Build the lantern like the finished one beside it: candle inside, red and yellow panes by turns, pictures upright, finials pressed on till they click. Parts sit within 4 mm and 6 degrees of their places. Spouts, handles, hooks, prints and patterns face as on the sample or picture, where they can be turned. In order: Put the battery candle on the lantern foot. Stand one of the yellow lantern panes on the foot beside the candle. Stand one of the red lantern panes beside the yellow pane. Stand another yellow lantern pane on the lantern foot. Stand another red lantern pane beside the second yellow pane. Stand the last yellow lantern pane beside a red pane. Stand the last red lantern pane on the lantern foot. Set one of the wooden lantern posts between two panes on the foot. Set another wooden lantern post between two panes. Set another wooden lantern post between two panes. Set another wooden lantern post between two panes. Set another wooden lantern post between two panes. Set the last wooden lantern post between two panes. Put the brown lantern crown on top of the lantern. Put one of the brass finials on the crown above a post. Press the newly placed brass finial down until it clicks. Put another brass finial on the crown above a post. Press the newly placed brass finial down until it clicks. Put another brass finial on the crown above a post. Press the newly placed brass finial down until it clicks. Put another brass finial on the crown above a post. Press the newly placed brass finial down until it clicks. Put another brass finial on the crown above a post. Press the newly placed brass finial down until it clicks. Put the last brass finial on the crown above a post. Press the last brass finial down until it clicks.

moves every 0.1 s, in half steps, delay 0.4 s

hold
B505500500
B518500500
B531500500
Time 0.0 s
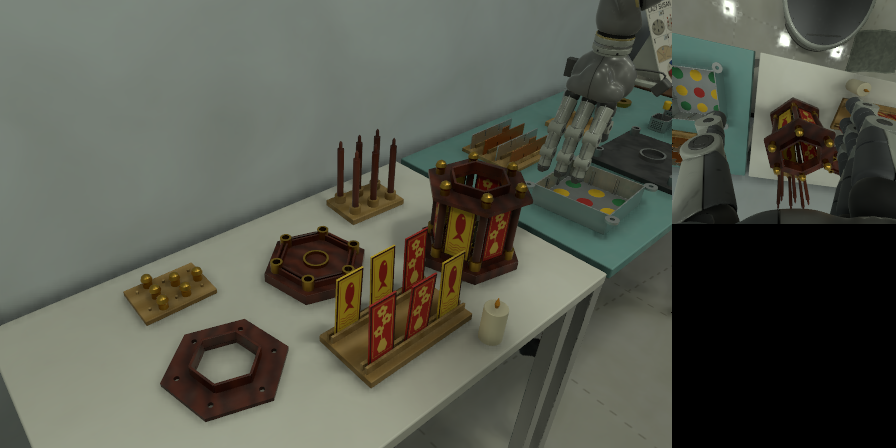C535 R614617477500600500432500426152t500408676i530590678m500590678r470590678e628484402

B536500500
B529500500
B514500500
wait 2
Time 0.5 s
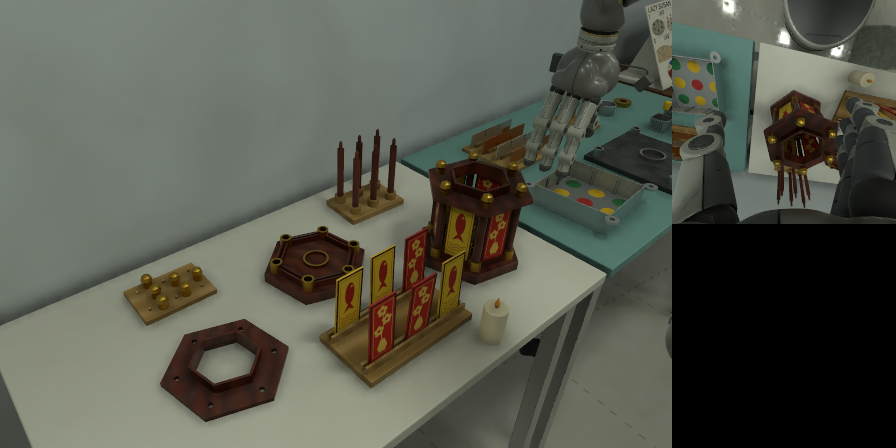C535 R607617483500600500432500427152t500408676i530590678m500590678r470590678e623484407

hold
hold
hold
hold
R487514475500506500500t500507500i500493500m500493500r500493500
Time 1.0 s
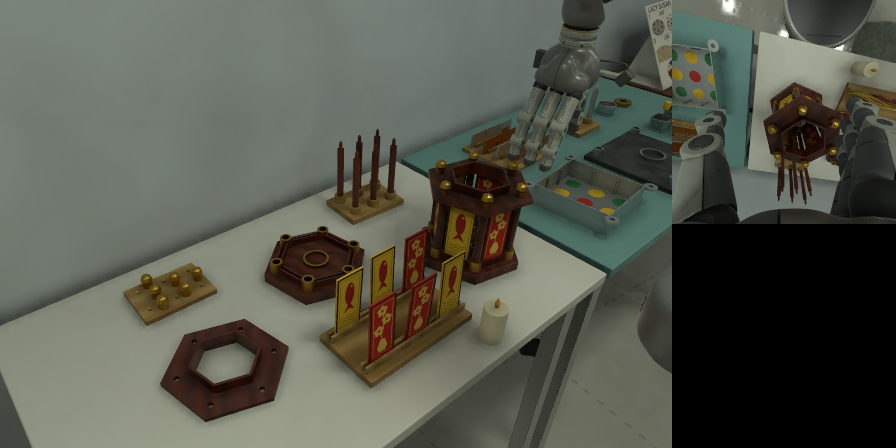C535 R603616487500600500432500427152t500408676i530590678m500590678r470590678e617484413

R472530449500512500500t500512500i500488500m500488500r500488500
R461538430500514500500i500489500m500489500r500489500
R455544420498516501500t500509499i500490499m500490499r500490499
R455548415499518503500t500507499i500490499m500490499r500490499
R455548415499518503500t500507500i500489500m500489500r500489500
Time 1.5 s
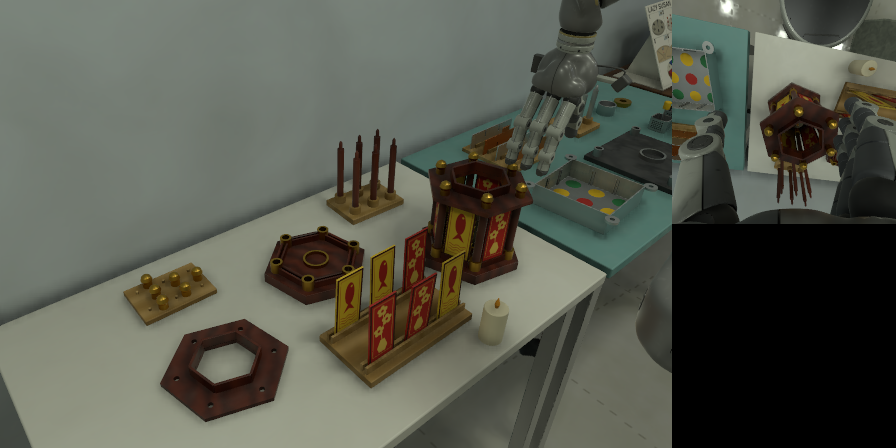C535 R601619483500600500430500429151t500411677i530586679m500586679r470586679e617484412

R453546416498518501500t500507500i500488500m500488500r500488500
R453546416498518501500t500507500i500488500m500488500r500488500
R453548416499516503500t500508500i500488500m500488500r500488500
R455548415499516503500t500508499i500488500m500488500r500488500
R457552419499518503500t500509499i500490500m500490500r500490500
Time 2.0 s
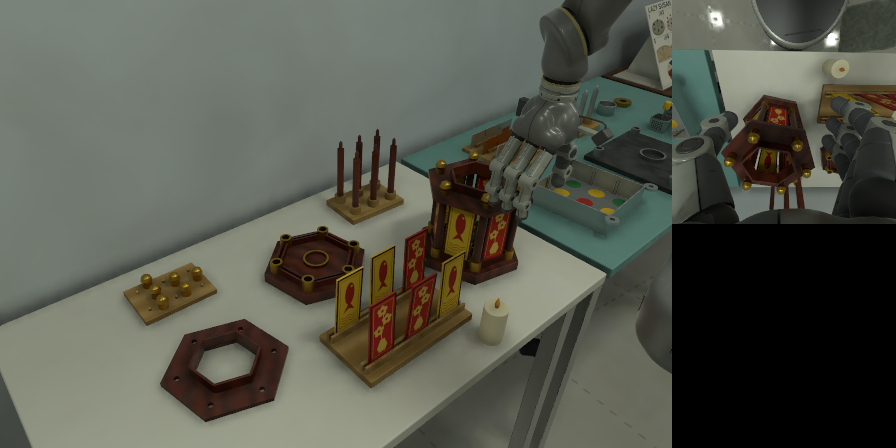C535 R589632461499600499419499441120t500425676i530568678m500568678r470568678e612483407

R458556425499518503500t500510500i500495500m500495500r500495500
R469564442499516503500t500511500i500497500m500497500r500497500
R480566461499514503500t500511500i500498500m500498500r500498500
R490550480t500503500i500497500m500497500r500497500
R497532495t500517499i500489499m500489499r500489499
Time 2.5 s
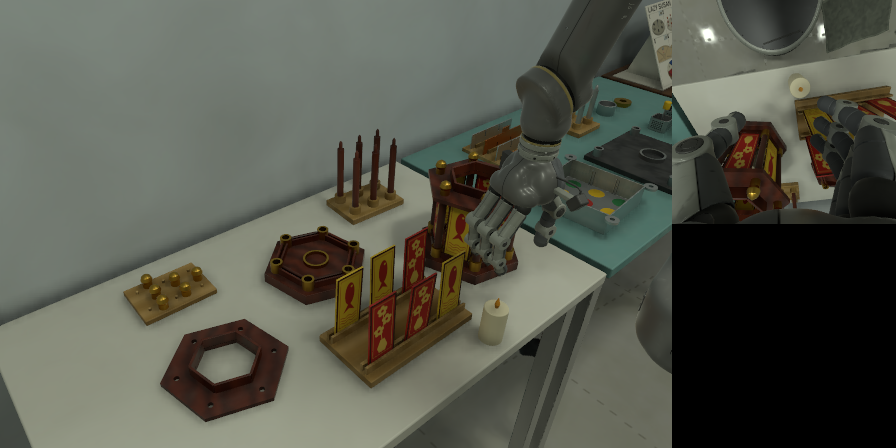C535 R577646438498600499410498456091t500436676i530551678m500551678r470551678e602485406

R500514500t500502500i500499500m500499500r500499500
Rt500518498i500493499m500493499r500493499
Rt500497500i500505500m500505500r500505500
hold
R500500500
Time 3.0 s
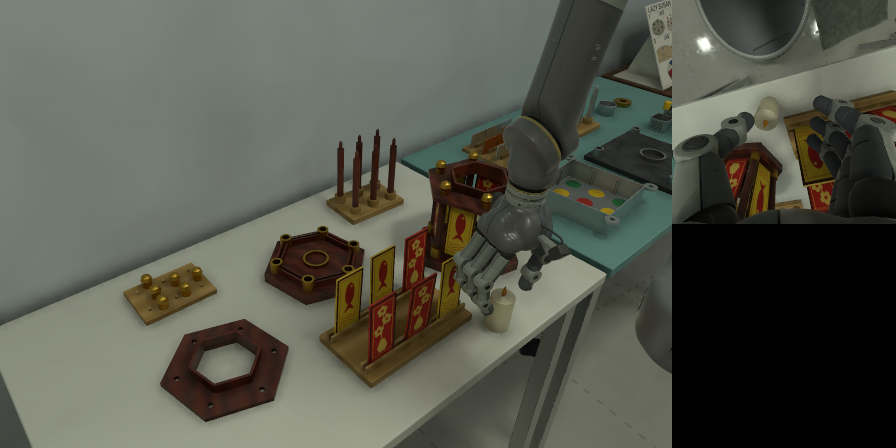C535 R573659430497600499407497464070t500450676i530544678m500544678r470544678e590494414

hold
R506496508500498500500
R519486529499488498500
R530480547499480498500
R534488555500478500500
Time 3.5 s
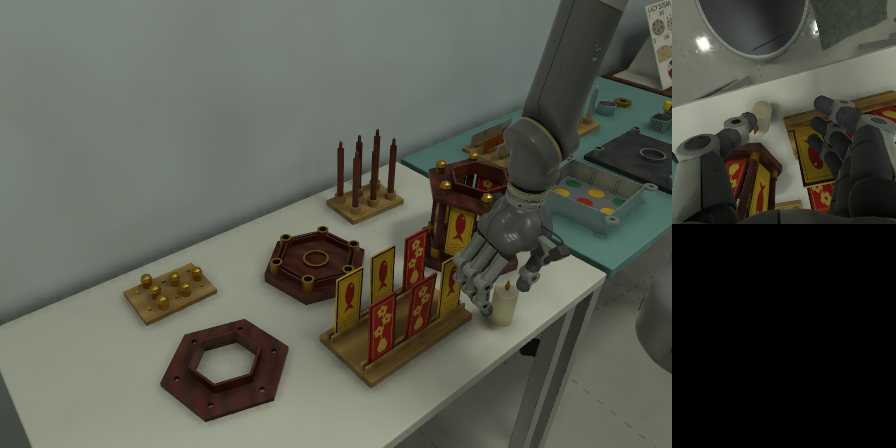C535 R573659430496600499407496464074t500450676i530548678m500548678r470548678e591494415

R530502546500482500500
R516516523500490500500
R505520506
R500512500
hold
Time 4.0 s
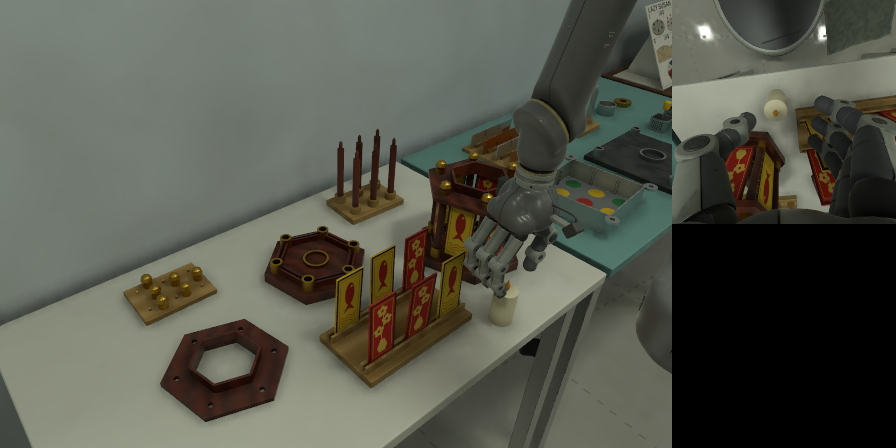C535 R579657441497600498413497451075t500449676i530548678m500548678r470548678e597492418

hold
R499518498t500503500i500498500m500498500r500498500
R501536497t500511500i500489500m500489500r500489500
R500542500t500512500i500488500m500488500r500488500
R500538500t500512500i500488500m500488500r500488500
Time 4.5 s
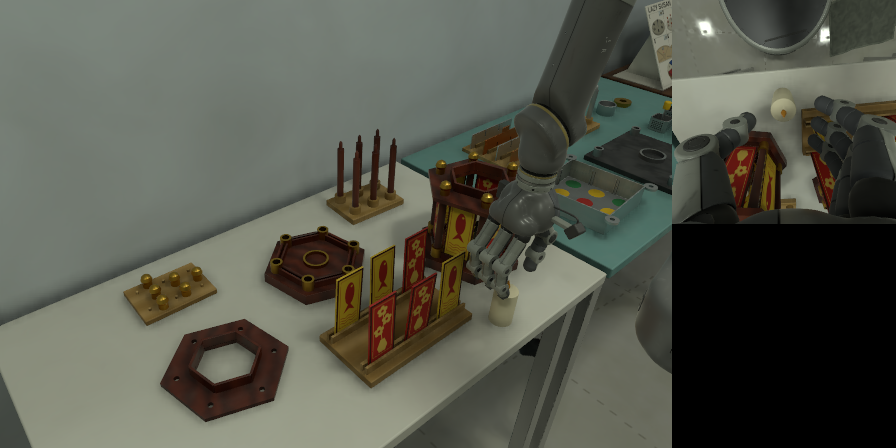C535 R580660442497600498415497448075t500449676i530548678m500548678r470548678e598495423

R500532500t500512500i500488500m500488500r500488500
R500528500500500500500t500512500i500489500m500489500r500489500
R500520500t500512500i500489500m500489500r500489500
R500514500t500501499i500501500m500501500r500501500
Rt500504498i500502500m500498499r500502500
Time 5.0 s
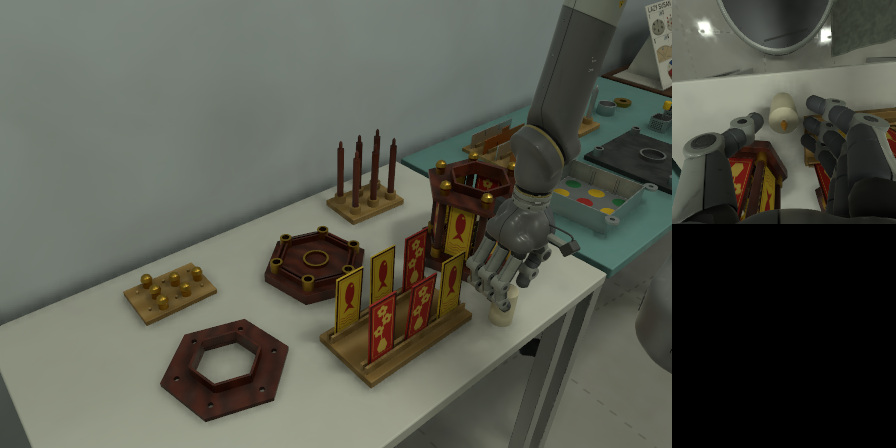C535 R580669442497600498414497448051t500461676i530536678m500536678r470536678e594502430

Rt500509496i500500499m500494498r500500499
Rt500512497i500496499m500492498r500496499
Rt500513497i500494499m500490498r500494499
R500496500i500495499m500488497r500495499
R500470500i500496499m500486497r500496499
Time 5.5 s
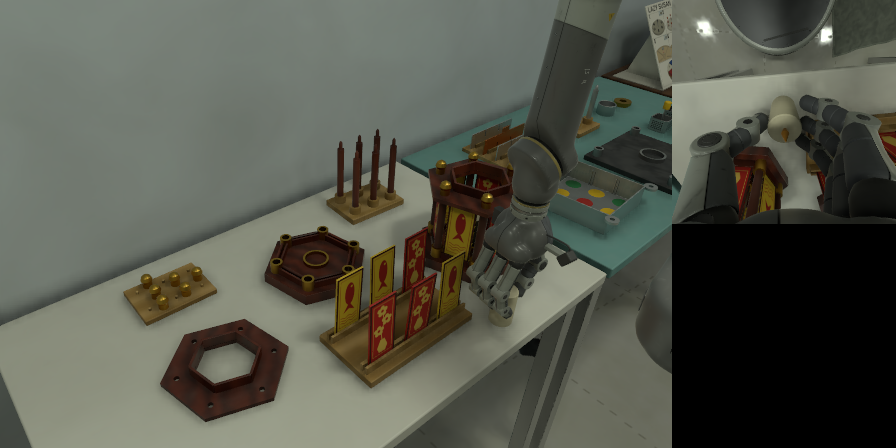C535 R580673442497600498414497448039t500469675i530528678m500531678r470528678e592506433

R498440501500502500500t500510497i500497499m500484496r500497499
R494416501e525434429
R490402503500504500500e529430414
R481400507e532436412
R472402512499504498500
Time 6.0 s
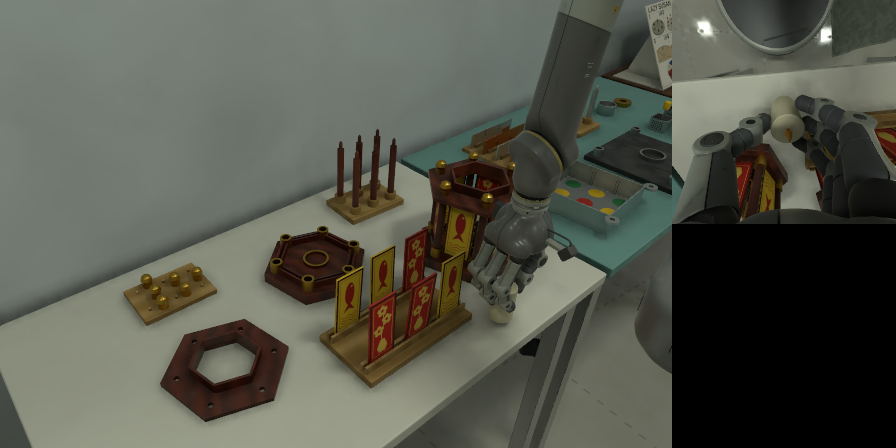C535 R580669442497600498414497449038t500472675i530522676m500533679r470522676e593504431

R462406517497504499500
R449414523498504501500
R437426530499504498500
R425440533499504498500
R413458537500504500500
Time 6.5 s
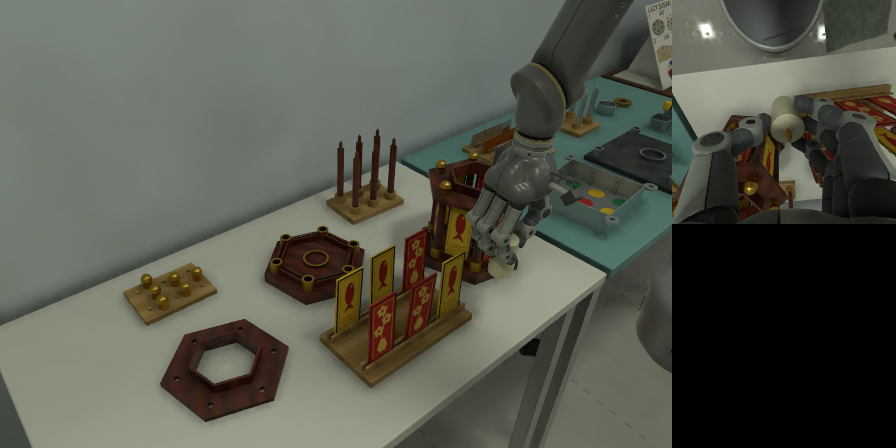C535 R575642444497600499413497451038t500472675i530521676m500533679r470521676e602486409

R408474539500504500500
R406490540
R404500541500504500500
R406510540
R408514539501504502500
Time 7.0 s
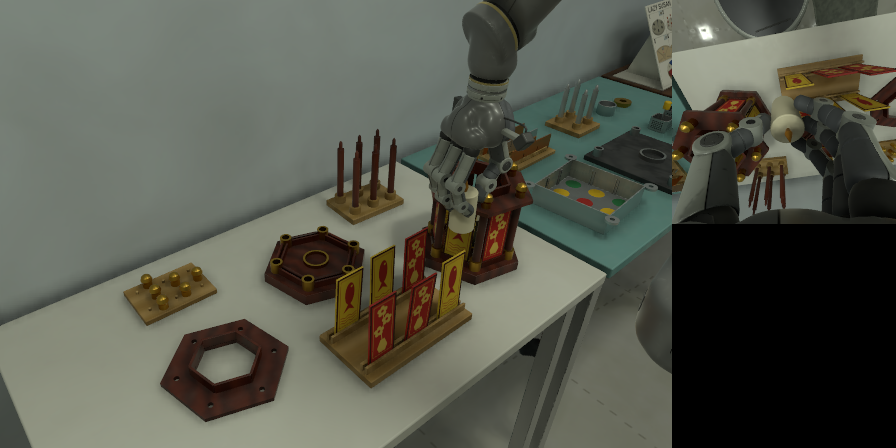C535 R555625453497600498411497455038t500472675i530521676m500533679r470521676e602483402

R408518539
R406518540501504502500e439554526
R408522539
R410526539501502502500
R414536539501504502500
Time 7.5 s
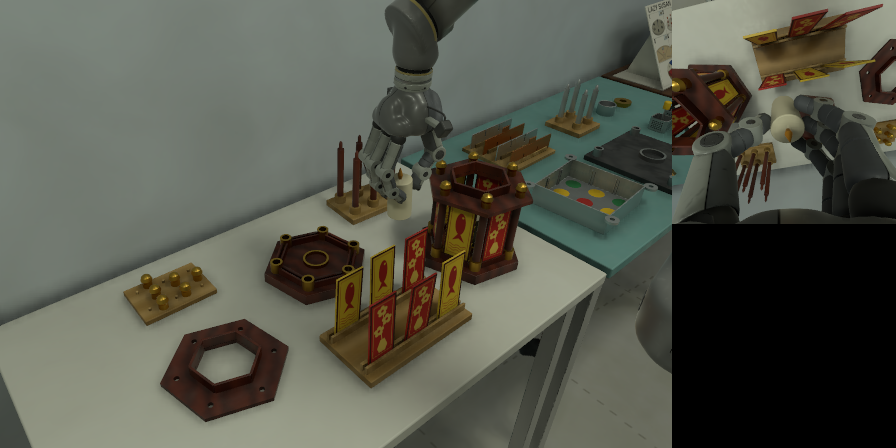C535 R529627464498600498409497458038t500472675i530521676m500533679r470521676e587494411

R418546537
R427562532502504504500
R439574526502504504500
R462582517
R480580510503502501500t500510497i500499500m500483495
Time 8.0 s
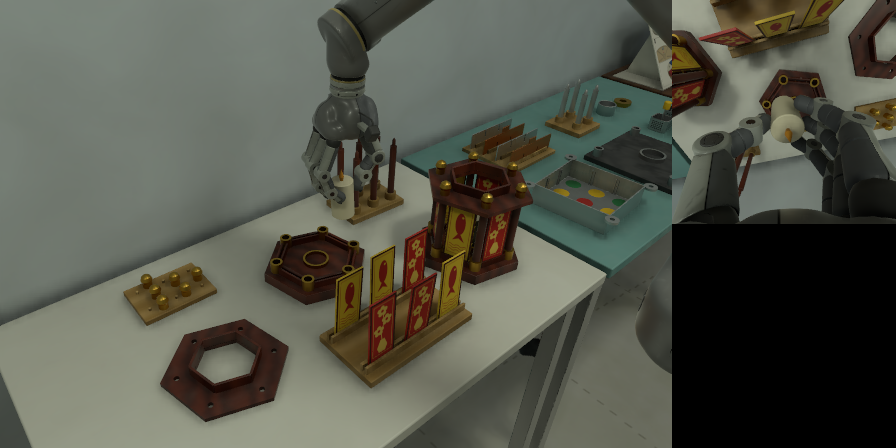C535 R503635474498600497408497461038t500472675i530521676m500533679r470521676e570512419

R494562505
R501542502501502502500
R503528501
R500518500
R500510500
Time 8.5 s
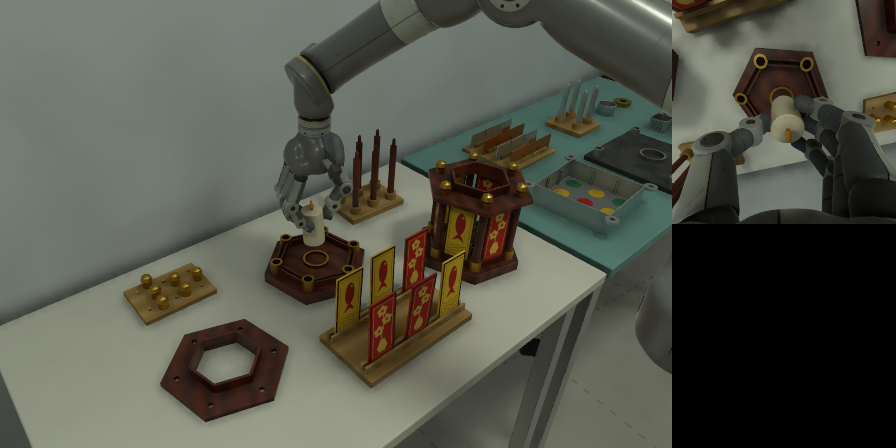C535 R491655479498600498407498463038t500472675i530521676m500533678r470521676e558534426

R502502499501500502500
hold
hold
R507508501497500504500
R512514501496500506500
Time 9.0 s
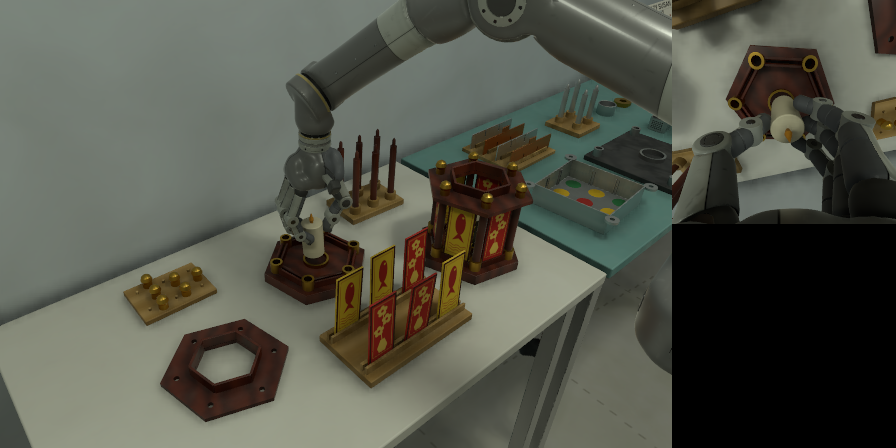C535 R491661479497600498407497464038t500472675i530520676m500533678r470521676e557539427

R511516504
R503516501499500503500
R499518498
R500518500
Rt500509498m500482495r500499500
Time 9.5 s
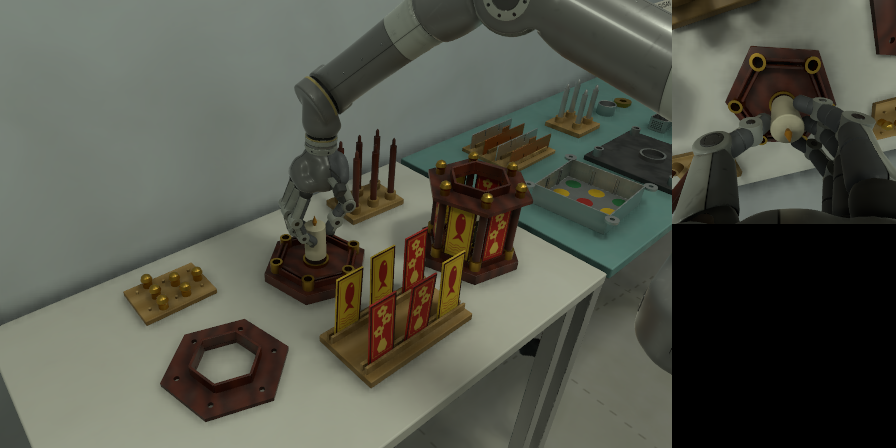C535 R493664480494600497407493464038t500472675i530520676m500533678r470521676e559538430

R500502500
hold
hold
R500502500t500508498m500487497
Rt500503499m500495499
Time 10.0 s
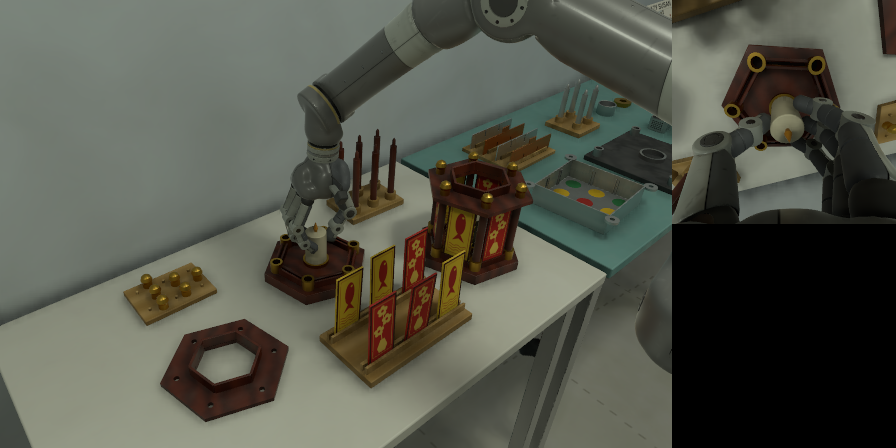C535 R493667480493600497407493464038t500472675i530520676m500533678r470521676e559540430

Rt500499500i500501500m500501500r500501500
R500500500t500498500i500502500m500502500r500503500
R500498500t500496500i500504500m500503500r500504500
R500496500t500495500i500505500m500504500r500505500
Rt500488500i500516501m500510499r500515501
Ri500516502m500507500r500515502
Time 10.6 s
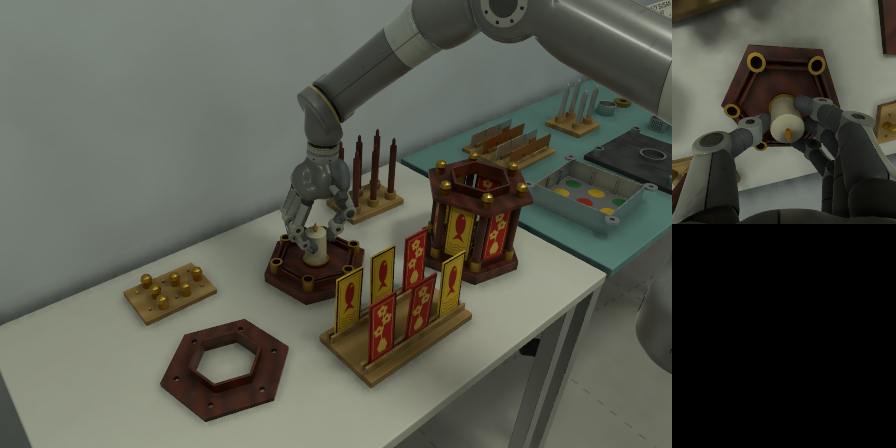C535 R493667480493600497407493464040t500471675i530520676m500534679r470520676e558540430

Rm500502500r500513502
Rt500496501i500506501m500498500
R500494500t500504501i500496501m500496500r500496501
R500470500500502500500t500511500i500489500m500488499r500488500
R504442498500506500500t500512500i500488500m500488500r500488500
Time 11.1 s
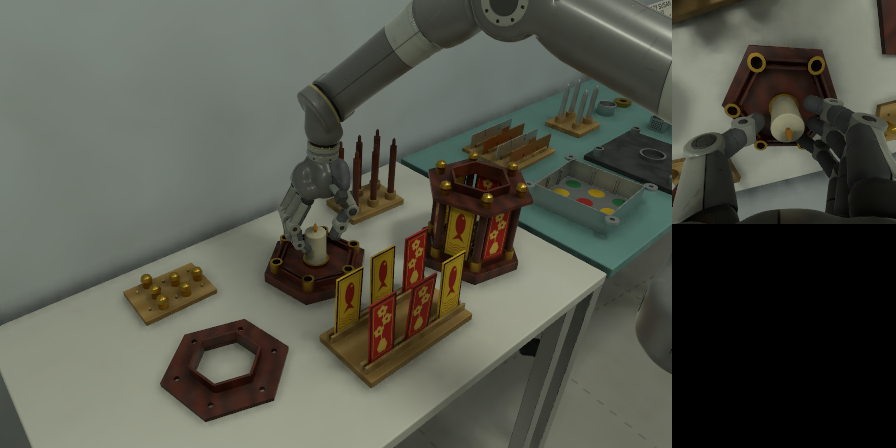C535 R493667480493600497407493464060t500460675i530536677m500543678r470536677e559540430

R515428490500518500500t500512500i500488500m500488500r500487500
R527428482500530500500t500511500i500495500m500488500r500495500
R542440472500536500500t500505500i500495500m500495500r500495500e520422459
R554452464500536500500t500505500i500496500m500495500r500497500e523424457
R562464458498536501500t500502500i500498500m500499500e529428459
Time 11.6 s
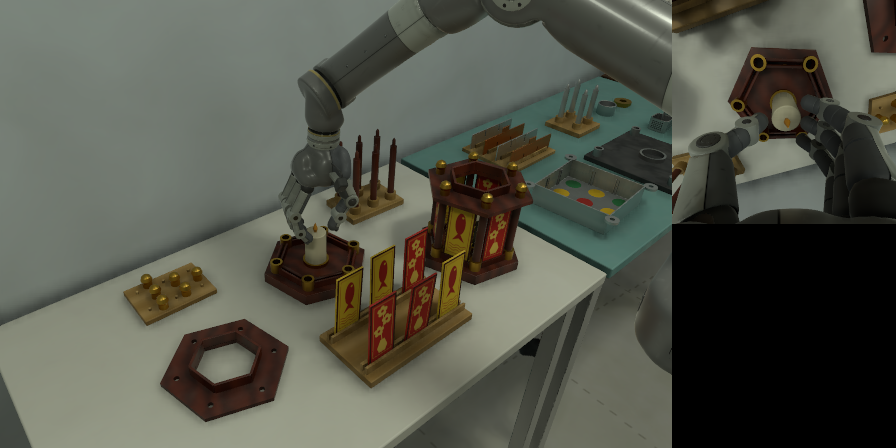C535 R493658479493600497406492468041t500467676i530529678m500532678r470528678e560535429

R566472458498536501500t500507498i500497499m500496499r500496499
R568478457500536500500t500503499m500498499r500498499
R568484457499536498500t500500501i500499500m500498500r500500499
R569486454499534498500t500498501r500501501
R567484455500534500500r500501501
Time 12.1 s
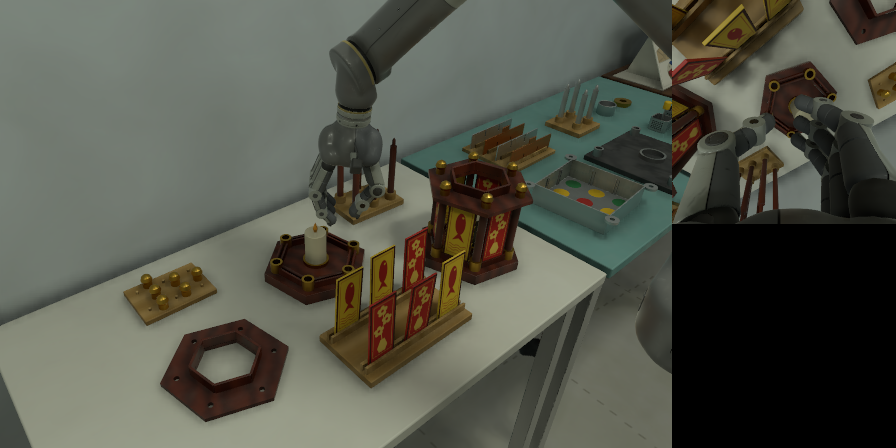C535 R507644470491600500400491502024t500476676i530522678m500523678r470522678e567514418

R567484455500536500500
R570484456500536500500
R569486454499534498500
R569486454499534498500
R567492455500536500500
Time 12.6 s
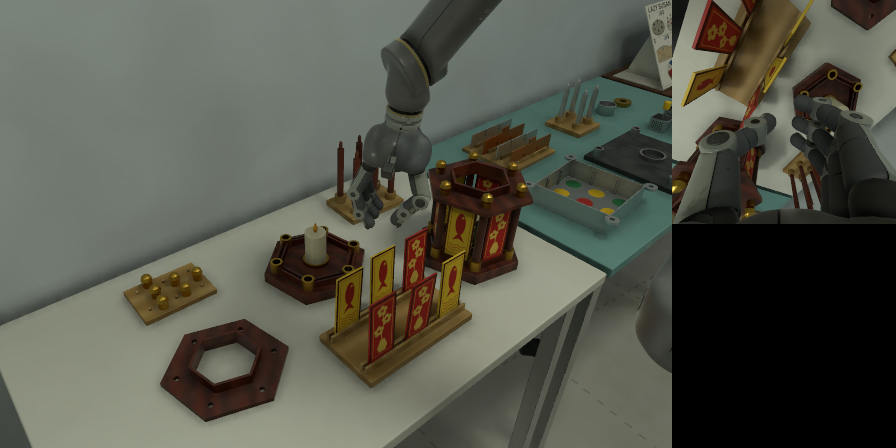C535 R526639458490599504407490535020t500477676i530521678m500521678r470521678e576498407

R565500456500536500500
R556518465499532498500
R541534475499528498500
R521536487500516500500
R504528496500506500500
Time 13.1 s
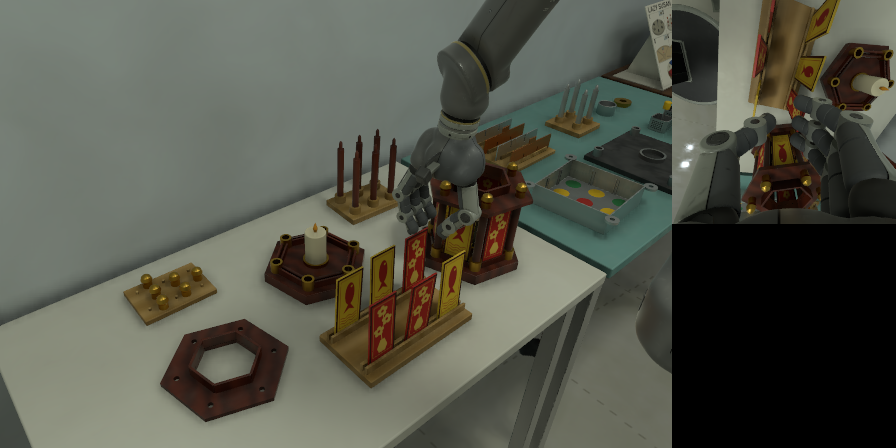C535 R546636446491599507425489565021t500477676i530521678m500521678r470521678e586488396

R500516500
R498508501
R500502500
hold
hold
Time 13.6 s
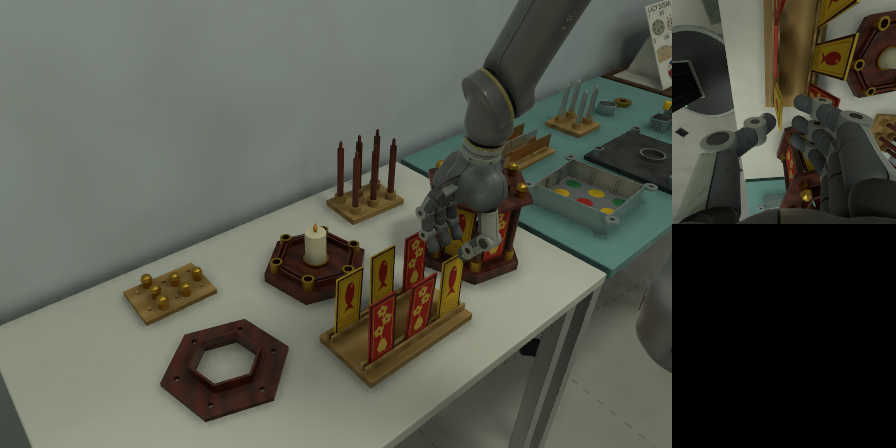C535 R553644441493599508437489577021t500477676i530521678m500521678r470521678e585488395

hold
R502514499t500505500i500496500m500495500r500494500
R504528498
R504532498t500505500i500495500m500495500r500494500
R502526499t500505500i500495500m500495500r500494500
R500518500t500505500i500495500m500495500r500494500
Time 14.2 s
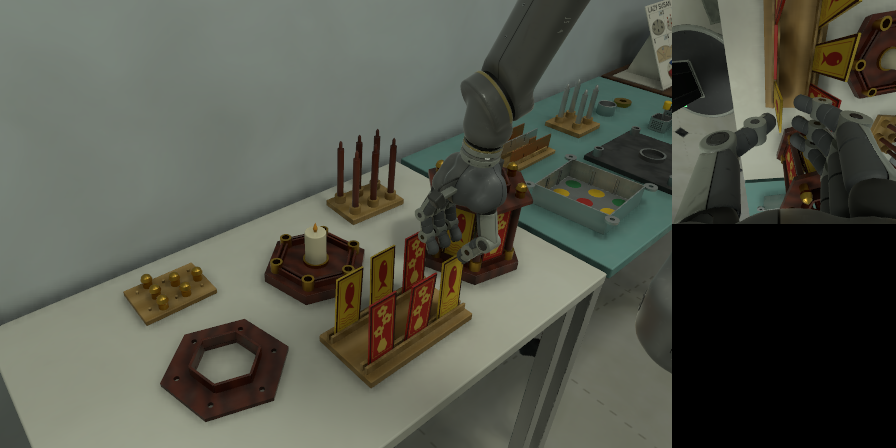C535 R553644441493599508437489577020t500477676i530521678m500521678r470521678e585489396

R501510502t500505500i500495500m500495500r500494500
R500506500500498500500t500505500i500495500m500495500r500494500
Rt500505500i500495500m500495500
Rt500499500i500495500m500495500r500499499
Rt500505498i500498499m500498499r500496498
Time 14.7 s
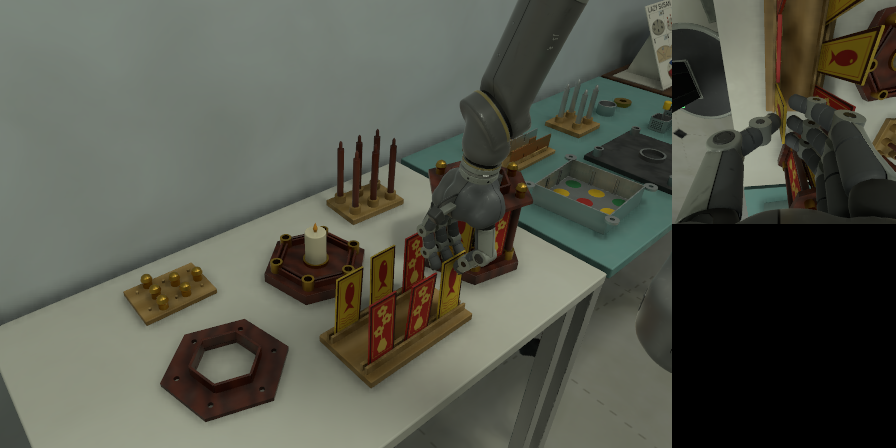C535 R554652441493599508437489577005t500484676i530514678m500513678r470511678e581493401

R500496500500502500500t500511495i500496498m500496498r500493497
R500470500500504500500t500516493i500495497m500494497r500491497
R500440500500508500500m500494497
R497418499500520500500t500515493i500493497m500493497r500491496
R490408503502530499500
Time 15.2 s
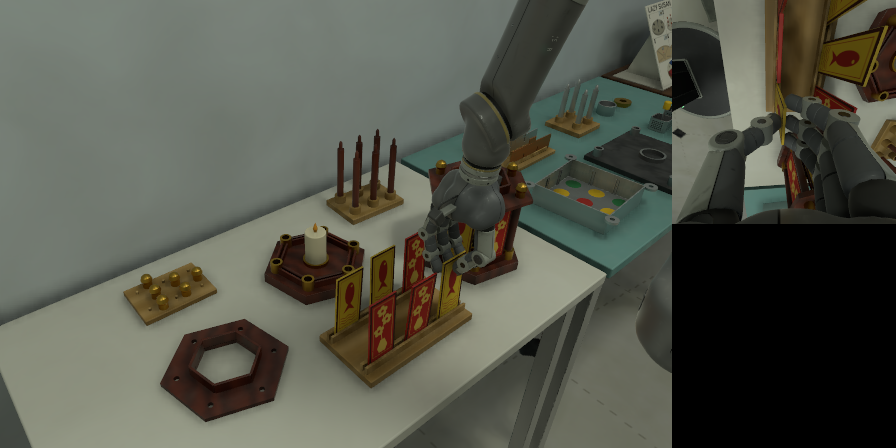C535 R554652441493599508437489577001t500485676i530510678m500509679r470509678e581493402

R481404507501534497500
R471406510499536498500
R458412514499536498500
R443422520499536498500e494500470
R426442526500536500500
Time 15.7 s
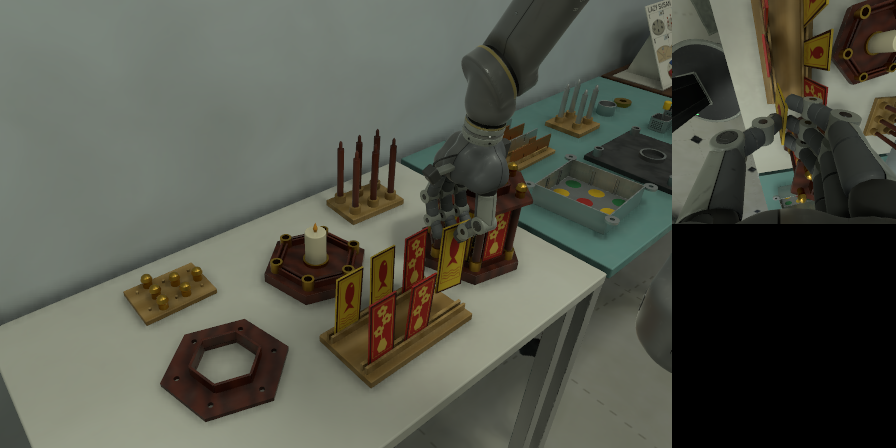C535 R552632441494599510451489586000t500487676i530510678m500509678r470508678e589485388

R414460530500536500500
R409482532501536497500
R406498531502534499500
R404512532501534502500
R407520533501534502500
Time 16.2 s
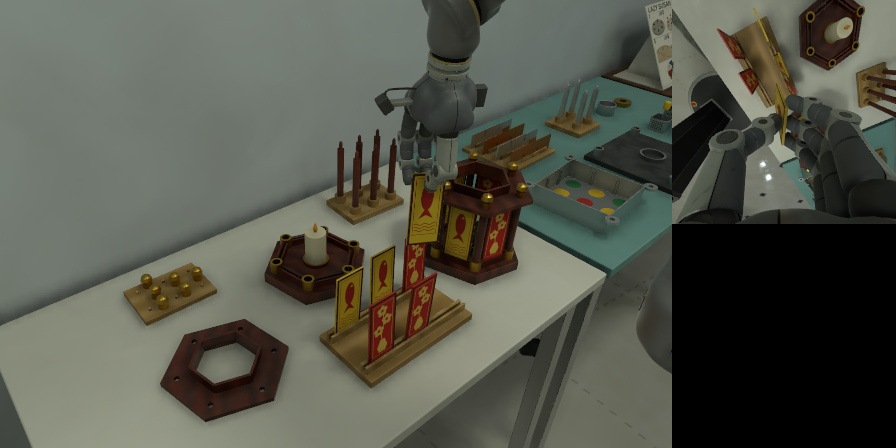C535 R537612446498599510483489598000t500487676i530510678m500509678r470508678e591483378

R409524532501534502500
R409526532501534502500
R410528530501534502500
R412534531501534502500
R419546530501534502500
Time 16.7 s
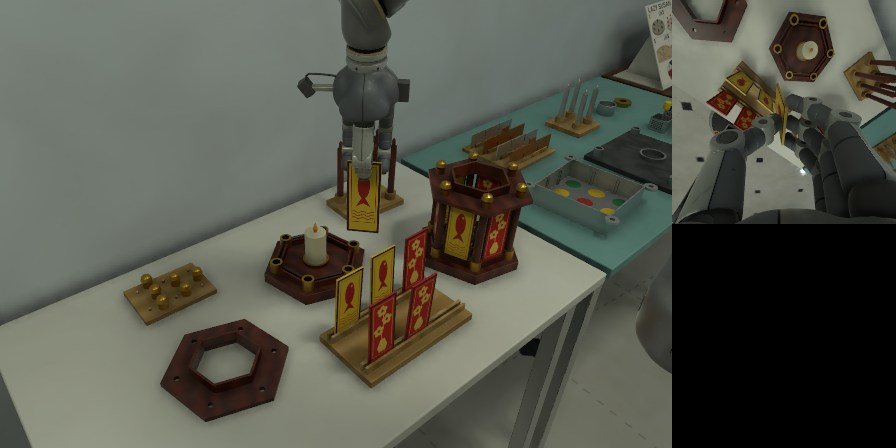C535 R511613455503599510517489598000t500487676i530510678m500509678r470508678e568497380

R428558527501534502500
R448568522502532504500
R469570513502528504500
R487558506499516503500r500493498
R497542504
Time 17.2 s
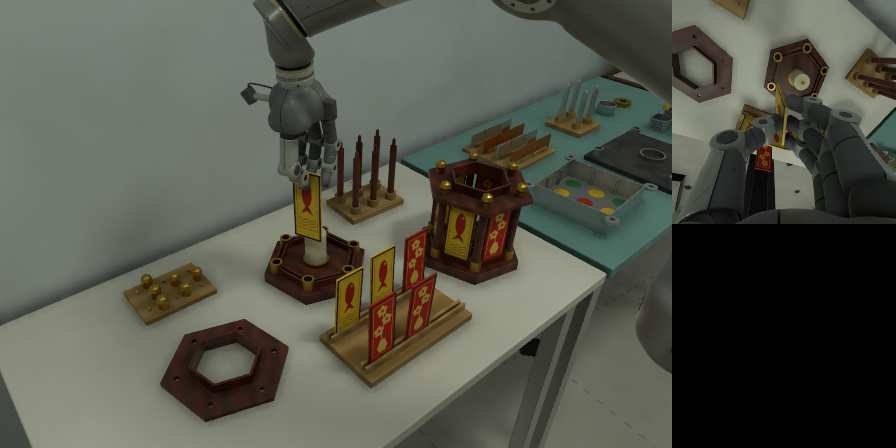C535 R485625463507599509551489585000t500487676i530510678m500509678r470508678e546526389

R501526502501500502500
R503516501
R502508499501500502500
hold
hold
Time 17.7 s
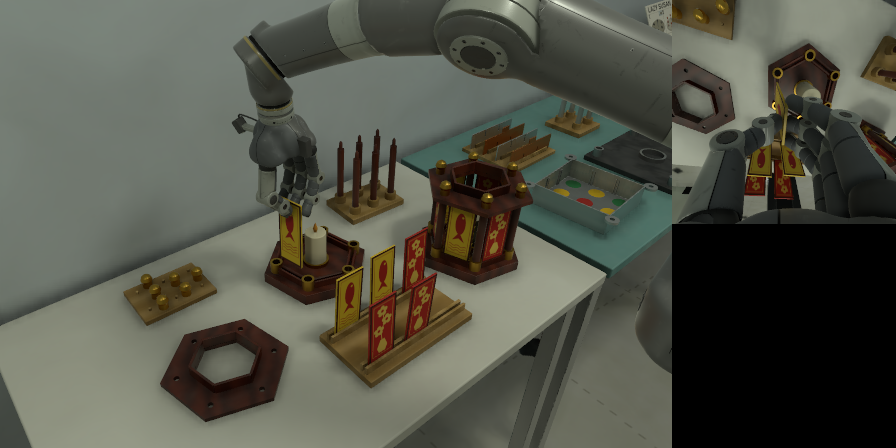C535 R481640465508599508562489578000t500487676i530510678m500509678r470508679e541538393

hold
hold
R496508502503498496500
R492518502504496494500
R494524501m500492497r500492497
R498520501
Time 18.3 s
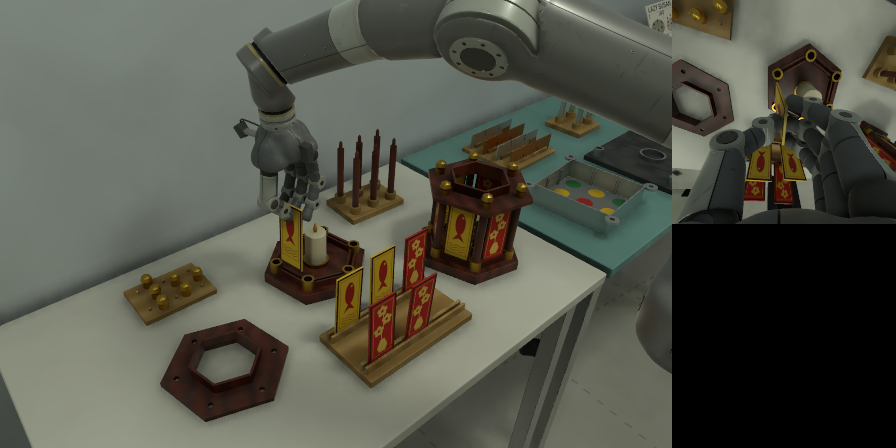C535 R481641465507599508562489578000t500487676i530510678m500509678r470508679e541537393

R501518502
R500518500
R500520500e495514494
R500516500e495514494
R500510500e497508499
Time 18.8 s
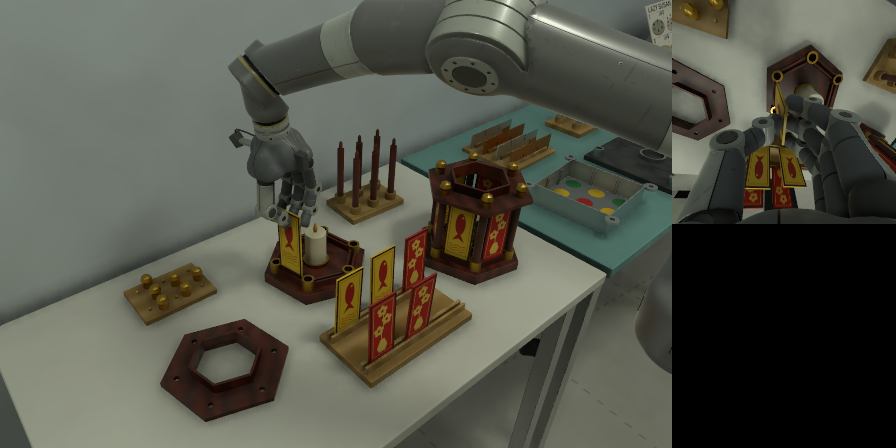C535 R480645465510599510560486579000t500487676i530510678m500509678r470508679e539542393

Re500502500
hold
hold
Rt500511495i500494497m500494497r500494497
R500502500t500504498i500498499m500498499r500498499
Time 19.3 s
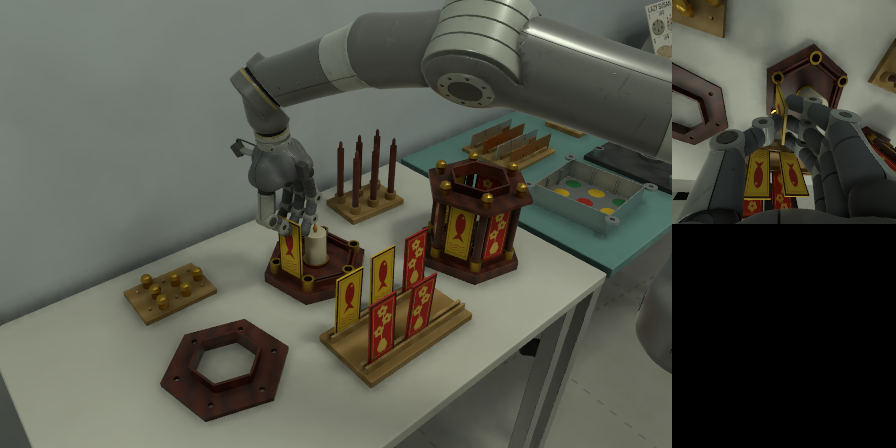C535 R480650465509599510560487579000t500487676i530510678m500509678r470508679e538545393

R500500500t500499500i500501500m500501500r500501500
Rt500498500i500502500m500502500r500502500
R500496500t500497500i500504500m500503500r500503500
R502490499t500496500i500504500m500504500r500504500
R502470499500496500500t500491500i500509500m500510500r500512500
R504454496500490500500t500493500i500507500r500510499
R513452482500480500500
R525462470500470500500
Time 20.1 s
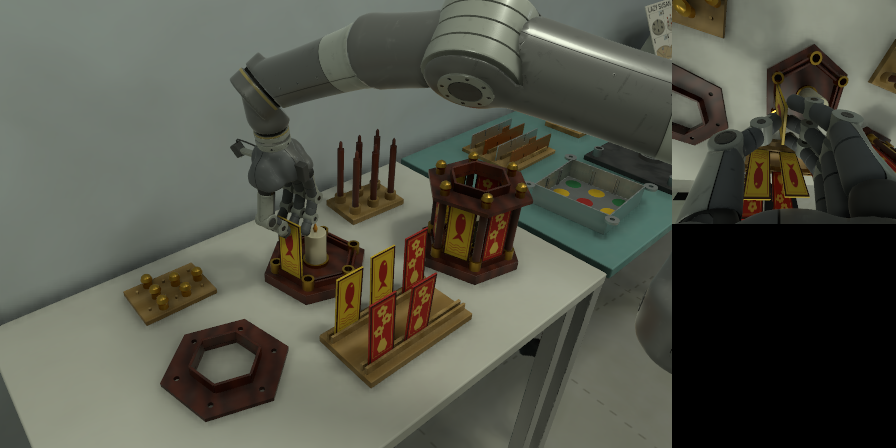C535 R480650465509599510560487579003t500485676i530512678m500511678r470510679e538545393

R533474459500466500500
R537484453500466500500
R538492452500466500500
R540496451499466498500
R540500451499466498500
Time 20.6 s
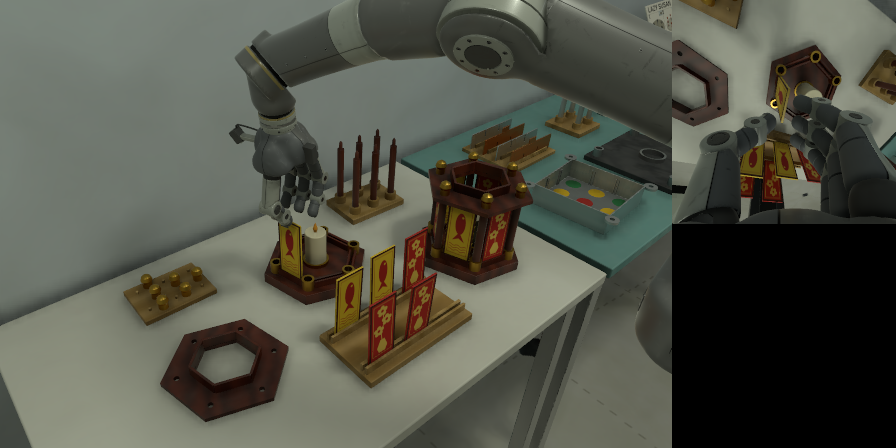C535 R483640461507599511548487587021t500477676i530520678m500521678r470521678e542534388

R538500452497466499500
R539500453498466501500
R538500452500468500500
R538500452499468498500
R538500450499466498500
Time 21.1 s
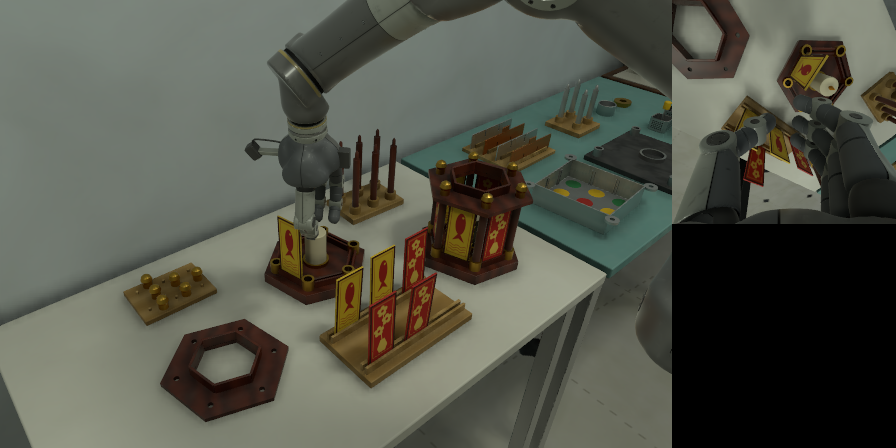C535 R493637448503599513517487598021t500477676i530521678m500521678r470521678e550517379

R538500452497466499500
R538500452497466499500
R539500453500466500500
R538500452500466500500
R538502452497466499500
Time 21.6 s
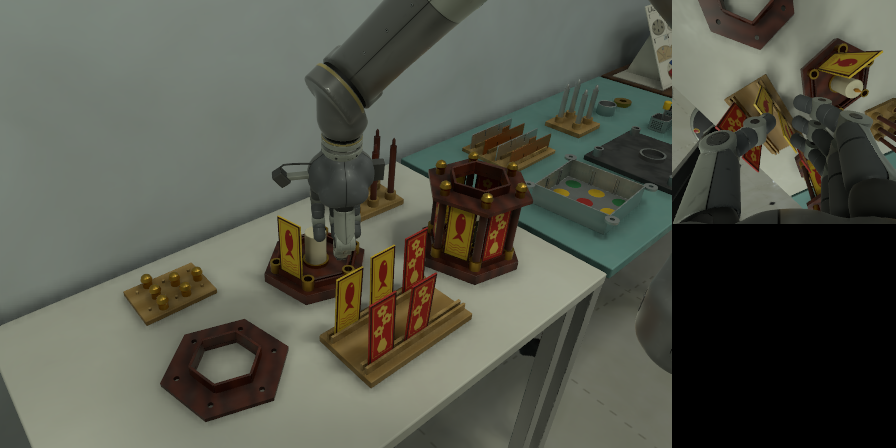C535 R504638435498599513484487598021t500477676i530521678m500521678r470521678e560504375

R538506454497468499500
R532512462499470498500
R526520467499472498500
R514524479
R504522496498496501500
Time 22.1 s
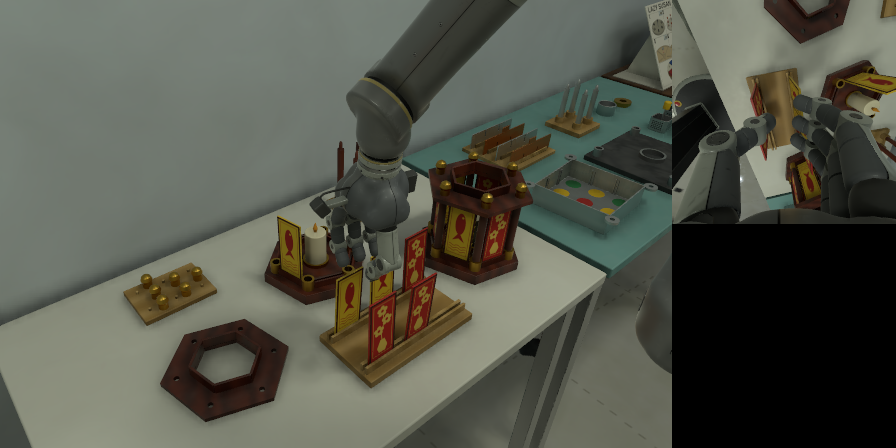C535 R515638421494599510453488587021t500477676i530521678m500521678r470521678e570495374

R500516500
R501508502
hold
R500500500
hold
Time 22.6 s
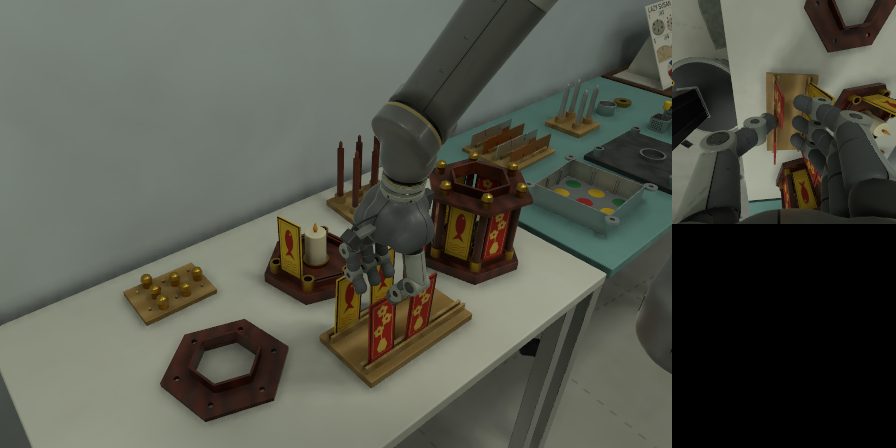C535 R521643414493599508437489577021t500477676i530521678m500521678r470521678e572494376

hold
R500514500501500497500t500505500i500496500m500495500r500496500
R499528498t500506500r500495500
R499530498i500495500m500494500
R500524500t500506500i500495500m500494500r500495500
R501518502t500506500i500495500m500494500r500495500
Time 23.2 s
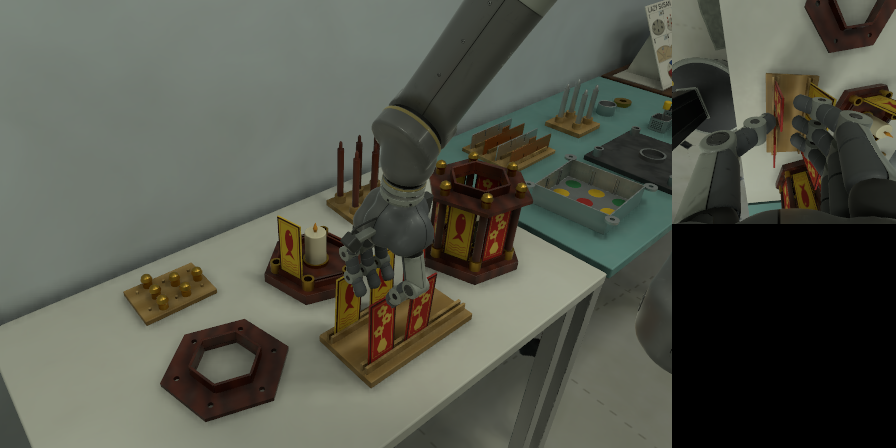C535 R520644414493599508437489577021t500477676i530521678m500521678r470521678e572494376

R500512500t500506500i500495500m500494500r500495500
Rt500506500i500495500m500494500r500495500
R500502500t500501500i500495500m500499500r500495500
Ri500499500r500495500
Rt500505498i500498499m500496498r500499499
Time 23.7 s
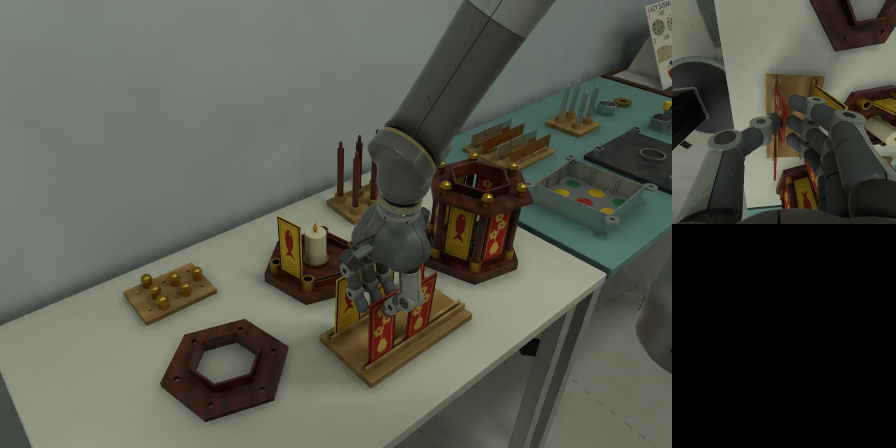C535 R520651414494599508437490577002t500486676i530513678m500512679r470513678e566498378

R500496500t500511495i500496498m500493497r500497498
R502470499t500516493i500493497m500491497r500495497
R500440500500498500500t500516493r500493497
R496414502500492500500
R494402505500486500500i500493497m500491496
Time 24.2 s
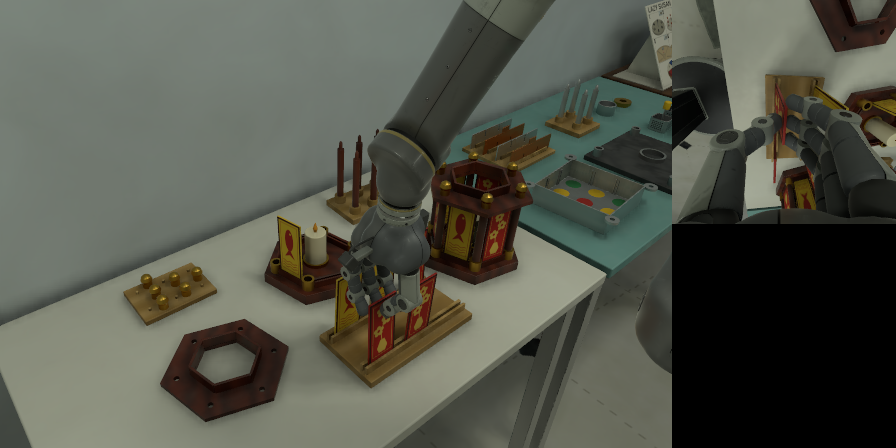C535 R520652414494599508437490577001t500487676i530511678m500511679r470510678e566498378

R486398512500484500500
R475400517499484498500
R462408526499484498500e526486498
R450420534500484500500
R434436542500484500500
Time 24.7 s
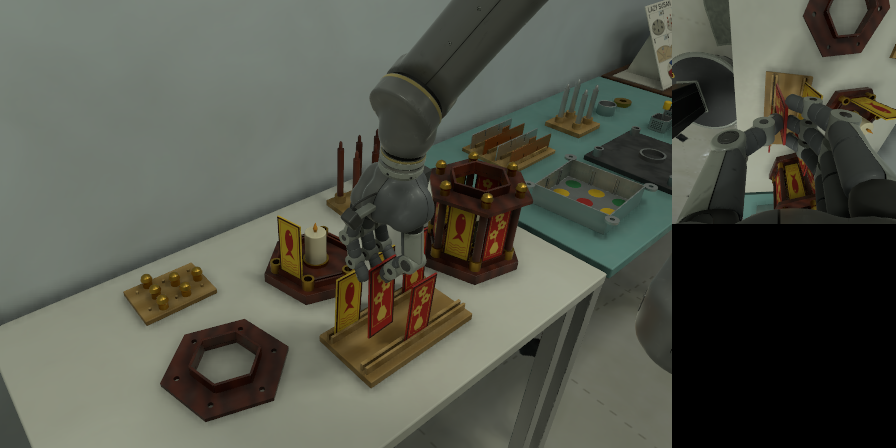C535 R519631414492599508431489572000t500488676i530510678m500510678r470510678e578489375

R423454552500486500500
R418474559500486500500
R420484563500484500500
R428486570500484500500
R435484580501484502500
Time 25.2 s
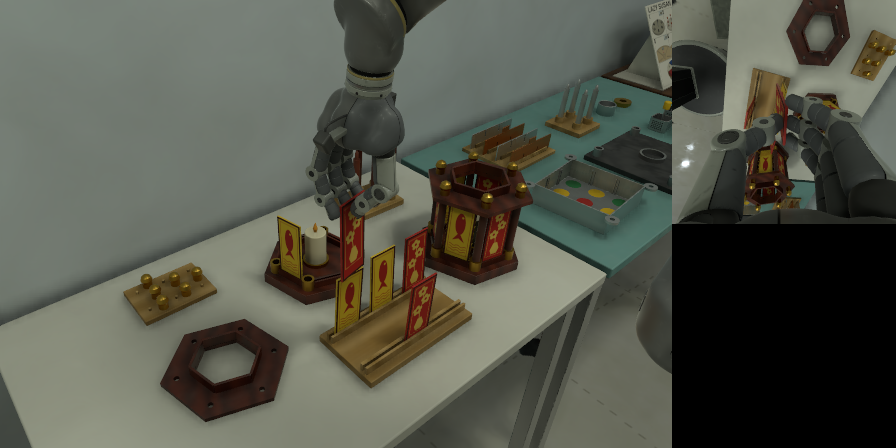C535 R506609423492599507421489560000t500488676i530510678m500510678r470510678e584486376

R442486585501484502500
R452486591501484502500
R463486595501484502500
R471488599501486502500
R479504600501486502500
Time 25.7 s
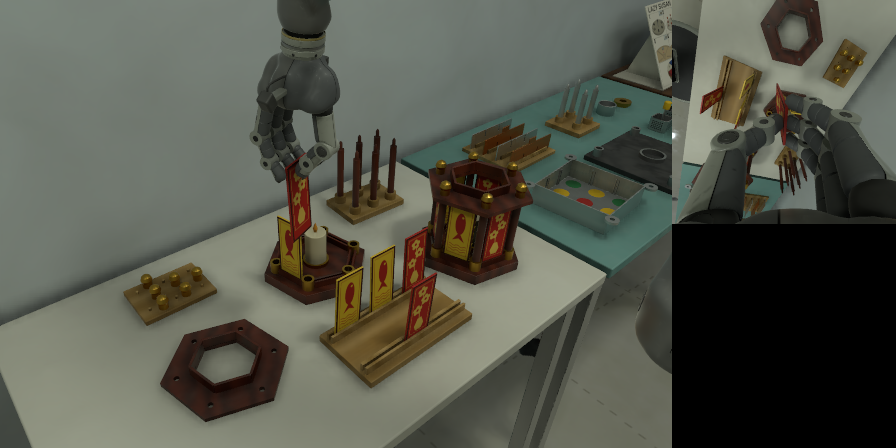C535 R485604443492600505413490548000t500488676i530510678m500510678r470510678e569498387

R480524595501484502500
R484552580501484502500
R487576563501484502500
R492592542501484502500
R495598525501486502500
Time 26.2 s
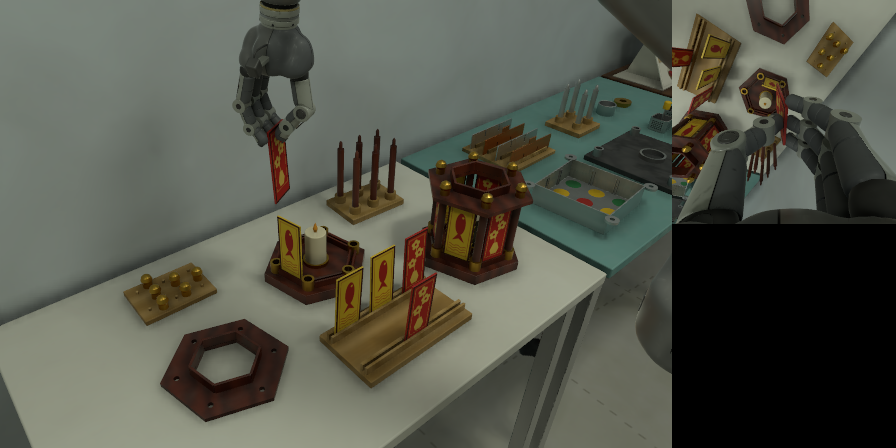C535 R476603469491600504407490534000t500488676i530510678m500510678r470510678e559514405

R496594513501486502500
R498586505501488502500
R498564501
R500542500501498502500
R500528500
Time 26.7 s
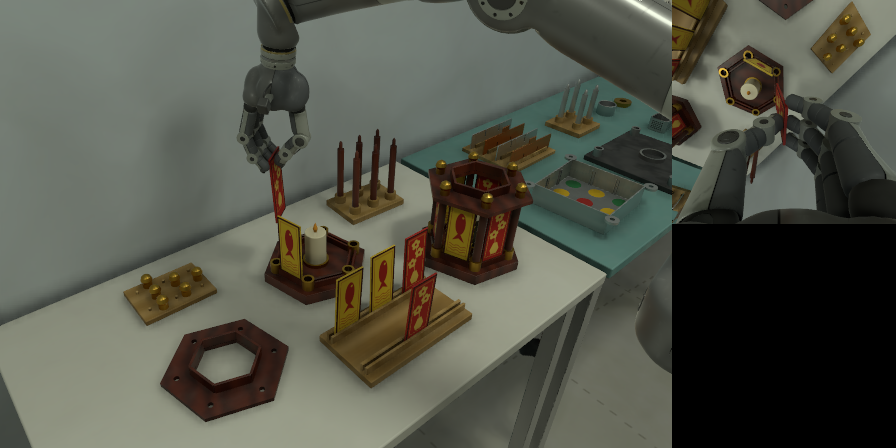C535 R473626483491600502402491520000t500488676i530510678m500510678r470510678e554533419

R502518499
R500510500
hold
hold
hold
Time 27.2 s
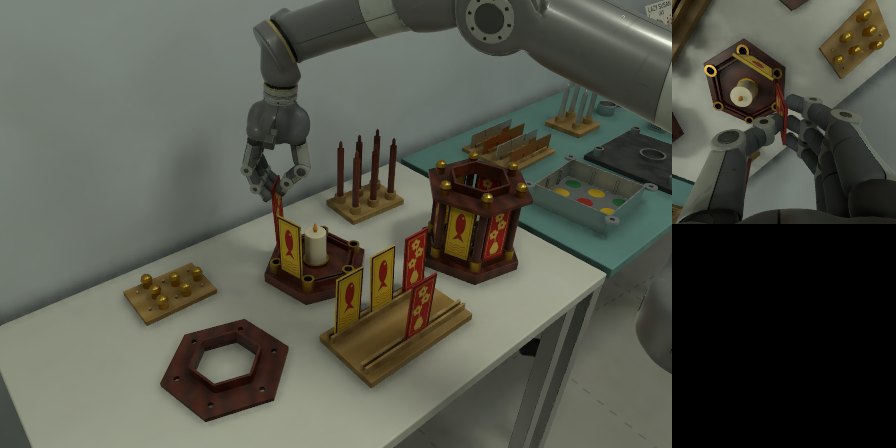C535 R473640483490599502402490515000t500488676i530510678m500510678r470510678e552541422

R504506496506500504500e500476482
R507512492511500508500e502458472
R504512491
R503512496
R501516502501500502500
R500516500
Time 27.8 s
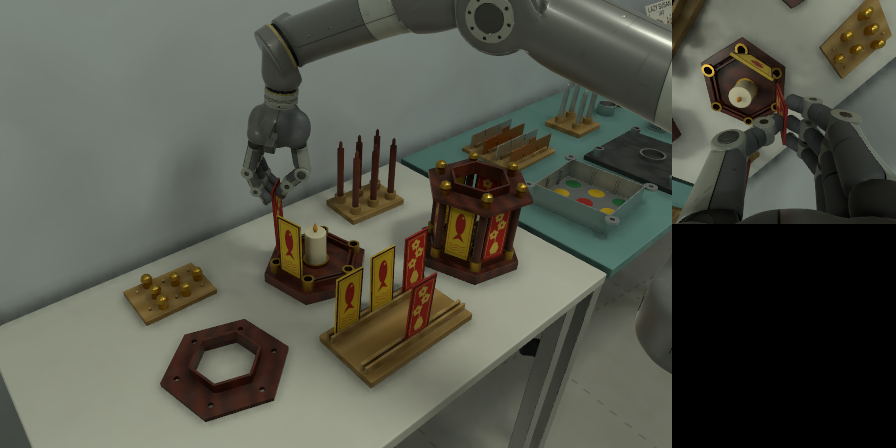C535 R473642483489599504402488515000t500488676i530510678m500510678r470510678e552539421

R502516499500500500500
R501524502
R502530504
R502530504
R503518501t500512495i500492497m500489496
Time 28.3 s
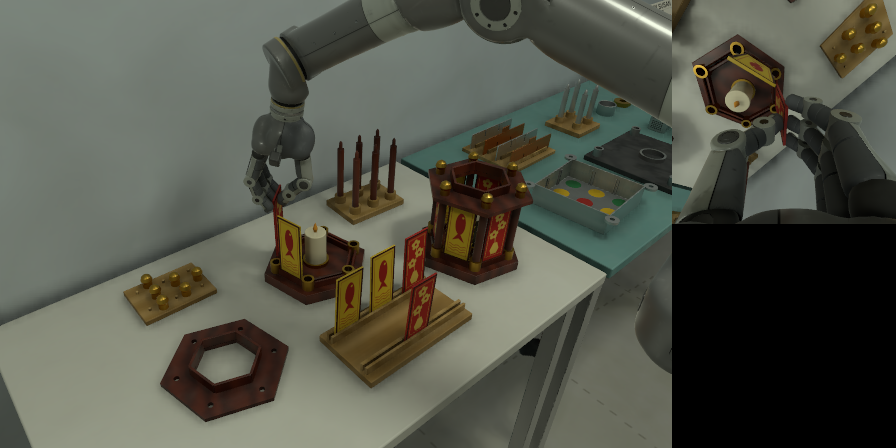C535 R474645482485599507402484515000t500488676i530510678m500510678r470510678e552536419

R500508500
hold
Rt500509497i500495498m500492497r500495498
R500496500
R500488500
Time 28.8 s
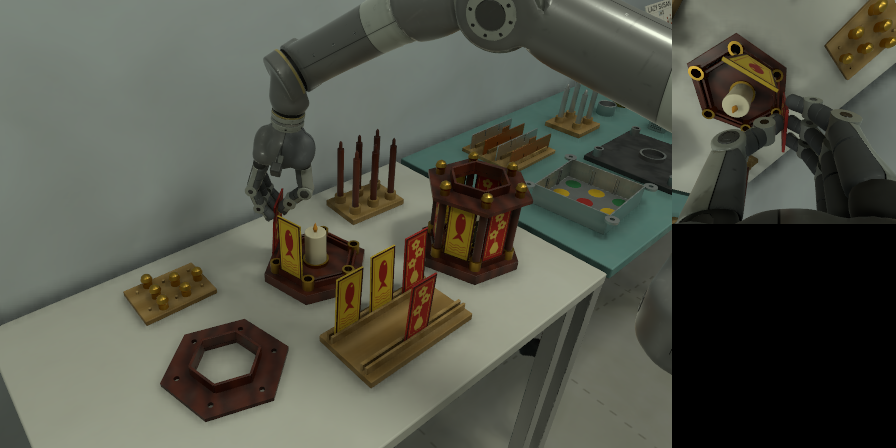C535 R474650482486599507402485515000t500489675i530511678m500511679r470510678e551539419

R502478499t500509496
R502472499
R500472500
R498472501
R500476500
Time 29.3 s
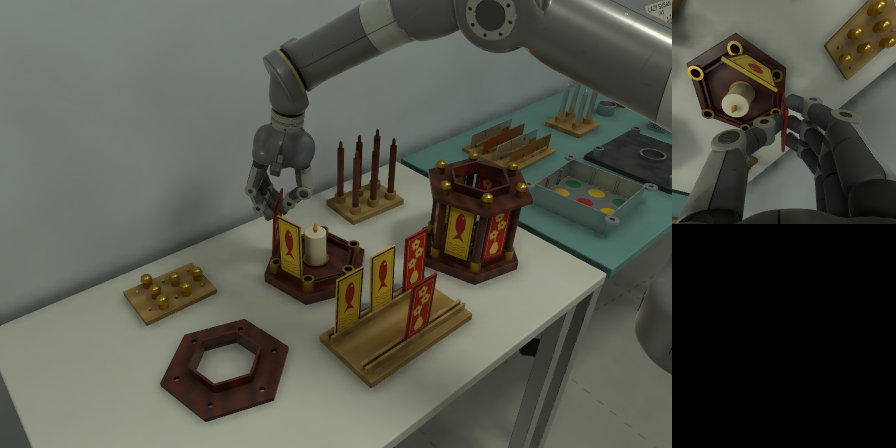C535 R474649482485599507402485515000t500489676i530510678m500511679r470510678e552538419

R502484499
hold
hold
hold
R499482503491498496500
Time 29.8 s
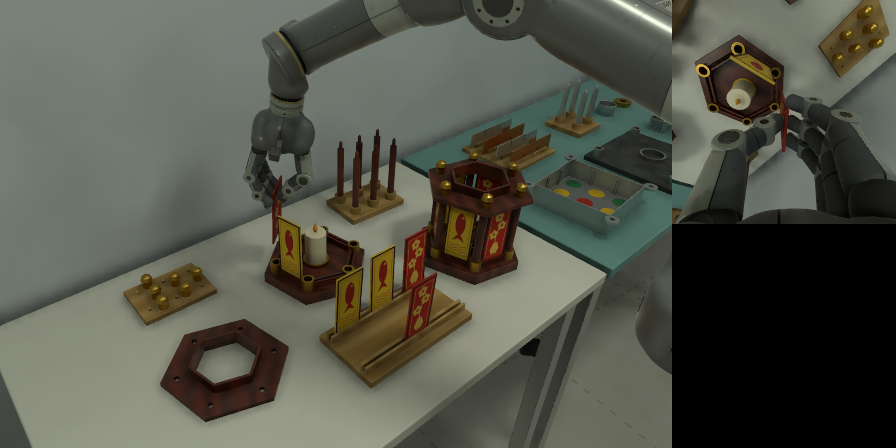C535 R474642482485599507402485515000t500489676i530510678m500511679r470510678e553534418

R498466505483496493500
R499478507480496492500i500494498m500491497
R498496505479496490500t500511495i500493497m500490496r500494497
R498512501483496493500t500512495r500493497
R500526500t500513494i500492496
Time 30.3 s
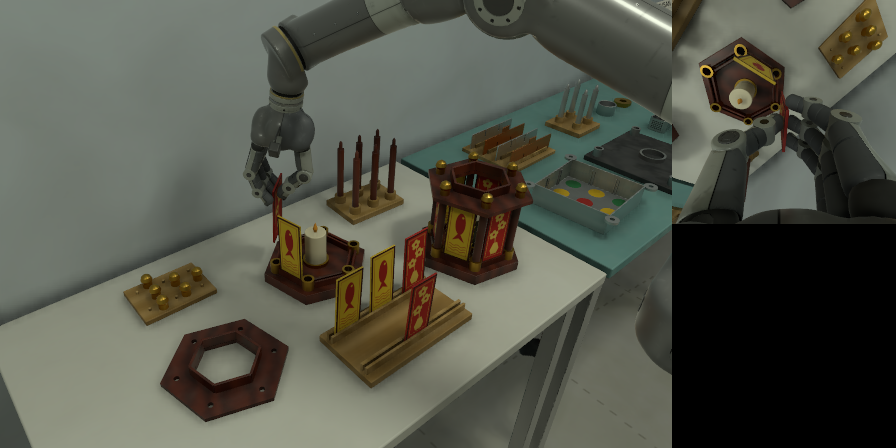C535 R474640482487599504402486514000t500489676i530510678m500511679r470510678e553535419

R500528500t500511495i500493497r500495498
R500522500t500509496i500494497m500492496r500496498
R500516500m500492497
hold
Ri500495498r500495498
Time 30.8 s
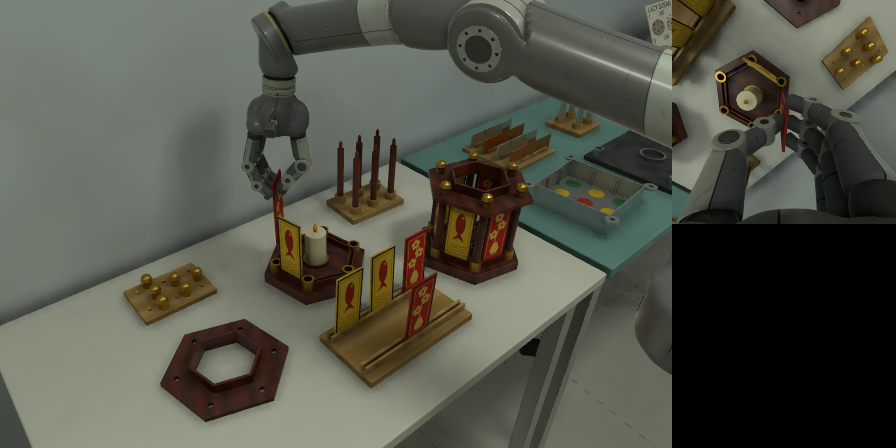C535 R474639483493599489401495513000t500489676i530510678m500511679r470510678e552552428

hold
hold
R501504497
R502512490500502500500
R502520490
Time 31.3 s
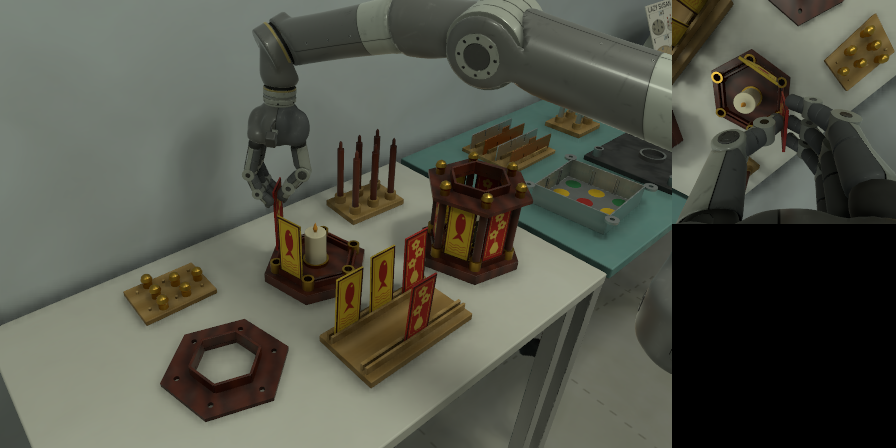C535 R474643483493599489401495513000t500489676i530510678m500511679r470511678e552553428

R500522496
R500520500
R500518500
R500518500
R500518500
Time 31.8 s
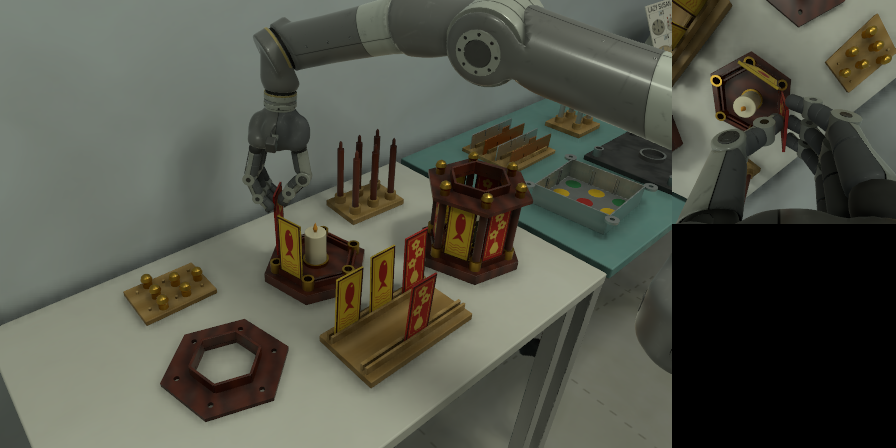C535 R474645481493599489401495514000t500489676i530510678m500511679r470511678e552552427

R500512500
R500506500
hold
hold
Rt500508497
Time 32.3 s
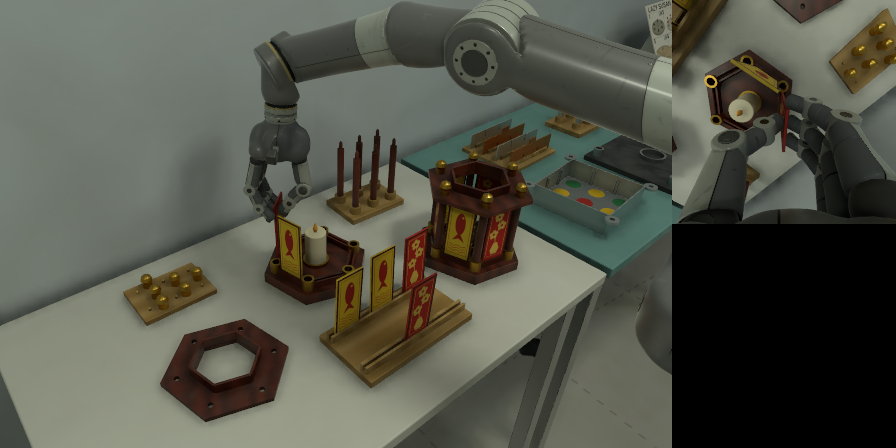C535 R474651481493599489401495514000t500489676i530510678m500511679r470511678e551556428

Rt500504498i500497499m500496498r500498499
R500500500t500499500i500501500m500501500r500501500
Rt500498500i500502500m500502500r500502500
R500498500t500497500i500503500m500503500r500503500
R502496499t500496500i500504500m500504500r500504500
R502490499t500491500i500508500m500508500r500509500
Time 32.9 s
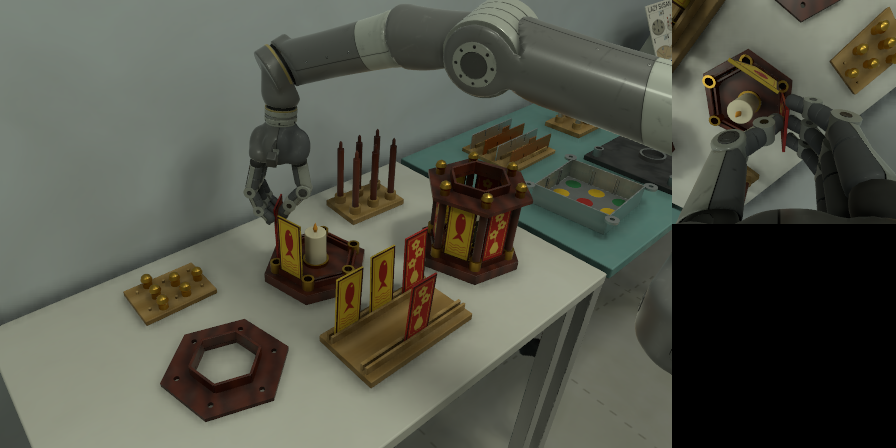C535 R474652481493599489401495514000t500488676i530511678m500512679r470511678e551556428

R502468499502504499500t500491500r500507500
R503444496502508499500m500505499
R512438480503514501500i500503500
R524446463503520501500
R530454453504524500500
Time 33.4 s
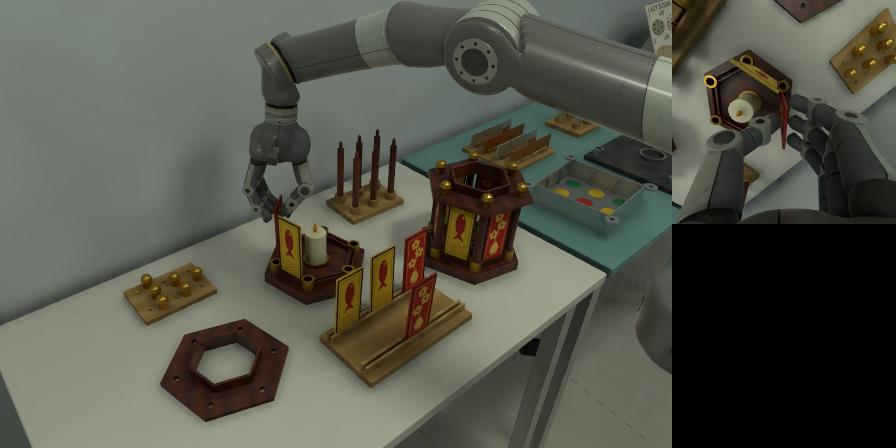C535 R474650481493599489401495514013t500482676i530517678m500518679r470518678e551555428

R536470442504526500500
R544484431504526498500
R551496423504528498500e516420429
R554504417504530498500e516428425
R556508411504530498500e519436426
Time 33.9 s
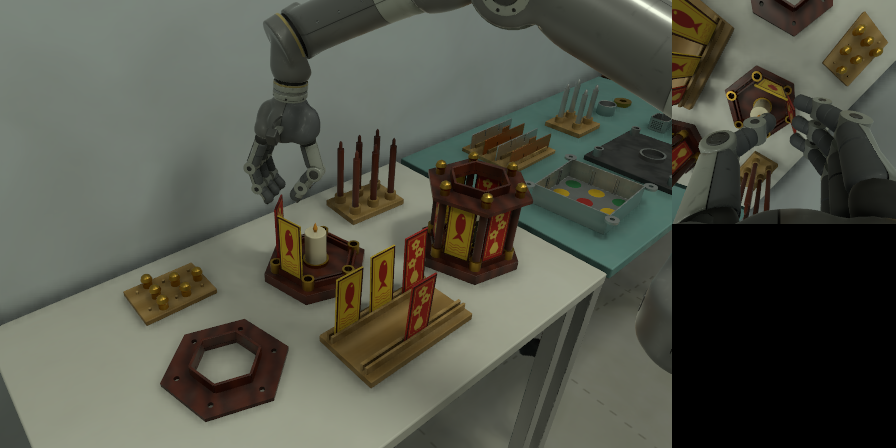C535 R479636473491599494405493531021t500477676i530521678m500521678r470520678e554532419

R557508413505532497500
R555508414505532497500
R554510412505532497500
R550518421504530496500
R543526434503526496500
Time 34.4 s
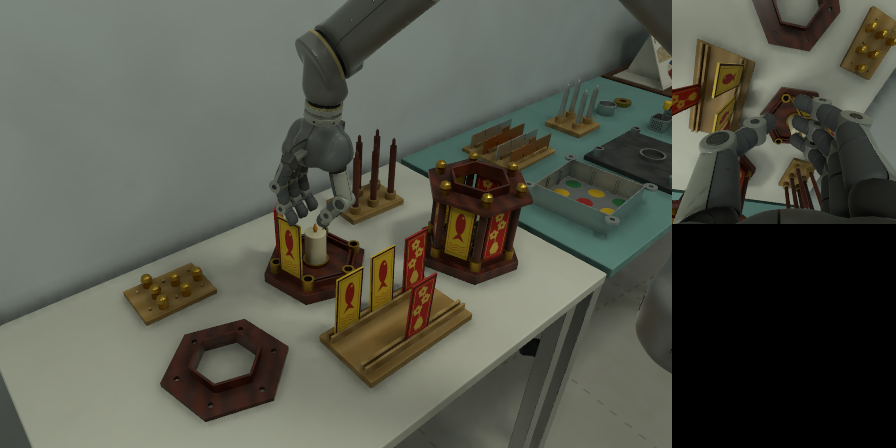C535 R493636451490599501418491556021t500477676i530521678m500521678r470520678e560510400

R525530461501516497500
R509526487
R502518499
R500510500
R500504500500500500500
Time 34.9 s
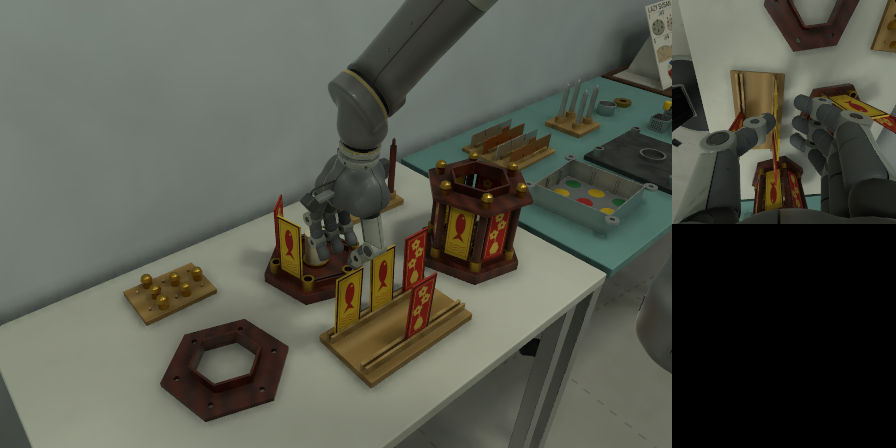C535 R507640430492599508436489576021t500477676i530521678m500521678r470520678e564500382

hold
hold
hold
R502514499t500503500i500497500m500498500r500498500
R502528499500502500500t500505500i500495500m500495500r500496500
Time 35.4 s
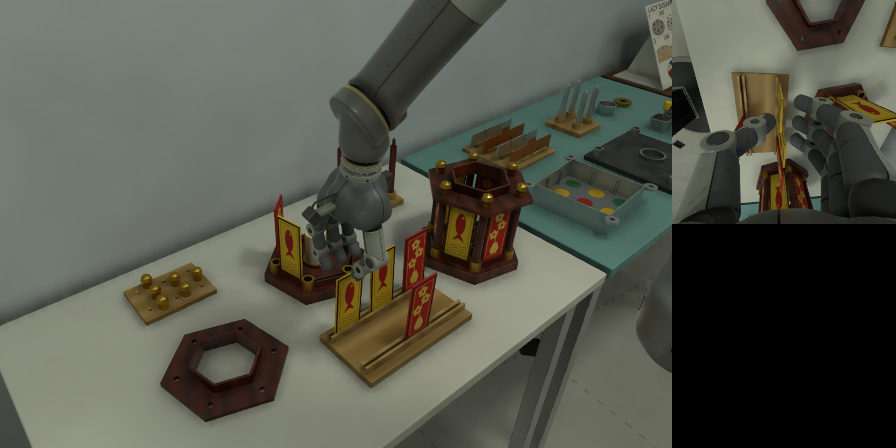C535 R507644430493599508437489577021t500477676i530521678m500521678r470520678e563502381

R501530502t500505500i500495500r500496500
R499524503t500505500i500495500m500495500r500496500
R500518500t500505500i500495500m500495500r500496500
R500512500t500505500i500495500m500495500r500496500
R500506500t500505500i500495500m500495500r500496500
Rt500505500i500495500m500495500r500496500
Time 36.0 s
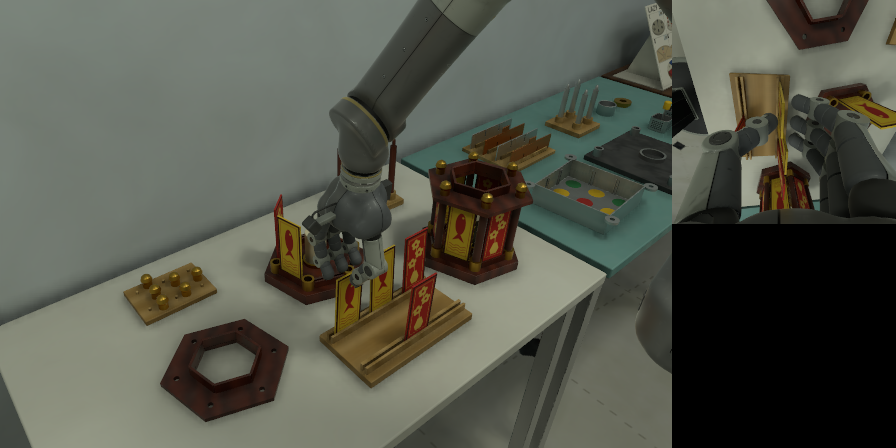C535 R507649430493599508438489577014t500480676i530517678m500518678r470518678e560504382

Rt500505500i500495500m500495500r500496500
Rt500500499i500499500m500500499r500495500
R500496500t500504498i500498499m500498499r500499499
R500476500500498500500t500509496i500495498m500496498r500497499
R500452504500494500500t500515494i500492497m500493498r500496498
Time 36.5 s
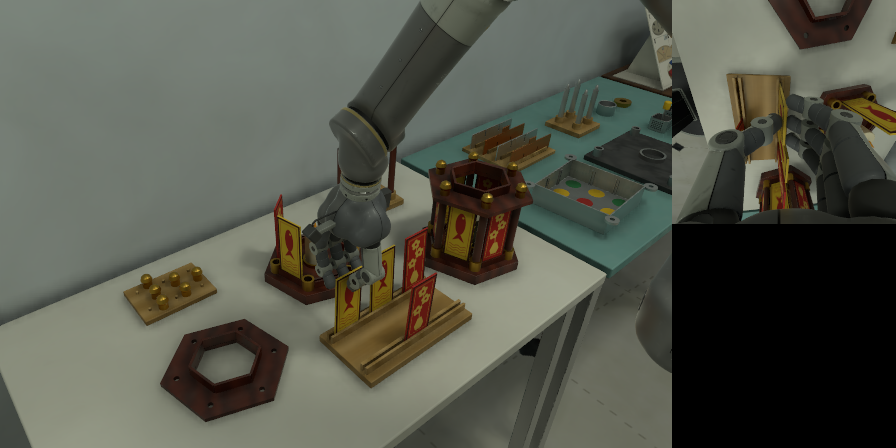C535 R507652430493599508438489577001t500486676i530511679m500511678r470512678e559506383

R504442525500482500500t500516493i500492496m500492497r500494497
R504448547500472500500r500493497
R503462568499470498500
R503472577499470498500
R504482579500468500500
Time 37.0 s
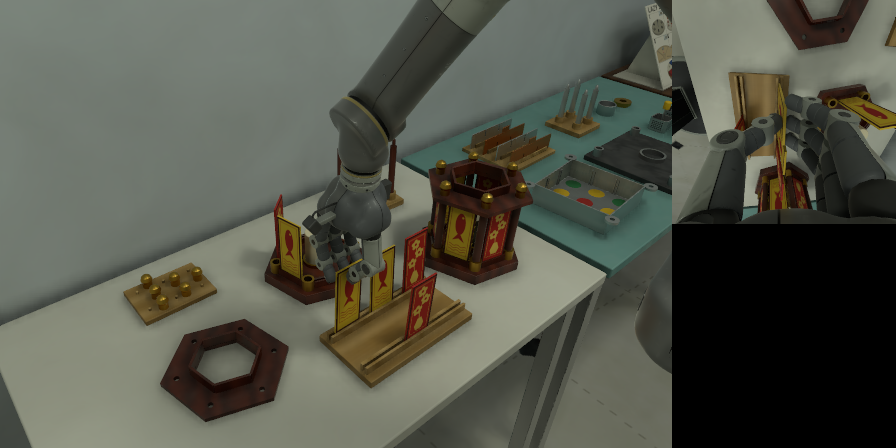C535 R507646430493599508436489576000t500487676i530509678m500510678r470511678e562503382

R505486580500468500500e509510554
R506488580498470501500e508514552
R504488579498470501500e510516555
R504488579501468502500
R505492580501468502500
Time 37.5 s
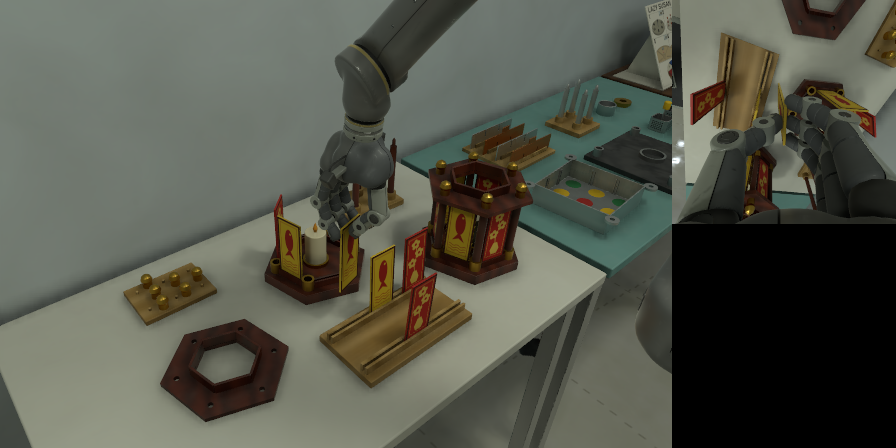C535 R508636450491599506415490552000t500488676i530509678m500510678r470511678e568501398

R505500572500472500500
R504512556500476500500
R500524531501486502500
R500530509
R500528500
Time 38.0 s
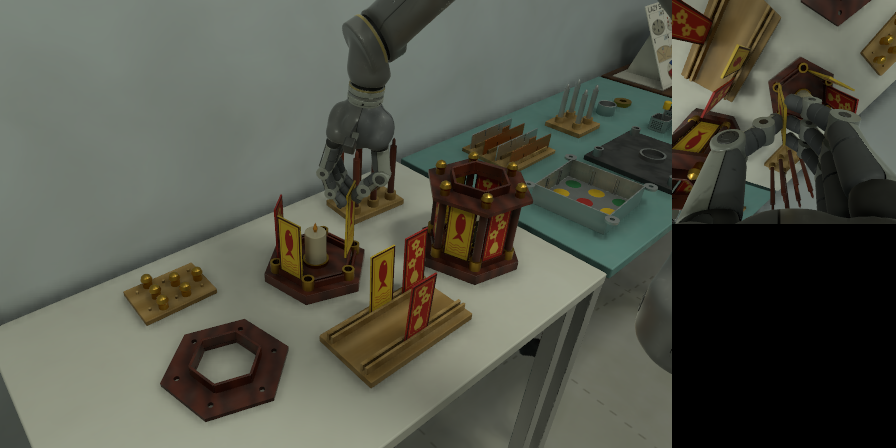C535 R509633470490599503404489527000t500488676i530509678m500510678r470511678e570505410

R500520500502500499500
hold
hold
R499500498
hold
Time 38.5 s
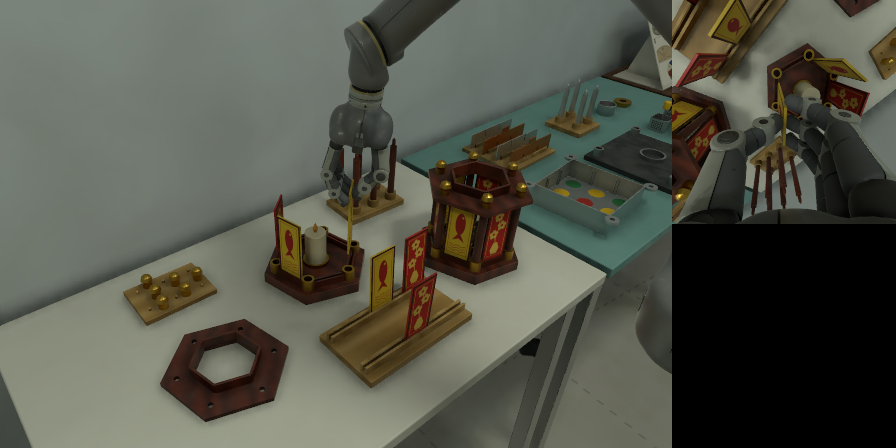C535 R510640478489599501402489516000t500488676i530509678m500510678r470511678e569512418

R500500500
hold
R503502496
R504508489500502500500
R503512487502504499500
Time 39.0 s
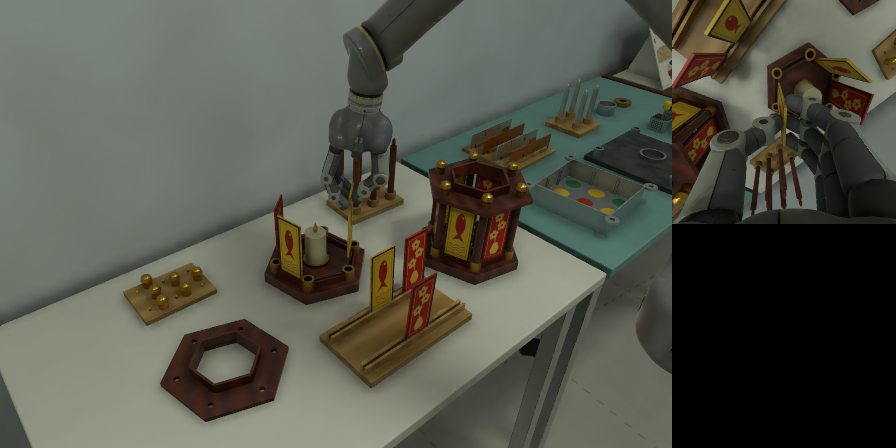C535 R509641478490599502402490516000t500488676i530509678m500510678r470511678e569512418

R501514493i500493497r500492496
R500514500
R501514502
R501514502
R500516500
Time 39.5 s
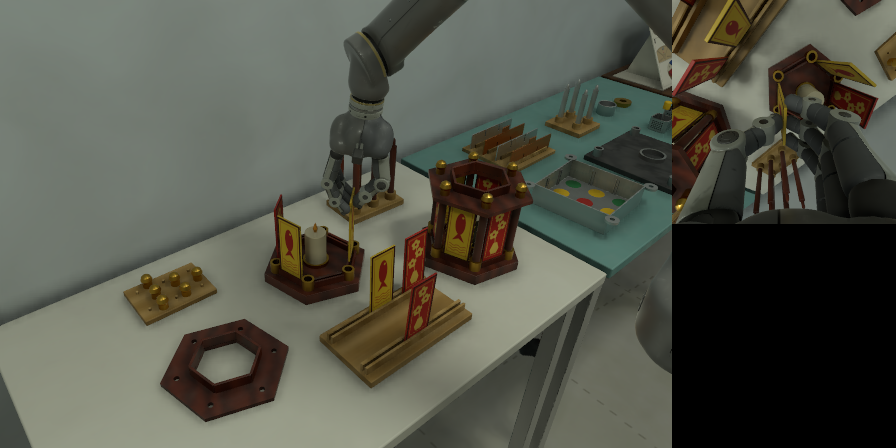C535 R510643476490599503402490517000t500488676i530509678m500510678r470511678e568511417

R500518500
R500518500
R500514500
hold
hold
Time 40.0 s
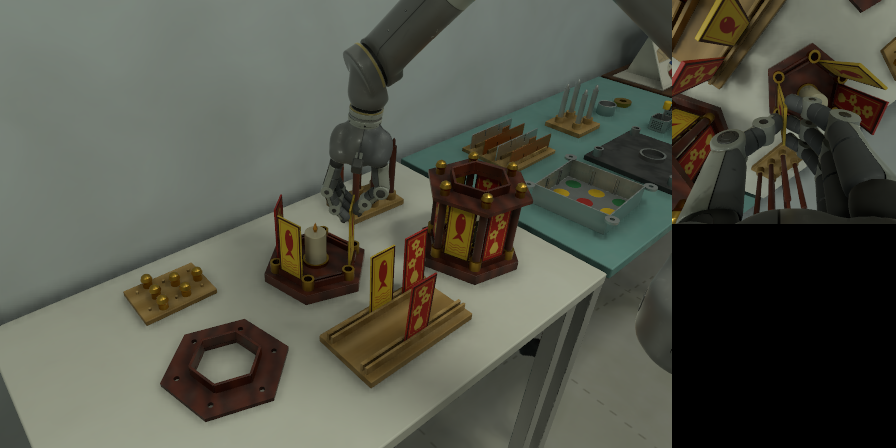C535 R510647476490599503402490518000t500488676i530509678m500510678r470510677e567514418

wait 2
R500500500t500511495i500494498m500494498r500494498
R500502500t500504498i500498499m500498499r500498499
Rt500499500i500501500m500501500r500501500
R500498500t500498500i500502500m500502500r500502500
R500496500t500497500i500503500m500503500r500503500
R502490499t500496500i500504500m500504500r500504500
R503466496500504500500t500491500i500509500m500509500r500509500
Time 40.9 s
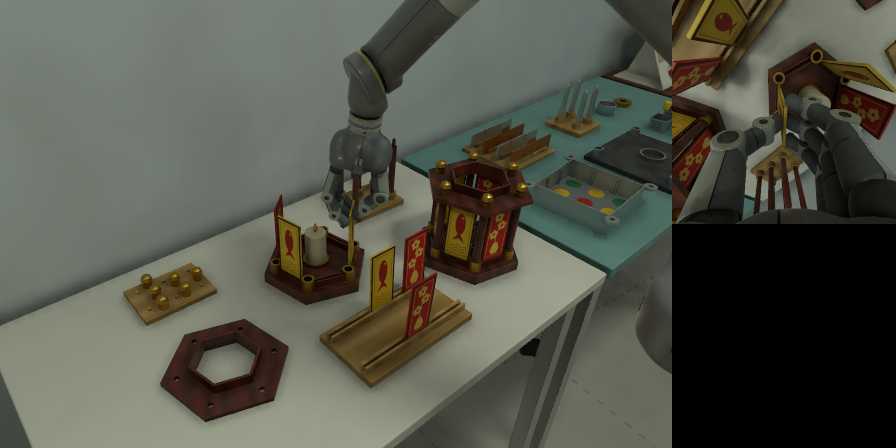C535 R510650476490599503402490518000t500488676i530510678m500510678r470511678e566515419

R508442485500512500500r500507500
R524444454498522501500
R540462424498530501500
R551482410500534500500
R553494404499536498500
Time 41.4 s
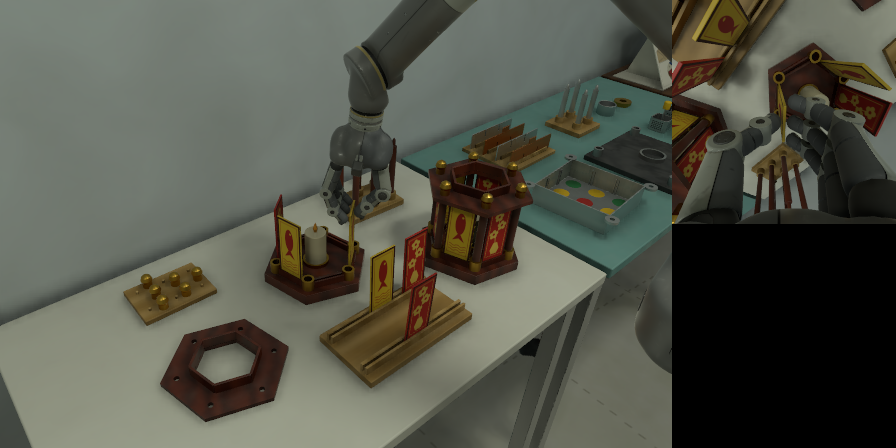C535 R510646476490599503402490519010t500483676i530515678m500516678r470516678e567513418

R553500404499536498500e516460429
R552502407499534498500e516464429
R551502405499534498500
R551504405499534498500
R546514414500532500500
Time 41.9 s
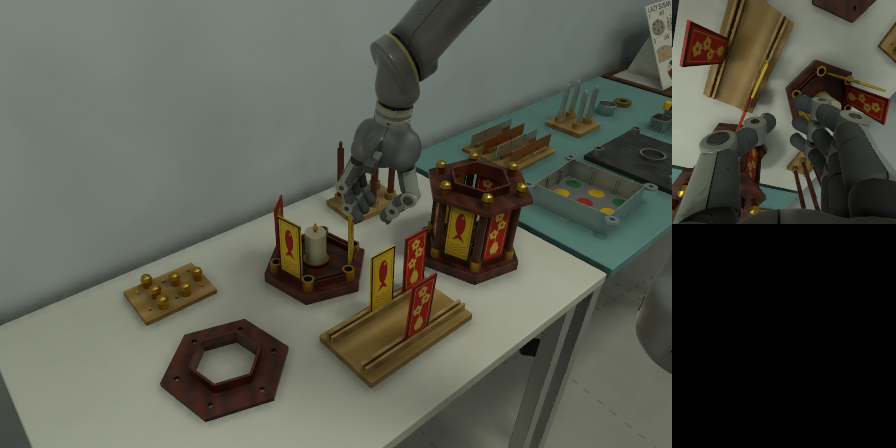C535 R521637456490599505412489545021t500477676i530521678m500521678r470521678e574498402

R538522429500528500500
R523526462499516498500
R505524488497506499500
R500516500
R499508503
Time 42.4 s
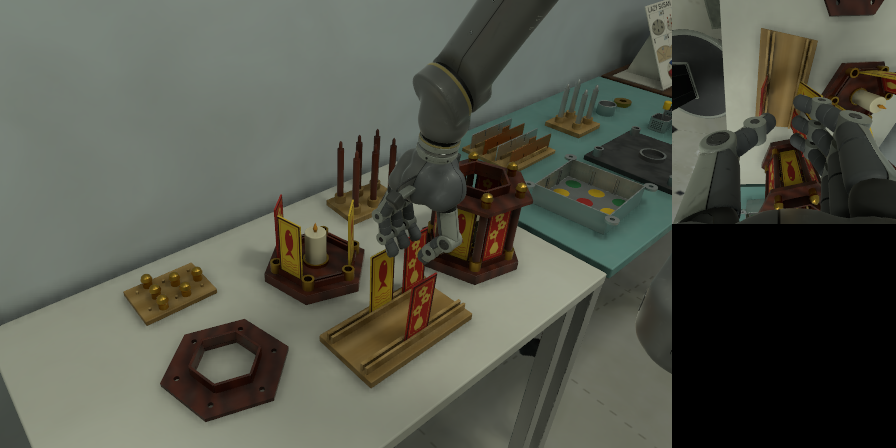C535 R535639430492599508431488572021t500477676i530521678m500521678r470521678e580489384

hold
hold
hold
R500514500t500505500i500495500m500496500r500497501
R500528500502498499500t500506500m500495500r500496501
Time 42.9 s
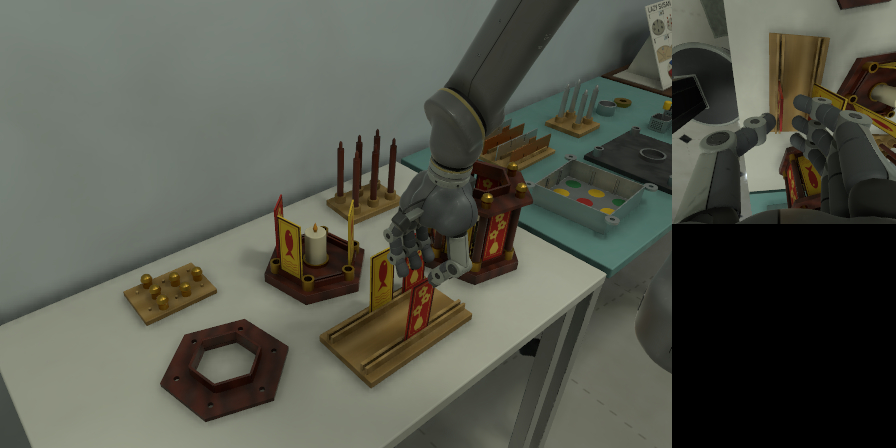C535 R538644425493599508437489577021t500477676i530521678m500521678r470521678e578490383

R500532500i500495500m500495500r500495500
R500526500500500500500t500506500i500494500m500495500r500494500
R502518499t500506500i500494500m500495500r500494500
R500512500t500506500i500494500m500495500r500494500
Rt500506500i500494500m500495500r500494500
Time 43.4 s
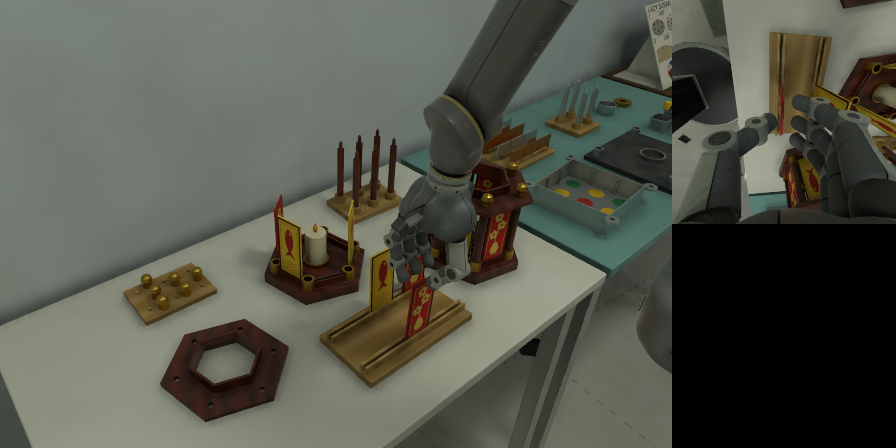C535 R538647425493599509437489577016t500480676i530518678m500519678r470519679e576492385

Rt500503500i500499500m500495500r500494500
Rt500503499i500498499m500499500r500498499
Rt500509496i500495497m500497498r500496497
R500496500t500514493i500492496m500494497r500494496
R500472500t500515492i500491496m500493496r500492496
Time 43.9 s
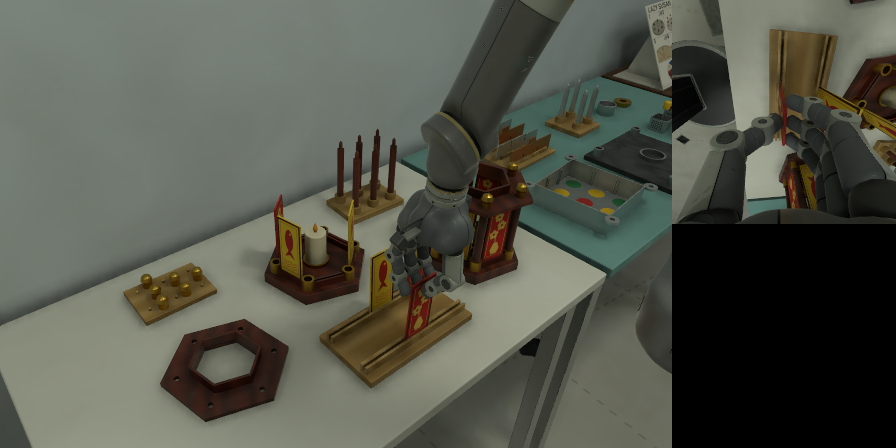C535 R538652425493599509437489577001t500487677i530510679m500511679r470511679e573494387

R501442502500502500500t500515493m500493497
R497418504500506500500
R492406506500508500500
R483402515500510500500r500492497
R476406523499510498500
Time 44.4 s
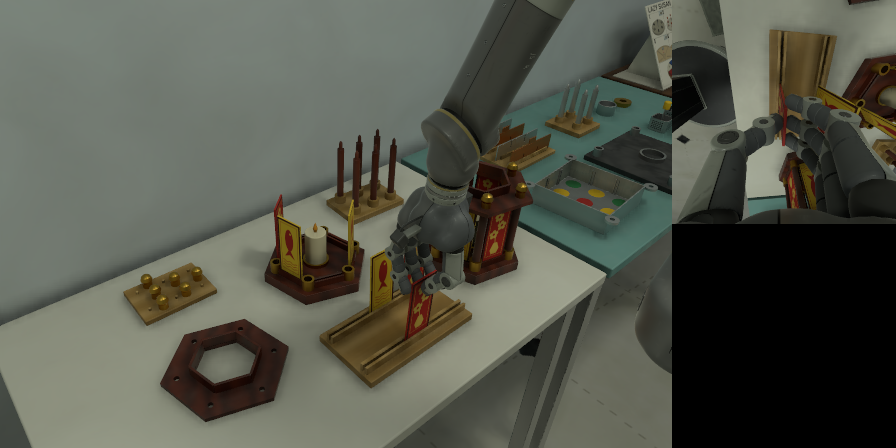C535 R538649426493599508437489577000t500488676i530510678m500510678r470510678e574493386

R464416536499510498500
R452428547501512497500
R440450559501510497500e463518503
R432472565500510500500e441530512
R428492570500510500500
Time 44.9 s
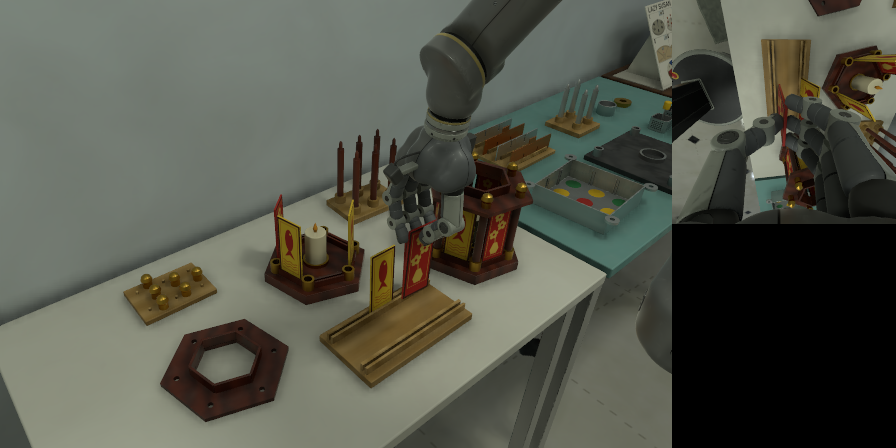C535 R535624429493599509443489581000t500488676i530510678m500510678r470510678e589483377

R428506570500510500500
R429520569501510502500
R435534566501510502500
R444554557501510502500
R454572547501510502500
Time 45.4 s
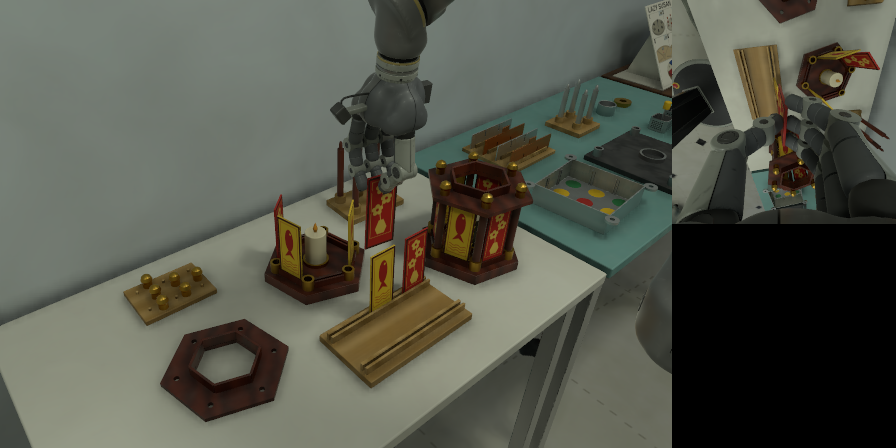C535 R518612445495599509451490587000t500488676i530510678m500510678r470510678e579489379

R470580529502510504500
R485578514504508503500
R496560504
R500544500
R502528499
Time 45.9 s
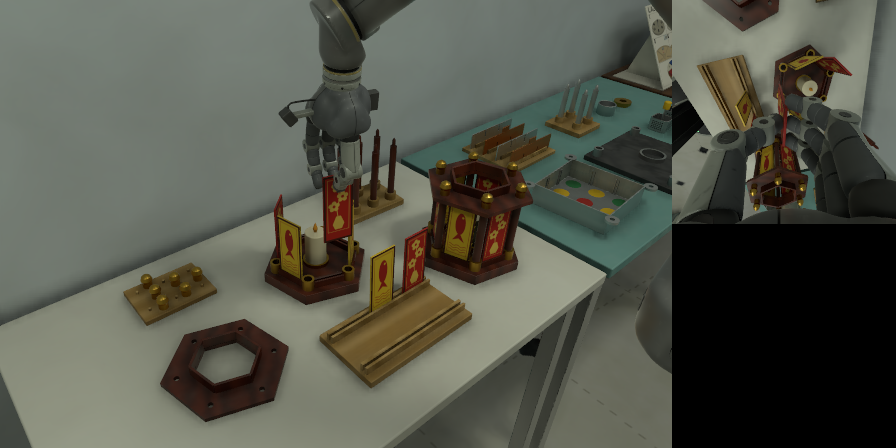C535 R501624461497600509460491591000t500488676i530510678m500510678r470510678e560506390

R502518499
R502510499
hold
hold
R500498500
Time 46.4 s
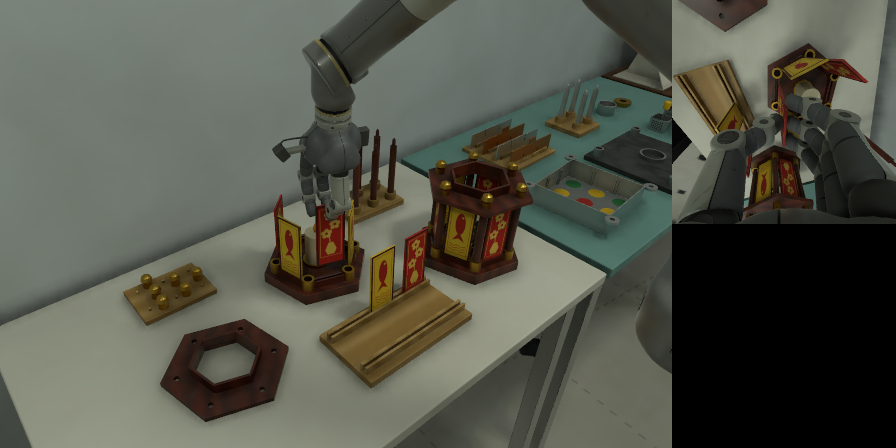C535 R499640463497599510463489592000t500488676i530510678m500510678r470510678e554515393

hold
hold
R496506496498502501500
R492512493496502500500
R495514494
R499514498498500501500
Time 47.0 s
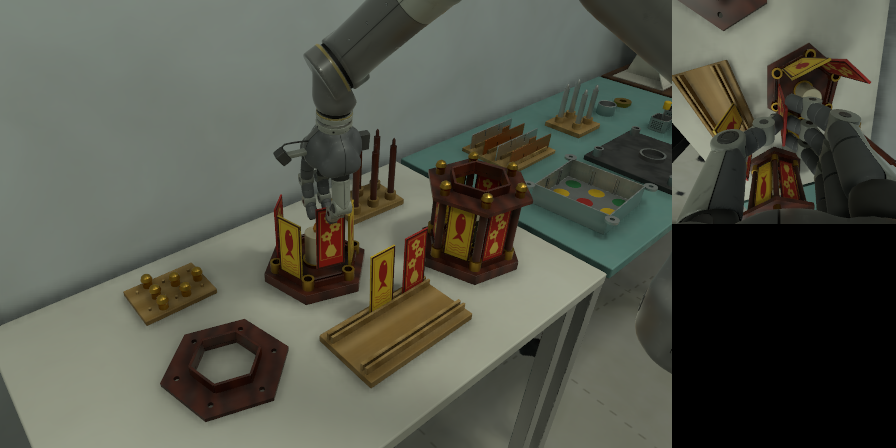C535 R499641463496599511463489592000t500488676i530510678m500510678r470510678e554515394

R500512500
R501514502
R501516502
R500518500
R502518499
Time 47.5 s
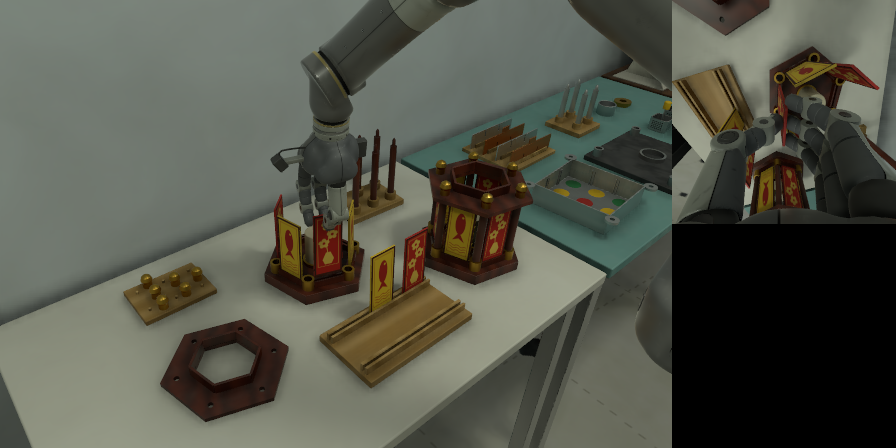C535 R498644462496600508464491593000t500488676i530510678m500510678r470510678e552517395

R502516499
R500510500
hold
hold
hold
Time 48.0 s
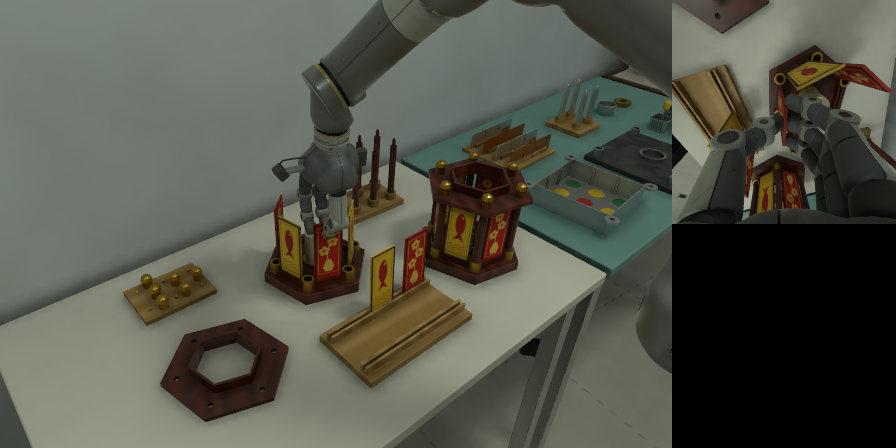C535 R498649462496600508464491593000t500488676i530510678m500510678r470510678e551519396

R500500500t500507497i500495498m500496499r500496499
R500502500t500499500i500499500m500499500r500499500
R500500500t500498500i500502500m500501500r500501500
Rt500498500i500503500m500503500r500503500
R500496500t500497500i500504500m500504500r500504500
R502490499t500492500i500508500m500508500r500508500
R504468498500498500500t500491500i500508500m500508500r500508500e507484487
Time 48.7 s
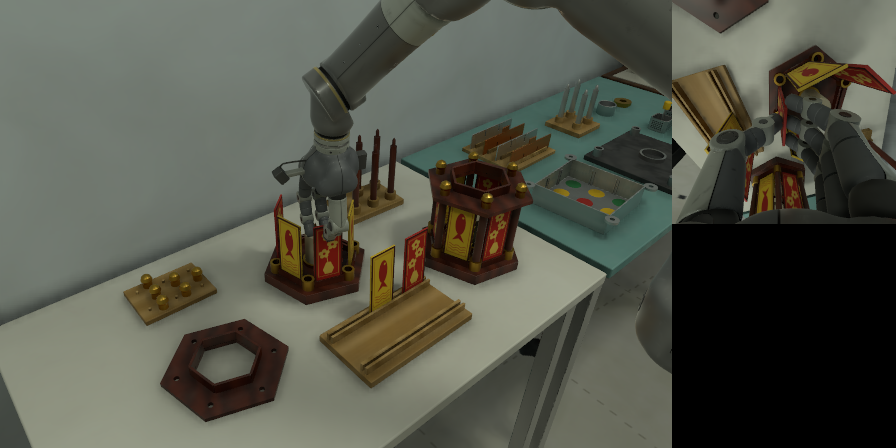C535 R498650462496600508464491593001t500486676i530511678m500511678r470511678e551520396

R508448494500492500500t500493500
R533446477500484500500
R562458458502478499500
R578476445502474499500i500501500
R579494443500474500500
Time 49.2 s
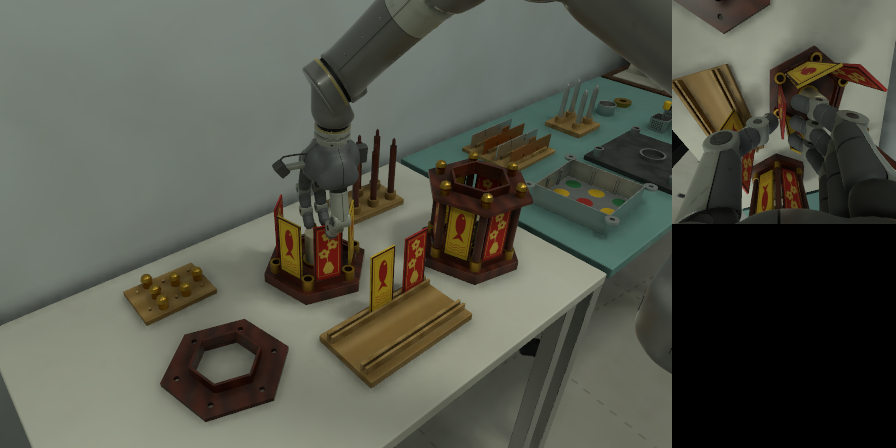C535 R499643461496600508462491592018t500478676i530519678m500520678r470520678e553516394

R571514449499476498500
R560524459499478498500
R535526476499486498500
R512522492
R500518500
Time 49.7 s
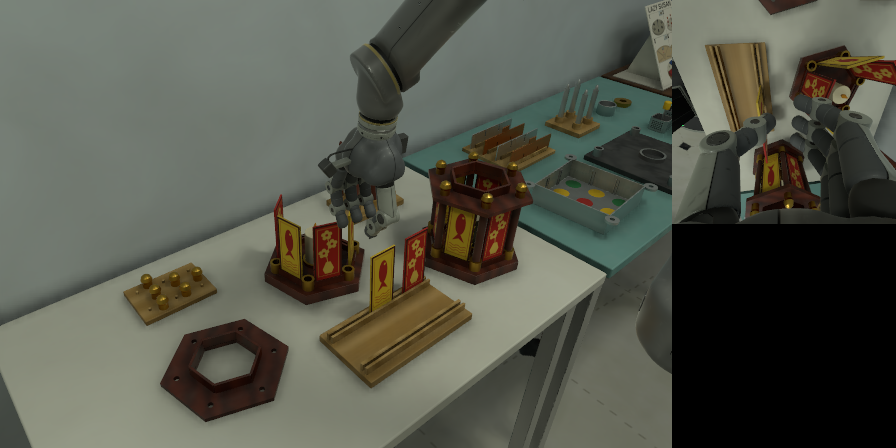C535 R516638449493599508443489582021t500477676i530521678m500521678r470521678e565501390

hold
R501502502
hold
hold
hold
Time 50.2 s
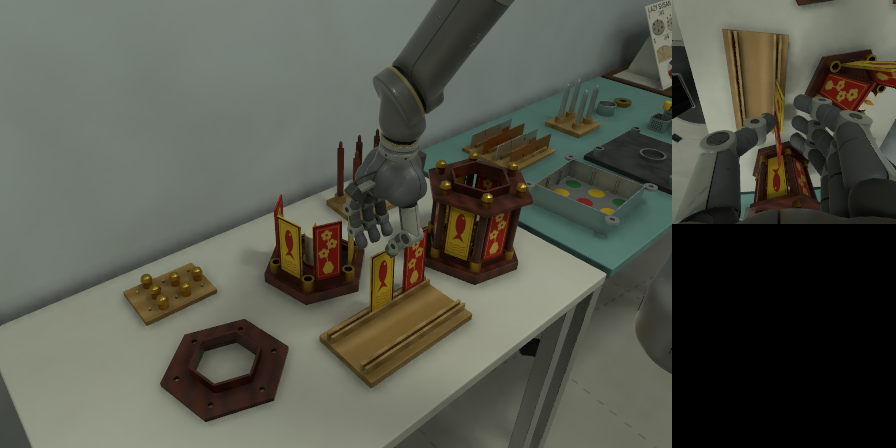C535 R522644445493600508437490577021t500477676i530521678m500521678r470521678e568499391

R500514500503502501500t500506500i500494500m500495500r500494500
R500526500
R502530499t500506500i500494500m500495500
R501526502t500506500i500494500m500495500r500494500
R500518500t500506500i500494500m500495500r500494500
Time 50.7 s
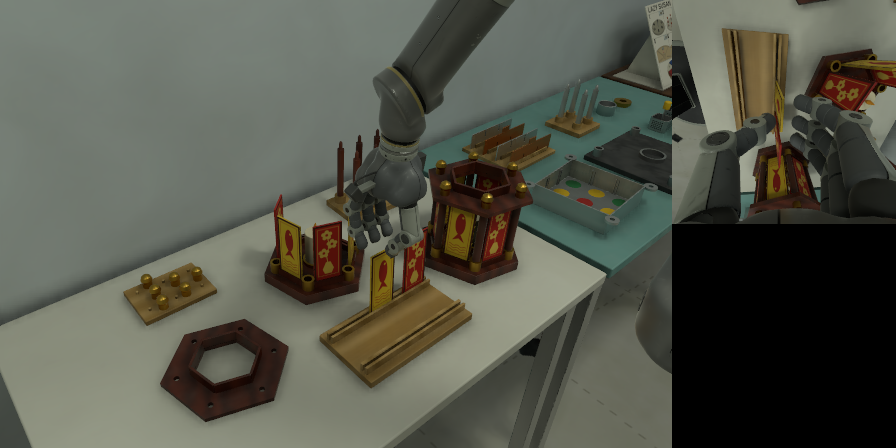C535 R523644445493599508437490577021t500477676i530521678m500521678r470521678e568499391

R500512500t500506500i500494500m500495500r500494500
Rt500506500i500494500m500495500r500494500
Rt500501500i500499500m500495500r500499500
Rt500504498i500497498m500499499r500497498
Rt500509495i500494497m500497498r500494497
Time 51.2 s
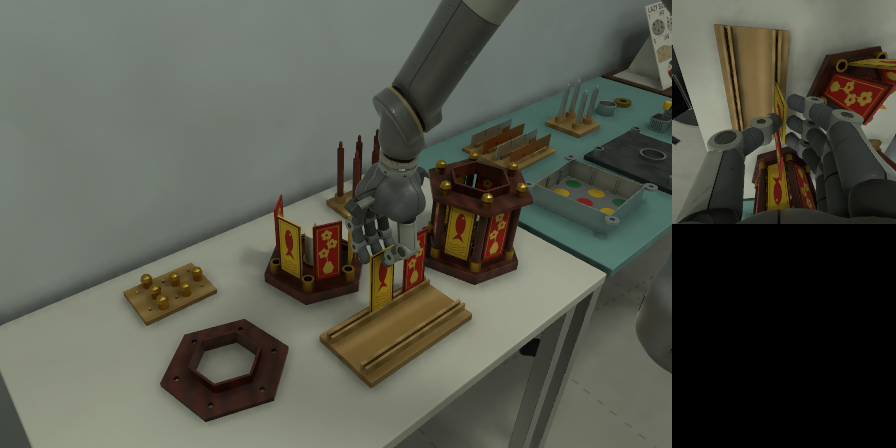C535 R523651445493599509437489577004t500485676i530512679m500513678r470512679e565503393

R500496500t500515493i500492496m500495497r500492496
R500470500t500515493i500492497m500493497r500491497
R498440501500502500500
R498416505500506500500i500492497r500492497
R494404510500508500500
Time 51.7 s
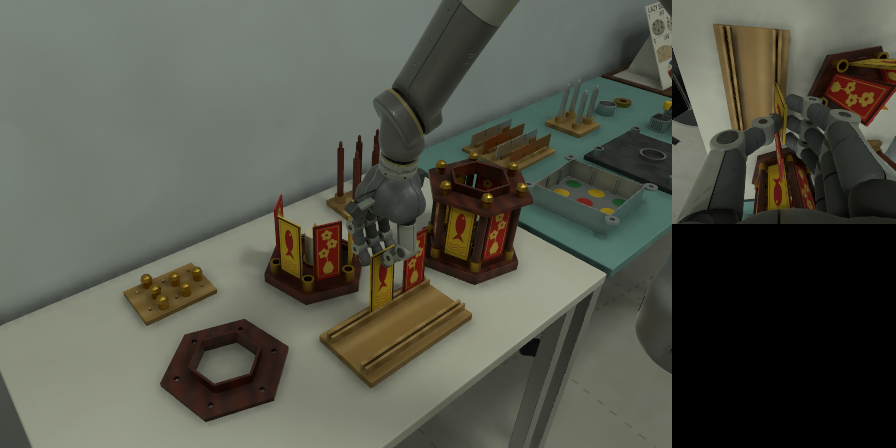C535 R523651445493599509437489577000t500487676i530510678m500510678r470510678e565503393

R485402519500508500500e529472470
R478404531499510498500
R469414545499510498500
R460426558500508500500
R452442569500508500500
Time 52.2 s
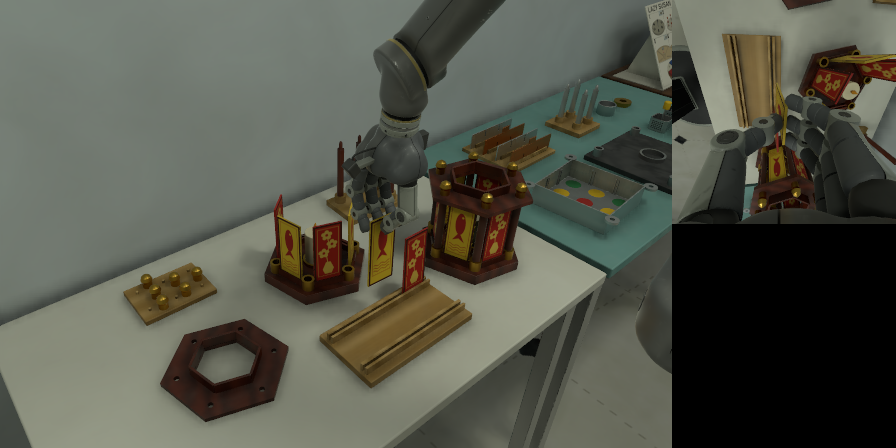C535 R521629447493599509442488580000t500488676i530510678m500510678r470509678e574493386

R446458576499510498500
R442476581500510500500
R441488583500508500500
R442498585501508502500
R442512585503508501500
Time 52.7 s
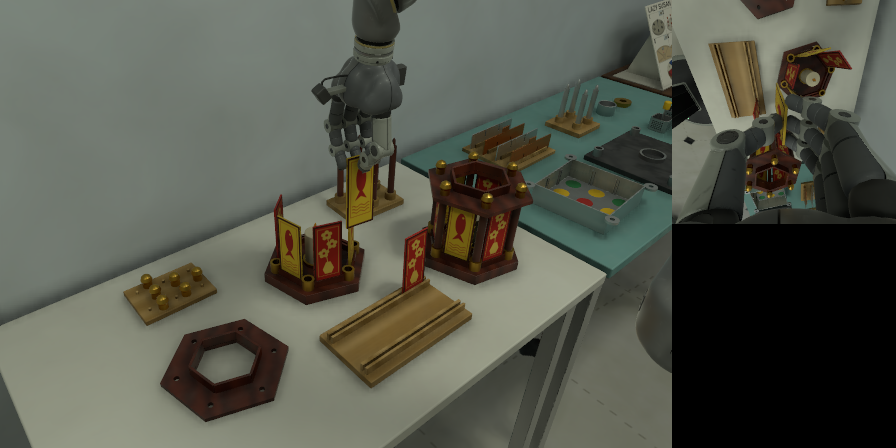C535 R511611461494599509448489585000t500488676i530510678m500510678r470509678e573494388

R444530580503508501500
R449548573501510502500
R458568559501510502500
R469584545502508504500
R482588527502508504500
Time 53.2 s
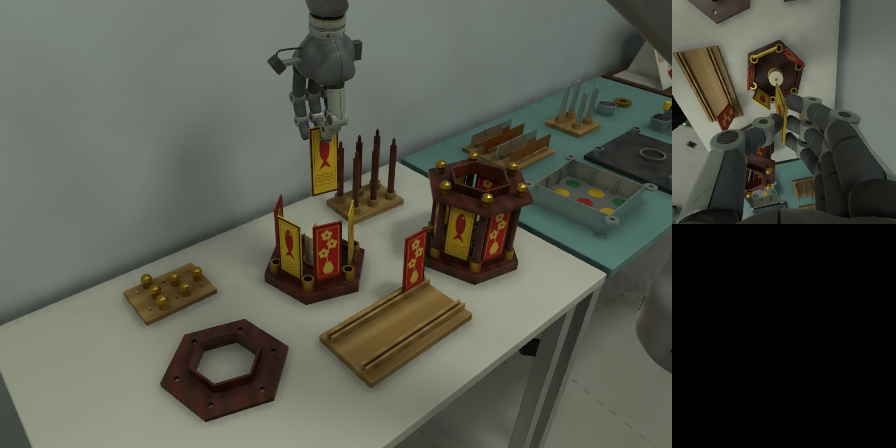C535 R495610484496599510455490589000t500488676i530510678m500510678r470509678e560512403

R491584513502506504500
R496564504501504502500
R498542501e491522496
R499528498
R501520497
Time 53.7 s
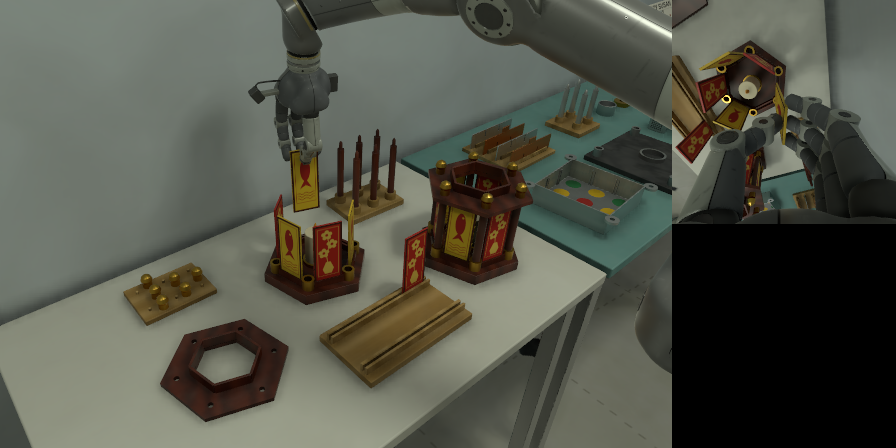C535 R486631497497599510463490592000t500488676i530510678m500510678r470509678e552536418

hold
R500502500
hold
R500500500
R500502500503500501500
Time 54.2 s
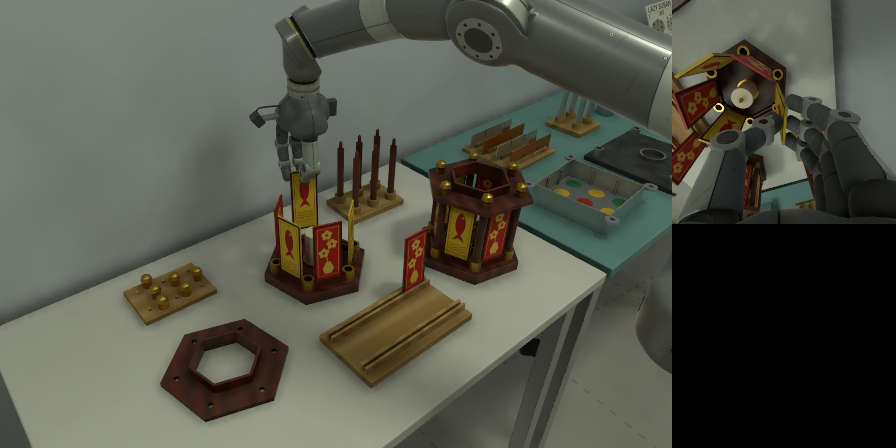C535 R486641497497599510465490593000t500488676i530510678m500510678r470509678e549542418

R499508498505498502500
R497514495505498502500
R498520496505500502500
R500522500503500501500
R500520500
R500518500
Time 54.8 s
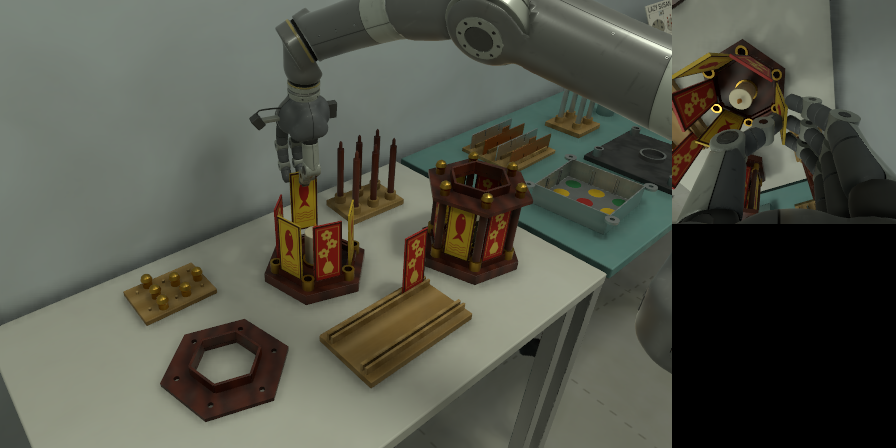C535 R485642497495599512464487592000t500488676i530510678m500510678r470509678e549541417

R500518500
R500516500
R500510500
hold
hold
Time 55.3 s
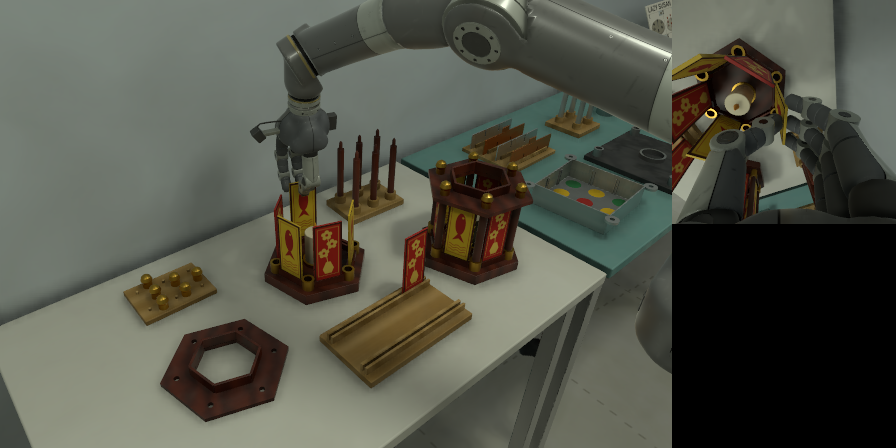C535 R485648496495599514464485592000t500488676i530510678m500510678r470509678e548544417

R500500500t500511495i500493497m500496498r500494497
Rt500504498i500498499m500499499r500498499
Rt500499500i500501500m500501500r500501500
R500498500t500498500i500502500m500502500r500502500
R500496500t500497500i500503500m500503500r500503500
R502490499t500496500i500504500m500504500r500504500
R504466498500498500500t500491500i500509500m500509500r500510500
R511444495500496500500
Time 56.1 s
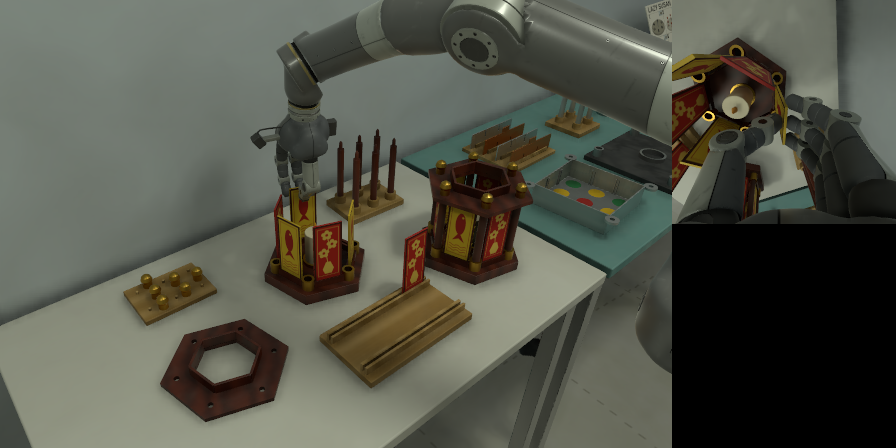C535 R485650496495599514464485592002t500486676i530511679m500511678r470511679e548544417

R537448475497492499500r500506500
R563462455497490499500t500498500
R577478444499488498500
R582490441499486498500
R584500440497486499500
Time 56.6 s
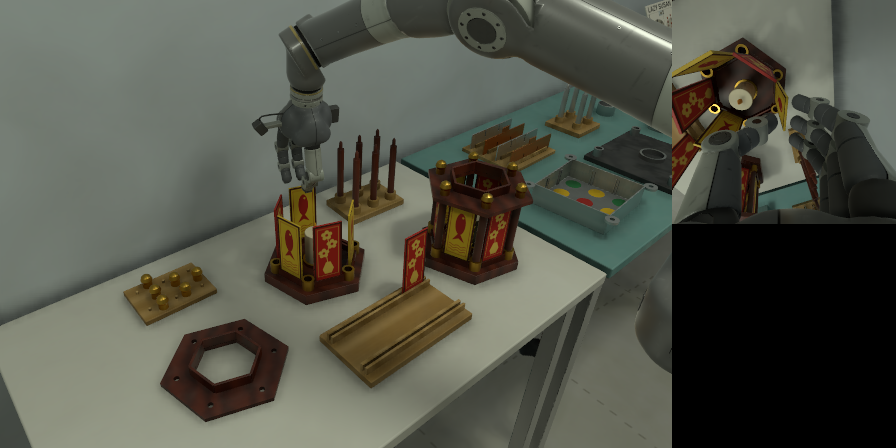C535 R487641495494599514462485591018t500478676i530520678m500520678r470520678e549539415

R587502441496488497500
R587502441498488496500
R584500440498486496500e542446472
R584502440496486497500e544450476
R582504441497488499500
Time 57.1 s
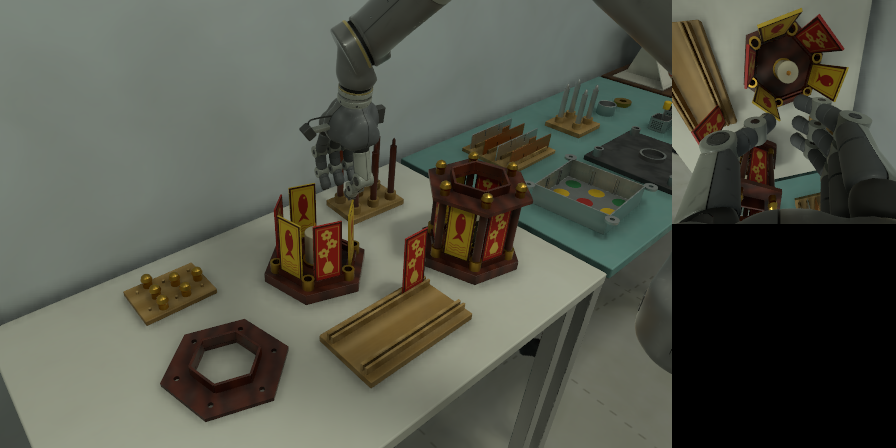C535 R511637478493599511450487585021t500477676i530521679m500521678r470521679e561510404

R577512448497488499500
R564520454498488496500
R538526474
R512526492
R500518500
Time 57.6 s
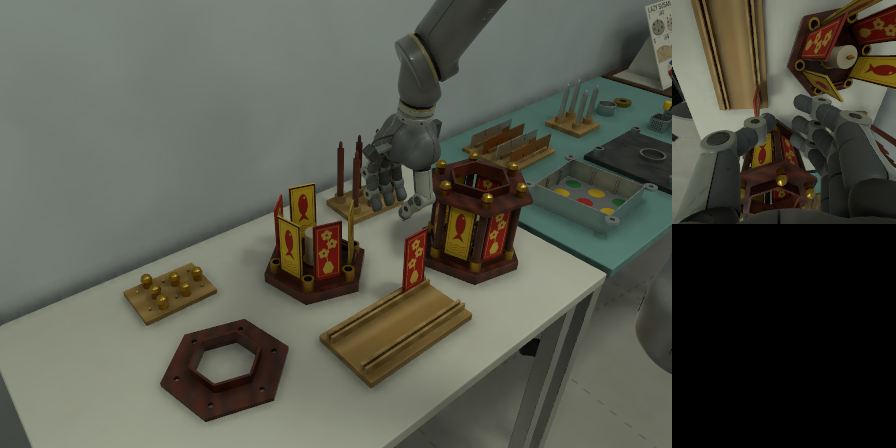C535 R532638463492599510440487579021t500477676i530521679m500521678r470521679e572498399

R500508500
R500502500
hold
hold
hold
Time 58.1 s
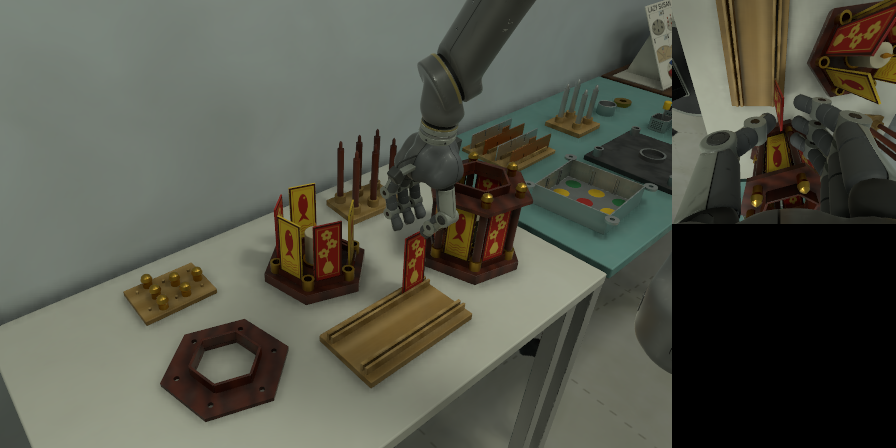C535 R539644458493599509437489577021t500477676i530521679m500521678r470521679e575497400

R500514500498500501500t500504500i500495500m500497501r500496500
R497528499t500506500i500494500m500496501r500494500
R498530501i500494500m500495500
R500526500t500506500i500494500m500494500r500494500
R502518499t500506500i500494500m500494500r500494500
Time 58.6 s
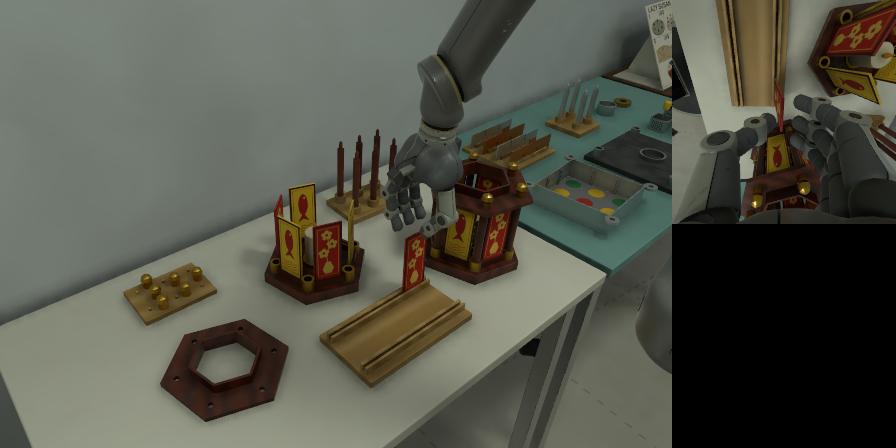C535 R539644458493599509437489577021t500477676i530521679m500521678r470521679e575497400

R500512500t500506500i500494500m500494500r500494500
Rt500506499i500494499m500494499r500494499
Rt500501499i500498499m500494499r500495499
Rt500506497i500496498m500497498r500496498
Rt500511495i500494497m500496498r500495497
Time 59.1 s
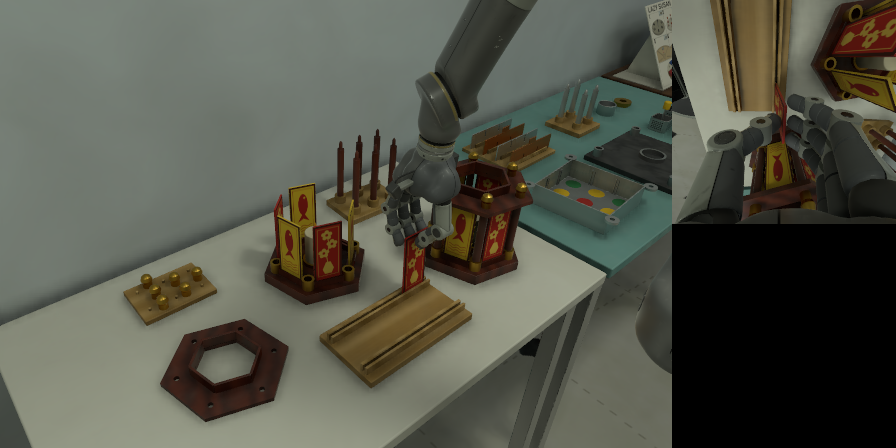C535 R539652458493599508437489577003t500486676i530511679m500513679r470512679e572501405

R500496500t500516493i500492496m500495497r500494497
R501474502500504500500
R500452504500510500500i500492497m500494498r500493497
R498448514500520500500
R496456527500530500500
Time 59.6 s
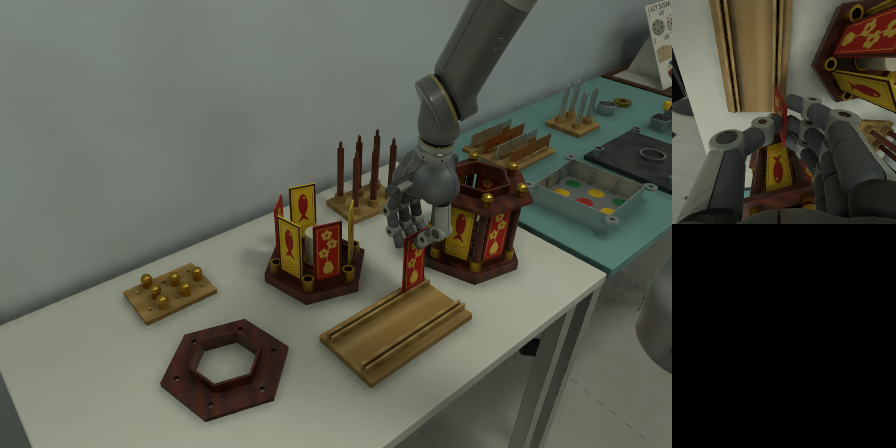C535 R539652458493599508437489577000t500487676i530510678m500510678r470510678e572501405

R494468541500534500500
R491478549500534500500
R490486552500534500500
R491490554500536500500
R487490554500534500500
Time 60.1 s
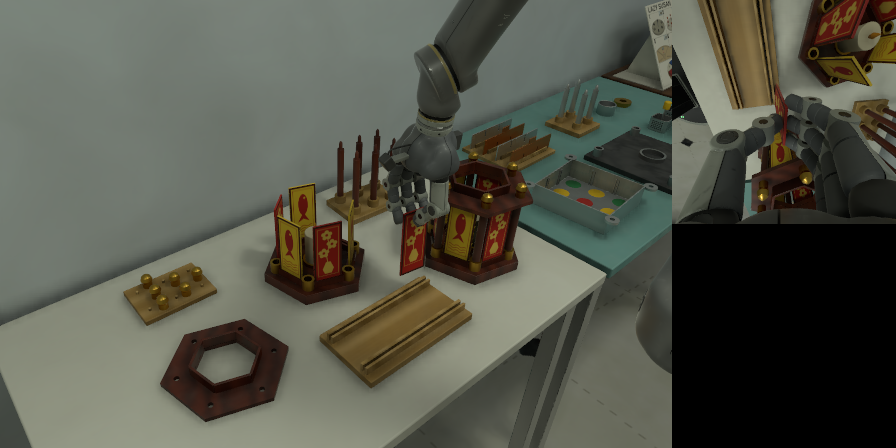C535 R538640463494599509452489587000t500488676i530510678m500510678r470510678e574497399

R484492553500534500500
R479492551502534499500
R471492546502534499500e462540504
R463492539500534500500
R458492532501534502500
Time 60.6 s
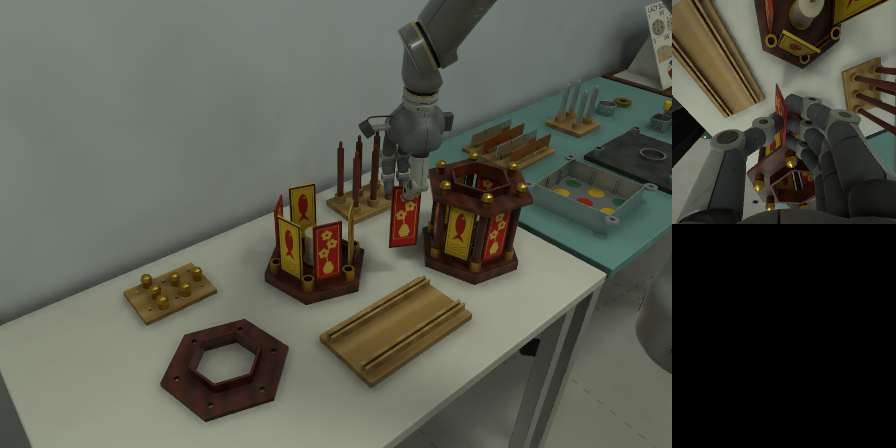C535 R535636479498599510487490599000t500488676i530510678m500510678r470510678e566505402

R454492528503536501500
R451492522500536500500
R447494515500534500500
R445494512501534502500
R445496510501534502500
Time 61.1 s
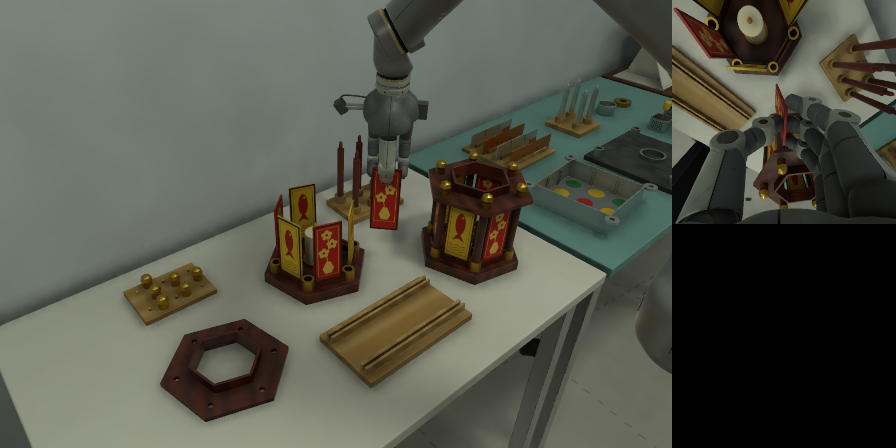C535 R524634489502599511521489597000t500488676i530510678m500510678r470510678e556516403

R447498511500534500500
R453508508500532500500
R463516507500526500500
R479524504501516502500
R495530503
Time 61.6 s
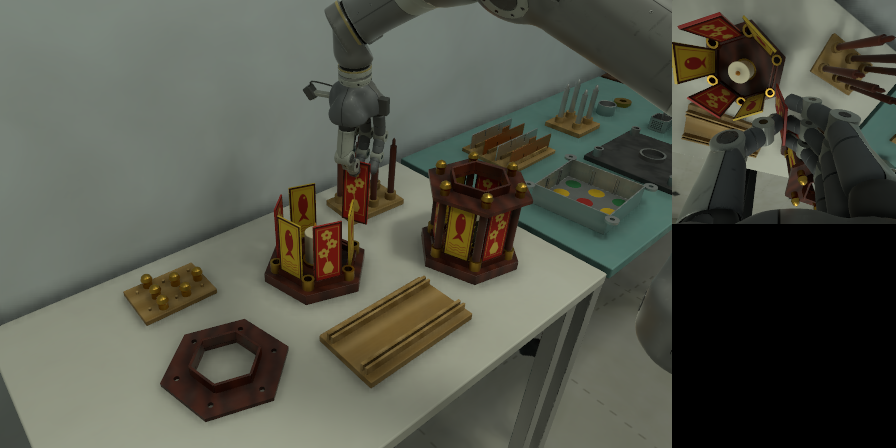C535 R511633492505599509549489587000t500488676i530510678m500510678r470510678e550526404

R500528500
R502520499
R500508500
hold
hold
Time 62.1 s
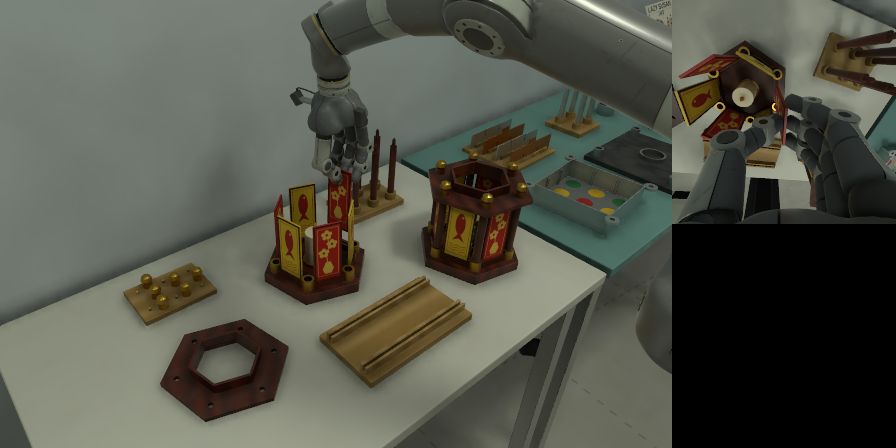C535 R504639493506599509563489577000t500488676i530510678m500510678r470510678e546537407

hold
R496510500503500496500
R491518500505500493500
R493522499
R498520501
R504520503
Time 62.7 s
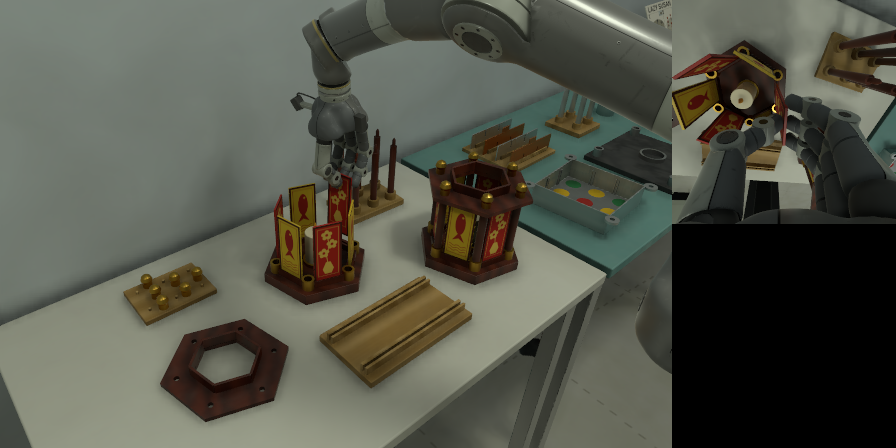C535 R504641494506599509563489577000t500488676i530510678m500510678r470510678e546537407

R503520501
R500520500
R500516500
R500510500
hold
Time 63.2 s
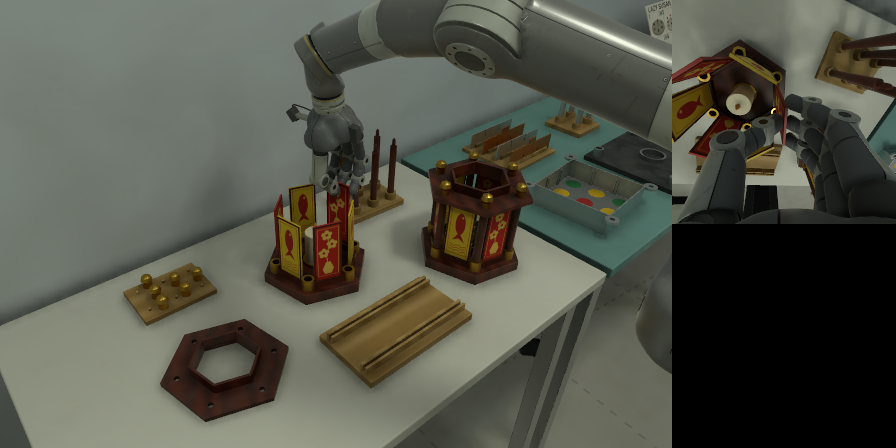C535 R503646494509599511562486577000t500488676i530510678m500510678r470510678e544542407

hold
hold
Rt500510496i500494498m500495498r500495498
R500500500t500503498i500498499m500498499r500498499
Rt500499500i500501500m500501500r500501500
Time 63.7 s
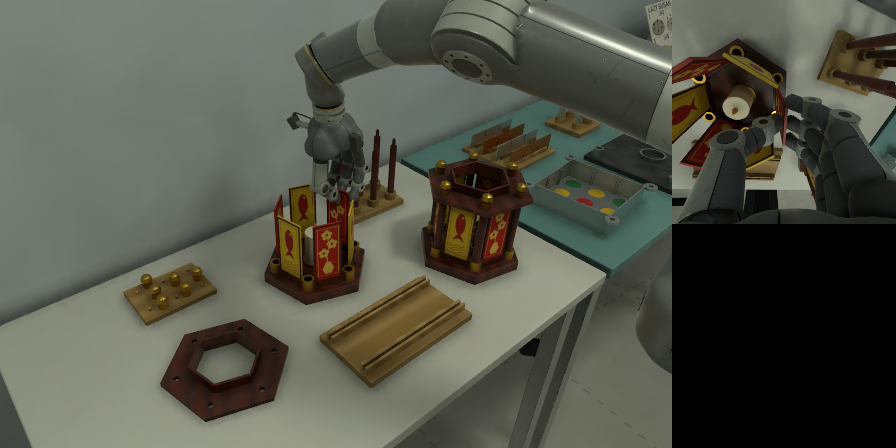C535 R503650494509599511562486577000t500488676i530510678m500510678r470510678e543544407

Rt500498500i500502500m500502500r500502500
R500496500t500497500i500503500m500504500r500503500
R500492500t500496500i500504500m500504500r500504500
R500478500t500491500i500509500m500509500r500509500
R502464499t500493500
R502456499
R500458500
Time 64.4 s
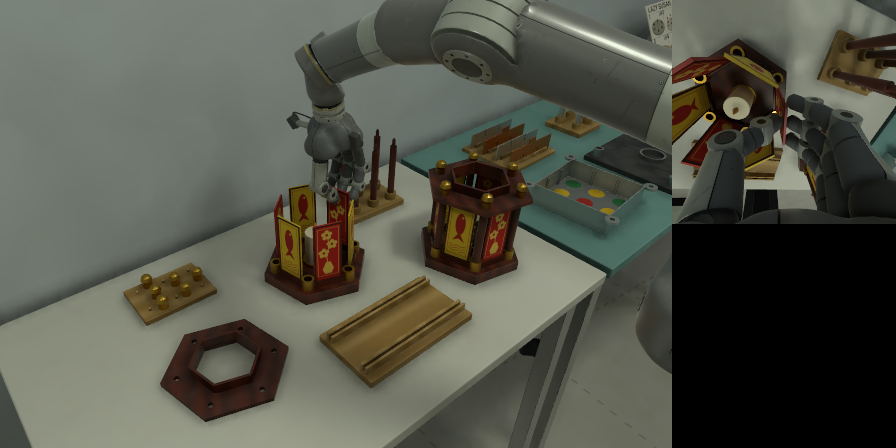C535 R503649494509599511562486577005t500485676i530512678m500513678r470512678e543544407

R500476500t500499500
Re497502495
R501500502
hold
B501500501
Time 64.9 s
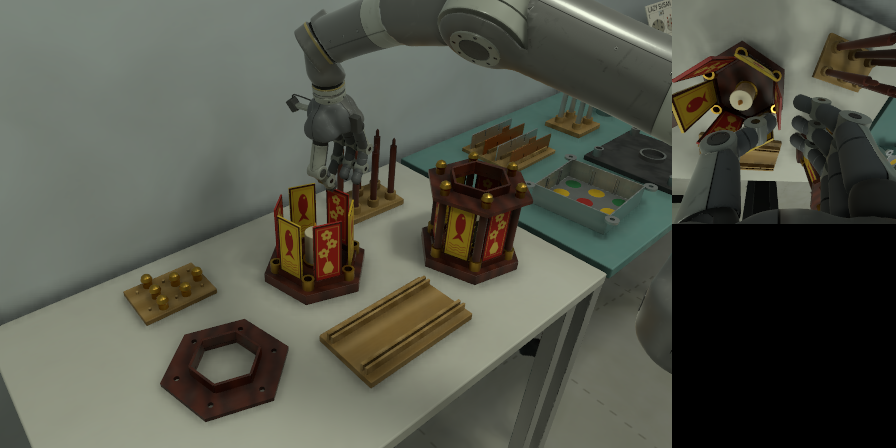C535 R503640493509599511562486577020t500477676i530521678m500521678r470521678e545539406

B506500508
B517500521
R495502498 B529501536
B540502549
B548502559
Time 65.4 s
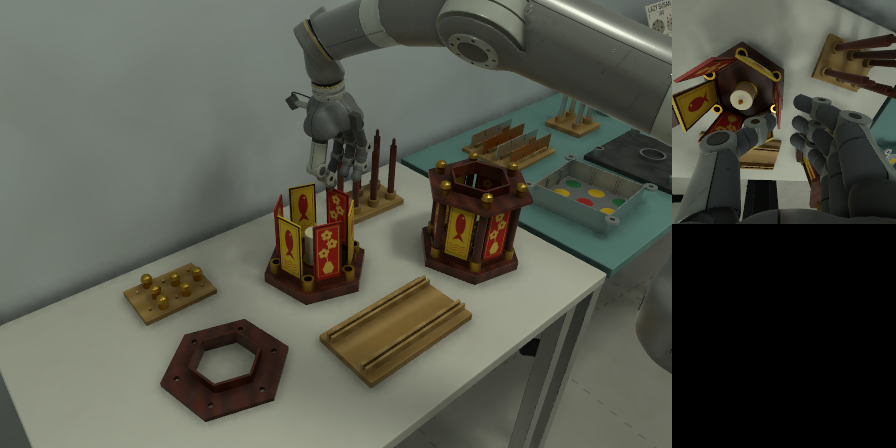C535 R502639494509599511562486577020t500477676i530521678m500521678r470521678e544539405

R499500498 B553503565
B556504570
R498500496500498500500 B556504569
B554503564
B548503558
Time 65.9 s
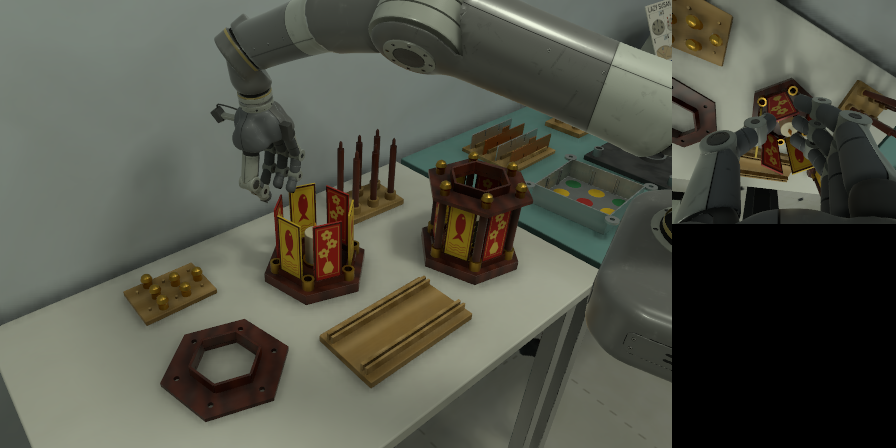C535 R466639480507599512548486587021t500477676i530521679m500521678r470521678e525539401

B540502550
R502498499 B531501537
B520501524
R504498504
R506498504
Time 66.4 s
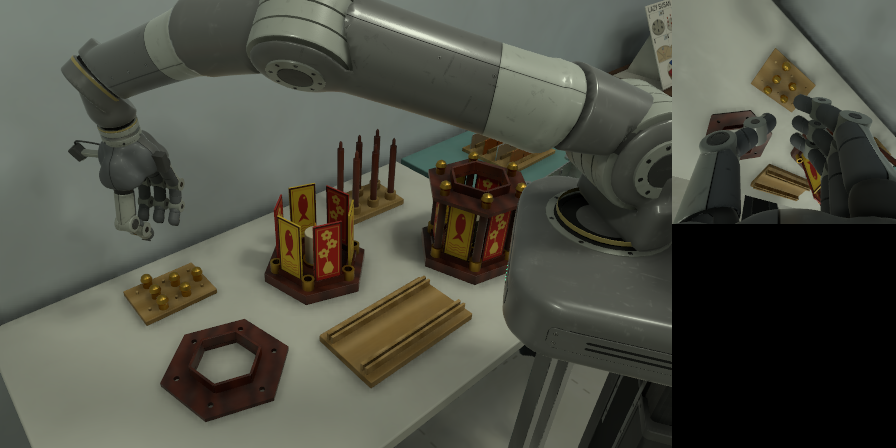C535 R417640449504599514523486596021t500477676i530521678m500521678r470521678e495539388

R504496503
R498500501500502500500
R497502499
hold
hold
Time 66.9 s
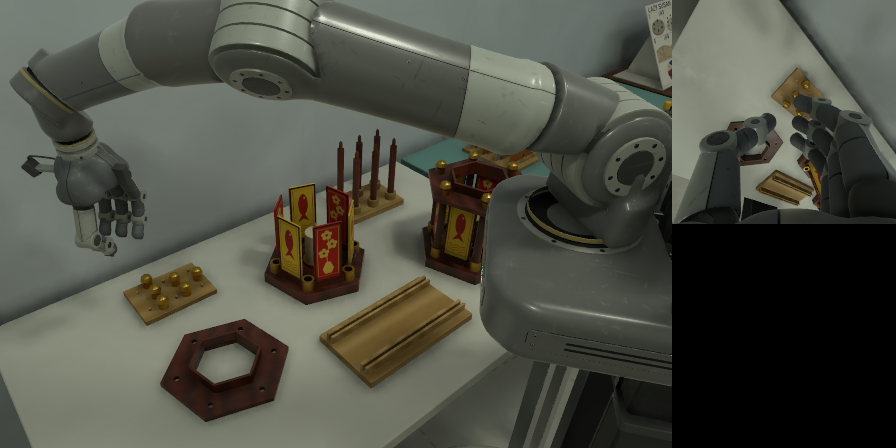C535 R408639441503599514518486597021t500477676i530521678m500521678r470521678e486539382

hold
hold
Rt500496501i500506501m500503501r500506502
Rt500480506i500525506m500520505r500521505
Rt500460507i500567500m500545506r500569499
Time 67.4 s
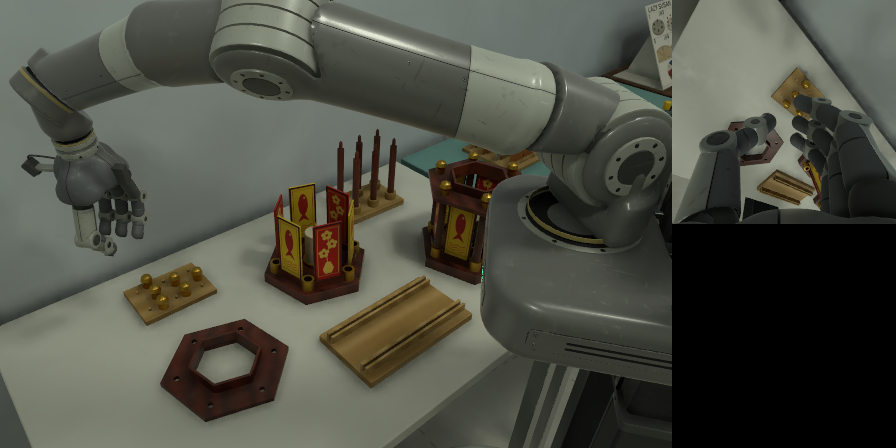C535 R408639441503599514519486597021t500477676i530521678m500521678r470521678e486539382

Rt500444501i500580489m500559500r500581488
Rt500449496i500573475m500550495r500569480
Ri500537482
Rt500480494i500516489m500512496r500518489
Ri500511491r500512492
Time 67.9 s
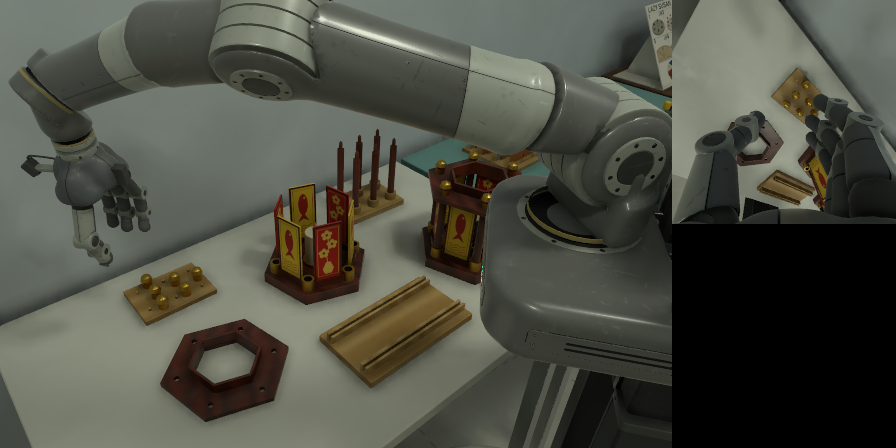C535 R408640441503599514519486597074t500453683i530564685m500551685r470563684e486539382

Rr500510492
R513498509500506500500t500505499m500492500
R538498523500514500500t500511500m500488500
R562496538498522501500t500511500m500489500
R579494550498528501500t500509499m500490499
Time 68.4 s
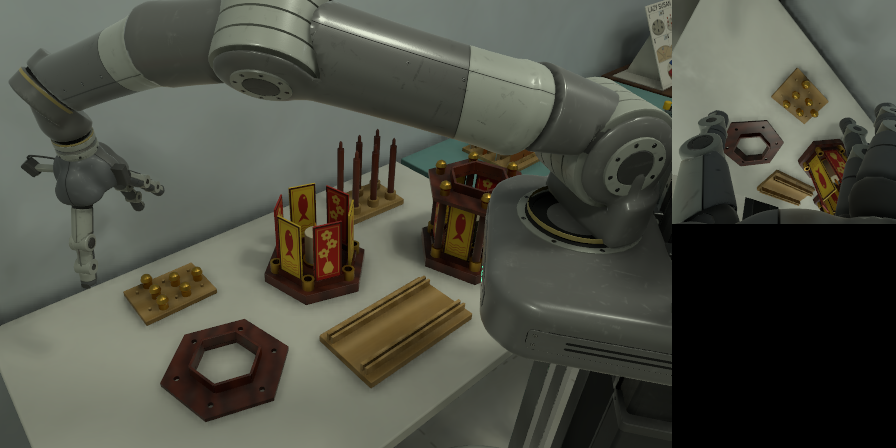C535 R408640441503599514519486597152t500409677i530620660m500590678r470620661e486539382

R586494555500532500500t500507499m500490499
R586496555499532498500t500507499m500489499
R585494558499532498500t500507500m500488500
R586494560500532500500t500507500m500487500
R584496561500532500500t500508500m500487500
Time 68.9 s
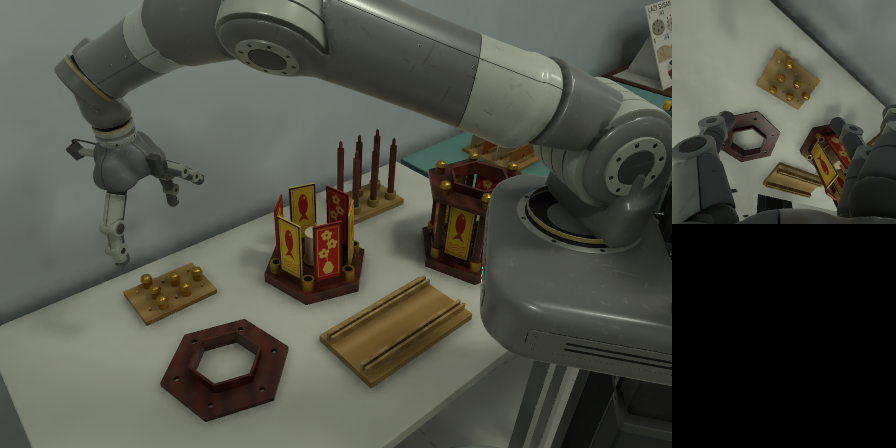C535 R423639450505599513537487592129t500421676i530624657m500574678r470624657e488533382

R582494562498532501500t500508500m500488500
R583494563497534499500t500509500m500488500e503492528
R582494566499534498500t500509500m500488500
R579496563500532500500t500510500m500488500
R578496566500532500500t500510500m500488500
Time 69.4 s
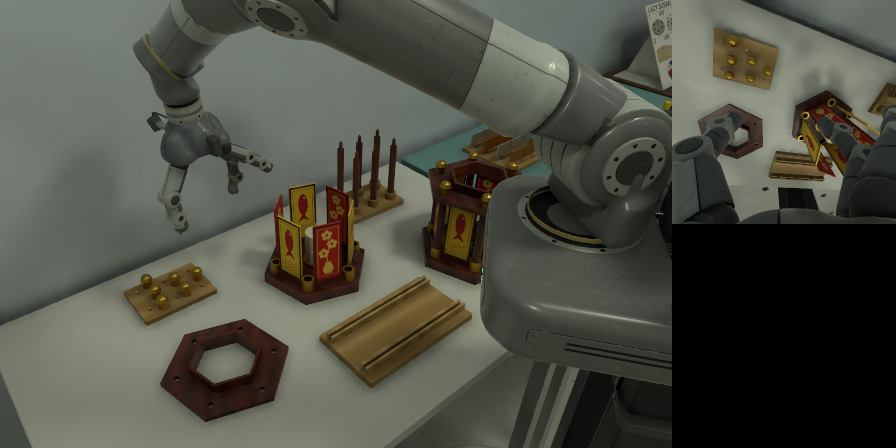C535 R447637466508599510564488576101t500431676i530624657m500556678r470624657e492525386

R578494571500532500500t500510500m500488500
R577494573500532500500t500509500m500488500
R573494573500532500500t500511500m500488500
R572496576500532500500t500512500m500490500
R567496580500532500500t500512500m500495500
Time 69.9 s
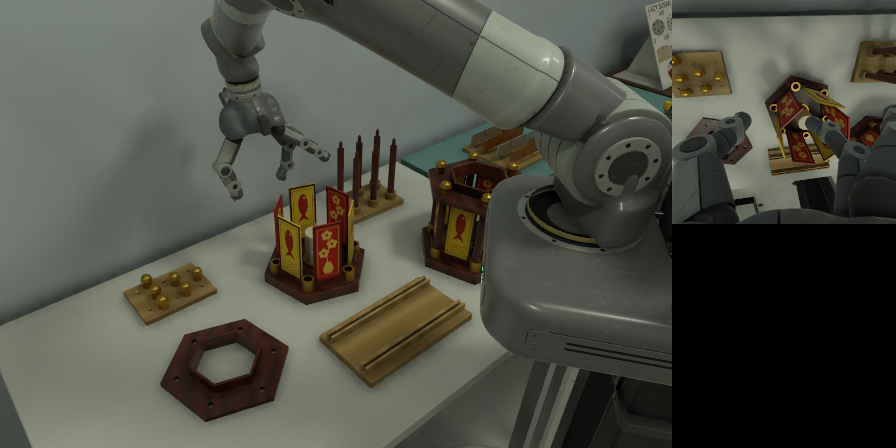C535 R469636485510599506585489552071t500444676i530624657m500538678r470624657e493523396

R565494581501532502500t500512500m500497500
R562494583501532502500t500513500
R558494585501532502500t500513499
R557496588500532500500t500502499m500497499e514534573
R557496588500532500500t500504498i500497503m500490497r500497503e519538578
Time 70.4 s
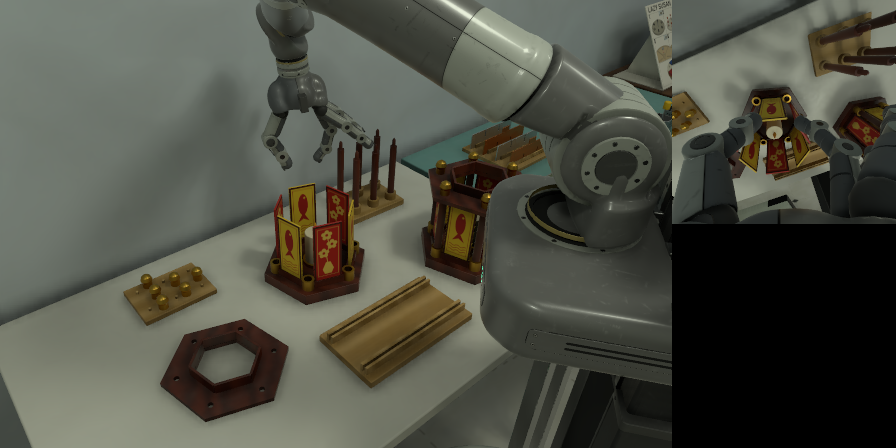C535 R489635506510599502597490523042t500459676i530624657m500524678r470624657e494526413

R555496587501532502500t500502500i500501500m500499500r500501500e526534579
R557496588501532502500t500507499i500498502m500494498r500498502e535532579
R555502582501530502500t500511498i500494505m500489496r500494505e537538578
R546514573501528502500t500500501i500501499m500504501r500500499
R532520551503520501500t500500501m500508503r500505496
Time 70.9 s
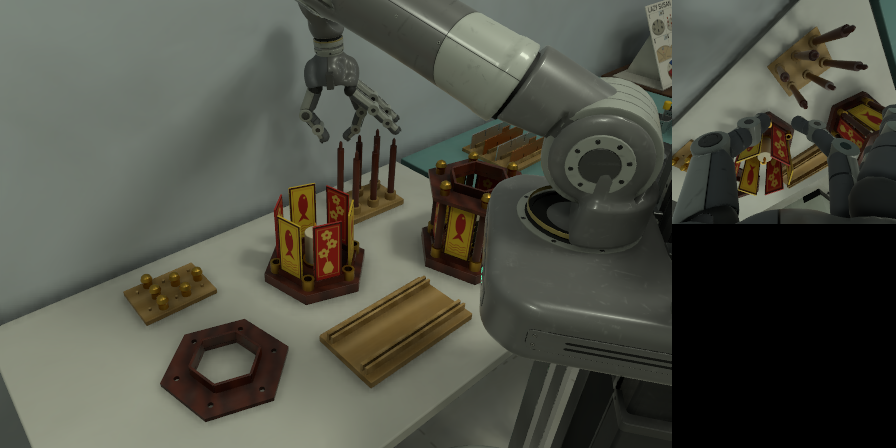C535 R505633530510600499599490492025t500470675i530624658m500518676r470624658e498534435

R515524521503508501500i500505496r500503497
R501518502503502501500i500505496r500503497
R496510497i500503497r500505496
Ri500502498
Ri500502498
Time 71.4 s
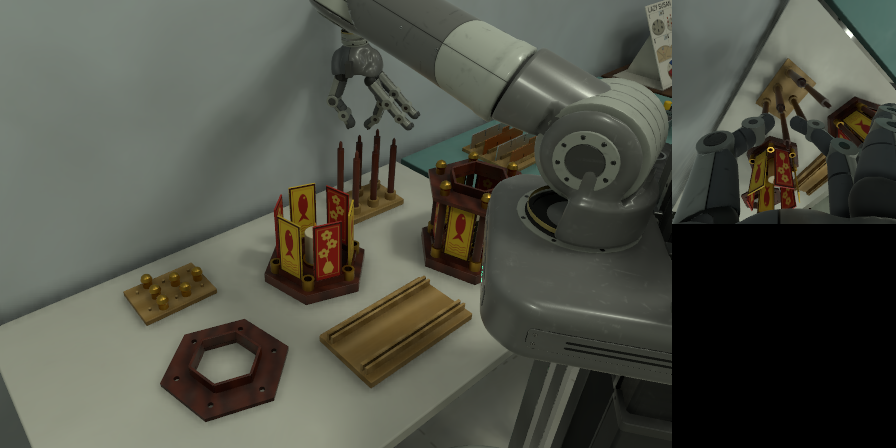C535 R517637549508600497594491468023t500475675i530622659m500521678r470620661e507545455

Ri500503497
Rr500503497
hold
R500506500t500504500i500502498m500495500r500502498
R499518498
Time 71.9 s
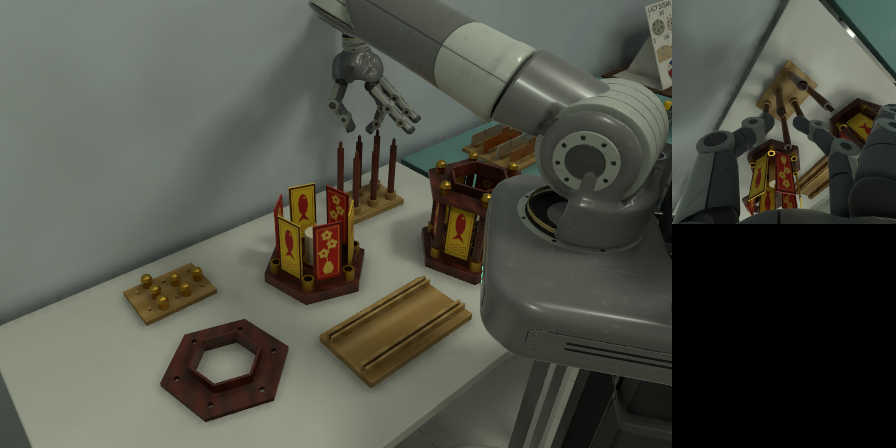C535 R517638549508600497594492468024t500475676i530622659m500522678r470622659e507545455

R499526498t500504500m500495500
R500526500t500504500i500503497m500495500
R500522500t500504500m500495500
R500514500t500504500m500495500
R499508498t500504501m500495500
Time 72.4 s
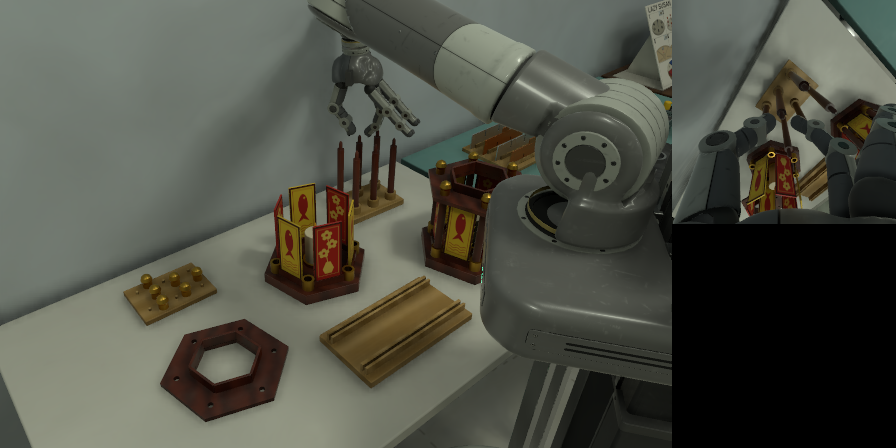C535 R516641549508600497594491468018t500477676i530621660m500519678r470622660e507546455

Rt500504501m500495500
Rt500505500m500494500
Rt500503498i500503497m500495497
Rt500507496i500500499m500487493r500499501
R500482500t500512494i500496503m500480489r500495504
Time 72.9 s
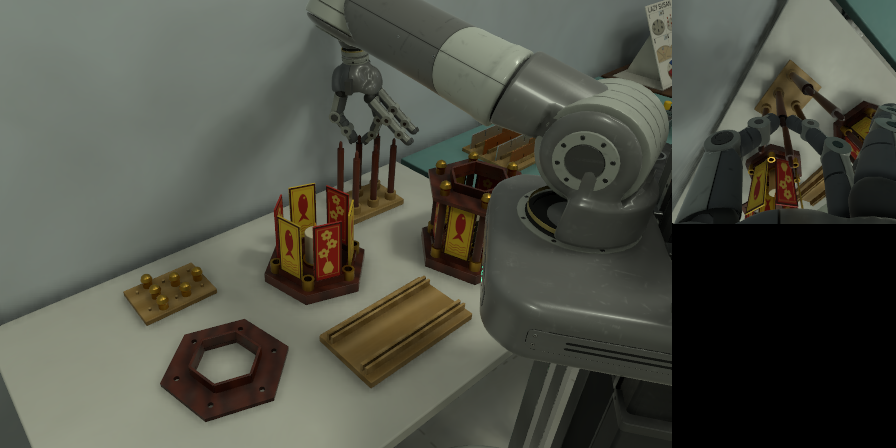C535 R516645549508600497594491468006t500482676i530621660m500512678r470622660e506549456

R500450500i500494505r500492506
R500420500t500513495i500495504m500481491r500491507
R502400499t500512495i500496503r500492506
R501392497r500492505
R497392495i500497502r500495503
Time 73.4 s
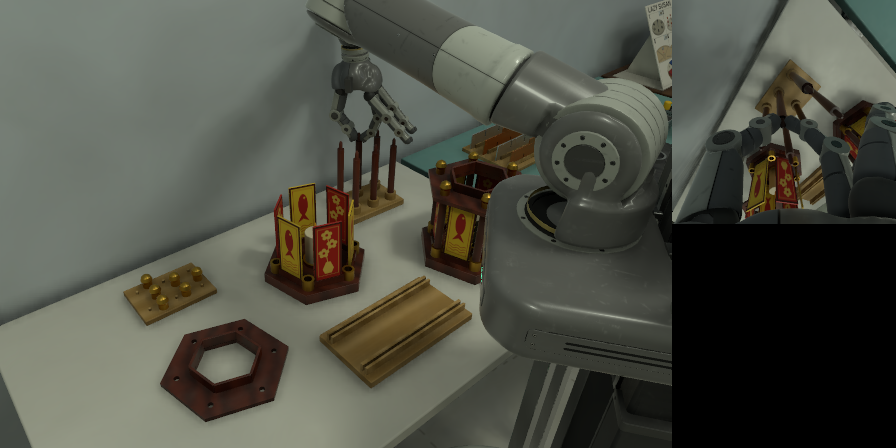C535 R516642549508600497594492468002t500484675i530615665m500510677r470618662e506548456

R487400479r500496502
R474410457i500498501r500494503e491452455
R461430432498496501500e478454435
R453452416498492501500i500498501r500494503
R448470410498486501500i500496502r500494503
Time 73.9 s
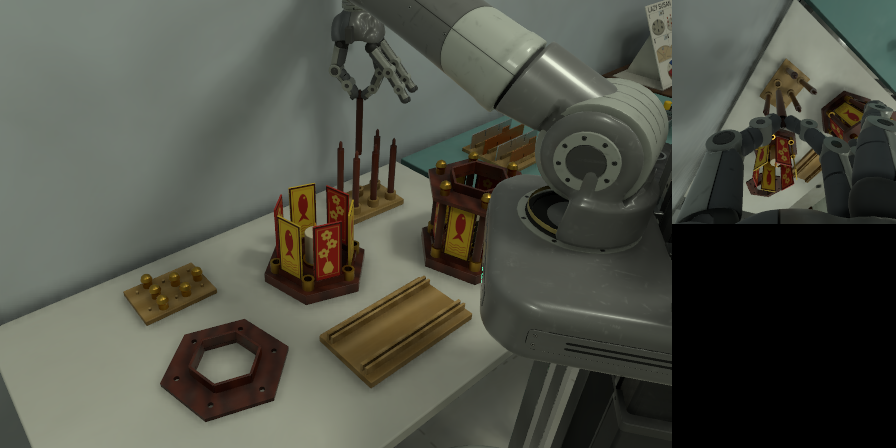C535 R515612547508600498594492468002t500484675i530609670m500510677r470607671e510531450

R446480406498482501500
R445482404499480498500i500495502r500495502
R445482404499478498500i500495502
R445484404498478501500i500495503
R448484405498480501500i500494503
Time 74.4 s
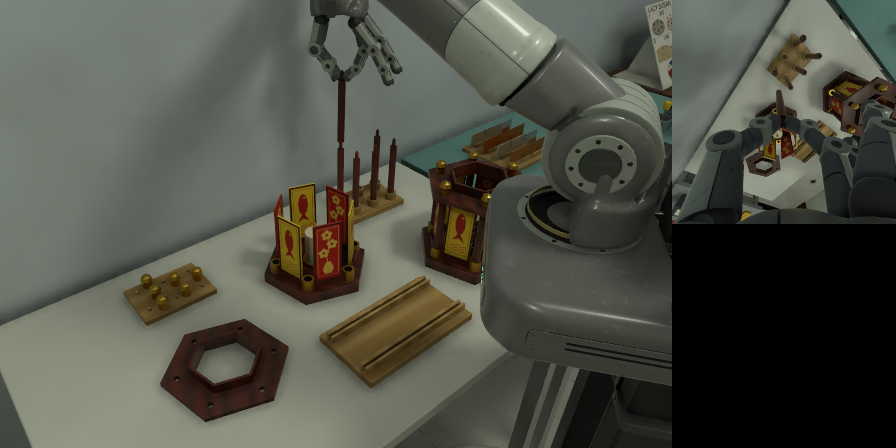C535 R504599527506600499597493475002t500484675i530605672m500510677r470599675e505520433

R446484406498480501500
R445484404498478501500i500498501
R445488404498478501500i500498500e511480423
R446494406498480501500e511488428
R451518415498480501500
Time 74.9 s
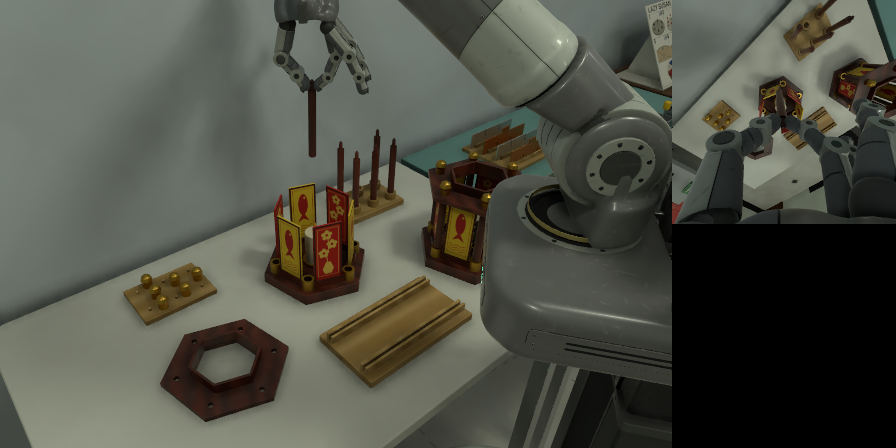C535 R488594498506600500600494497002t500484675i530596676m500510677r470595676e505508403

R461552430498478501500
R472582454498478501500
R487600478498480501500
R497606495499480503500
R503604501499480503500
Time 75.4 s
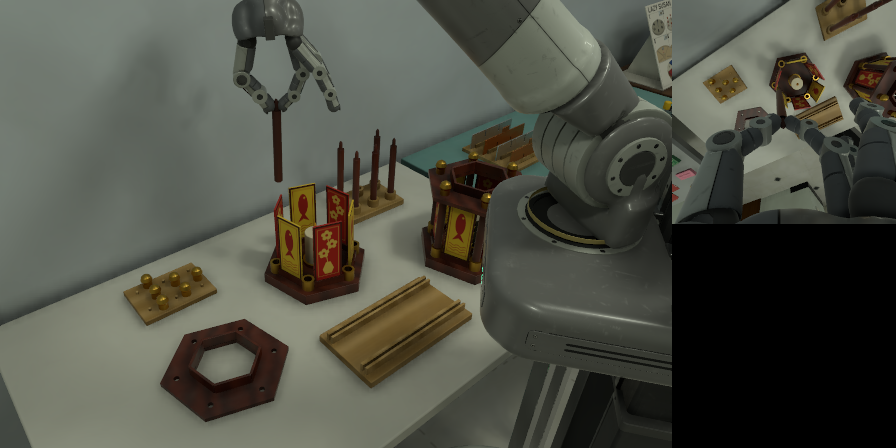C535 R475595475505600501599495516002t500484675i530594676m500510677r470595676e507504386

R501594502502484499500
R499576503504494494500
R500556500504500494500
R500538500503500496500
R503522501
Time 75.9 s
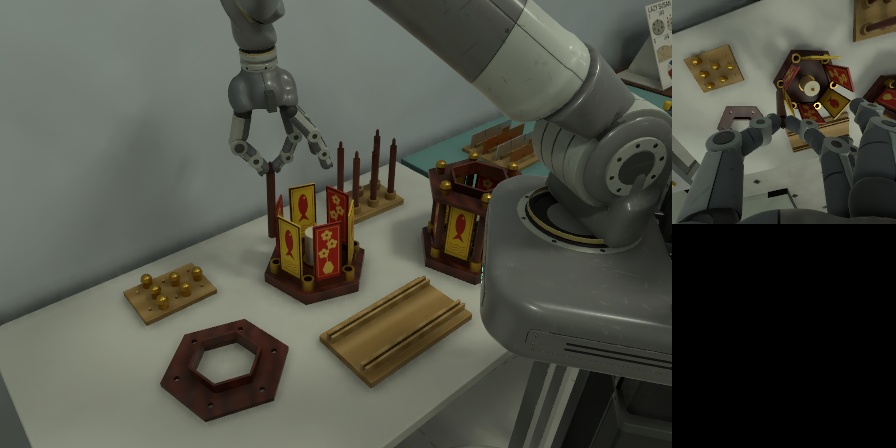C535 R473623471504600500594496535002t500484675i530594676m500510677r470595676e501512386

hold
R500502500
hold
hold
hold
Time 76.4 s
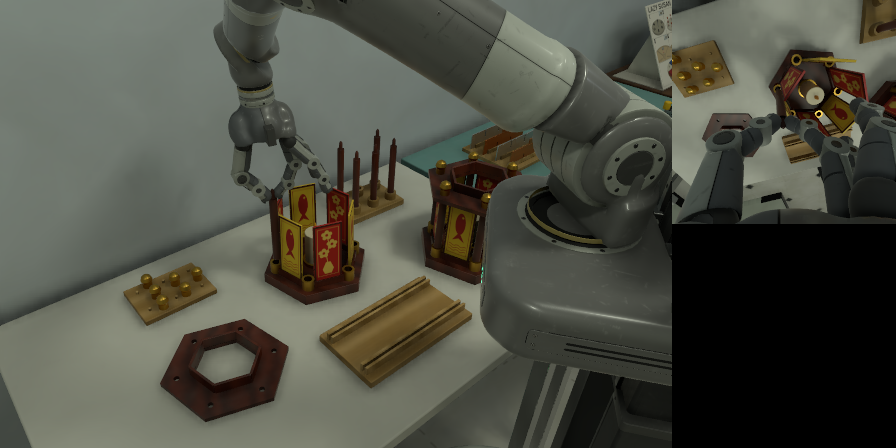C535 R473635471508600503593492536002t500484675i530594676m500510677r470595676e495520386

R498500501
R496504504
R496506504
R499506503
R500506500
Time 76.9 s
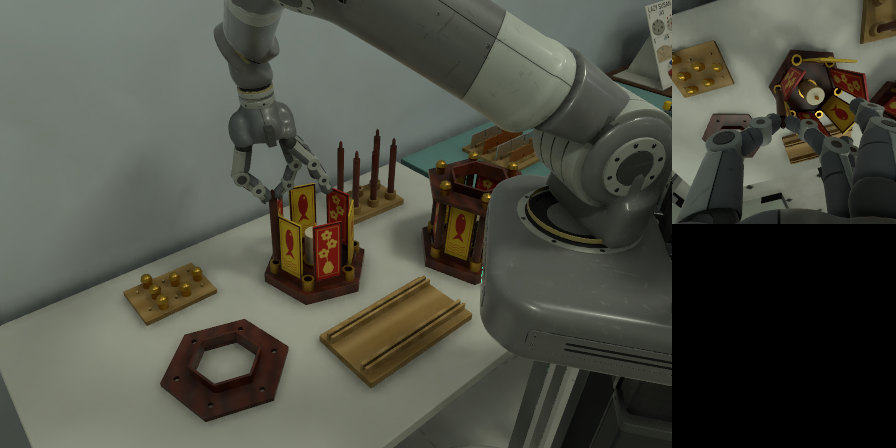C535 R473635471508600503593492536002t500484675i530594676m500510677r470595676e495520386

R500506500
R500506500
R500508500
R502510499
R500512500
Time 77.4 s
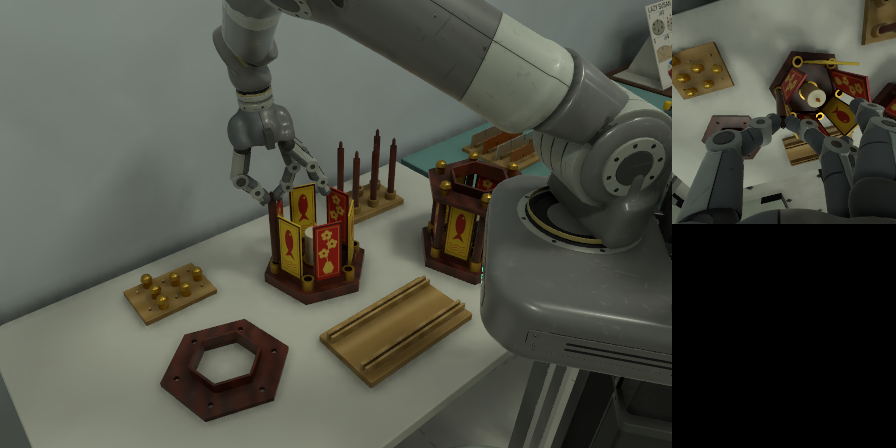C535 R472637471508600503593492536002t500484675i530594676m500510677r470595676e494521387

R501512502
R501514502
R501516502
R500516500498500501500
R500518500
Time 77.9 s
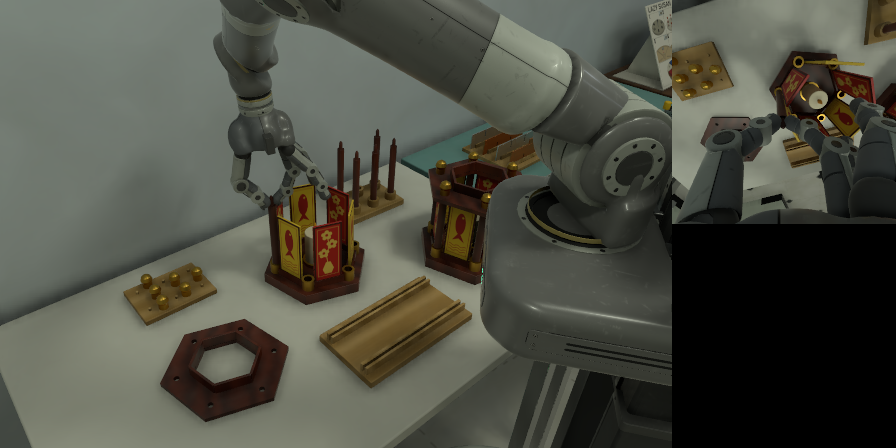C535 R472639472508600503593492536002t500484675i530594676m500510677r470595676e493522388

R500518500
R500518500
R500518500
R500516500
hold
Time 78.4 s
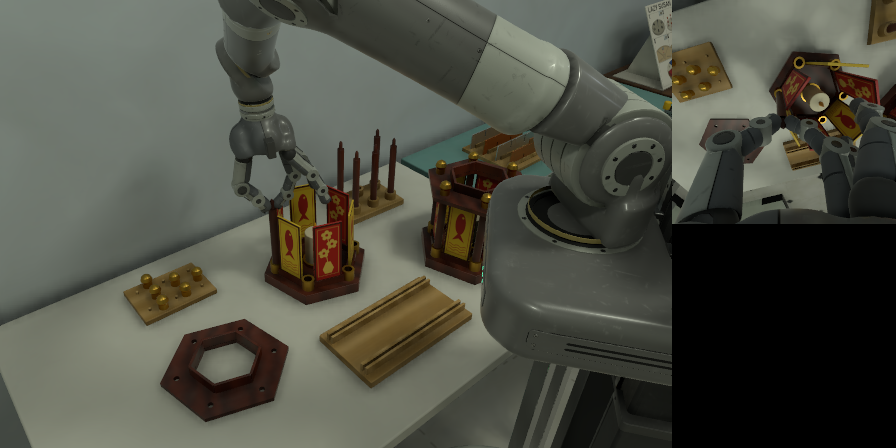C535 R472642472507600502593492536002t500485675i530594676m500510677r470595676e492524389

hold
R499506498m500484493
R499502498t500505498m500492497e496508497
R499500498t500499500m500500501
R499498498t500498500m500501500
R500496500t500497500m500502500
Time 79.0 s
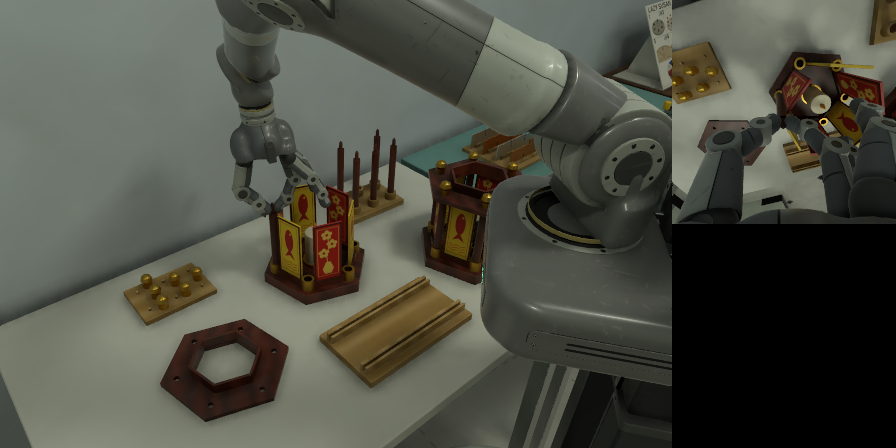C535 R472644472507600502593492536002t500485675i530594676m500510677r470595676e492525390

R501490502t500496500m500503499
R505466506499494498500t500491500i500511495m500511499r500511494
R512444514499486498500t500493500i500517491m500510500r500517491
R532446542500476500500t500496500i500521488r500517490
R553466570500468500500i500519487r500516490
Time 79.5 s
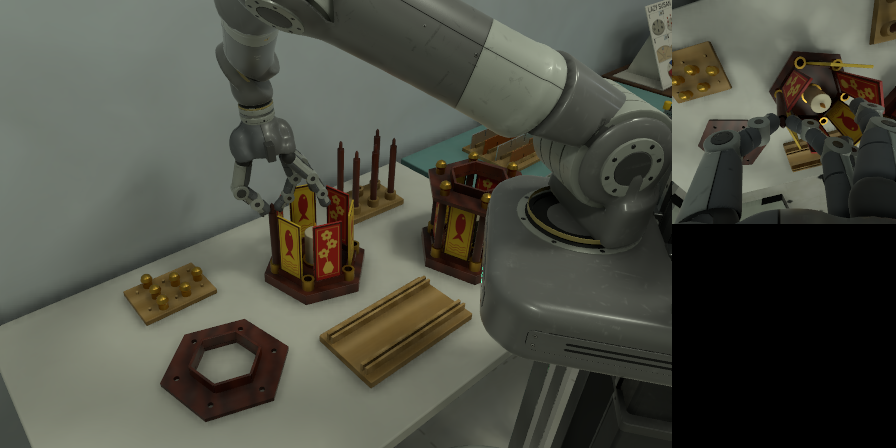C535 R472643472507600502593492536008t500481675i530594676m500513678r470595676e492525389

R563484585500466500500r500513490
R566496588500464500500i500508493r500511492
R567500585500464500500i500505496
R566500588501464502500r500504497
R565500588501464502500
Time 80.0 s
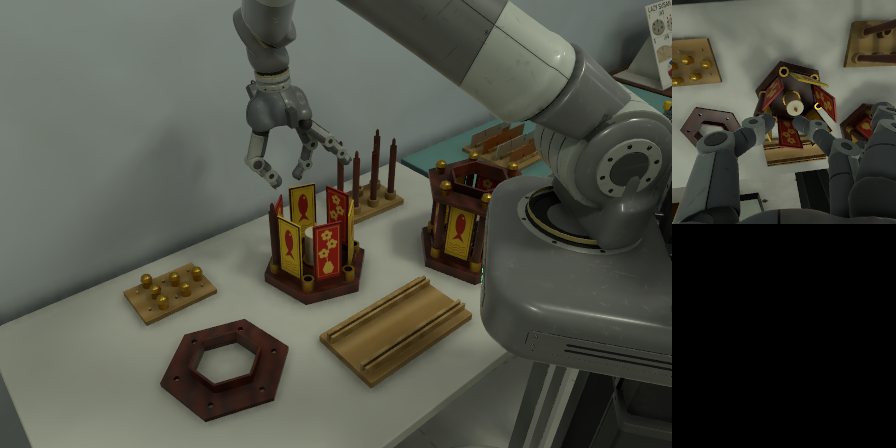C535 R480632484507600504583492555024t500475676i530618662m500522678r470616664e497517395

R565500586501466502500
R564500584503466501500e530500572
R564502584502464499500e529506571
R558512576502466499500e531510572
R550522564501472502500e530512563
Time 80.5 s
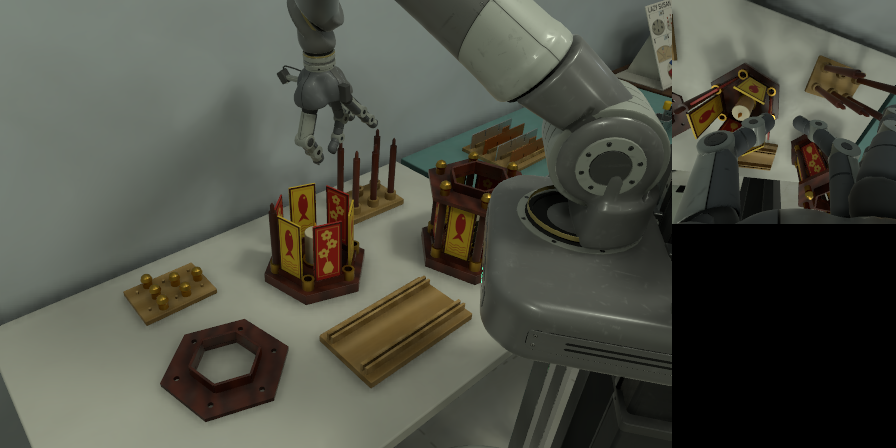C535 R499632508505600505559493580024t500475676i530625657m500523678r470625657e504512418

R530526537501484502500
R509524509
R496514497
hold
hold
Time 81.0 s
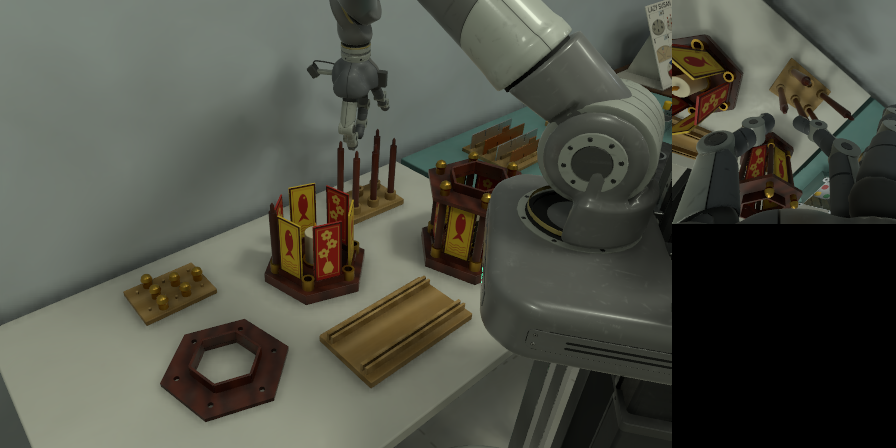C535 R514635529503600507533493594024t500475676i530625657m500523678r470625657e513514438

hold
hold
hold
hold
R502514499t500504500m500496500
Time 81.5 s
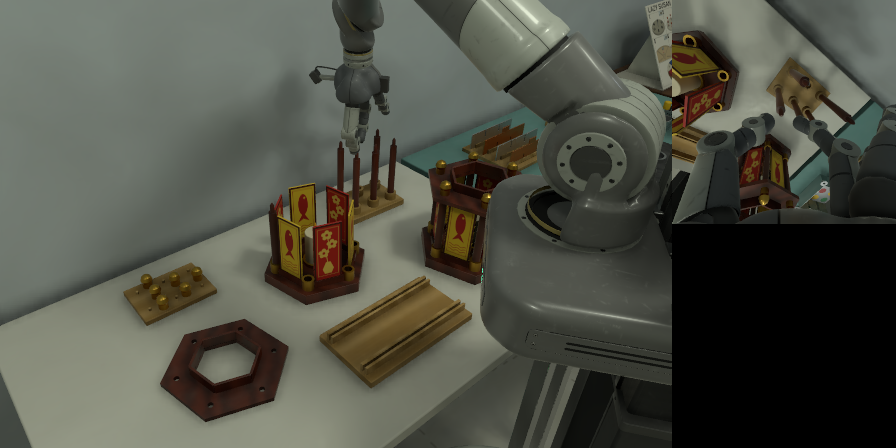C535 R514638529502600507532492594024t500475676i530625657m500523678r470625657e513516440

R501528497
R499530498502500499500t500504500
R500524500t500504500m500496500
R500516500t500504500m500496500
R501512502t500504500m500496500
R500506500t500504500m500496500
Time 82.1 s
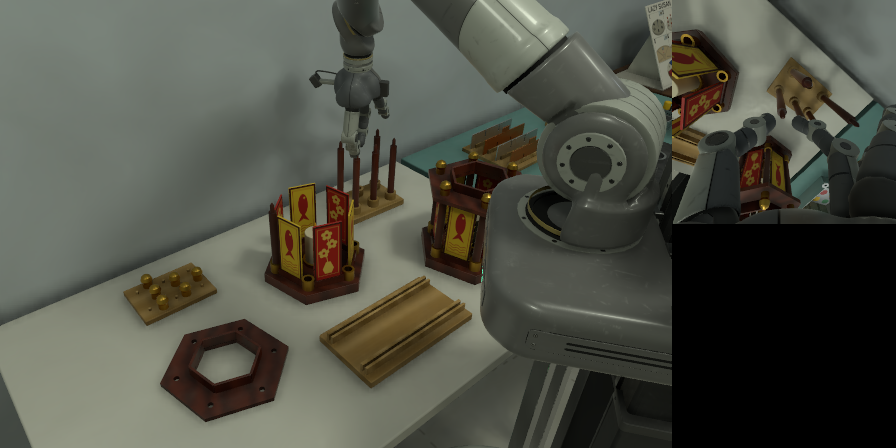C535 R514641529502600507532492594019t500477675i530625657m500520678r470625657e512518441

Rt500504500m500496500
Rt500504500m500496500
Rt500501500m500499500
R500496500t500503498i500499501m500493497r500499501
R500476500t500508496i500495504m500486493r500495504
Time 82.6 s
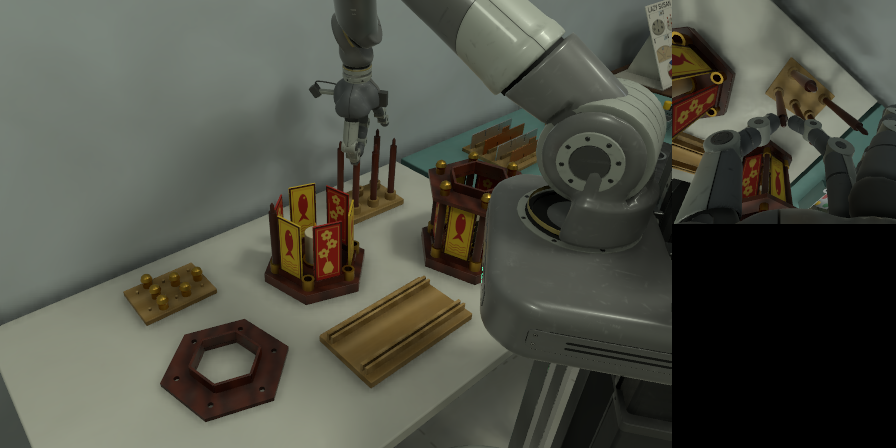C535 R514646529503600508532491594009t500483675i530625657m500515678r470625657e511520442

R498452496500498500500t500512495i500492506m500480491r500491507
R487438479500494500500i500493506m500482492r500492507
R473436460502490499500i500492506r500492506
R460448442504488498500i500492506r500492506
R453460434504488498500i500492506r500492505
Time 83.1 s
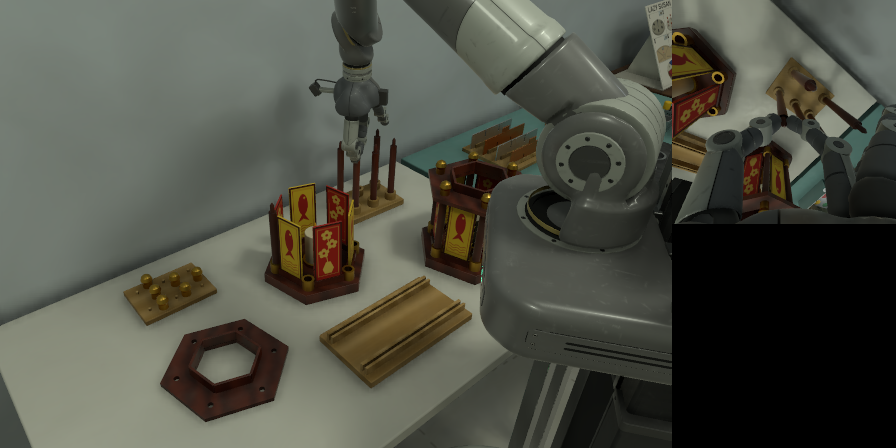C535 R514643529503600508532491594004t500485675i530623658m500512677r470623658e512518441

R452470430502490499500i500492505r500492505
R452476430501490497500i500492505r500492505
R454488431501490497500i500495503r500492505
R457504437502490499500i500495503e493490450
R475530463496494500500e485510487
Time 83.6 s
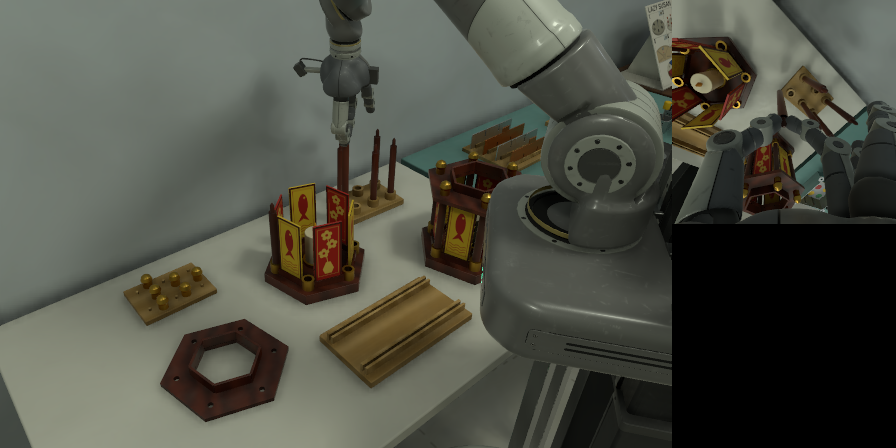C535 R506628517502599511524489596002t500486675i530611668m500511677r470610668e513506426

R493548490489498501500
R500548504
R502532504
R501514497
hold
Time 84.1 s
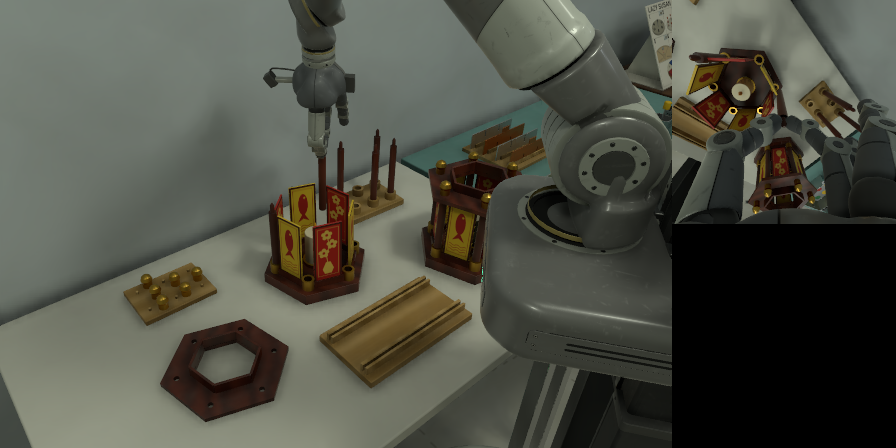C535 R495628500502599512515488598002t500486675i530602673m500511677r470600674e512502413

hold
hold
hold
R499500498
R499504498
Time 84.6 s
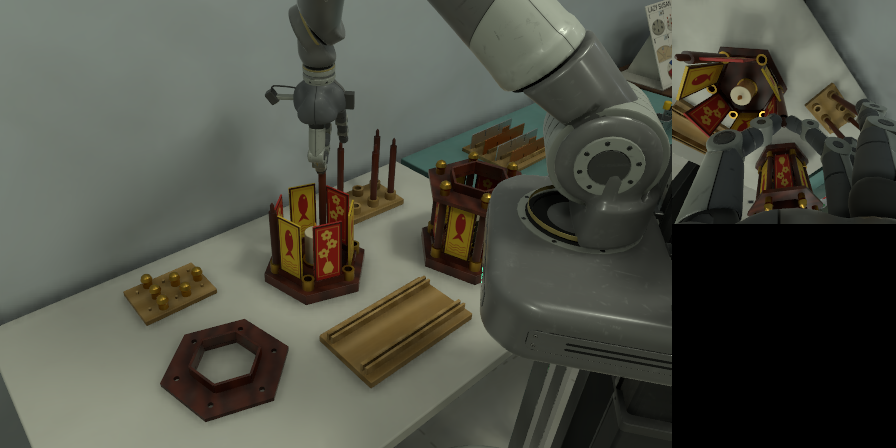C535 R495636500502600508515491598002t500486675i530601674m500511677r470600675e510506418

R498508496
R499510498
R500510500
R500510500
R500510500
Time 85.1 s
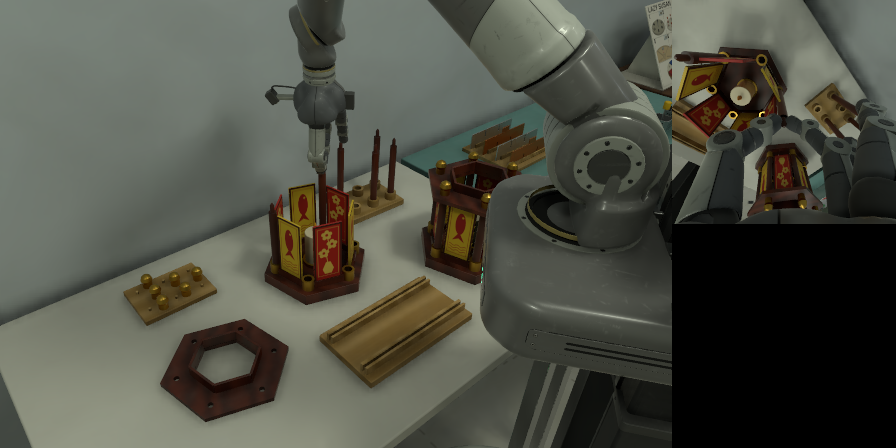C535 R495636500502600508515491598002t500486675i530601674m500511677r470600675e509506418

R500510500
R500510500
R501512502
R501514502498500501500
R501516502
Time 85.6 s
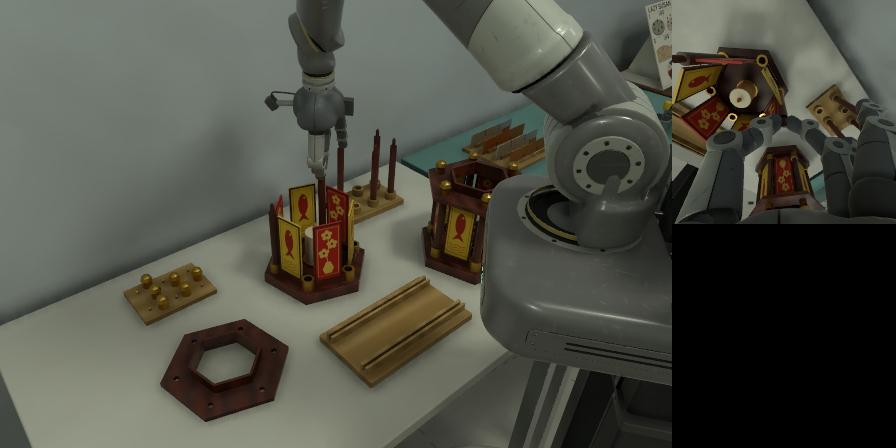C535 R495639500502600508515492598002t500486675i530601674m500511677r470600675e509508419

R501516502498500501500
R500516500
R500518500
R502518499
R502516499
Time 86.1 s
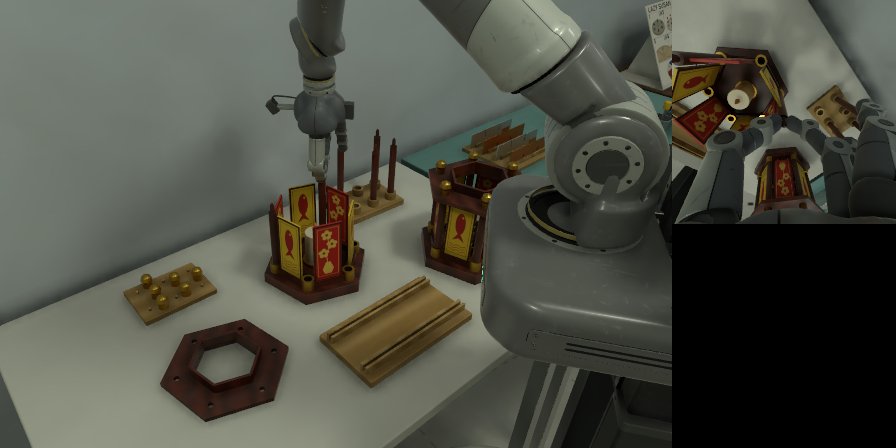C535 R495641500501600508515492599002t500486675i530601674m500511677r470600675e508509420

R502512499498500501500
R500510500
hold
hold
R500506500t500508497m500488495
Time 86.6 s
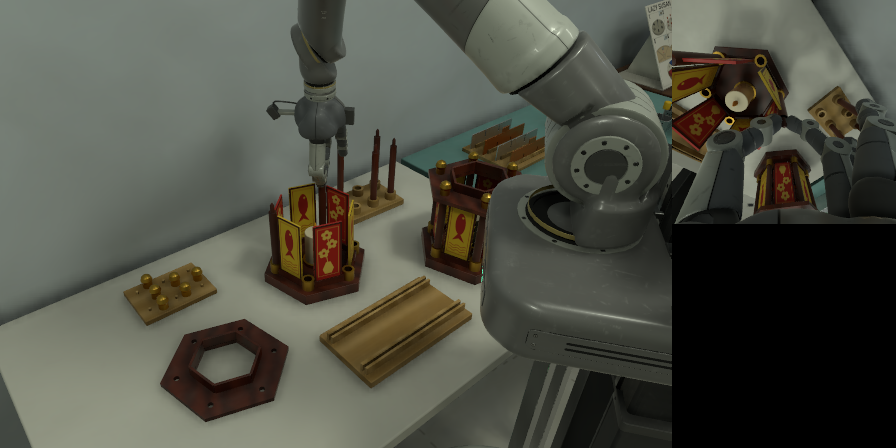C535 R495644500501600507515492599002t500486675i530601674m500511677r470600675e508510422

R500502500t500502499m500496499
R500500500t500499500m500501500
R500498500t500498500m500502500
R500496500t500497500m500503500
R500490500t500495500i500502499m500504500r500502499
R503470501t500492500i500512492m500508500r500513492
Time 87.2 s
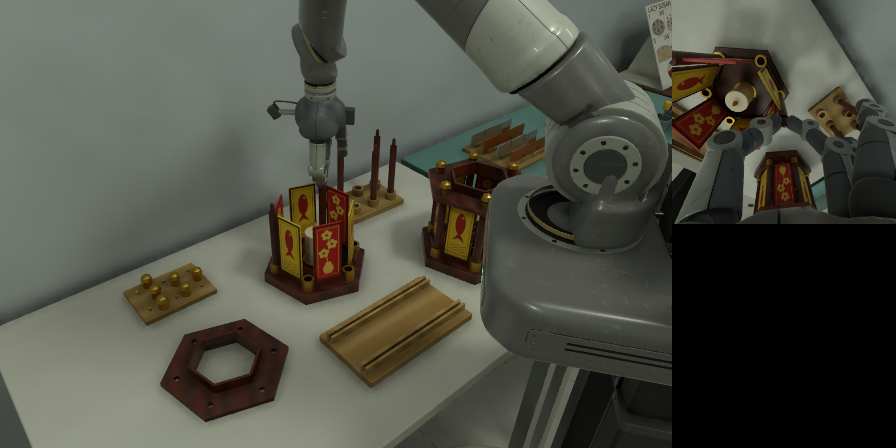C535 R495644501500600507515493599004t500485675i530601674m500512677r470600675e508510422

R508452507t500493501i500514491r500518488
R529450530i500513491m500505501r500517488
R549462554i500513490r500511491
R563478567i500510492r500508493
R564492571t500499500i500507494m500501500r500506495
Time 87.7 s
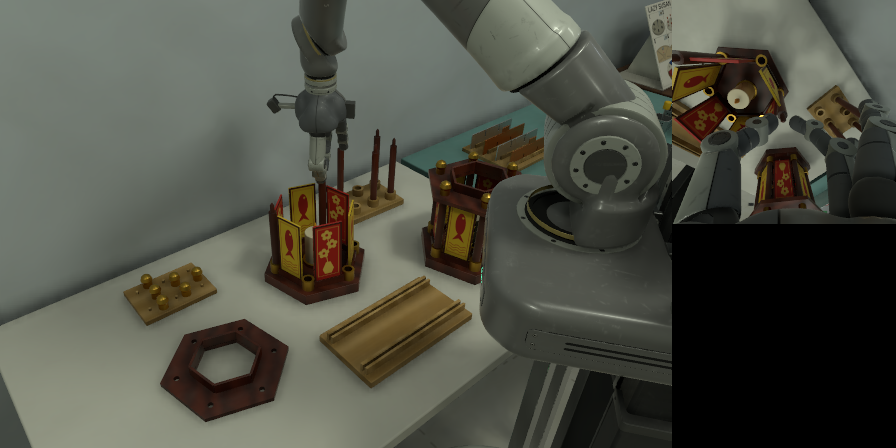C535 R495639501500600507515493599017t500479675i530607670m500519677r470607671e509508421

R565500568502500499500
R564500569i500501499e513518549
R564500569i500503497
R565502568
R566502570
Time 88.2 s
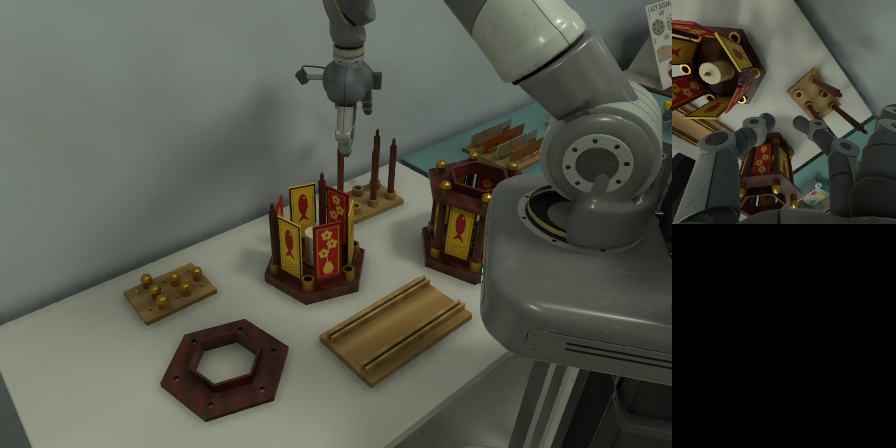C535 R512632519501600507515493599024t500475676i530623659m500523678r470625657e517507433

R564504569
R556512562
R547522548
R527526527
R508522507
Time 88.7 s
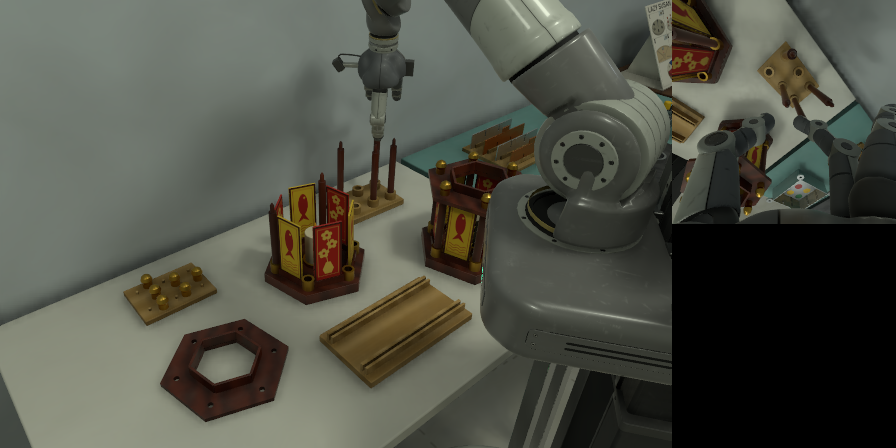C535 R530632538501600507515493599024t500475676i530622659m500523678r470625657e523513449

R499514498
R499504498
R500500500502500499500
hold
hold
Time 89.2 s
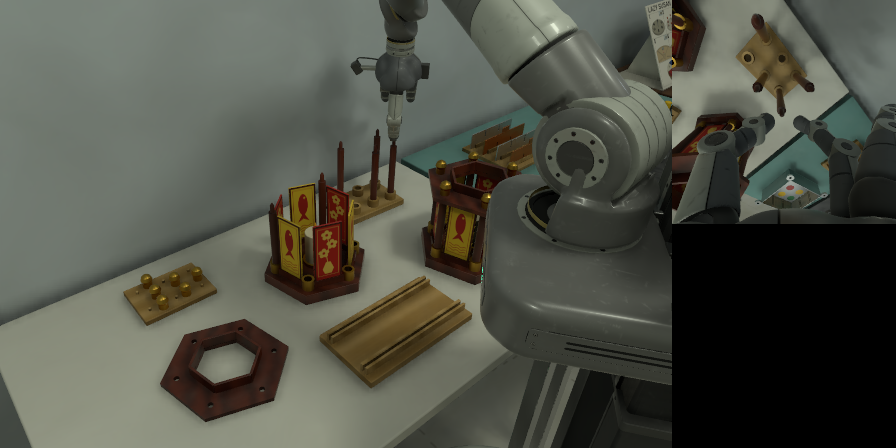C535 R536638545501600507515493599024t500475676i530622659m500523678r470625657e526518456

hold
R503512501t500504500i500502498m500496500
R503526501t500505500m500495500
R501530502500502500500t500505500m500495500
R500524500t500505500m500495500
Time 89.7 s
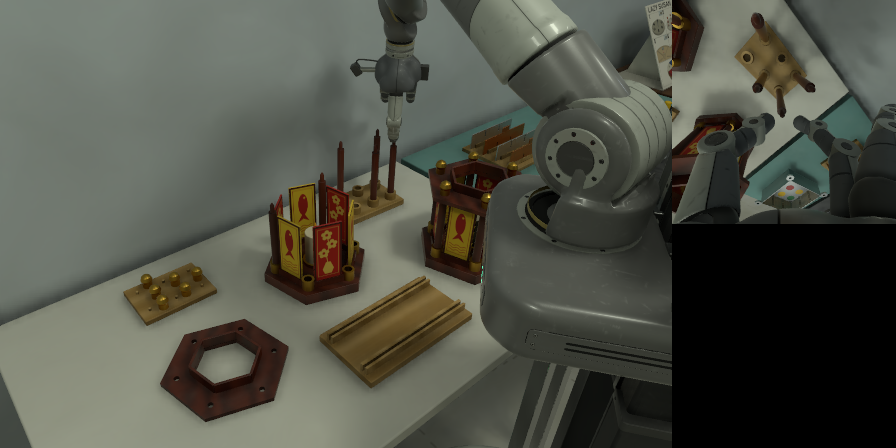C535 R536638545501600508515492599024t500475676i530622659m500523678r470625657e526518455

R502518499t500505500m500495500
R500510500t500505500m500495500
R500504500t500505500m500495500
Rt500505500m500495500
Rt500501500m500498499
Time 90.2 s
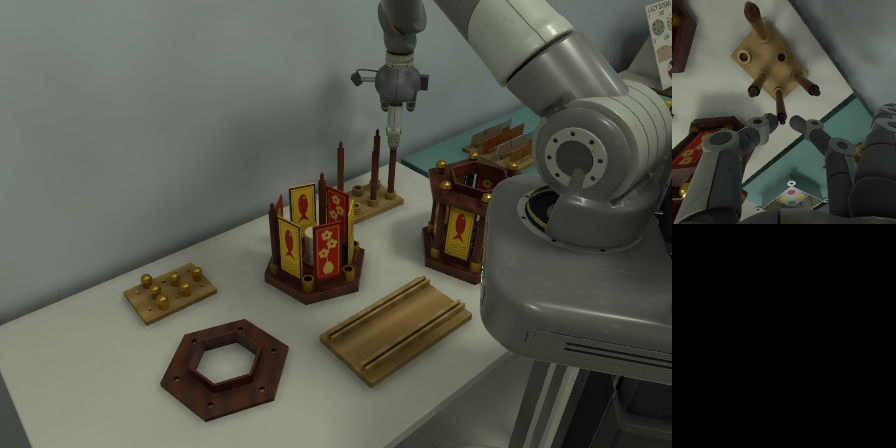C535 R536644545501600508516492598013t500481676i530621660m500517678r470625657e525521458

Rt500505498i500502499m500491496r500498501
R500496500t500509495i500498502m500483492r500494505
R499468498500496500500t500513494i500493505m500480490r500493506
R496440491500492500500i500492506r500492506
R486432458500486500500i500492506m500480491r500492506
R474438426500478500500i500492505r500492506
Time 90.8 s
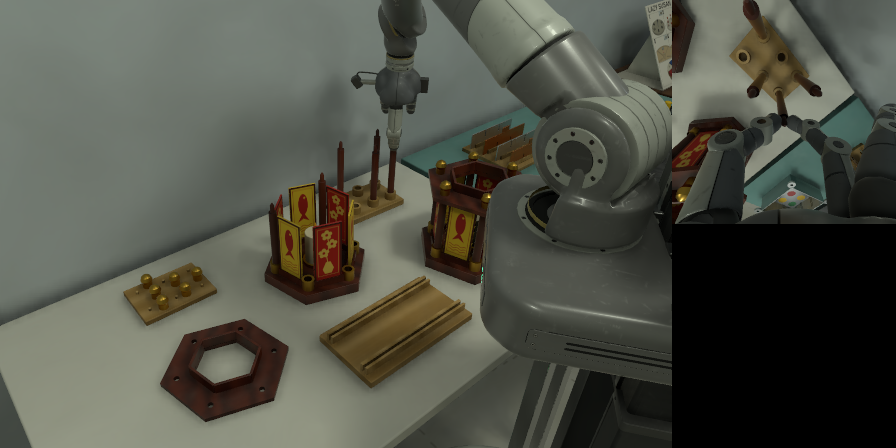C535 R536645545501600508516492598004t500485676i530622660m500513678r470623659e525521458

R468442413497474499500i500492505r500492505e502432423
R469446411497474499500i500492505r500492505
R469448411497474499500i500492505r500492505
R469446411497472499500i500492505r500492505
R469446411497472499500i500493504r500493504
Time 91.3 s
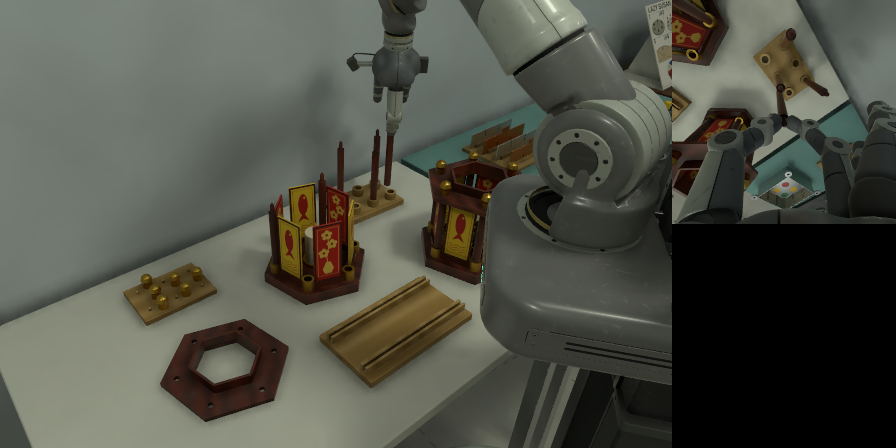C535 R531628532500600508500492600002t500486675i530609669m500512677r470610668e527505443

R469446411496474497500
R469446411496474497500
R468446409496474497500
R468446409496474500500i500499500r500498501
R469448411496472500500
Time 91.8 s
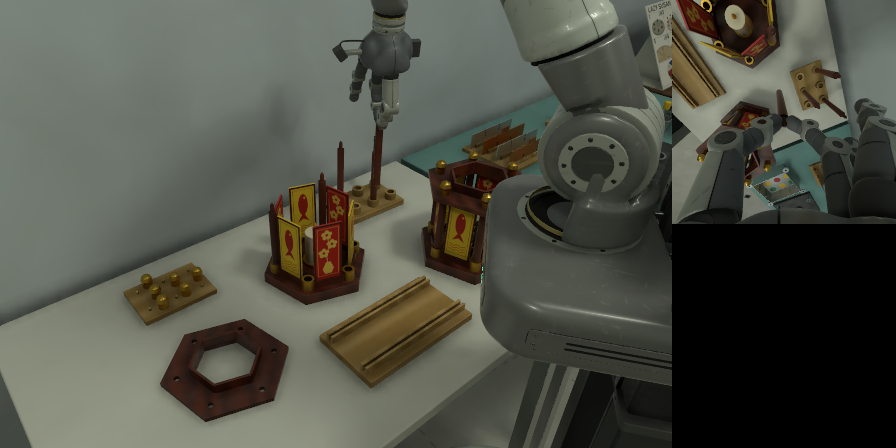C535 R524615509498600508477492597002t500486675i530599675m500512677r470600674e533491426

R469450411496472497500
R466460410496474497500i500497501
R469498415497474499500
R473540428497474499500
R483576457496474497500
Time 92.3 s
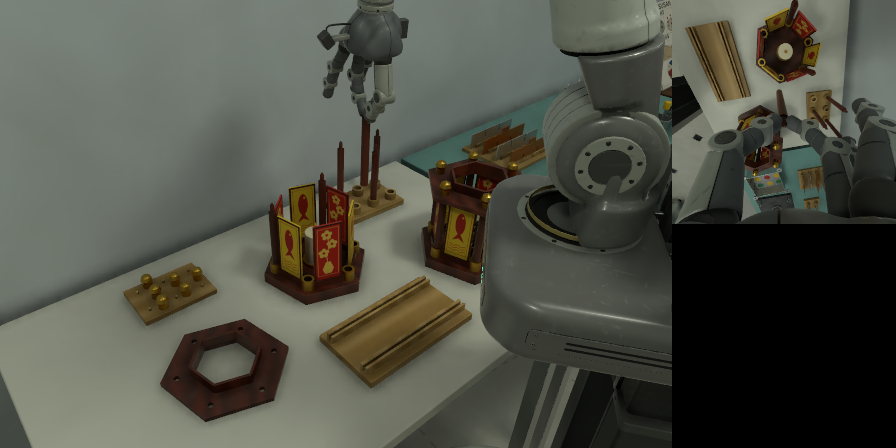C535 R515600484497600505452494588002t500486675i530597675m500512677r470598676e551479407

R492600484499474498500
R499606498500474500500
R503602501498476501500
R503586501503486505500
R501566502506496508500
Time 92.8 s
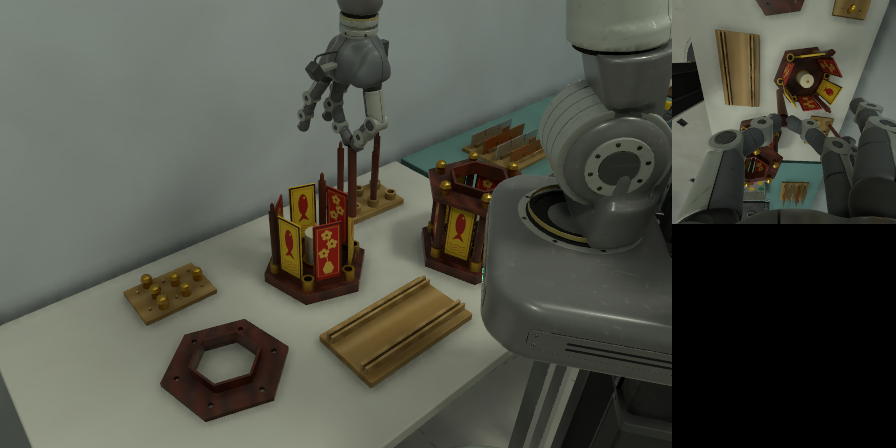C535 R509609466497600503432496573002t500486675i530594676m500512677r470597676e558477402

R503544501505500506500
R503530501e482512513
R501516502e487506506
Re496502502
hold
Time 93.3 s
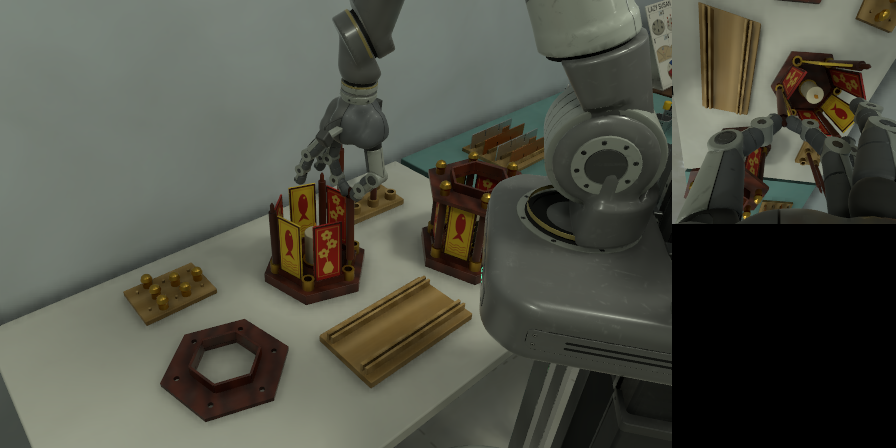C535 R509633466495600505422493562002t500486675i530594676m500512677r470597676e539484410

hold
hold
hold
R499504498
R497508495
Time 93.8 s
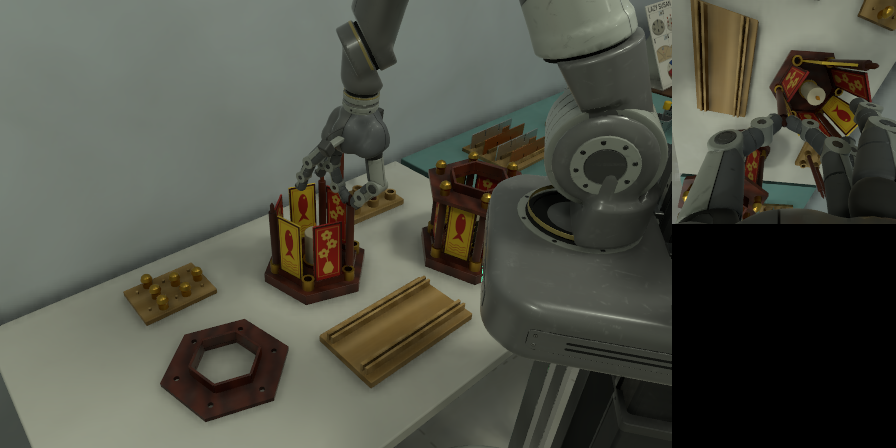C535 R509635466494600505422492562002t500486675i530594676m500512677r470597676e537485412

R498510496
R499510498
R500510500
R500510500
R500510500
R500510500
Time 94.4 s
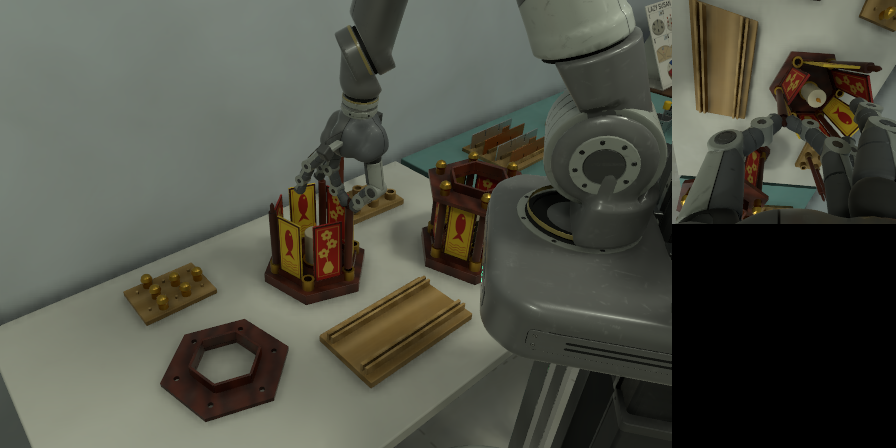C535 R508637466494600505422492562002t500486675i530594676m500512677r470597676e536486412

R500512500
R500514500
R500516500
R500516500
R501516502498500501500
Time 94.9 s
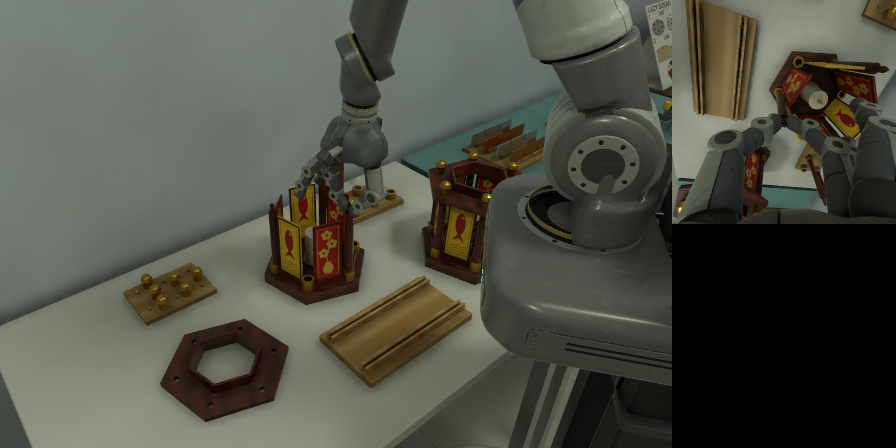C535 R508640466494600505422492562002t500486675i530594676m500512677r470597676e534487414

R500516500
R502516499
R502514499
hold
R500500500
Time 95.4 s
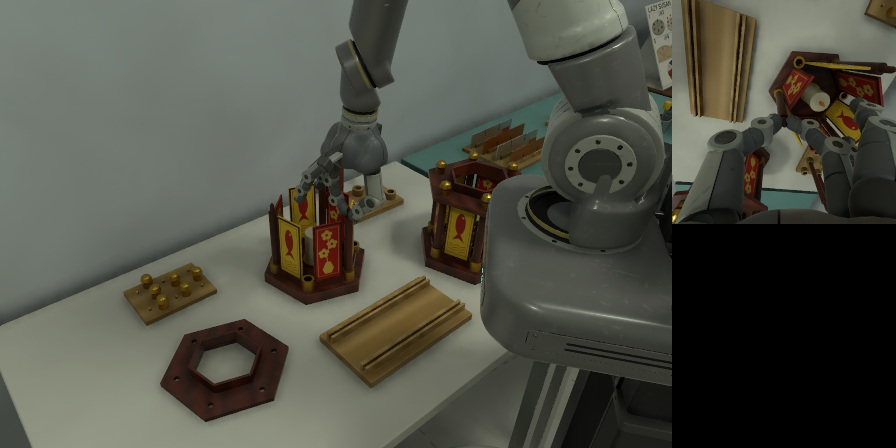C535 R508643466493600505422492563002t500486675i530594676m500512677r470597676e533488416

hold
hold
hold
hold
hold
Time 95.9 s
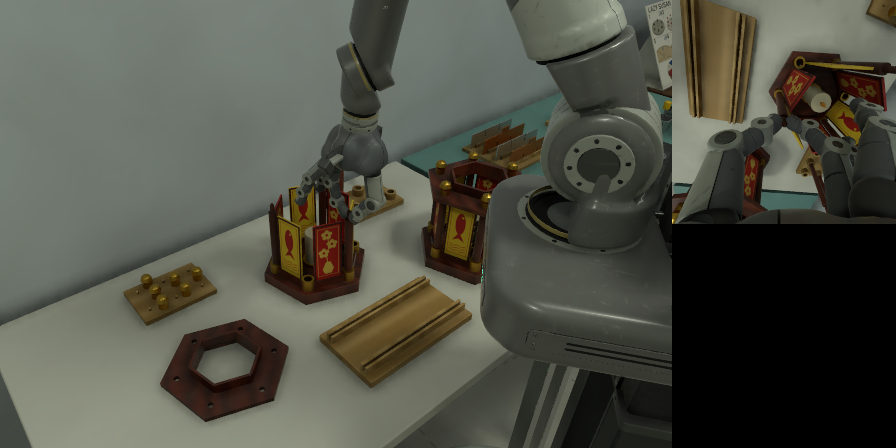C535 R508644466493600505422492562002t500486675i530594676m500512677r470597676e532489418

R501502497t500508497m500487495
R503504496502500499500t500502499m500497499
R501502497t500499500m500501500
Rt500497500m500502500
R500498500t500496500m500503500
R500492500t500494500i500504498m500505500r500503498
R499472503500496500500t500491500i500516492m500508500r500515491
R499452512500490500500i500520489r500520487
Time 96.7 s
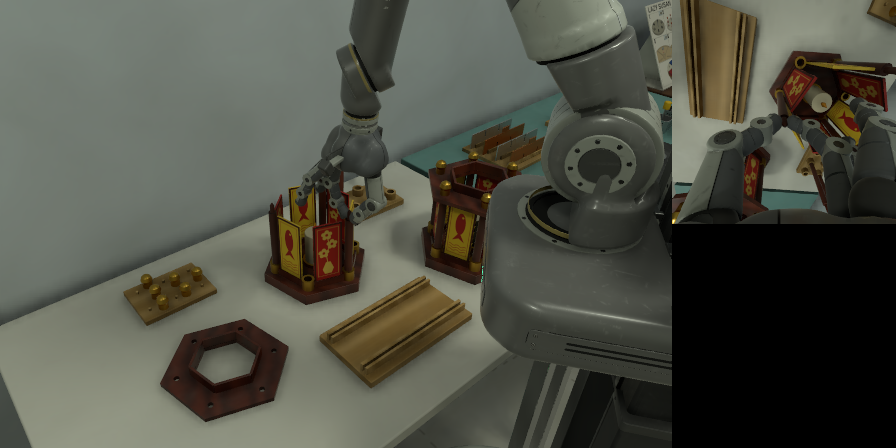C535 R509644466494600505422492562006t500485675i530594676m500514678r470597676e532489417

R498450537500480500500i500519488r500518489
R499462565499470498500i500514490r500514490
R497478582499468498500i500511491r500509493
R495492588500468500500
R497498587500468500500t500500501i500503497r500503497
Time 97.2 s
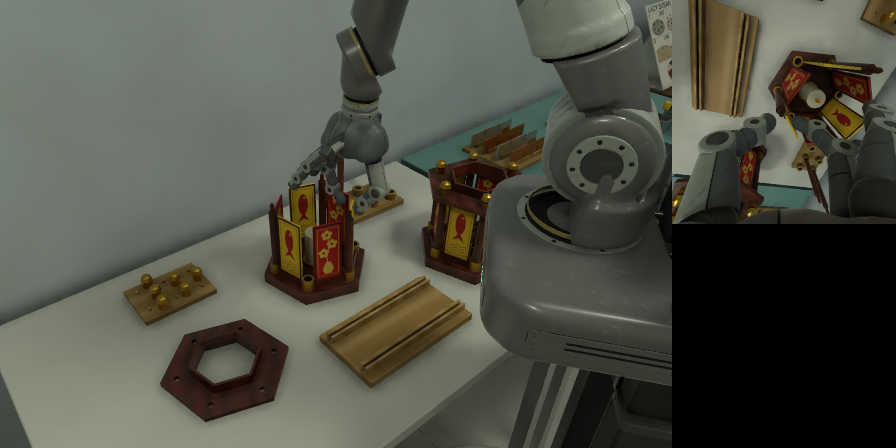C535 R508636468493600505419491558022t500476675i530610668m500522678r470612667e536486414

R497500587500468500500i500505496
R496500589501466502500
R497500587501466502500i500504497
R498500586501468502500i500501499
R497500587501468502500
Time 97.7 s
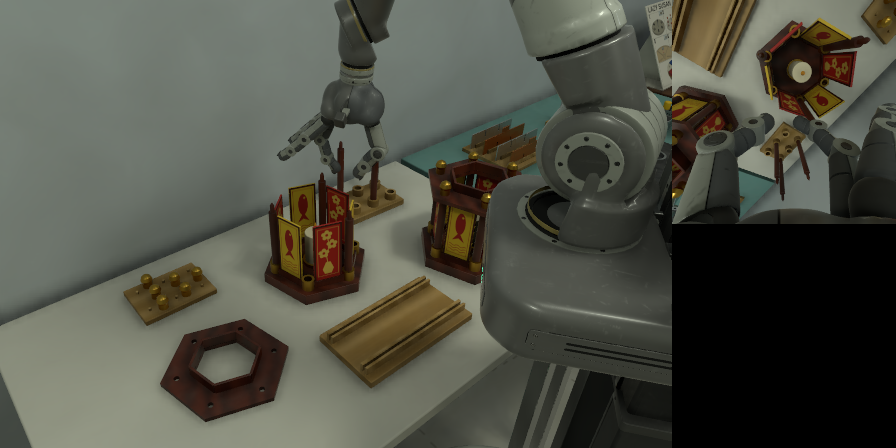C535 R507632490493600502405492530024t500475676i530621661m500523678r470624658e536489425

R495502588502468499500e494540555
R495502588502468499500e494544555
R496502585501468502500i500502498e501546555
R497502584501468502500
R498512577501470502500
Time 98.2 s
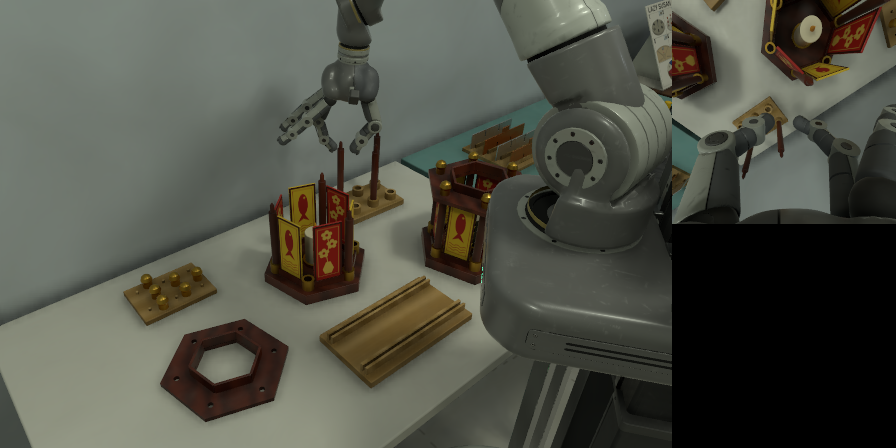C535 R506632515492600500400492498024t500475676i530623658m500523678r470625657e536498442

R496522563501474502500
R497526535503486501500i500503497
R499522512503496501500
R499512498
R501504497
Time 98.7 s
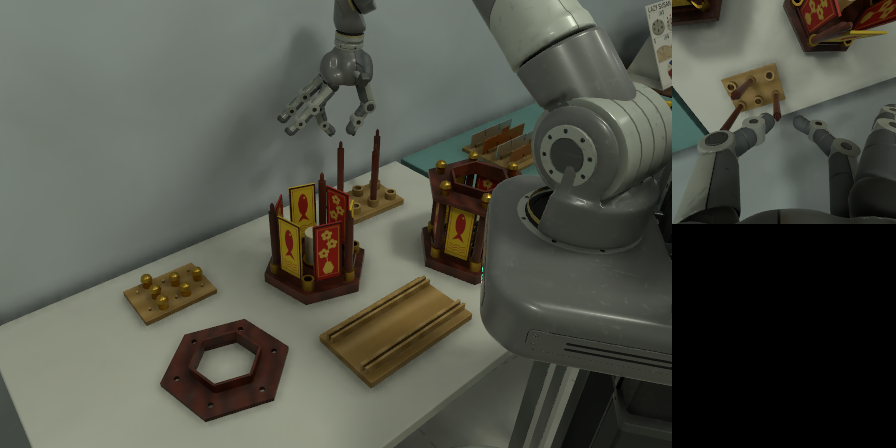C535 R505634537492600497406491468024t500475676i530623659m500523678r470625657e536512458

hold
R500500500
hold
hold
R501512502t500506500i500502498m500495500
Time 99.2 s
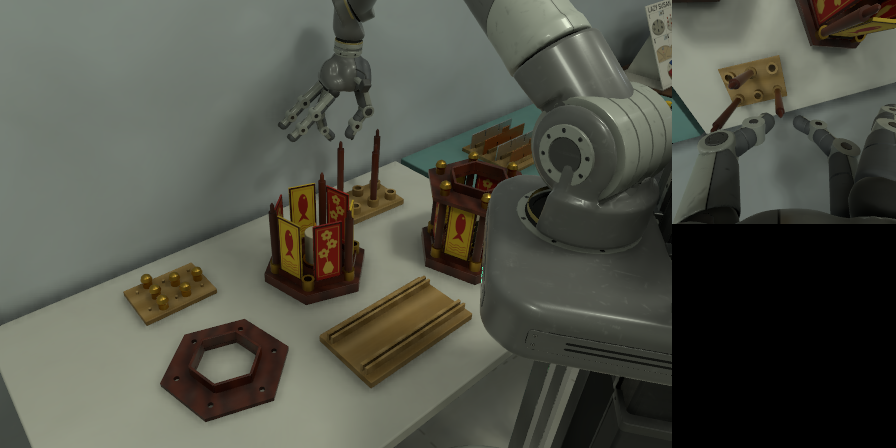C535 R505638540492600497407491464024t500475676i530622659m500523678r470625657e536517462

R503524505499500498500
R502528504t500506500m500495500
R501524502t500506500m500495500
R502516499t500506500m500495500
R502510499t500506500m500495500
R499506498t500506500m500495500
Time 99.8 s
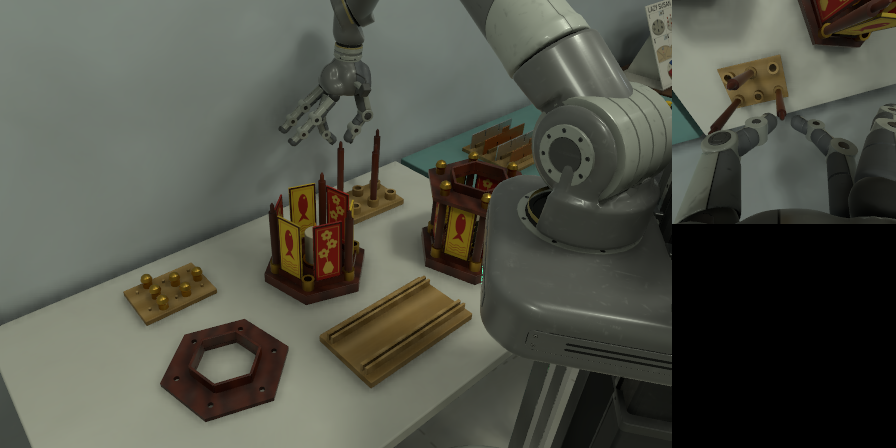C535 R505642541493600497407492464016t500479676i530622660m500519678r470625657e535519463

Rt500501499m500499499
Rt500505497i500502498m500491496r500497502
Rt500510495i500498502m500483492r500493506
R500496500t500513494i500494505m500479490r500493506
R502472499i500492506m500480491r500492506
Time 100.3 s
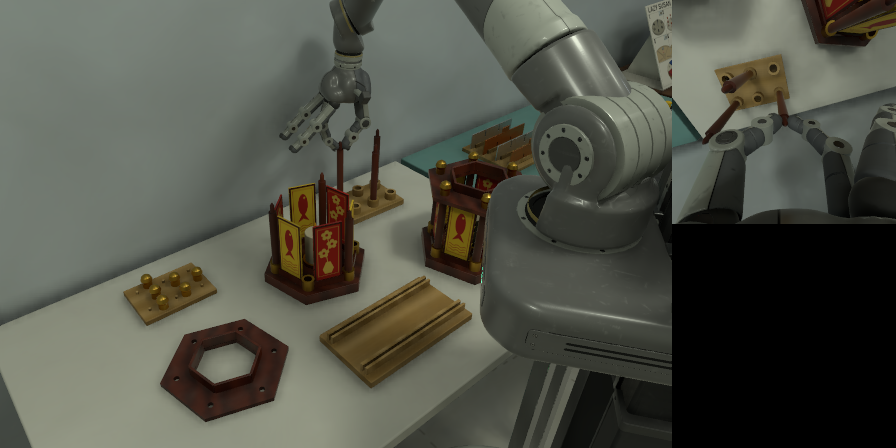C535 R505645541493600497407492464005t500486677i530621660m500514679r470625657e535521465

R506448495i500492506r500492506
R521436474i500493505r500492506
R538440452501500497500i500493505r500492505
R553456436i500494504r500492505
R557472427i500496502r500492505
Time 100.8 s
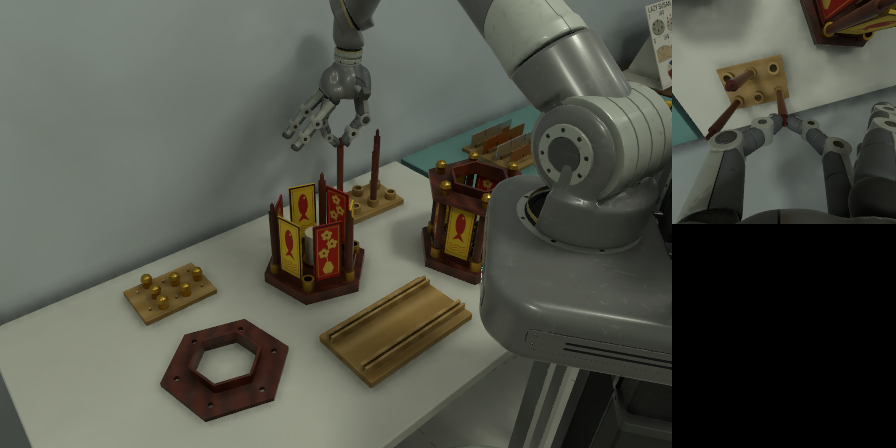C535 R505641541493600497407492464002t500487675i530614666m500512677r470616664e535520464

R549482419499500498500i500499500r500492505
R537482412i500498501r500492504
R516482407498500496500i500495502r500494503
R495482406
R476486407500500496500i500495502r500496502e495466436
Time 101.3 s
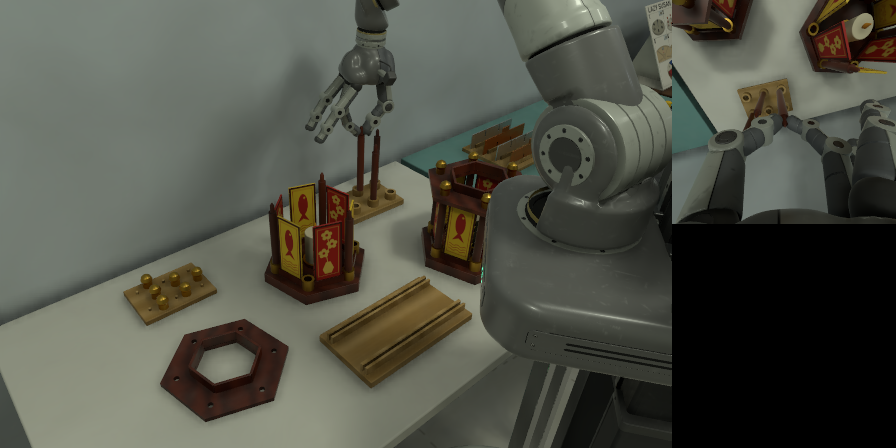C535 R518629525493600498407493464002t500487675i530605672m500512677r470604672e542503452

R464488411i500494503r500497501e490472440
R458496416
R463510427
R478534457497500504500
R494552487495500507500
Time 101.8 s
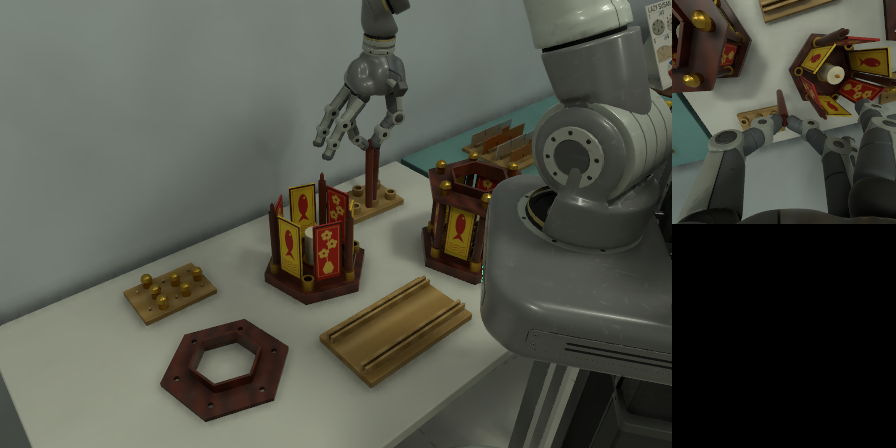C535 R518625500496600499407496464002t500487675i530600674m500512677r470596676e546489434

R501548502
R502532504499500503500
R499514498
hold
hold
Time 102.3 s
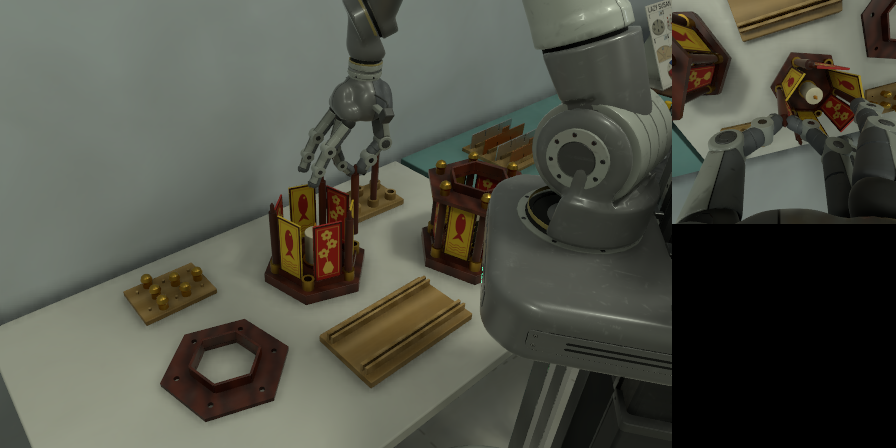C535 R512632487494600497407493464002t500487675i530595676m500512677r470594676e544488430

R501500502
hold
hold
R500502500
R500506500
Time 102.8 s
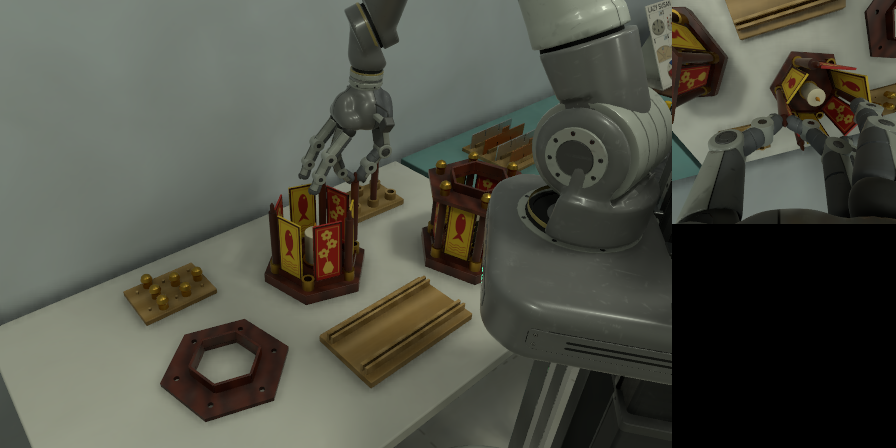C535 R512635487493600497407492464002t500487675i530595676m500512677r470594676e543490432

R500510500
R500510500
R500510500
R502510499
R502510499
R500510500
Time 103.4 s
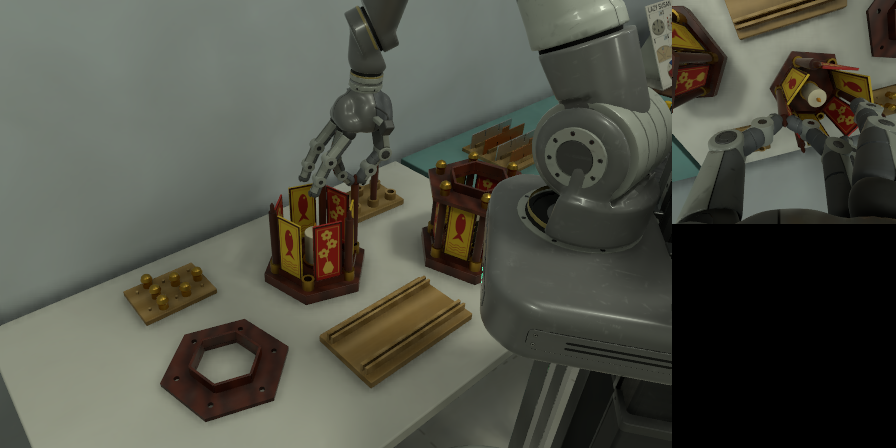C535 R512637487493600497407492464002t500487675i530595676m500512677r470594676e542491434

R500512500
R500514500
R500514500498500501500
R503516501
R503518501
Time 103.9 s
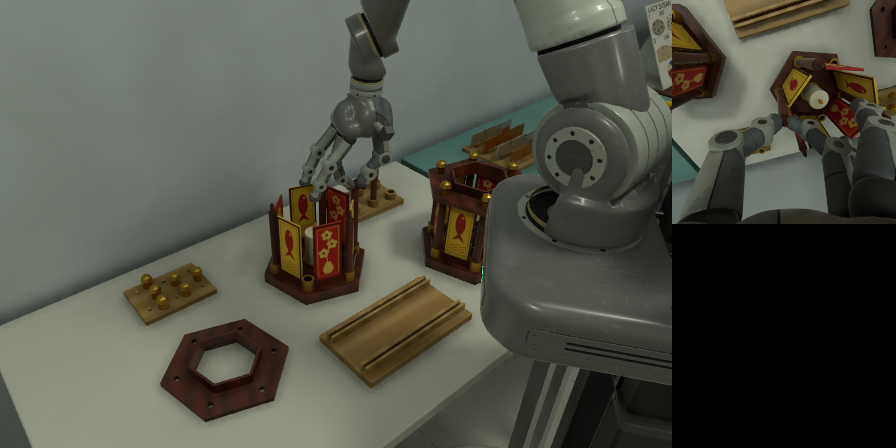C535 R512639487493600497407492464002t500487675i530595676m500512677r470594676e542491435

R500518500
R499518498
R500518500
R502514499
hold
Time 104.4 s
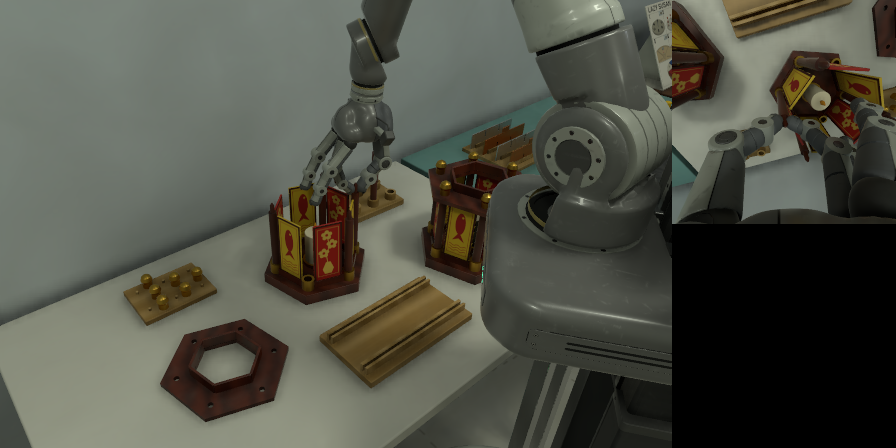C535 R512642488492600496407491464002t500487675i530595676m500512677r470594676e541493437

hold
R500506500t500510496m500483492
R500502500t500505498m500492497
R500500500t500499500m500500501
R500498500t500498500m500501500
R500496500t500497500m500502500
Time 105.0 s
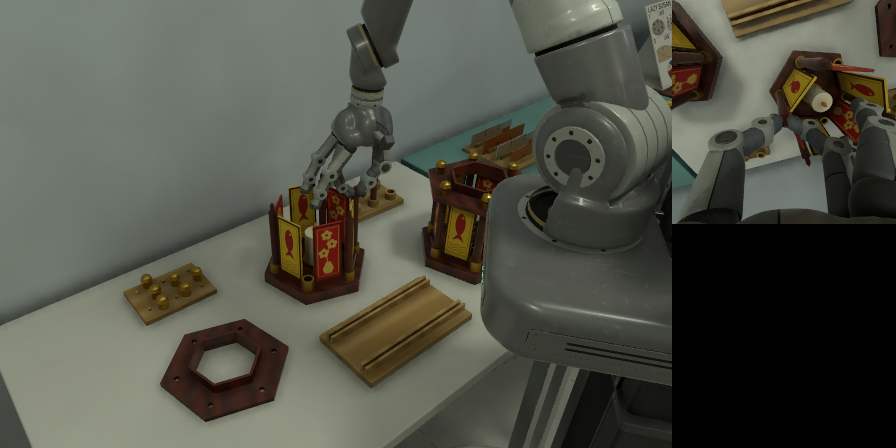C535 R512644487492600496407491464002t500487675i530595676m500513677r470594676e541494438

R501490502t500496500m500503499
R504472512t500491500i500511494m500508500r500511494
R505456529i500517491m500508500r500517491
R513464561t500493500i500523486m500505500r500517491
R521480590i500516489m500502500r500515490
R525492604i500510492r500514490
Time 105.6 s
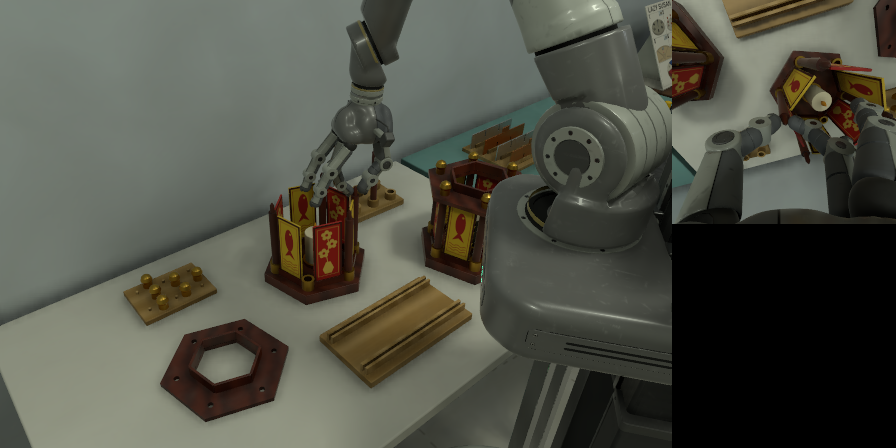C535 R512642488492600496407491464010t500483675i530595676m500516678r470595676e541493438

R523494605i500505496r500511491e498536550
R522494603i500505496r500507494e498538550
R522494601i500505496e502540553
R524496602i500504497e506542553
R525496604r500503497e507548555
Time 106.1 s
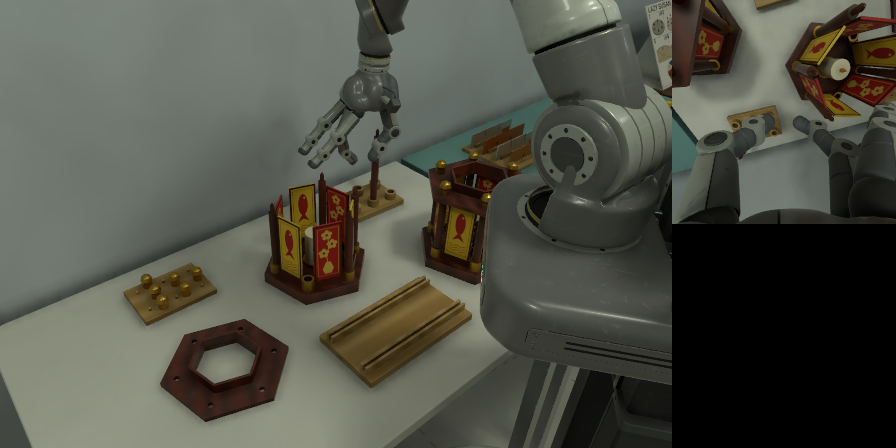C535 R517635509492600496407491464024t500475675i530618663m500523678r470620661e544495443

R524494602
R523496600
R522508592503500501500r500503497
R516518577
R508524543r500503497
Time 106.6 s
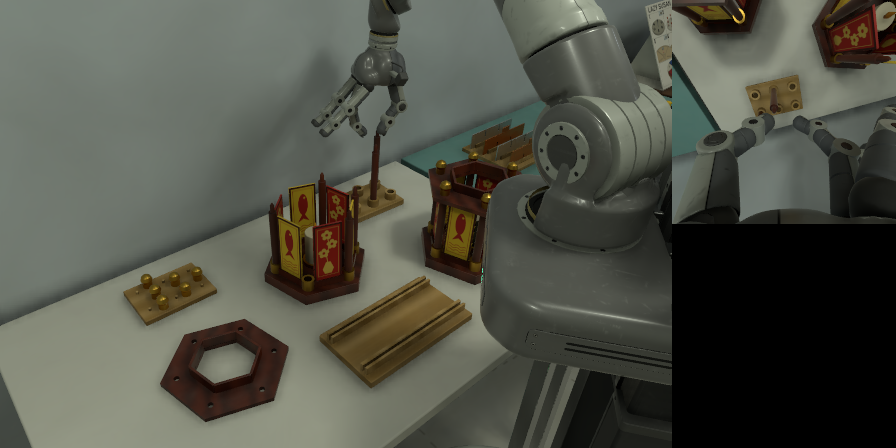C535 R523633538492600496407491464024t500475675i530624658m500523678r470620661e544508459

R502524513r500507494
R499514498r500507494
Rr500508493
R500500500r500503497
hold
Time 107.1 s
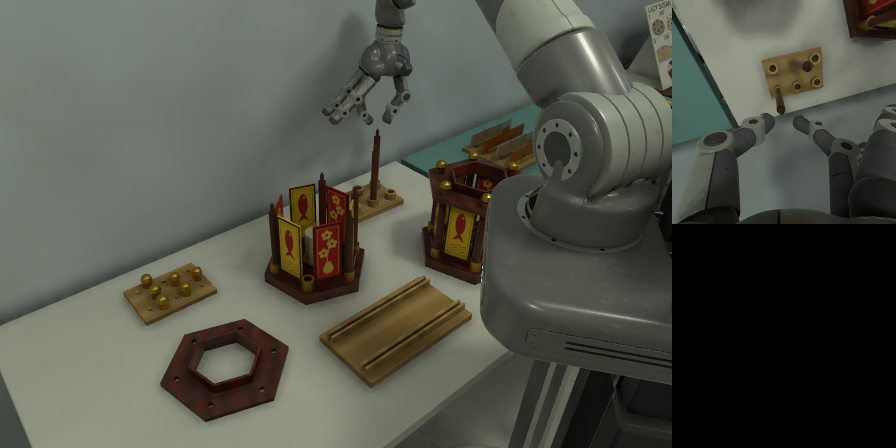C535 R527637557492600496407491464024t500475675i530624658m500523678r470618663e547524472

hold
R500512500t500503500m500497500
R501526502t500504500m500496500
R501530502m500496500
R500524500t500504500m500496500
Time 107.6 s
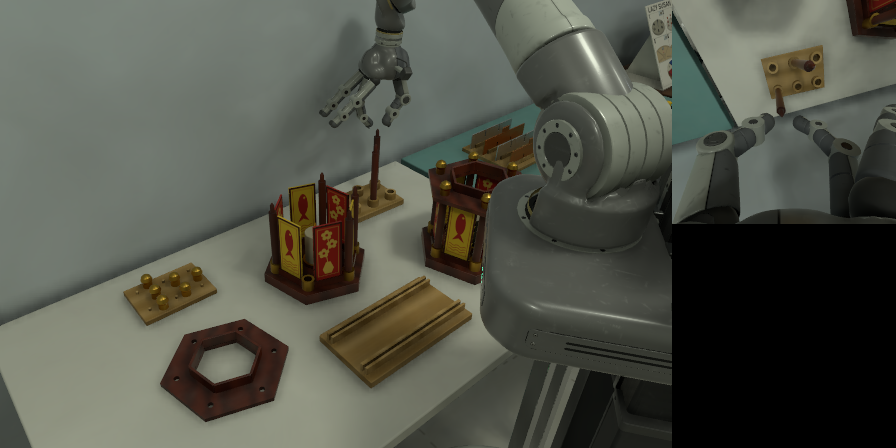C535 R527638557492600497407491464024t500475675i530624658m500523678r470624657e547524472

R500516500t500504500m500496500
R500510500m500496500
Rt500504500m500496500
Rm500496500
R499500498t500504500m500496500
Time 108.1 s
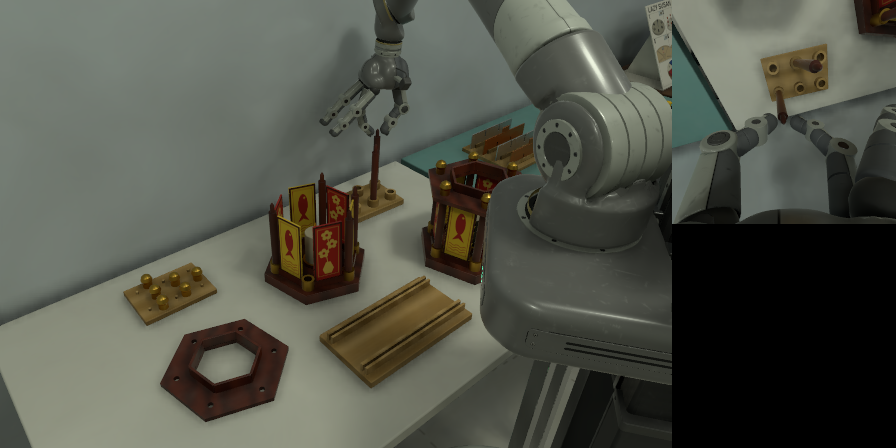C535 R527645557492600497407491464014t500480675i530624658m500517678r470625657e547528474

Rm500496500
Rt500499500m500499499
Rt500503498i500499500m500492496r500497503
Rt500509496i500496504m500485493r500493506
Rt500512495i500492506m500481492
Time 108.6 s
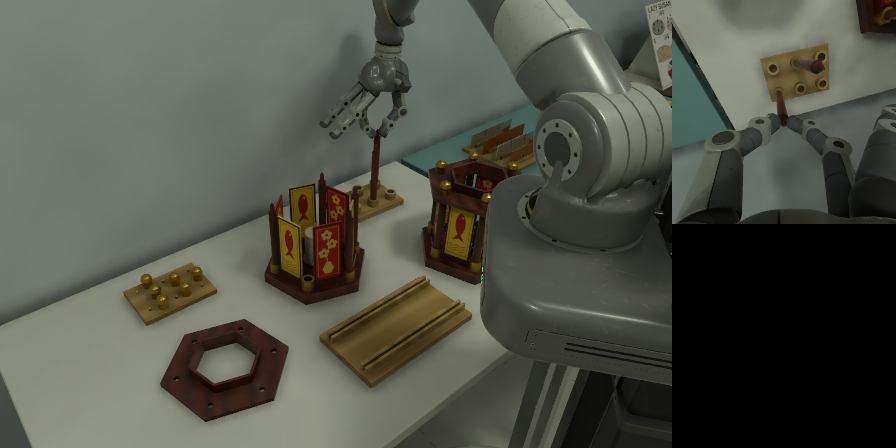C535 R527645557492600497407491464006t500484675i530624658m500513678r470625657e547528474

Ri500492506m500483492r500492506
Rt500512495i500492506m500483492r500492506
Ri500492505r500492506
R500494500i500492505r500492505
R500468500500502500500i500493505r500492505
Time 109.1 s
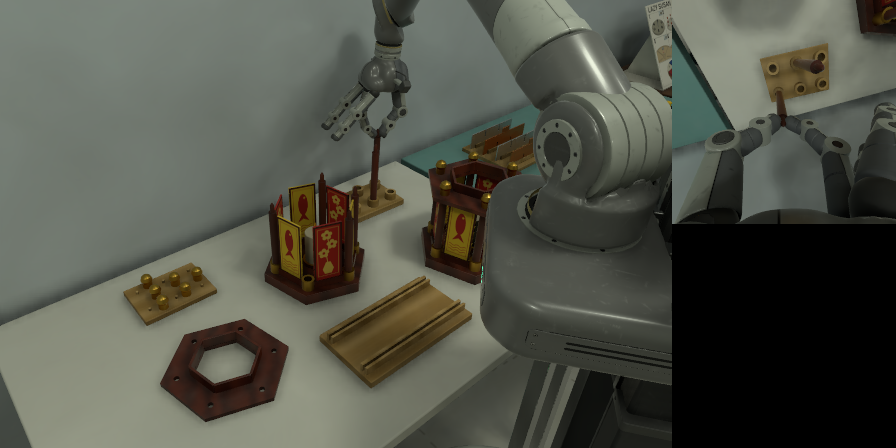C535 R527645557492600497407491464002t500485675i530616664m500510677r470619662e547528474

R495440494500506500500i500492505r500492505
R476430470500514500500i500495503r500492505
R456434444500520500500i500501499r500493504
R445438431500524500500i500501499e468434436
R445438431498524501500i500499500e469440433
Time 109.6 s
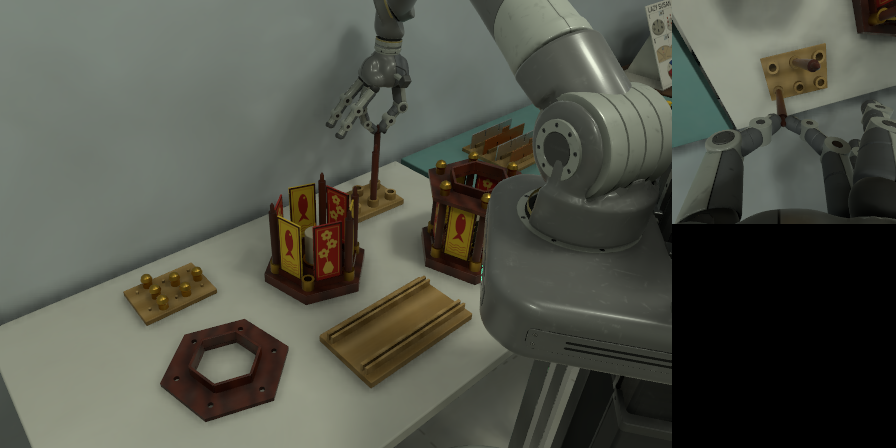C535 R527641557492600497407491465002t500485675i530606671m500510677r470607670e547526473

R446438433498524501500
R446440433498524501500i500496502r500498501
R444440432498524501500
R444440432498524501500i500496502
R445440431498524501500
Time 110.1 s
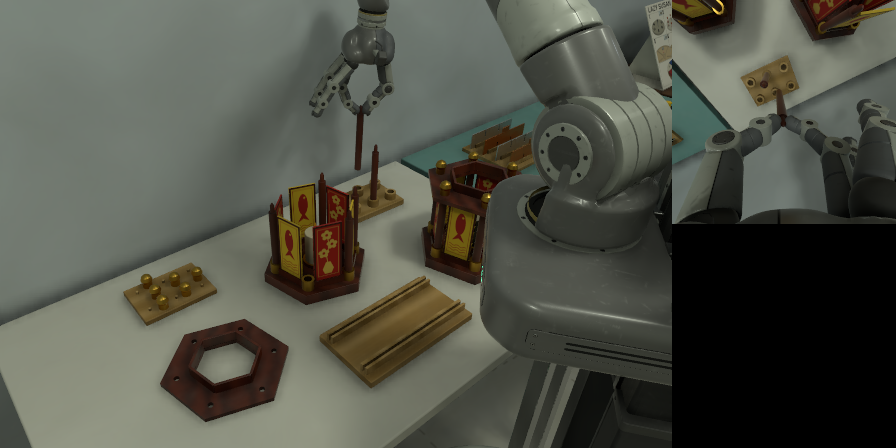C535 R515623541490600499402490485002t500485675i530602673m500510677r470599675e541509458

R445440431498522501500
R445440431498522501500
R445440431500524500500
R443442430500524500500
R442448429498524501500
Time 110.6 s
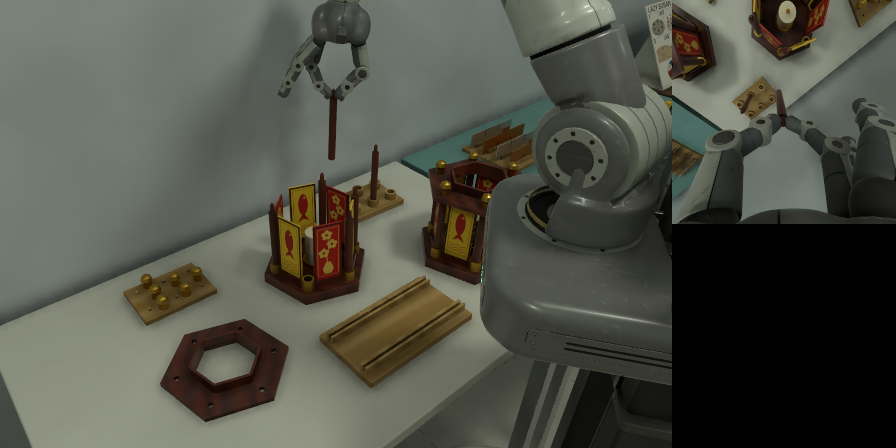C535 R499606522489599501401489509002t500485675i530597676m500510677r470597676e538496439

R442470429498524501500
R443500430498524501500
R459546449500522500500
R478586473500522500500
R491606491498524501500
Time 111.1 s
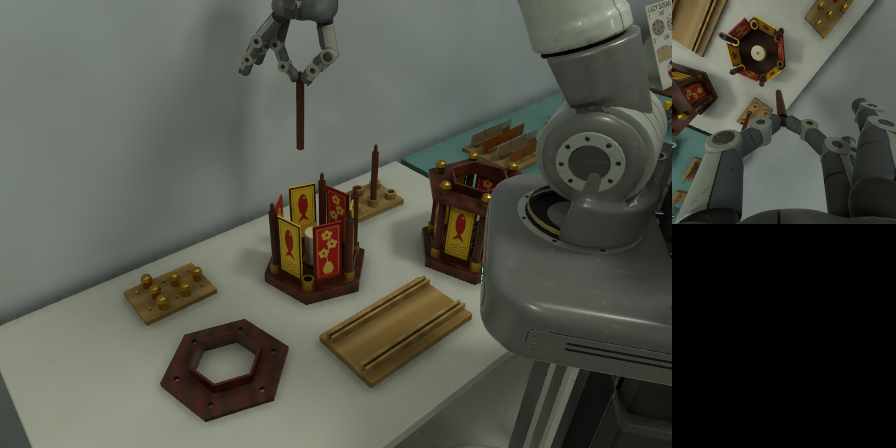C535 R484590502489599504406488531002t500485675i530597676m500510677r470597676e539487422

R499608498499524503500
R502604499501524502500
R503600501501522502500e452536515
R501586502499512498500e454540519
R501566502495504494500
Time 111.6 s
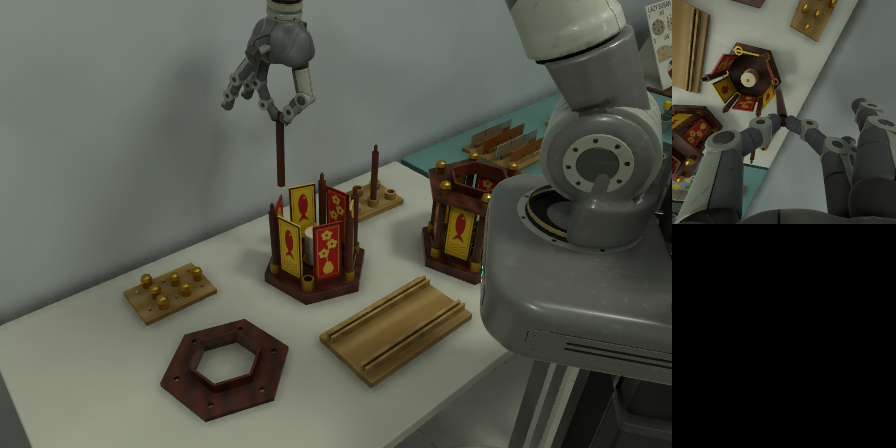C535 R476612493490599506417488554002t500485675i530597676m500510677r470597676e530491419

R501546502496500496500
R501530502
R502514499
hold
R500500500
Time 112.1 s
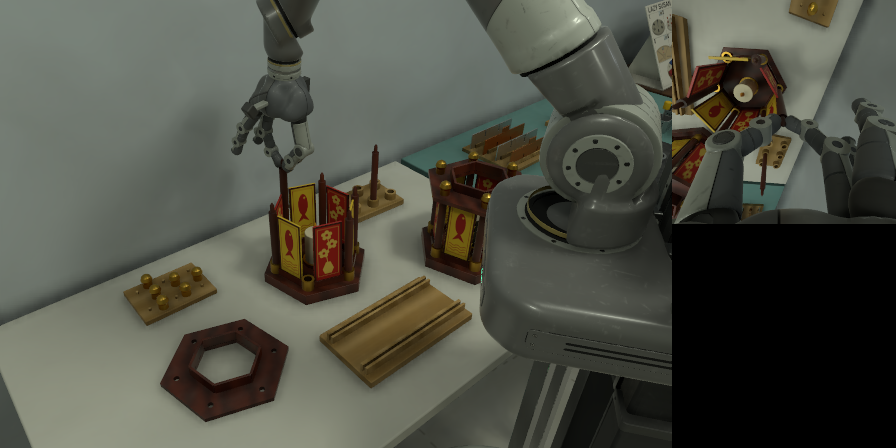C535 R476633493494600505423492563002t500485675i530597676m500510677r470597676e519501425

hold
hold
hold
hold
R497504499
R496508500
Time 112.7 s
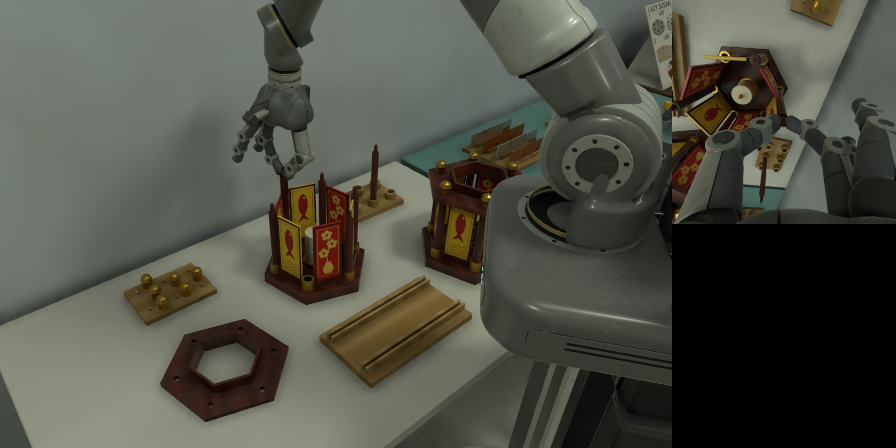C535 R476635493493600505422492563002t500485675i530597676m500510677r470597676e518501425

R496510500
R498510501
R500510500
R500510500
R501510497
R502510499
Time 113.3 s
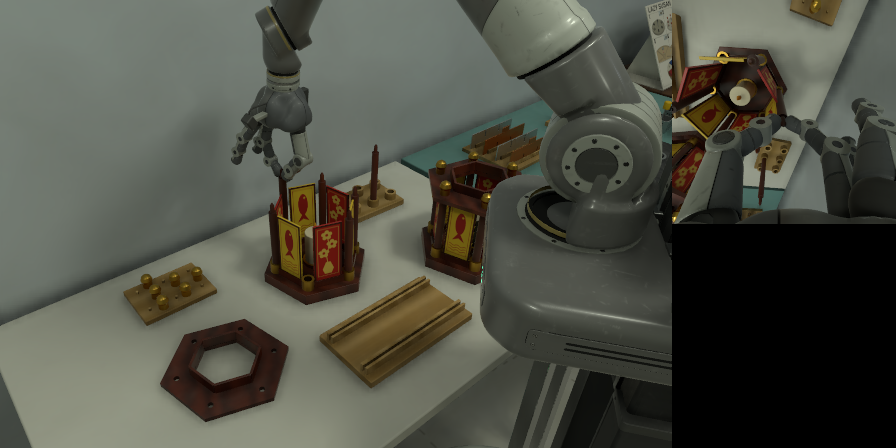C535 R475637493493600505422492562002t500485675i530597676m500510677r470597676e518502426

R500512500
R499514503
R501516502
R503516501
R502518499
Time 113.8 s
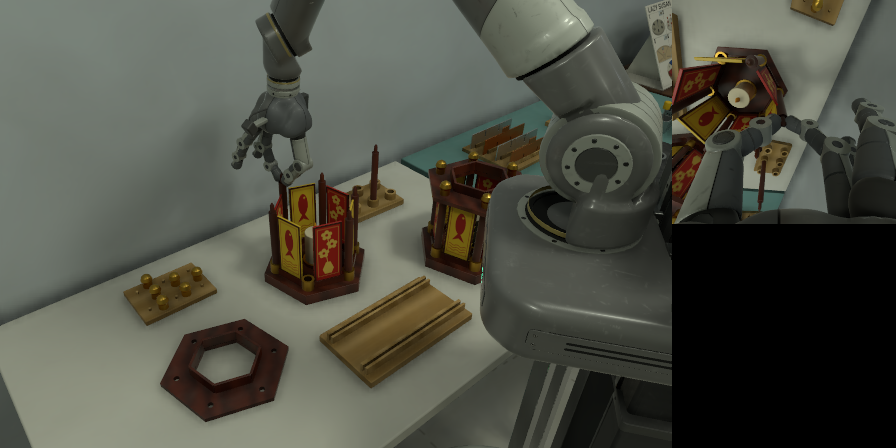C535 R475639493493600505422492562002t500485675i530597676m500511677r470597676e517503427

R500518500
R500518500
R502516499
R502512499
hold
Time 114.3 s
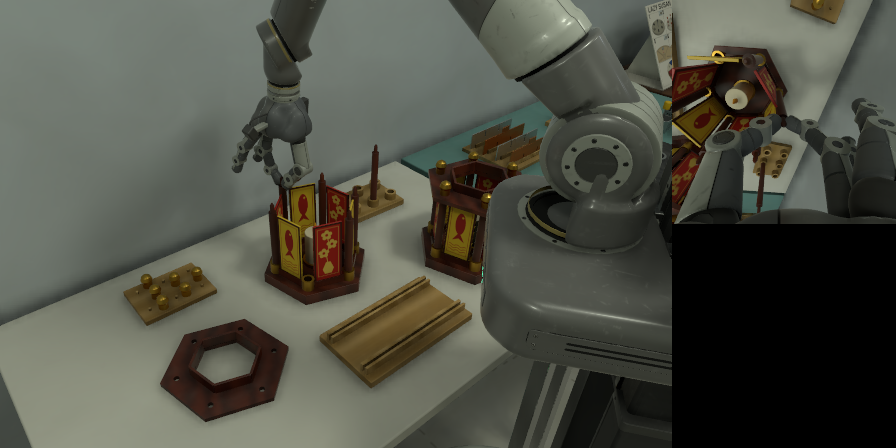C535 R475642493493600505422492562002t500485674i530597676m500511677r470597676e516505428

R500508500
hold
Rt500508497i500499500m500488496
R500506500t500502499m500496499
R500502500t500499500i500501500m500501500
R500500500t500497500i500501500m500502500
R500496500t500496500m500503499
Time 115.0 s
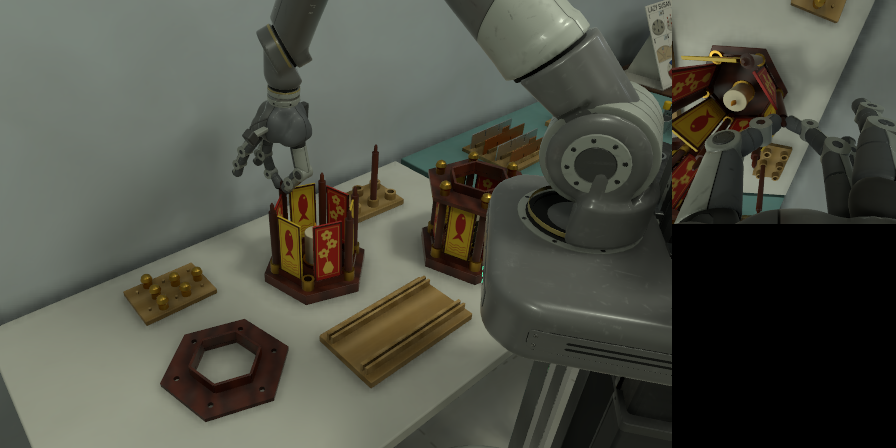C535 R475644493493600505422492562003t500485674i530596676m500511677r470597676e515506429

R500494500t500495500i500501499m500505499r500502499
R503488501t500492501i500514492m500509500r500514492
R504466504t500494501i500520487m500508501r500520487
R515446513i500520487r500520487
R541450533i500514489r500514490
R564466555i500509493r500509493
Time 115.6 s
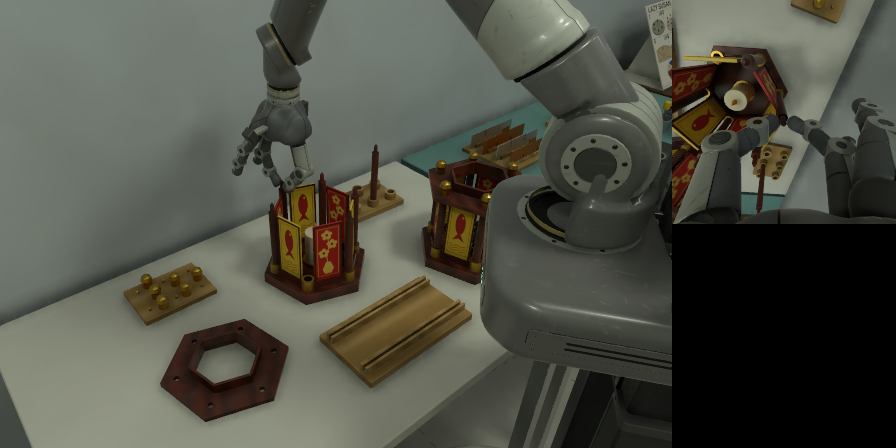C535 R475643493493600505422492562012t500480675i530598675m500516677r470598675e515505428

R573484566i500505495
R577494569i500503497r500502498
R578500566
R578502566i500502499r500501498
R577502569r500503497
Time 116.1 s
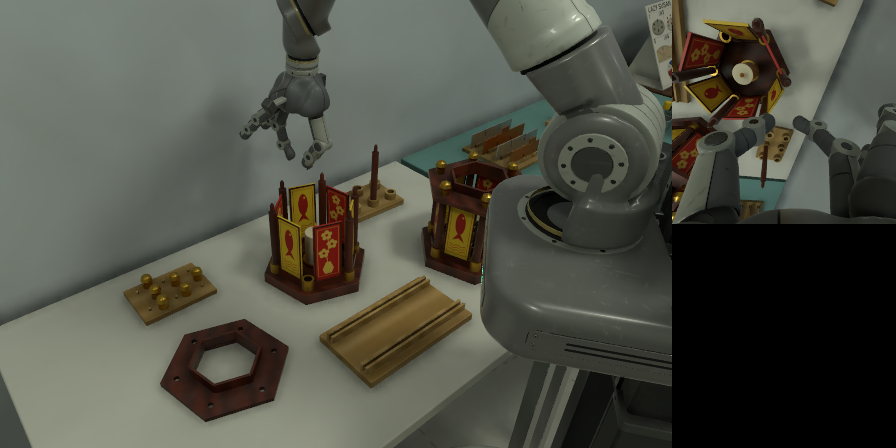C535 R485632502493600505422491562023t500476675i530622659m500522678r470622659e522500429

R577500569r500505496
R579500568502500499500r500505496
R577504564r500503497
R567514558
R555524546r500501499e512526537
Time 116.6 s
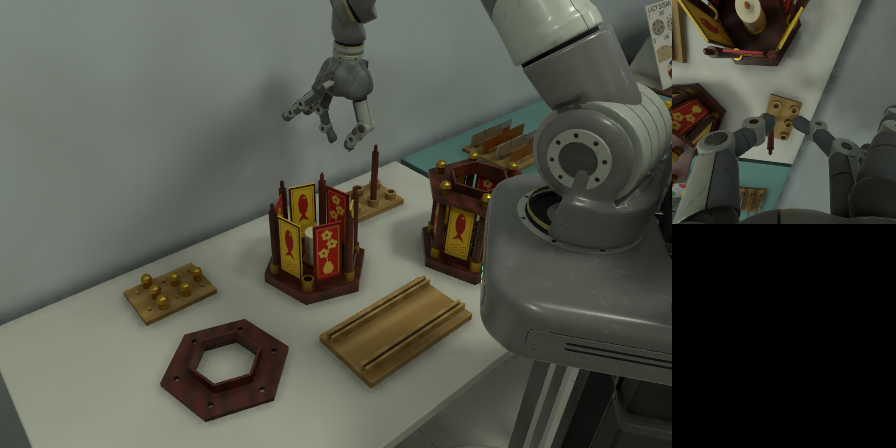C535 R507632521493600505422492562023t500476675i530626656m500522678r470621660e531501442

R529526526r500503497
R508522507
R500512500r500503497
R499506498
hold
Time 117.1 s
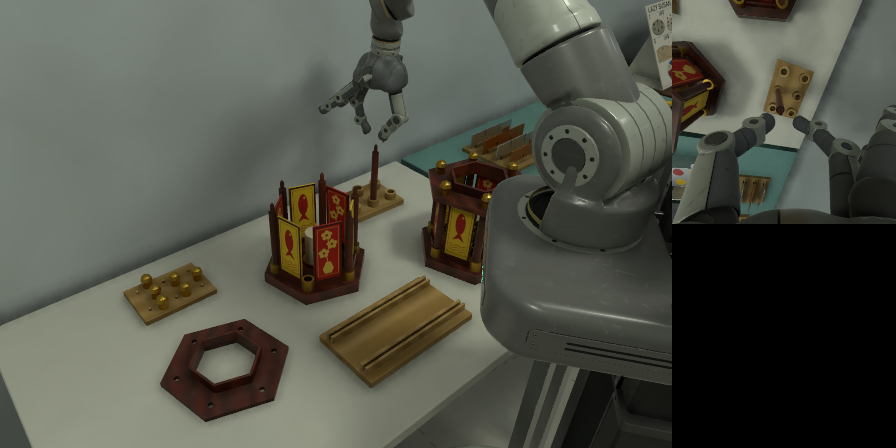C535 R525636537494600505422492562023t500476675i530625657m500522678r470622659e538507454

hold
hold
hold
R499512498t500504501m500496501r500502498
R499526498
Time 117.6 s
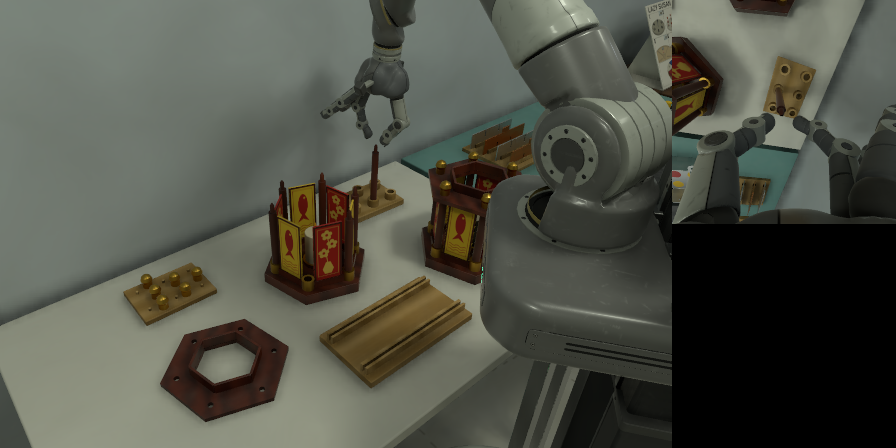C535 R525638537494600505422492562023t500476675i530625657m500522678r470622659e537509456

R499528498t500504500m500496500
R499522498t500506500m500494500
R502518499t500506500m500494500
R502512499
R500504500t500505500m500494500
R500500500t500506500m500494500
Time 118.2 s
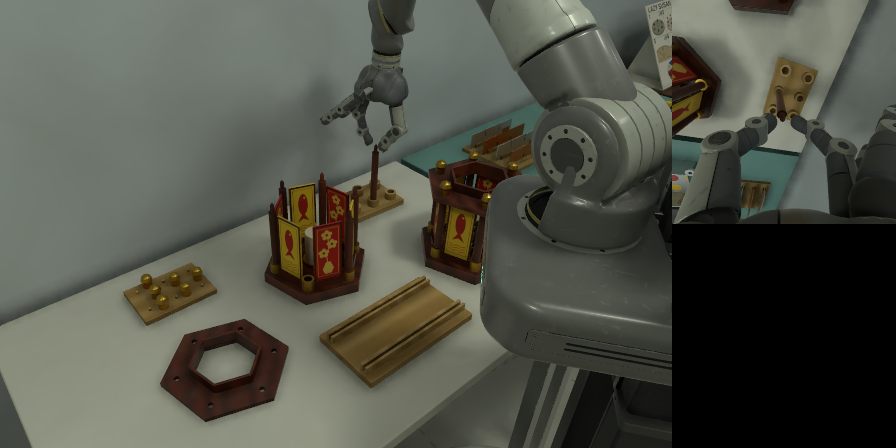C535 R525642537494600505422492562017t500479676i530625657m500519678r470622660e537511457

Rt500503499m500495498
Rt500507496i500497503m500488494r500500499
R500496500t500511494i500493506m500480490r500496503
R500468500500504500500t500513494i500491508m500480490r500493505
R500434500500510500500t500513494i500492506m500480490r500494505
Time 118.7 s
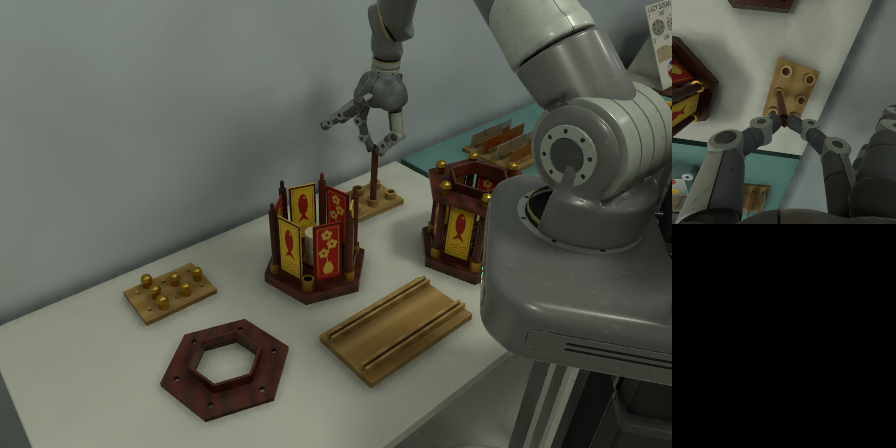C535 R525645537494600505422492562005t500485677i530625657m500513679r470621660e536512458

R498410496500520500500i500492506r500496503
R496398491499530498500i500493505
R485404470497532499500i500497502r500498501
R472420445497534499500
R463440422497534499500
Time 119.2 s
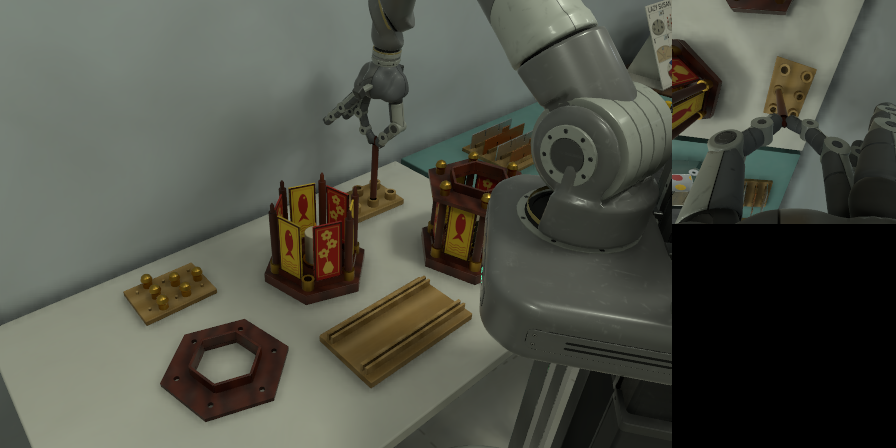C535 R525638537494600506425492565002t500486675i530616664m500512678r470611668e537509455

R457454410496534497500r500496502
R455462406496534497500r500495503
R454466404497534499500r500495503
R456466403497534499500r500495503
R454466404496534497500
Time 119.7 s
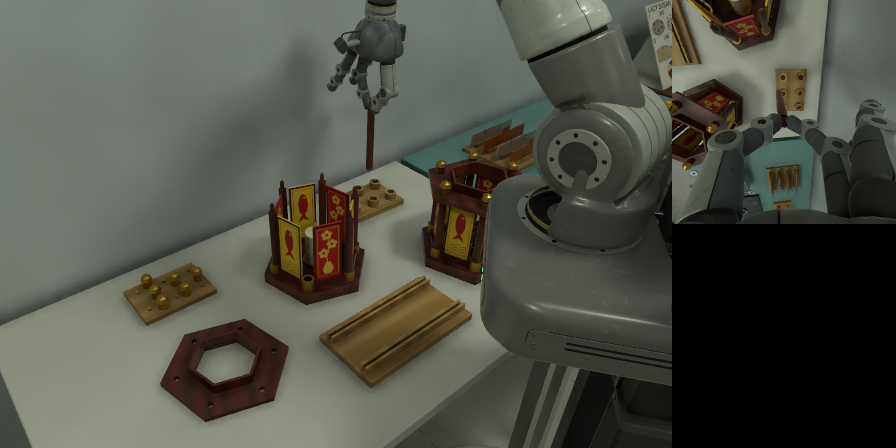C535 R520614526496600507448492585002t500486675i530605672m500512678r470608670e536495437

R455466406496534497500e510476430
R455466406497534499500
R455466406497534499500
R455466406496534500500
R454472404497528499500
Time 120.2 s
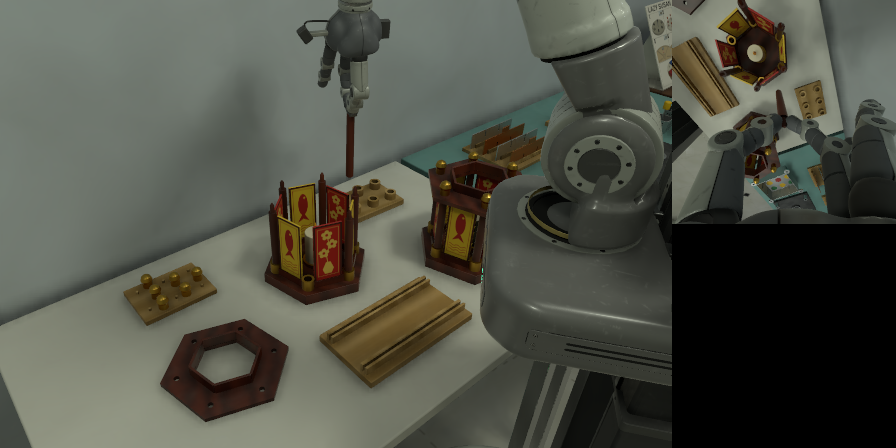C535 R508604499499600506479494598002t500486675i530605672m500512678r470601674e538486415

R454484404497522499500
R460518415497512499500
R469556433
R480586461
R493602486
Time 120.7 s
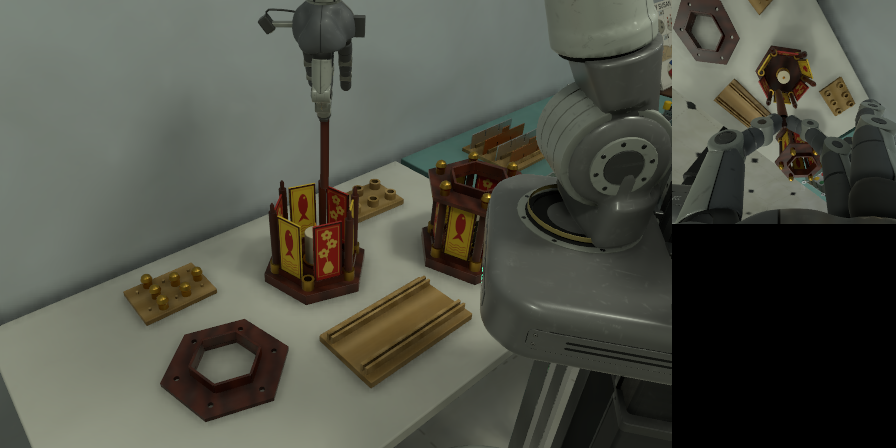C535 R496595473500600505510495599002t500486675i530605672m500512678r470601674e547479400

R500606500
R502602504
R501586502505500502500
R502568499510500502500
R502546499507500501500
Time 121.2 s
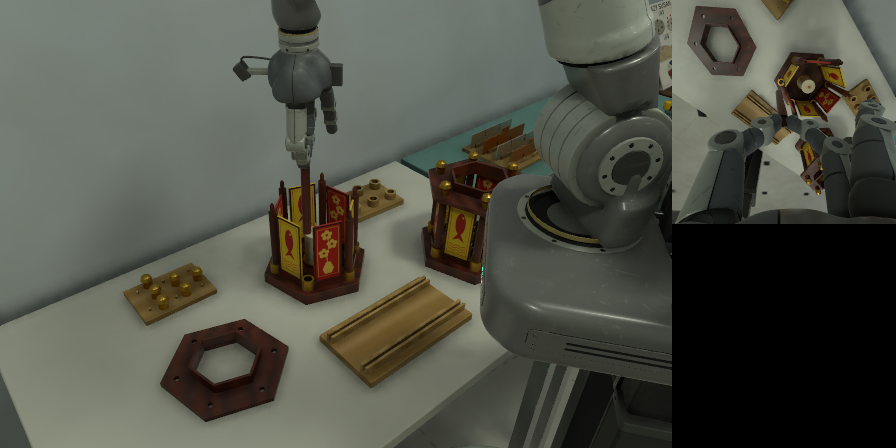C535 R489612458502600504516496599002t500486675i530605672m500512678r470601674e539482396

R501528502
R499514503
hold
hold
R500500500
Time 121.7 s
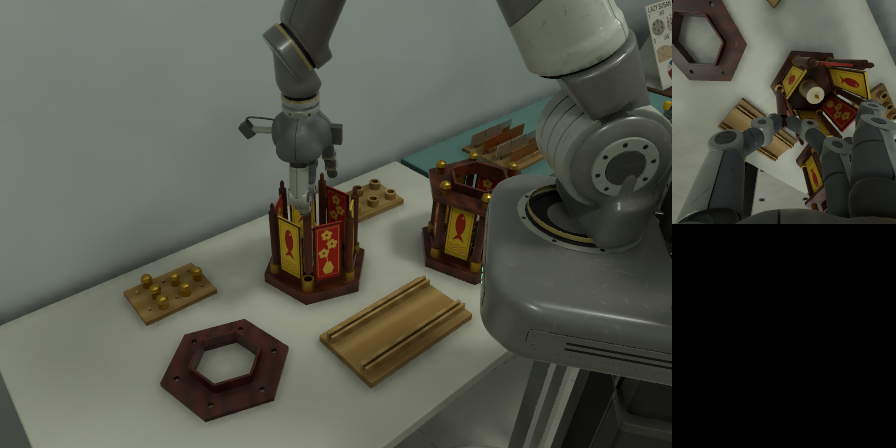C535 R489633458502600508516492598002t500486675i530605672m500512678r470601674e524490399

hold
R500500500
hold
R498504501
R497508504
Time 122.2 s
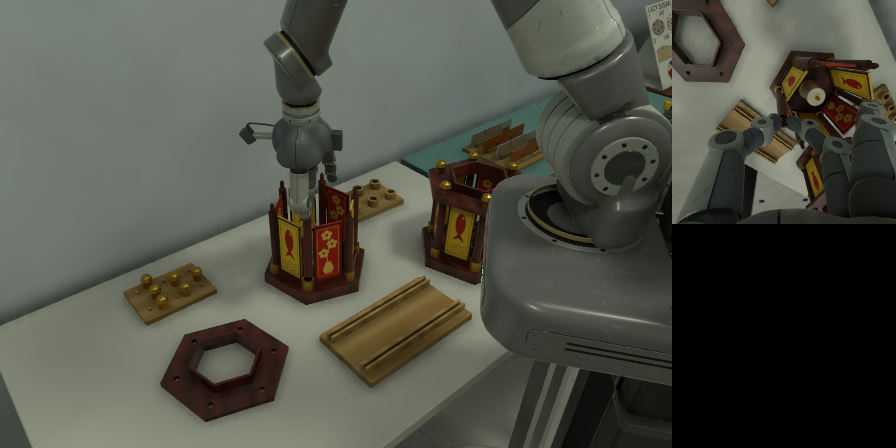C535 R489635458502600508516492598002t500486675i530605672m500512678r470601674e523491399

R497510504
R498510501
R500510500
R500510500
R500510500
R502510499
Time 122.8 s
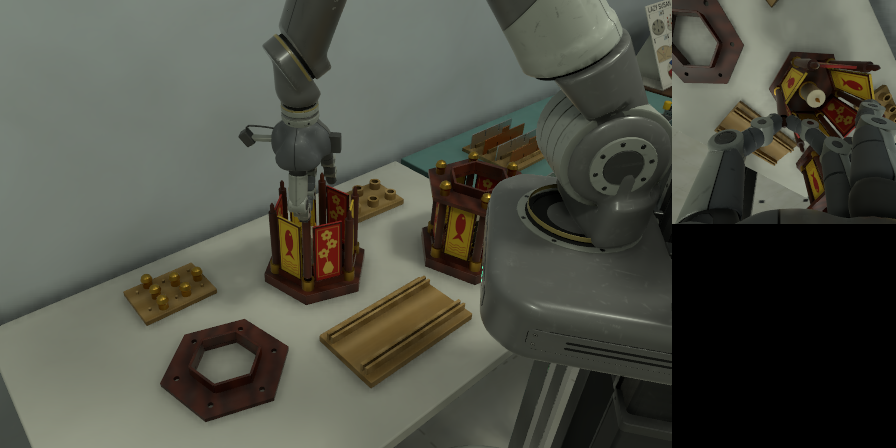C535 R488637459502600508516492598002t500486675i530605672m500512678r470601674e522492400

R502512499
R502514499502498499500
R501516497
R500516496502500499500
R501516497
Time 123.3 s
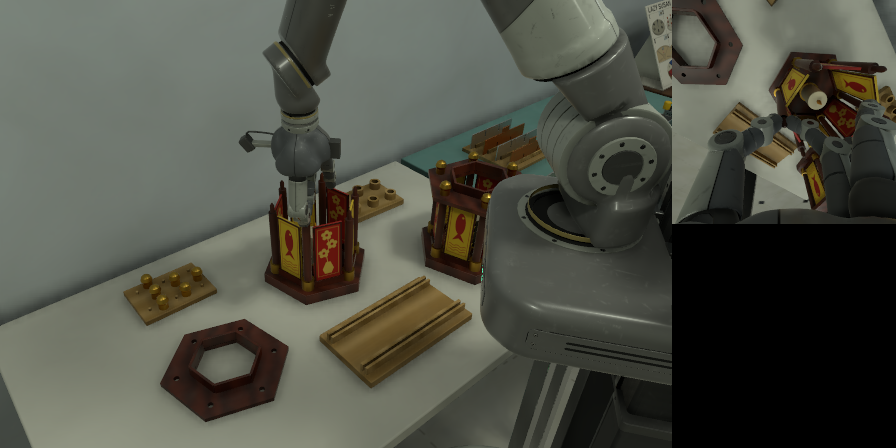C535 R488639459501600508516492598002t500486675i530605672m500512678r470601674e520493401

R499518498
R500518500
R502516499
R502512499
hold
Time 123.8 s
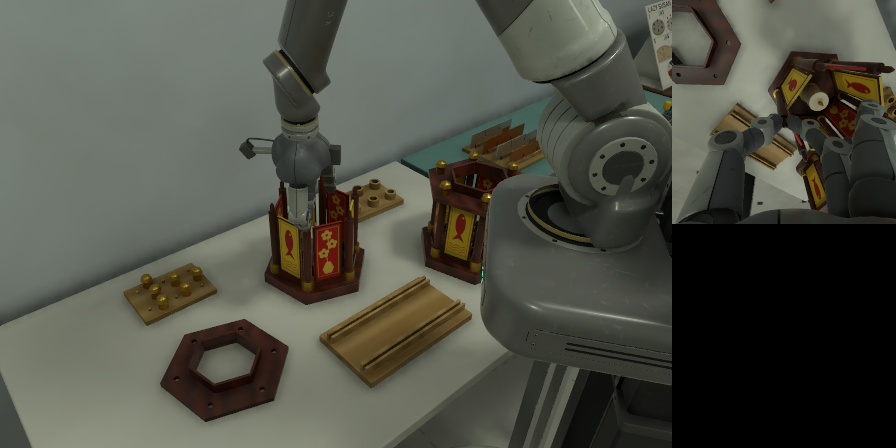C535 R488642458502600510515490598002t500487675i530605672m500512678r470601674e518495401

R500508500500500500500
hold
Rt500509497i500502499m500484494
R500506500t500503499i500501500m500494498
R500502500t500499500m500501500
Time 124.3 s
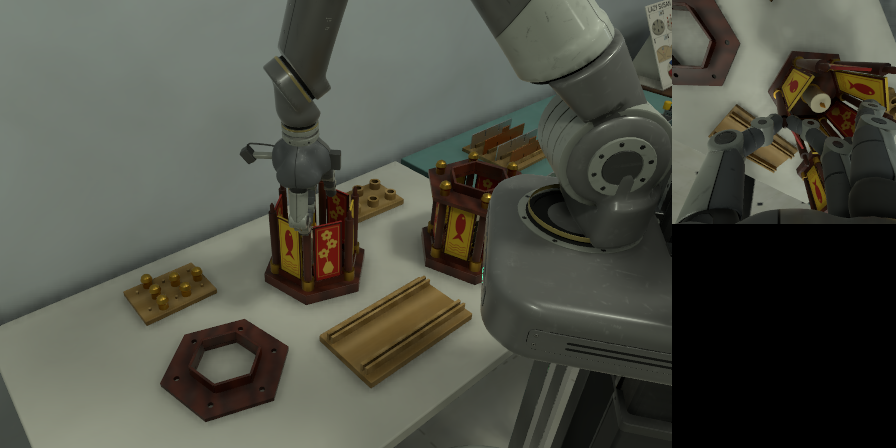C535 R488644458502600510515490598002t500487675i530605672m500512677r470601674e517495402

R500500500t500498500m500502500
R500498500t500497500m500503500
R500496500t500496500m500503500
R500490500t500486500i500509494m500512500r500512493
R498468496500498500500t500479501i500515489m500519500r500514491
R491450487498494501500t500473501i500511492m500525500r500512492
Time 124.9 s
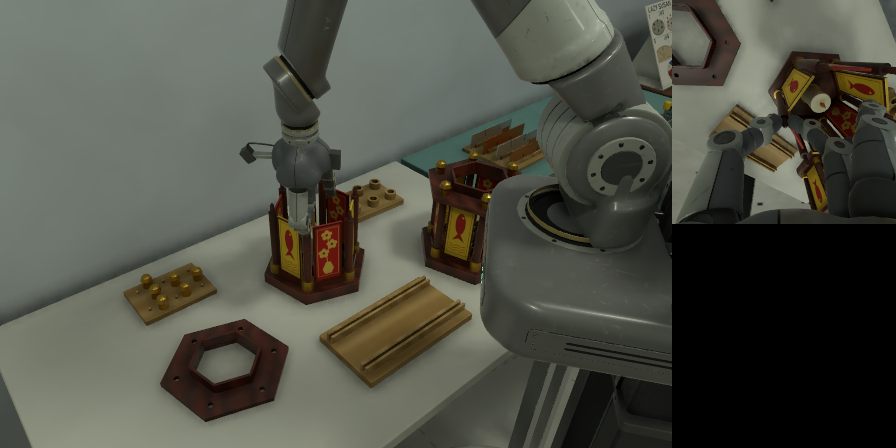C535 R488644458502600509515490598006t500485675i530605672m500515678r470601674e517495401

R471460461498488501500t500471500i500506495m500527500r500506496
R451482437498482501500t500471500i500507494m500528500r500513489
R439504423497480499500t500470500i500507494m500528500r500511491
R439516423497480499500t500473500i500506494m500528500
R443526426497482499500t500478499i500503497r500504497
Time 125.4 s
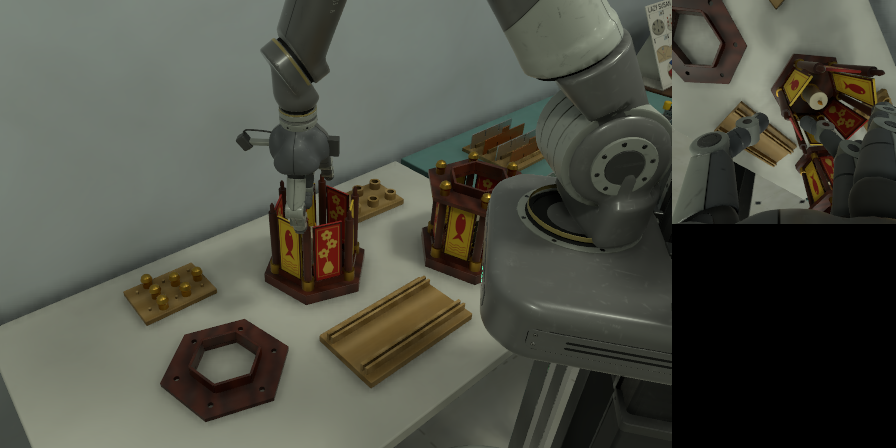C535 R486635454500600509511491599059t500458676i530617664m500541678r470612667e523491397

R444534425496482500500
R445542427496480500500
R448548432496480502500t500497500r500501498
R452558439496480502500
R460568446496480502500r500503497
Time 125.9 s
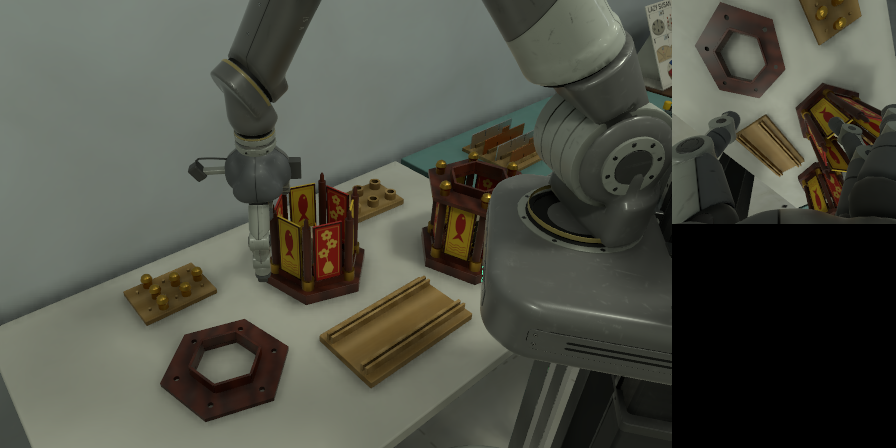C535 R471639435500600507494493600127t500424676i530624657m500575679r470624658e520493390

R468580458498482501500r500503497
R475586468497482499500r500503497
R484584481496482500500r500503497
R492574493496486502500r500503497
R499554498r500503497
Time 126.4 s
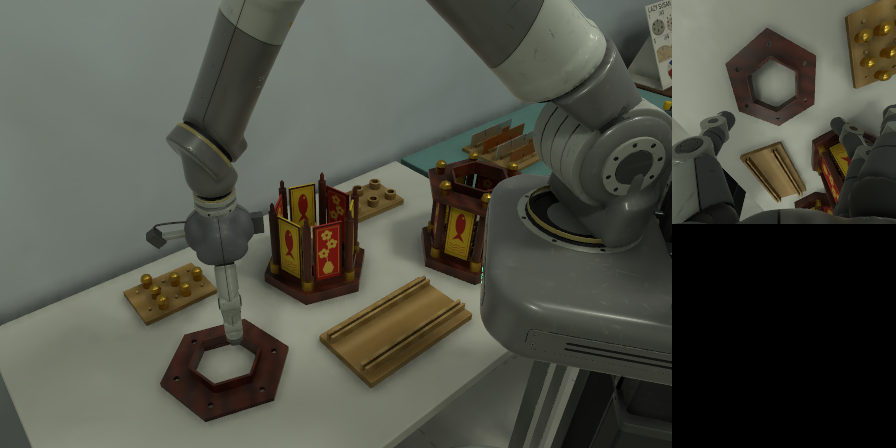C535 R458655417499600504475496597133t500420676i530624657m500577679r470621661e508504386

R500532500499498503500
R503514501r500506494
Rr500507494
R501500502
Rr500504497
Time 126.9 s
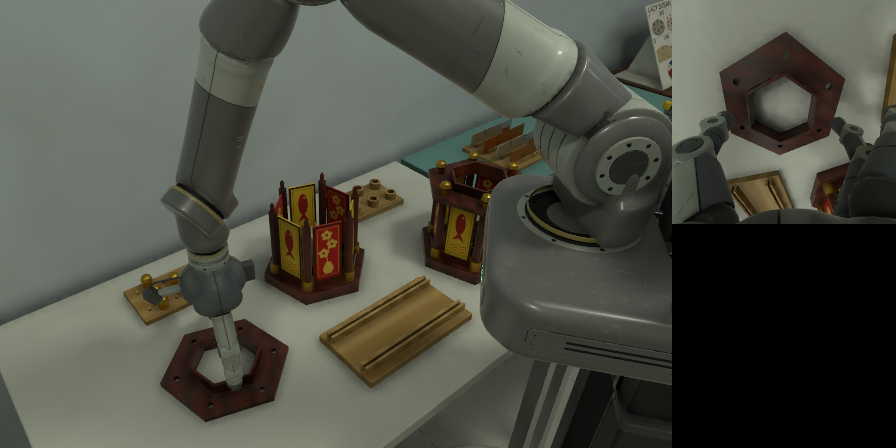C535 R455675413500600502463498593134t500420676i530624657m500577679r470618663e496518389

R500502500t500505500m500497500r500503497
R499512503t500512500m500489500
R500524504
R499526503t500509500m500490500
R498522501500500500500t500506500m500490500
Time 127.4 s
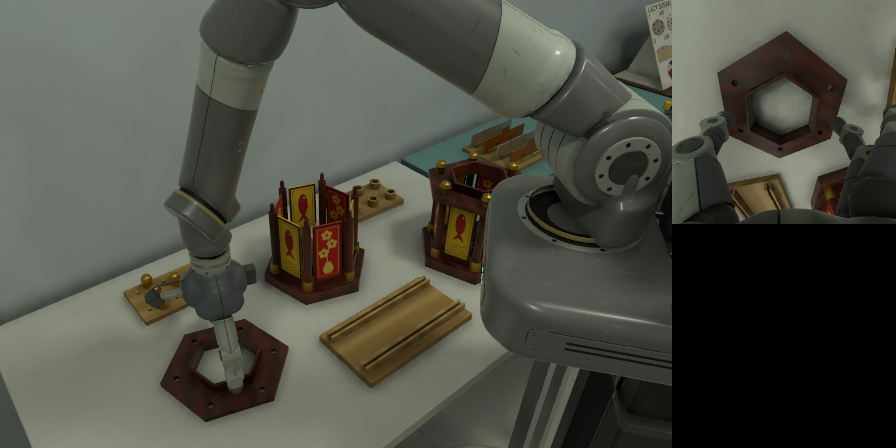C535 R455676413499600502463498593134t500420676i530624657m500577679r470623658e495519390

R500516500t500496500m500498500r500499501
R500510500t500503502i500495504m500488501r500494505
Rt500514502i500493506m500473499r500493506
R502504499t500528500i500492506m500459494r500493506
Ri500492506m500462494r500492506
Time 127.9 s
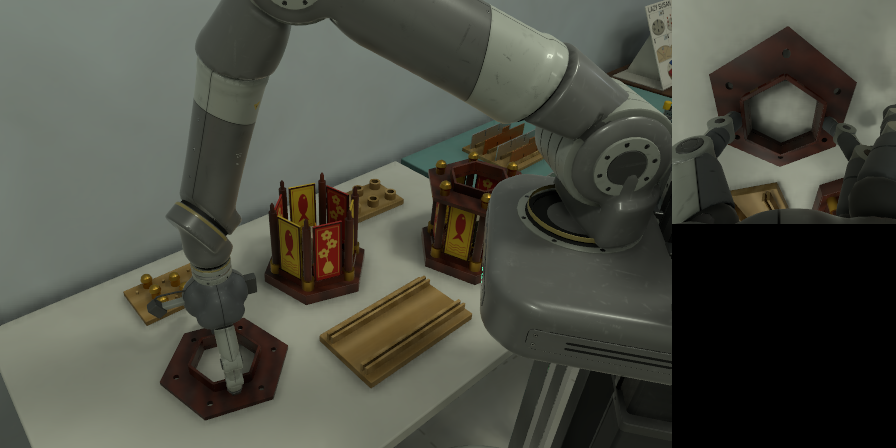C535 R454682414499600502463498593109t500431676i530624657m500563678r470625657e492524392

Rt500530498i500492506m500460493r500492506
R501498502i500492505r500492506
R501472502502494499500i500492505m500459493r500492505
R501438502500486500500i500492505r500492505
R504412504500478500500i500492505r500492505
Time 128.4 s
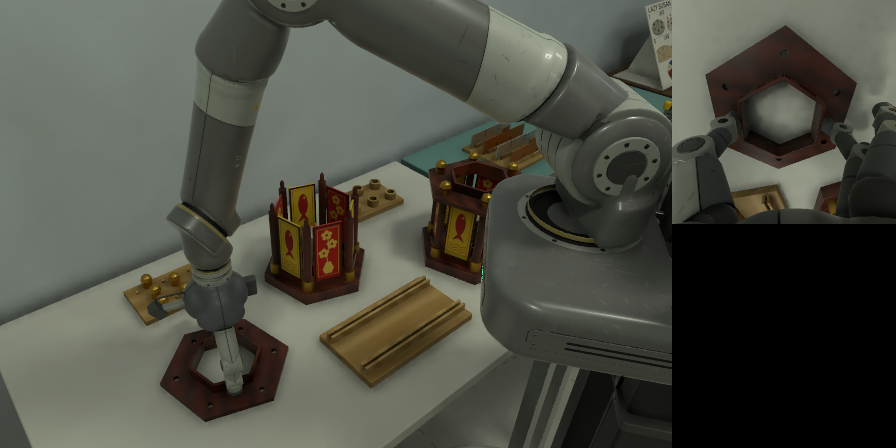C535 R454682414499600501463499593104t500431677i530615664m500558679r470615665e492524393

R509398513500474500500i500492504r500492504
R511396521500472500500i500492504
R515398530499472498500i500493504e561434505
R522404540499472498500r500496502
R527410549501472497500
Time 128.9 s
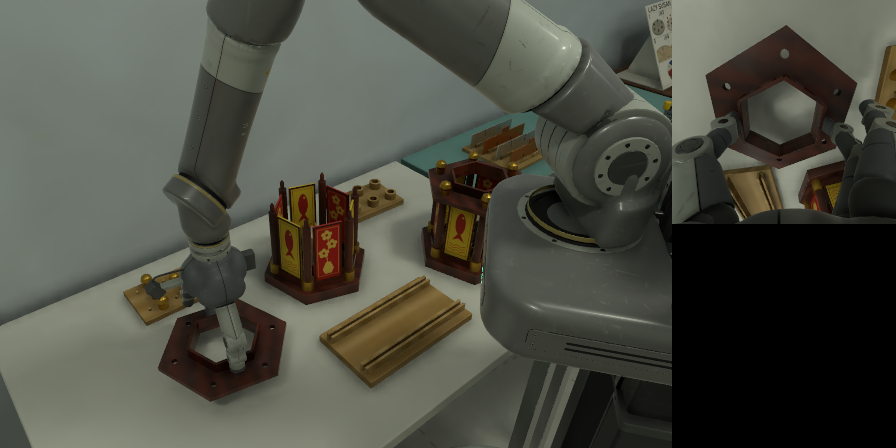C535 R455668415499600502452498588103t500432676i530603672m500559679r470604672e498515391

R534420563501472497500
R540432572500472500500
R545446580500472500500
R548458586499472498500
R547468588499472498500
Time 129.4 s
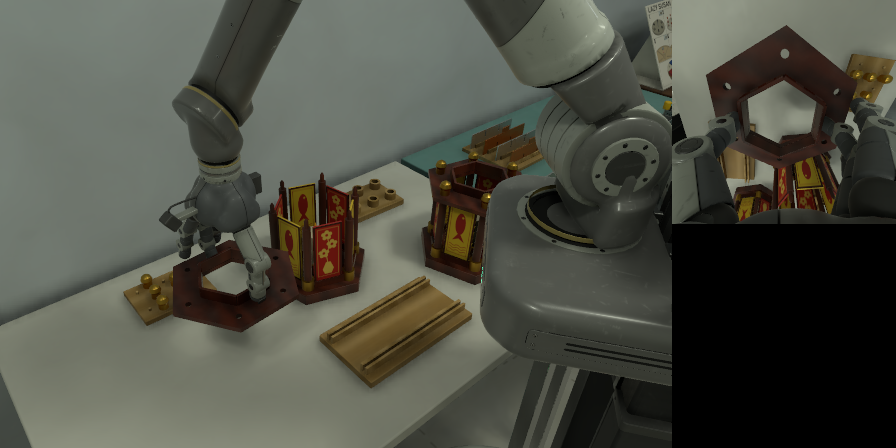C535 R461641425499600502430498571104t500432676i530595676m500559679r470596676e515497395

R549476589499472498500
R550480591502472499500
R550480591502472499500
R550484591500472500500
R549492589500472500500
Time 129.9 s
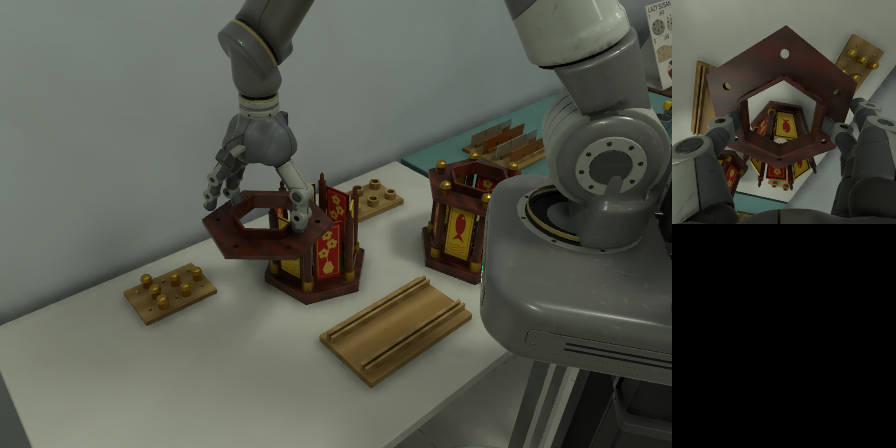C535 R473629449498600500413498549104t500432676i530595677m500559679r470595676e529488407

R543514577502474499500
R533534557502478499500
R517534529
R504524509500498500500
R500514500
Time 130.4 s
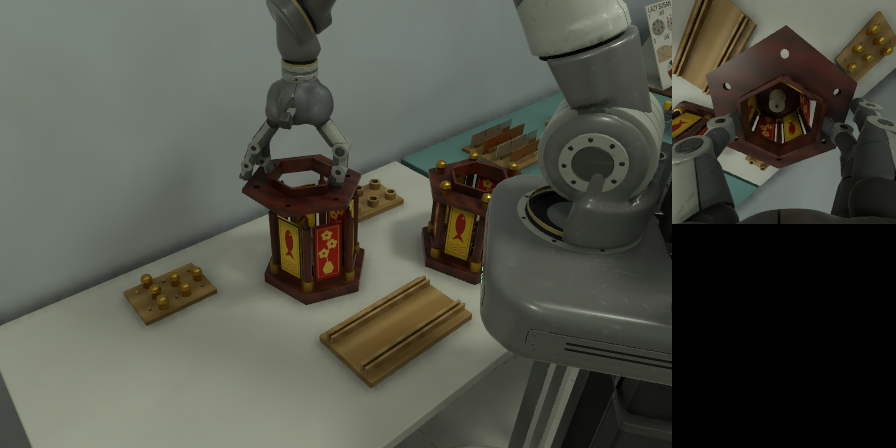C535 R487626474498600500403498523104t500432676i530595677m500559679r470595676e536488419

R499508498502500499500
hold
hold
R502498499
hold
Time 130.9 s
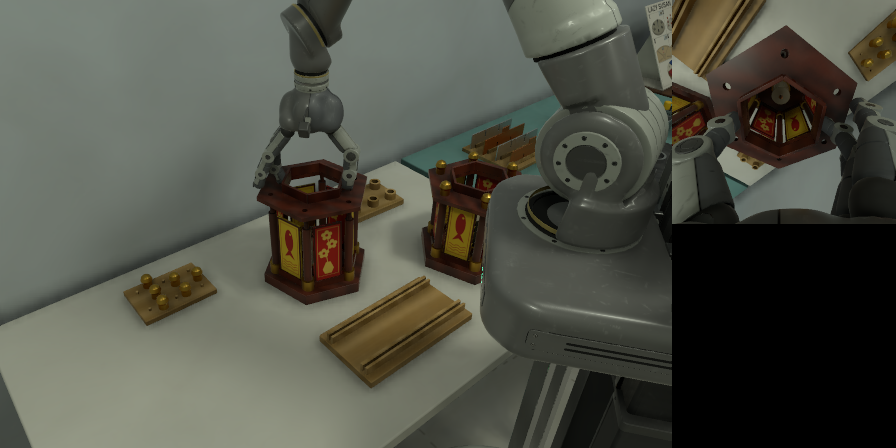C535 R491633480498600500401498516104t500432676i530595677m500559679r470595676e533492426

R500500500
R501504502498498501500
R503510501
R503518501497500499500
R502522499
R500522500500500500500
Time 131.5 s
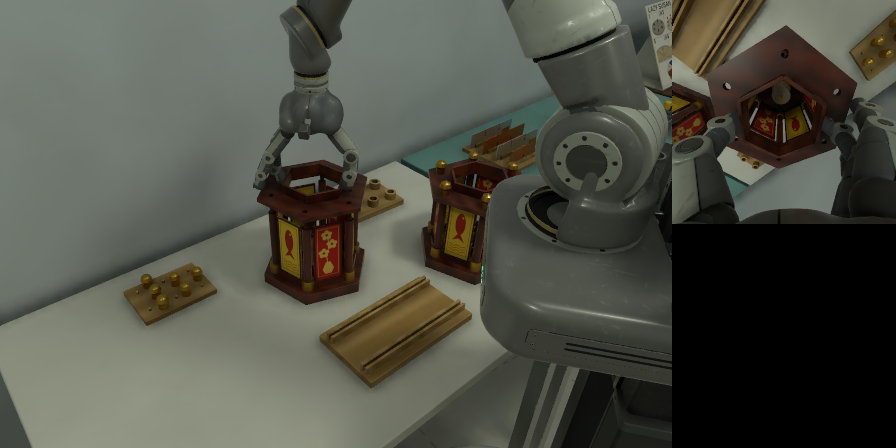C535 R491633480499600501401498516104t500432676i530595677m500559679r470595676e533492426

R500520500
R502512499
hold
R500498500
hold
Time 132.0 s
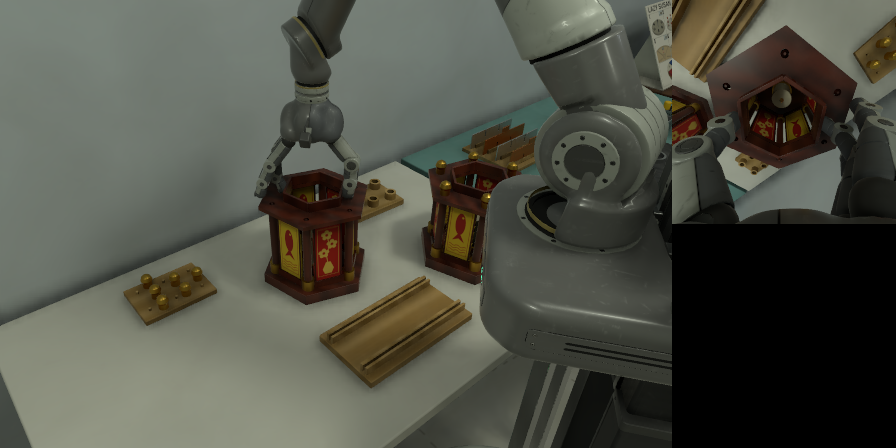C535 R491639480499600499401499515104t500432676i530595677m500559679r470595676e531494429

R500500500t500522500m500469496r500499500
R500502500t500507501m500489500r500499500
Rt500499500m500501500r500501500
Rt500498500m500502500r500501500
R500498500t500497500m500503500
R500496500t500496500m500503500
R500496500t500491500i500515492m500512500r500514492
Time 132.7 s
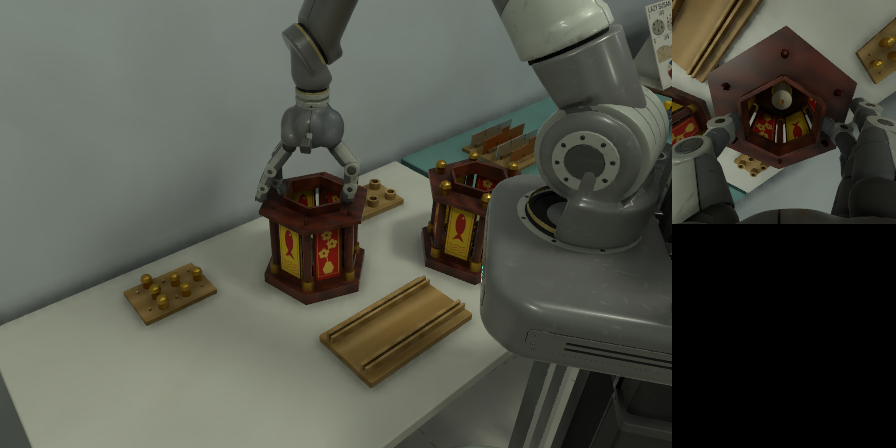C535 R491640480499600499401499515105t500431676i530595677m500560679r470594676e530495430

Rt500493500i500518490r500517490
Rt500497500i500517490r500516490
Rt500502500i500514490r500516489
Ri500512490r500513490
Ri500510492r500510492
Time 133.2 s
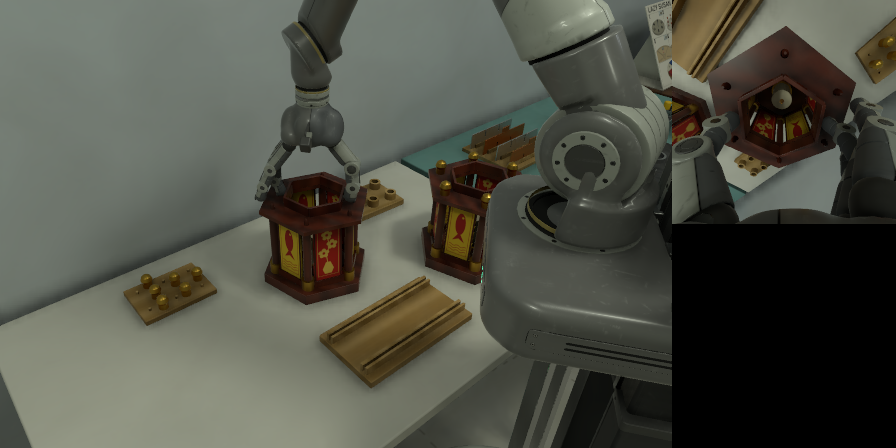C535 R491640480499600499401499515121t500424676i530602673m500568679r470602673e530495430

R500494500i500507494m500497500
R499470498t500509500m500490500
R494446496500498500500t500511500m500489500
R468440485500496500500t500510500m500489500
R437452473500496500500t500507500m500489500
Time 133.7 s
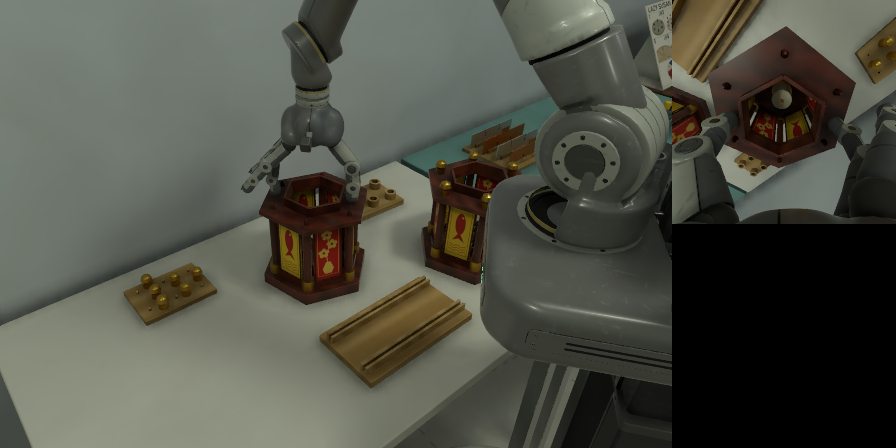C535 R491640480499600499401499515126t500424676i530621660m500573679r470621660e530495430

R418482465500496500500t500505500m500489500
R411510460500496500500t500506500m500489500
R411526460501494502500t500508500m500489500
R413530461t500509500m500488500
R413532461499496503500t500509500m500488500
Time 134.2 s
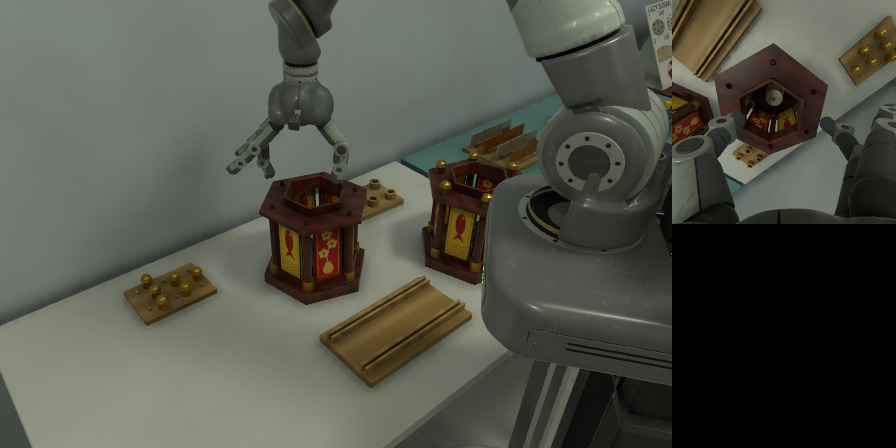C535 R484628476498600499401498513102t500434676i530622660m500560679r470622659e533491424

R413532461499494503500t500509500m500488500
R413532461501494502500t500509500m500487500
R412532459502494504500t500511500m500494500
R413536461t500512500m500494500
R417542463499496503500t500512500m500496500
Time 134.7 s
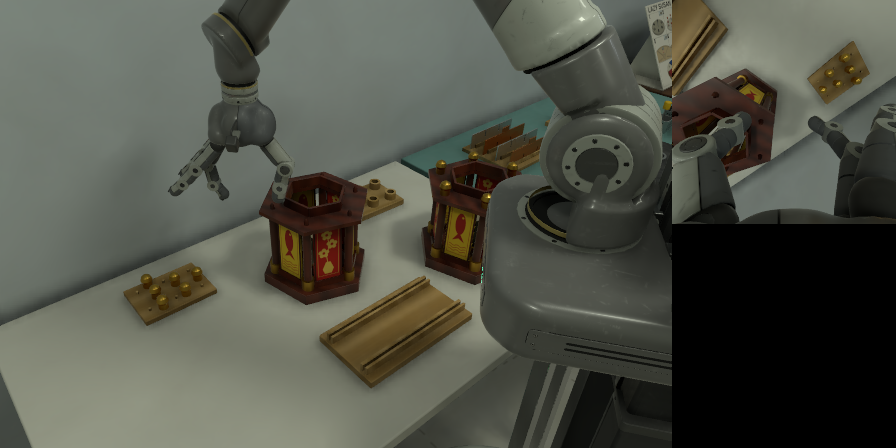C535 R457635464498600499400498508072t500445676i530622660m500541679r470622659e517501421

R422552465499494503500t500512500e446560487
R428562469502494504500t500502500m500495499
R439572472502494504500t500509497i500500499m500485495r500499500
R452580479t500506500i500503497m500501500r500502498
R470582488500496504500t500510498i500502498m500491497r500501499
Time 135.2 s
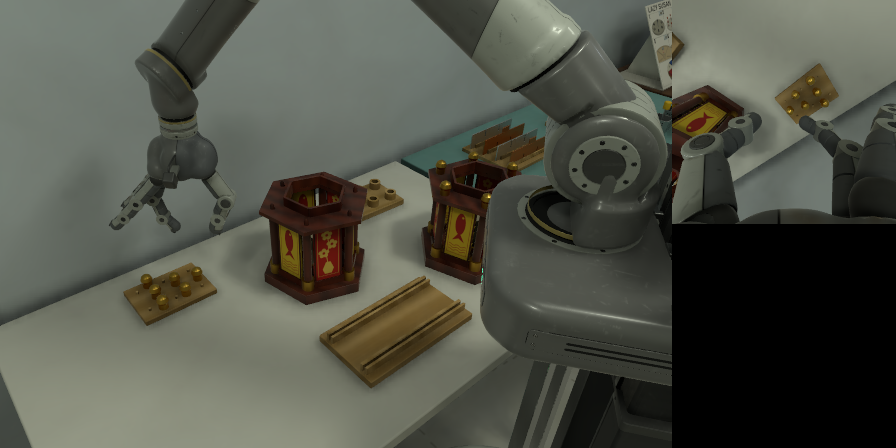C535 R435644454497600499400497504048t500458676i530622660m500530679r470622659e505512419

R484576495500496504500t500502501i500503497m500508502
R496554500i500503497r500505496
R501534502i500503497
R501516502i500503497
Ri500503497
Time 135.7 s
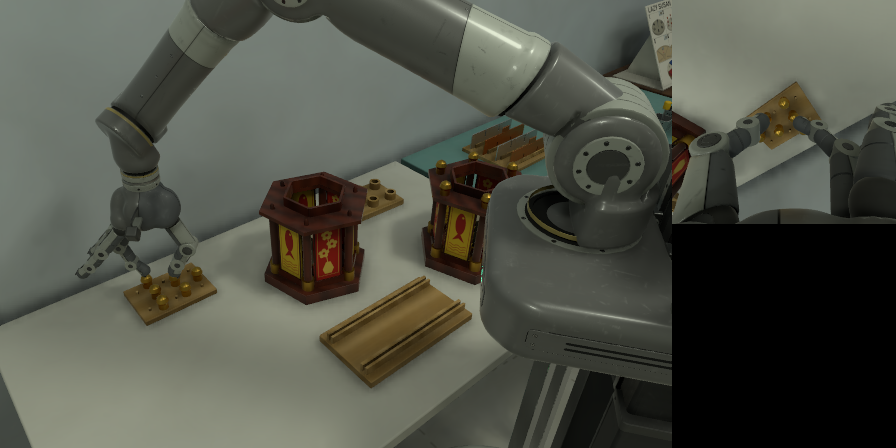C535 R420664447496600499400496499030t500469675i530620661m500523677r470620661e492531417

Ri500503497
Ri500505496
hold
Ri500505496
R501506502t500505500i500506495m500495500
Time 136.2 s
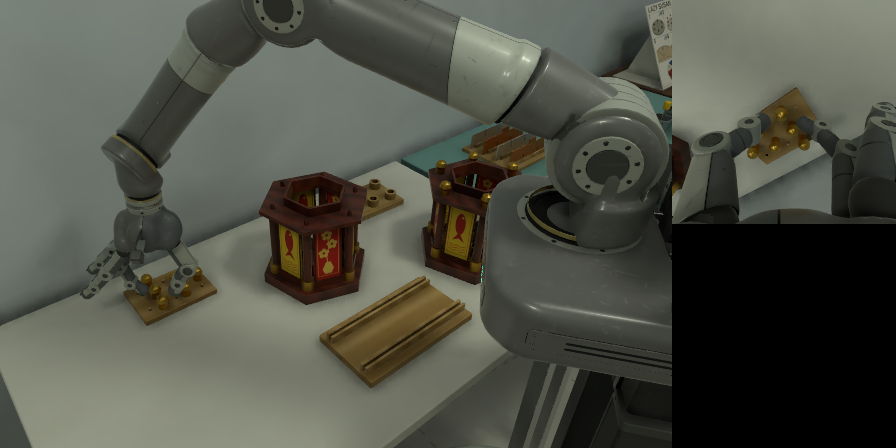C535 R419673447494600499400494498036t500469676i530616664m500528678r470624657e490537418

R503518501502500499500
R503526501t500505500
R501526502t500505500m500495500
R501520502t500505500m500496500
R500514500t500505500m500496500
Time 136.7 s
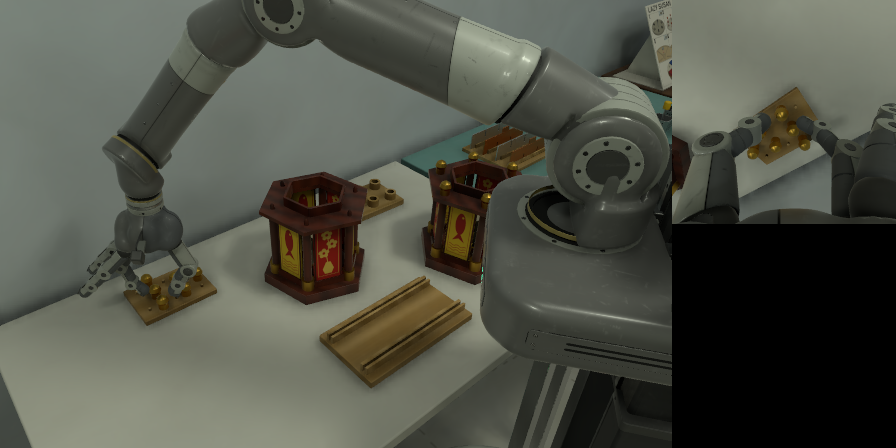C535 R419675447495600500400495498030t500472676i530622659m500525678r470625657e489538418

R500508500t500505500m500495500
Rt500499500m500499500
R500502500t500504499i500501499m500494498r500499501
Rt500508497i500497502m500487495r500495504
Rt500512495i500493506m500483493r500493506
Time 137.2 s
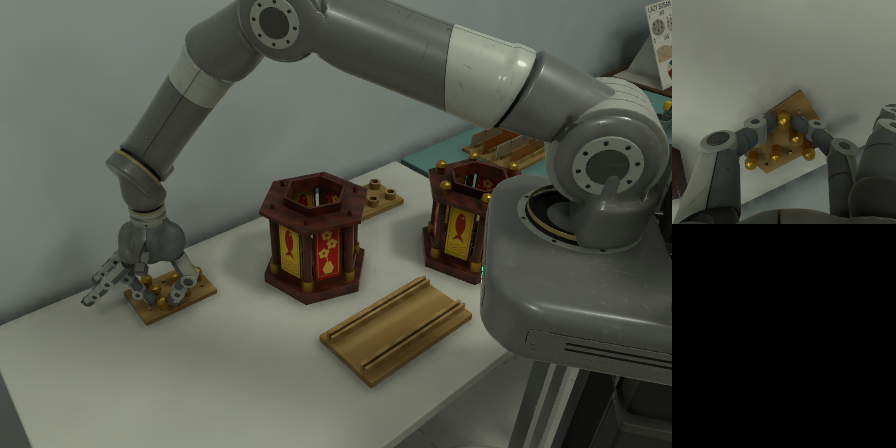C535 R420679447495600500400495498020t500477676i530623659m500520678r470625657e488542419

R502486499500498500500i500491507r500493506
R503458501500494500500i500493505m500483494r500492506
R508428503500492500500t500511496i500494504r500492506
R515410504500490500500i500494504r500492506
R528406506499488498500i500493504m500483493r500492505
R542410508499486498500i500494504r500493505
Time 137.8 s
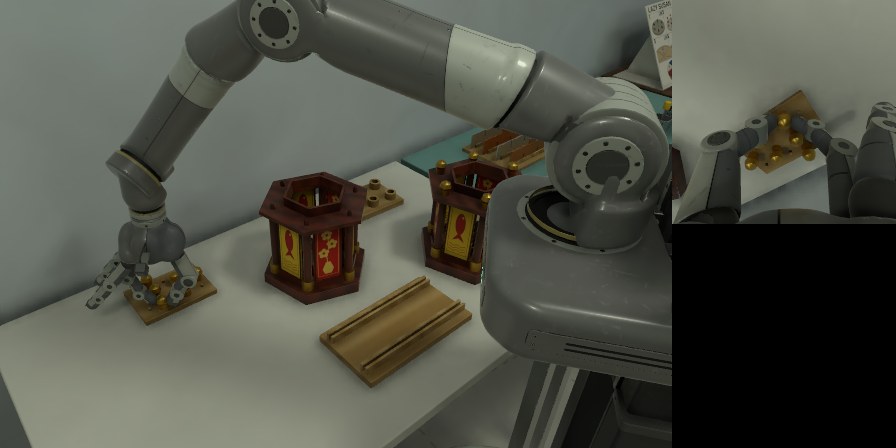C535 R420679447495600500400495497017t500479675i530615665m500519678r470619662e489541419

R555418511499486498500i500495503r500496502
R567426513499488498500i500495502r500496502
R577438515499488498500i500498501r500501499
R582448517501486497500i500497501
R588456519501486497500i500496502
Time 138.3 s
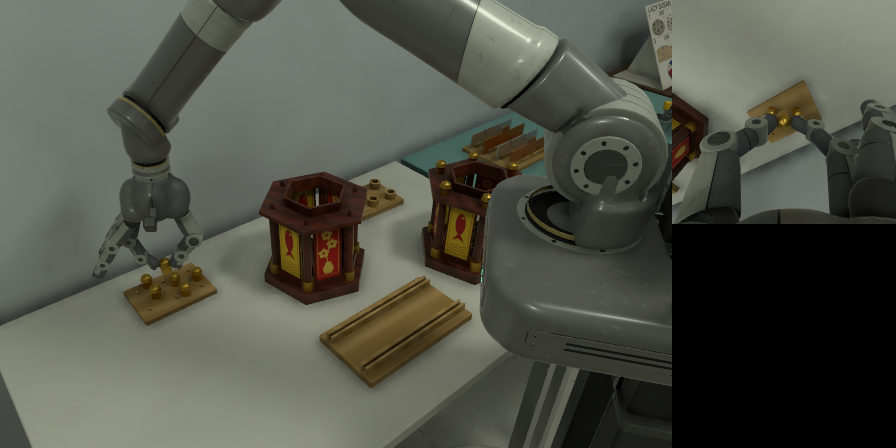C535 R427653449494600499401494485017t500479675i530605672m500519678r470607671e501517419

R592464519499488498500
R597472519499488498500
R598480520499488498500i500497501
R598482520499488498500
R598484520499488498500
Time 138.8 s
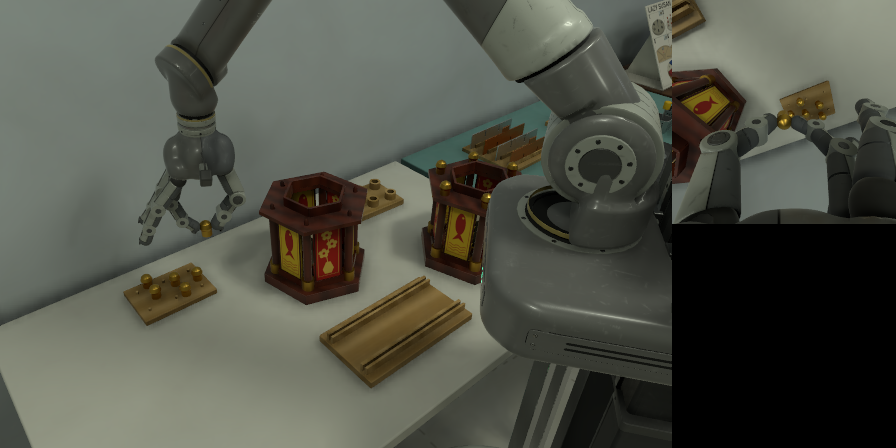C535 R447639453495600500404495474017t500479675i530600674m500519678r470603674e515502420

R597484519499486498500
R597484519499486498500
R598484520499488498500
R598486520499488498500
R592492519499488498500
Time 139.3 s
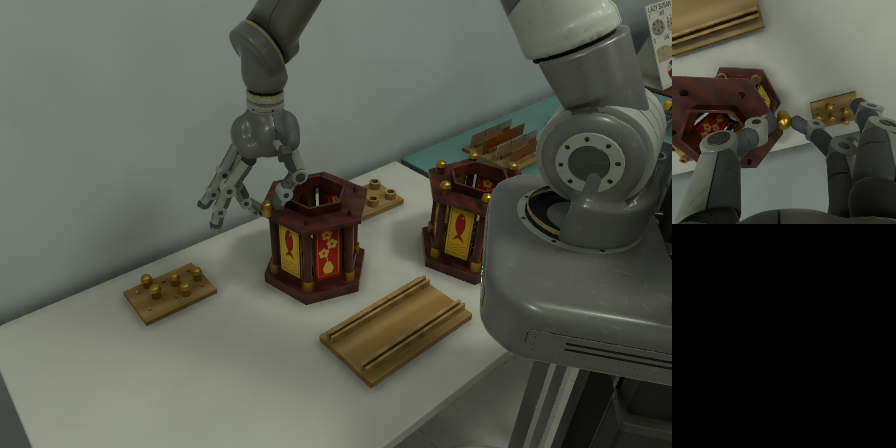C535 R474633459495600499407495463017t500479675i530595676m500519678r470603673e532491423

R582504517501490497500
R557514512501492497500
R523518506
R503518501
R497514499500500500500
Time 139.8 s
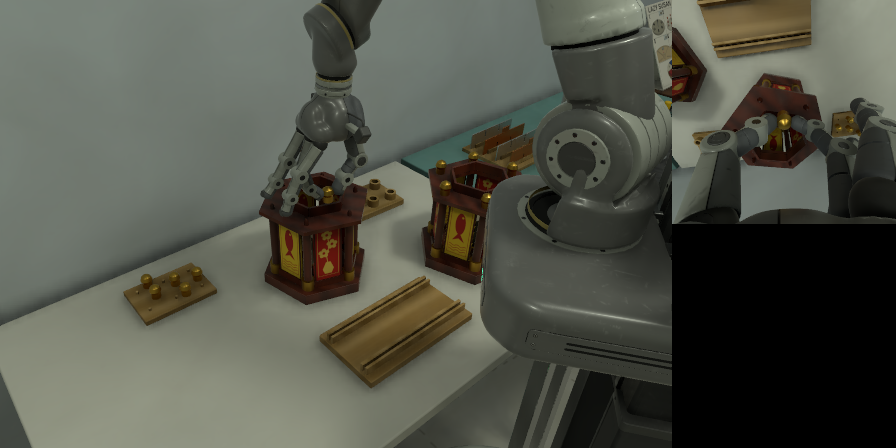C535 R501629464495600497413494451017t500479675i530595676m500519678r470603673e549484422

R500506500
hold
R500500500
hold
hold
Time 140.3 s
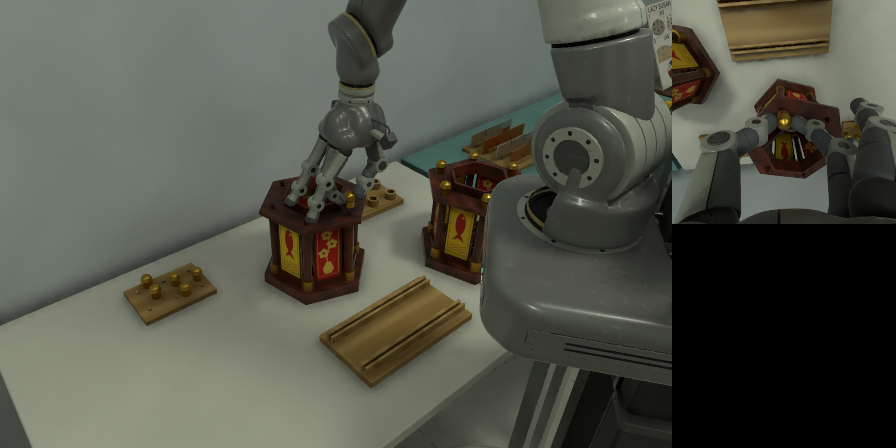C535 R508634466496600497415495448017t500479675i530595676m500519678r470603673e550484425

R502506504498500501500
R503512505497500504500
R502516504
R502516499
R499514498
R500514500
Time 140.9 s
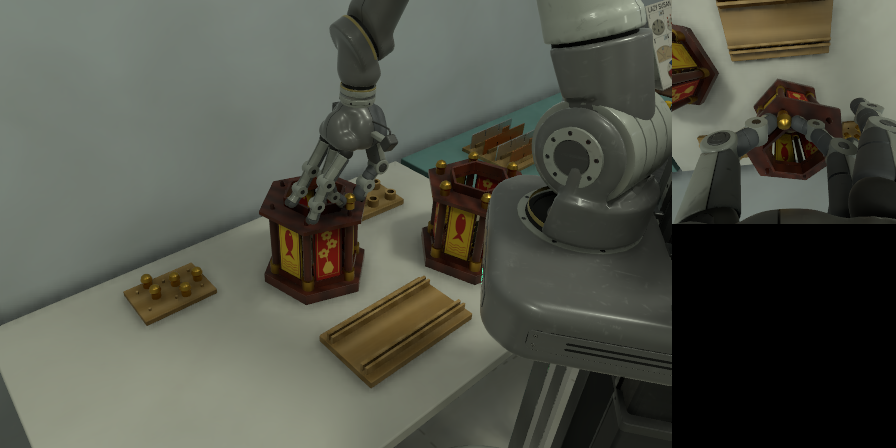C535 R508635466495600497415494448017t500479675i530595676m500519678r470603673e549485426

hold
hold
hold
Rt500508497m500487495r500504498
R500498500t500503499m500495498r500501499
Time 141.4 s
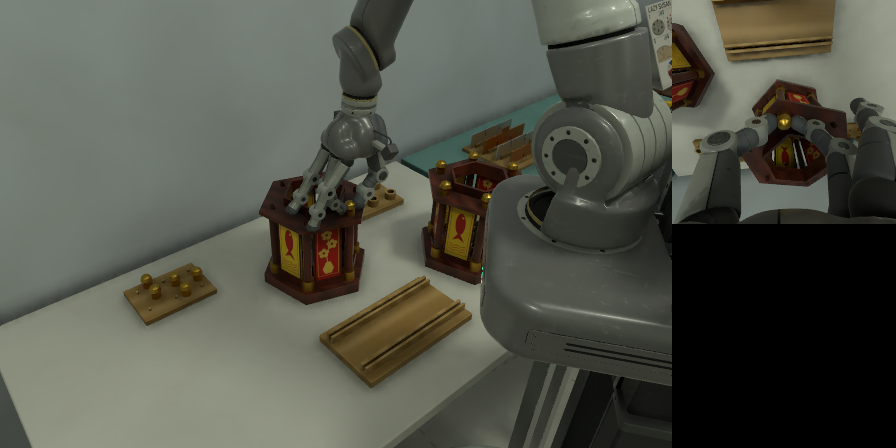C535 R509639467494600496415493448017t500479675i530595676m500519677r470603673e548486429

R500488500t500499500m500501500r500499500
R500478500t500498500m500502500r500499501
R499470498r500496502
R498468496i500502499r500498502
R498480496t500499500i500515492m500501500r500511492
Rt500498500i500517491r500518488
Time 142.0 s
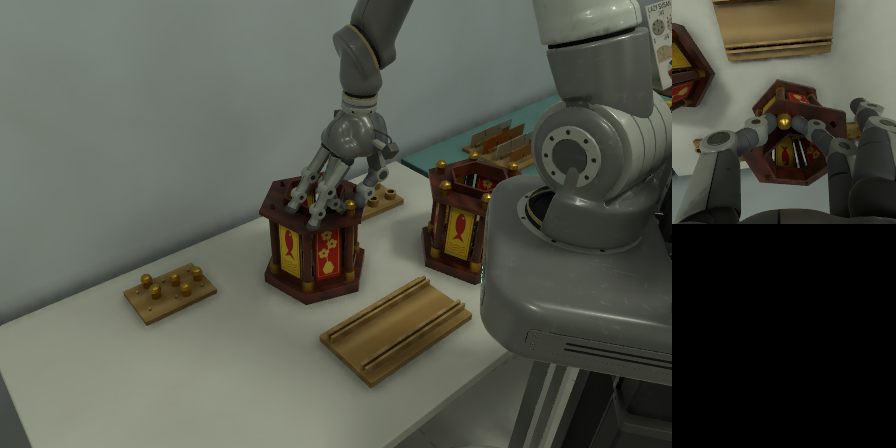C535 R509638467494600496415493448019t500478675i530595676m500520678r470603673e549486428

Ri500516490m500501500r500517488
Ri500515489r500512491
Rt500503500i500514489m500497500r500508493
R500502500m500496500
Rt500504500
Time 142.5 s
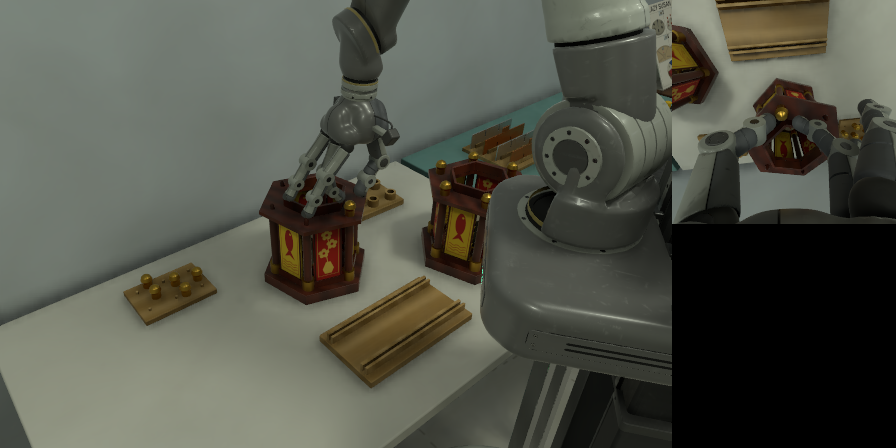C535 R508632466494600496415493448022t500476675i530607670m500522678r470611668e552483424

R500502500t500504500m500496500
R500504500t500504500m500496500
Rt500504500m500496500
R500502500t500504500m500496500
R500502500t500504500m500496500
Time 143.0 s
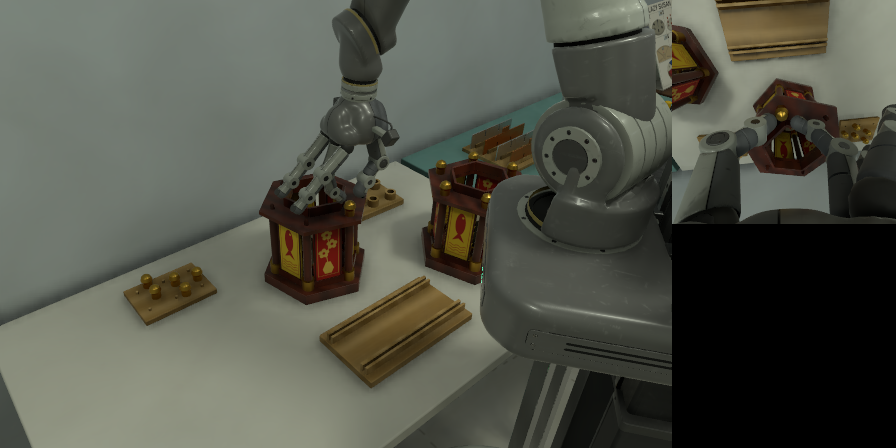C535 R508632466494600496415493448017t500478675i530624657m500519678r470623659e551484425

R500504500t500504500m500496500
R500512500t500504500m500496500
R500522500t500504500m500496500
R500526500t500504500m500496500
R502528499t500503499i500499501m500493497r500501499e482512513
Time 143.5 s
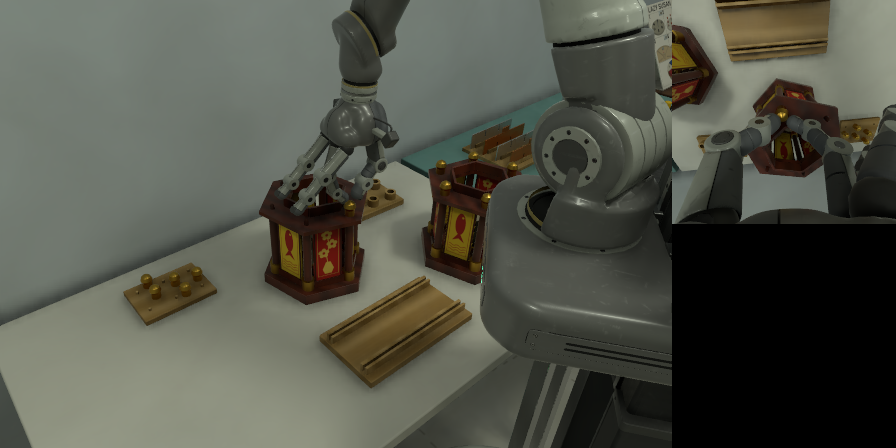C535 R508633466494600496415493448005t500484675i530625657m500513678r470623658e551484425

Rt500502499i500497503r500499500e481512512
R501526497i500496503r500499501
Ri500497502r500499500
hold
R501518497i500498501m500493499r500500499
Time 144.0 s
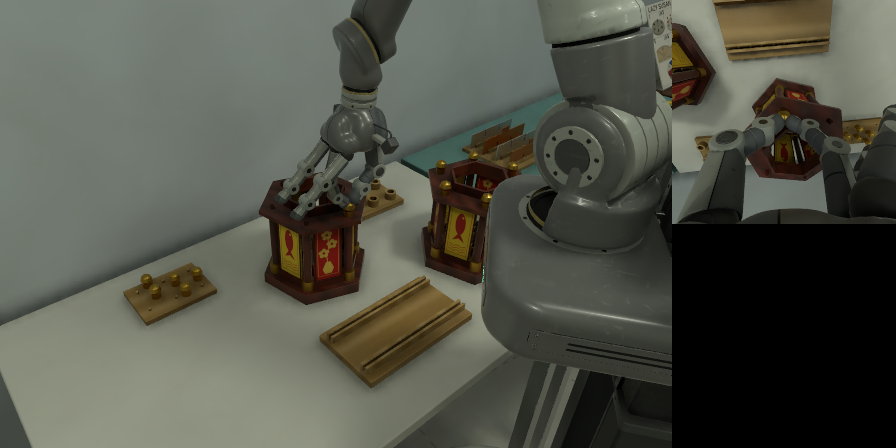C535 R508636466493600497415493448001t500488675i530625657m500512678r470623658e549485427

R501494497t500501500i500500501m500498500r500499501
R495466498t500499500i500501500m500501500r500497504
R462452495t500498500m500504500
R428458489t500488501i500501499m500512500r500502498
R405486489t500483502i500502498m500515501r500504496
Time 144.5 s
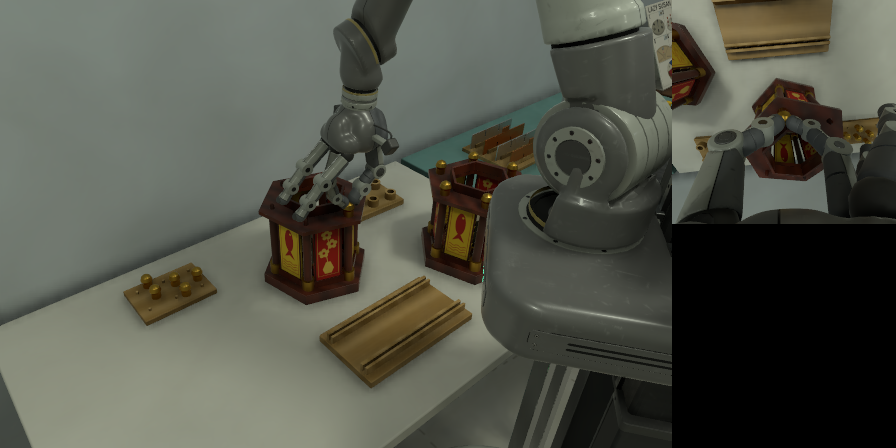C535 R508636466493600497415493448001t500488674i530620660m500513677r470620660e549485427

R397508491t500484502i500503497r500505496
R396518489i500505496
R399520486500500500500m500503500r500505496
R397522487r500505496
R398522488
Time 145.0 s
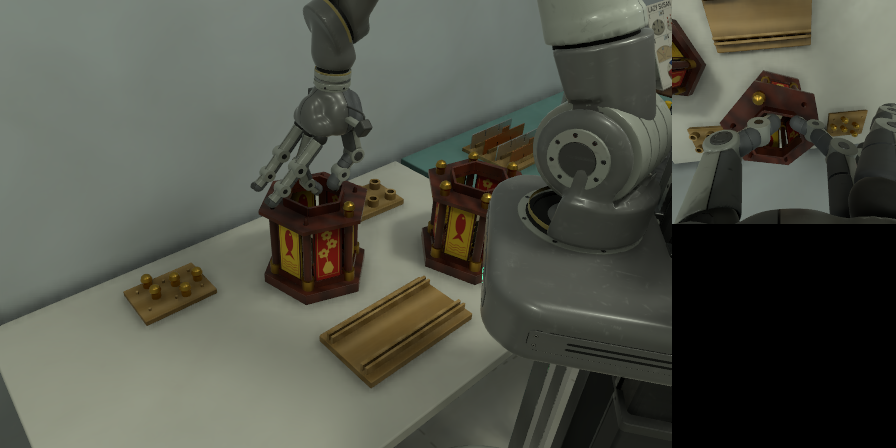C535 R495628464494600496415493448017t500480675i530620661m500521677r470618663e546484422

R398526488t500499500
R400528488503502501500r500502498
R403536490
R408546490
R415558491r500503497
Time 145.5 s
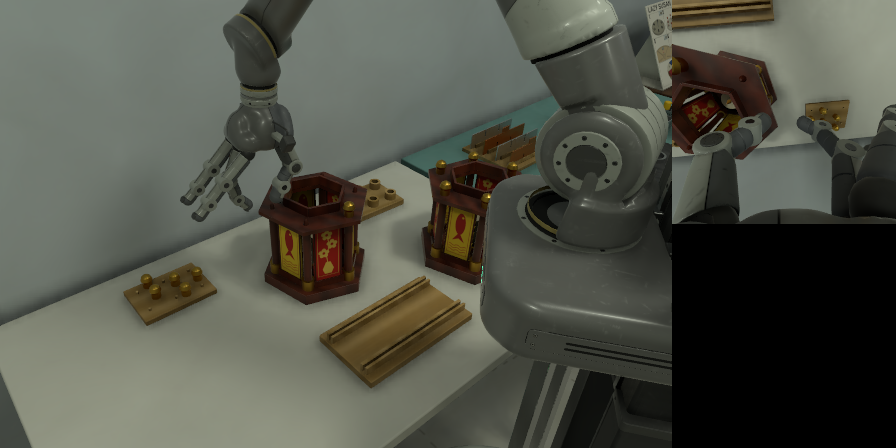C535 R466633461495600496415494448034t500470676i530625657m500528678r470623659e528494426

R424568491
R438582493
R455590496
R472590498501500502500
R487580500
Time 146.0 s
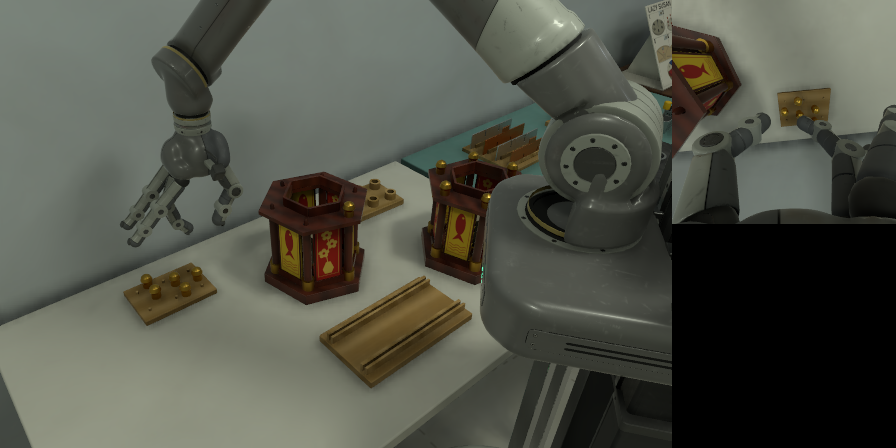C535 R440645458496600497414495449035t500470676i530625657m500528678r470622659e509511427

R496558500
R500534500
R503514501
hold
hold
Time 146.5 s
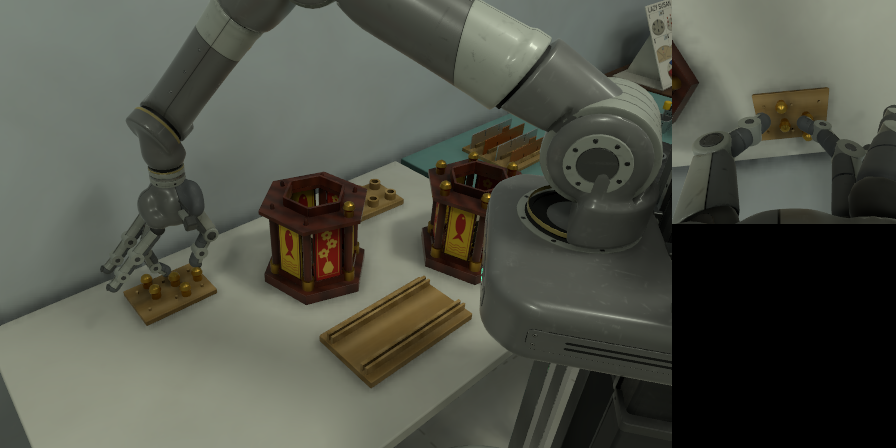C535 R428668456496600497414496449035t500470676i530625657m500528678r470622659e496531429

hold
hold
R502514504500498500500t500505500m500495500r500503498
R502526504
R502528504t500505500
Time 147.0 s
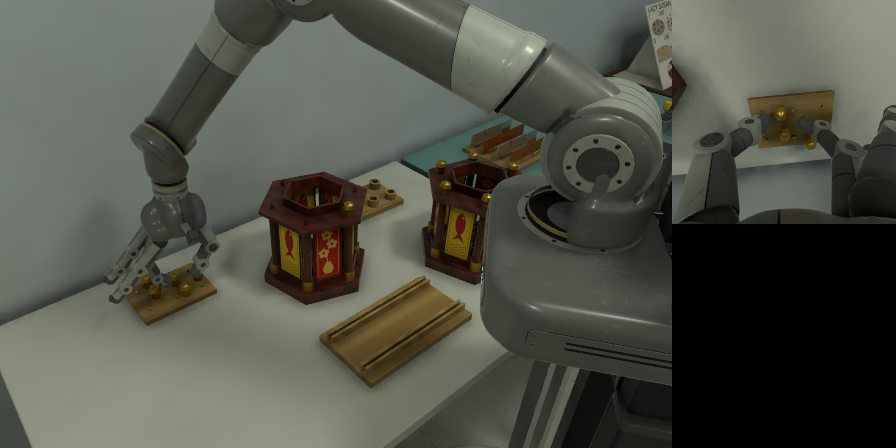C535 R428673456495600497414495449035t500470676i530625657m500528678r470622659e496534430

R501524502t500505500m500495500
R500516500t500505500m500495500
R500512500t500505500
Rt500505500m500495500
Rt500502499m500498499
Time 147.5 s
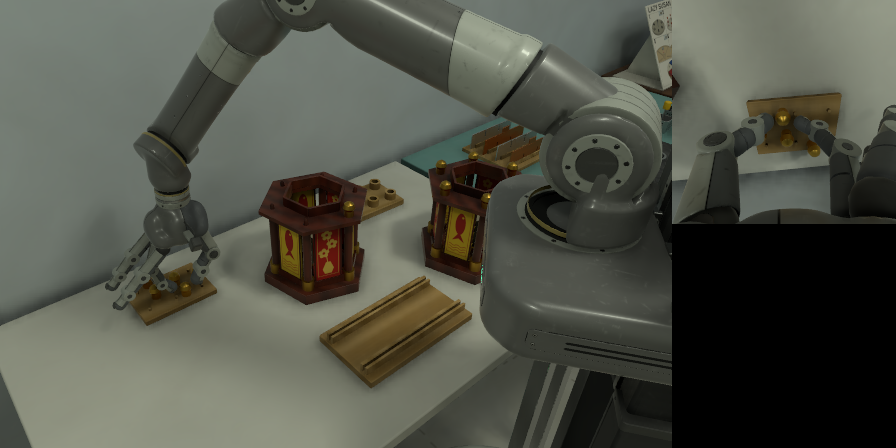C535 R428678457496600497415495448026t500474676i530625657m500524678r470624657e495537431

Rt500506498i500496503m500490497r500496504
Rt500510496i500493506m500484494r500493506
R502496499t500511496i500493506m500482493r500493506
R503472501t500512496i500492506m500482493r500492506
R504444504i500492506r500492506
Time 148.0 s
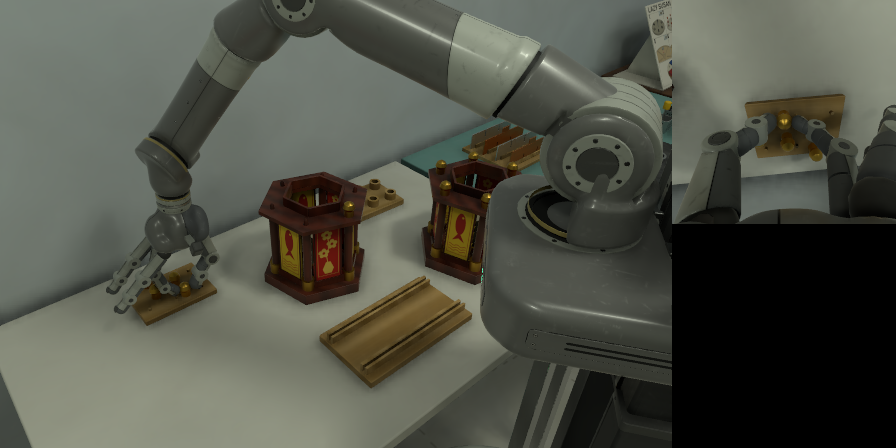C535 R428680457495600497415495448019t500478676i530625657m500521678r470624657e494539432

R515422513i500492506r500492506
R528412520i500492505r500492505
R539414529i500492505r500492505e539432498
R550422538i500492505r500492505
R557430543i500492505r500492505
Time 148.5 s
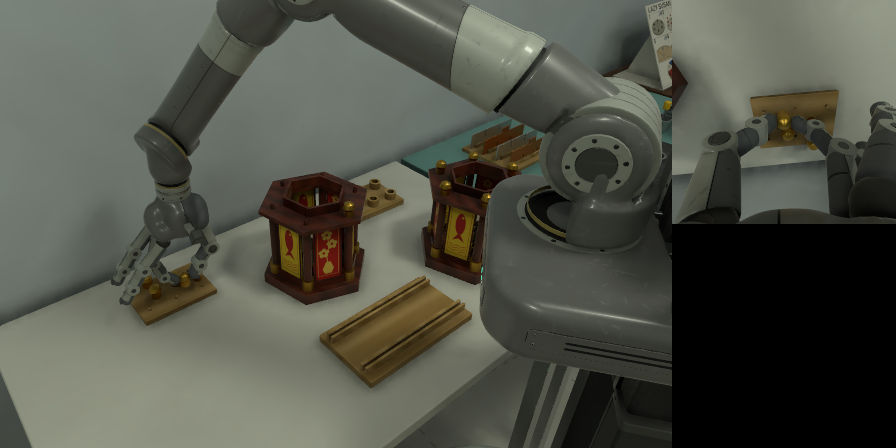C535 R429671457495600498415495448017t500479676i530613666m500519678r470613666e496534431

R563438549
R566446552
R569452553
R570454554
R573456555
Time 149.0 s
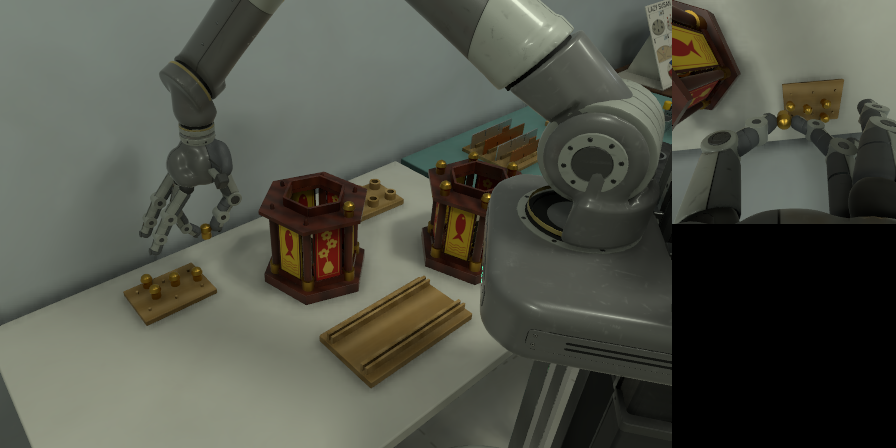C535 R442649467495600498415494448017t500479676i530602674m500519678r470602674e508516432

R573456555
R570458554
R565470550
R557486543
R533504526
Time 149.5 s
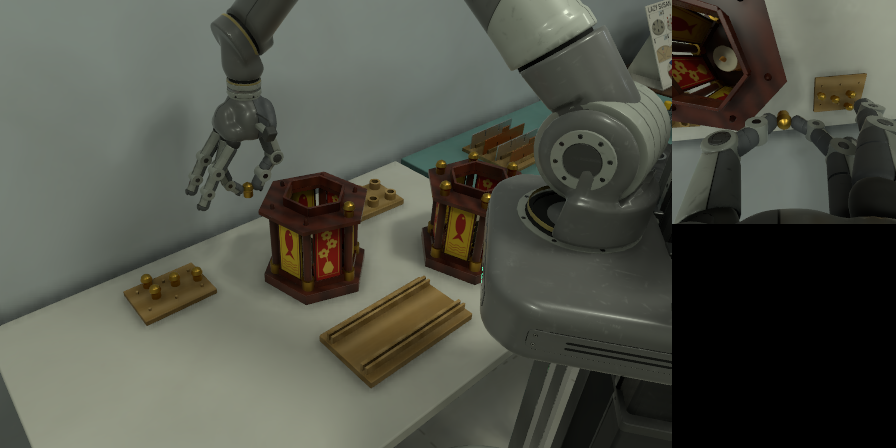C535 R462636482495600497415494448017t500479676i530599675m500519678r470599675e523504437

R509514509
R500516500
R499510498
R500504500
hold
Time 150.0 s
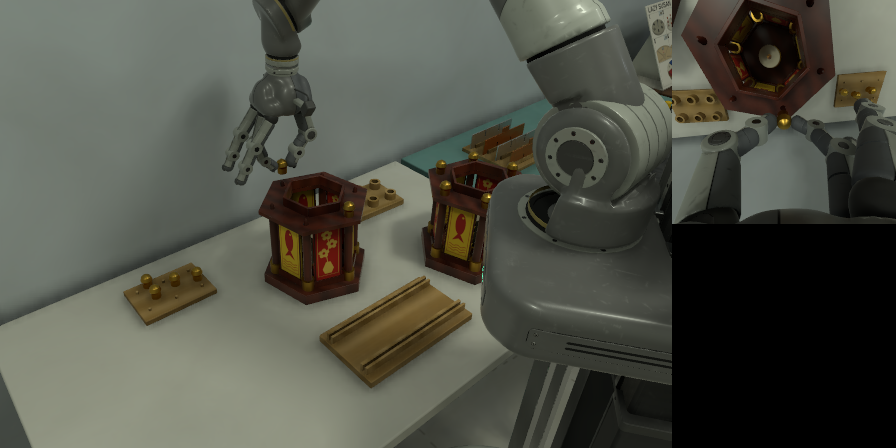C535 R476632493495600497415494448017t500479676i530599675m500519678r470599675e532500440

hold
hold
R500506500498500501500
R500512500
R500516500499500503500
R500516500
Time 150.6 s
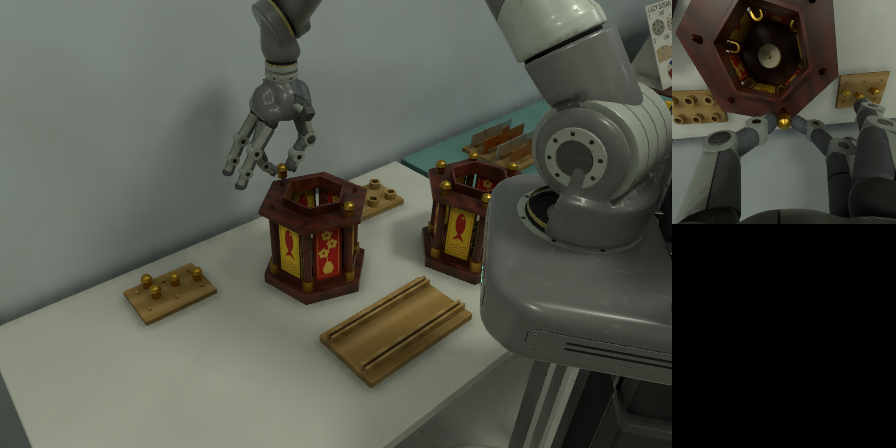C535 R475634493496600497415495448017t500479676i530599675m500519678r470599675e531501441

R500514500
R500514500
R500510500
hold
hold
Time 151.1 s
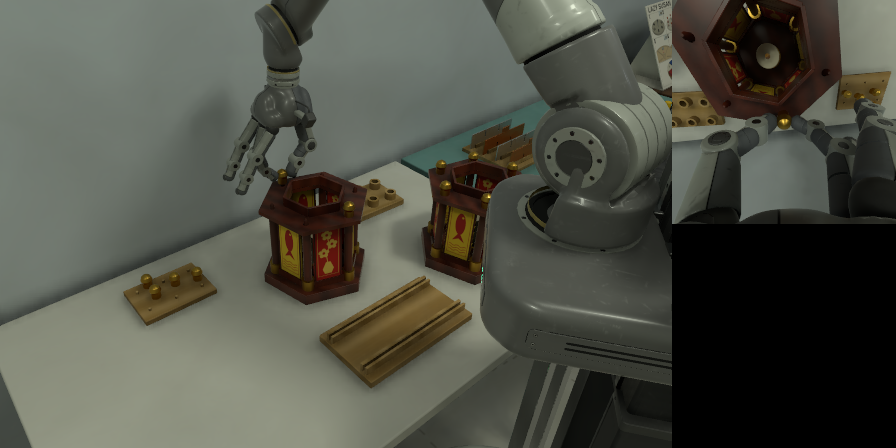C535 R475637493494600496415493448017t500479676i530599675m500519678r470599675e531502443

R500500500t500508497m500486495
R502498499t500503499m500495499
R502488499t500499500m500501500
R500478500t500498500m500502500
R499470498t500497500m500502500
R498470496i500502499r500502499
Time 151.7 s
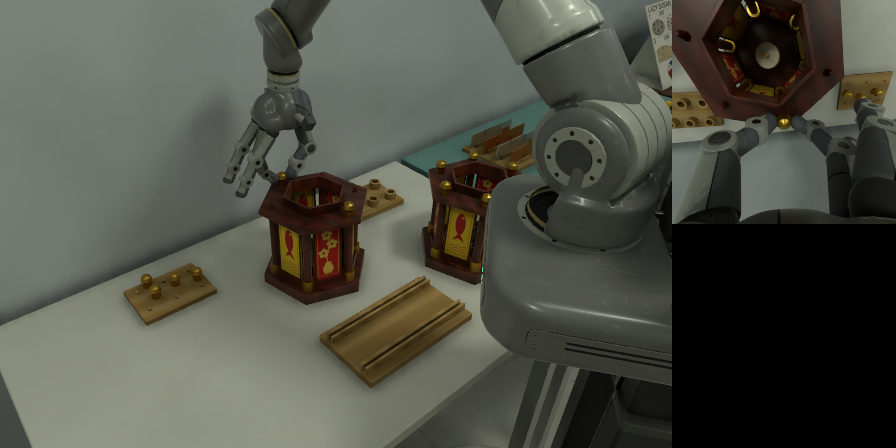C535 R475638493494600496415493448017t500479676i530599675m500519678r470599675e531503444

R498480496i500513492r500513492
Ri500519488m500501500r500514491
Ri500518487r500514491
Ri500512491r500513491
Rt500505500i500509492m500495500r500512490
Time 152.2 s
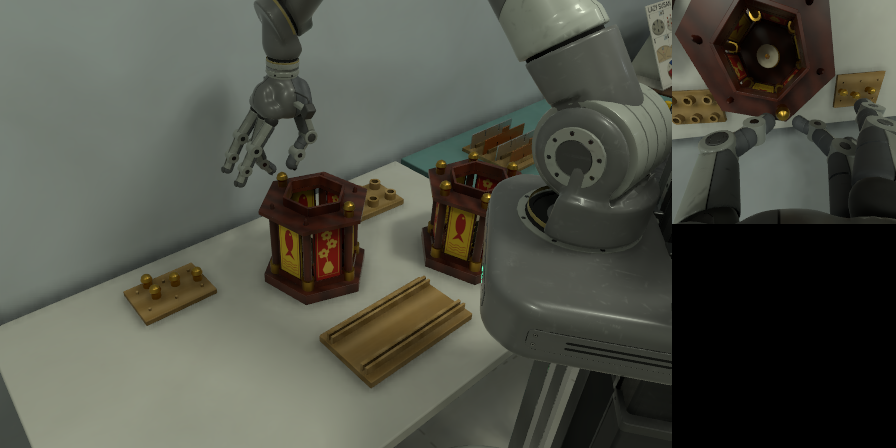C535 R475632493494600497415493448023t500476676i530600674m500522678r470600674e533500441

R500502500m500494500
Rt500505500
R500502500t500505500m500494500
R500502500t500505500m500494500
R502504499t500505500m500494500
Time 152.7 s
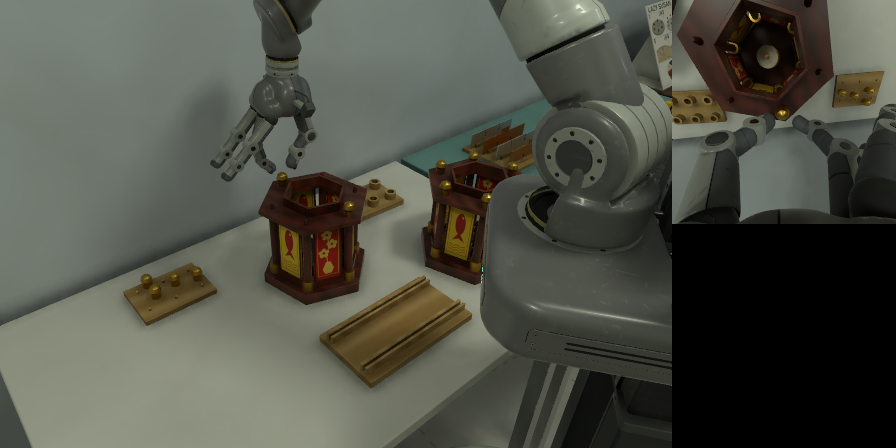C535 R475632493494600496415493448020t500477676i530622659m500520678r470620661e533500441

R500504500t500505500m500494500
R500504500t500505500m500494500
R500504500t500505500
R500512500t500505500
R500520500t500509496i500503497m500486493r500503498
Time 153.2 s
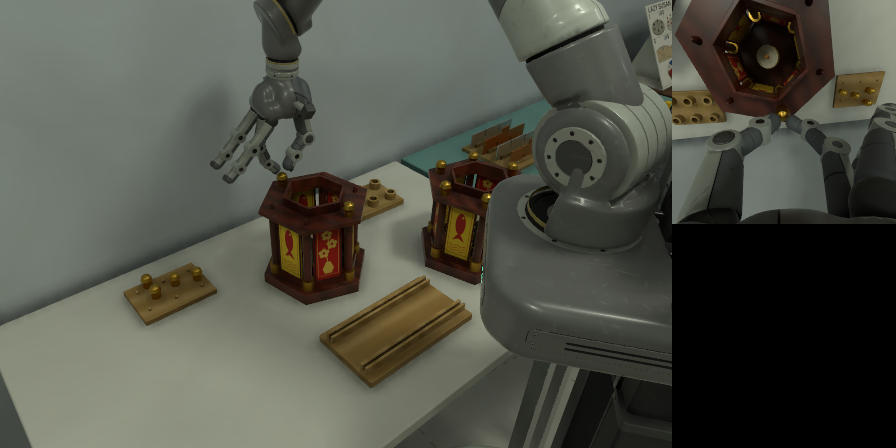C535 R475633493494600496415493448004t500484676i530620661m500512679r470621661e532500441

R502526499i500501499m500484492r500500499
R502534499t500503498i500501499m500489495r500499500
R502532499t500504499r500497503
Rr500497503
hold
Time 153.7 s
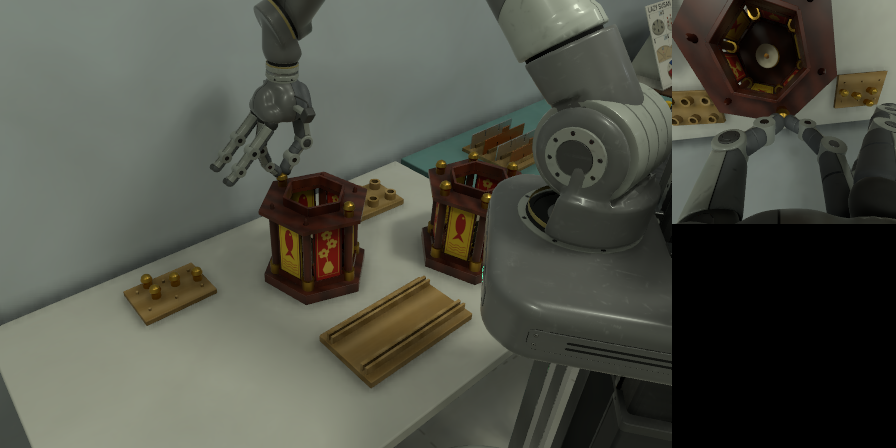C535 R475635493494600497415493448000t500489675i530619662m500509679r470622660e532501442

Rm500488496r500499501
R503524496t500502500i500502498m500491497
R503498496t500501500i500501499m500497499
R495470494t500499500i500501499m500501500
R462460481499496498500t500498500m500503500
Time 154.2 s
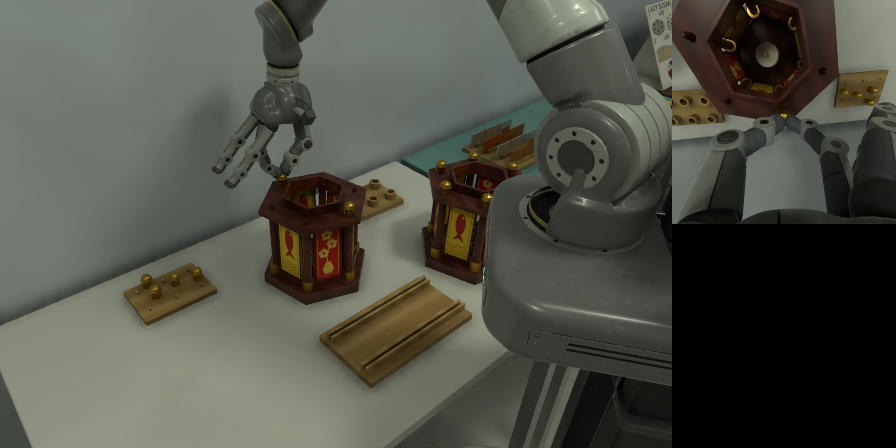C535 R475635493493600497415493448000t500490674i530618663m500511679r470618663e532502443

R429468466t500489500i500506495m500511500r500503498
R408498459502494499500t500481501i500506495m500517500r500504496
R403522459502494499500i500505496r500504496
R406532460500494500500i500505496r500505496
R407532457500494500500i500505496r500503497
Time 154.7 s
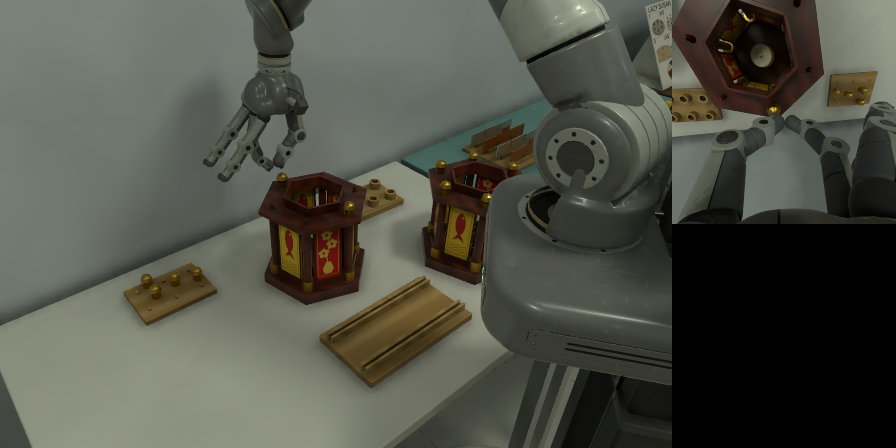C535 R470629490494600496416493447001t500488675i530615665m500512679r470619662e532500440

R407534457501494502500i500505496r500503497
R407534457501494502500i500504496r500505496
R408536459500494500500t500499500i500503497r500505496
R409542461501494502500
R414552463501496502500r500504496
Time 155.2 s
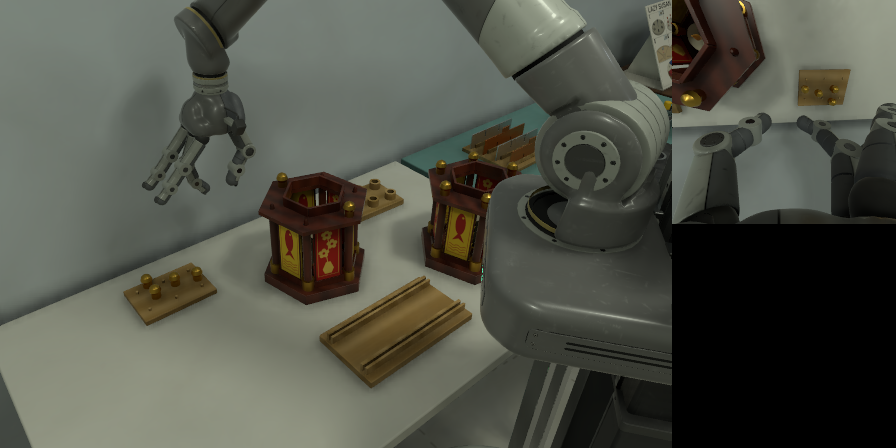C535 R443636478496600496419494442034t500470676i530621660m500528679r470619662e517510437

R422560465501496502500
R431572470501494502500m500500499
R444584477501494502500
R466586486501494502500
R483580493
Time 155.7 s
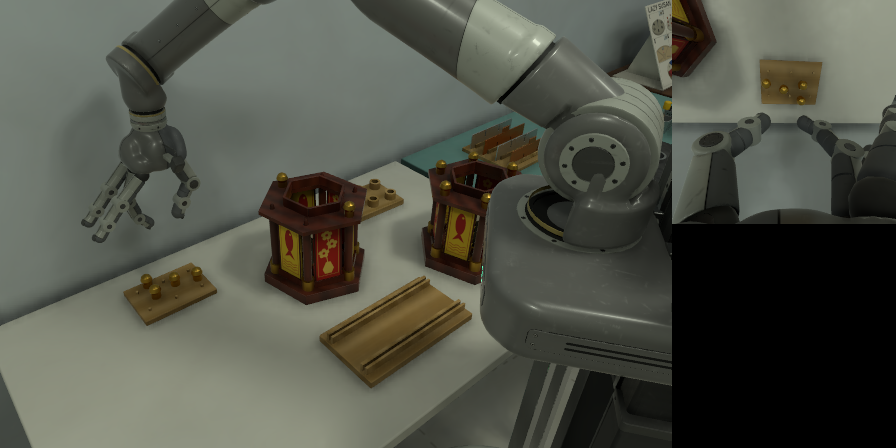C535 R419648467497600496422495438035t500469676i530624657m500528679r470623658e501528434

R493558499501498502500
R498536501
R501514502
hold
R501500502
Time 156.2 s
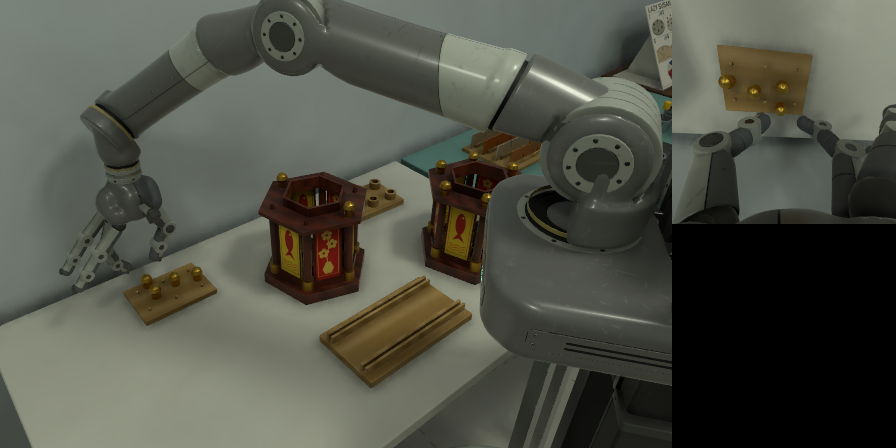C535 R408670462497600496425495435035t500469676i530624657m500528678r470625657e490551432

hold
R500502500t500504500m500497500
R502512504501500502500t500505500m500496500
R503524505t500505500m500496500
R503530505t500505500m500496500
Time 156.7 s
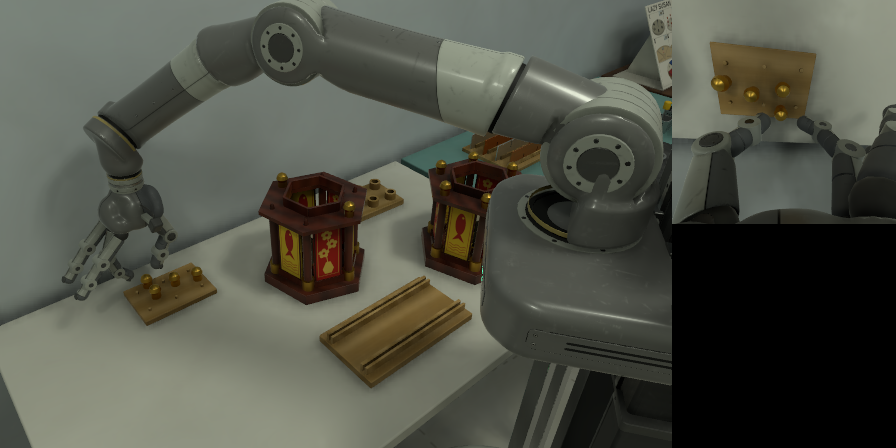C535 R407673462497600496425495434035t500469676i530624657m500528678r470625657e490555432

R501526502t500505500m500496500
R500516500t500505500m500496500
R500510500t500505500m500496500
R500506500t500499500m500496500
Rt500502499m500497499r500499501
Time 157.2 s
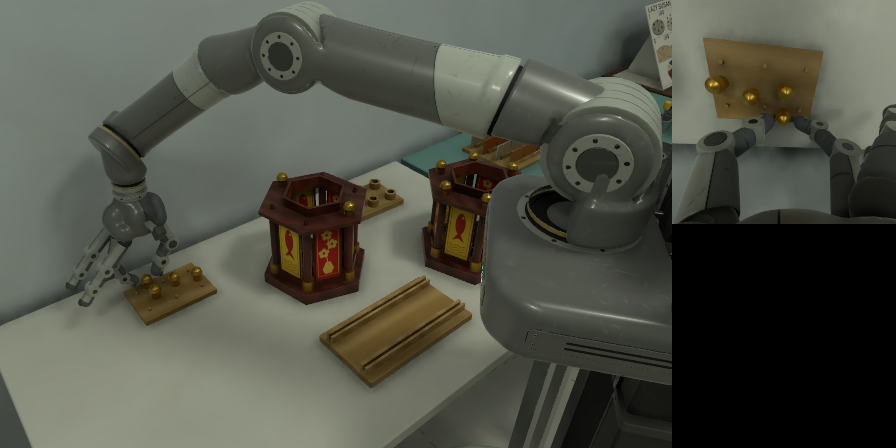C535 R408679463496600497425495434024t500476676i530624657m500523678r470625657e489559433

Rt500506497i500495504m500490496r500495505
Rt500512496i500493506m500485494r500493506
R500494500i500492506m500484494r500493506
R503468501500502500500i500492506r500492506
R509438500500506500500i500492506m500484494r500492506
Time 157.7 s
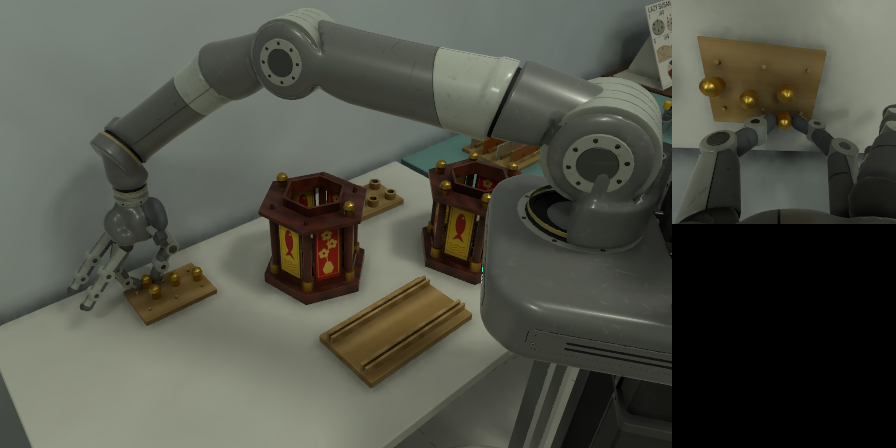C535 R408680463496600497425495434020t500478676i530624657m500521678r470624657e489560433

R526416498500508500500i500492505r500492506
R544408498500510500500i500492505r500492505e530390487
R564414497500510500500i500492505r500492505
R578424495499510498500i500492505r500493504
R588438496499512498500i500492505r500493504
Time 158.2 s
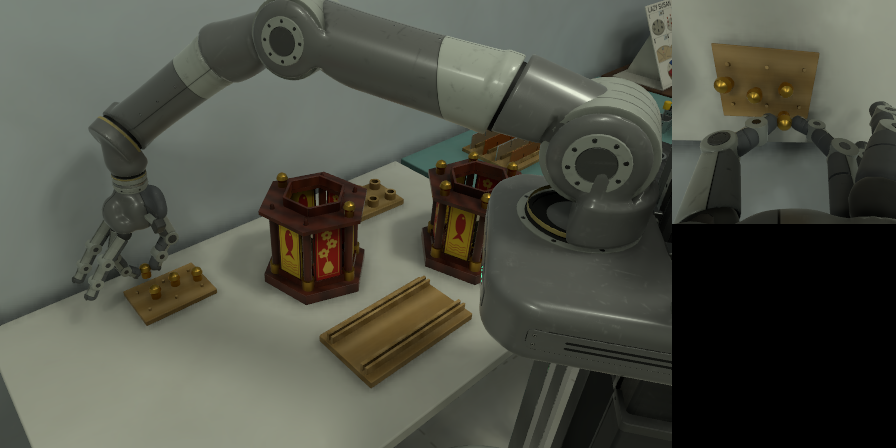C535 R409671463495600497423495436017t500479675i530613666m500520677r470613666e490553433

R594448495499512498500i500492504r500494503
R600456495499510498500
R602460494499510498500i500496502r500496502
R602462494498510496500
R600464495498510496500i500498501r500497501
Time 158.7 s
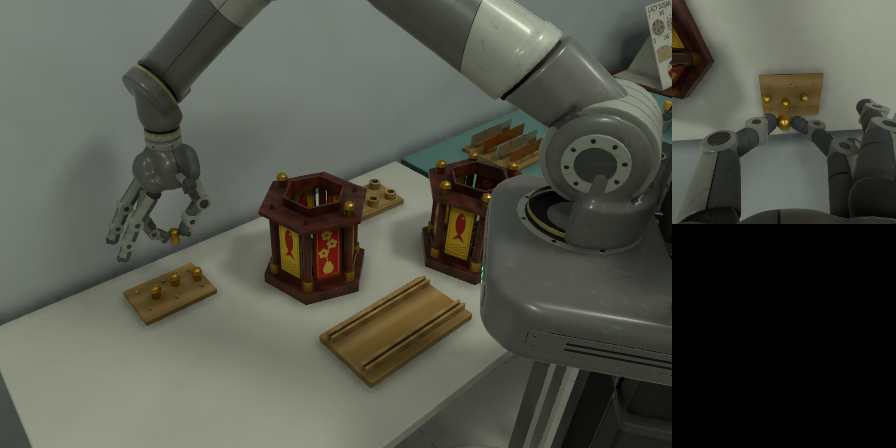C535 R429650462494600498417494445017t500479675i530601674m500520677r470602673e502522430

R600464495499512498500
R603464495499512498500
R603462495499510498500r500498501
R600466495499510498500
R594478495499510498500
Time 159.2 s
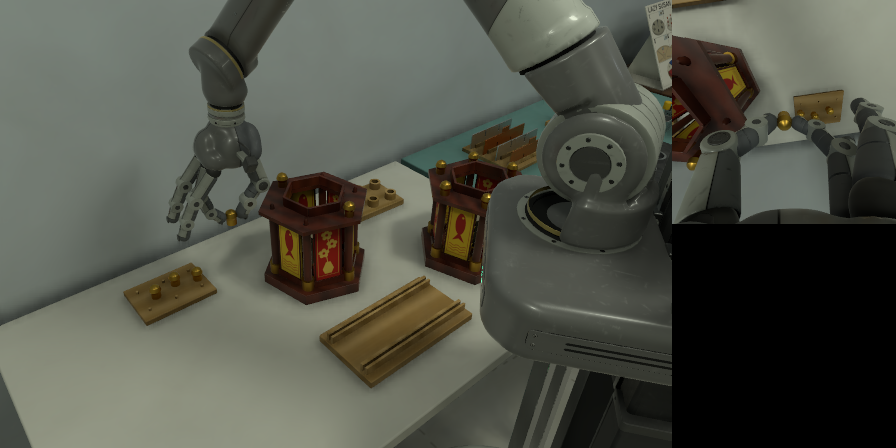C535 R457639460494600498412494453017t500479675i530595676m500520677r470596676e520501427

R580492495498508496500
R546506497498504496500
R513516500499502498500
R498518501
R498512501
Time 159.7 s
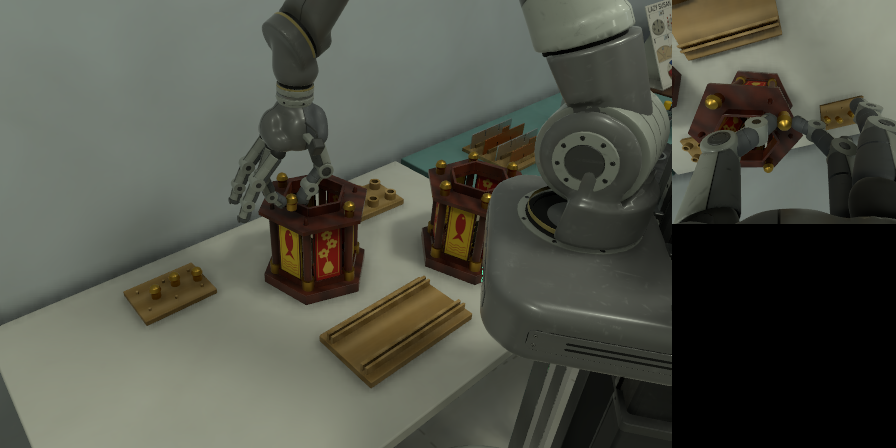C535 R485631459494600499408494462017t500479675i530595676m500520677r470594677e539487422

R500504500
hold
hold
R501506497502500499500
R503512496
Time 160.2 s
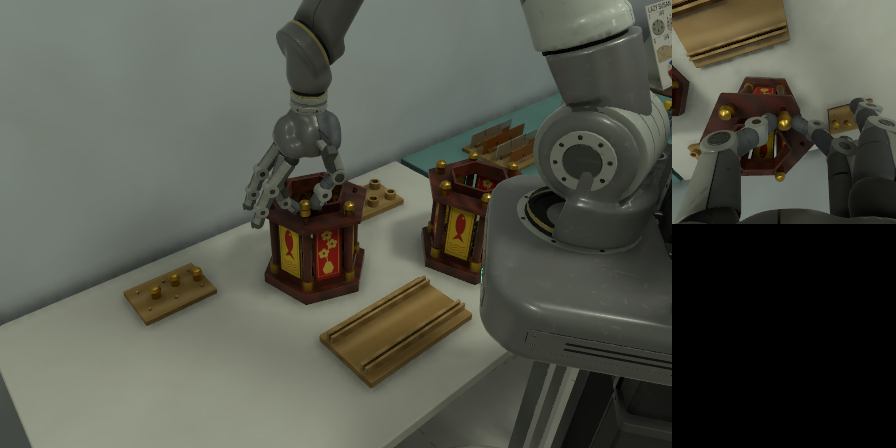C535 R488634459495600498407494464017t500479675i530595676m500520677r470594677e540487423

R501516497
R500516500
R500516500
R500514500
R500508500
hold
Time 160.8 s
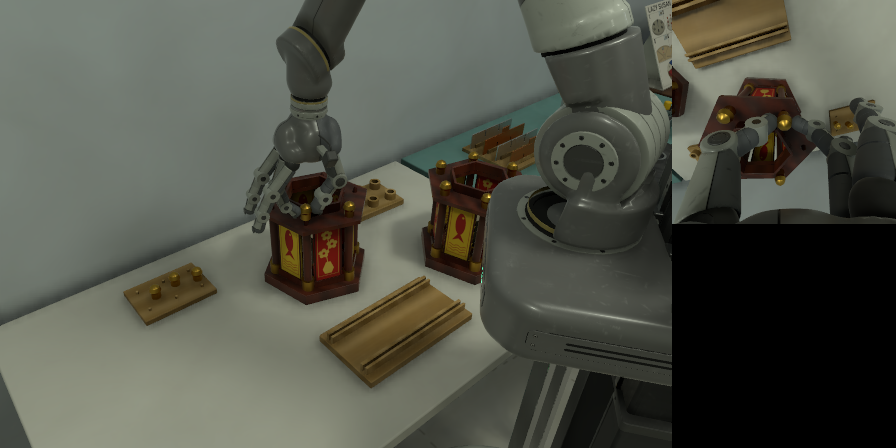C535 R489636459495600499407495464017t500479675i530595676m500520677r470594677e538488423

hold
R502500499t500508497m500488496
R502496499t500503499m500496499
R500488500t500499500m500501500
R500478500t500498500m500501500
R497470499
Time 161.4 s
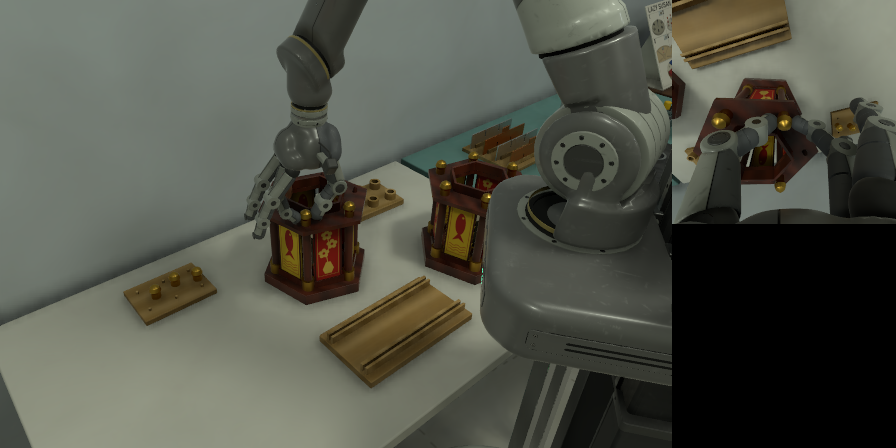C535 R489639459495600499407495464017t500479675i530595676m500520677r470594677e537489424

R496468497
R497480499t500499500i500509496r500509496
R500494500t500498500i500517491r500517491
Ri500519489m500501500r500523486
Ri500515490r500520486
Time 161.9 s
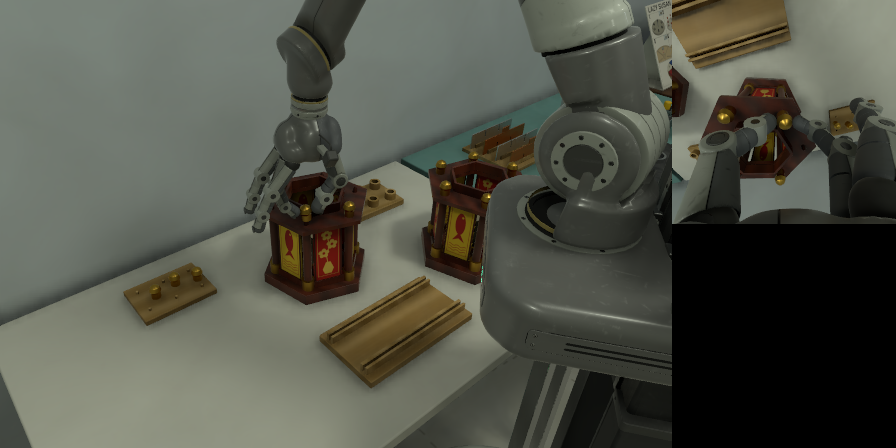C535 R489635458495600499407495464021t500477675i530595676m500522678r470594677e539487422

Rt500504500i500516488m500497500r500515488
Rm500496500
R500502500m500496500
R500504500t500504500m500496500
R500504500t500504500m500496500
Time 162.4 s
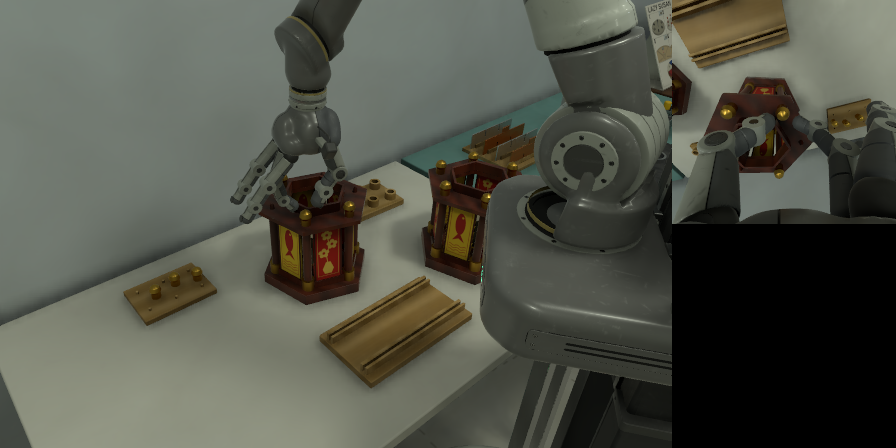C535 R488632458495600499407495464023t500476676i530613666m500522678r470616664e541486421

Rt500504500m500496500
R500502500t500504500m500496500
R500504500t500504500m500496500
R500506500t500504500m500496500
R500512500t500504500m500496500
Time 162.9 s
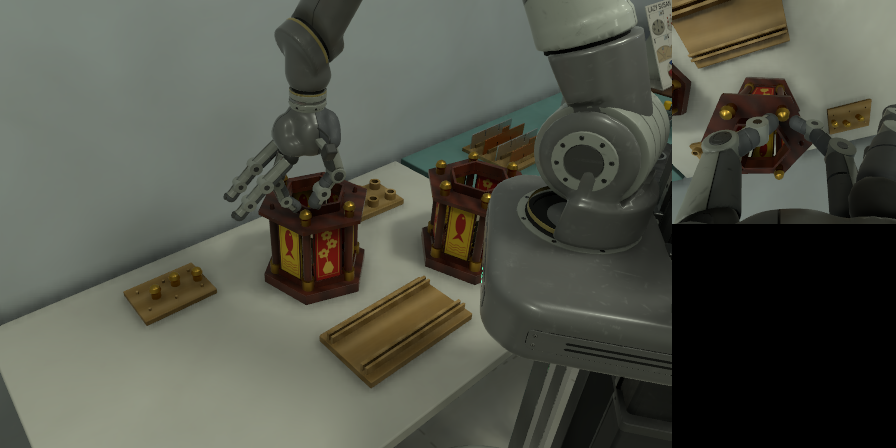C535 R488633458495600499407495464012t500481675i530624657m500517678r470624657e540486421

R500520500t500504500m500495500
R500524500t500499500m500495500
R502530499t500503499i500498502m500492497r500498502
R502530499i500497503r500496503
Rr500495504
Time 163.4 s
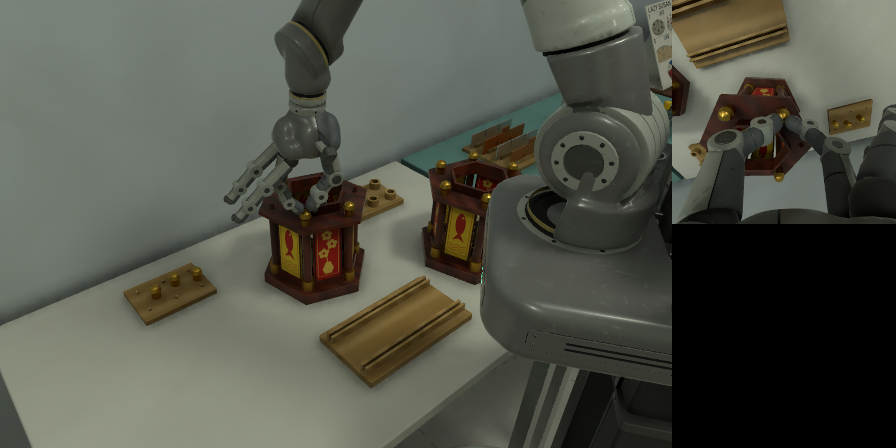C535 R488634458495600499407495464001t500486675i530625657m500511678r470624657e539487422

Rr500496503
hold
R503522496t500502500m500494498r500499501
R501494497t500501500m500498500r500501500
R494466496499502498500t500499500m500501500r500501499
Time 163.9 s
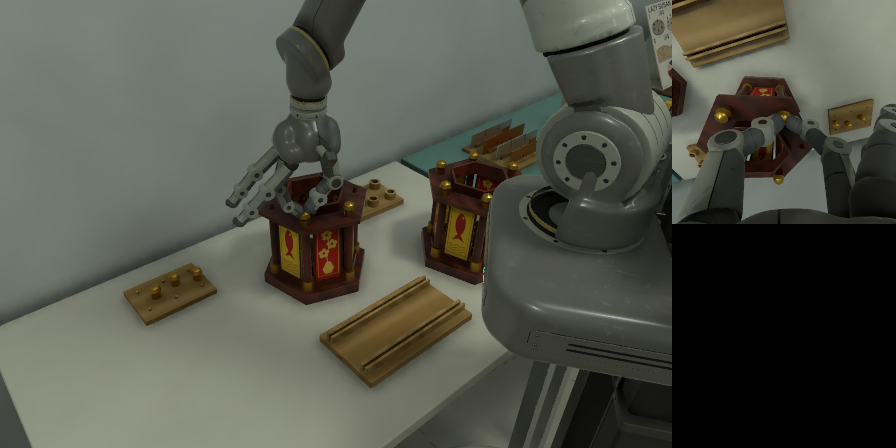C535 R488636459494600500407494464001t500488674i530622659m500512677r470621660e538488423

R459458498500506500500t500498500m500503500
R422470497500510500500t500489501i500502498m500511501r500502498
R400500497499510498500t500483501m500516500r500504497
R395522497500510500500t500484501i500503498m500513500r500504497
R397530496501512502500i500504497m500508500
R399532495501512502500i500503497r500501499e422550501
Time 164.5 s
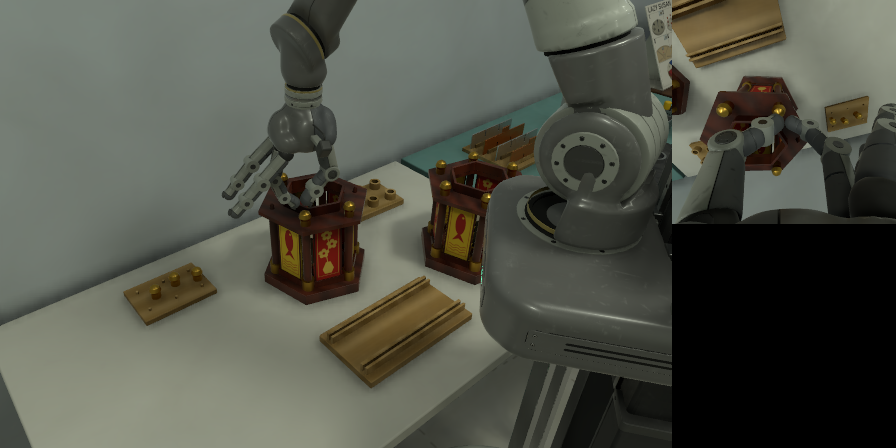C535 R485630458494600499406494466001t500488674i530622660m500512677r470619661e540486420

R397534496500510500500
R397534496501510502500
R400536497499512503500i500503497
R403540497499512503500
R405550498501512502500
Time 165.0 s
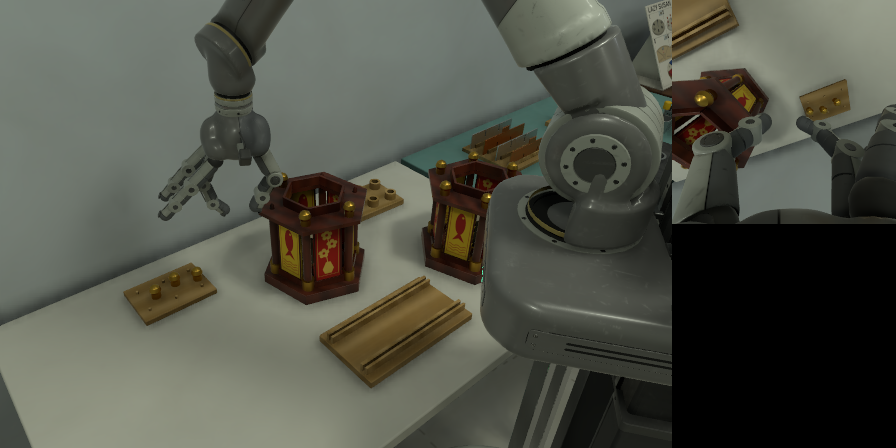C535 R457635457495600500403496476034t500470676i530624657m500527678r470624658e521497421

R411560497501512502500
R425574497502510504500
R439584499500510504500
R460586500499510503500
R479580499501508502500
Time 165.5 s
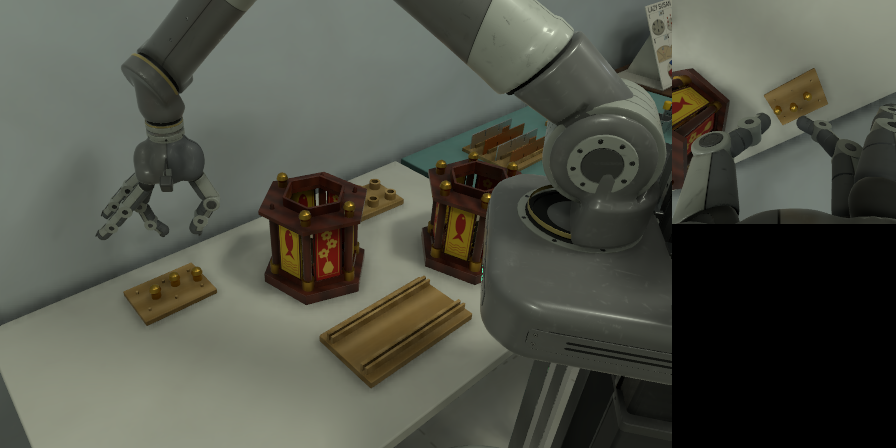C535 R429646456496600500401496487035t500470676i530622660m500528678r470624657e502517421

R494558501502506504500
R499534503
R501514502
hold
R500500500
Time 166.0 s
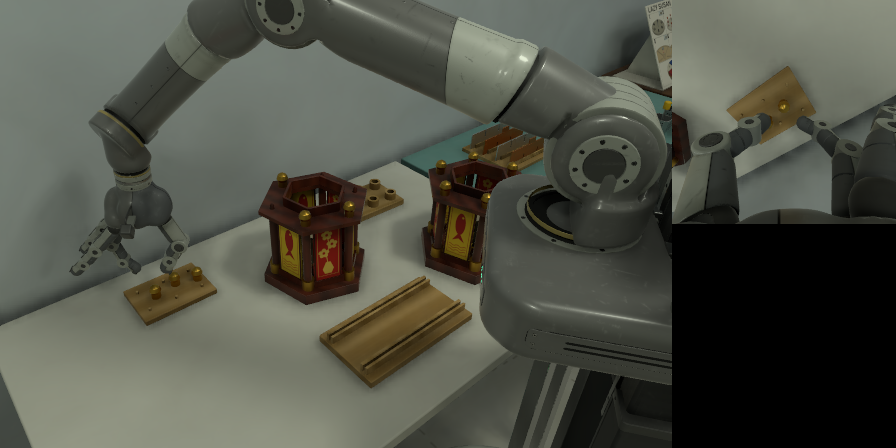C535 R414668455497600500400497497035t500470676i530622660m500528678r470624657e490540422

hold
R500502500t500503500i500503497m500497500
R500514500t500504500m500496500
R499526498498498501500t500504500m500496500
R499528498t500504500m500496500
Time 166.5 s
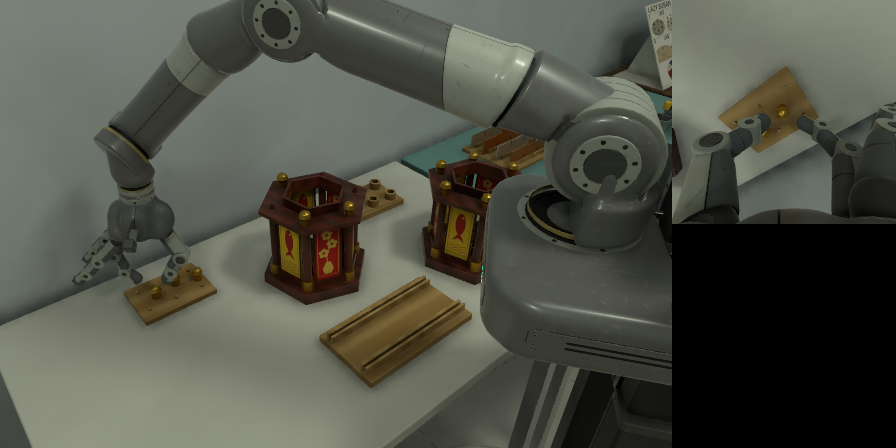C535 R414673455495600500400495498035t500470676i530622660m500528678r470624657e489543423

R498522501t500504500m500496500
R500518500t500504500m500496500
R502512499t500504500m500496500
R500504500t500499500m500496500
Rt500501500i500503497m500498500
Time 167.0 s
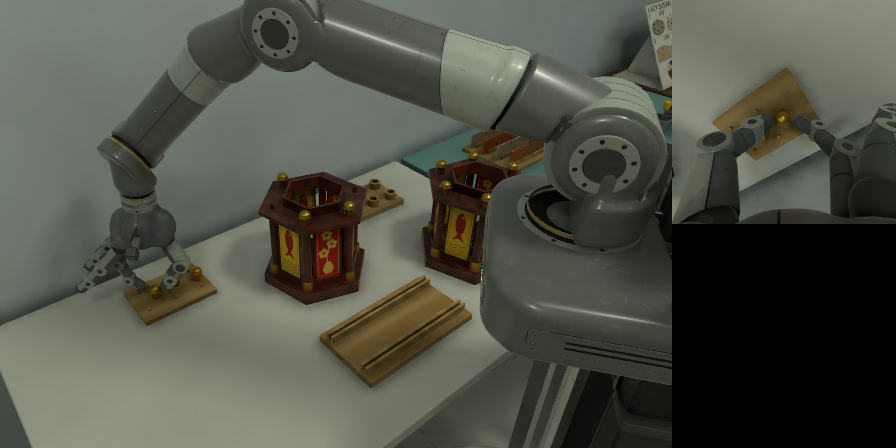C535 R414678455495600499400495497025t500474675i530621660m500523678r470624657e488546424

Rt500505498i500501499m500491497r500496504
R500502500t500510496i500497503m500486494r500493506
Rt500511496i500494505m500484493r500493506
Rt500511497i500492506r500492506
R505486502500506500500t500511497i500492506m500485494r500492506
R518462504500514500500i500494504r500492506
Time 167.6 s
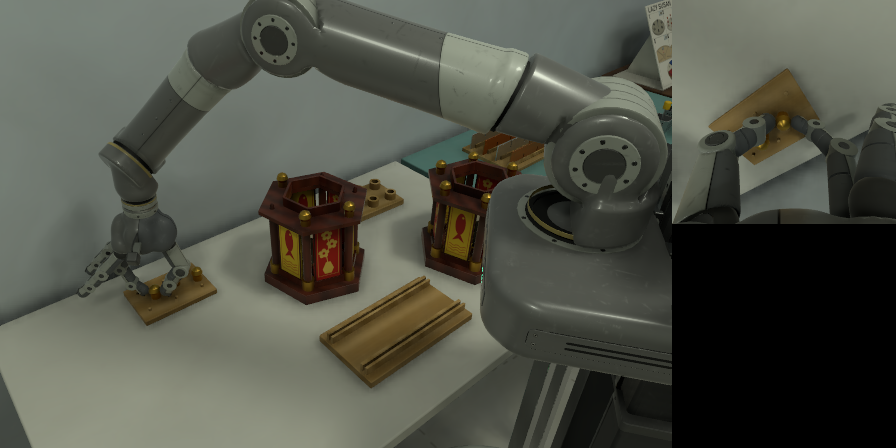C535 R414680455494600499400494497020t500476676i530620661m500519678r470624657e488548424

R537444511500522500500i500495503r500492505
R557438516500530500500i500496503r500492505
R568438520499536498500i500495503r500493504
R571438520499536498500r500492504
R572440522499536498500i500499501
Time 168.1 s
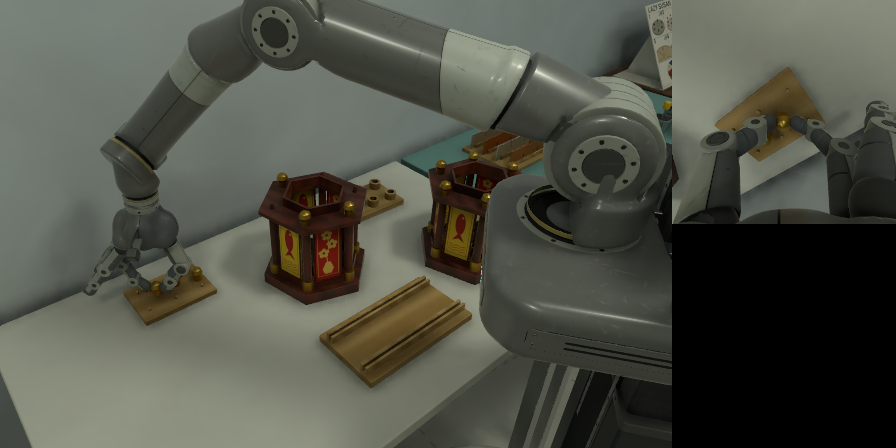C535 R416676455494600500400494502017t500478675i530611668m500518677r470612667e489544424

R573440521499536498500i500498501r500494503
R573442521499536498500r500494503
R572442520499536498500i500499500
R572440522499536498500i500499500
R572440522499536498500i500498501
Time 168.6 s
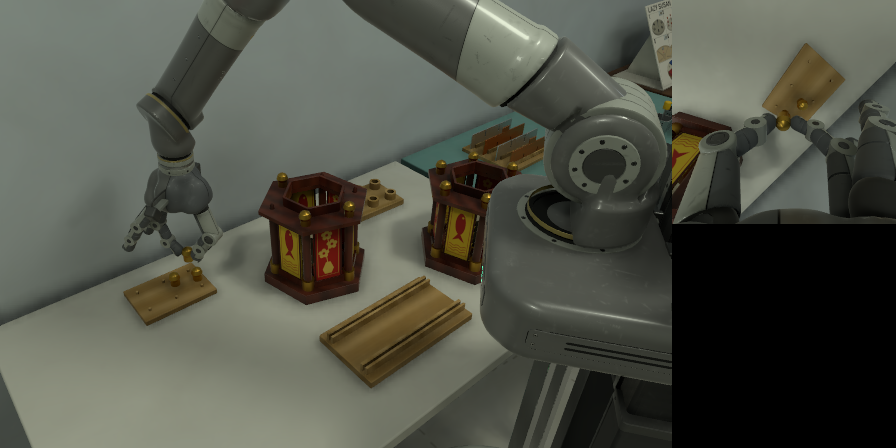C535 R436658461494600502408494538017t500478675i530606672m500518677r470600674e501518421

R572442522499536498500i500496502
R571442520501536497500
R570448519501536497500e537462475
R567462518499532498500i500497501e531472482
R550484515499524498500
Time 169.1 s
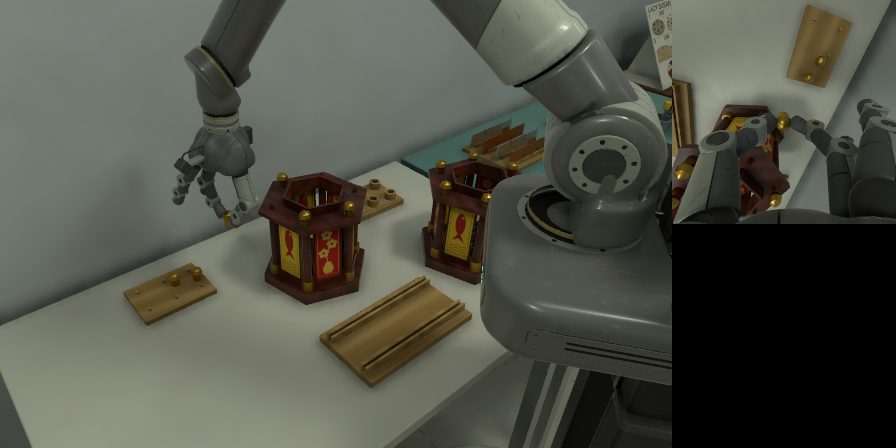C535 R454643467495600503424494565017t500478675i530602673m500518677r470595676e511505418

R522504509
R502514504t500511496i500497501
R497514499
R499508498
hold
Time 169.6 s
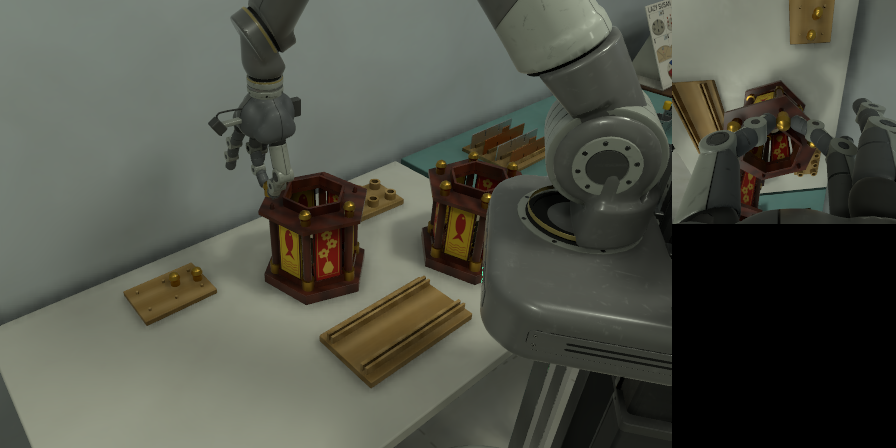C535 R472631472496600504447494585017t500478675i530597675m500518677r470595676e521495414

hold
R497506499499500498500
R496510497496500497500
R497510499
R498508501
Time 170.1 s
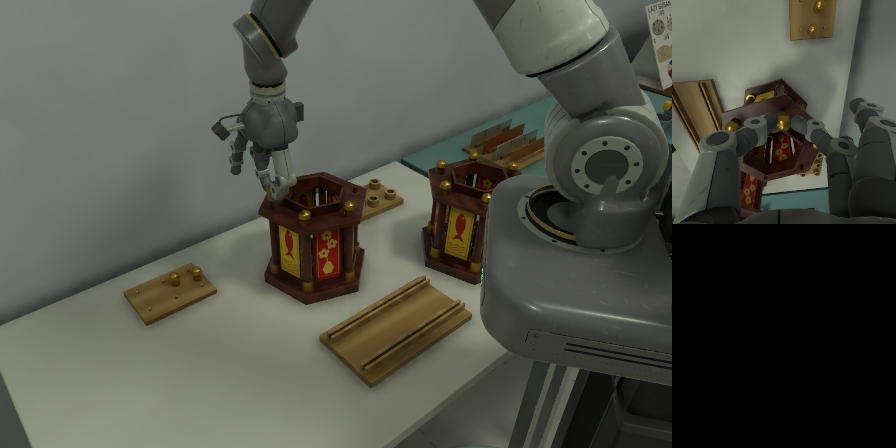C535 R472634472497600505448494585017t500478675i530595676m500518677r470595676e520496414

R500510500
R500514500
R500516500
R500514500
hold
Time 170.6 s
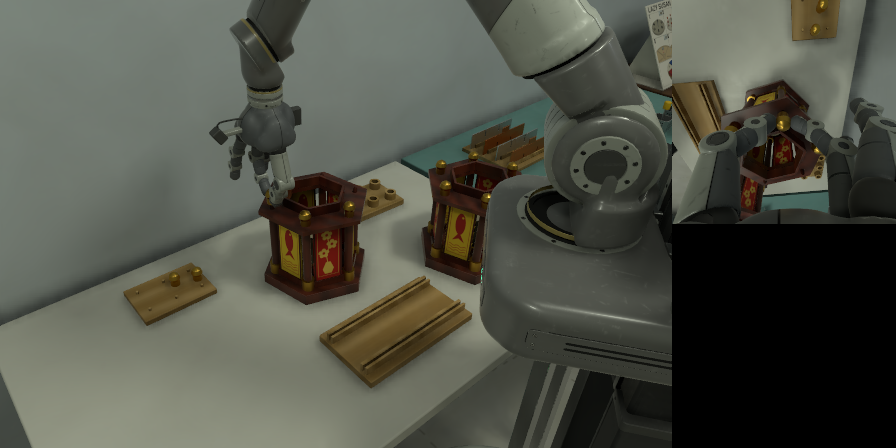C535 R471636472498600503448497585017t500478675i530595676m500518677r470595676e518498415

hold
R500502500t500505498m500492497
R500498500t500499500m500499500
R500490500t500498500m500501500
R500480500
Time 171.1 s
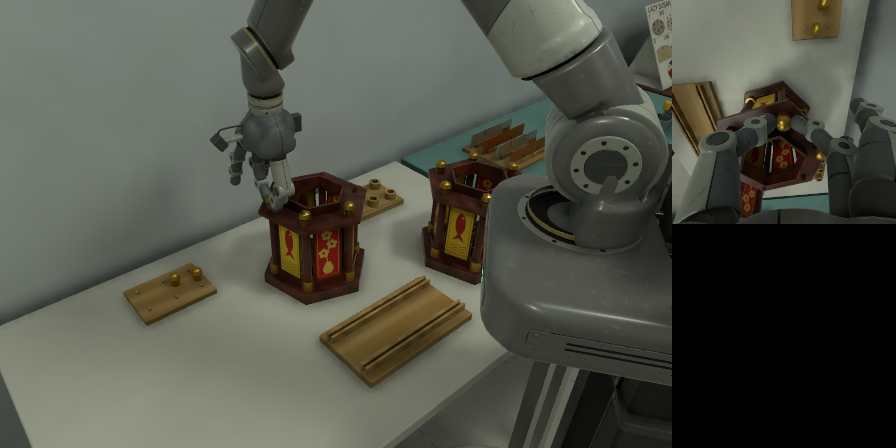C535 R471639472498600503448496585017t500478675i530595676m500519677r470595676e517499416

R500468500
R501466502
R501478502i500514493m500502500r500515492
Ri500520489r500519489
Rt500499501i500522486m500502501r500519489
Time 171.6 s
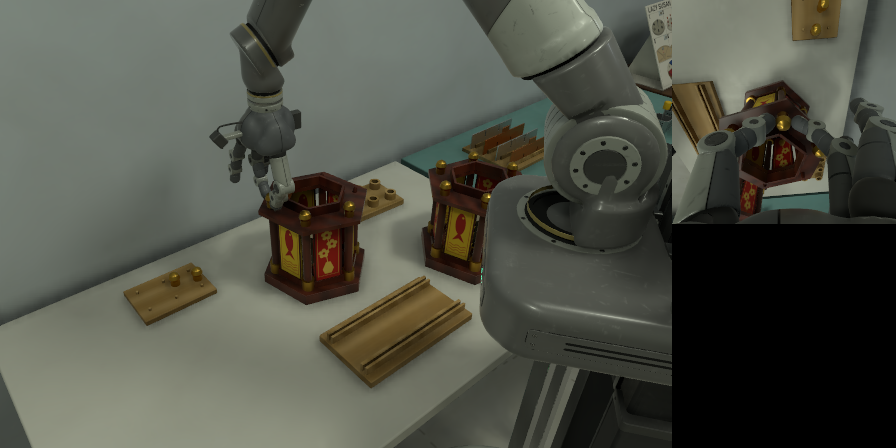C535 R471637472498600503448496585021t500476675i530595676m500520678r470595676e518498416

Ri500516489r500516489
Rt500503501i500512490m500497501r500513490
Rt500505500m500495500
R500502500t500506500m500494500
R500504500t500506500m500494500
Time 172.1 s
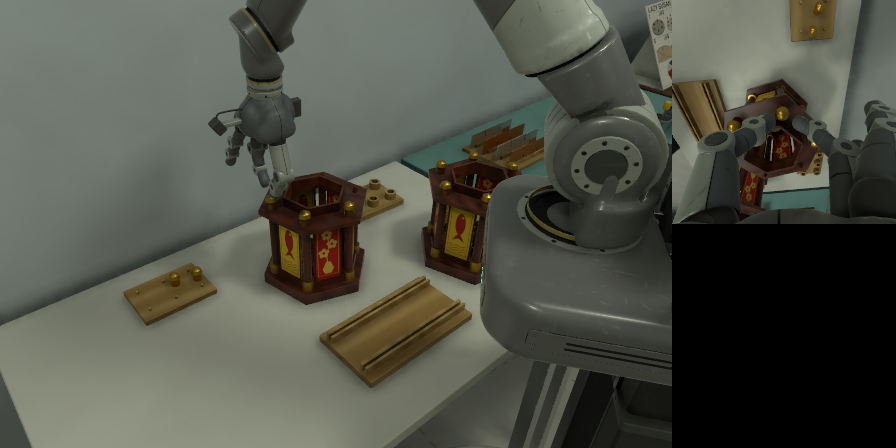C535 R471632472498600503448496585023t500476676i530615665m500522678r470615665e520496414

Rt500505500m500495500
R500502500t500505500m500494500
R500502500t500505500m500494500
R502502499t500505500m500494500
R500502500t500505500m500495500
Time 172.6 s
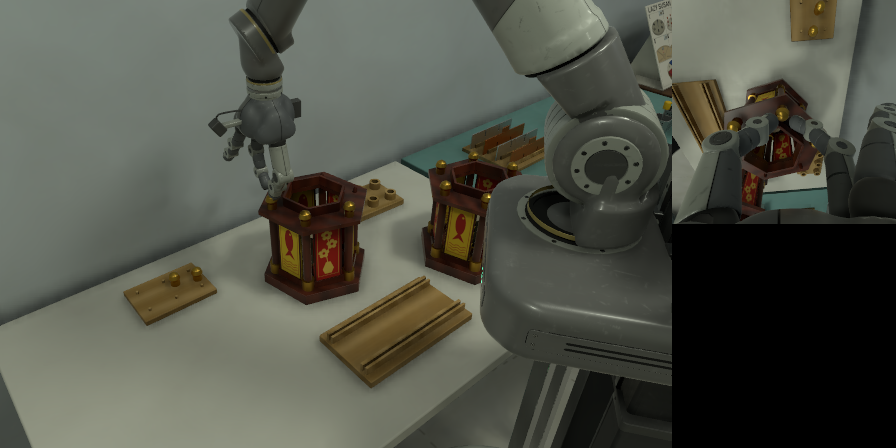C535 R471633472498600503448496585012t500481676i530619662m500517678r470625657e520496415

R500502500t500501499m500498499
R500504500t500510496i500504497m500485493r500498502
R500512500t500521490i500501499m500468482r500495504
R500520500t500525487i500495504m500463477r500492507
R502528499t500520490i500492506m500471483r500493506
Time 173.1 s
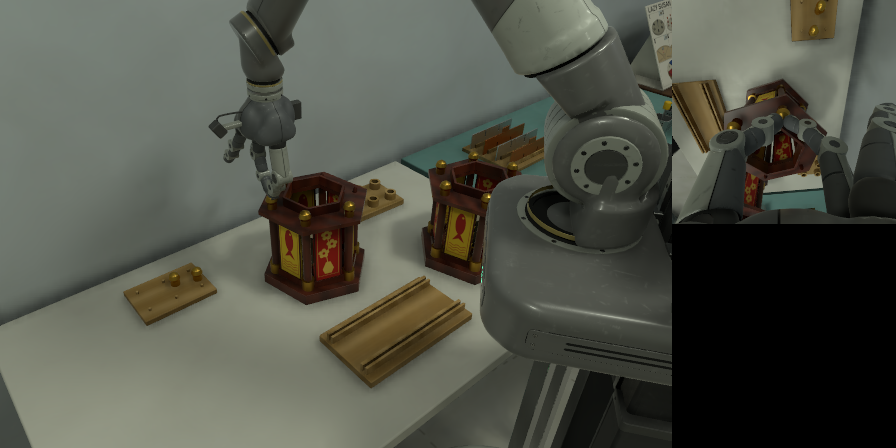C535 R472633472498600503448496585000t500487676i530619662m500509679r470625657e519497415

R502536499t500516492i500492506m500476487r500492506
R501538497t500512494m500481491r500495503
R503538496t500508497m500486495r500499500
Rt500505499i500500499m500492499r500499500
Rt500505499i500502498m500493499r500501499
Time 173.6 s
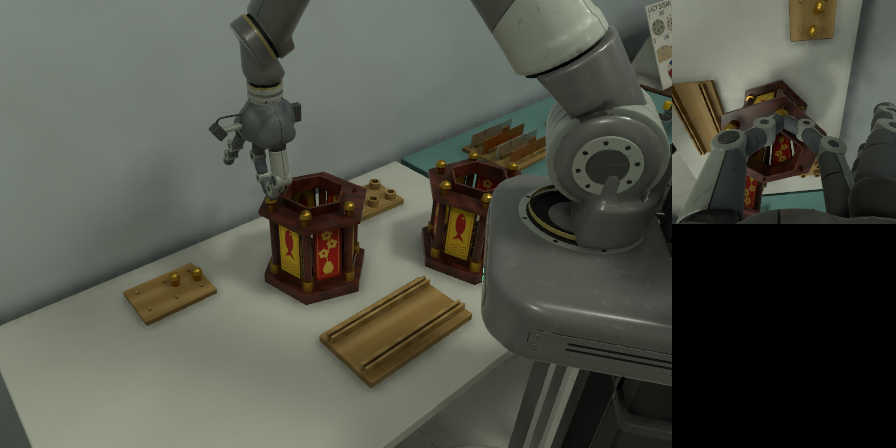C535 R471634472497600504448495585000t500489675i530616664m500507677r470618663e519497415

Ri500504497r500502499
R503532496i500504497r500503498
R503510496t500499500i500505497m500500501r500504497
R498486496499502498500t500489501i500507494m500513502r500507495
R470480497499514498500t500482501i500508493m500520501r500509493
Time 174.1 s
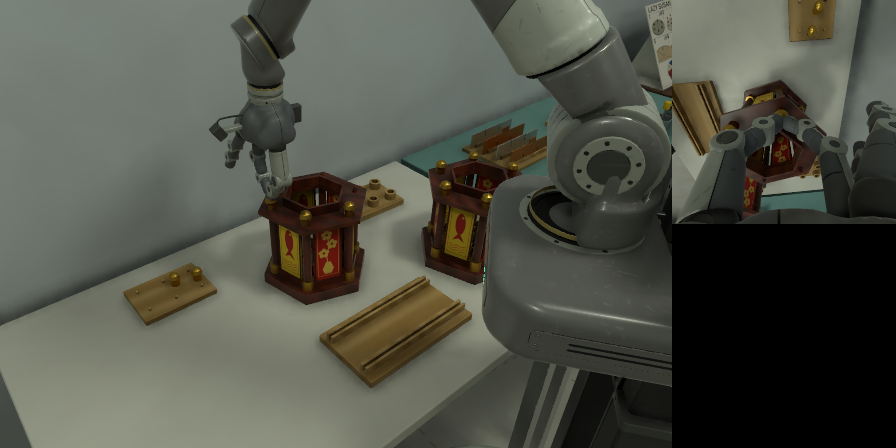C535 R471635472497600504448495585000t500488675i530612666m500507676r470613666e519497415

R439488495500526500500t500483501i500505495m500519501
R425522493500530500500t500489500i500505496
R421548495500532500500i500508493m500505500
R423558494500532500500i500505496
R425562493503530501500i500503497
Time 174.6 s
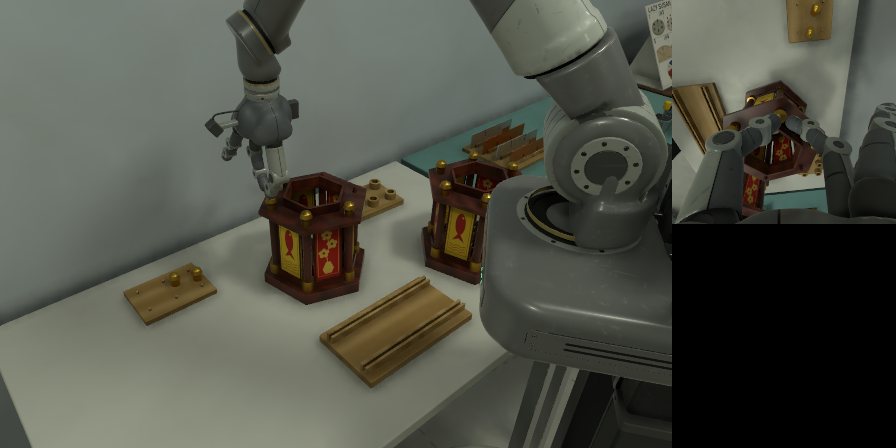C535 R469632472498600503452496588013t500480676i530619662m500516678r470622660e518497414

R428566494503530501500
R433570496501532502500
R440576496502532504500
R451580496502530504500
R467578496501528502500
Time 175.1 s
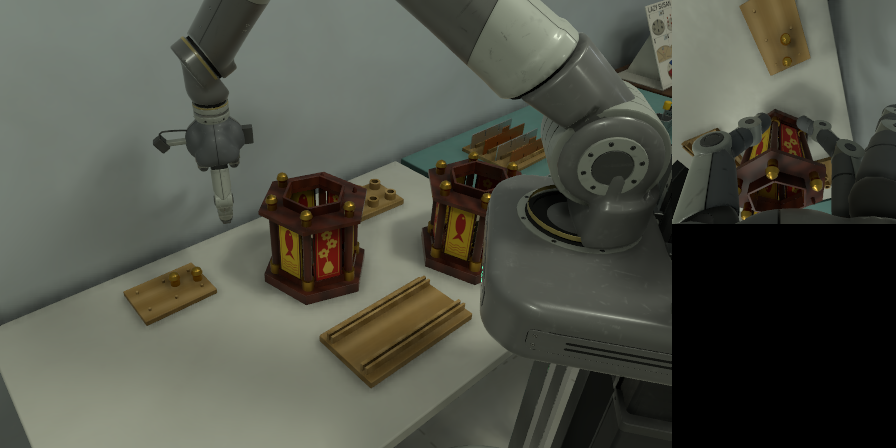C535 R448644470500600504480496598035t500470676i530624658m500528678r470625657e501513411

R482570500501524502500
R492552502
R498532501
R500514500501500502500
R501504502
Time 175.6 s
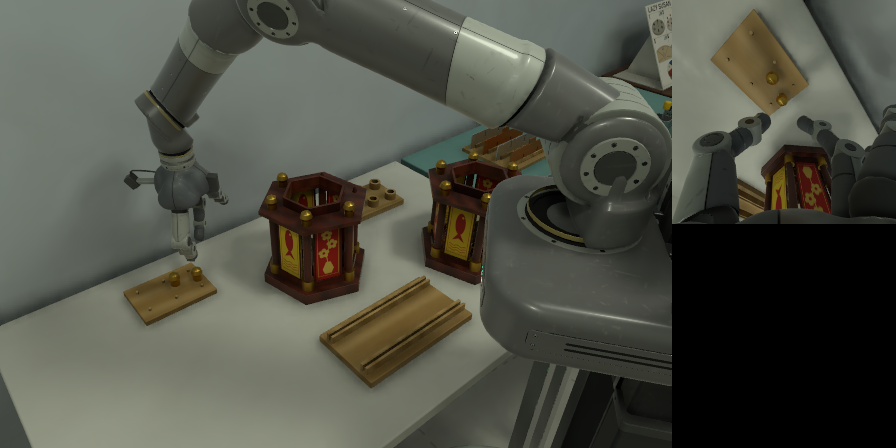C535 R433665468502600504510496599035t500470676i530625657m500528678r470625657e488536411

hold
hold
R500512500t500505500m500496500
R498524501m500495500
R498528501t500505500m500495500
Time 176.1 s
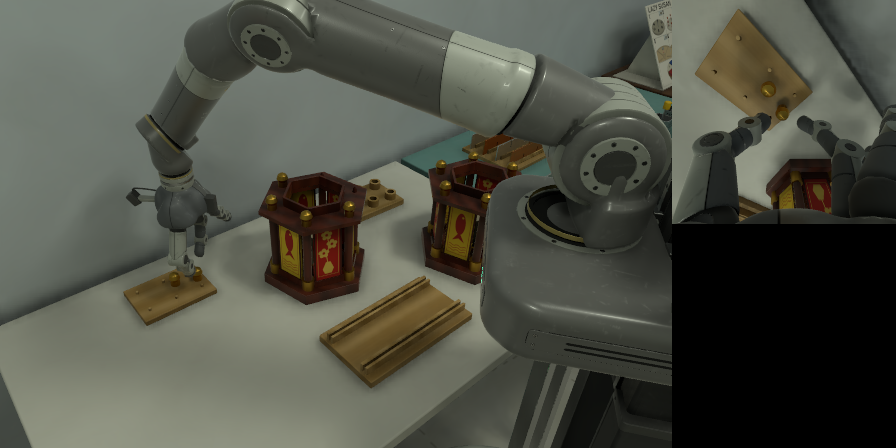C535 R432673469501600505515495599035t500470676i530625657m500528678r470625657e486542412

R500524500t500505500m500495500
R500516500t500505500m500495500
R500512500t500505500m500495500
R500506500t500499500m500495500
Rt500502499m500496499
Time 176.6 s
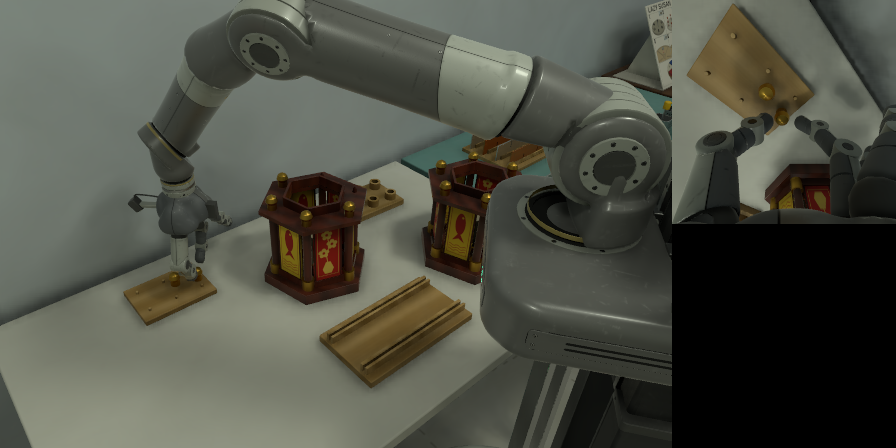C535 R431677469501600505515495599027t500474676i530625657m500524678r470625657e486545413

Rt500506498i500496504m500490496r500497502
Rt500512496i500493506m500485494r500493506
R500496500t500513496i500493506m500483493r500492506
R502472499i500492506r500492506
R503442501i500492506m500483493r500492506
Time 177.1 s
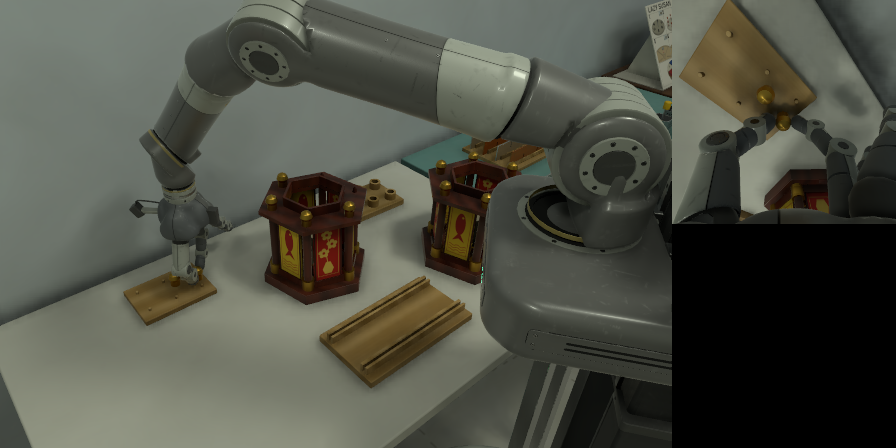C535 R431680469501600505515495599020t500476676i530625657m500520679r470625657e485547413

R507418501i500492506r500492505
R513406503i500492505r500492505
R521402505i500492505r500492505
R531404509i500493504r500492505
R543410510i500492504r500492505
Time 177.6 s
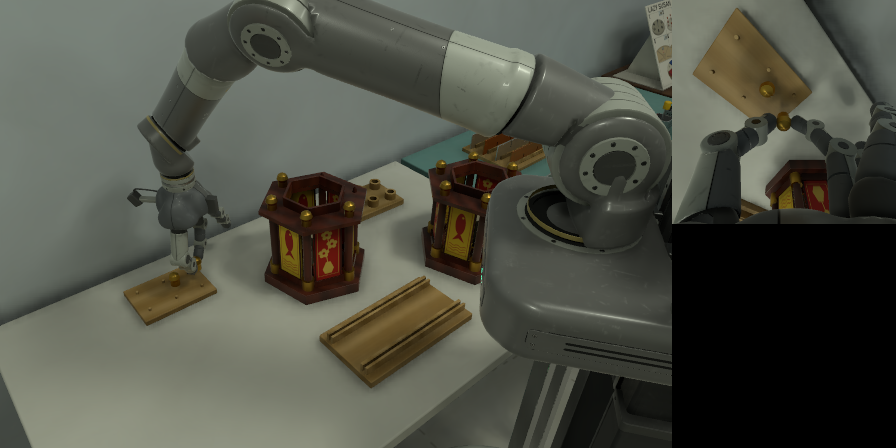C535 R432669469500600505515495599017t500478676i530612667m500519678r470612667e488538411

R555416512r500492504
R565426514i500494503e540436487
R575436516i500494503r500496502e543440487
R583448519e547442496
R589458522e548446503
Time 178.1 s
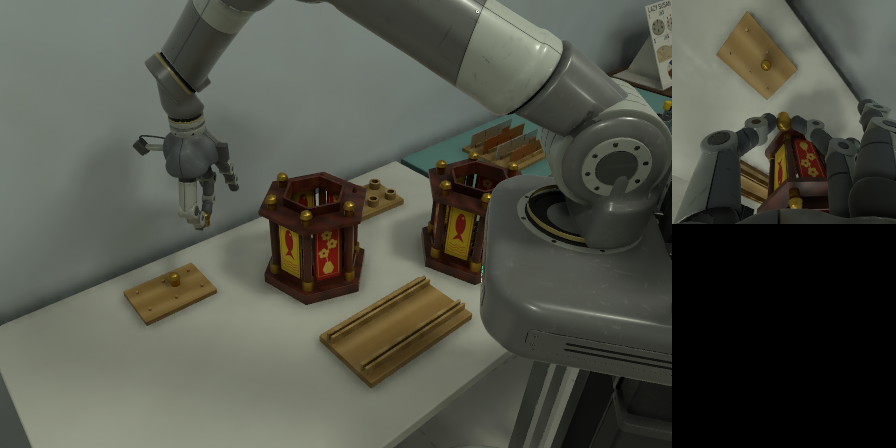C535 R440645471500600505515495599017t500478676i530602673m500519678r470601674e495522409

R594470522501502497500r500498501e548452507
R596478521e547458510
R598484520499500498500e546464511
R598486520
R598488522
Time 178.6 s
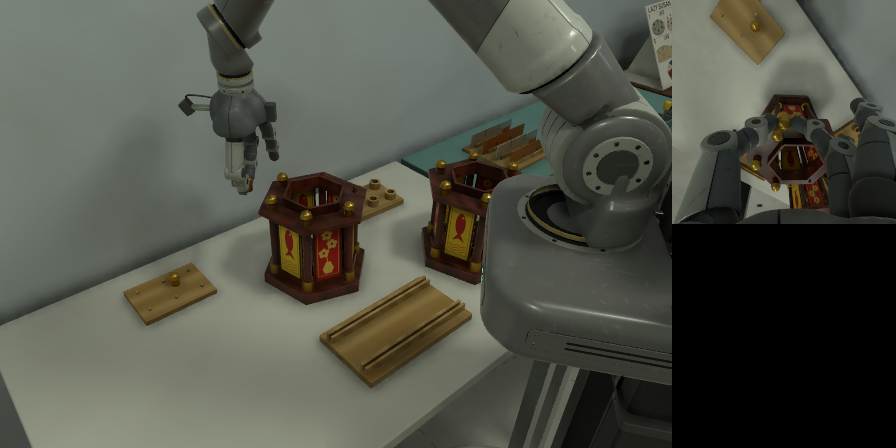C535 R463630476500600505515495599017t500478676i530595676m500519678r470596676e508504407

R598488522
R598492520
R593500520
R579520519
R558538513
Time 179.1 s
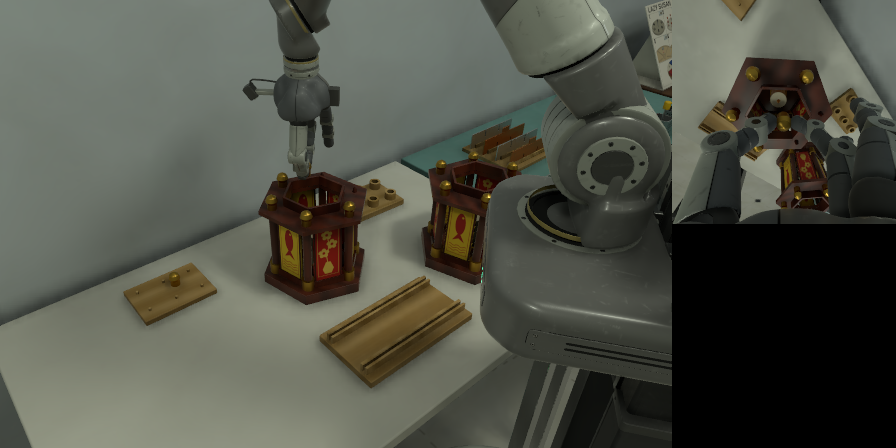C535 R490626482500600505515495599017t500478676i530595676m500519678r470595677e522494410

R530536507
R510526502
R502514499
R499508498
hold
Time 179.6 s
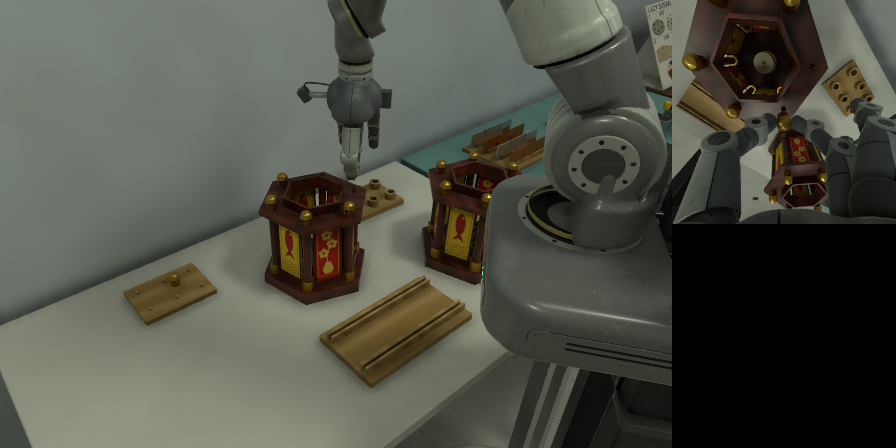C535 R511631487501600505516495599017t500478676i530595676m500519678r470595677e530490417

R500502500
hold
R500500500
R498500501
R496504502
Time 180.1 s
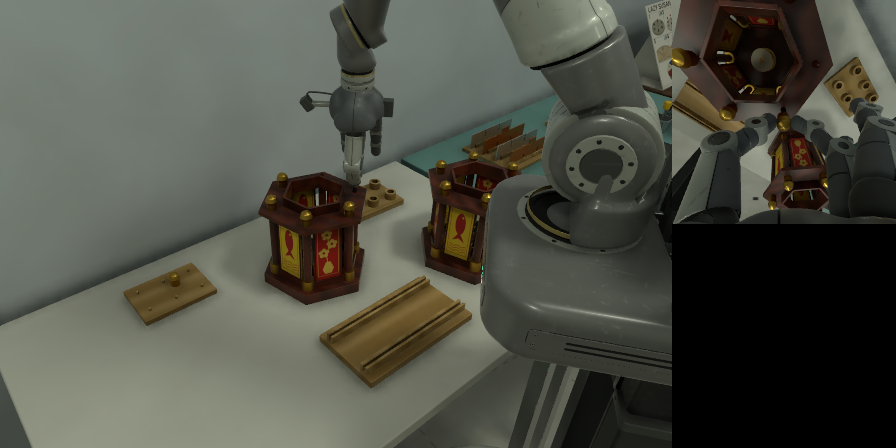C535 R512634487501600505516495599017t500478676i530595676m500519678r470595677e528492419

R496508502498500501500
R497508504
R499508503
R500512500
R502514499
R502514499
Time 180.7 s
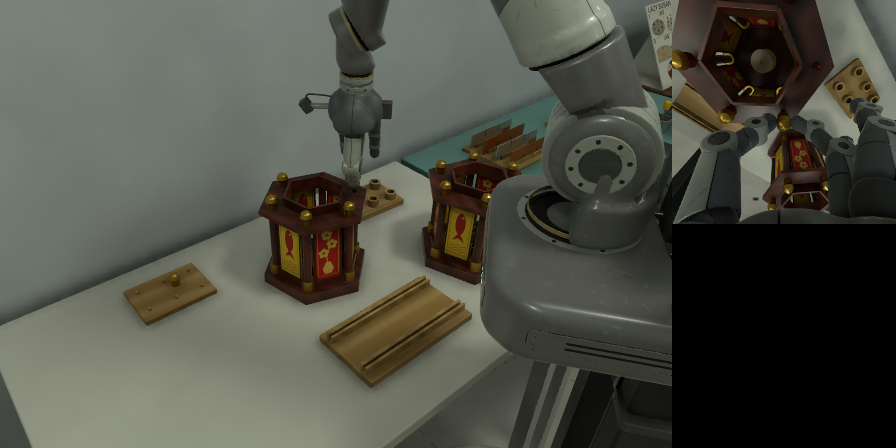C535 R511635487501600504515496599017t500478676i530595676m500519678r470595677e527493420

R500512500
R500508500
hold
hold
R500502500t500506498m500491497
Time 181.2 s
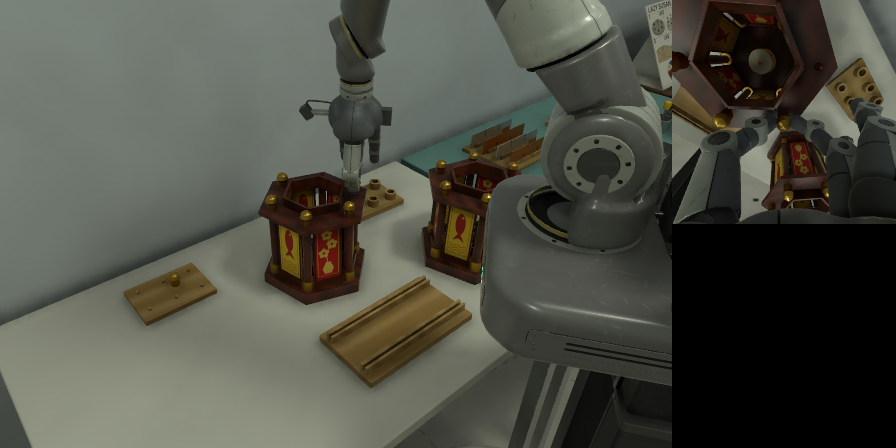C535 R511639487501600504516496599017t500478676i530595676m500519678r470595677e526494422

R500498500t500499500m500499500
R500488500t500498500m500501500
R500478500t500497500m500502500
R500470500
R501468502t500499500i500502499r500502499
R501478502i500515492m500501500r500516491
Ri500520488m500501500r500517491
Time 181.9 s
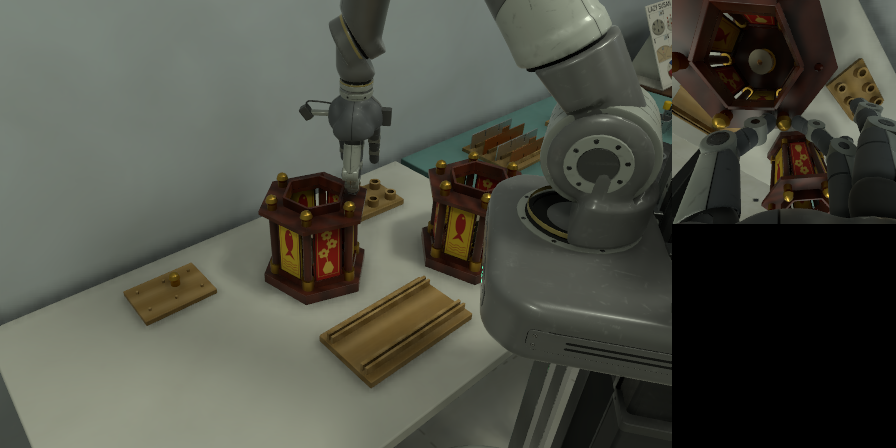C535 R511638487501600504516496599020t500477676i530595676m500520678r470595677e526494421

R500500500i500520487r500516490
Ri500516489r500515489
Rt500504500i500512491m500495500r500514489
R500502500t500505500
Rt500505500i500503497m500495500
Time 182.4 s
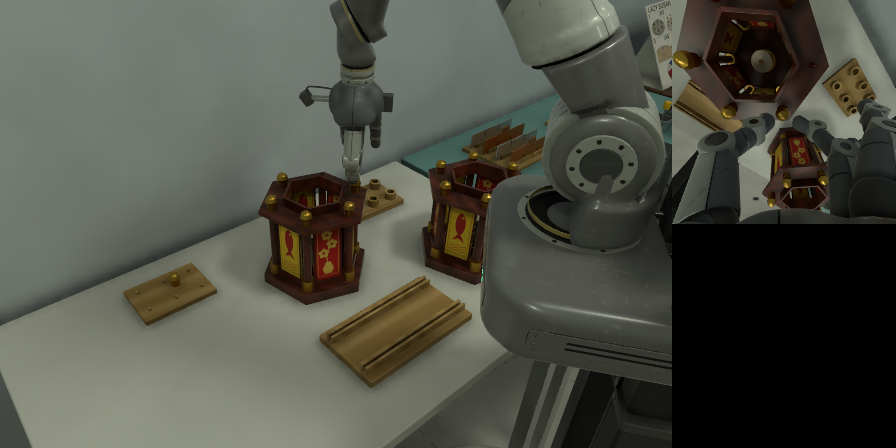C535 R511632487500600504516496599023t500475676i530607670m500522678r470607670e529491419

R500502500t500505500m500494500
R500504500t500505500m500495500
Rt500505500m500494500
R500502500t500505500m500494500
R500502500t500505500m500494500
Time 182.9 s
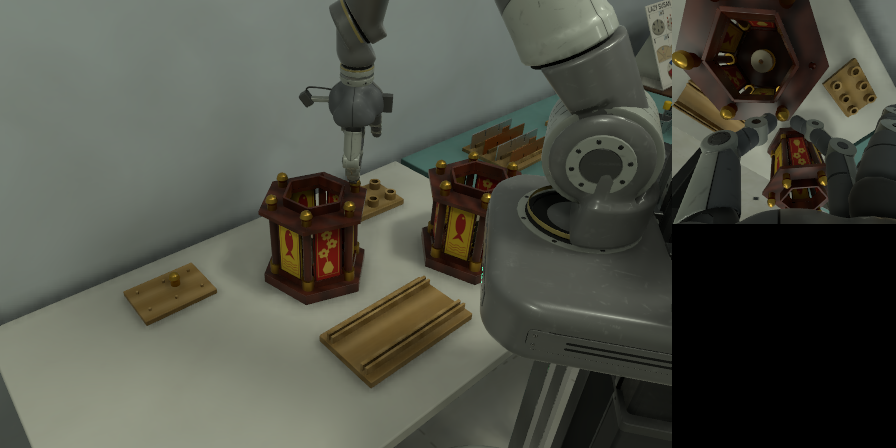C535 R511632488500600504516496599014t500480676i530623658m500517678r470625657e529491419

R500506500t500505500m500495500
R500514500t500505500
R502520499t500504498i500504497m500493497r500499501
R502524499t500504498i500502498m500490496r500498502
R501532497i500501499m500489495r500497503
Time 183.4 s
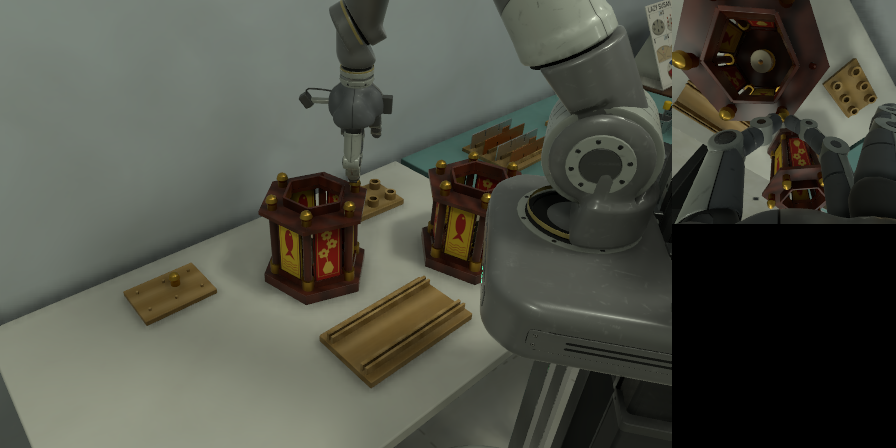C535 R511633488500600504516496599001t500486676i530621661m500510678r470625657e528492419

R501530497i500498501m500490496
Ri500496503m500489496r500498502
R501528497
hold
hold
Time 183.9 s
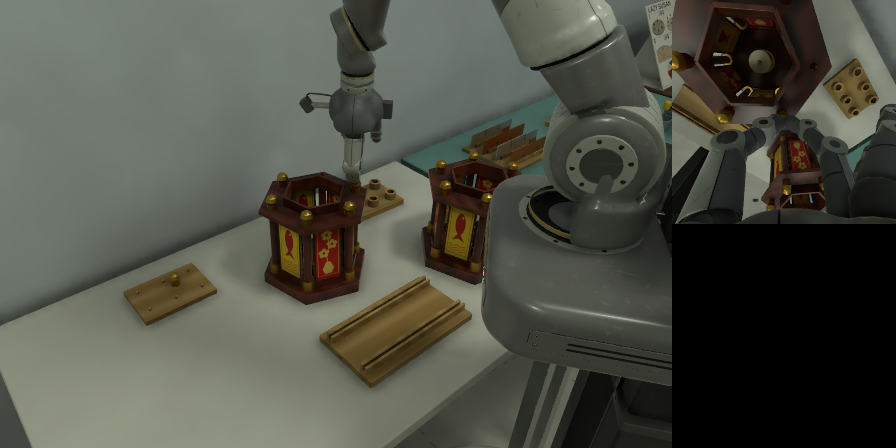C535 R511635488500600505516495599000t500489675i530622659m500510679r470623658e527493421

R501496497m500491498
R494466496t500501500m500497499
R462450492500502500500t500500499m500502500
R428452480500504500500t500490500i500503498m500512500r500502498
R403476477500504500500t500481501i500504496m500519500r500503497
R396500476499504498500i500504496
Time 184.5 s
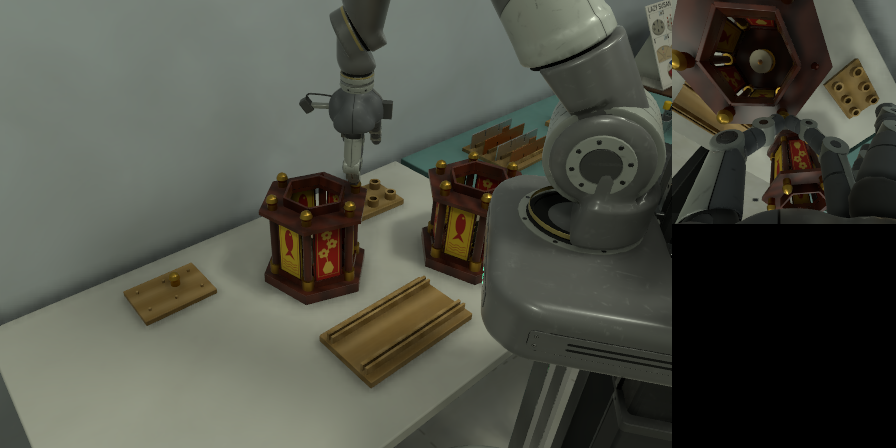C535 R511634487501600504515496599000t500489675i530619662m500508678r470621660e529492418

R394508477500504500500i500503497r500505496
R395510474500504500500
R397510473500504500500i500502499
R395512474501506502500r500501499
R395514474t500499500
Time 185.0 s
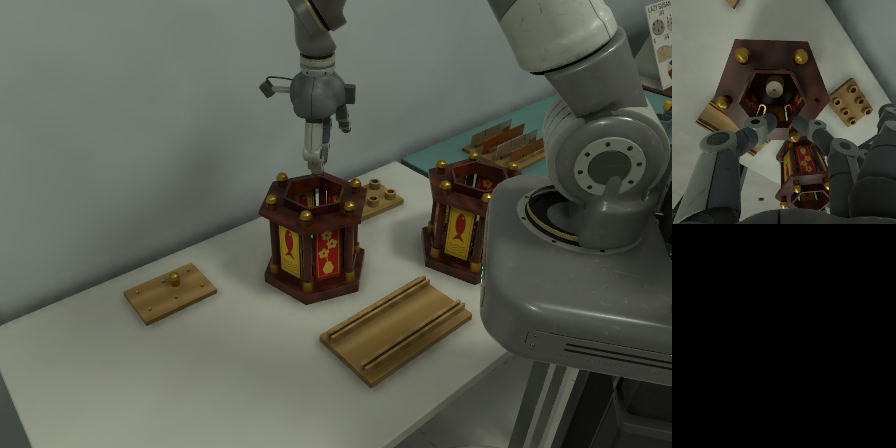C535 R491626482501600504519496598026t500475676i530622659m500525678r470620661e523493412

R398516475501504502500
R399522477501504502500e447554484
R401530476501504502500
R405542476501504502500
R409552479501504502500
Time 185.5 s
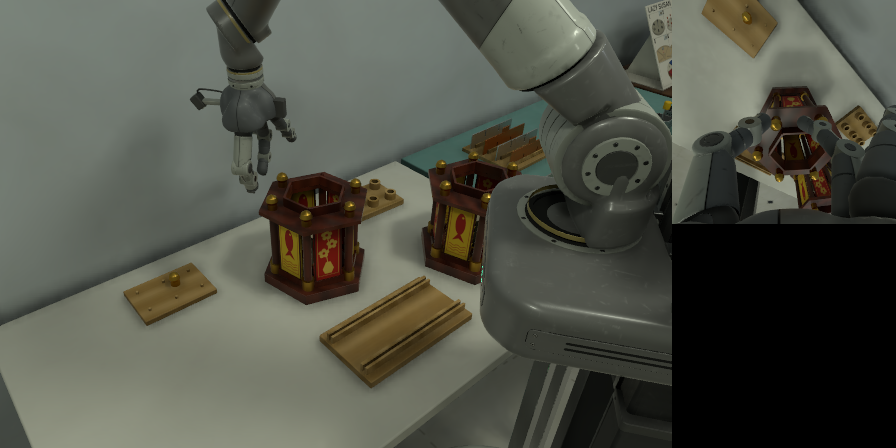C535 R462630475502600504523495597035t500470676i530625656m500529678r470625657e509504407

R419566482501504502500
R429578484501504502500
R446590487499504503500
R462596492499504503500
R479592497502504504500
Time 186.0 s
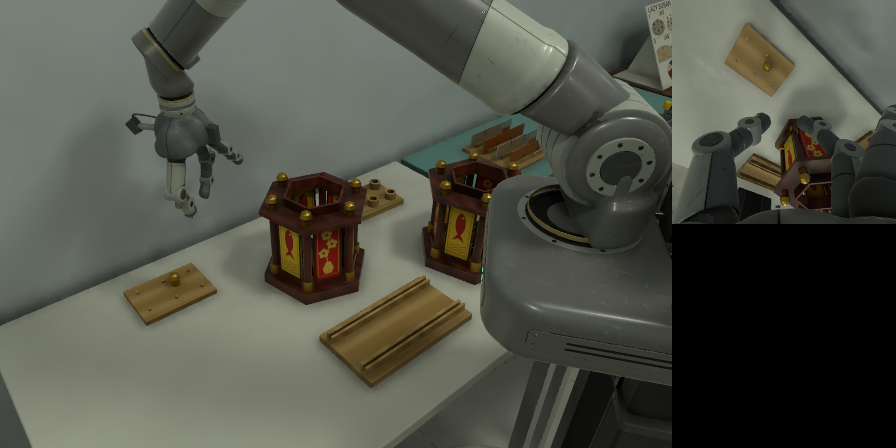C535 R433641468502600505528495596036t500469676i530625657m500529678r470625657e492526405

R489582501502504504500
R496560502
R502536504
R503514501
hold
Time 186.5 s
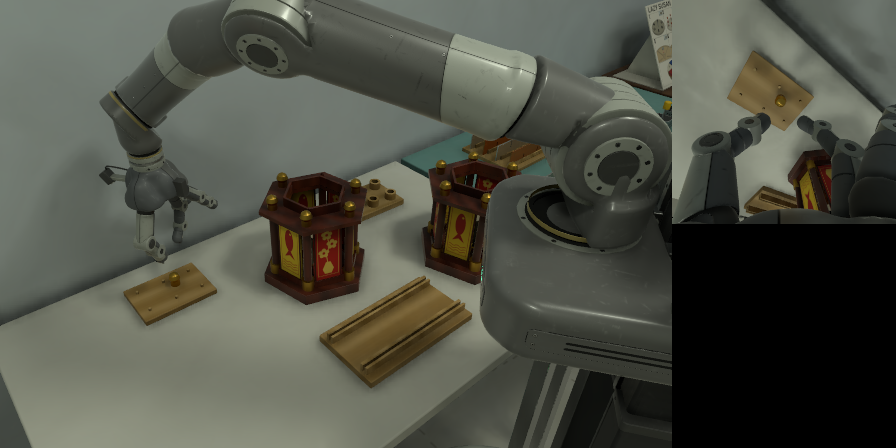C535 R421664465502600505531495595036t500469676i530625657m500529678r470625657e485544407

hold
hold
R500514500t500504500m500495500
R502528499499500498500t500505500m500494500
R502530499m500494500
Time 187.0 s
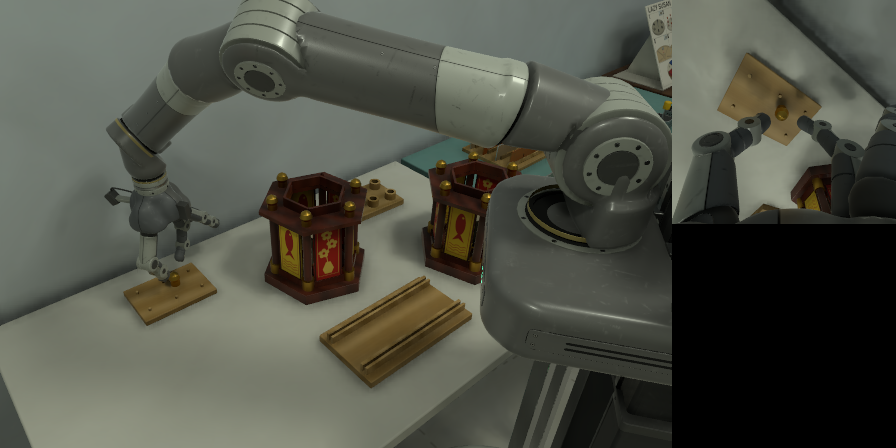C535 R421673465501600505532495595036t500469676i530625657m500529678r470625657e484549408

R500524500t500505500m500494499
R502518499t500505500m500494499
R500512500t500505500m500494500
Rt500505500m500495500
Rt500503499i500499501m500494498r500499501
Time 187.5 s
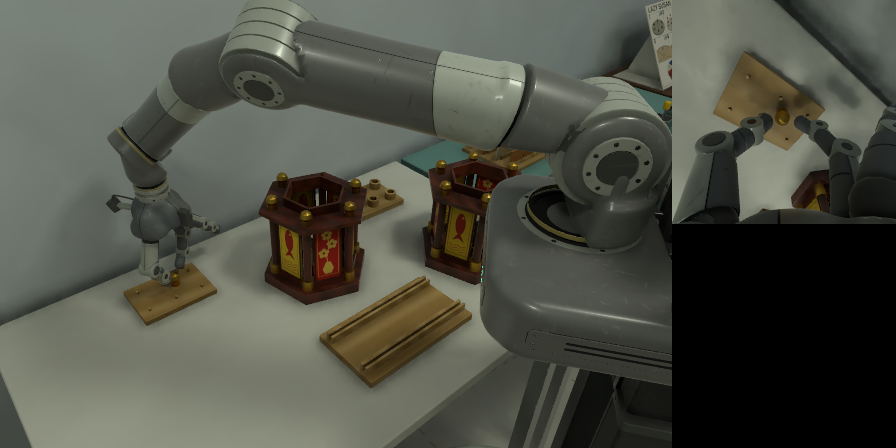C535 R421677465502600505532495595027t500473676i530625657m500524679r470625657e483553409

Rt500507497i500495504m500487494r500495505
Rt500510496i500491507m500482492r500493506
Ri500492507r500491507
Rt500512496i500492506m500483493r500491507
R502486499500502500500i500492506r500494505
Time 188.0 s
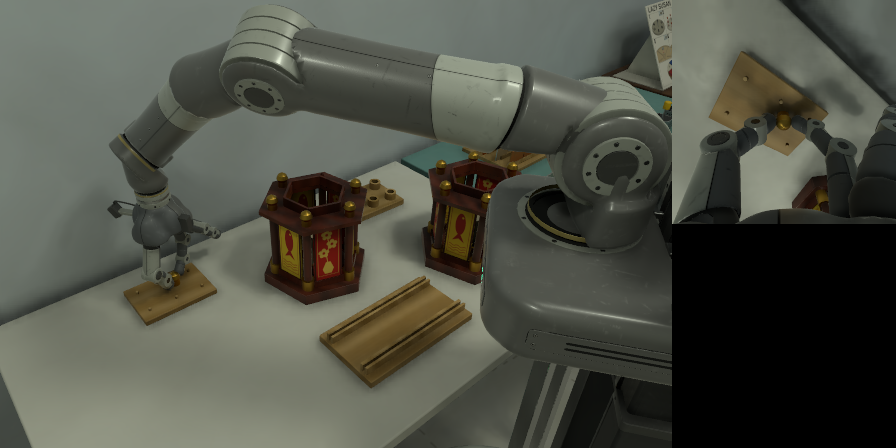C535 R421680465502600505532495595019t500477676i530625657m500520679r470624657e483555410

R503458501500508500500i500492506r500497502
R504428503500514500500t500511496i500492505
R509410504500518500500i500494504r500498501
R515402508500520500500i500498501r500497502
R523404511499520498500i500497502r500496502
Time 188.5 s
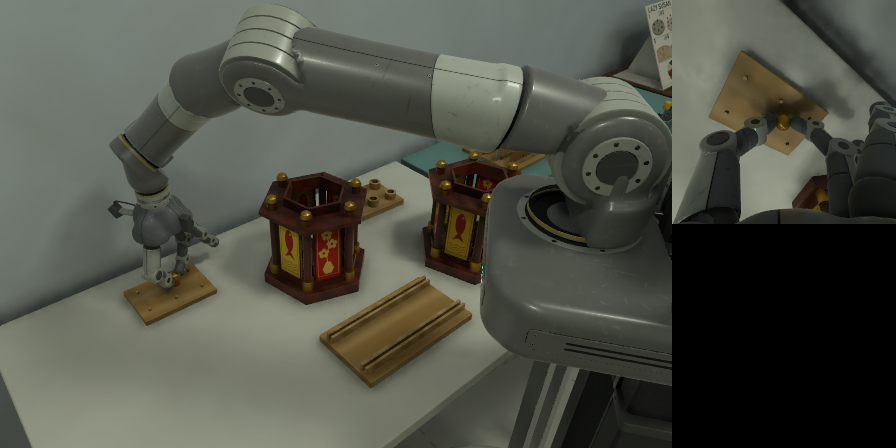C535 R421679464502600504533495594017t500478676i530613667m500519678r470610669e483554409

R533408517499522498500
R544414521499522498500
R555420526501522497500i500499500r500496502
R565430532501522497500
R572442536499520498500r500495502
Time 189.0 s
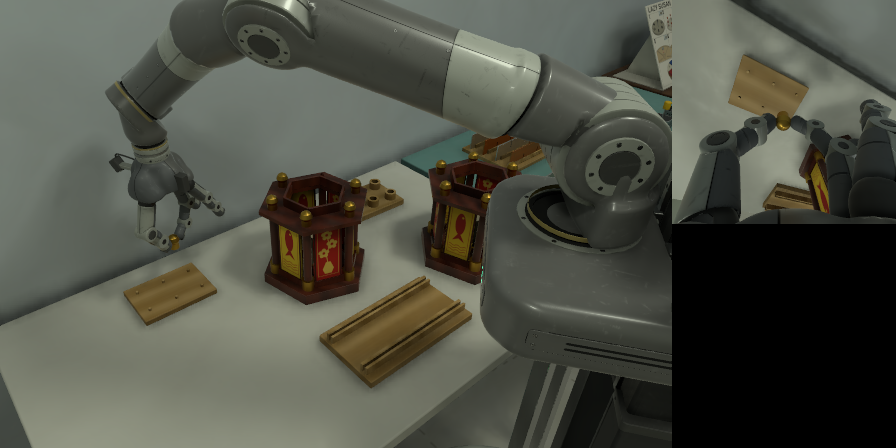C535 R425655466502600504548495587017t500478676i530605672m500519678r470606671e487537405

R579454541499520498500i500497501r500496502
R584464543499522498500e525464505
R588474541500522500500i500495502r500496502
R589482543500522500500i500495502r500497501
R589486545499522498500
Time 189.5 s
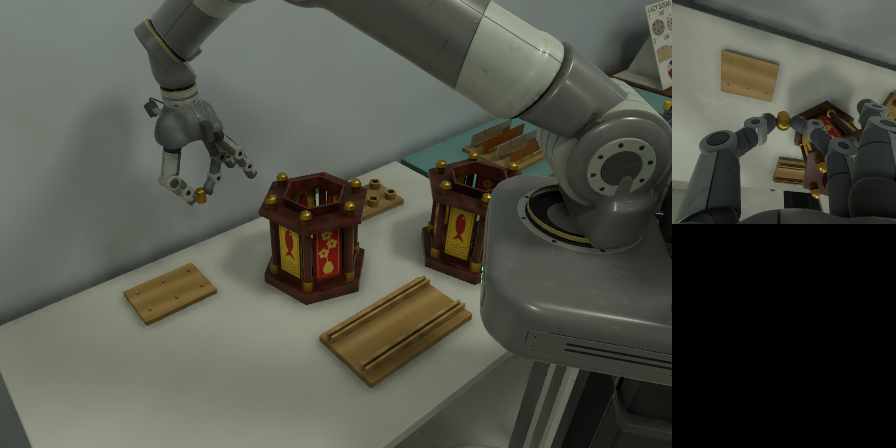C535 R441634474503600504566495575017t500478676i530603673m500519678r470600674e495520404

R591488544499522498500
R591488544501522497500
R589490543501520497500
R589494545499522498500
R580510538500520500500
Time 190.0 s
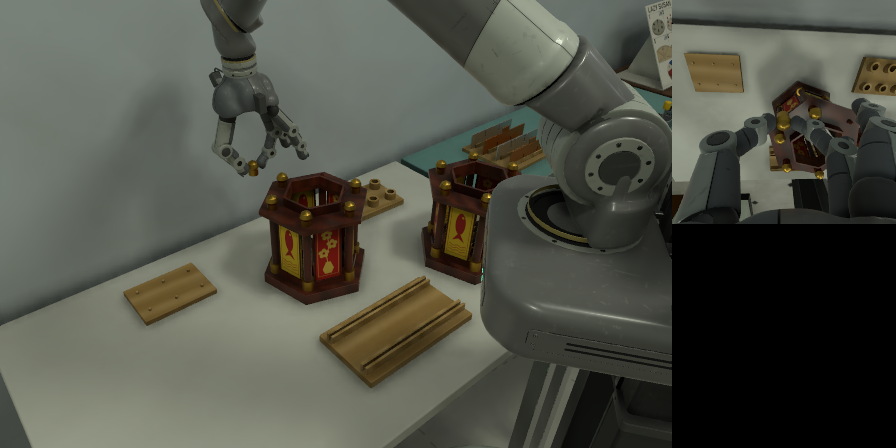C535 R465627486503600503580496560017t500478676i530596676m500519678r470595676e503511407

R564532530500518500500
R543538519501514497500
R516530510
R503520501500502500500
R499512498
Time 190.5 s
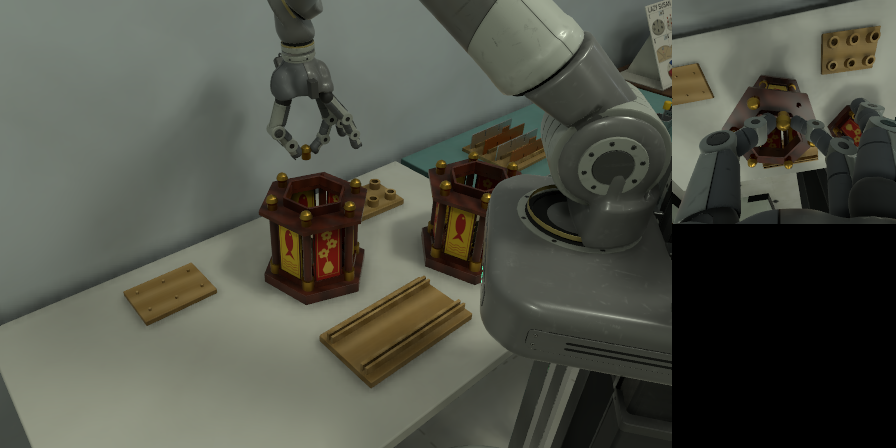C535 R491627499504600502591495541017t500478676i530595676m500519678r470595676e508508416

R500506500
hold
hold
hold
R502506499499500503500
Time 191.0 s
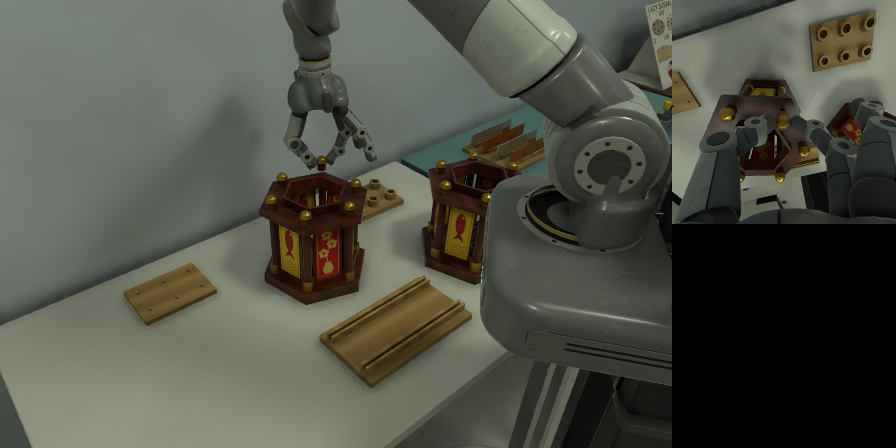C535 R495634501505600501593495536017t500478676i530595676m500519678r470595676e506510419

R502512499
R502516499499500503500
R500516500
R500516500
R500514500
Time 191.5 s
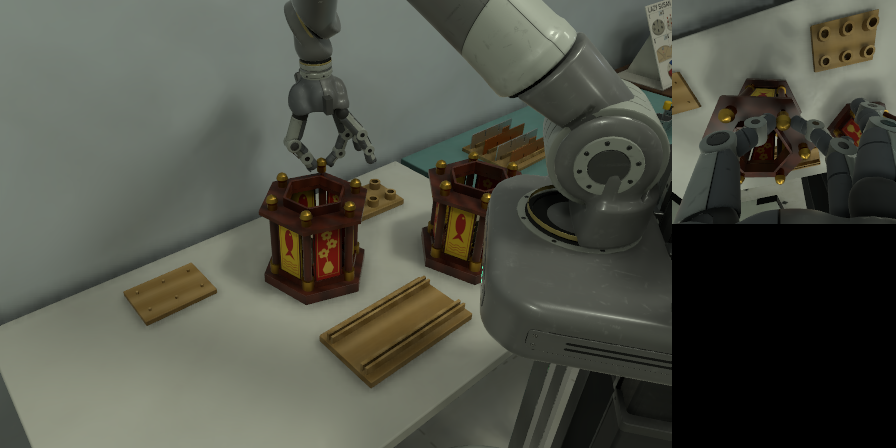C535 R495635500504600501593496536017t500478676i530595676m500519678r470595676e506510419

hold
hold
R500504500
hold
Rt500508497m500487495r500499500
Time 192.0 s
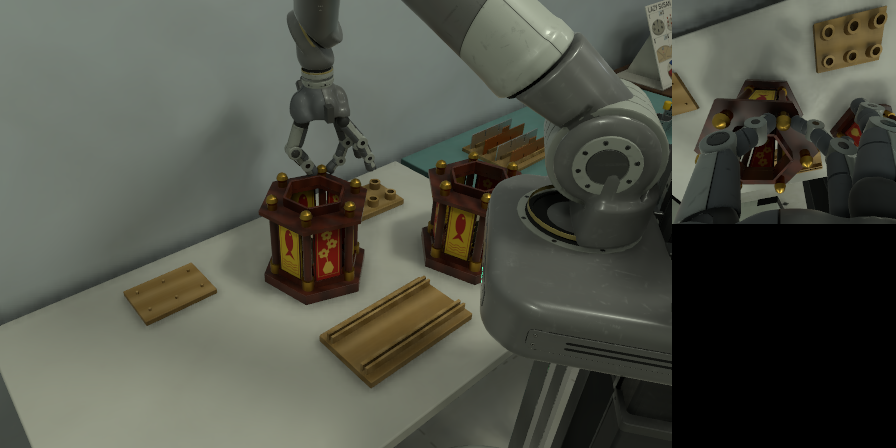C535 R495639501503600501593497536017t500478675i530595676m500519677r470595676e506512421

R500502500t500503499m500495499r500499500
R500498500t500499500m500501500r500501500
R502490499t500498500m500502500r500501500
R502480499
R500468500
R500466500i500511494m500501500r500511494
R500478500i500519489r500517491
R500494500i500520488m500502500r500520488
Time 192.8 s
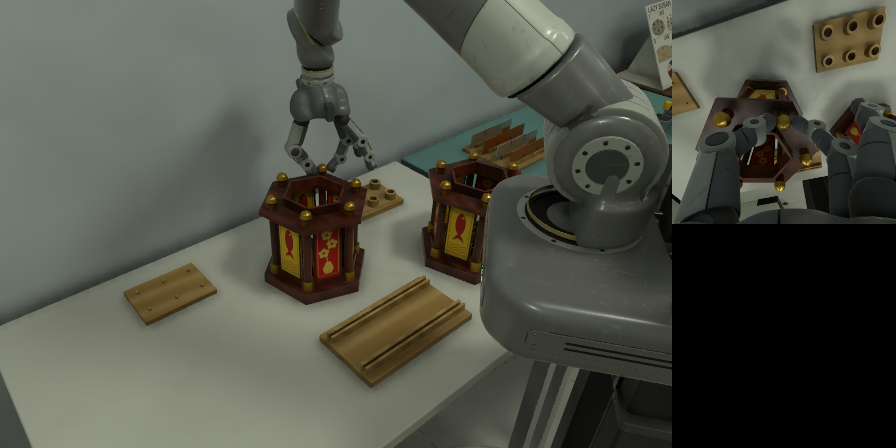C535 R495637500503600501593497536021t500476676i530595676m500521678r470596676e506512421

Ri500518488r500516489
Ri500511492r500512491
Rt500503500i500508493m500496500r500509492
Rt500504500
R500502500t500504500
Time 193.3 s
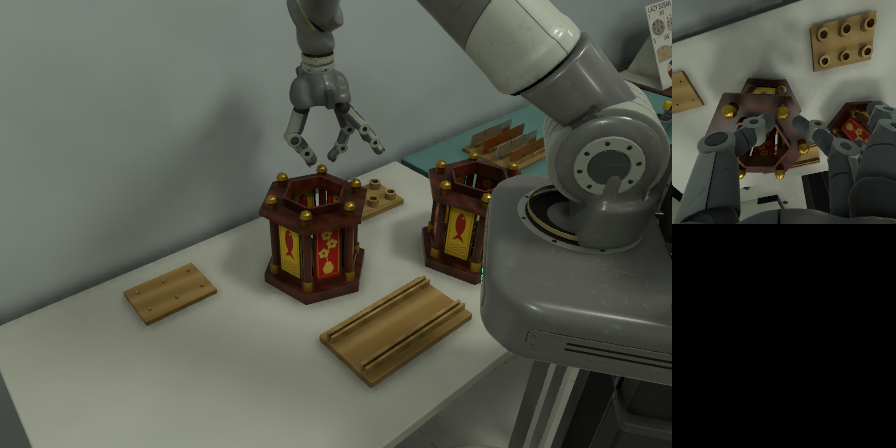C535 R495632501503600501593497536023t500476676i530614665m500522678r470613666e508509419

R500504500t500504500m500496500
R500504500t500504500m500496500
R500504500t500504500m500496500
Rt500504500m500496500
R500502500t500504500m500496500
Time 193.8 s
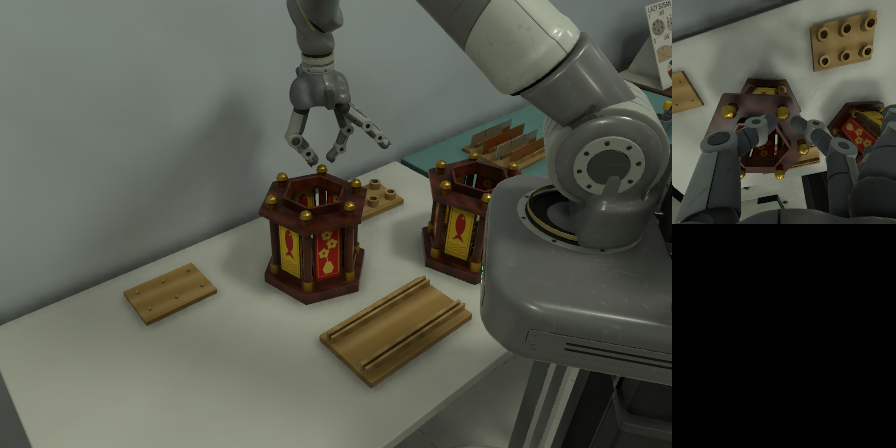C535 R495632501503600501593497536016t500479675i530624657m500519678r470624657e508509419

R500504500t500504500m500496500
R500512500t500504500m500496500
R500522500t500504500m500496500
R500526500t500504500m500496500
R501530497t500503499i500498502m500492497r500498502
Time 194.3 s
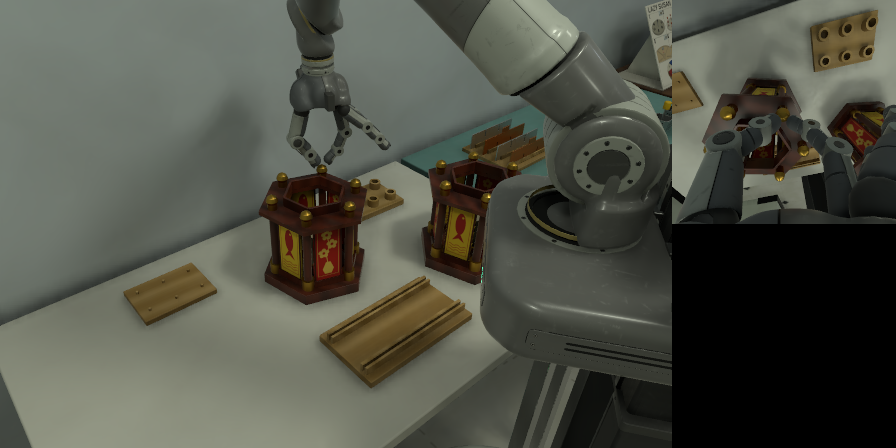C535 R495633501503600501593497536005t500485675i530625657m500513678r470624657e507509419

R501528497i500497503m500492497r500497503
R501528497i500496504r500497503
Ri500495504r500496504
hold
R501522497t500502500i500498501m500494499
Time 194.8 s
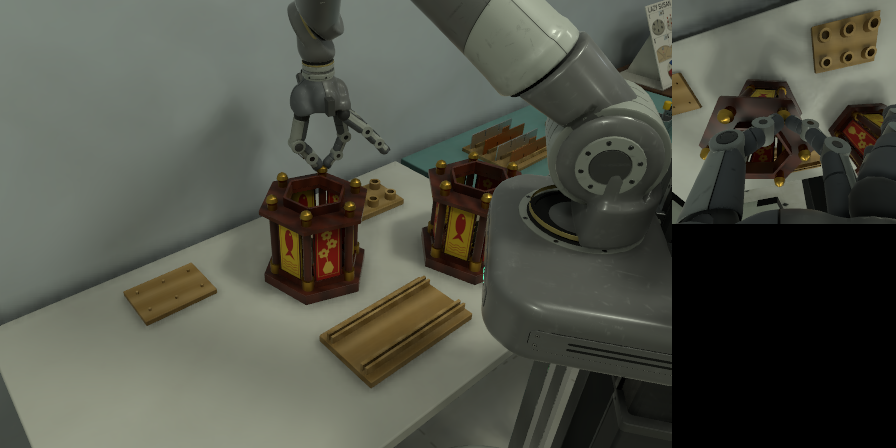C535 R495635501503600501593497536001t500488675i530624657m500512678r470624658e506510420

R499500498t500501500i500502499m500498500r500500499
R501472497t500499500i500503498m500501500r500502498
R504436494t500498500m500503500
R507410483t500491500i500501499m500509500r500503497
R517416462t500482501i500505496m500517501r500503498
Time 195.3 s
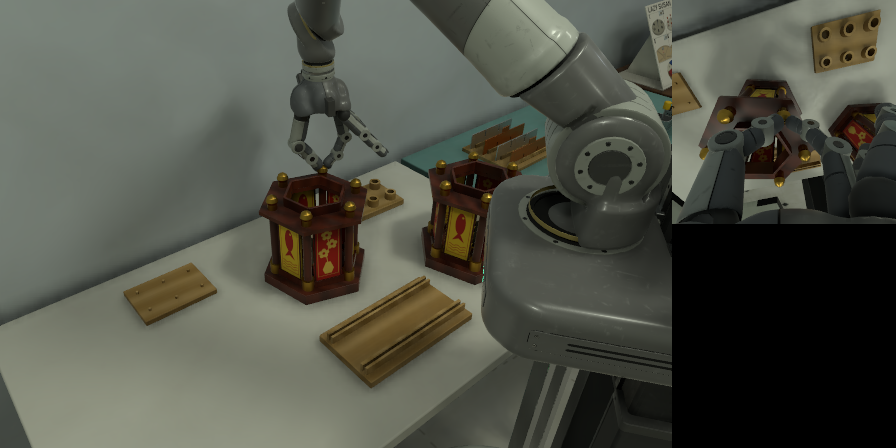C535 R495635501503600501593497536001t500488675i530618662m500512678r470619662e507510420

R526436440t500475501i500505496m500523500r500503498
R532458421t500471501i500504496m500527500
R538474411t500474500m500524500
R539486409i500502498e555456436
R540492411i500505496r500501498
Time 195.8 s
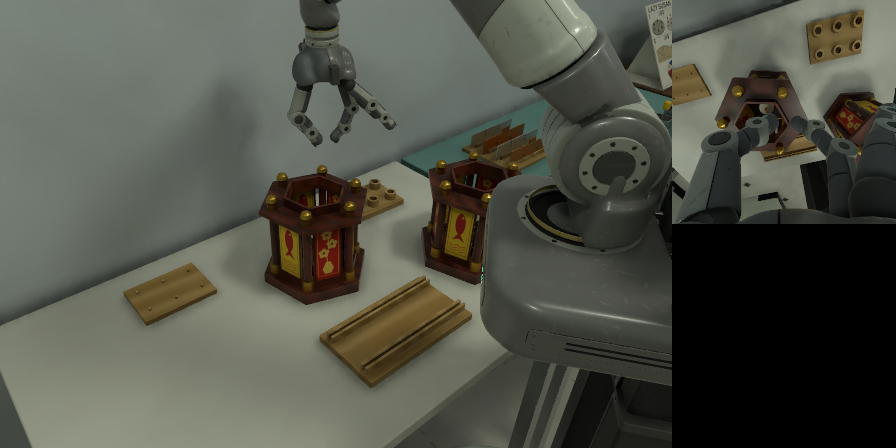C535 R498617495503600501593497536023t500477675i530622660m500523678r470623658e514500412

R537494412t500496500
R537494417i500503497r500503497e580462464
R530494431e589464485
R524496445e576474495
R513498469e542488499
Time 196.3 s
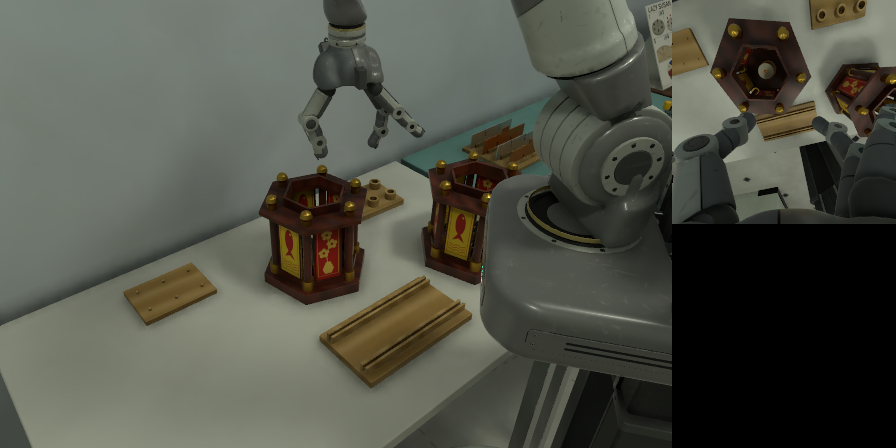C535 R509611468502600501593497536079t500448676i530624657m500550678r470621660e535484392

R504500489r500504496
hold
hold
hold
hold
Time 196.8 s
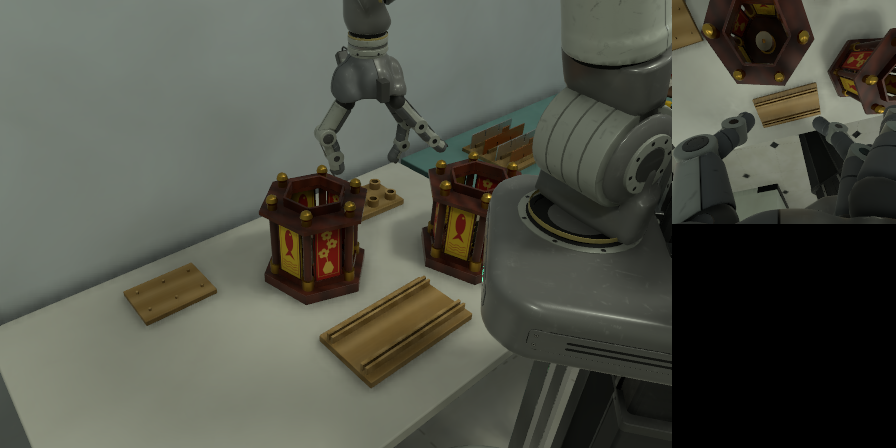C535 R515610456503600501593497536079t500448676i530625657m500551678r470622659e551478390

hold
hold
hold
hold
hold
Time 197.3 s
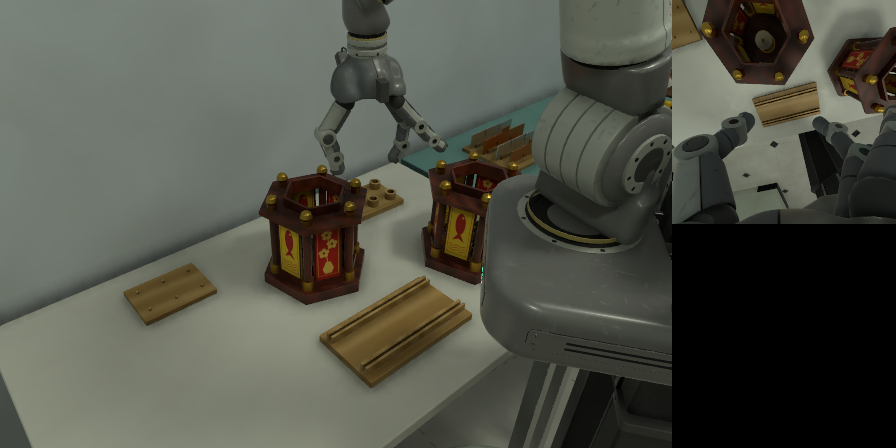C535 R514610456503600501593497536079t500448676i530625657m500551678r470622659e551478390

hold
hold
hold
hold
hold
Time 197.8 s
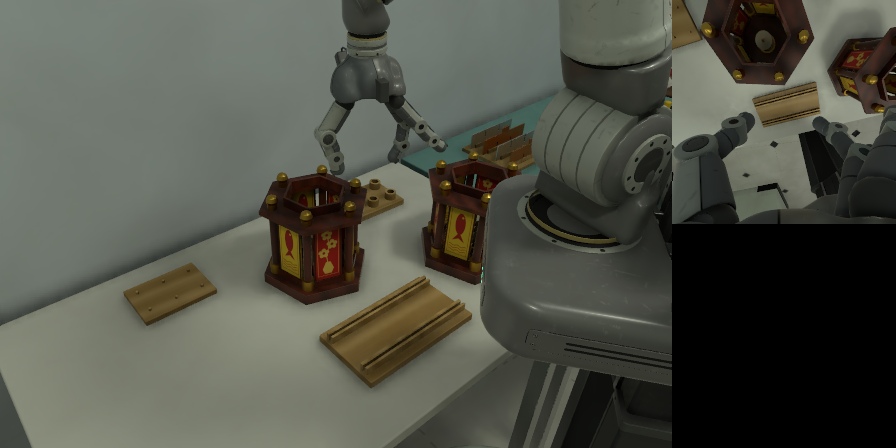C535 R514610456503600501593497536079t500448676i530625657m500551678r470622659e551478390

done
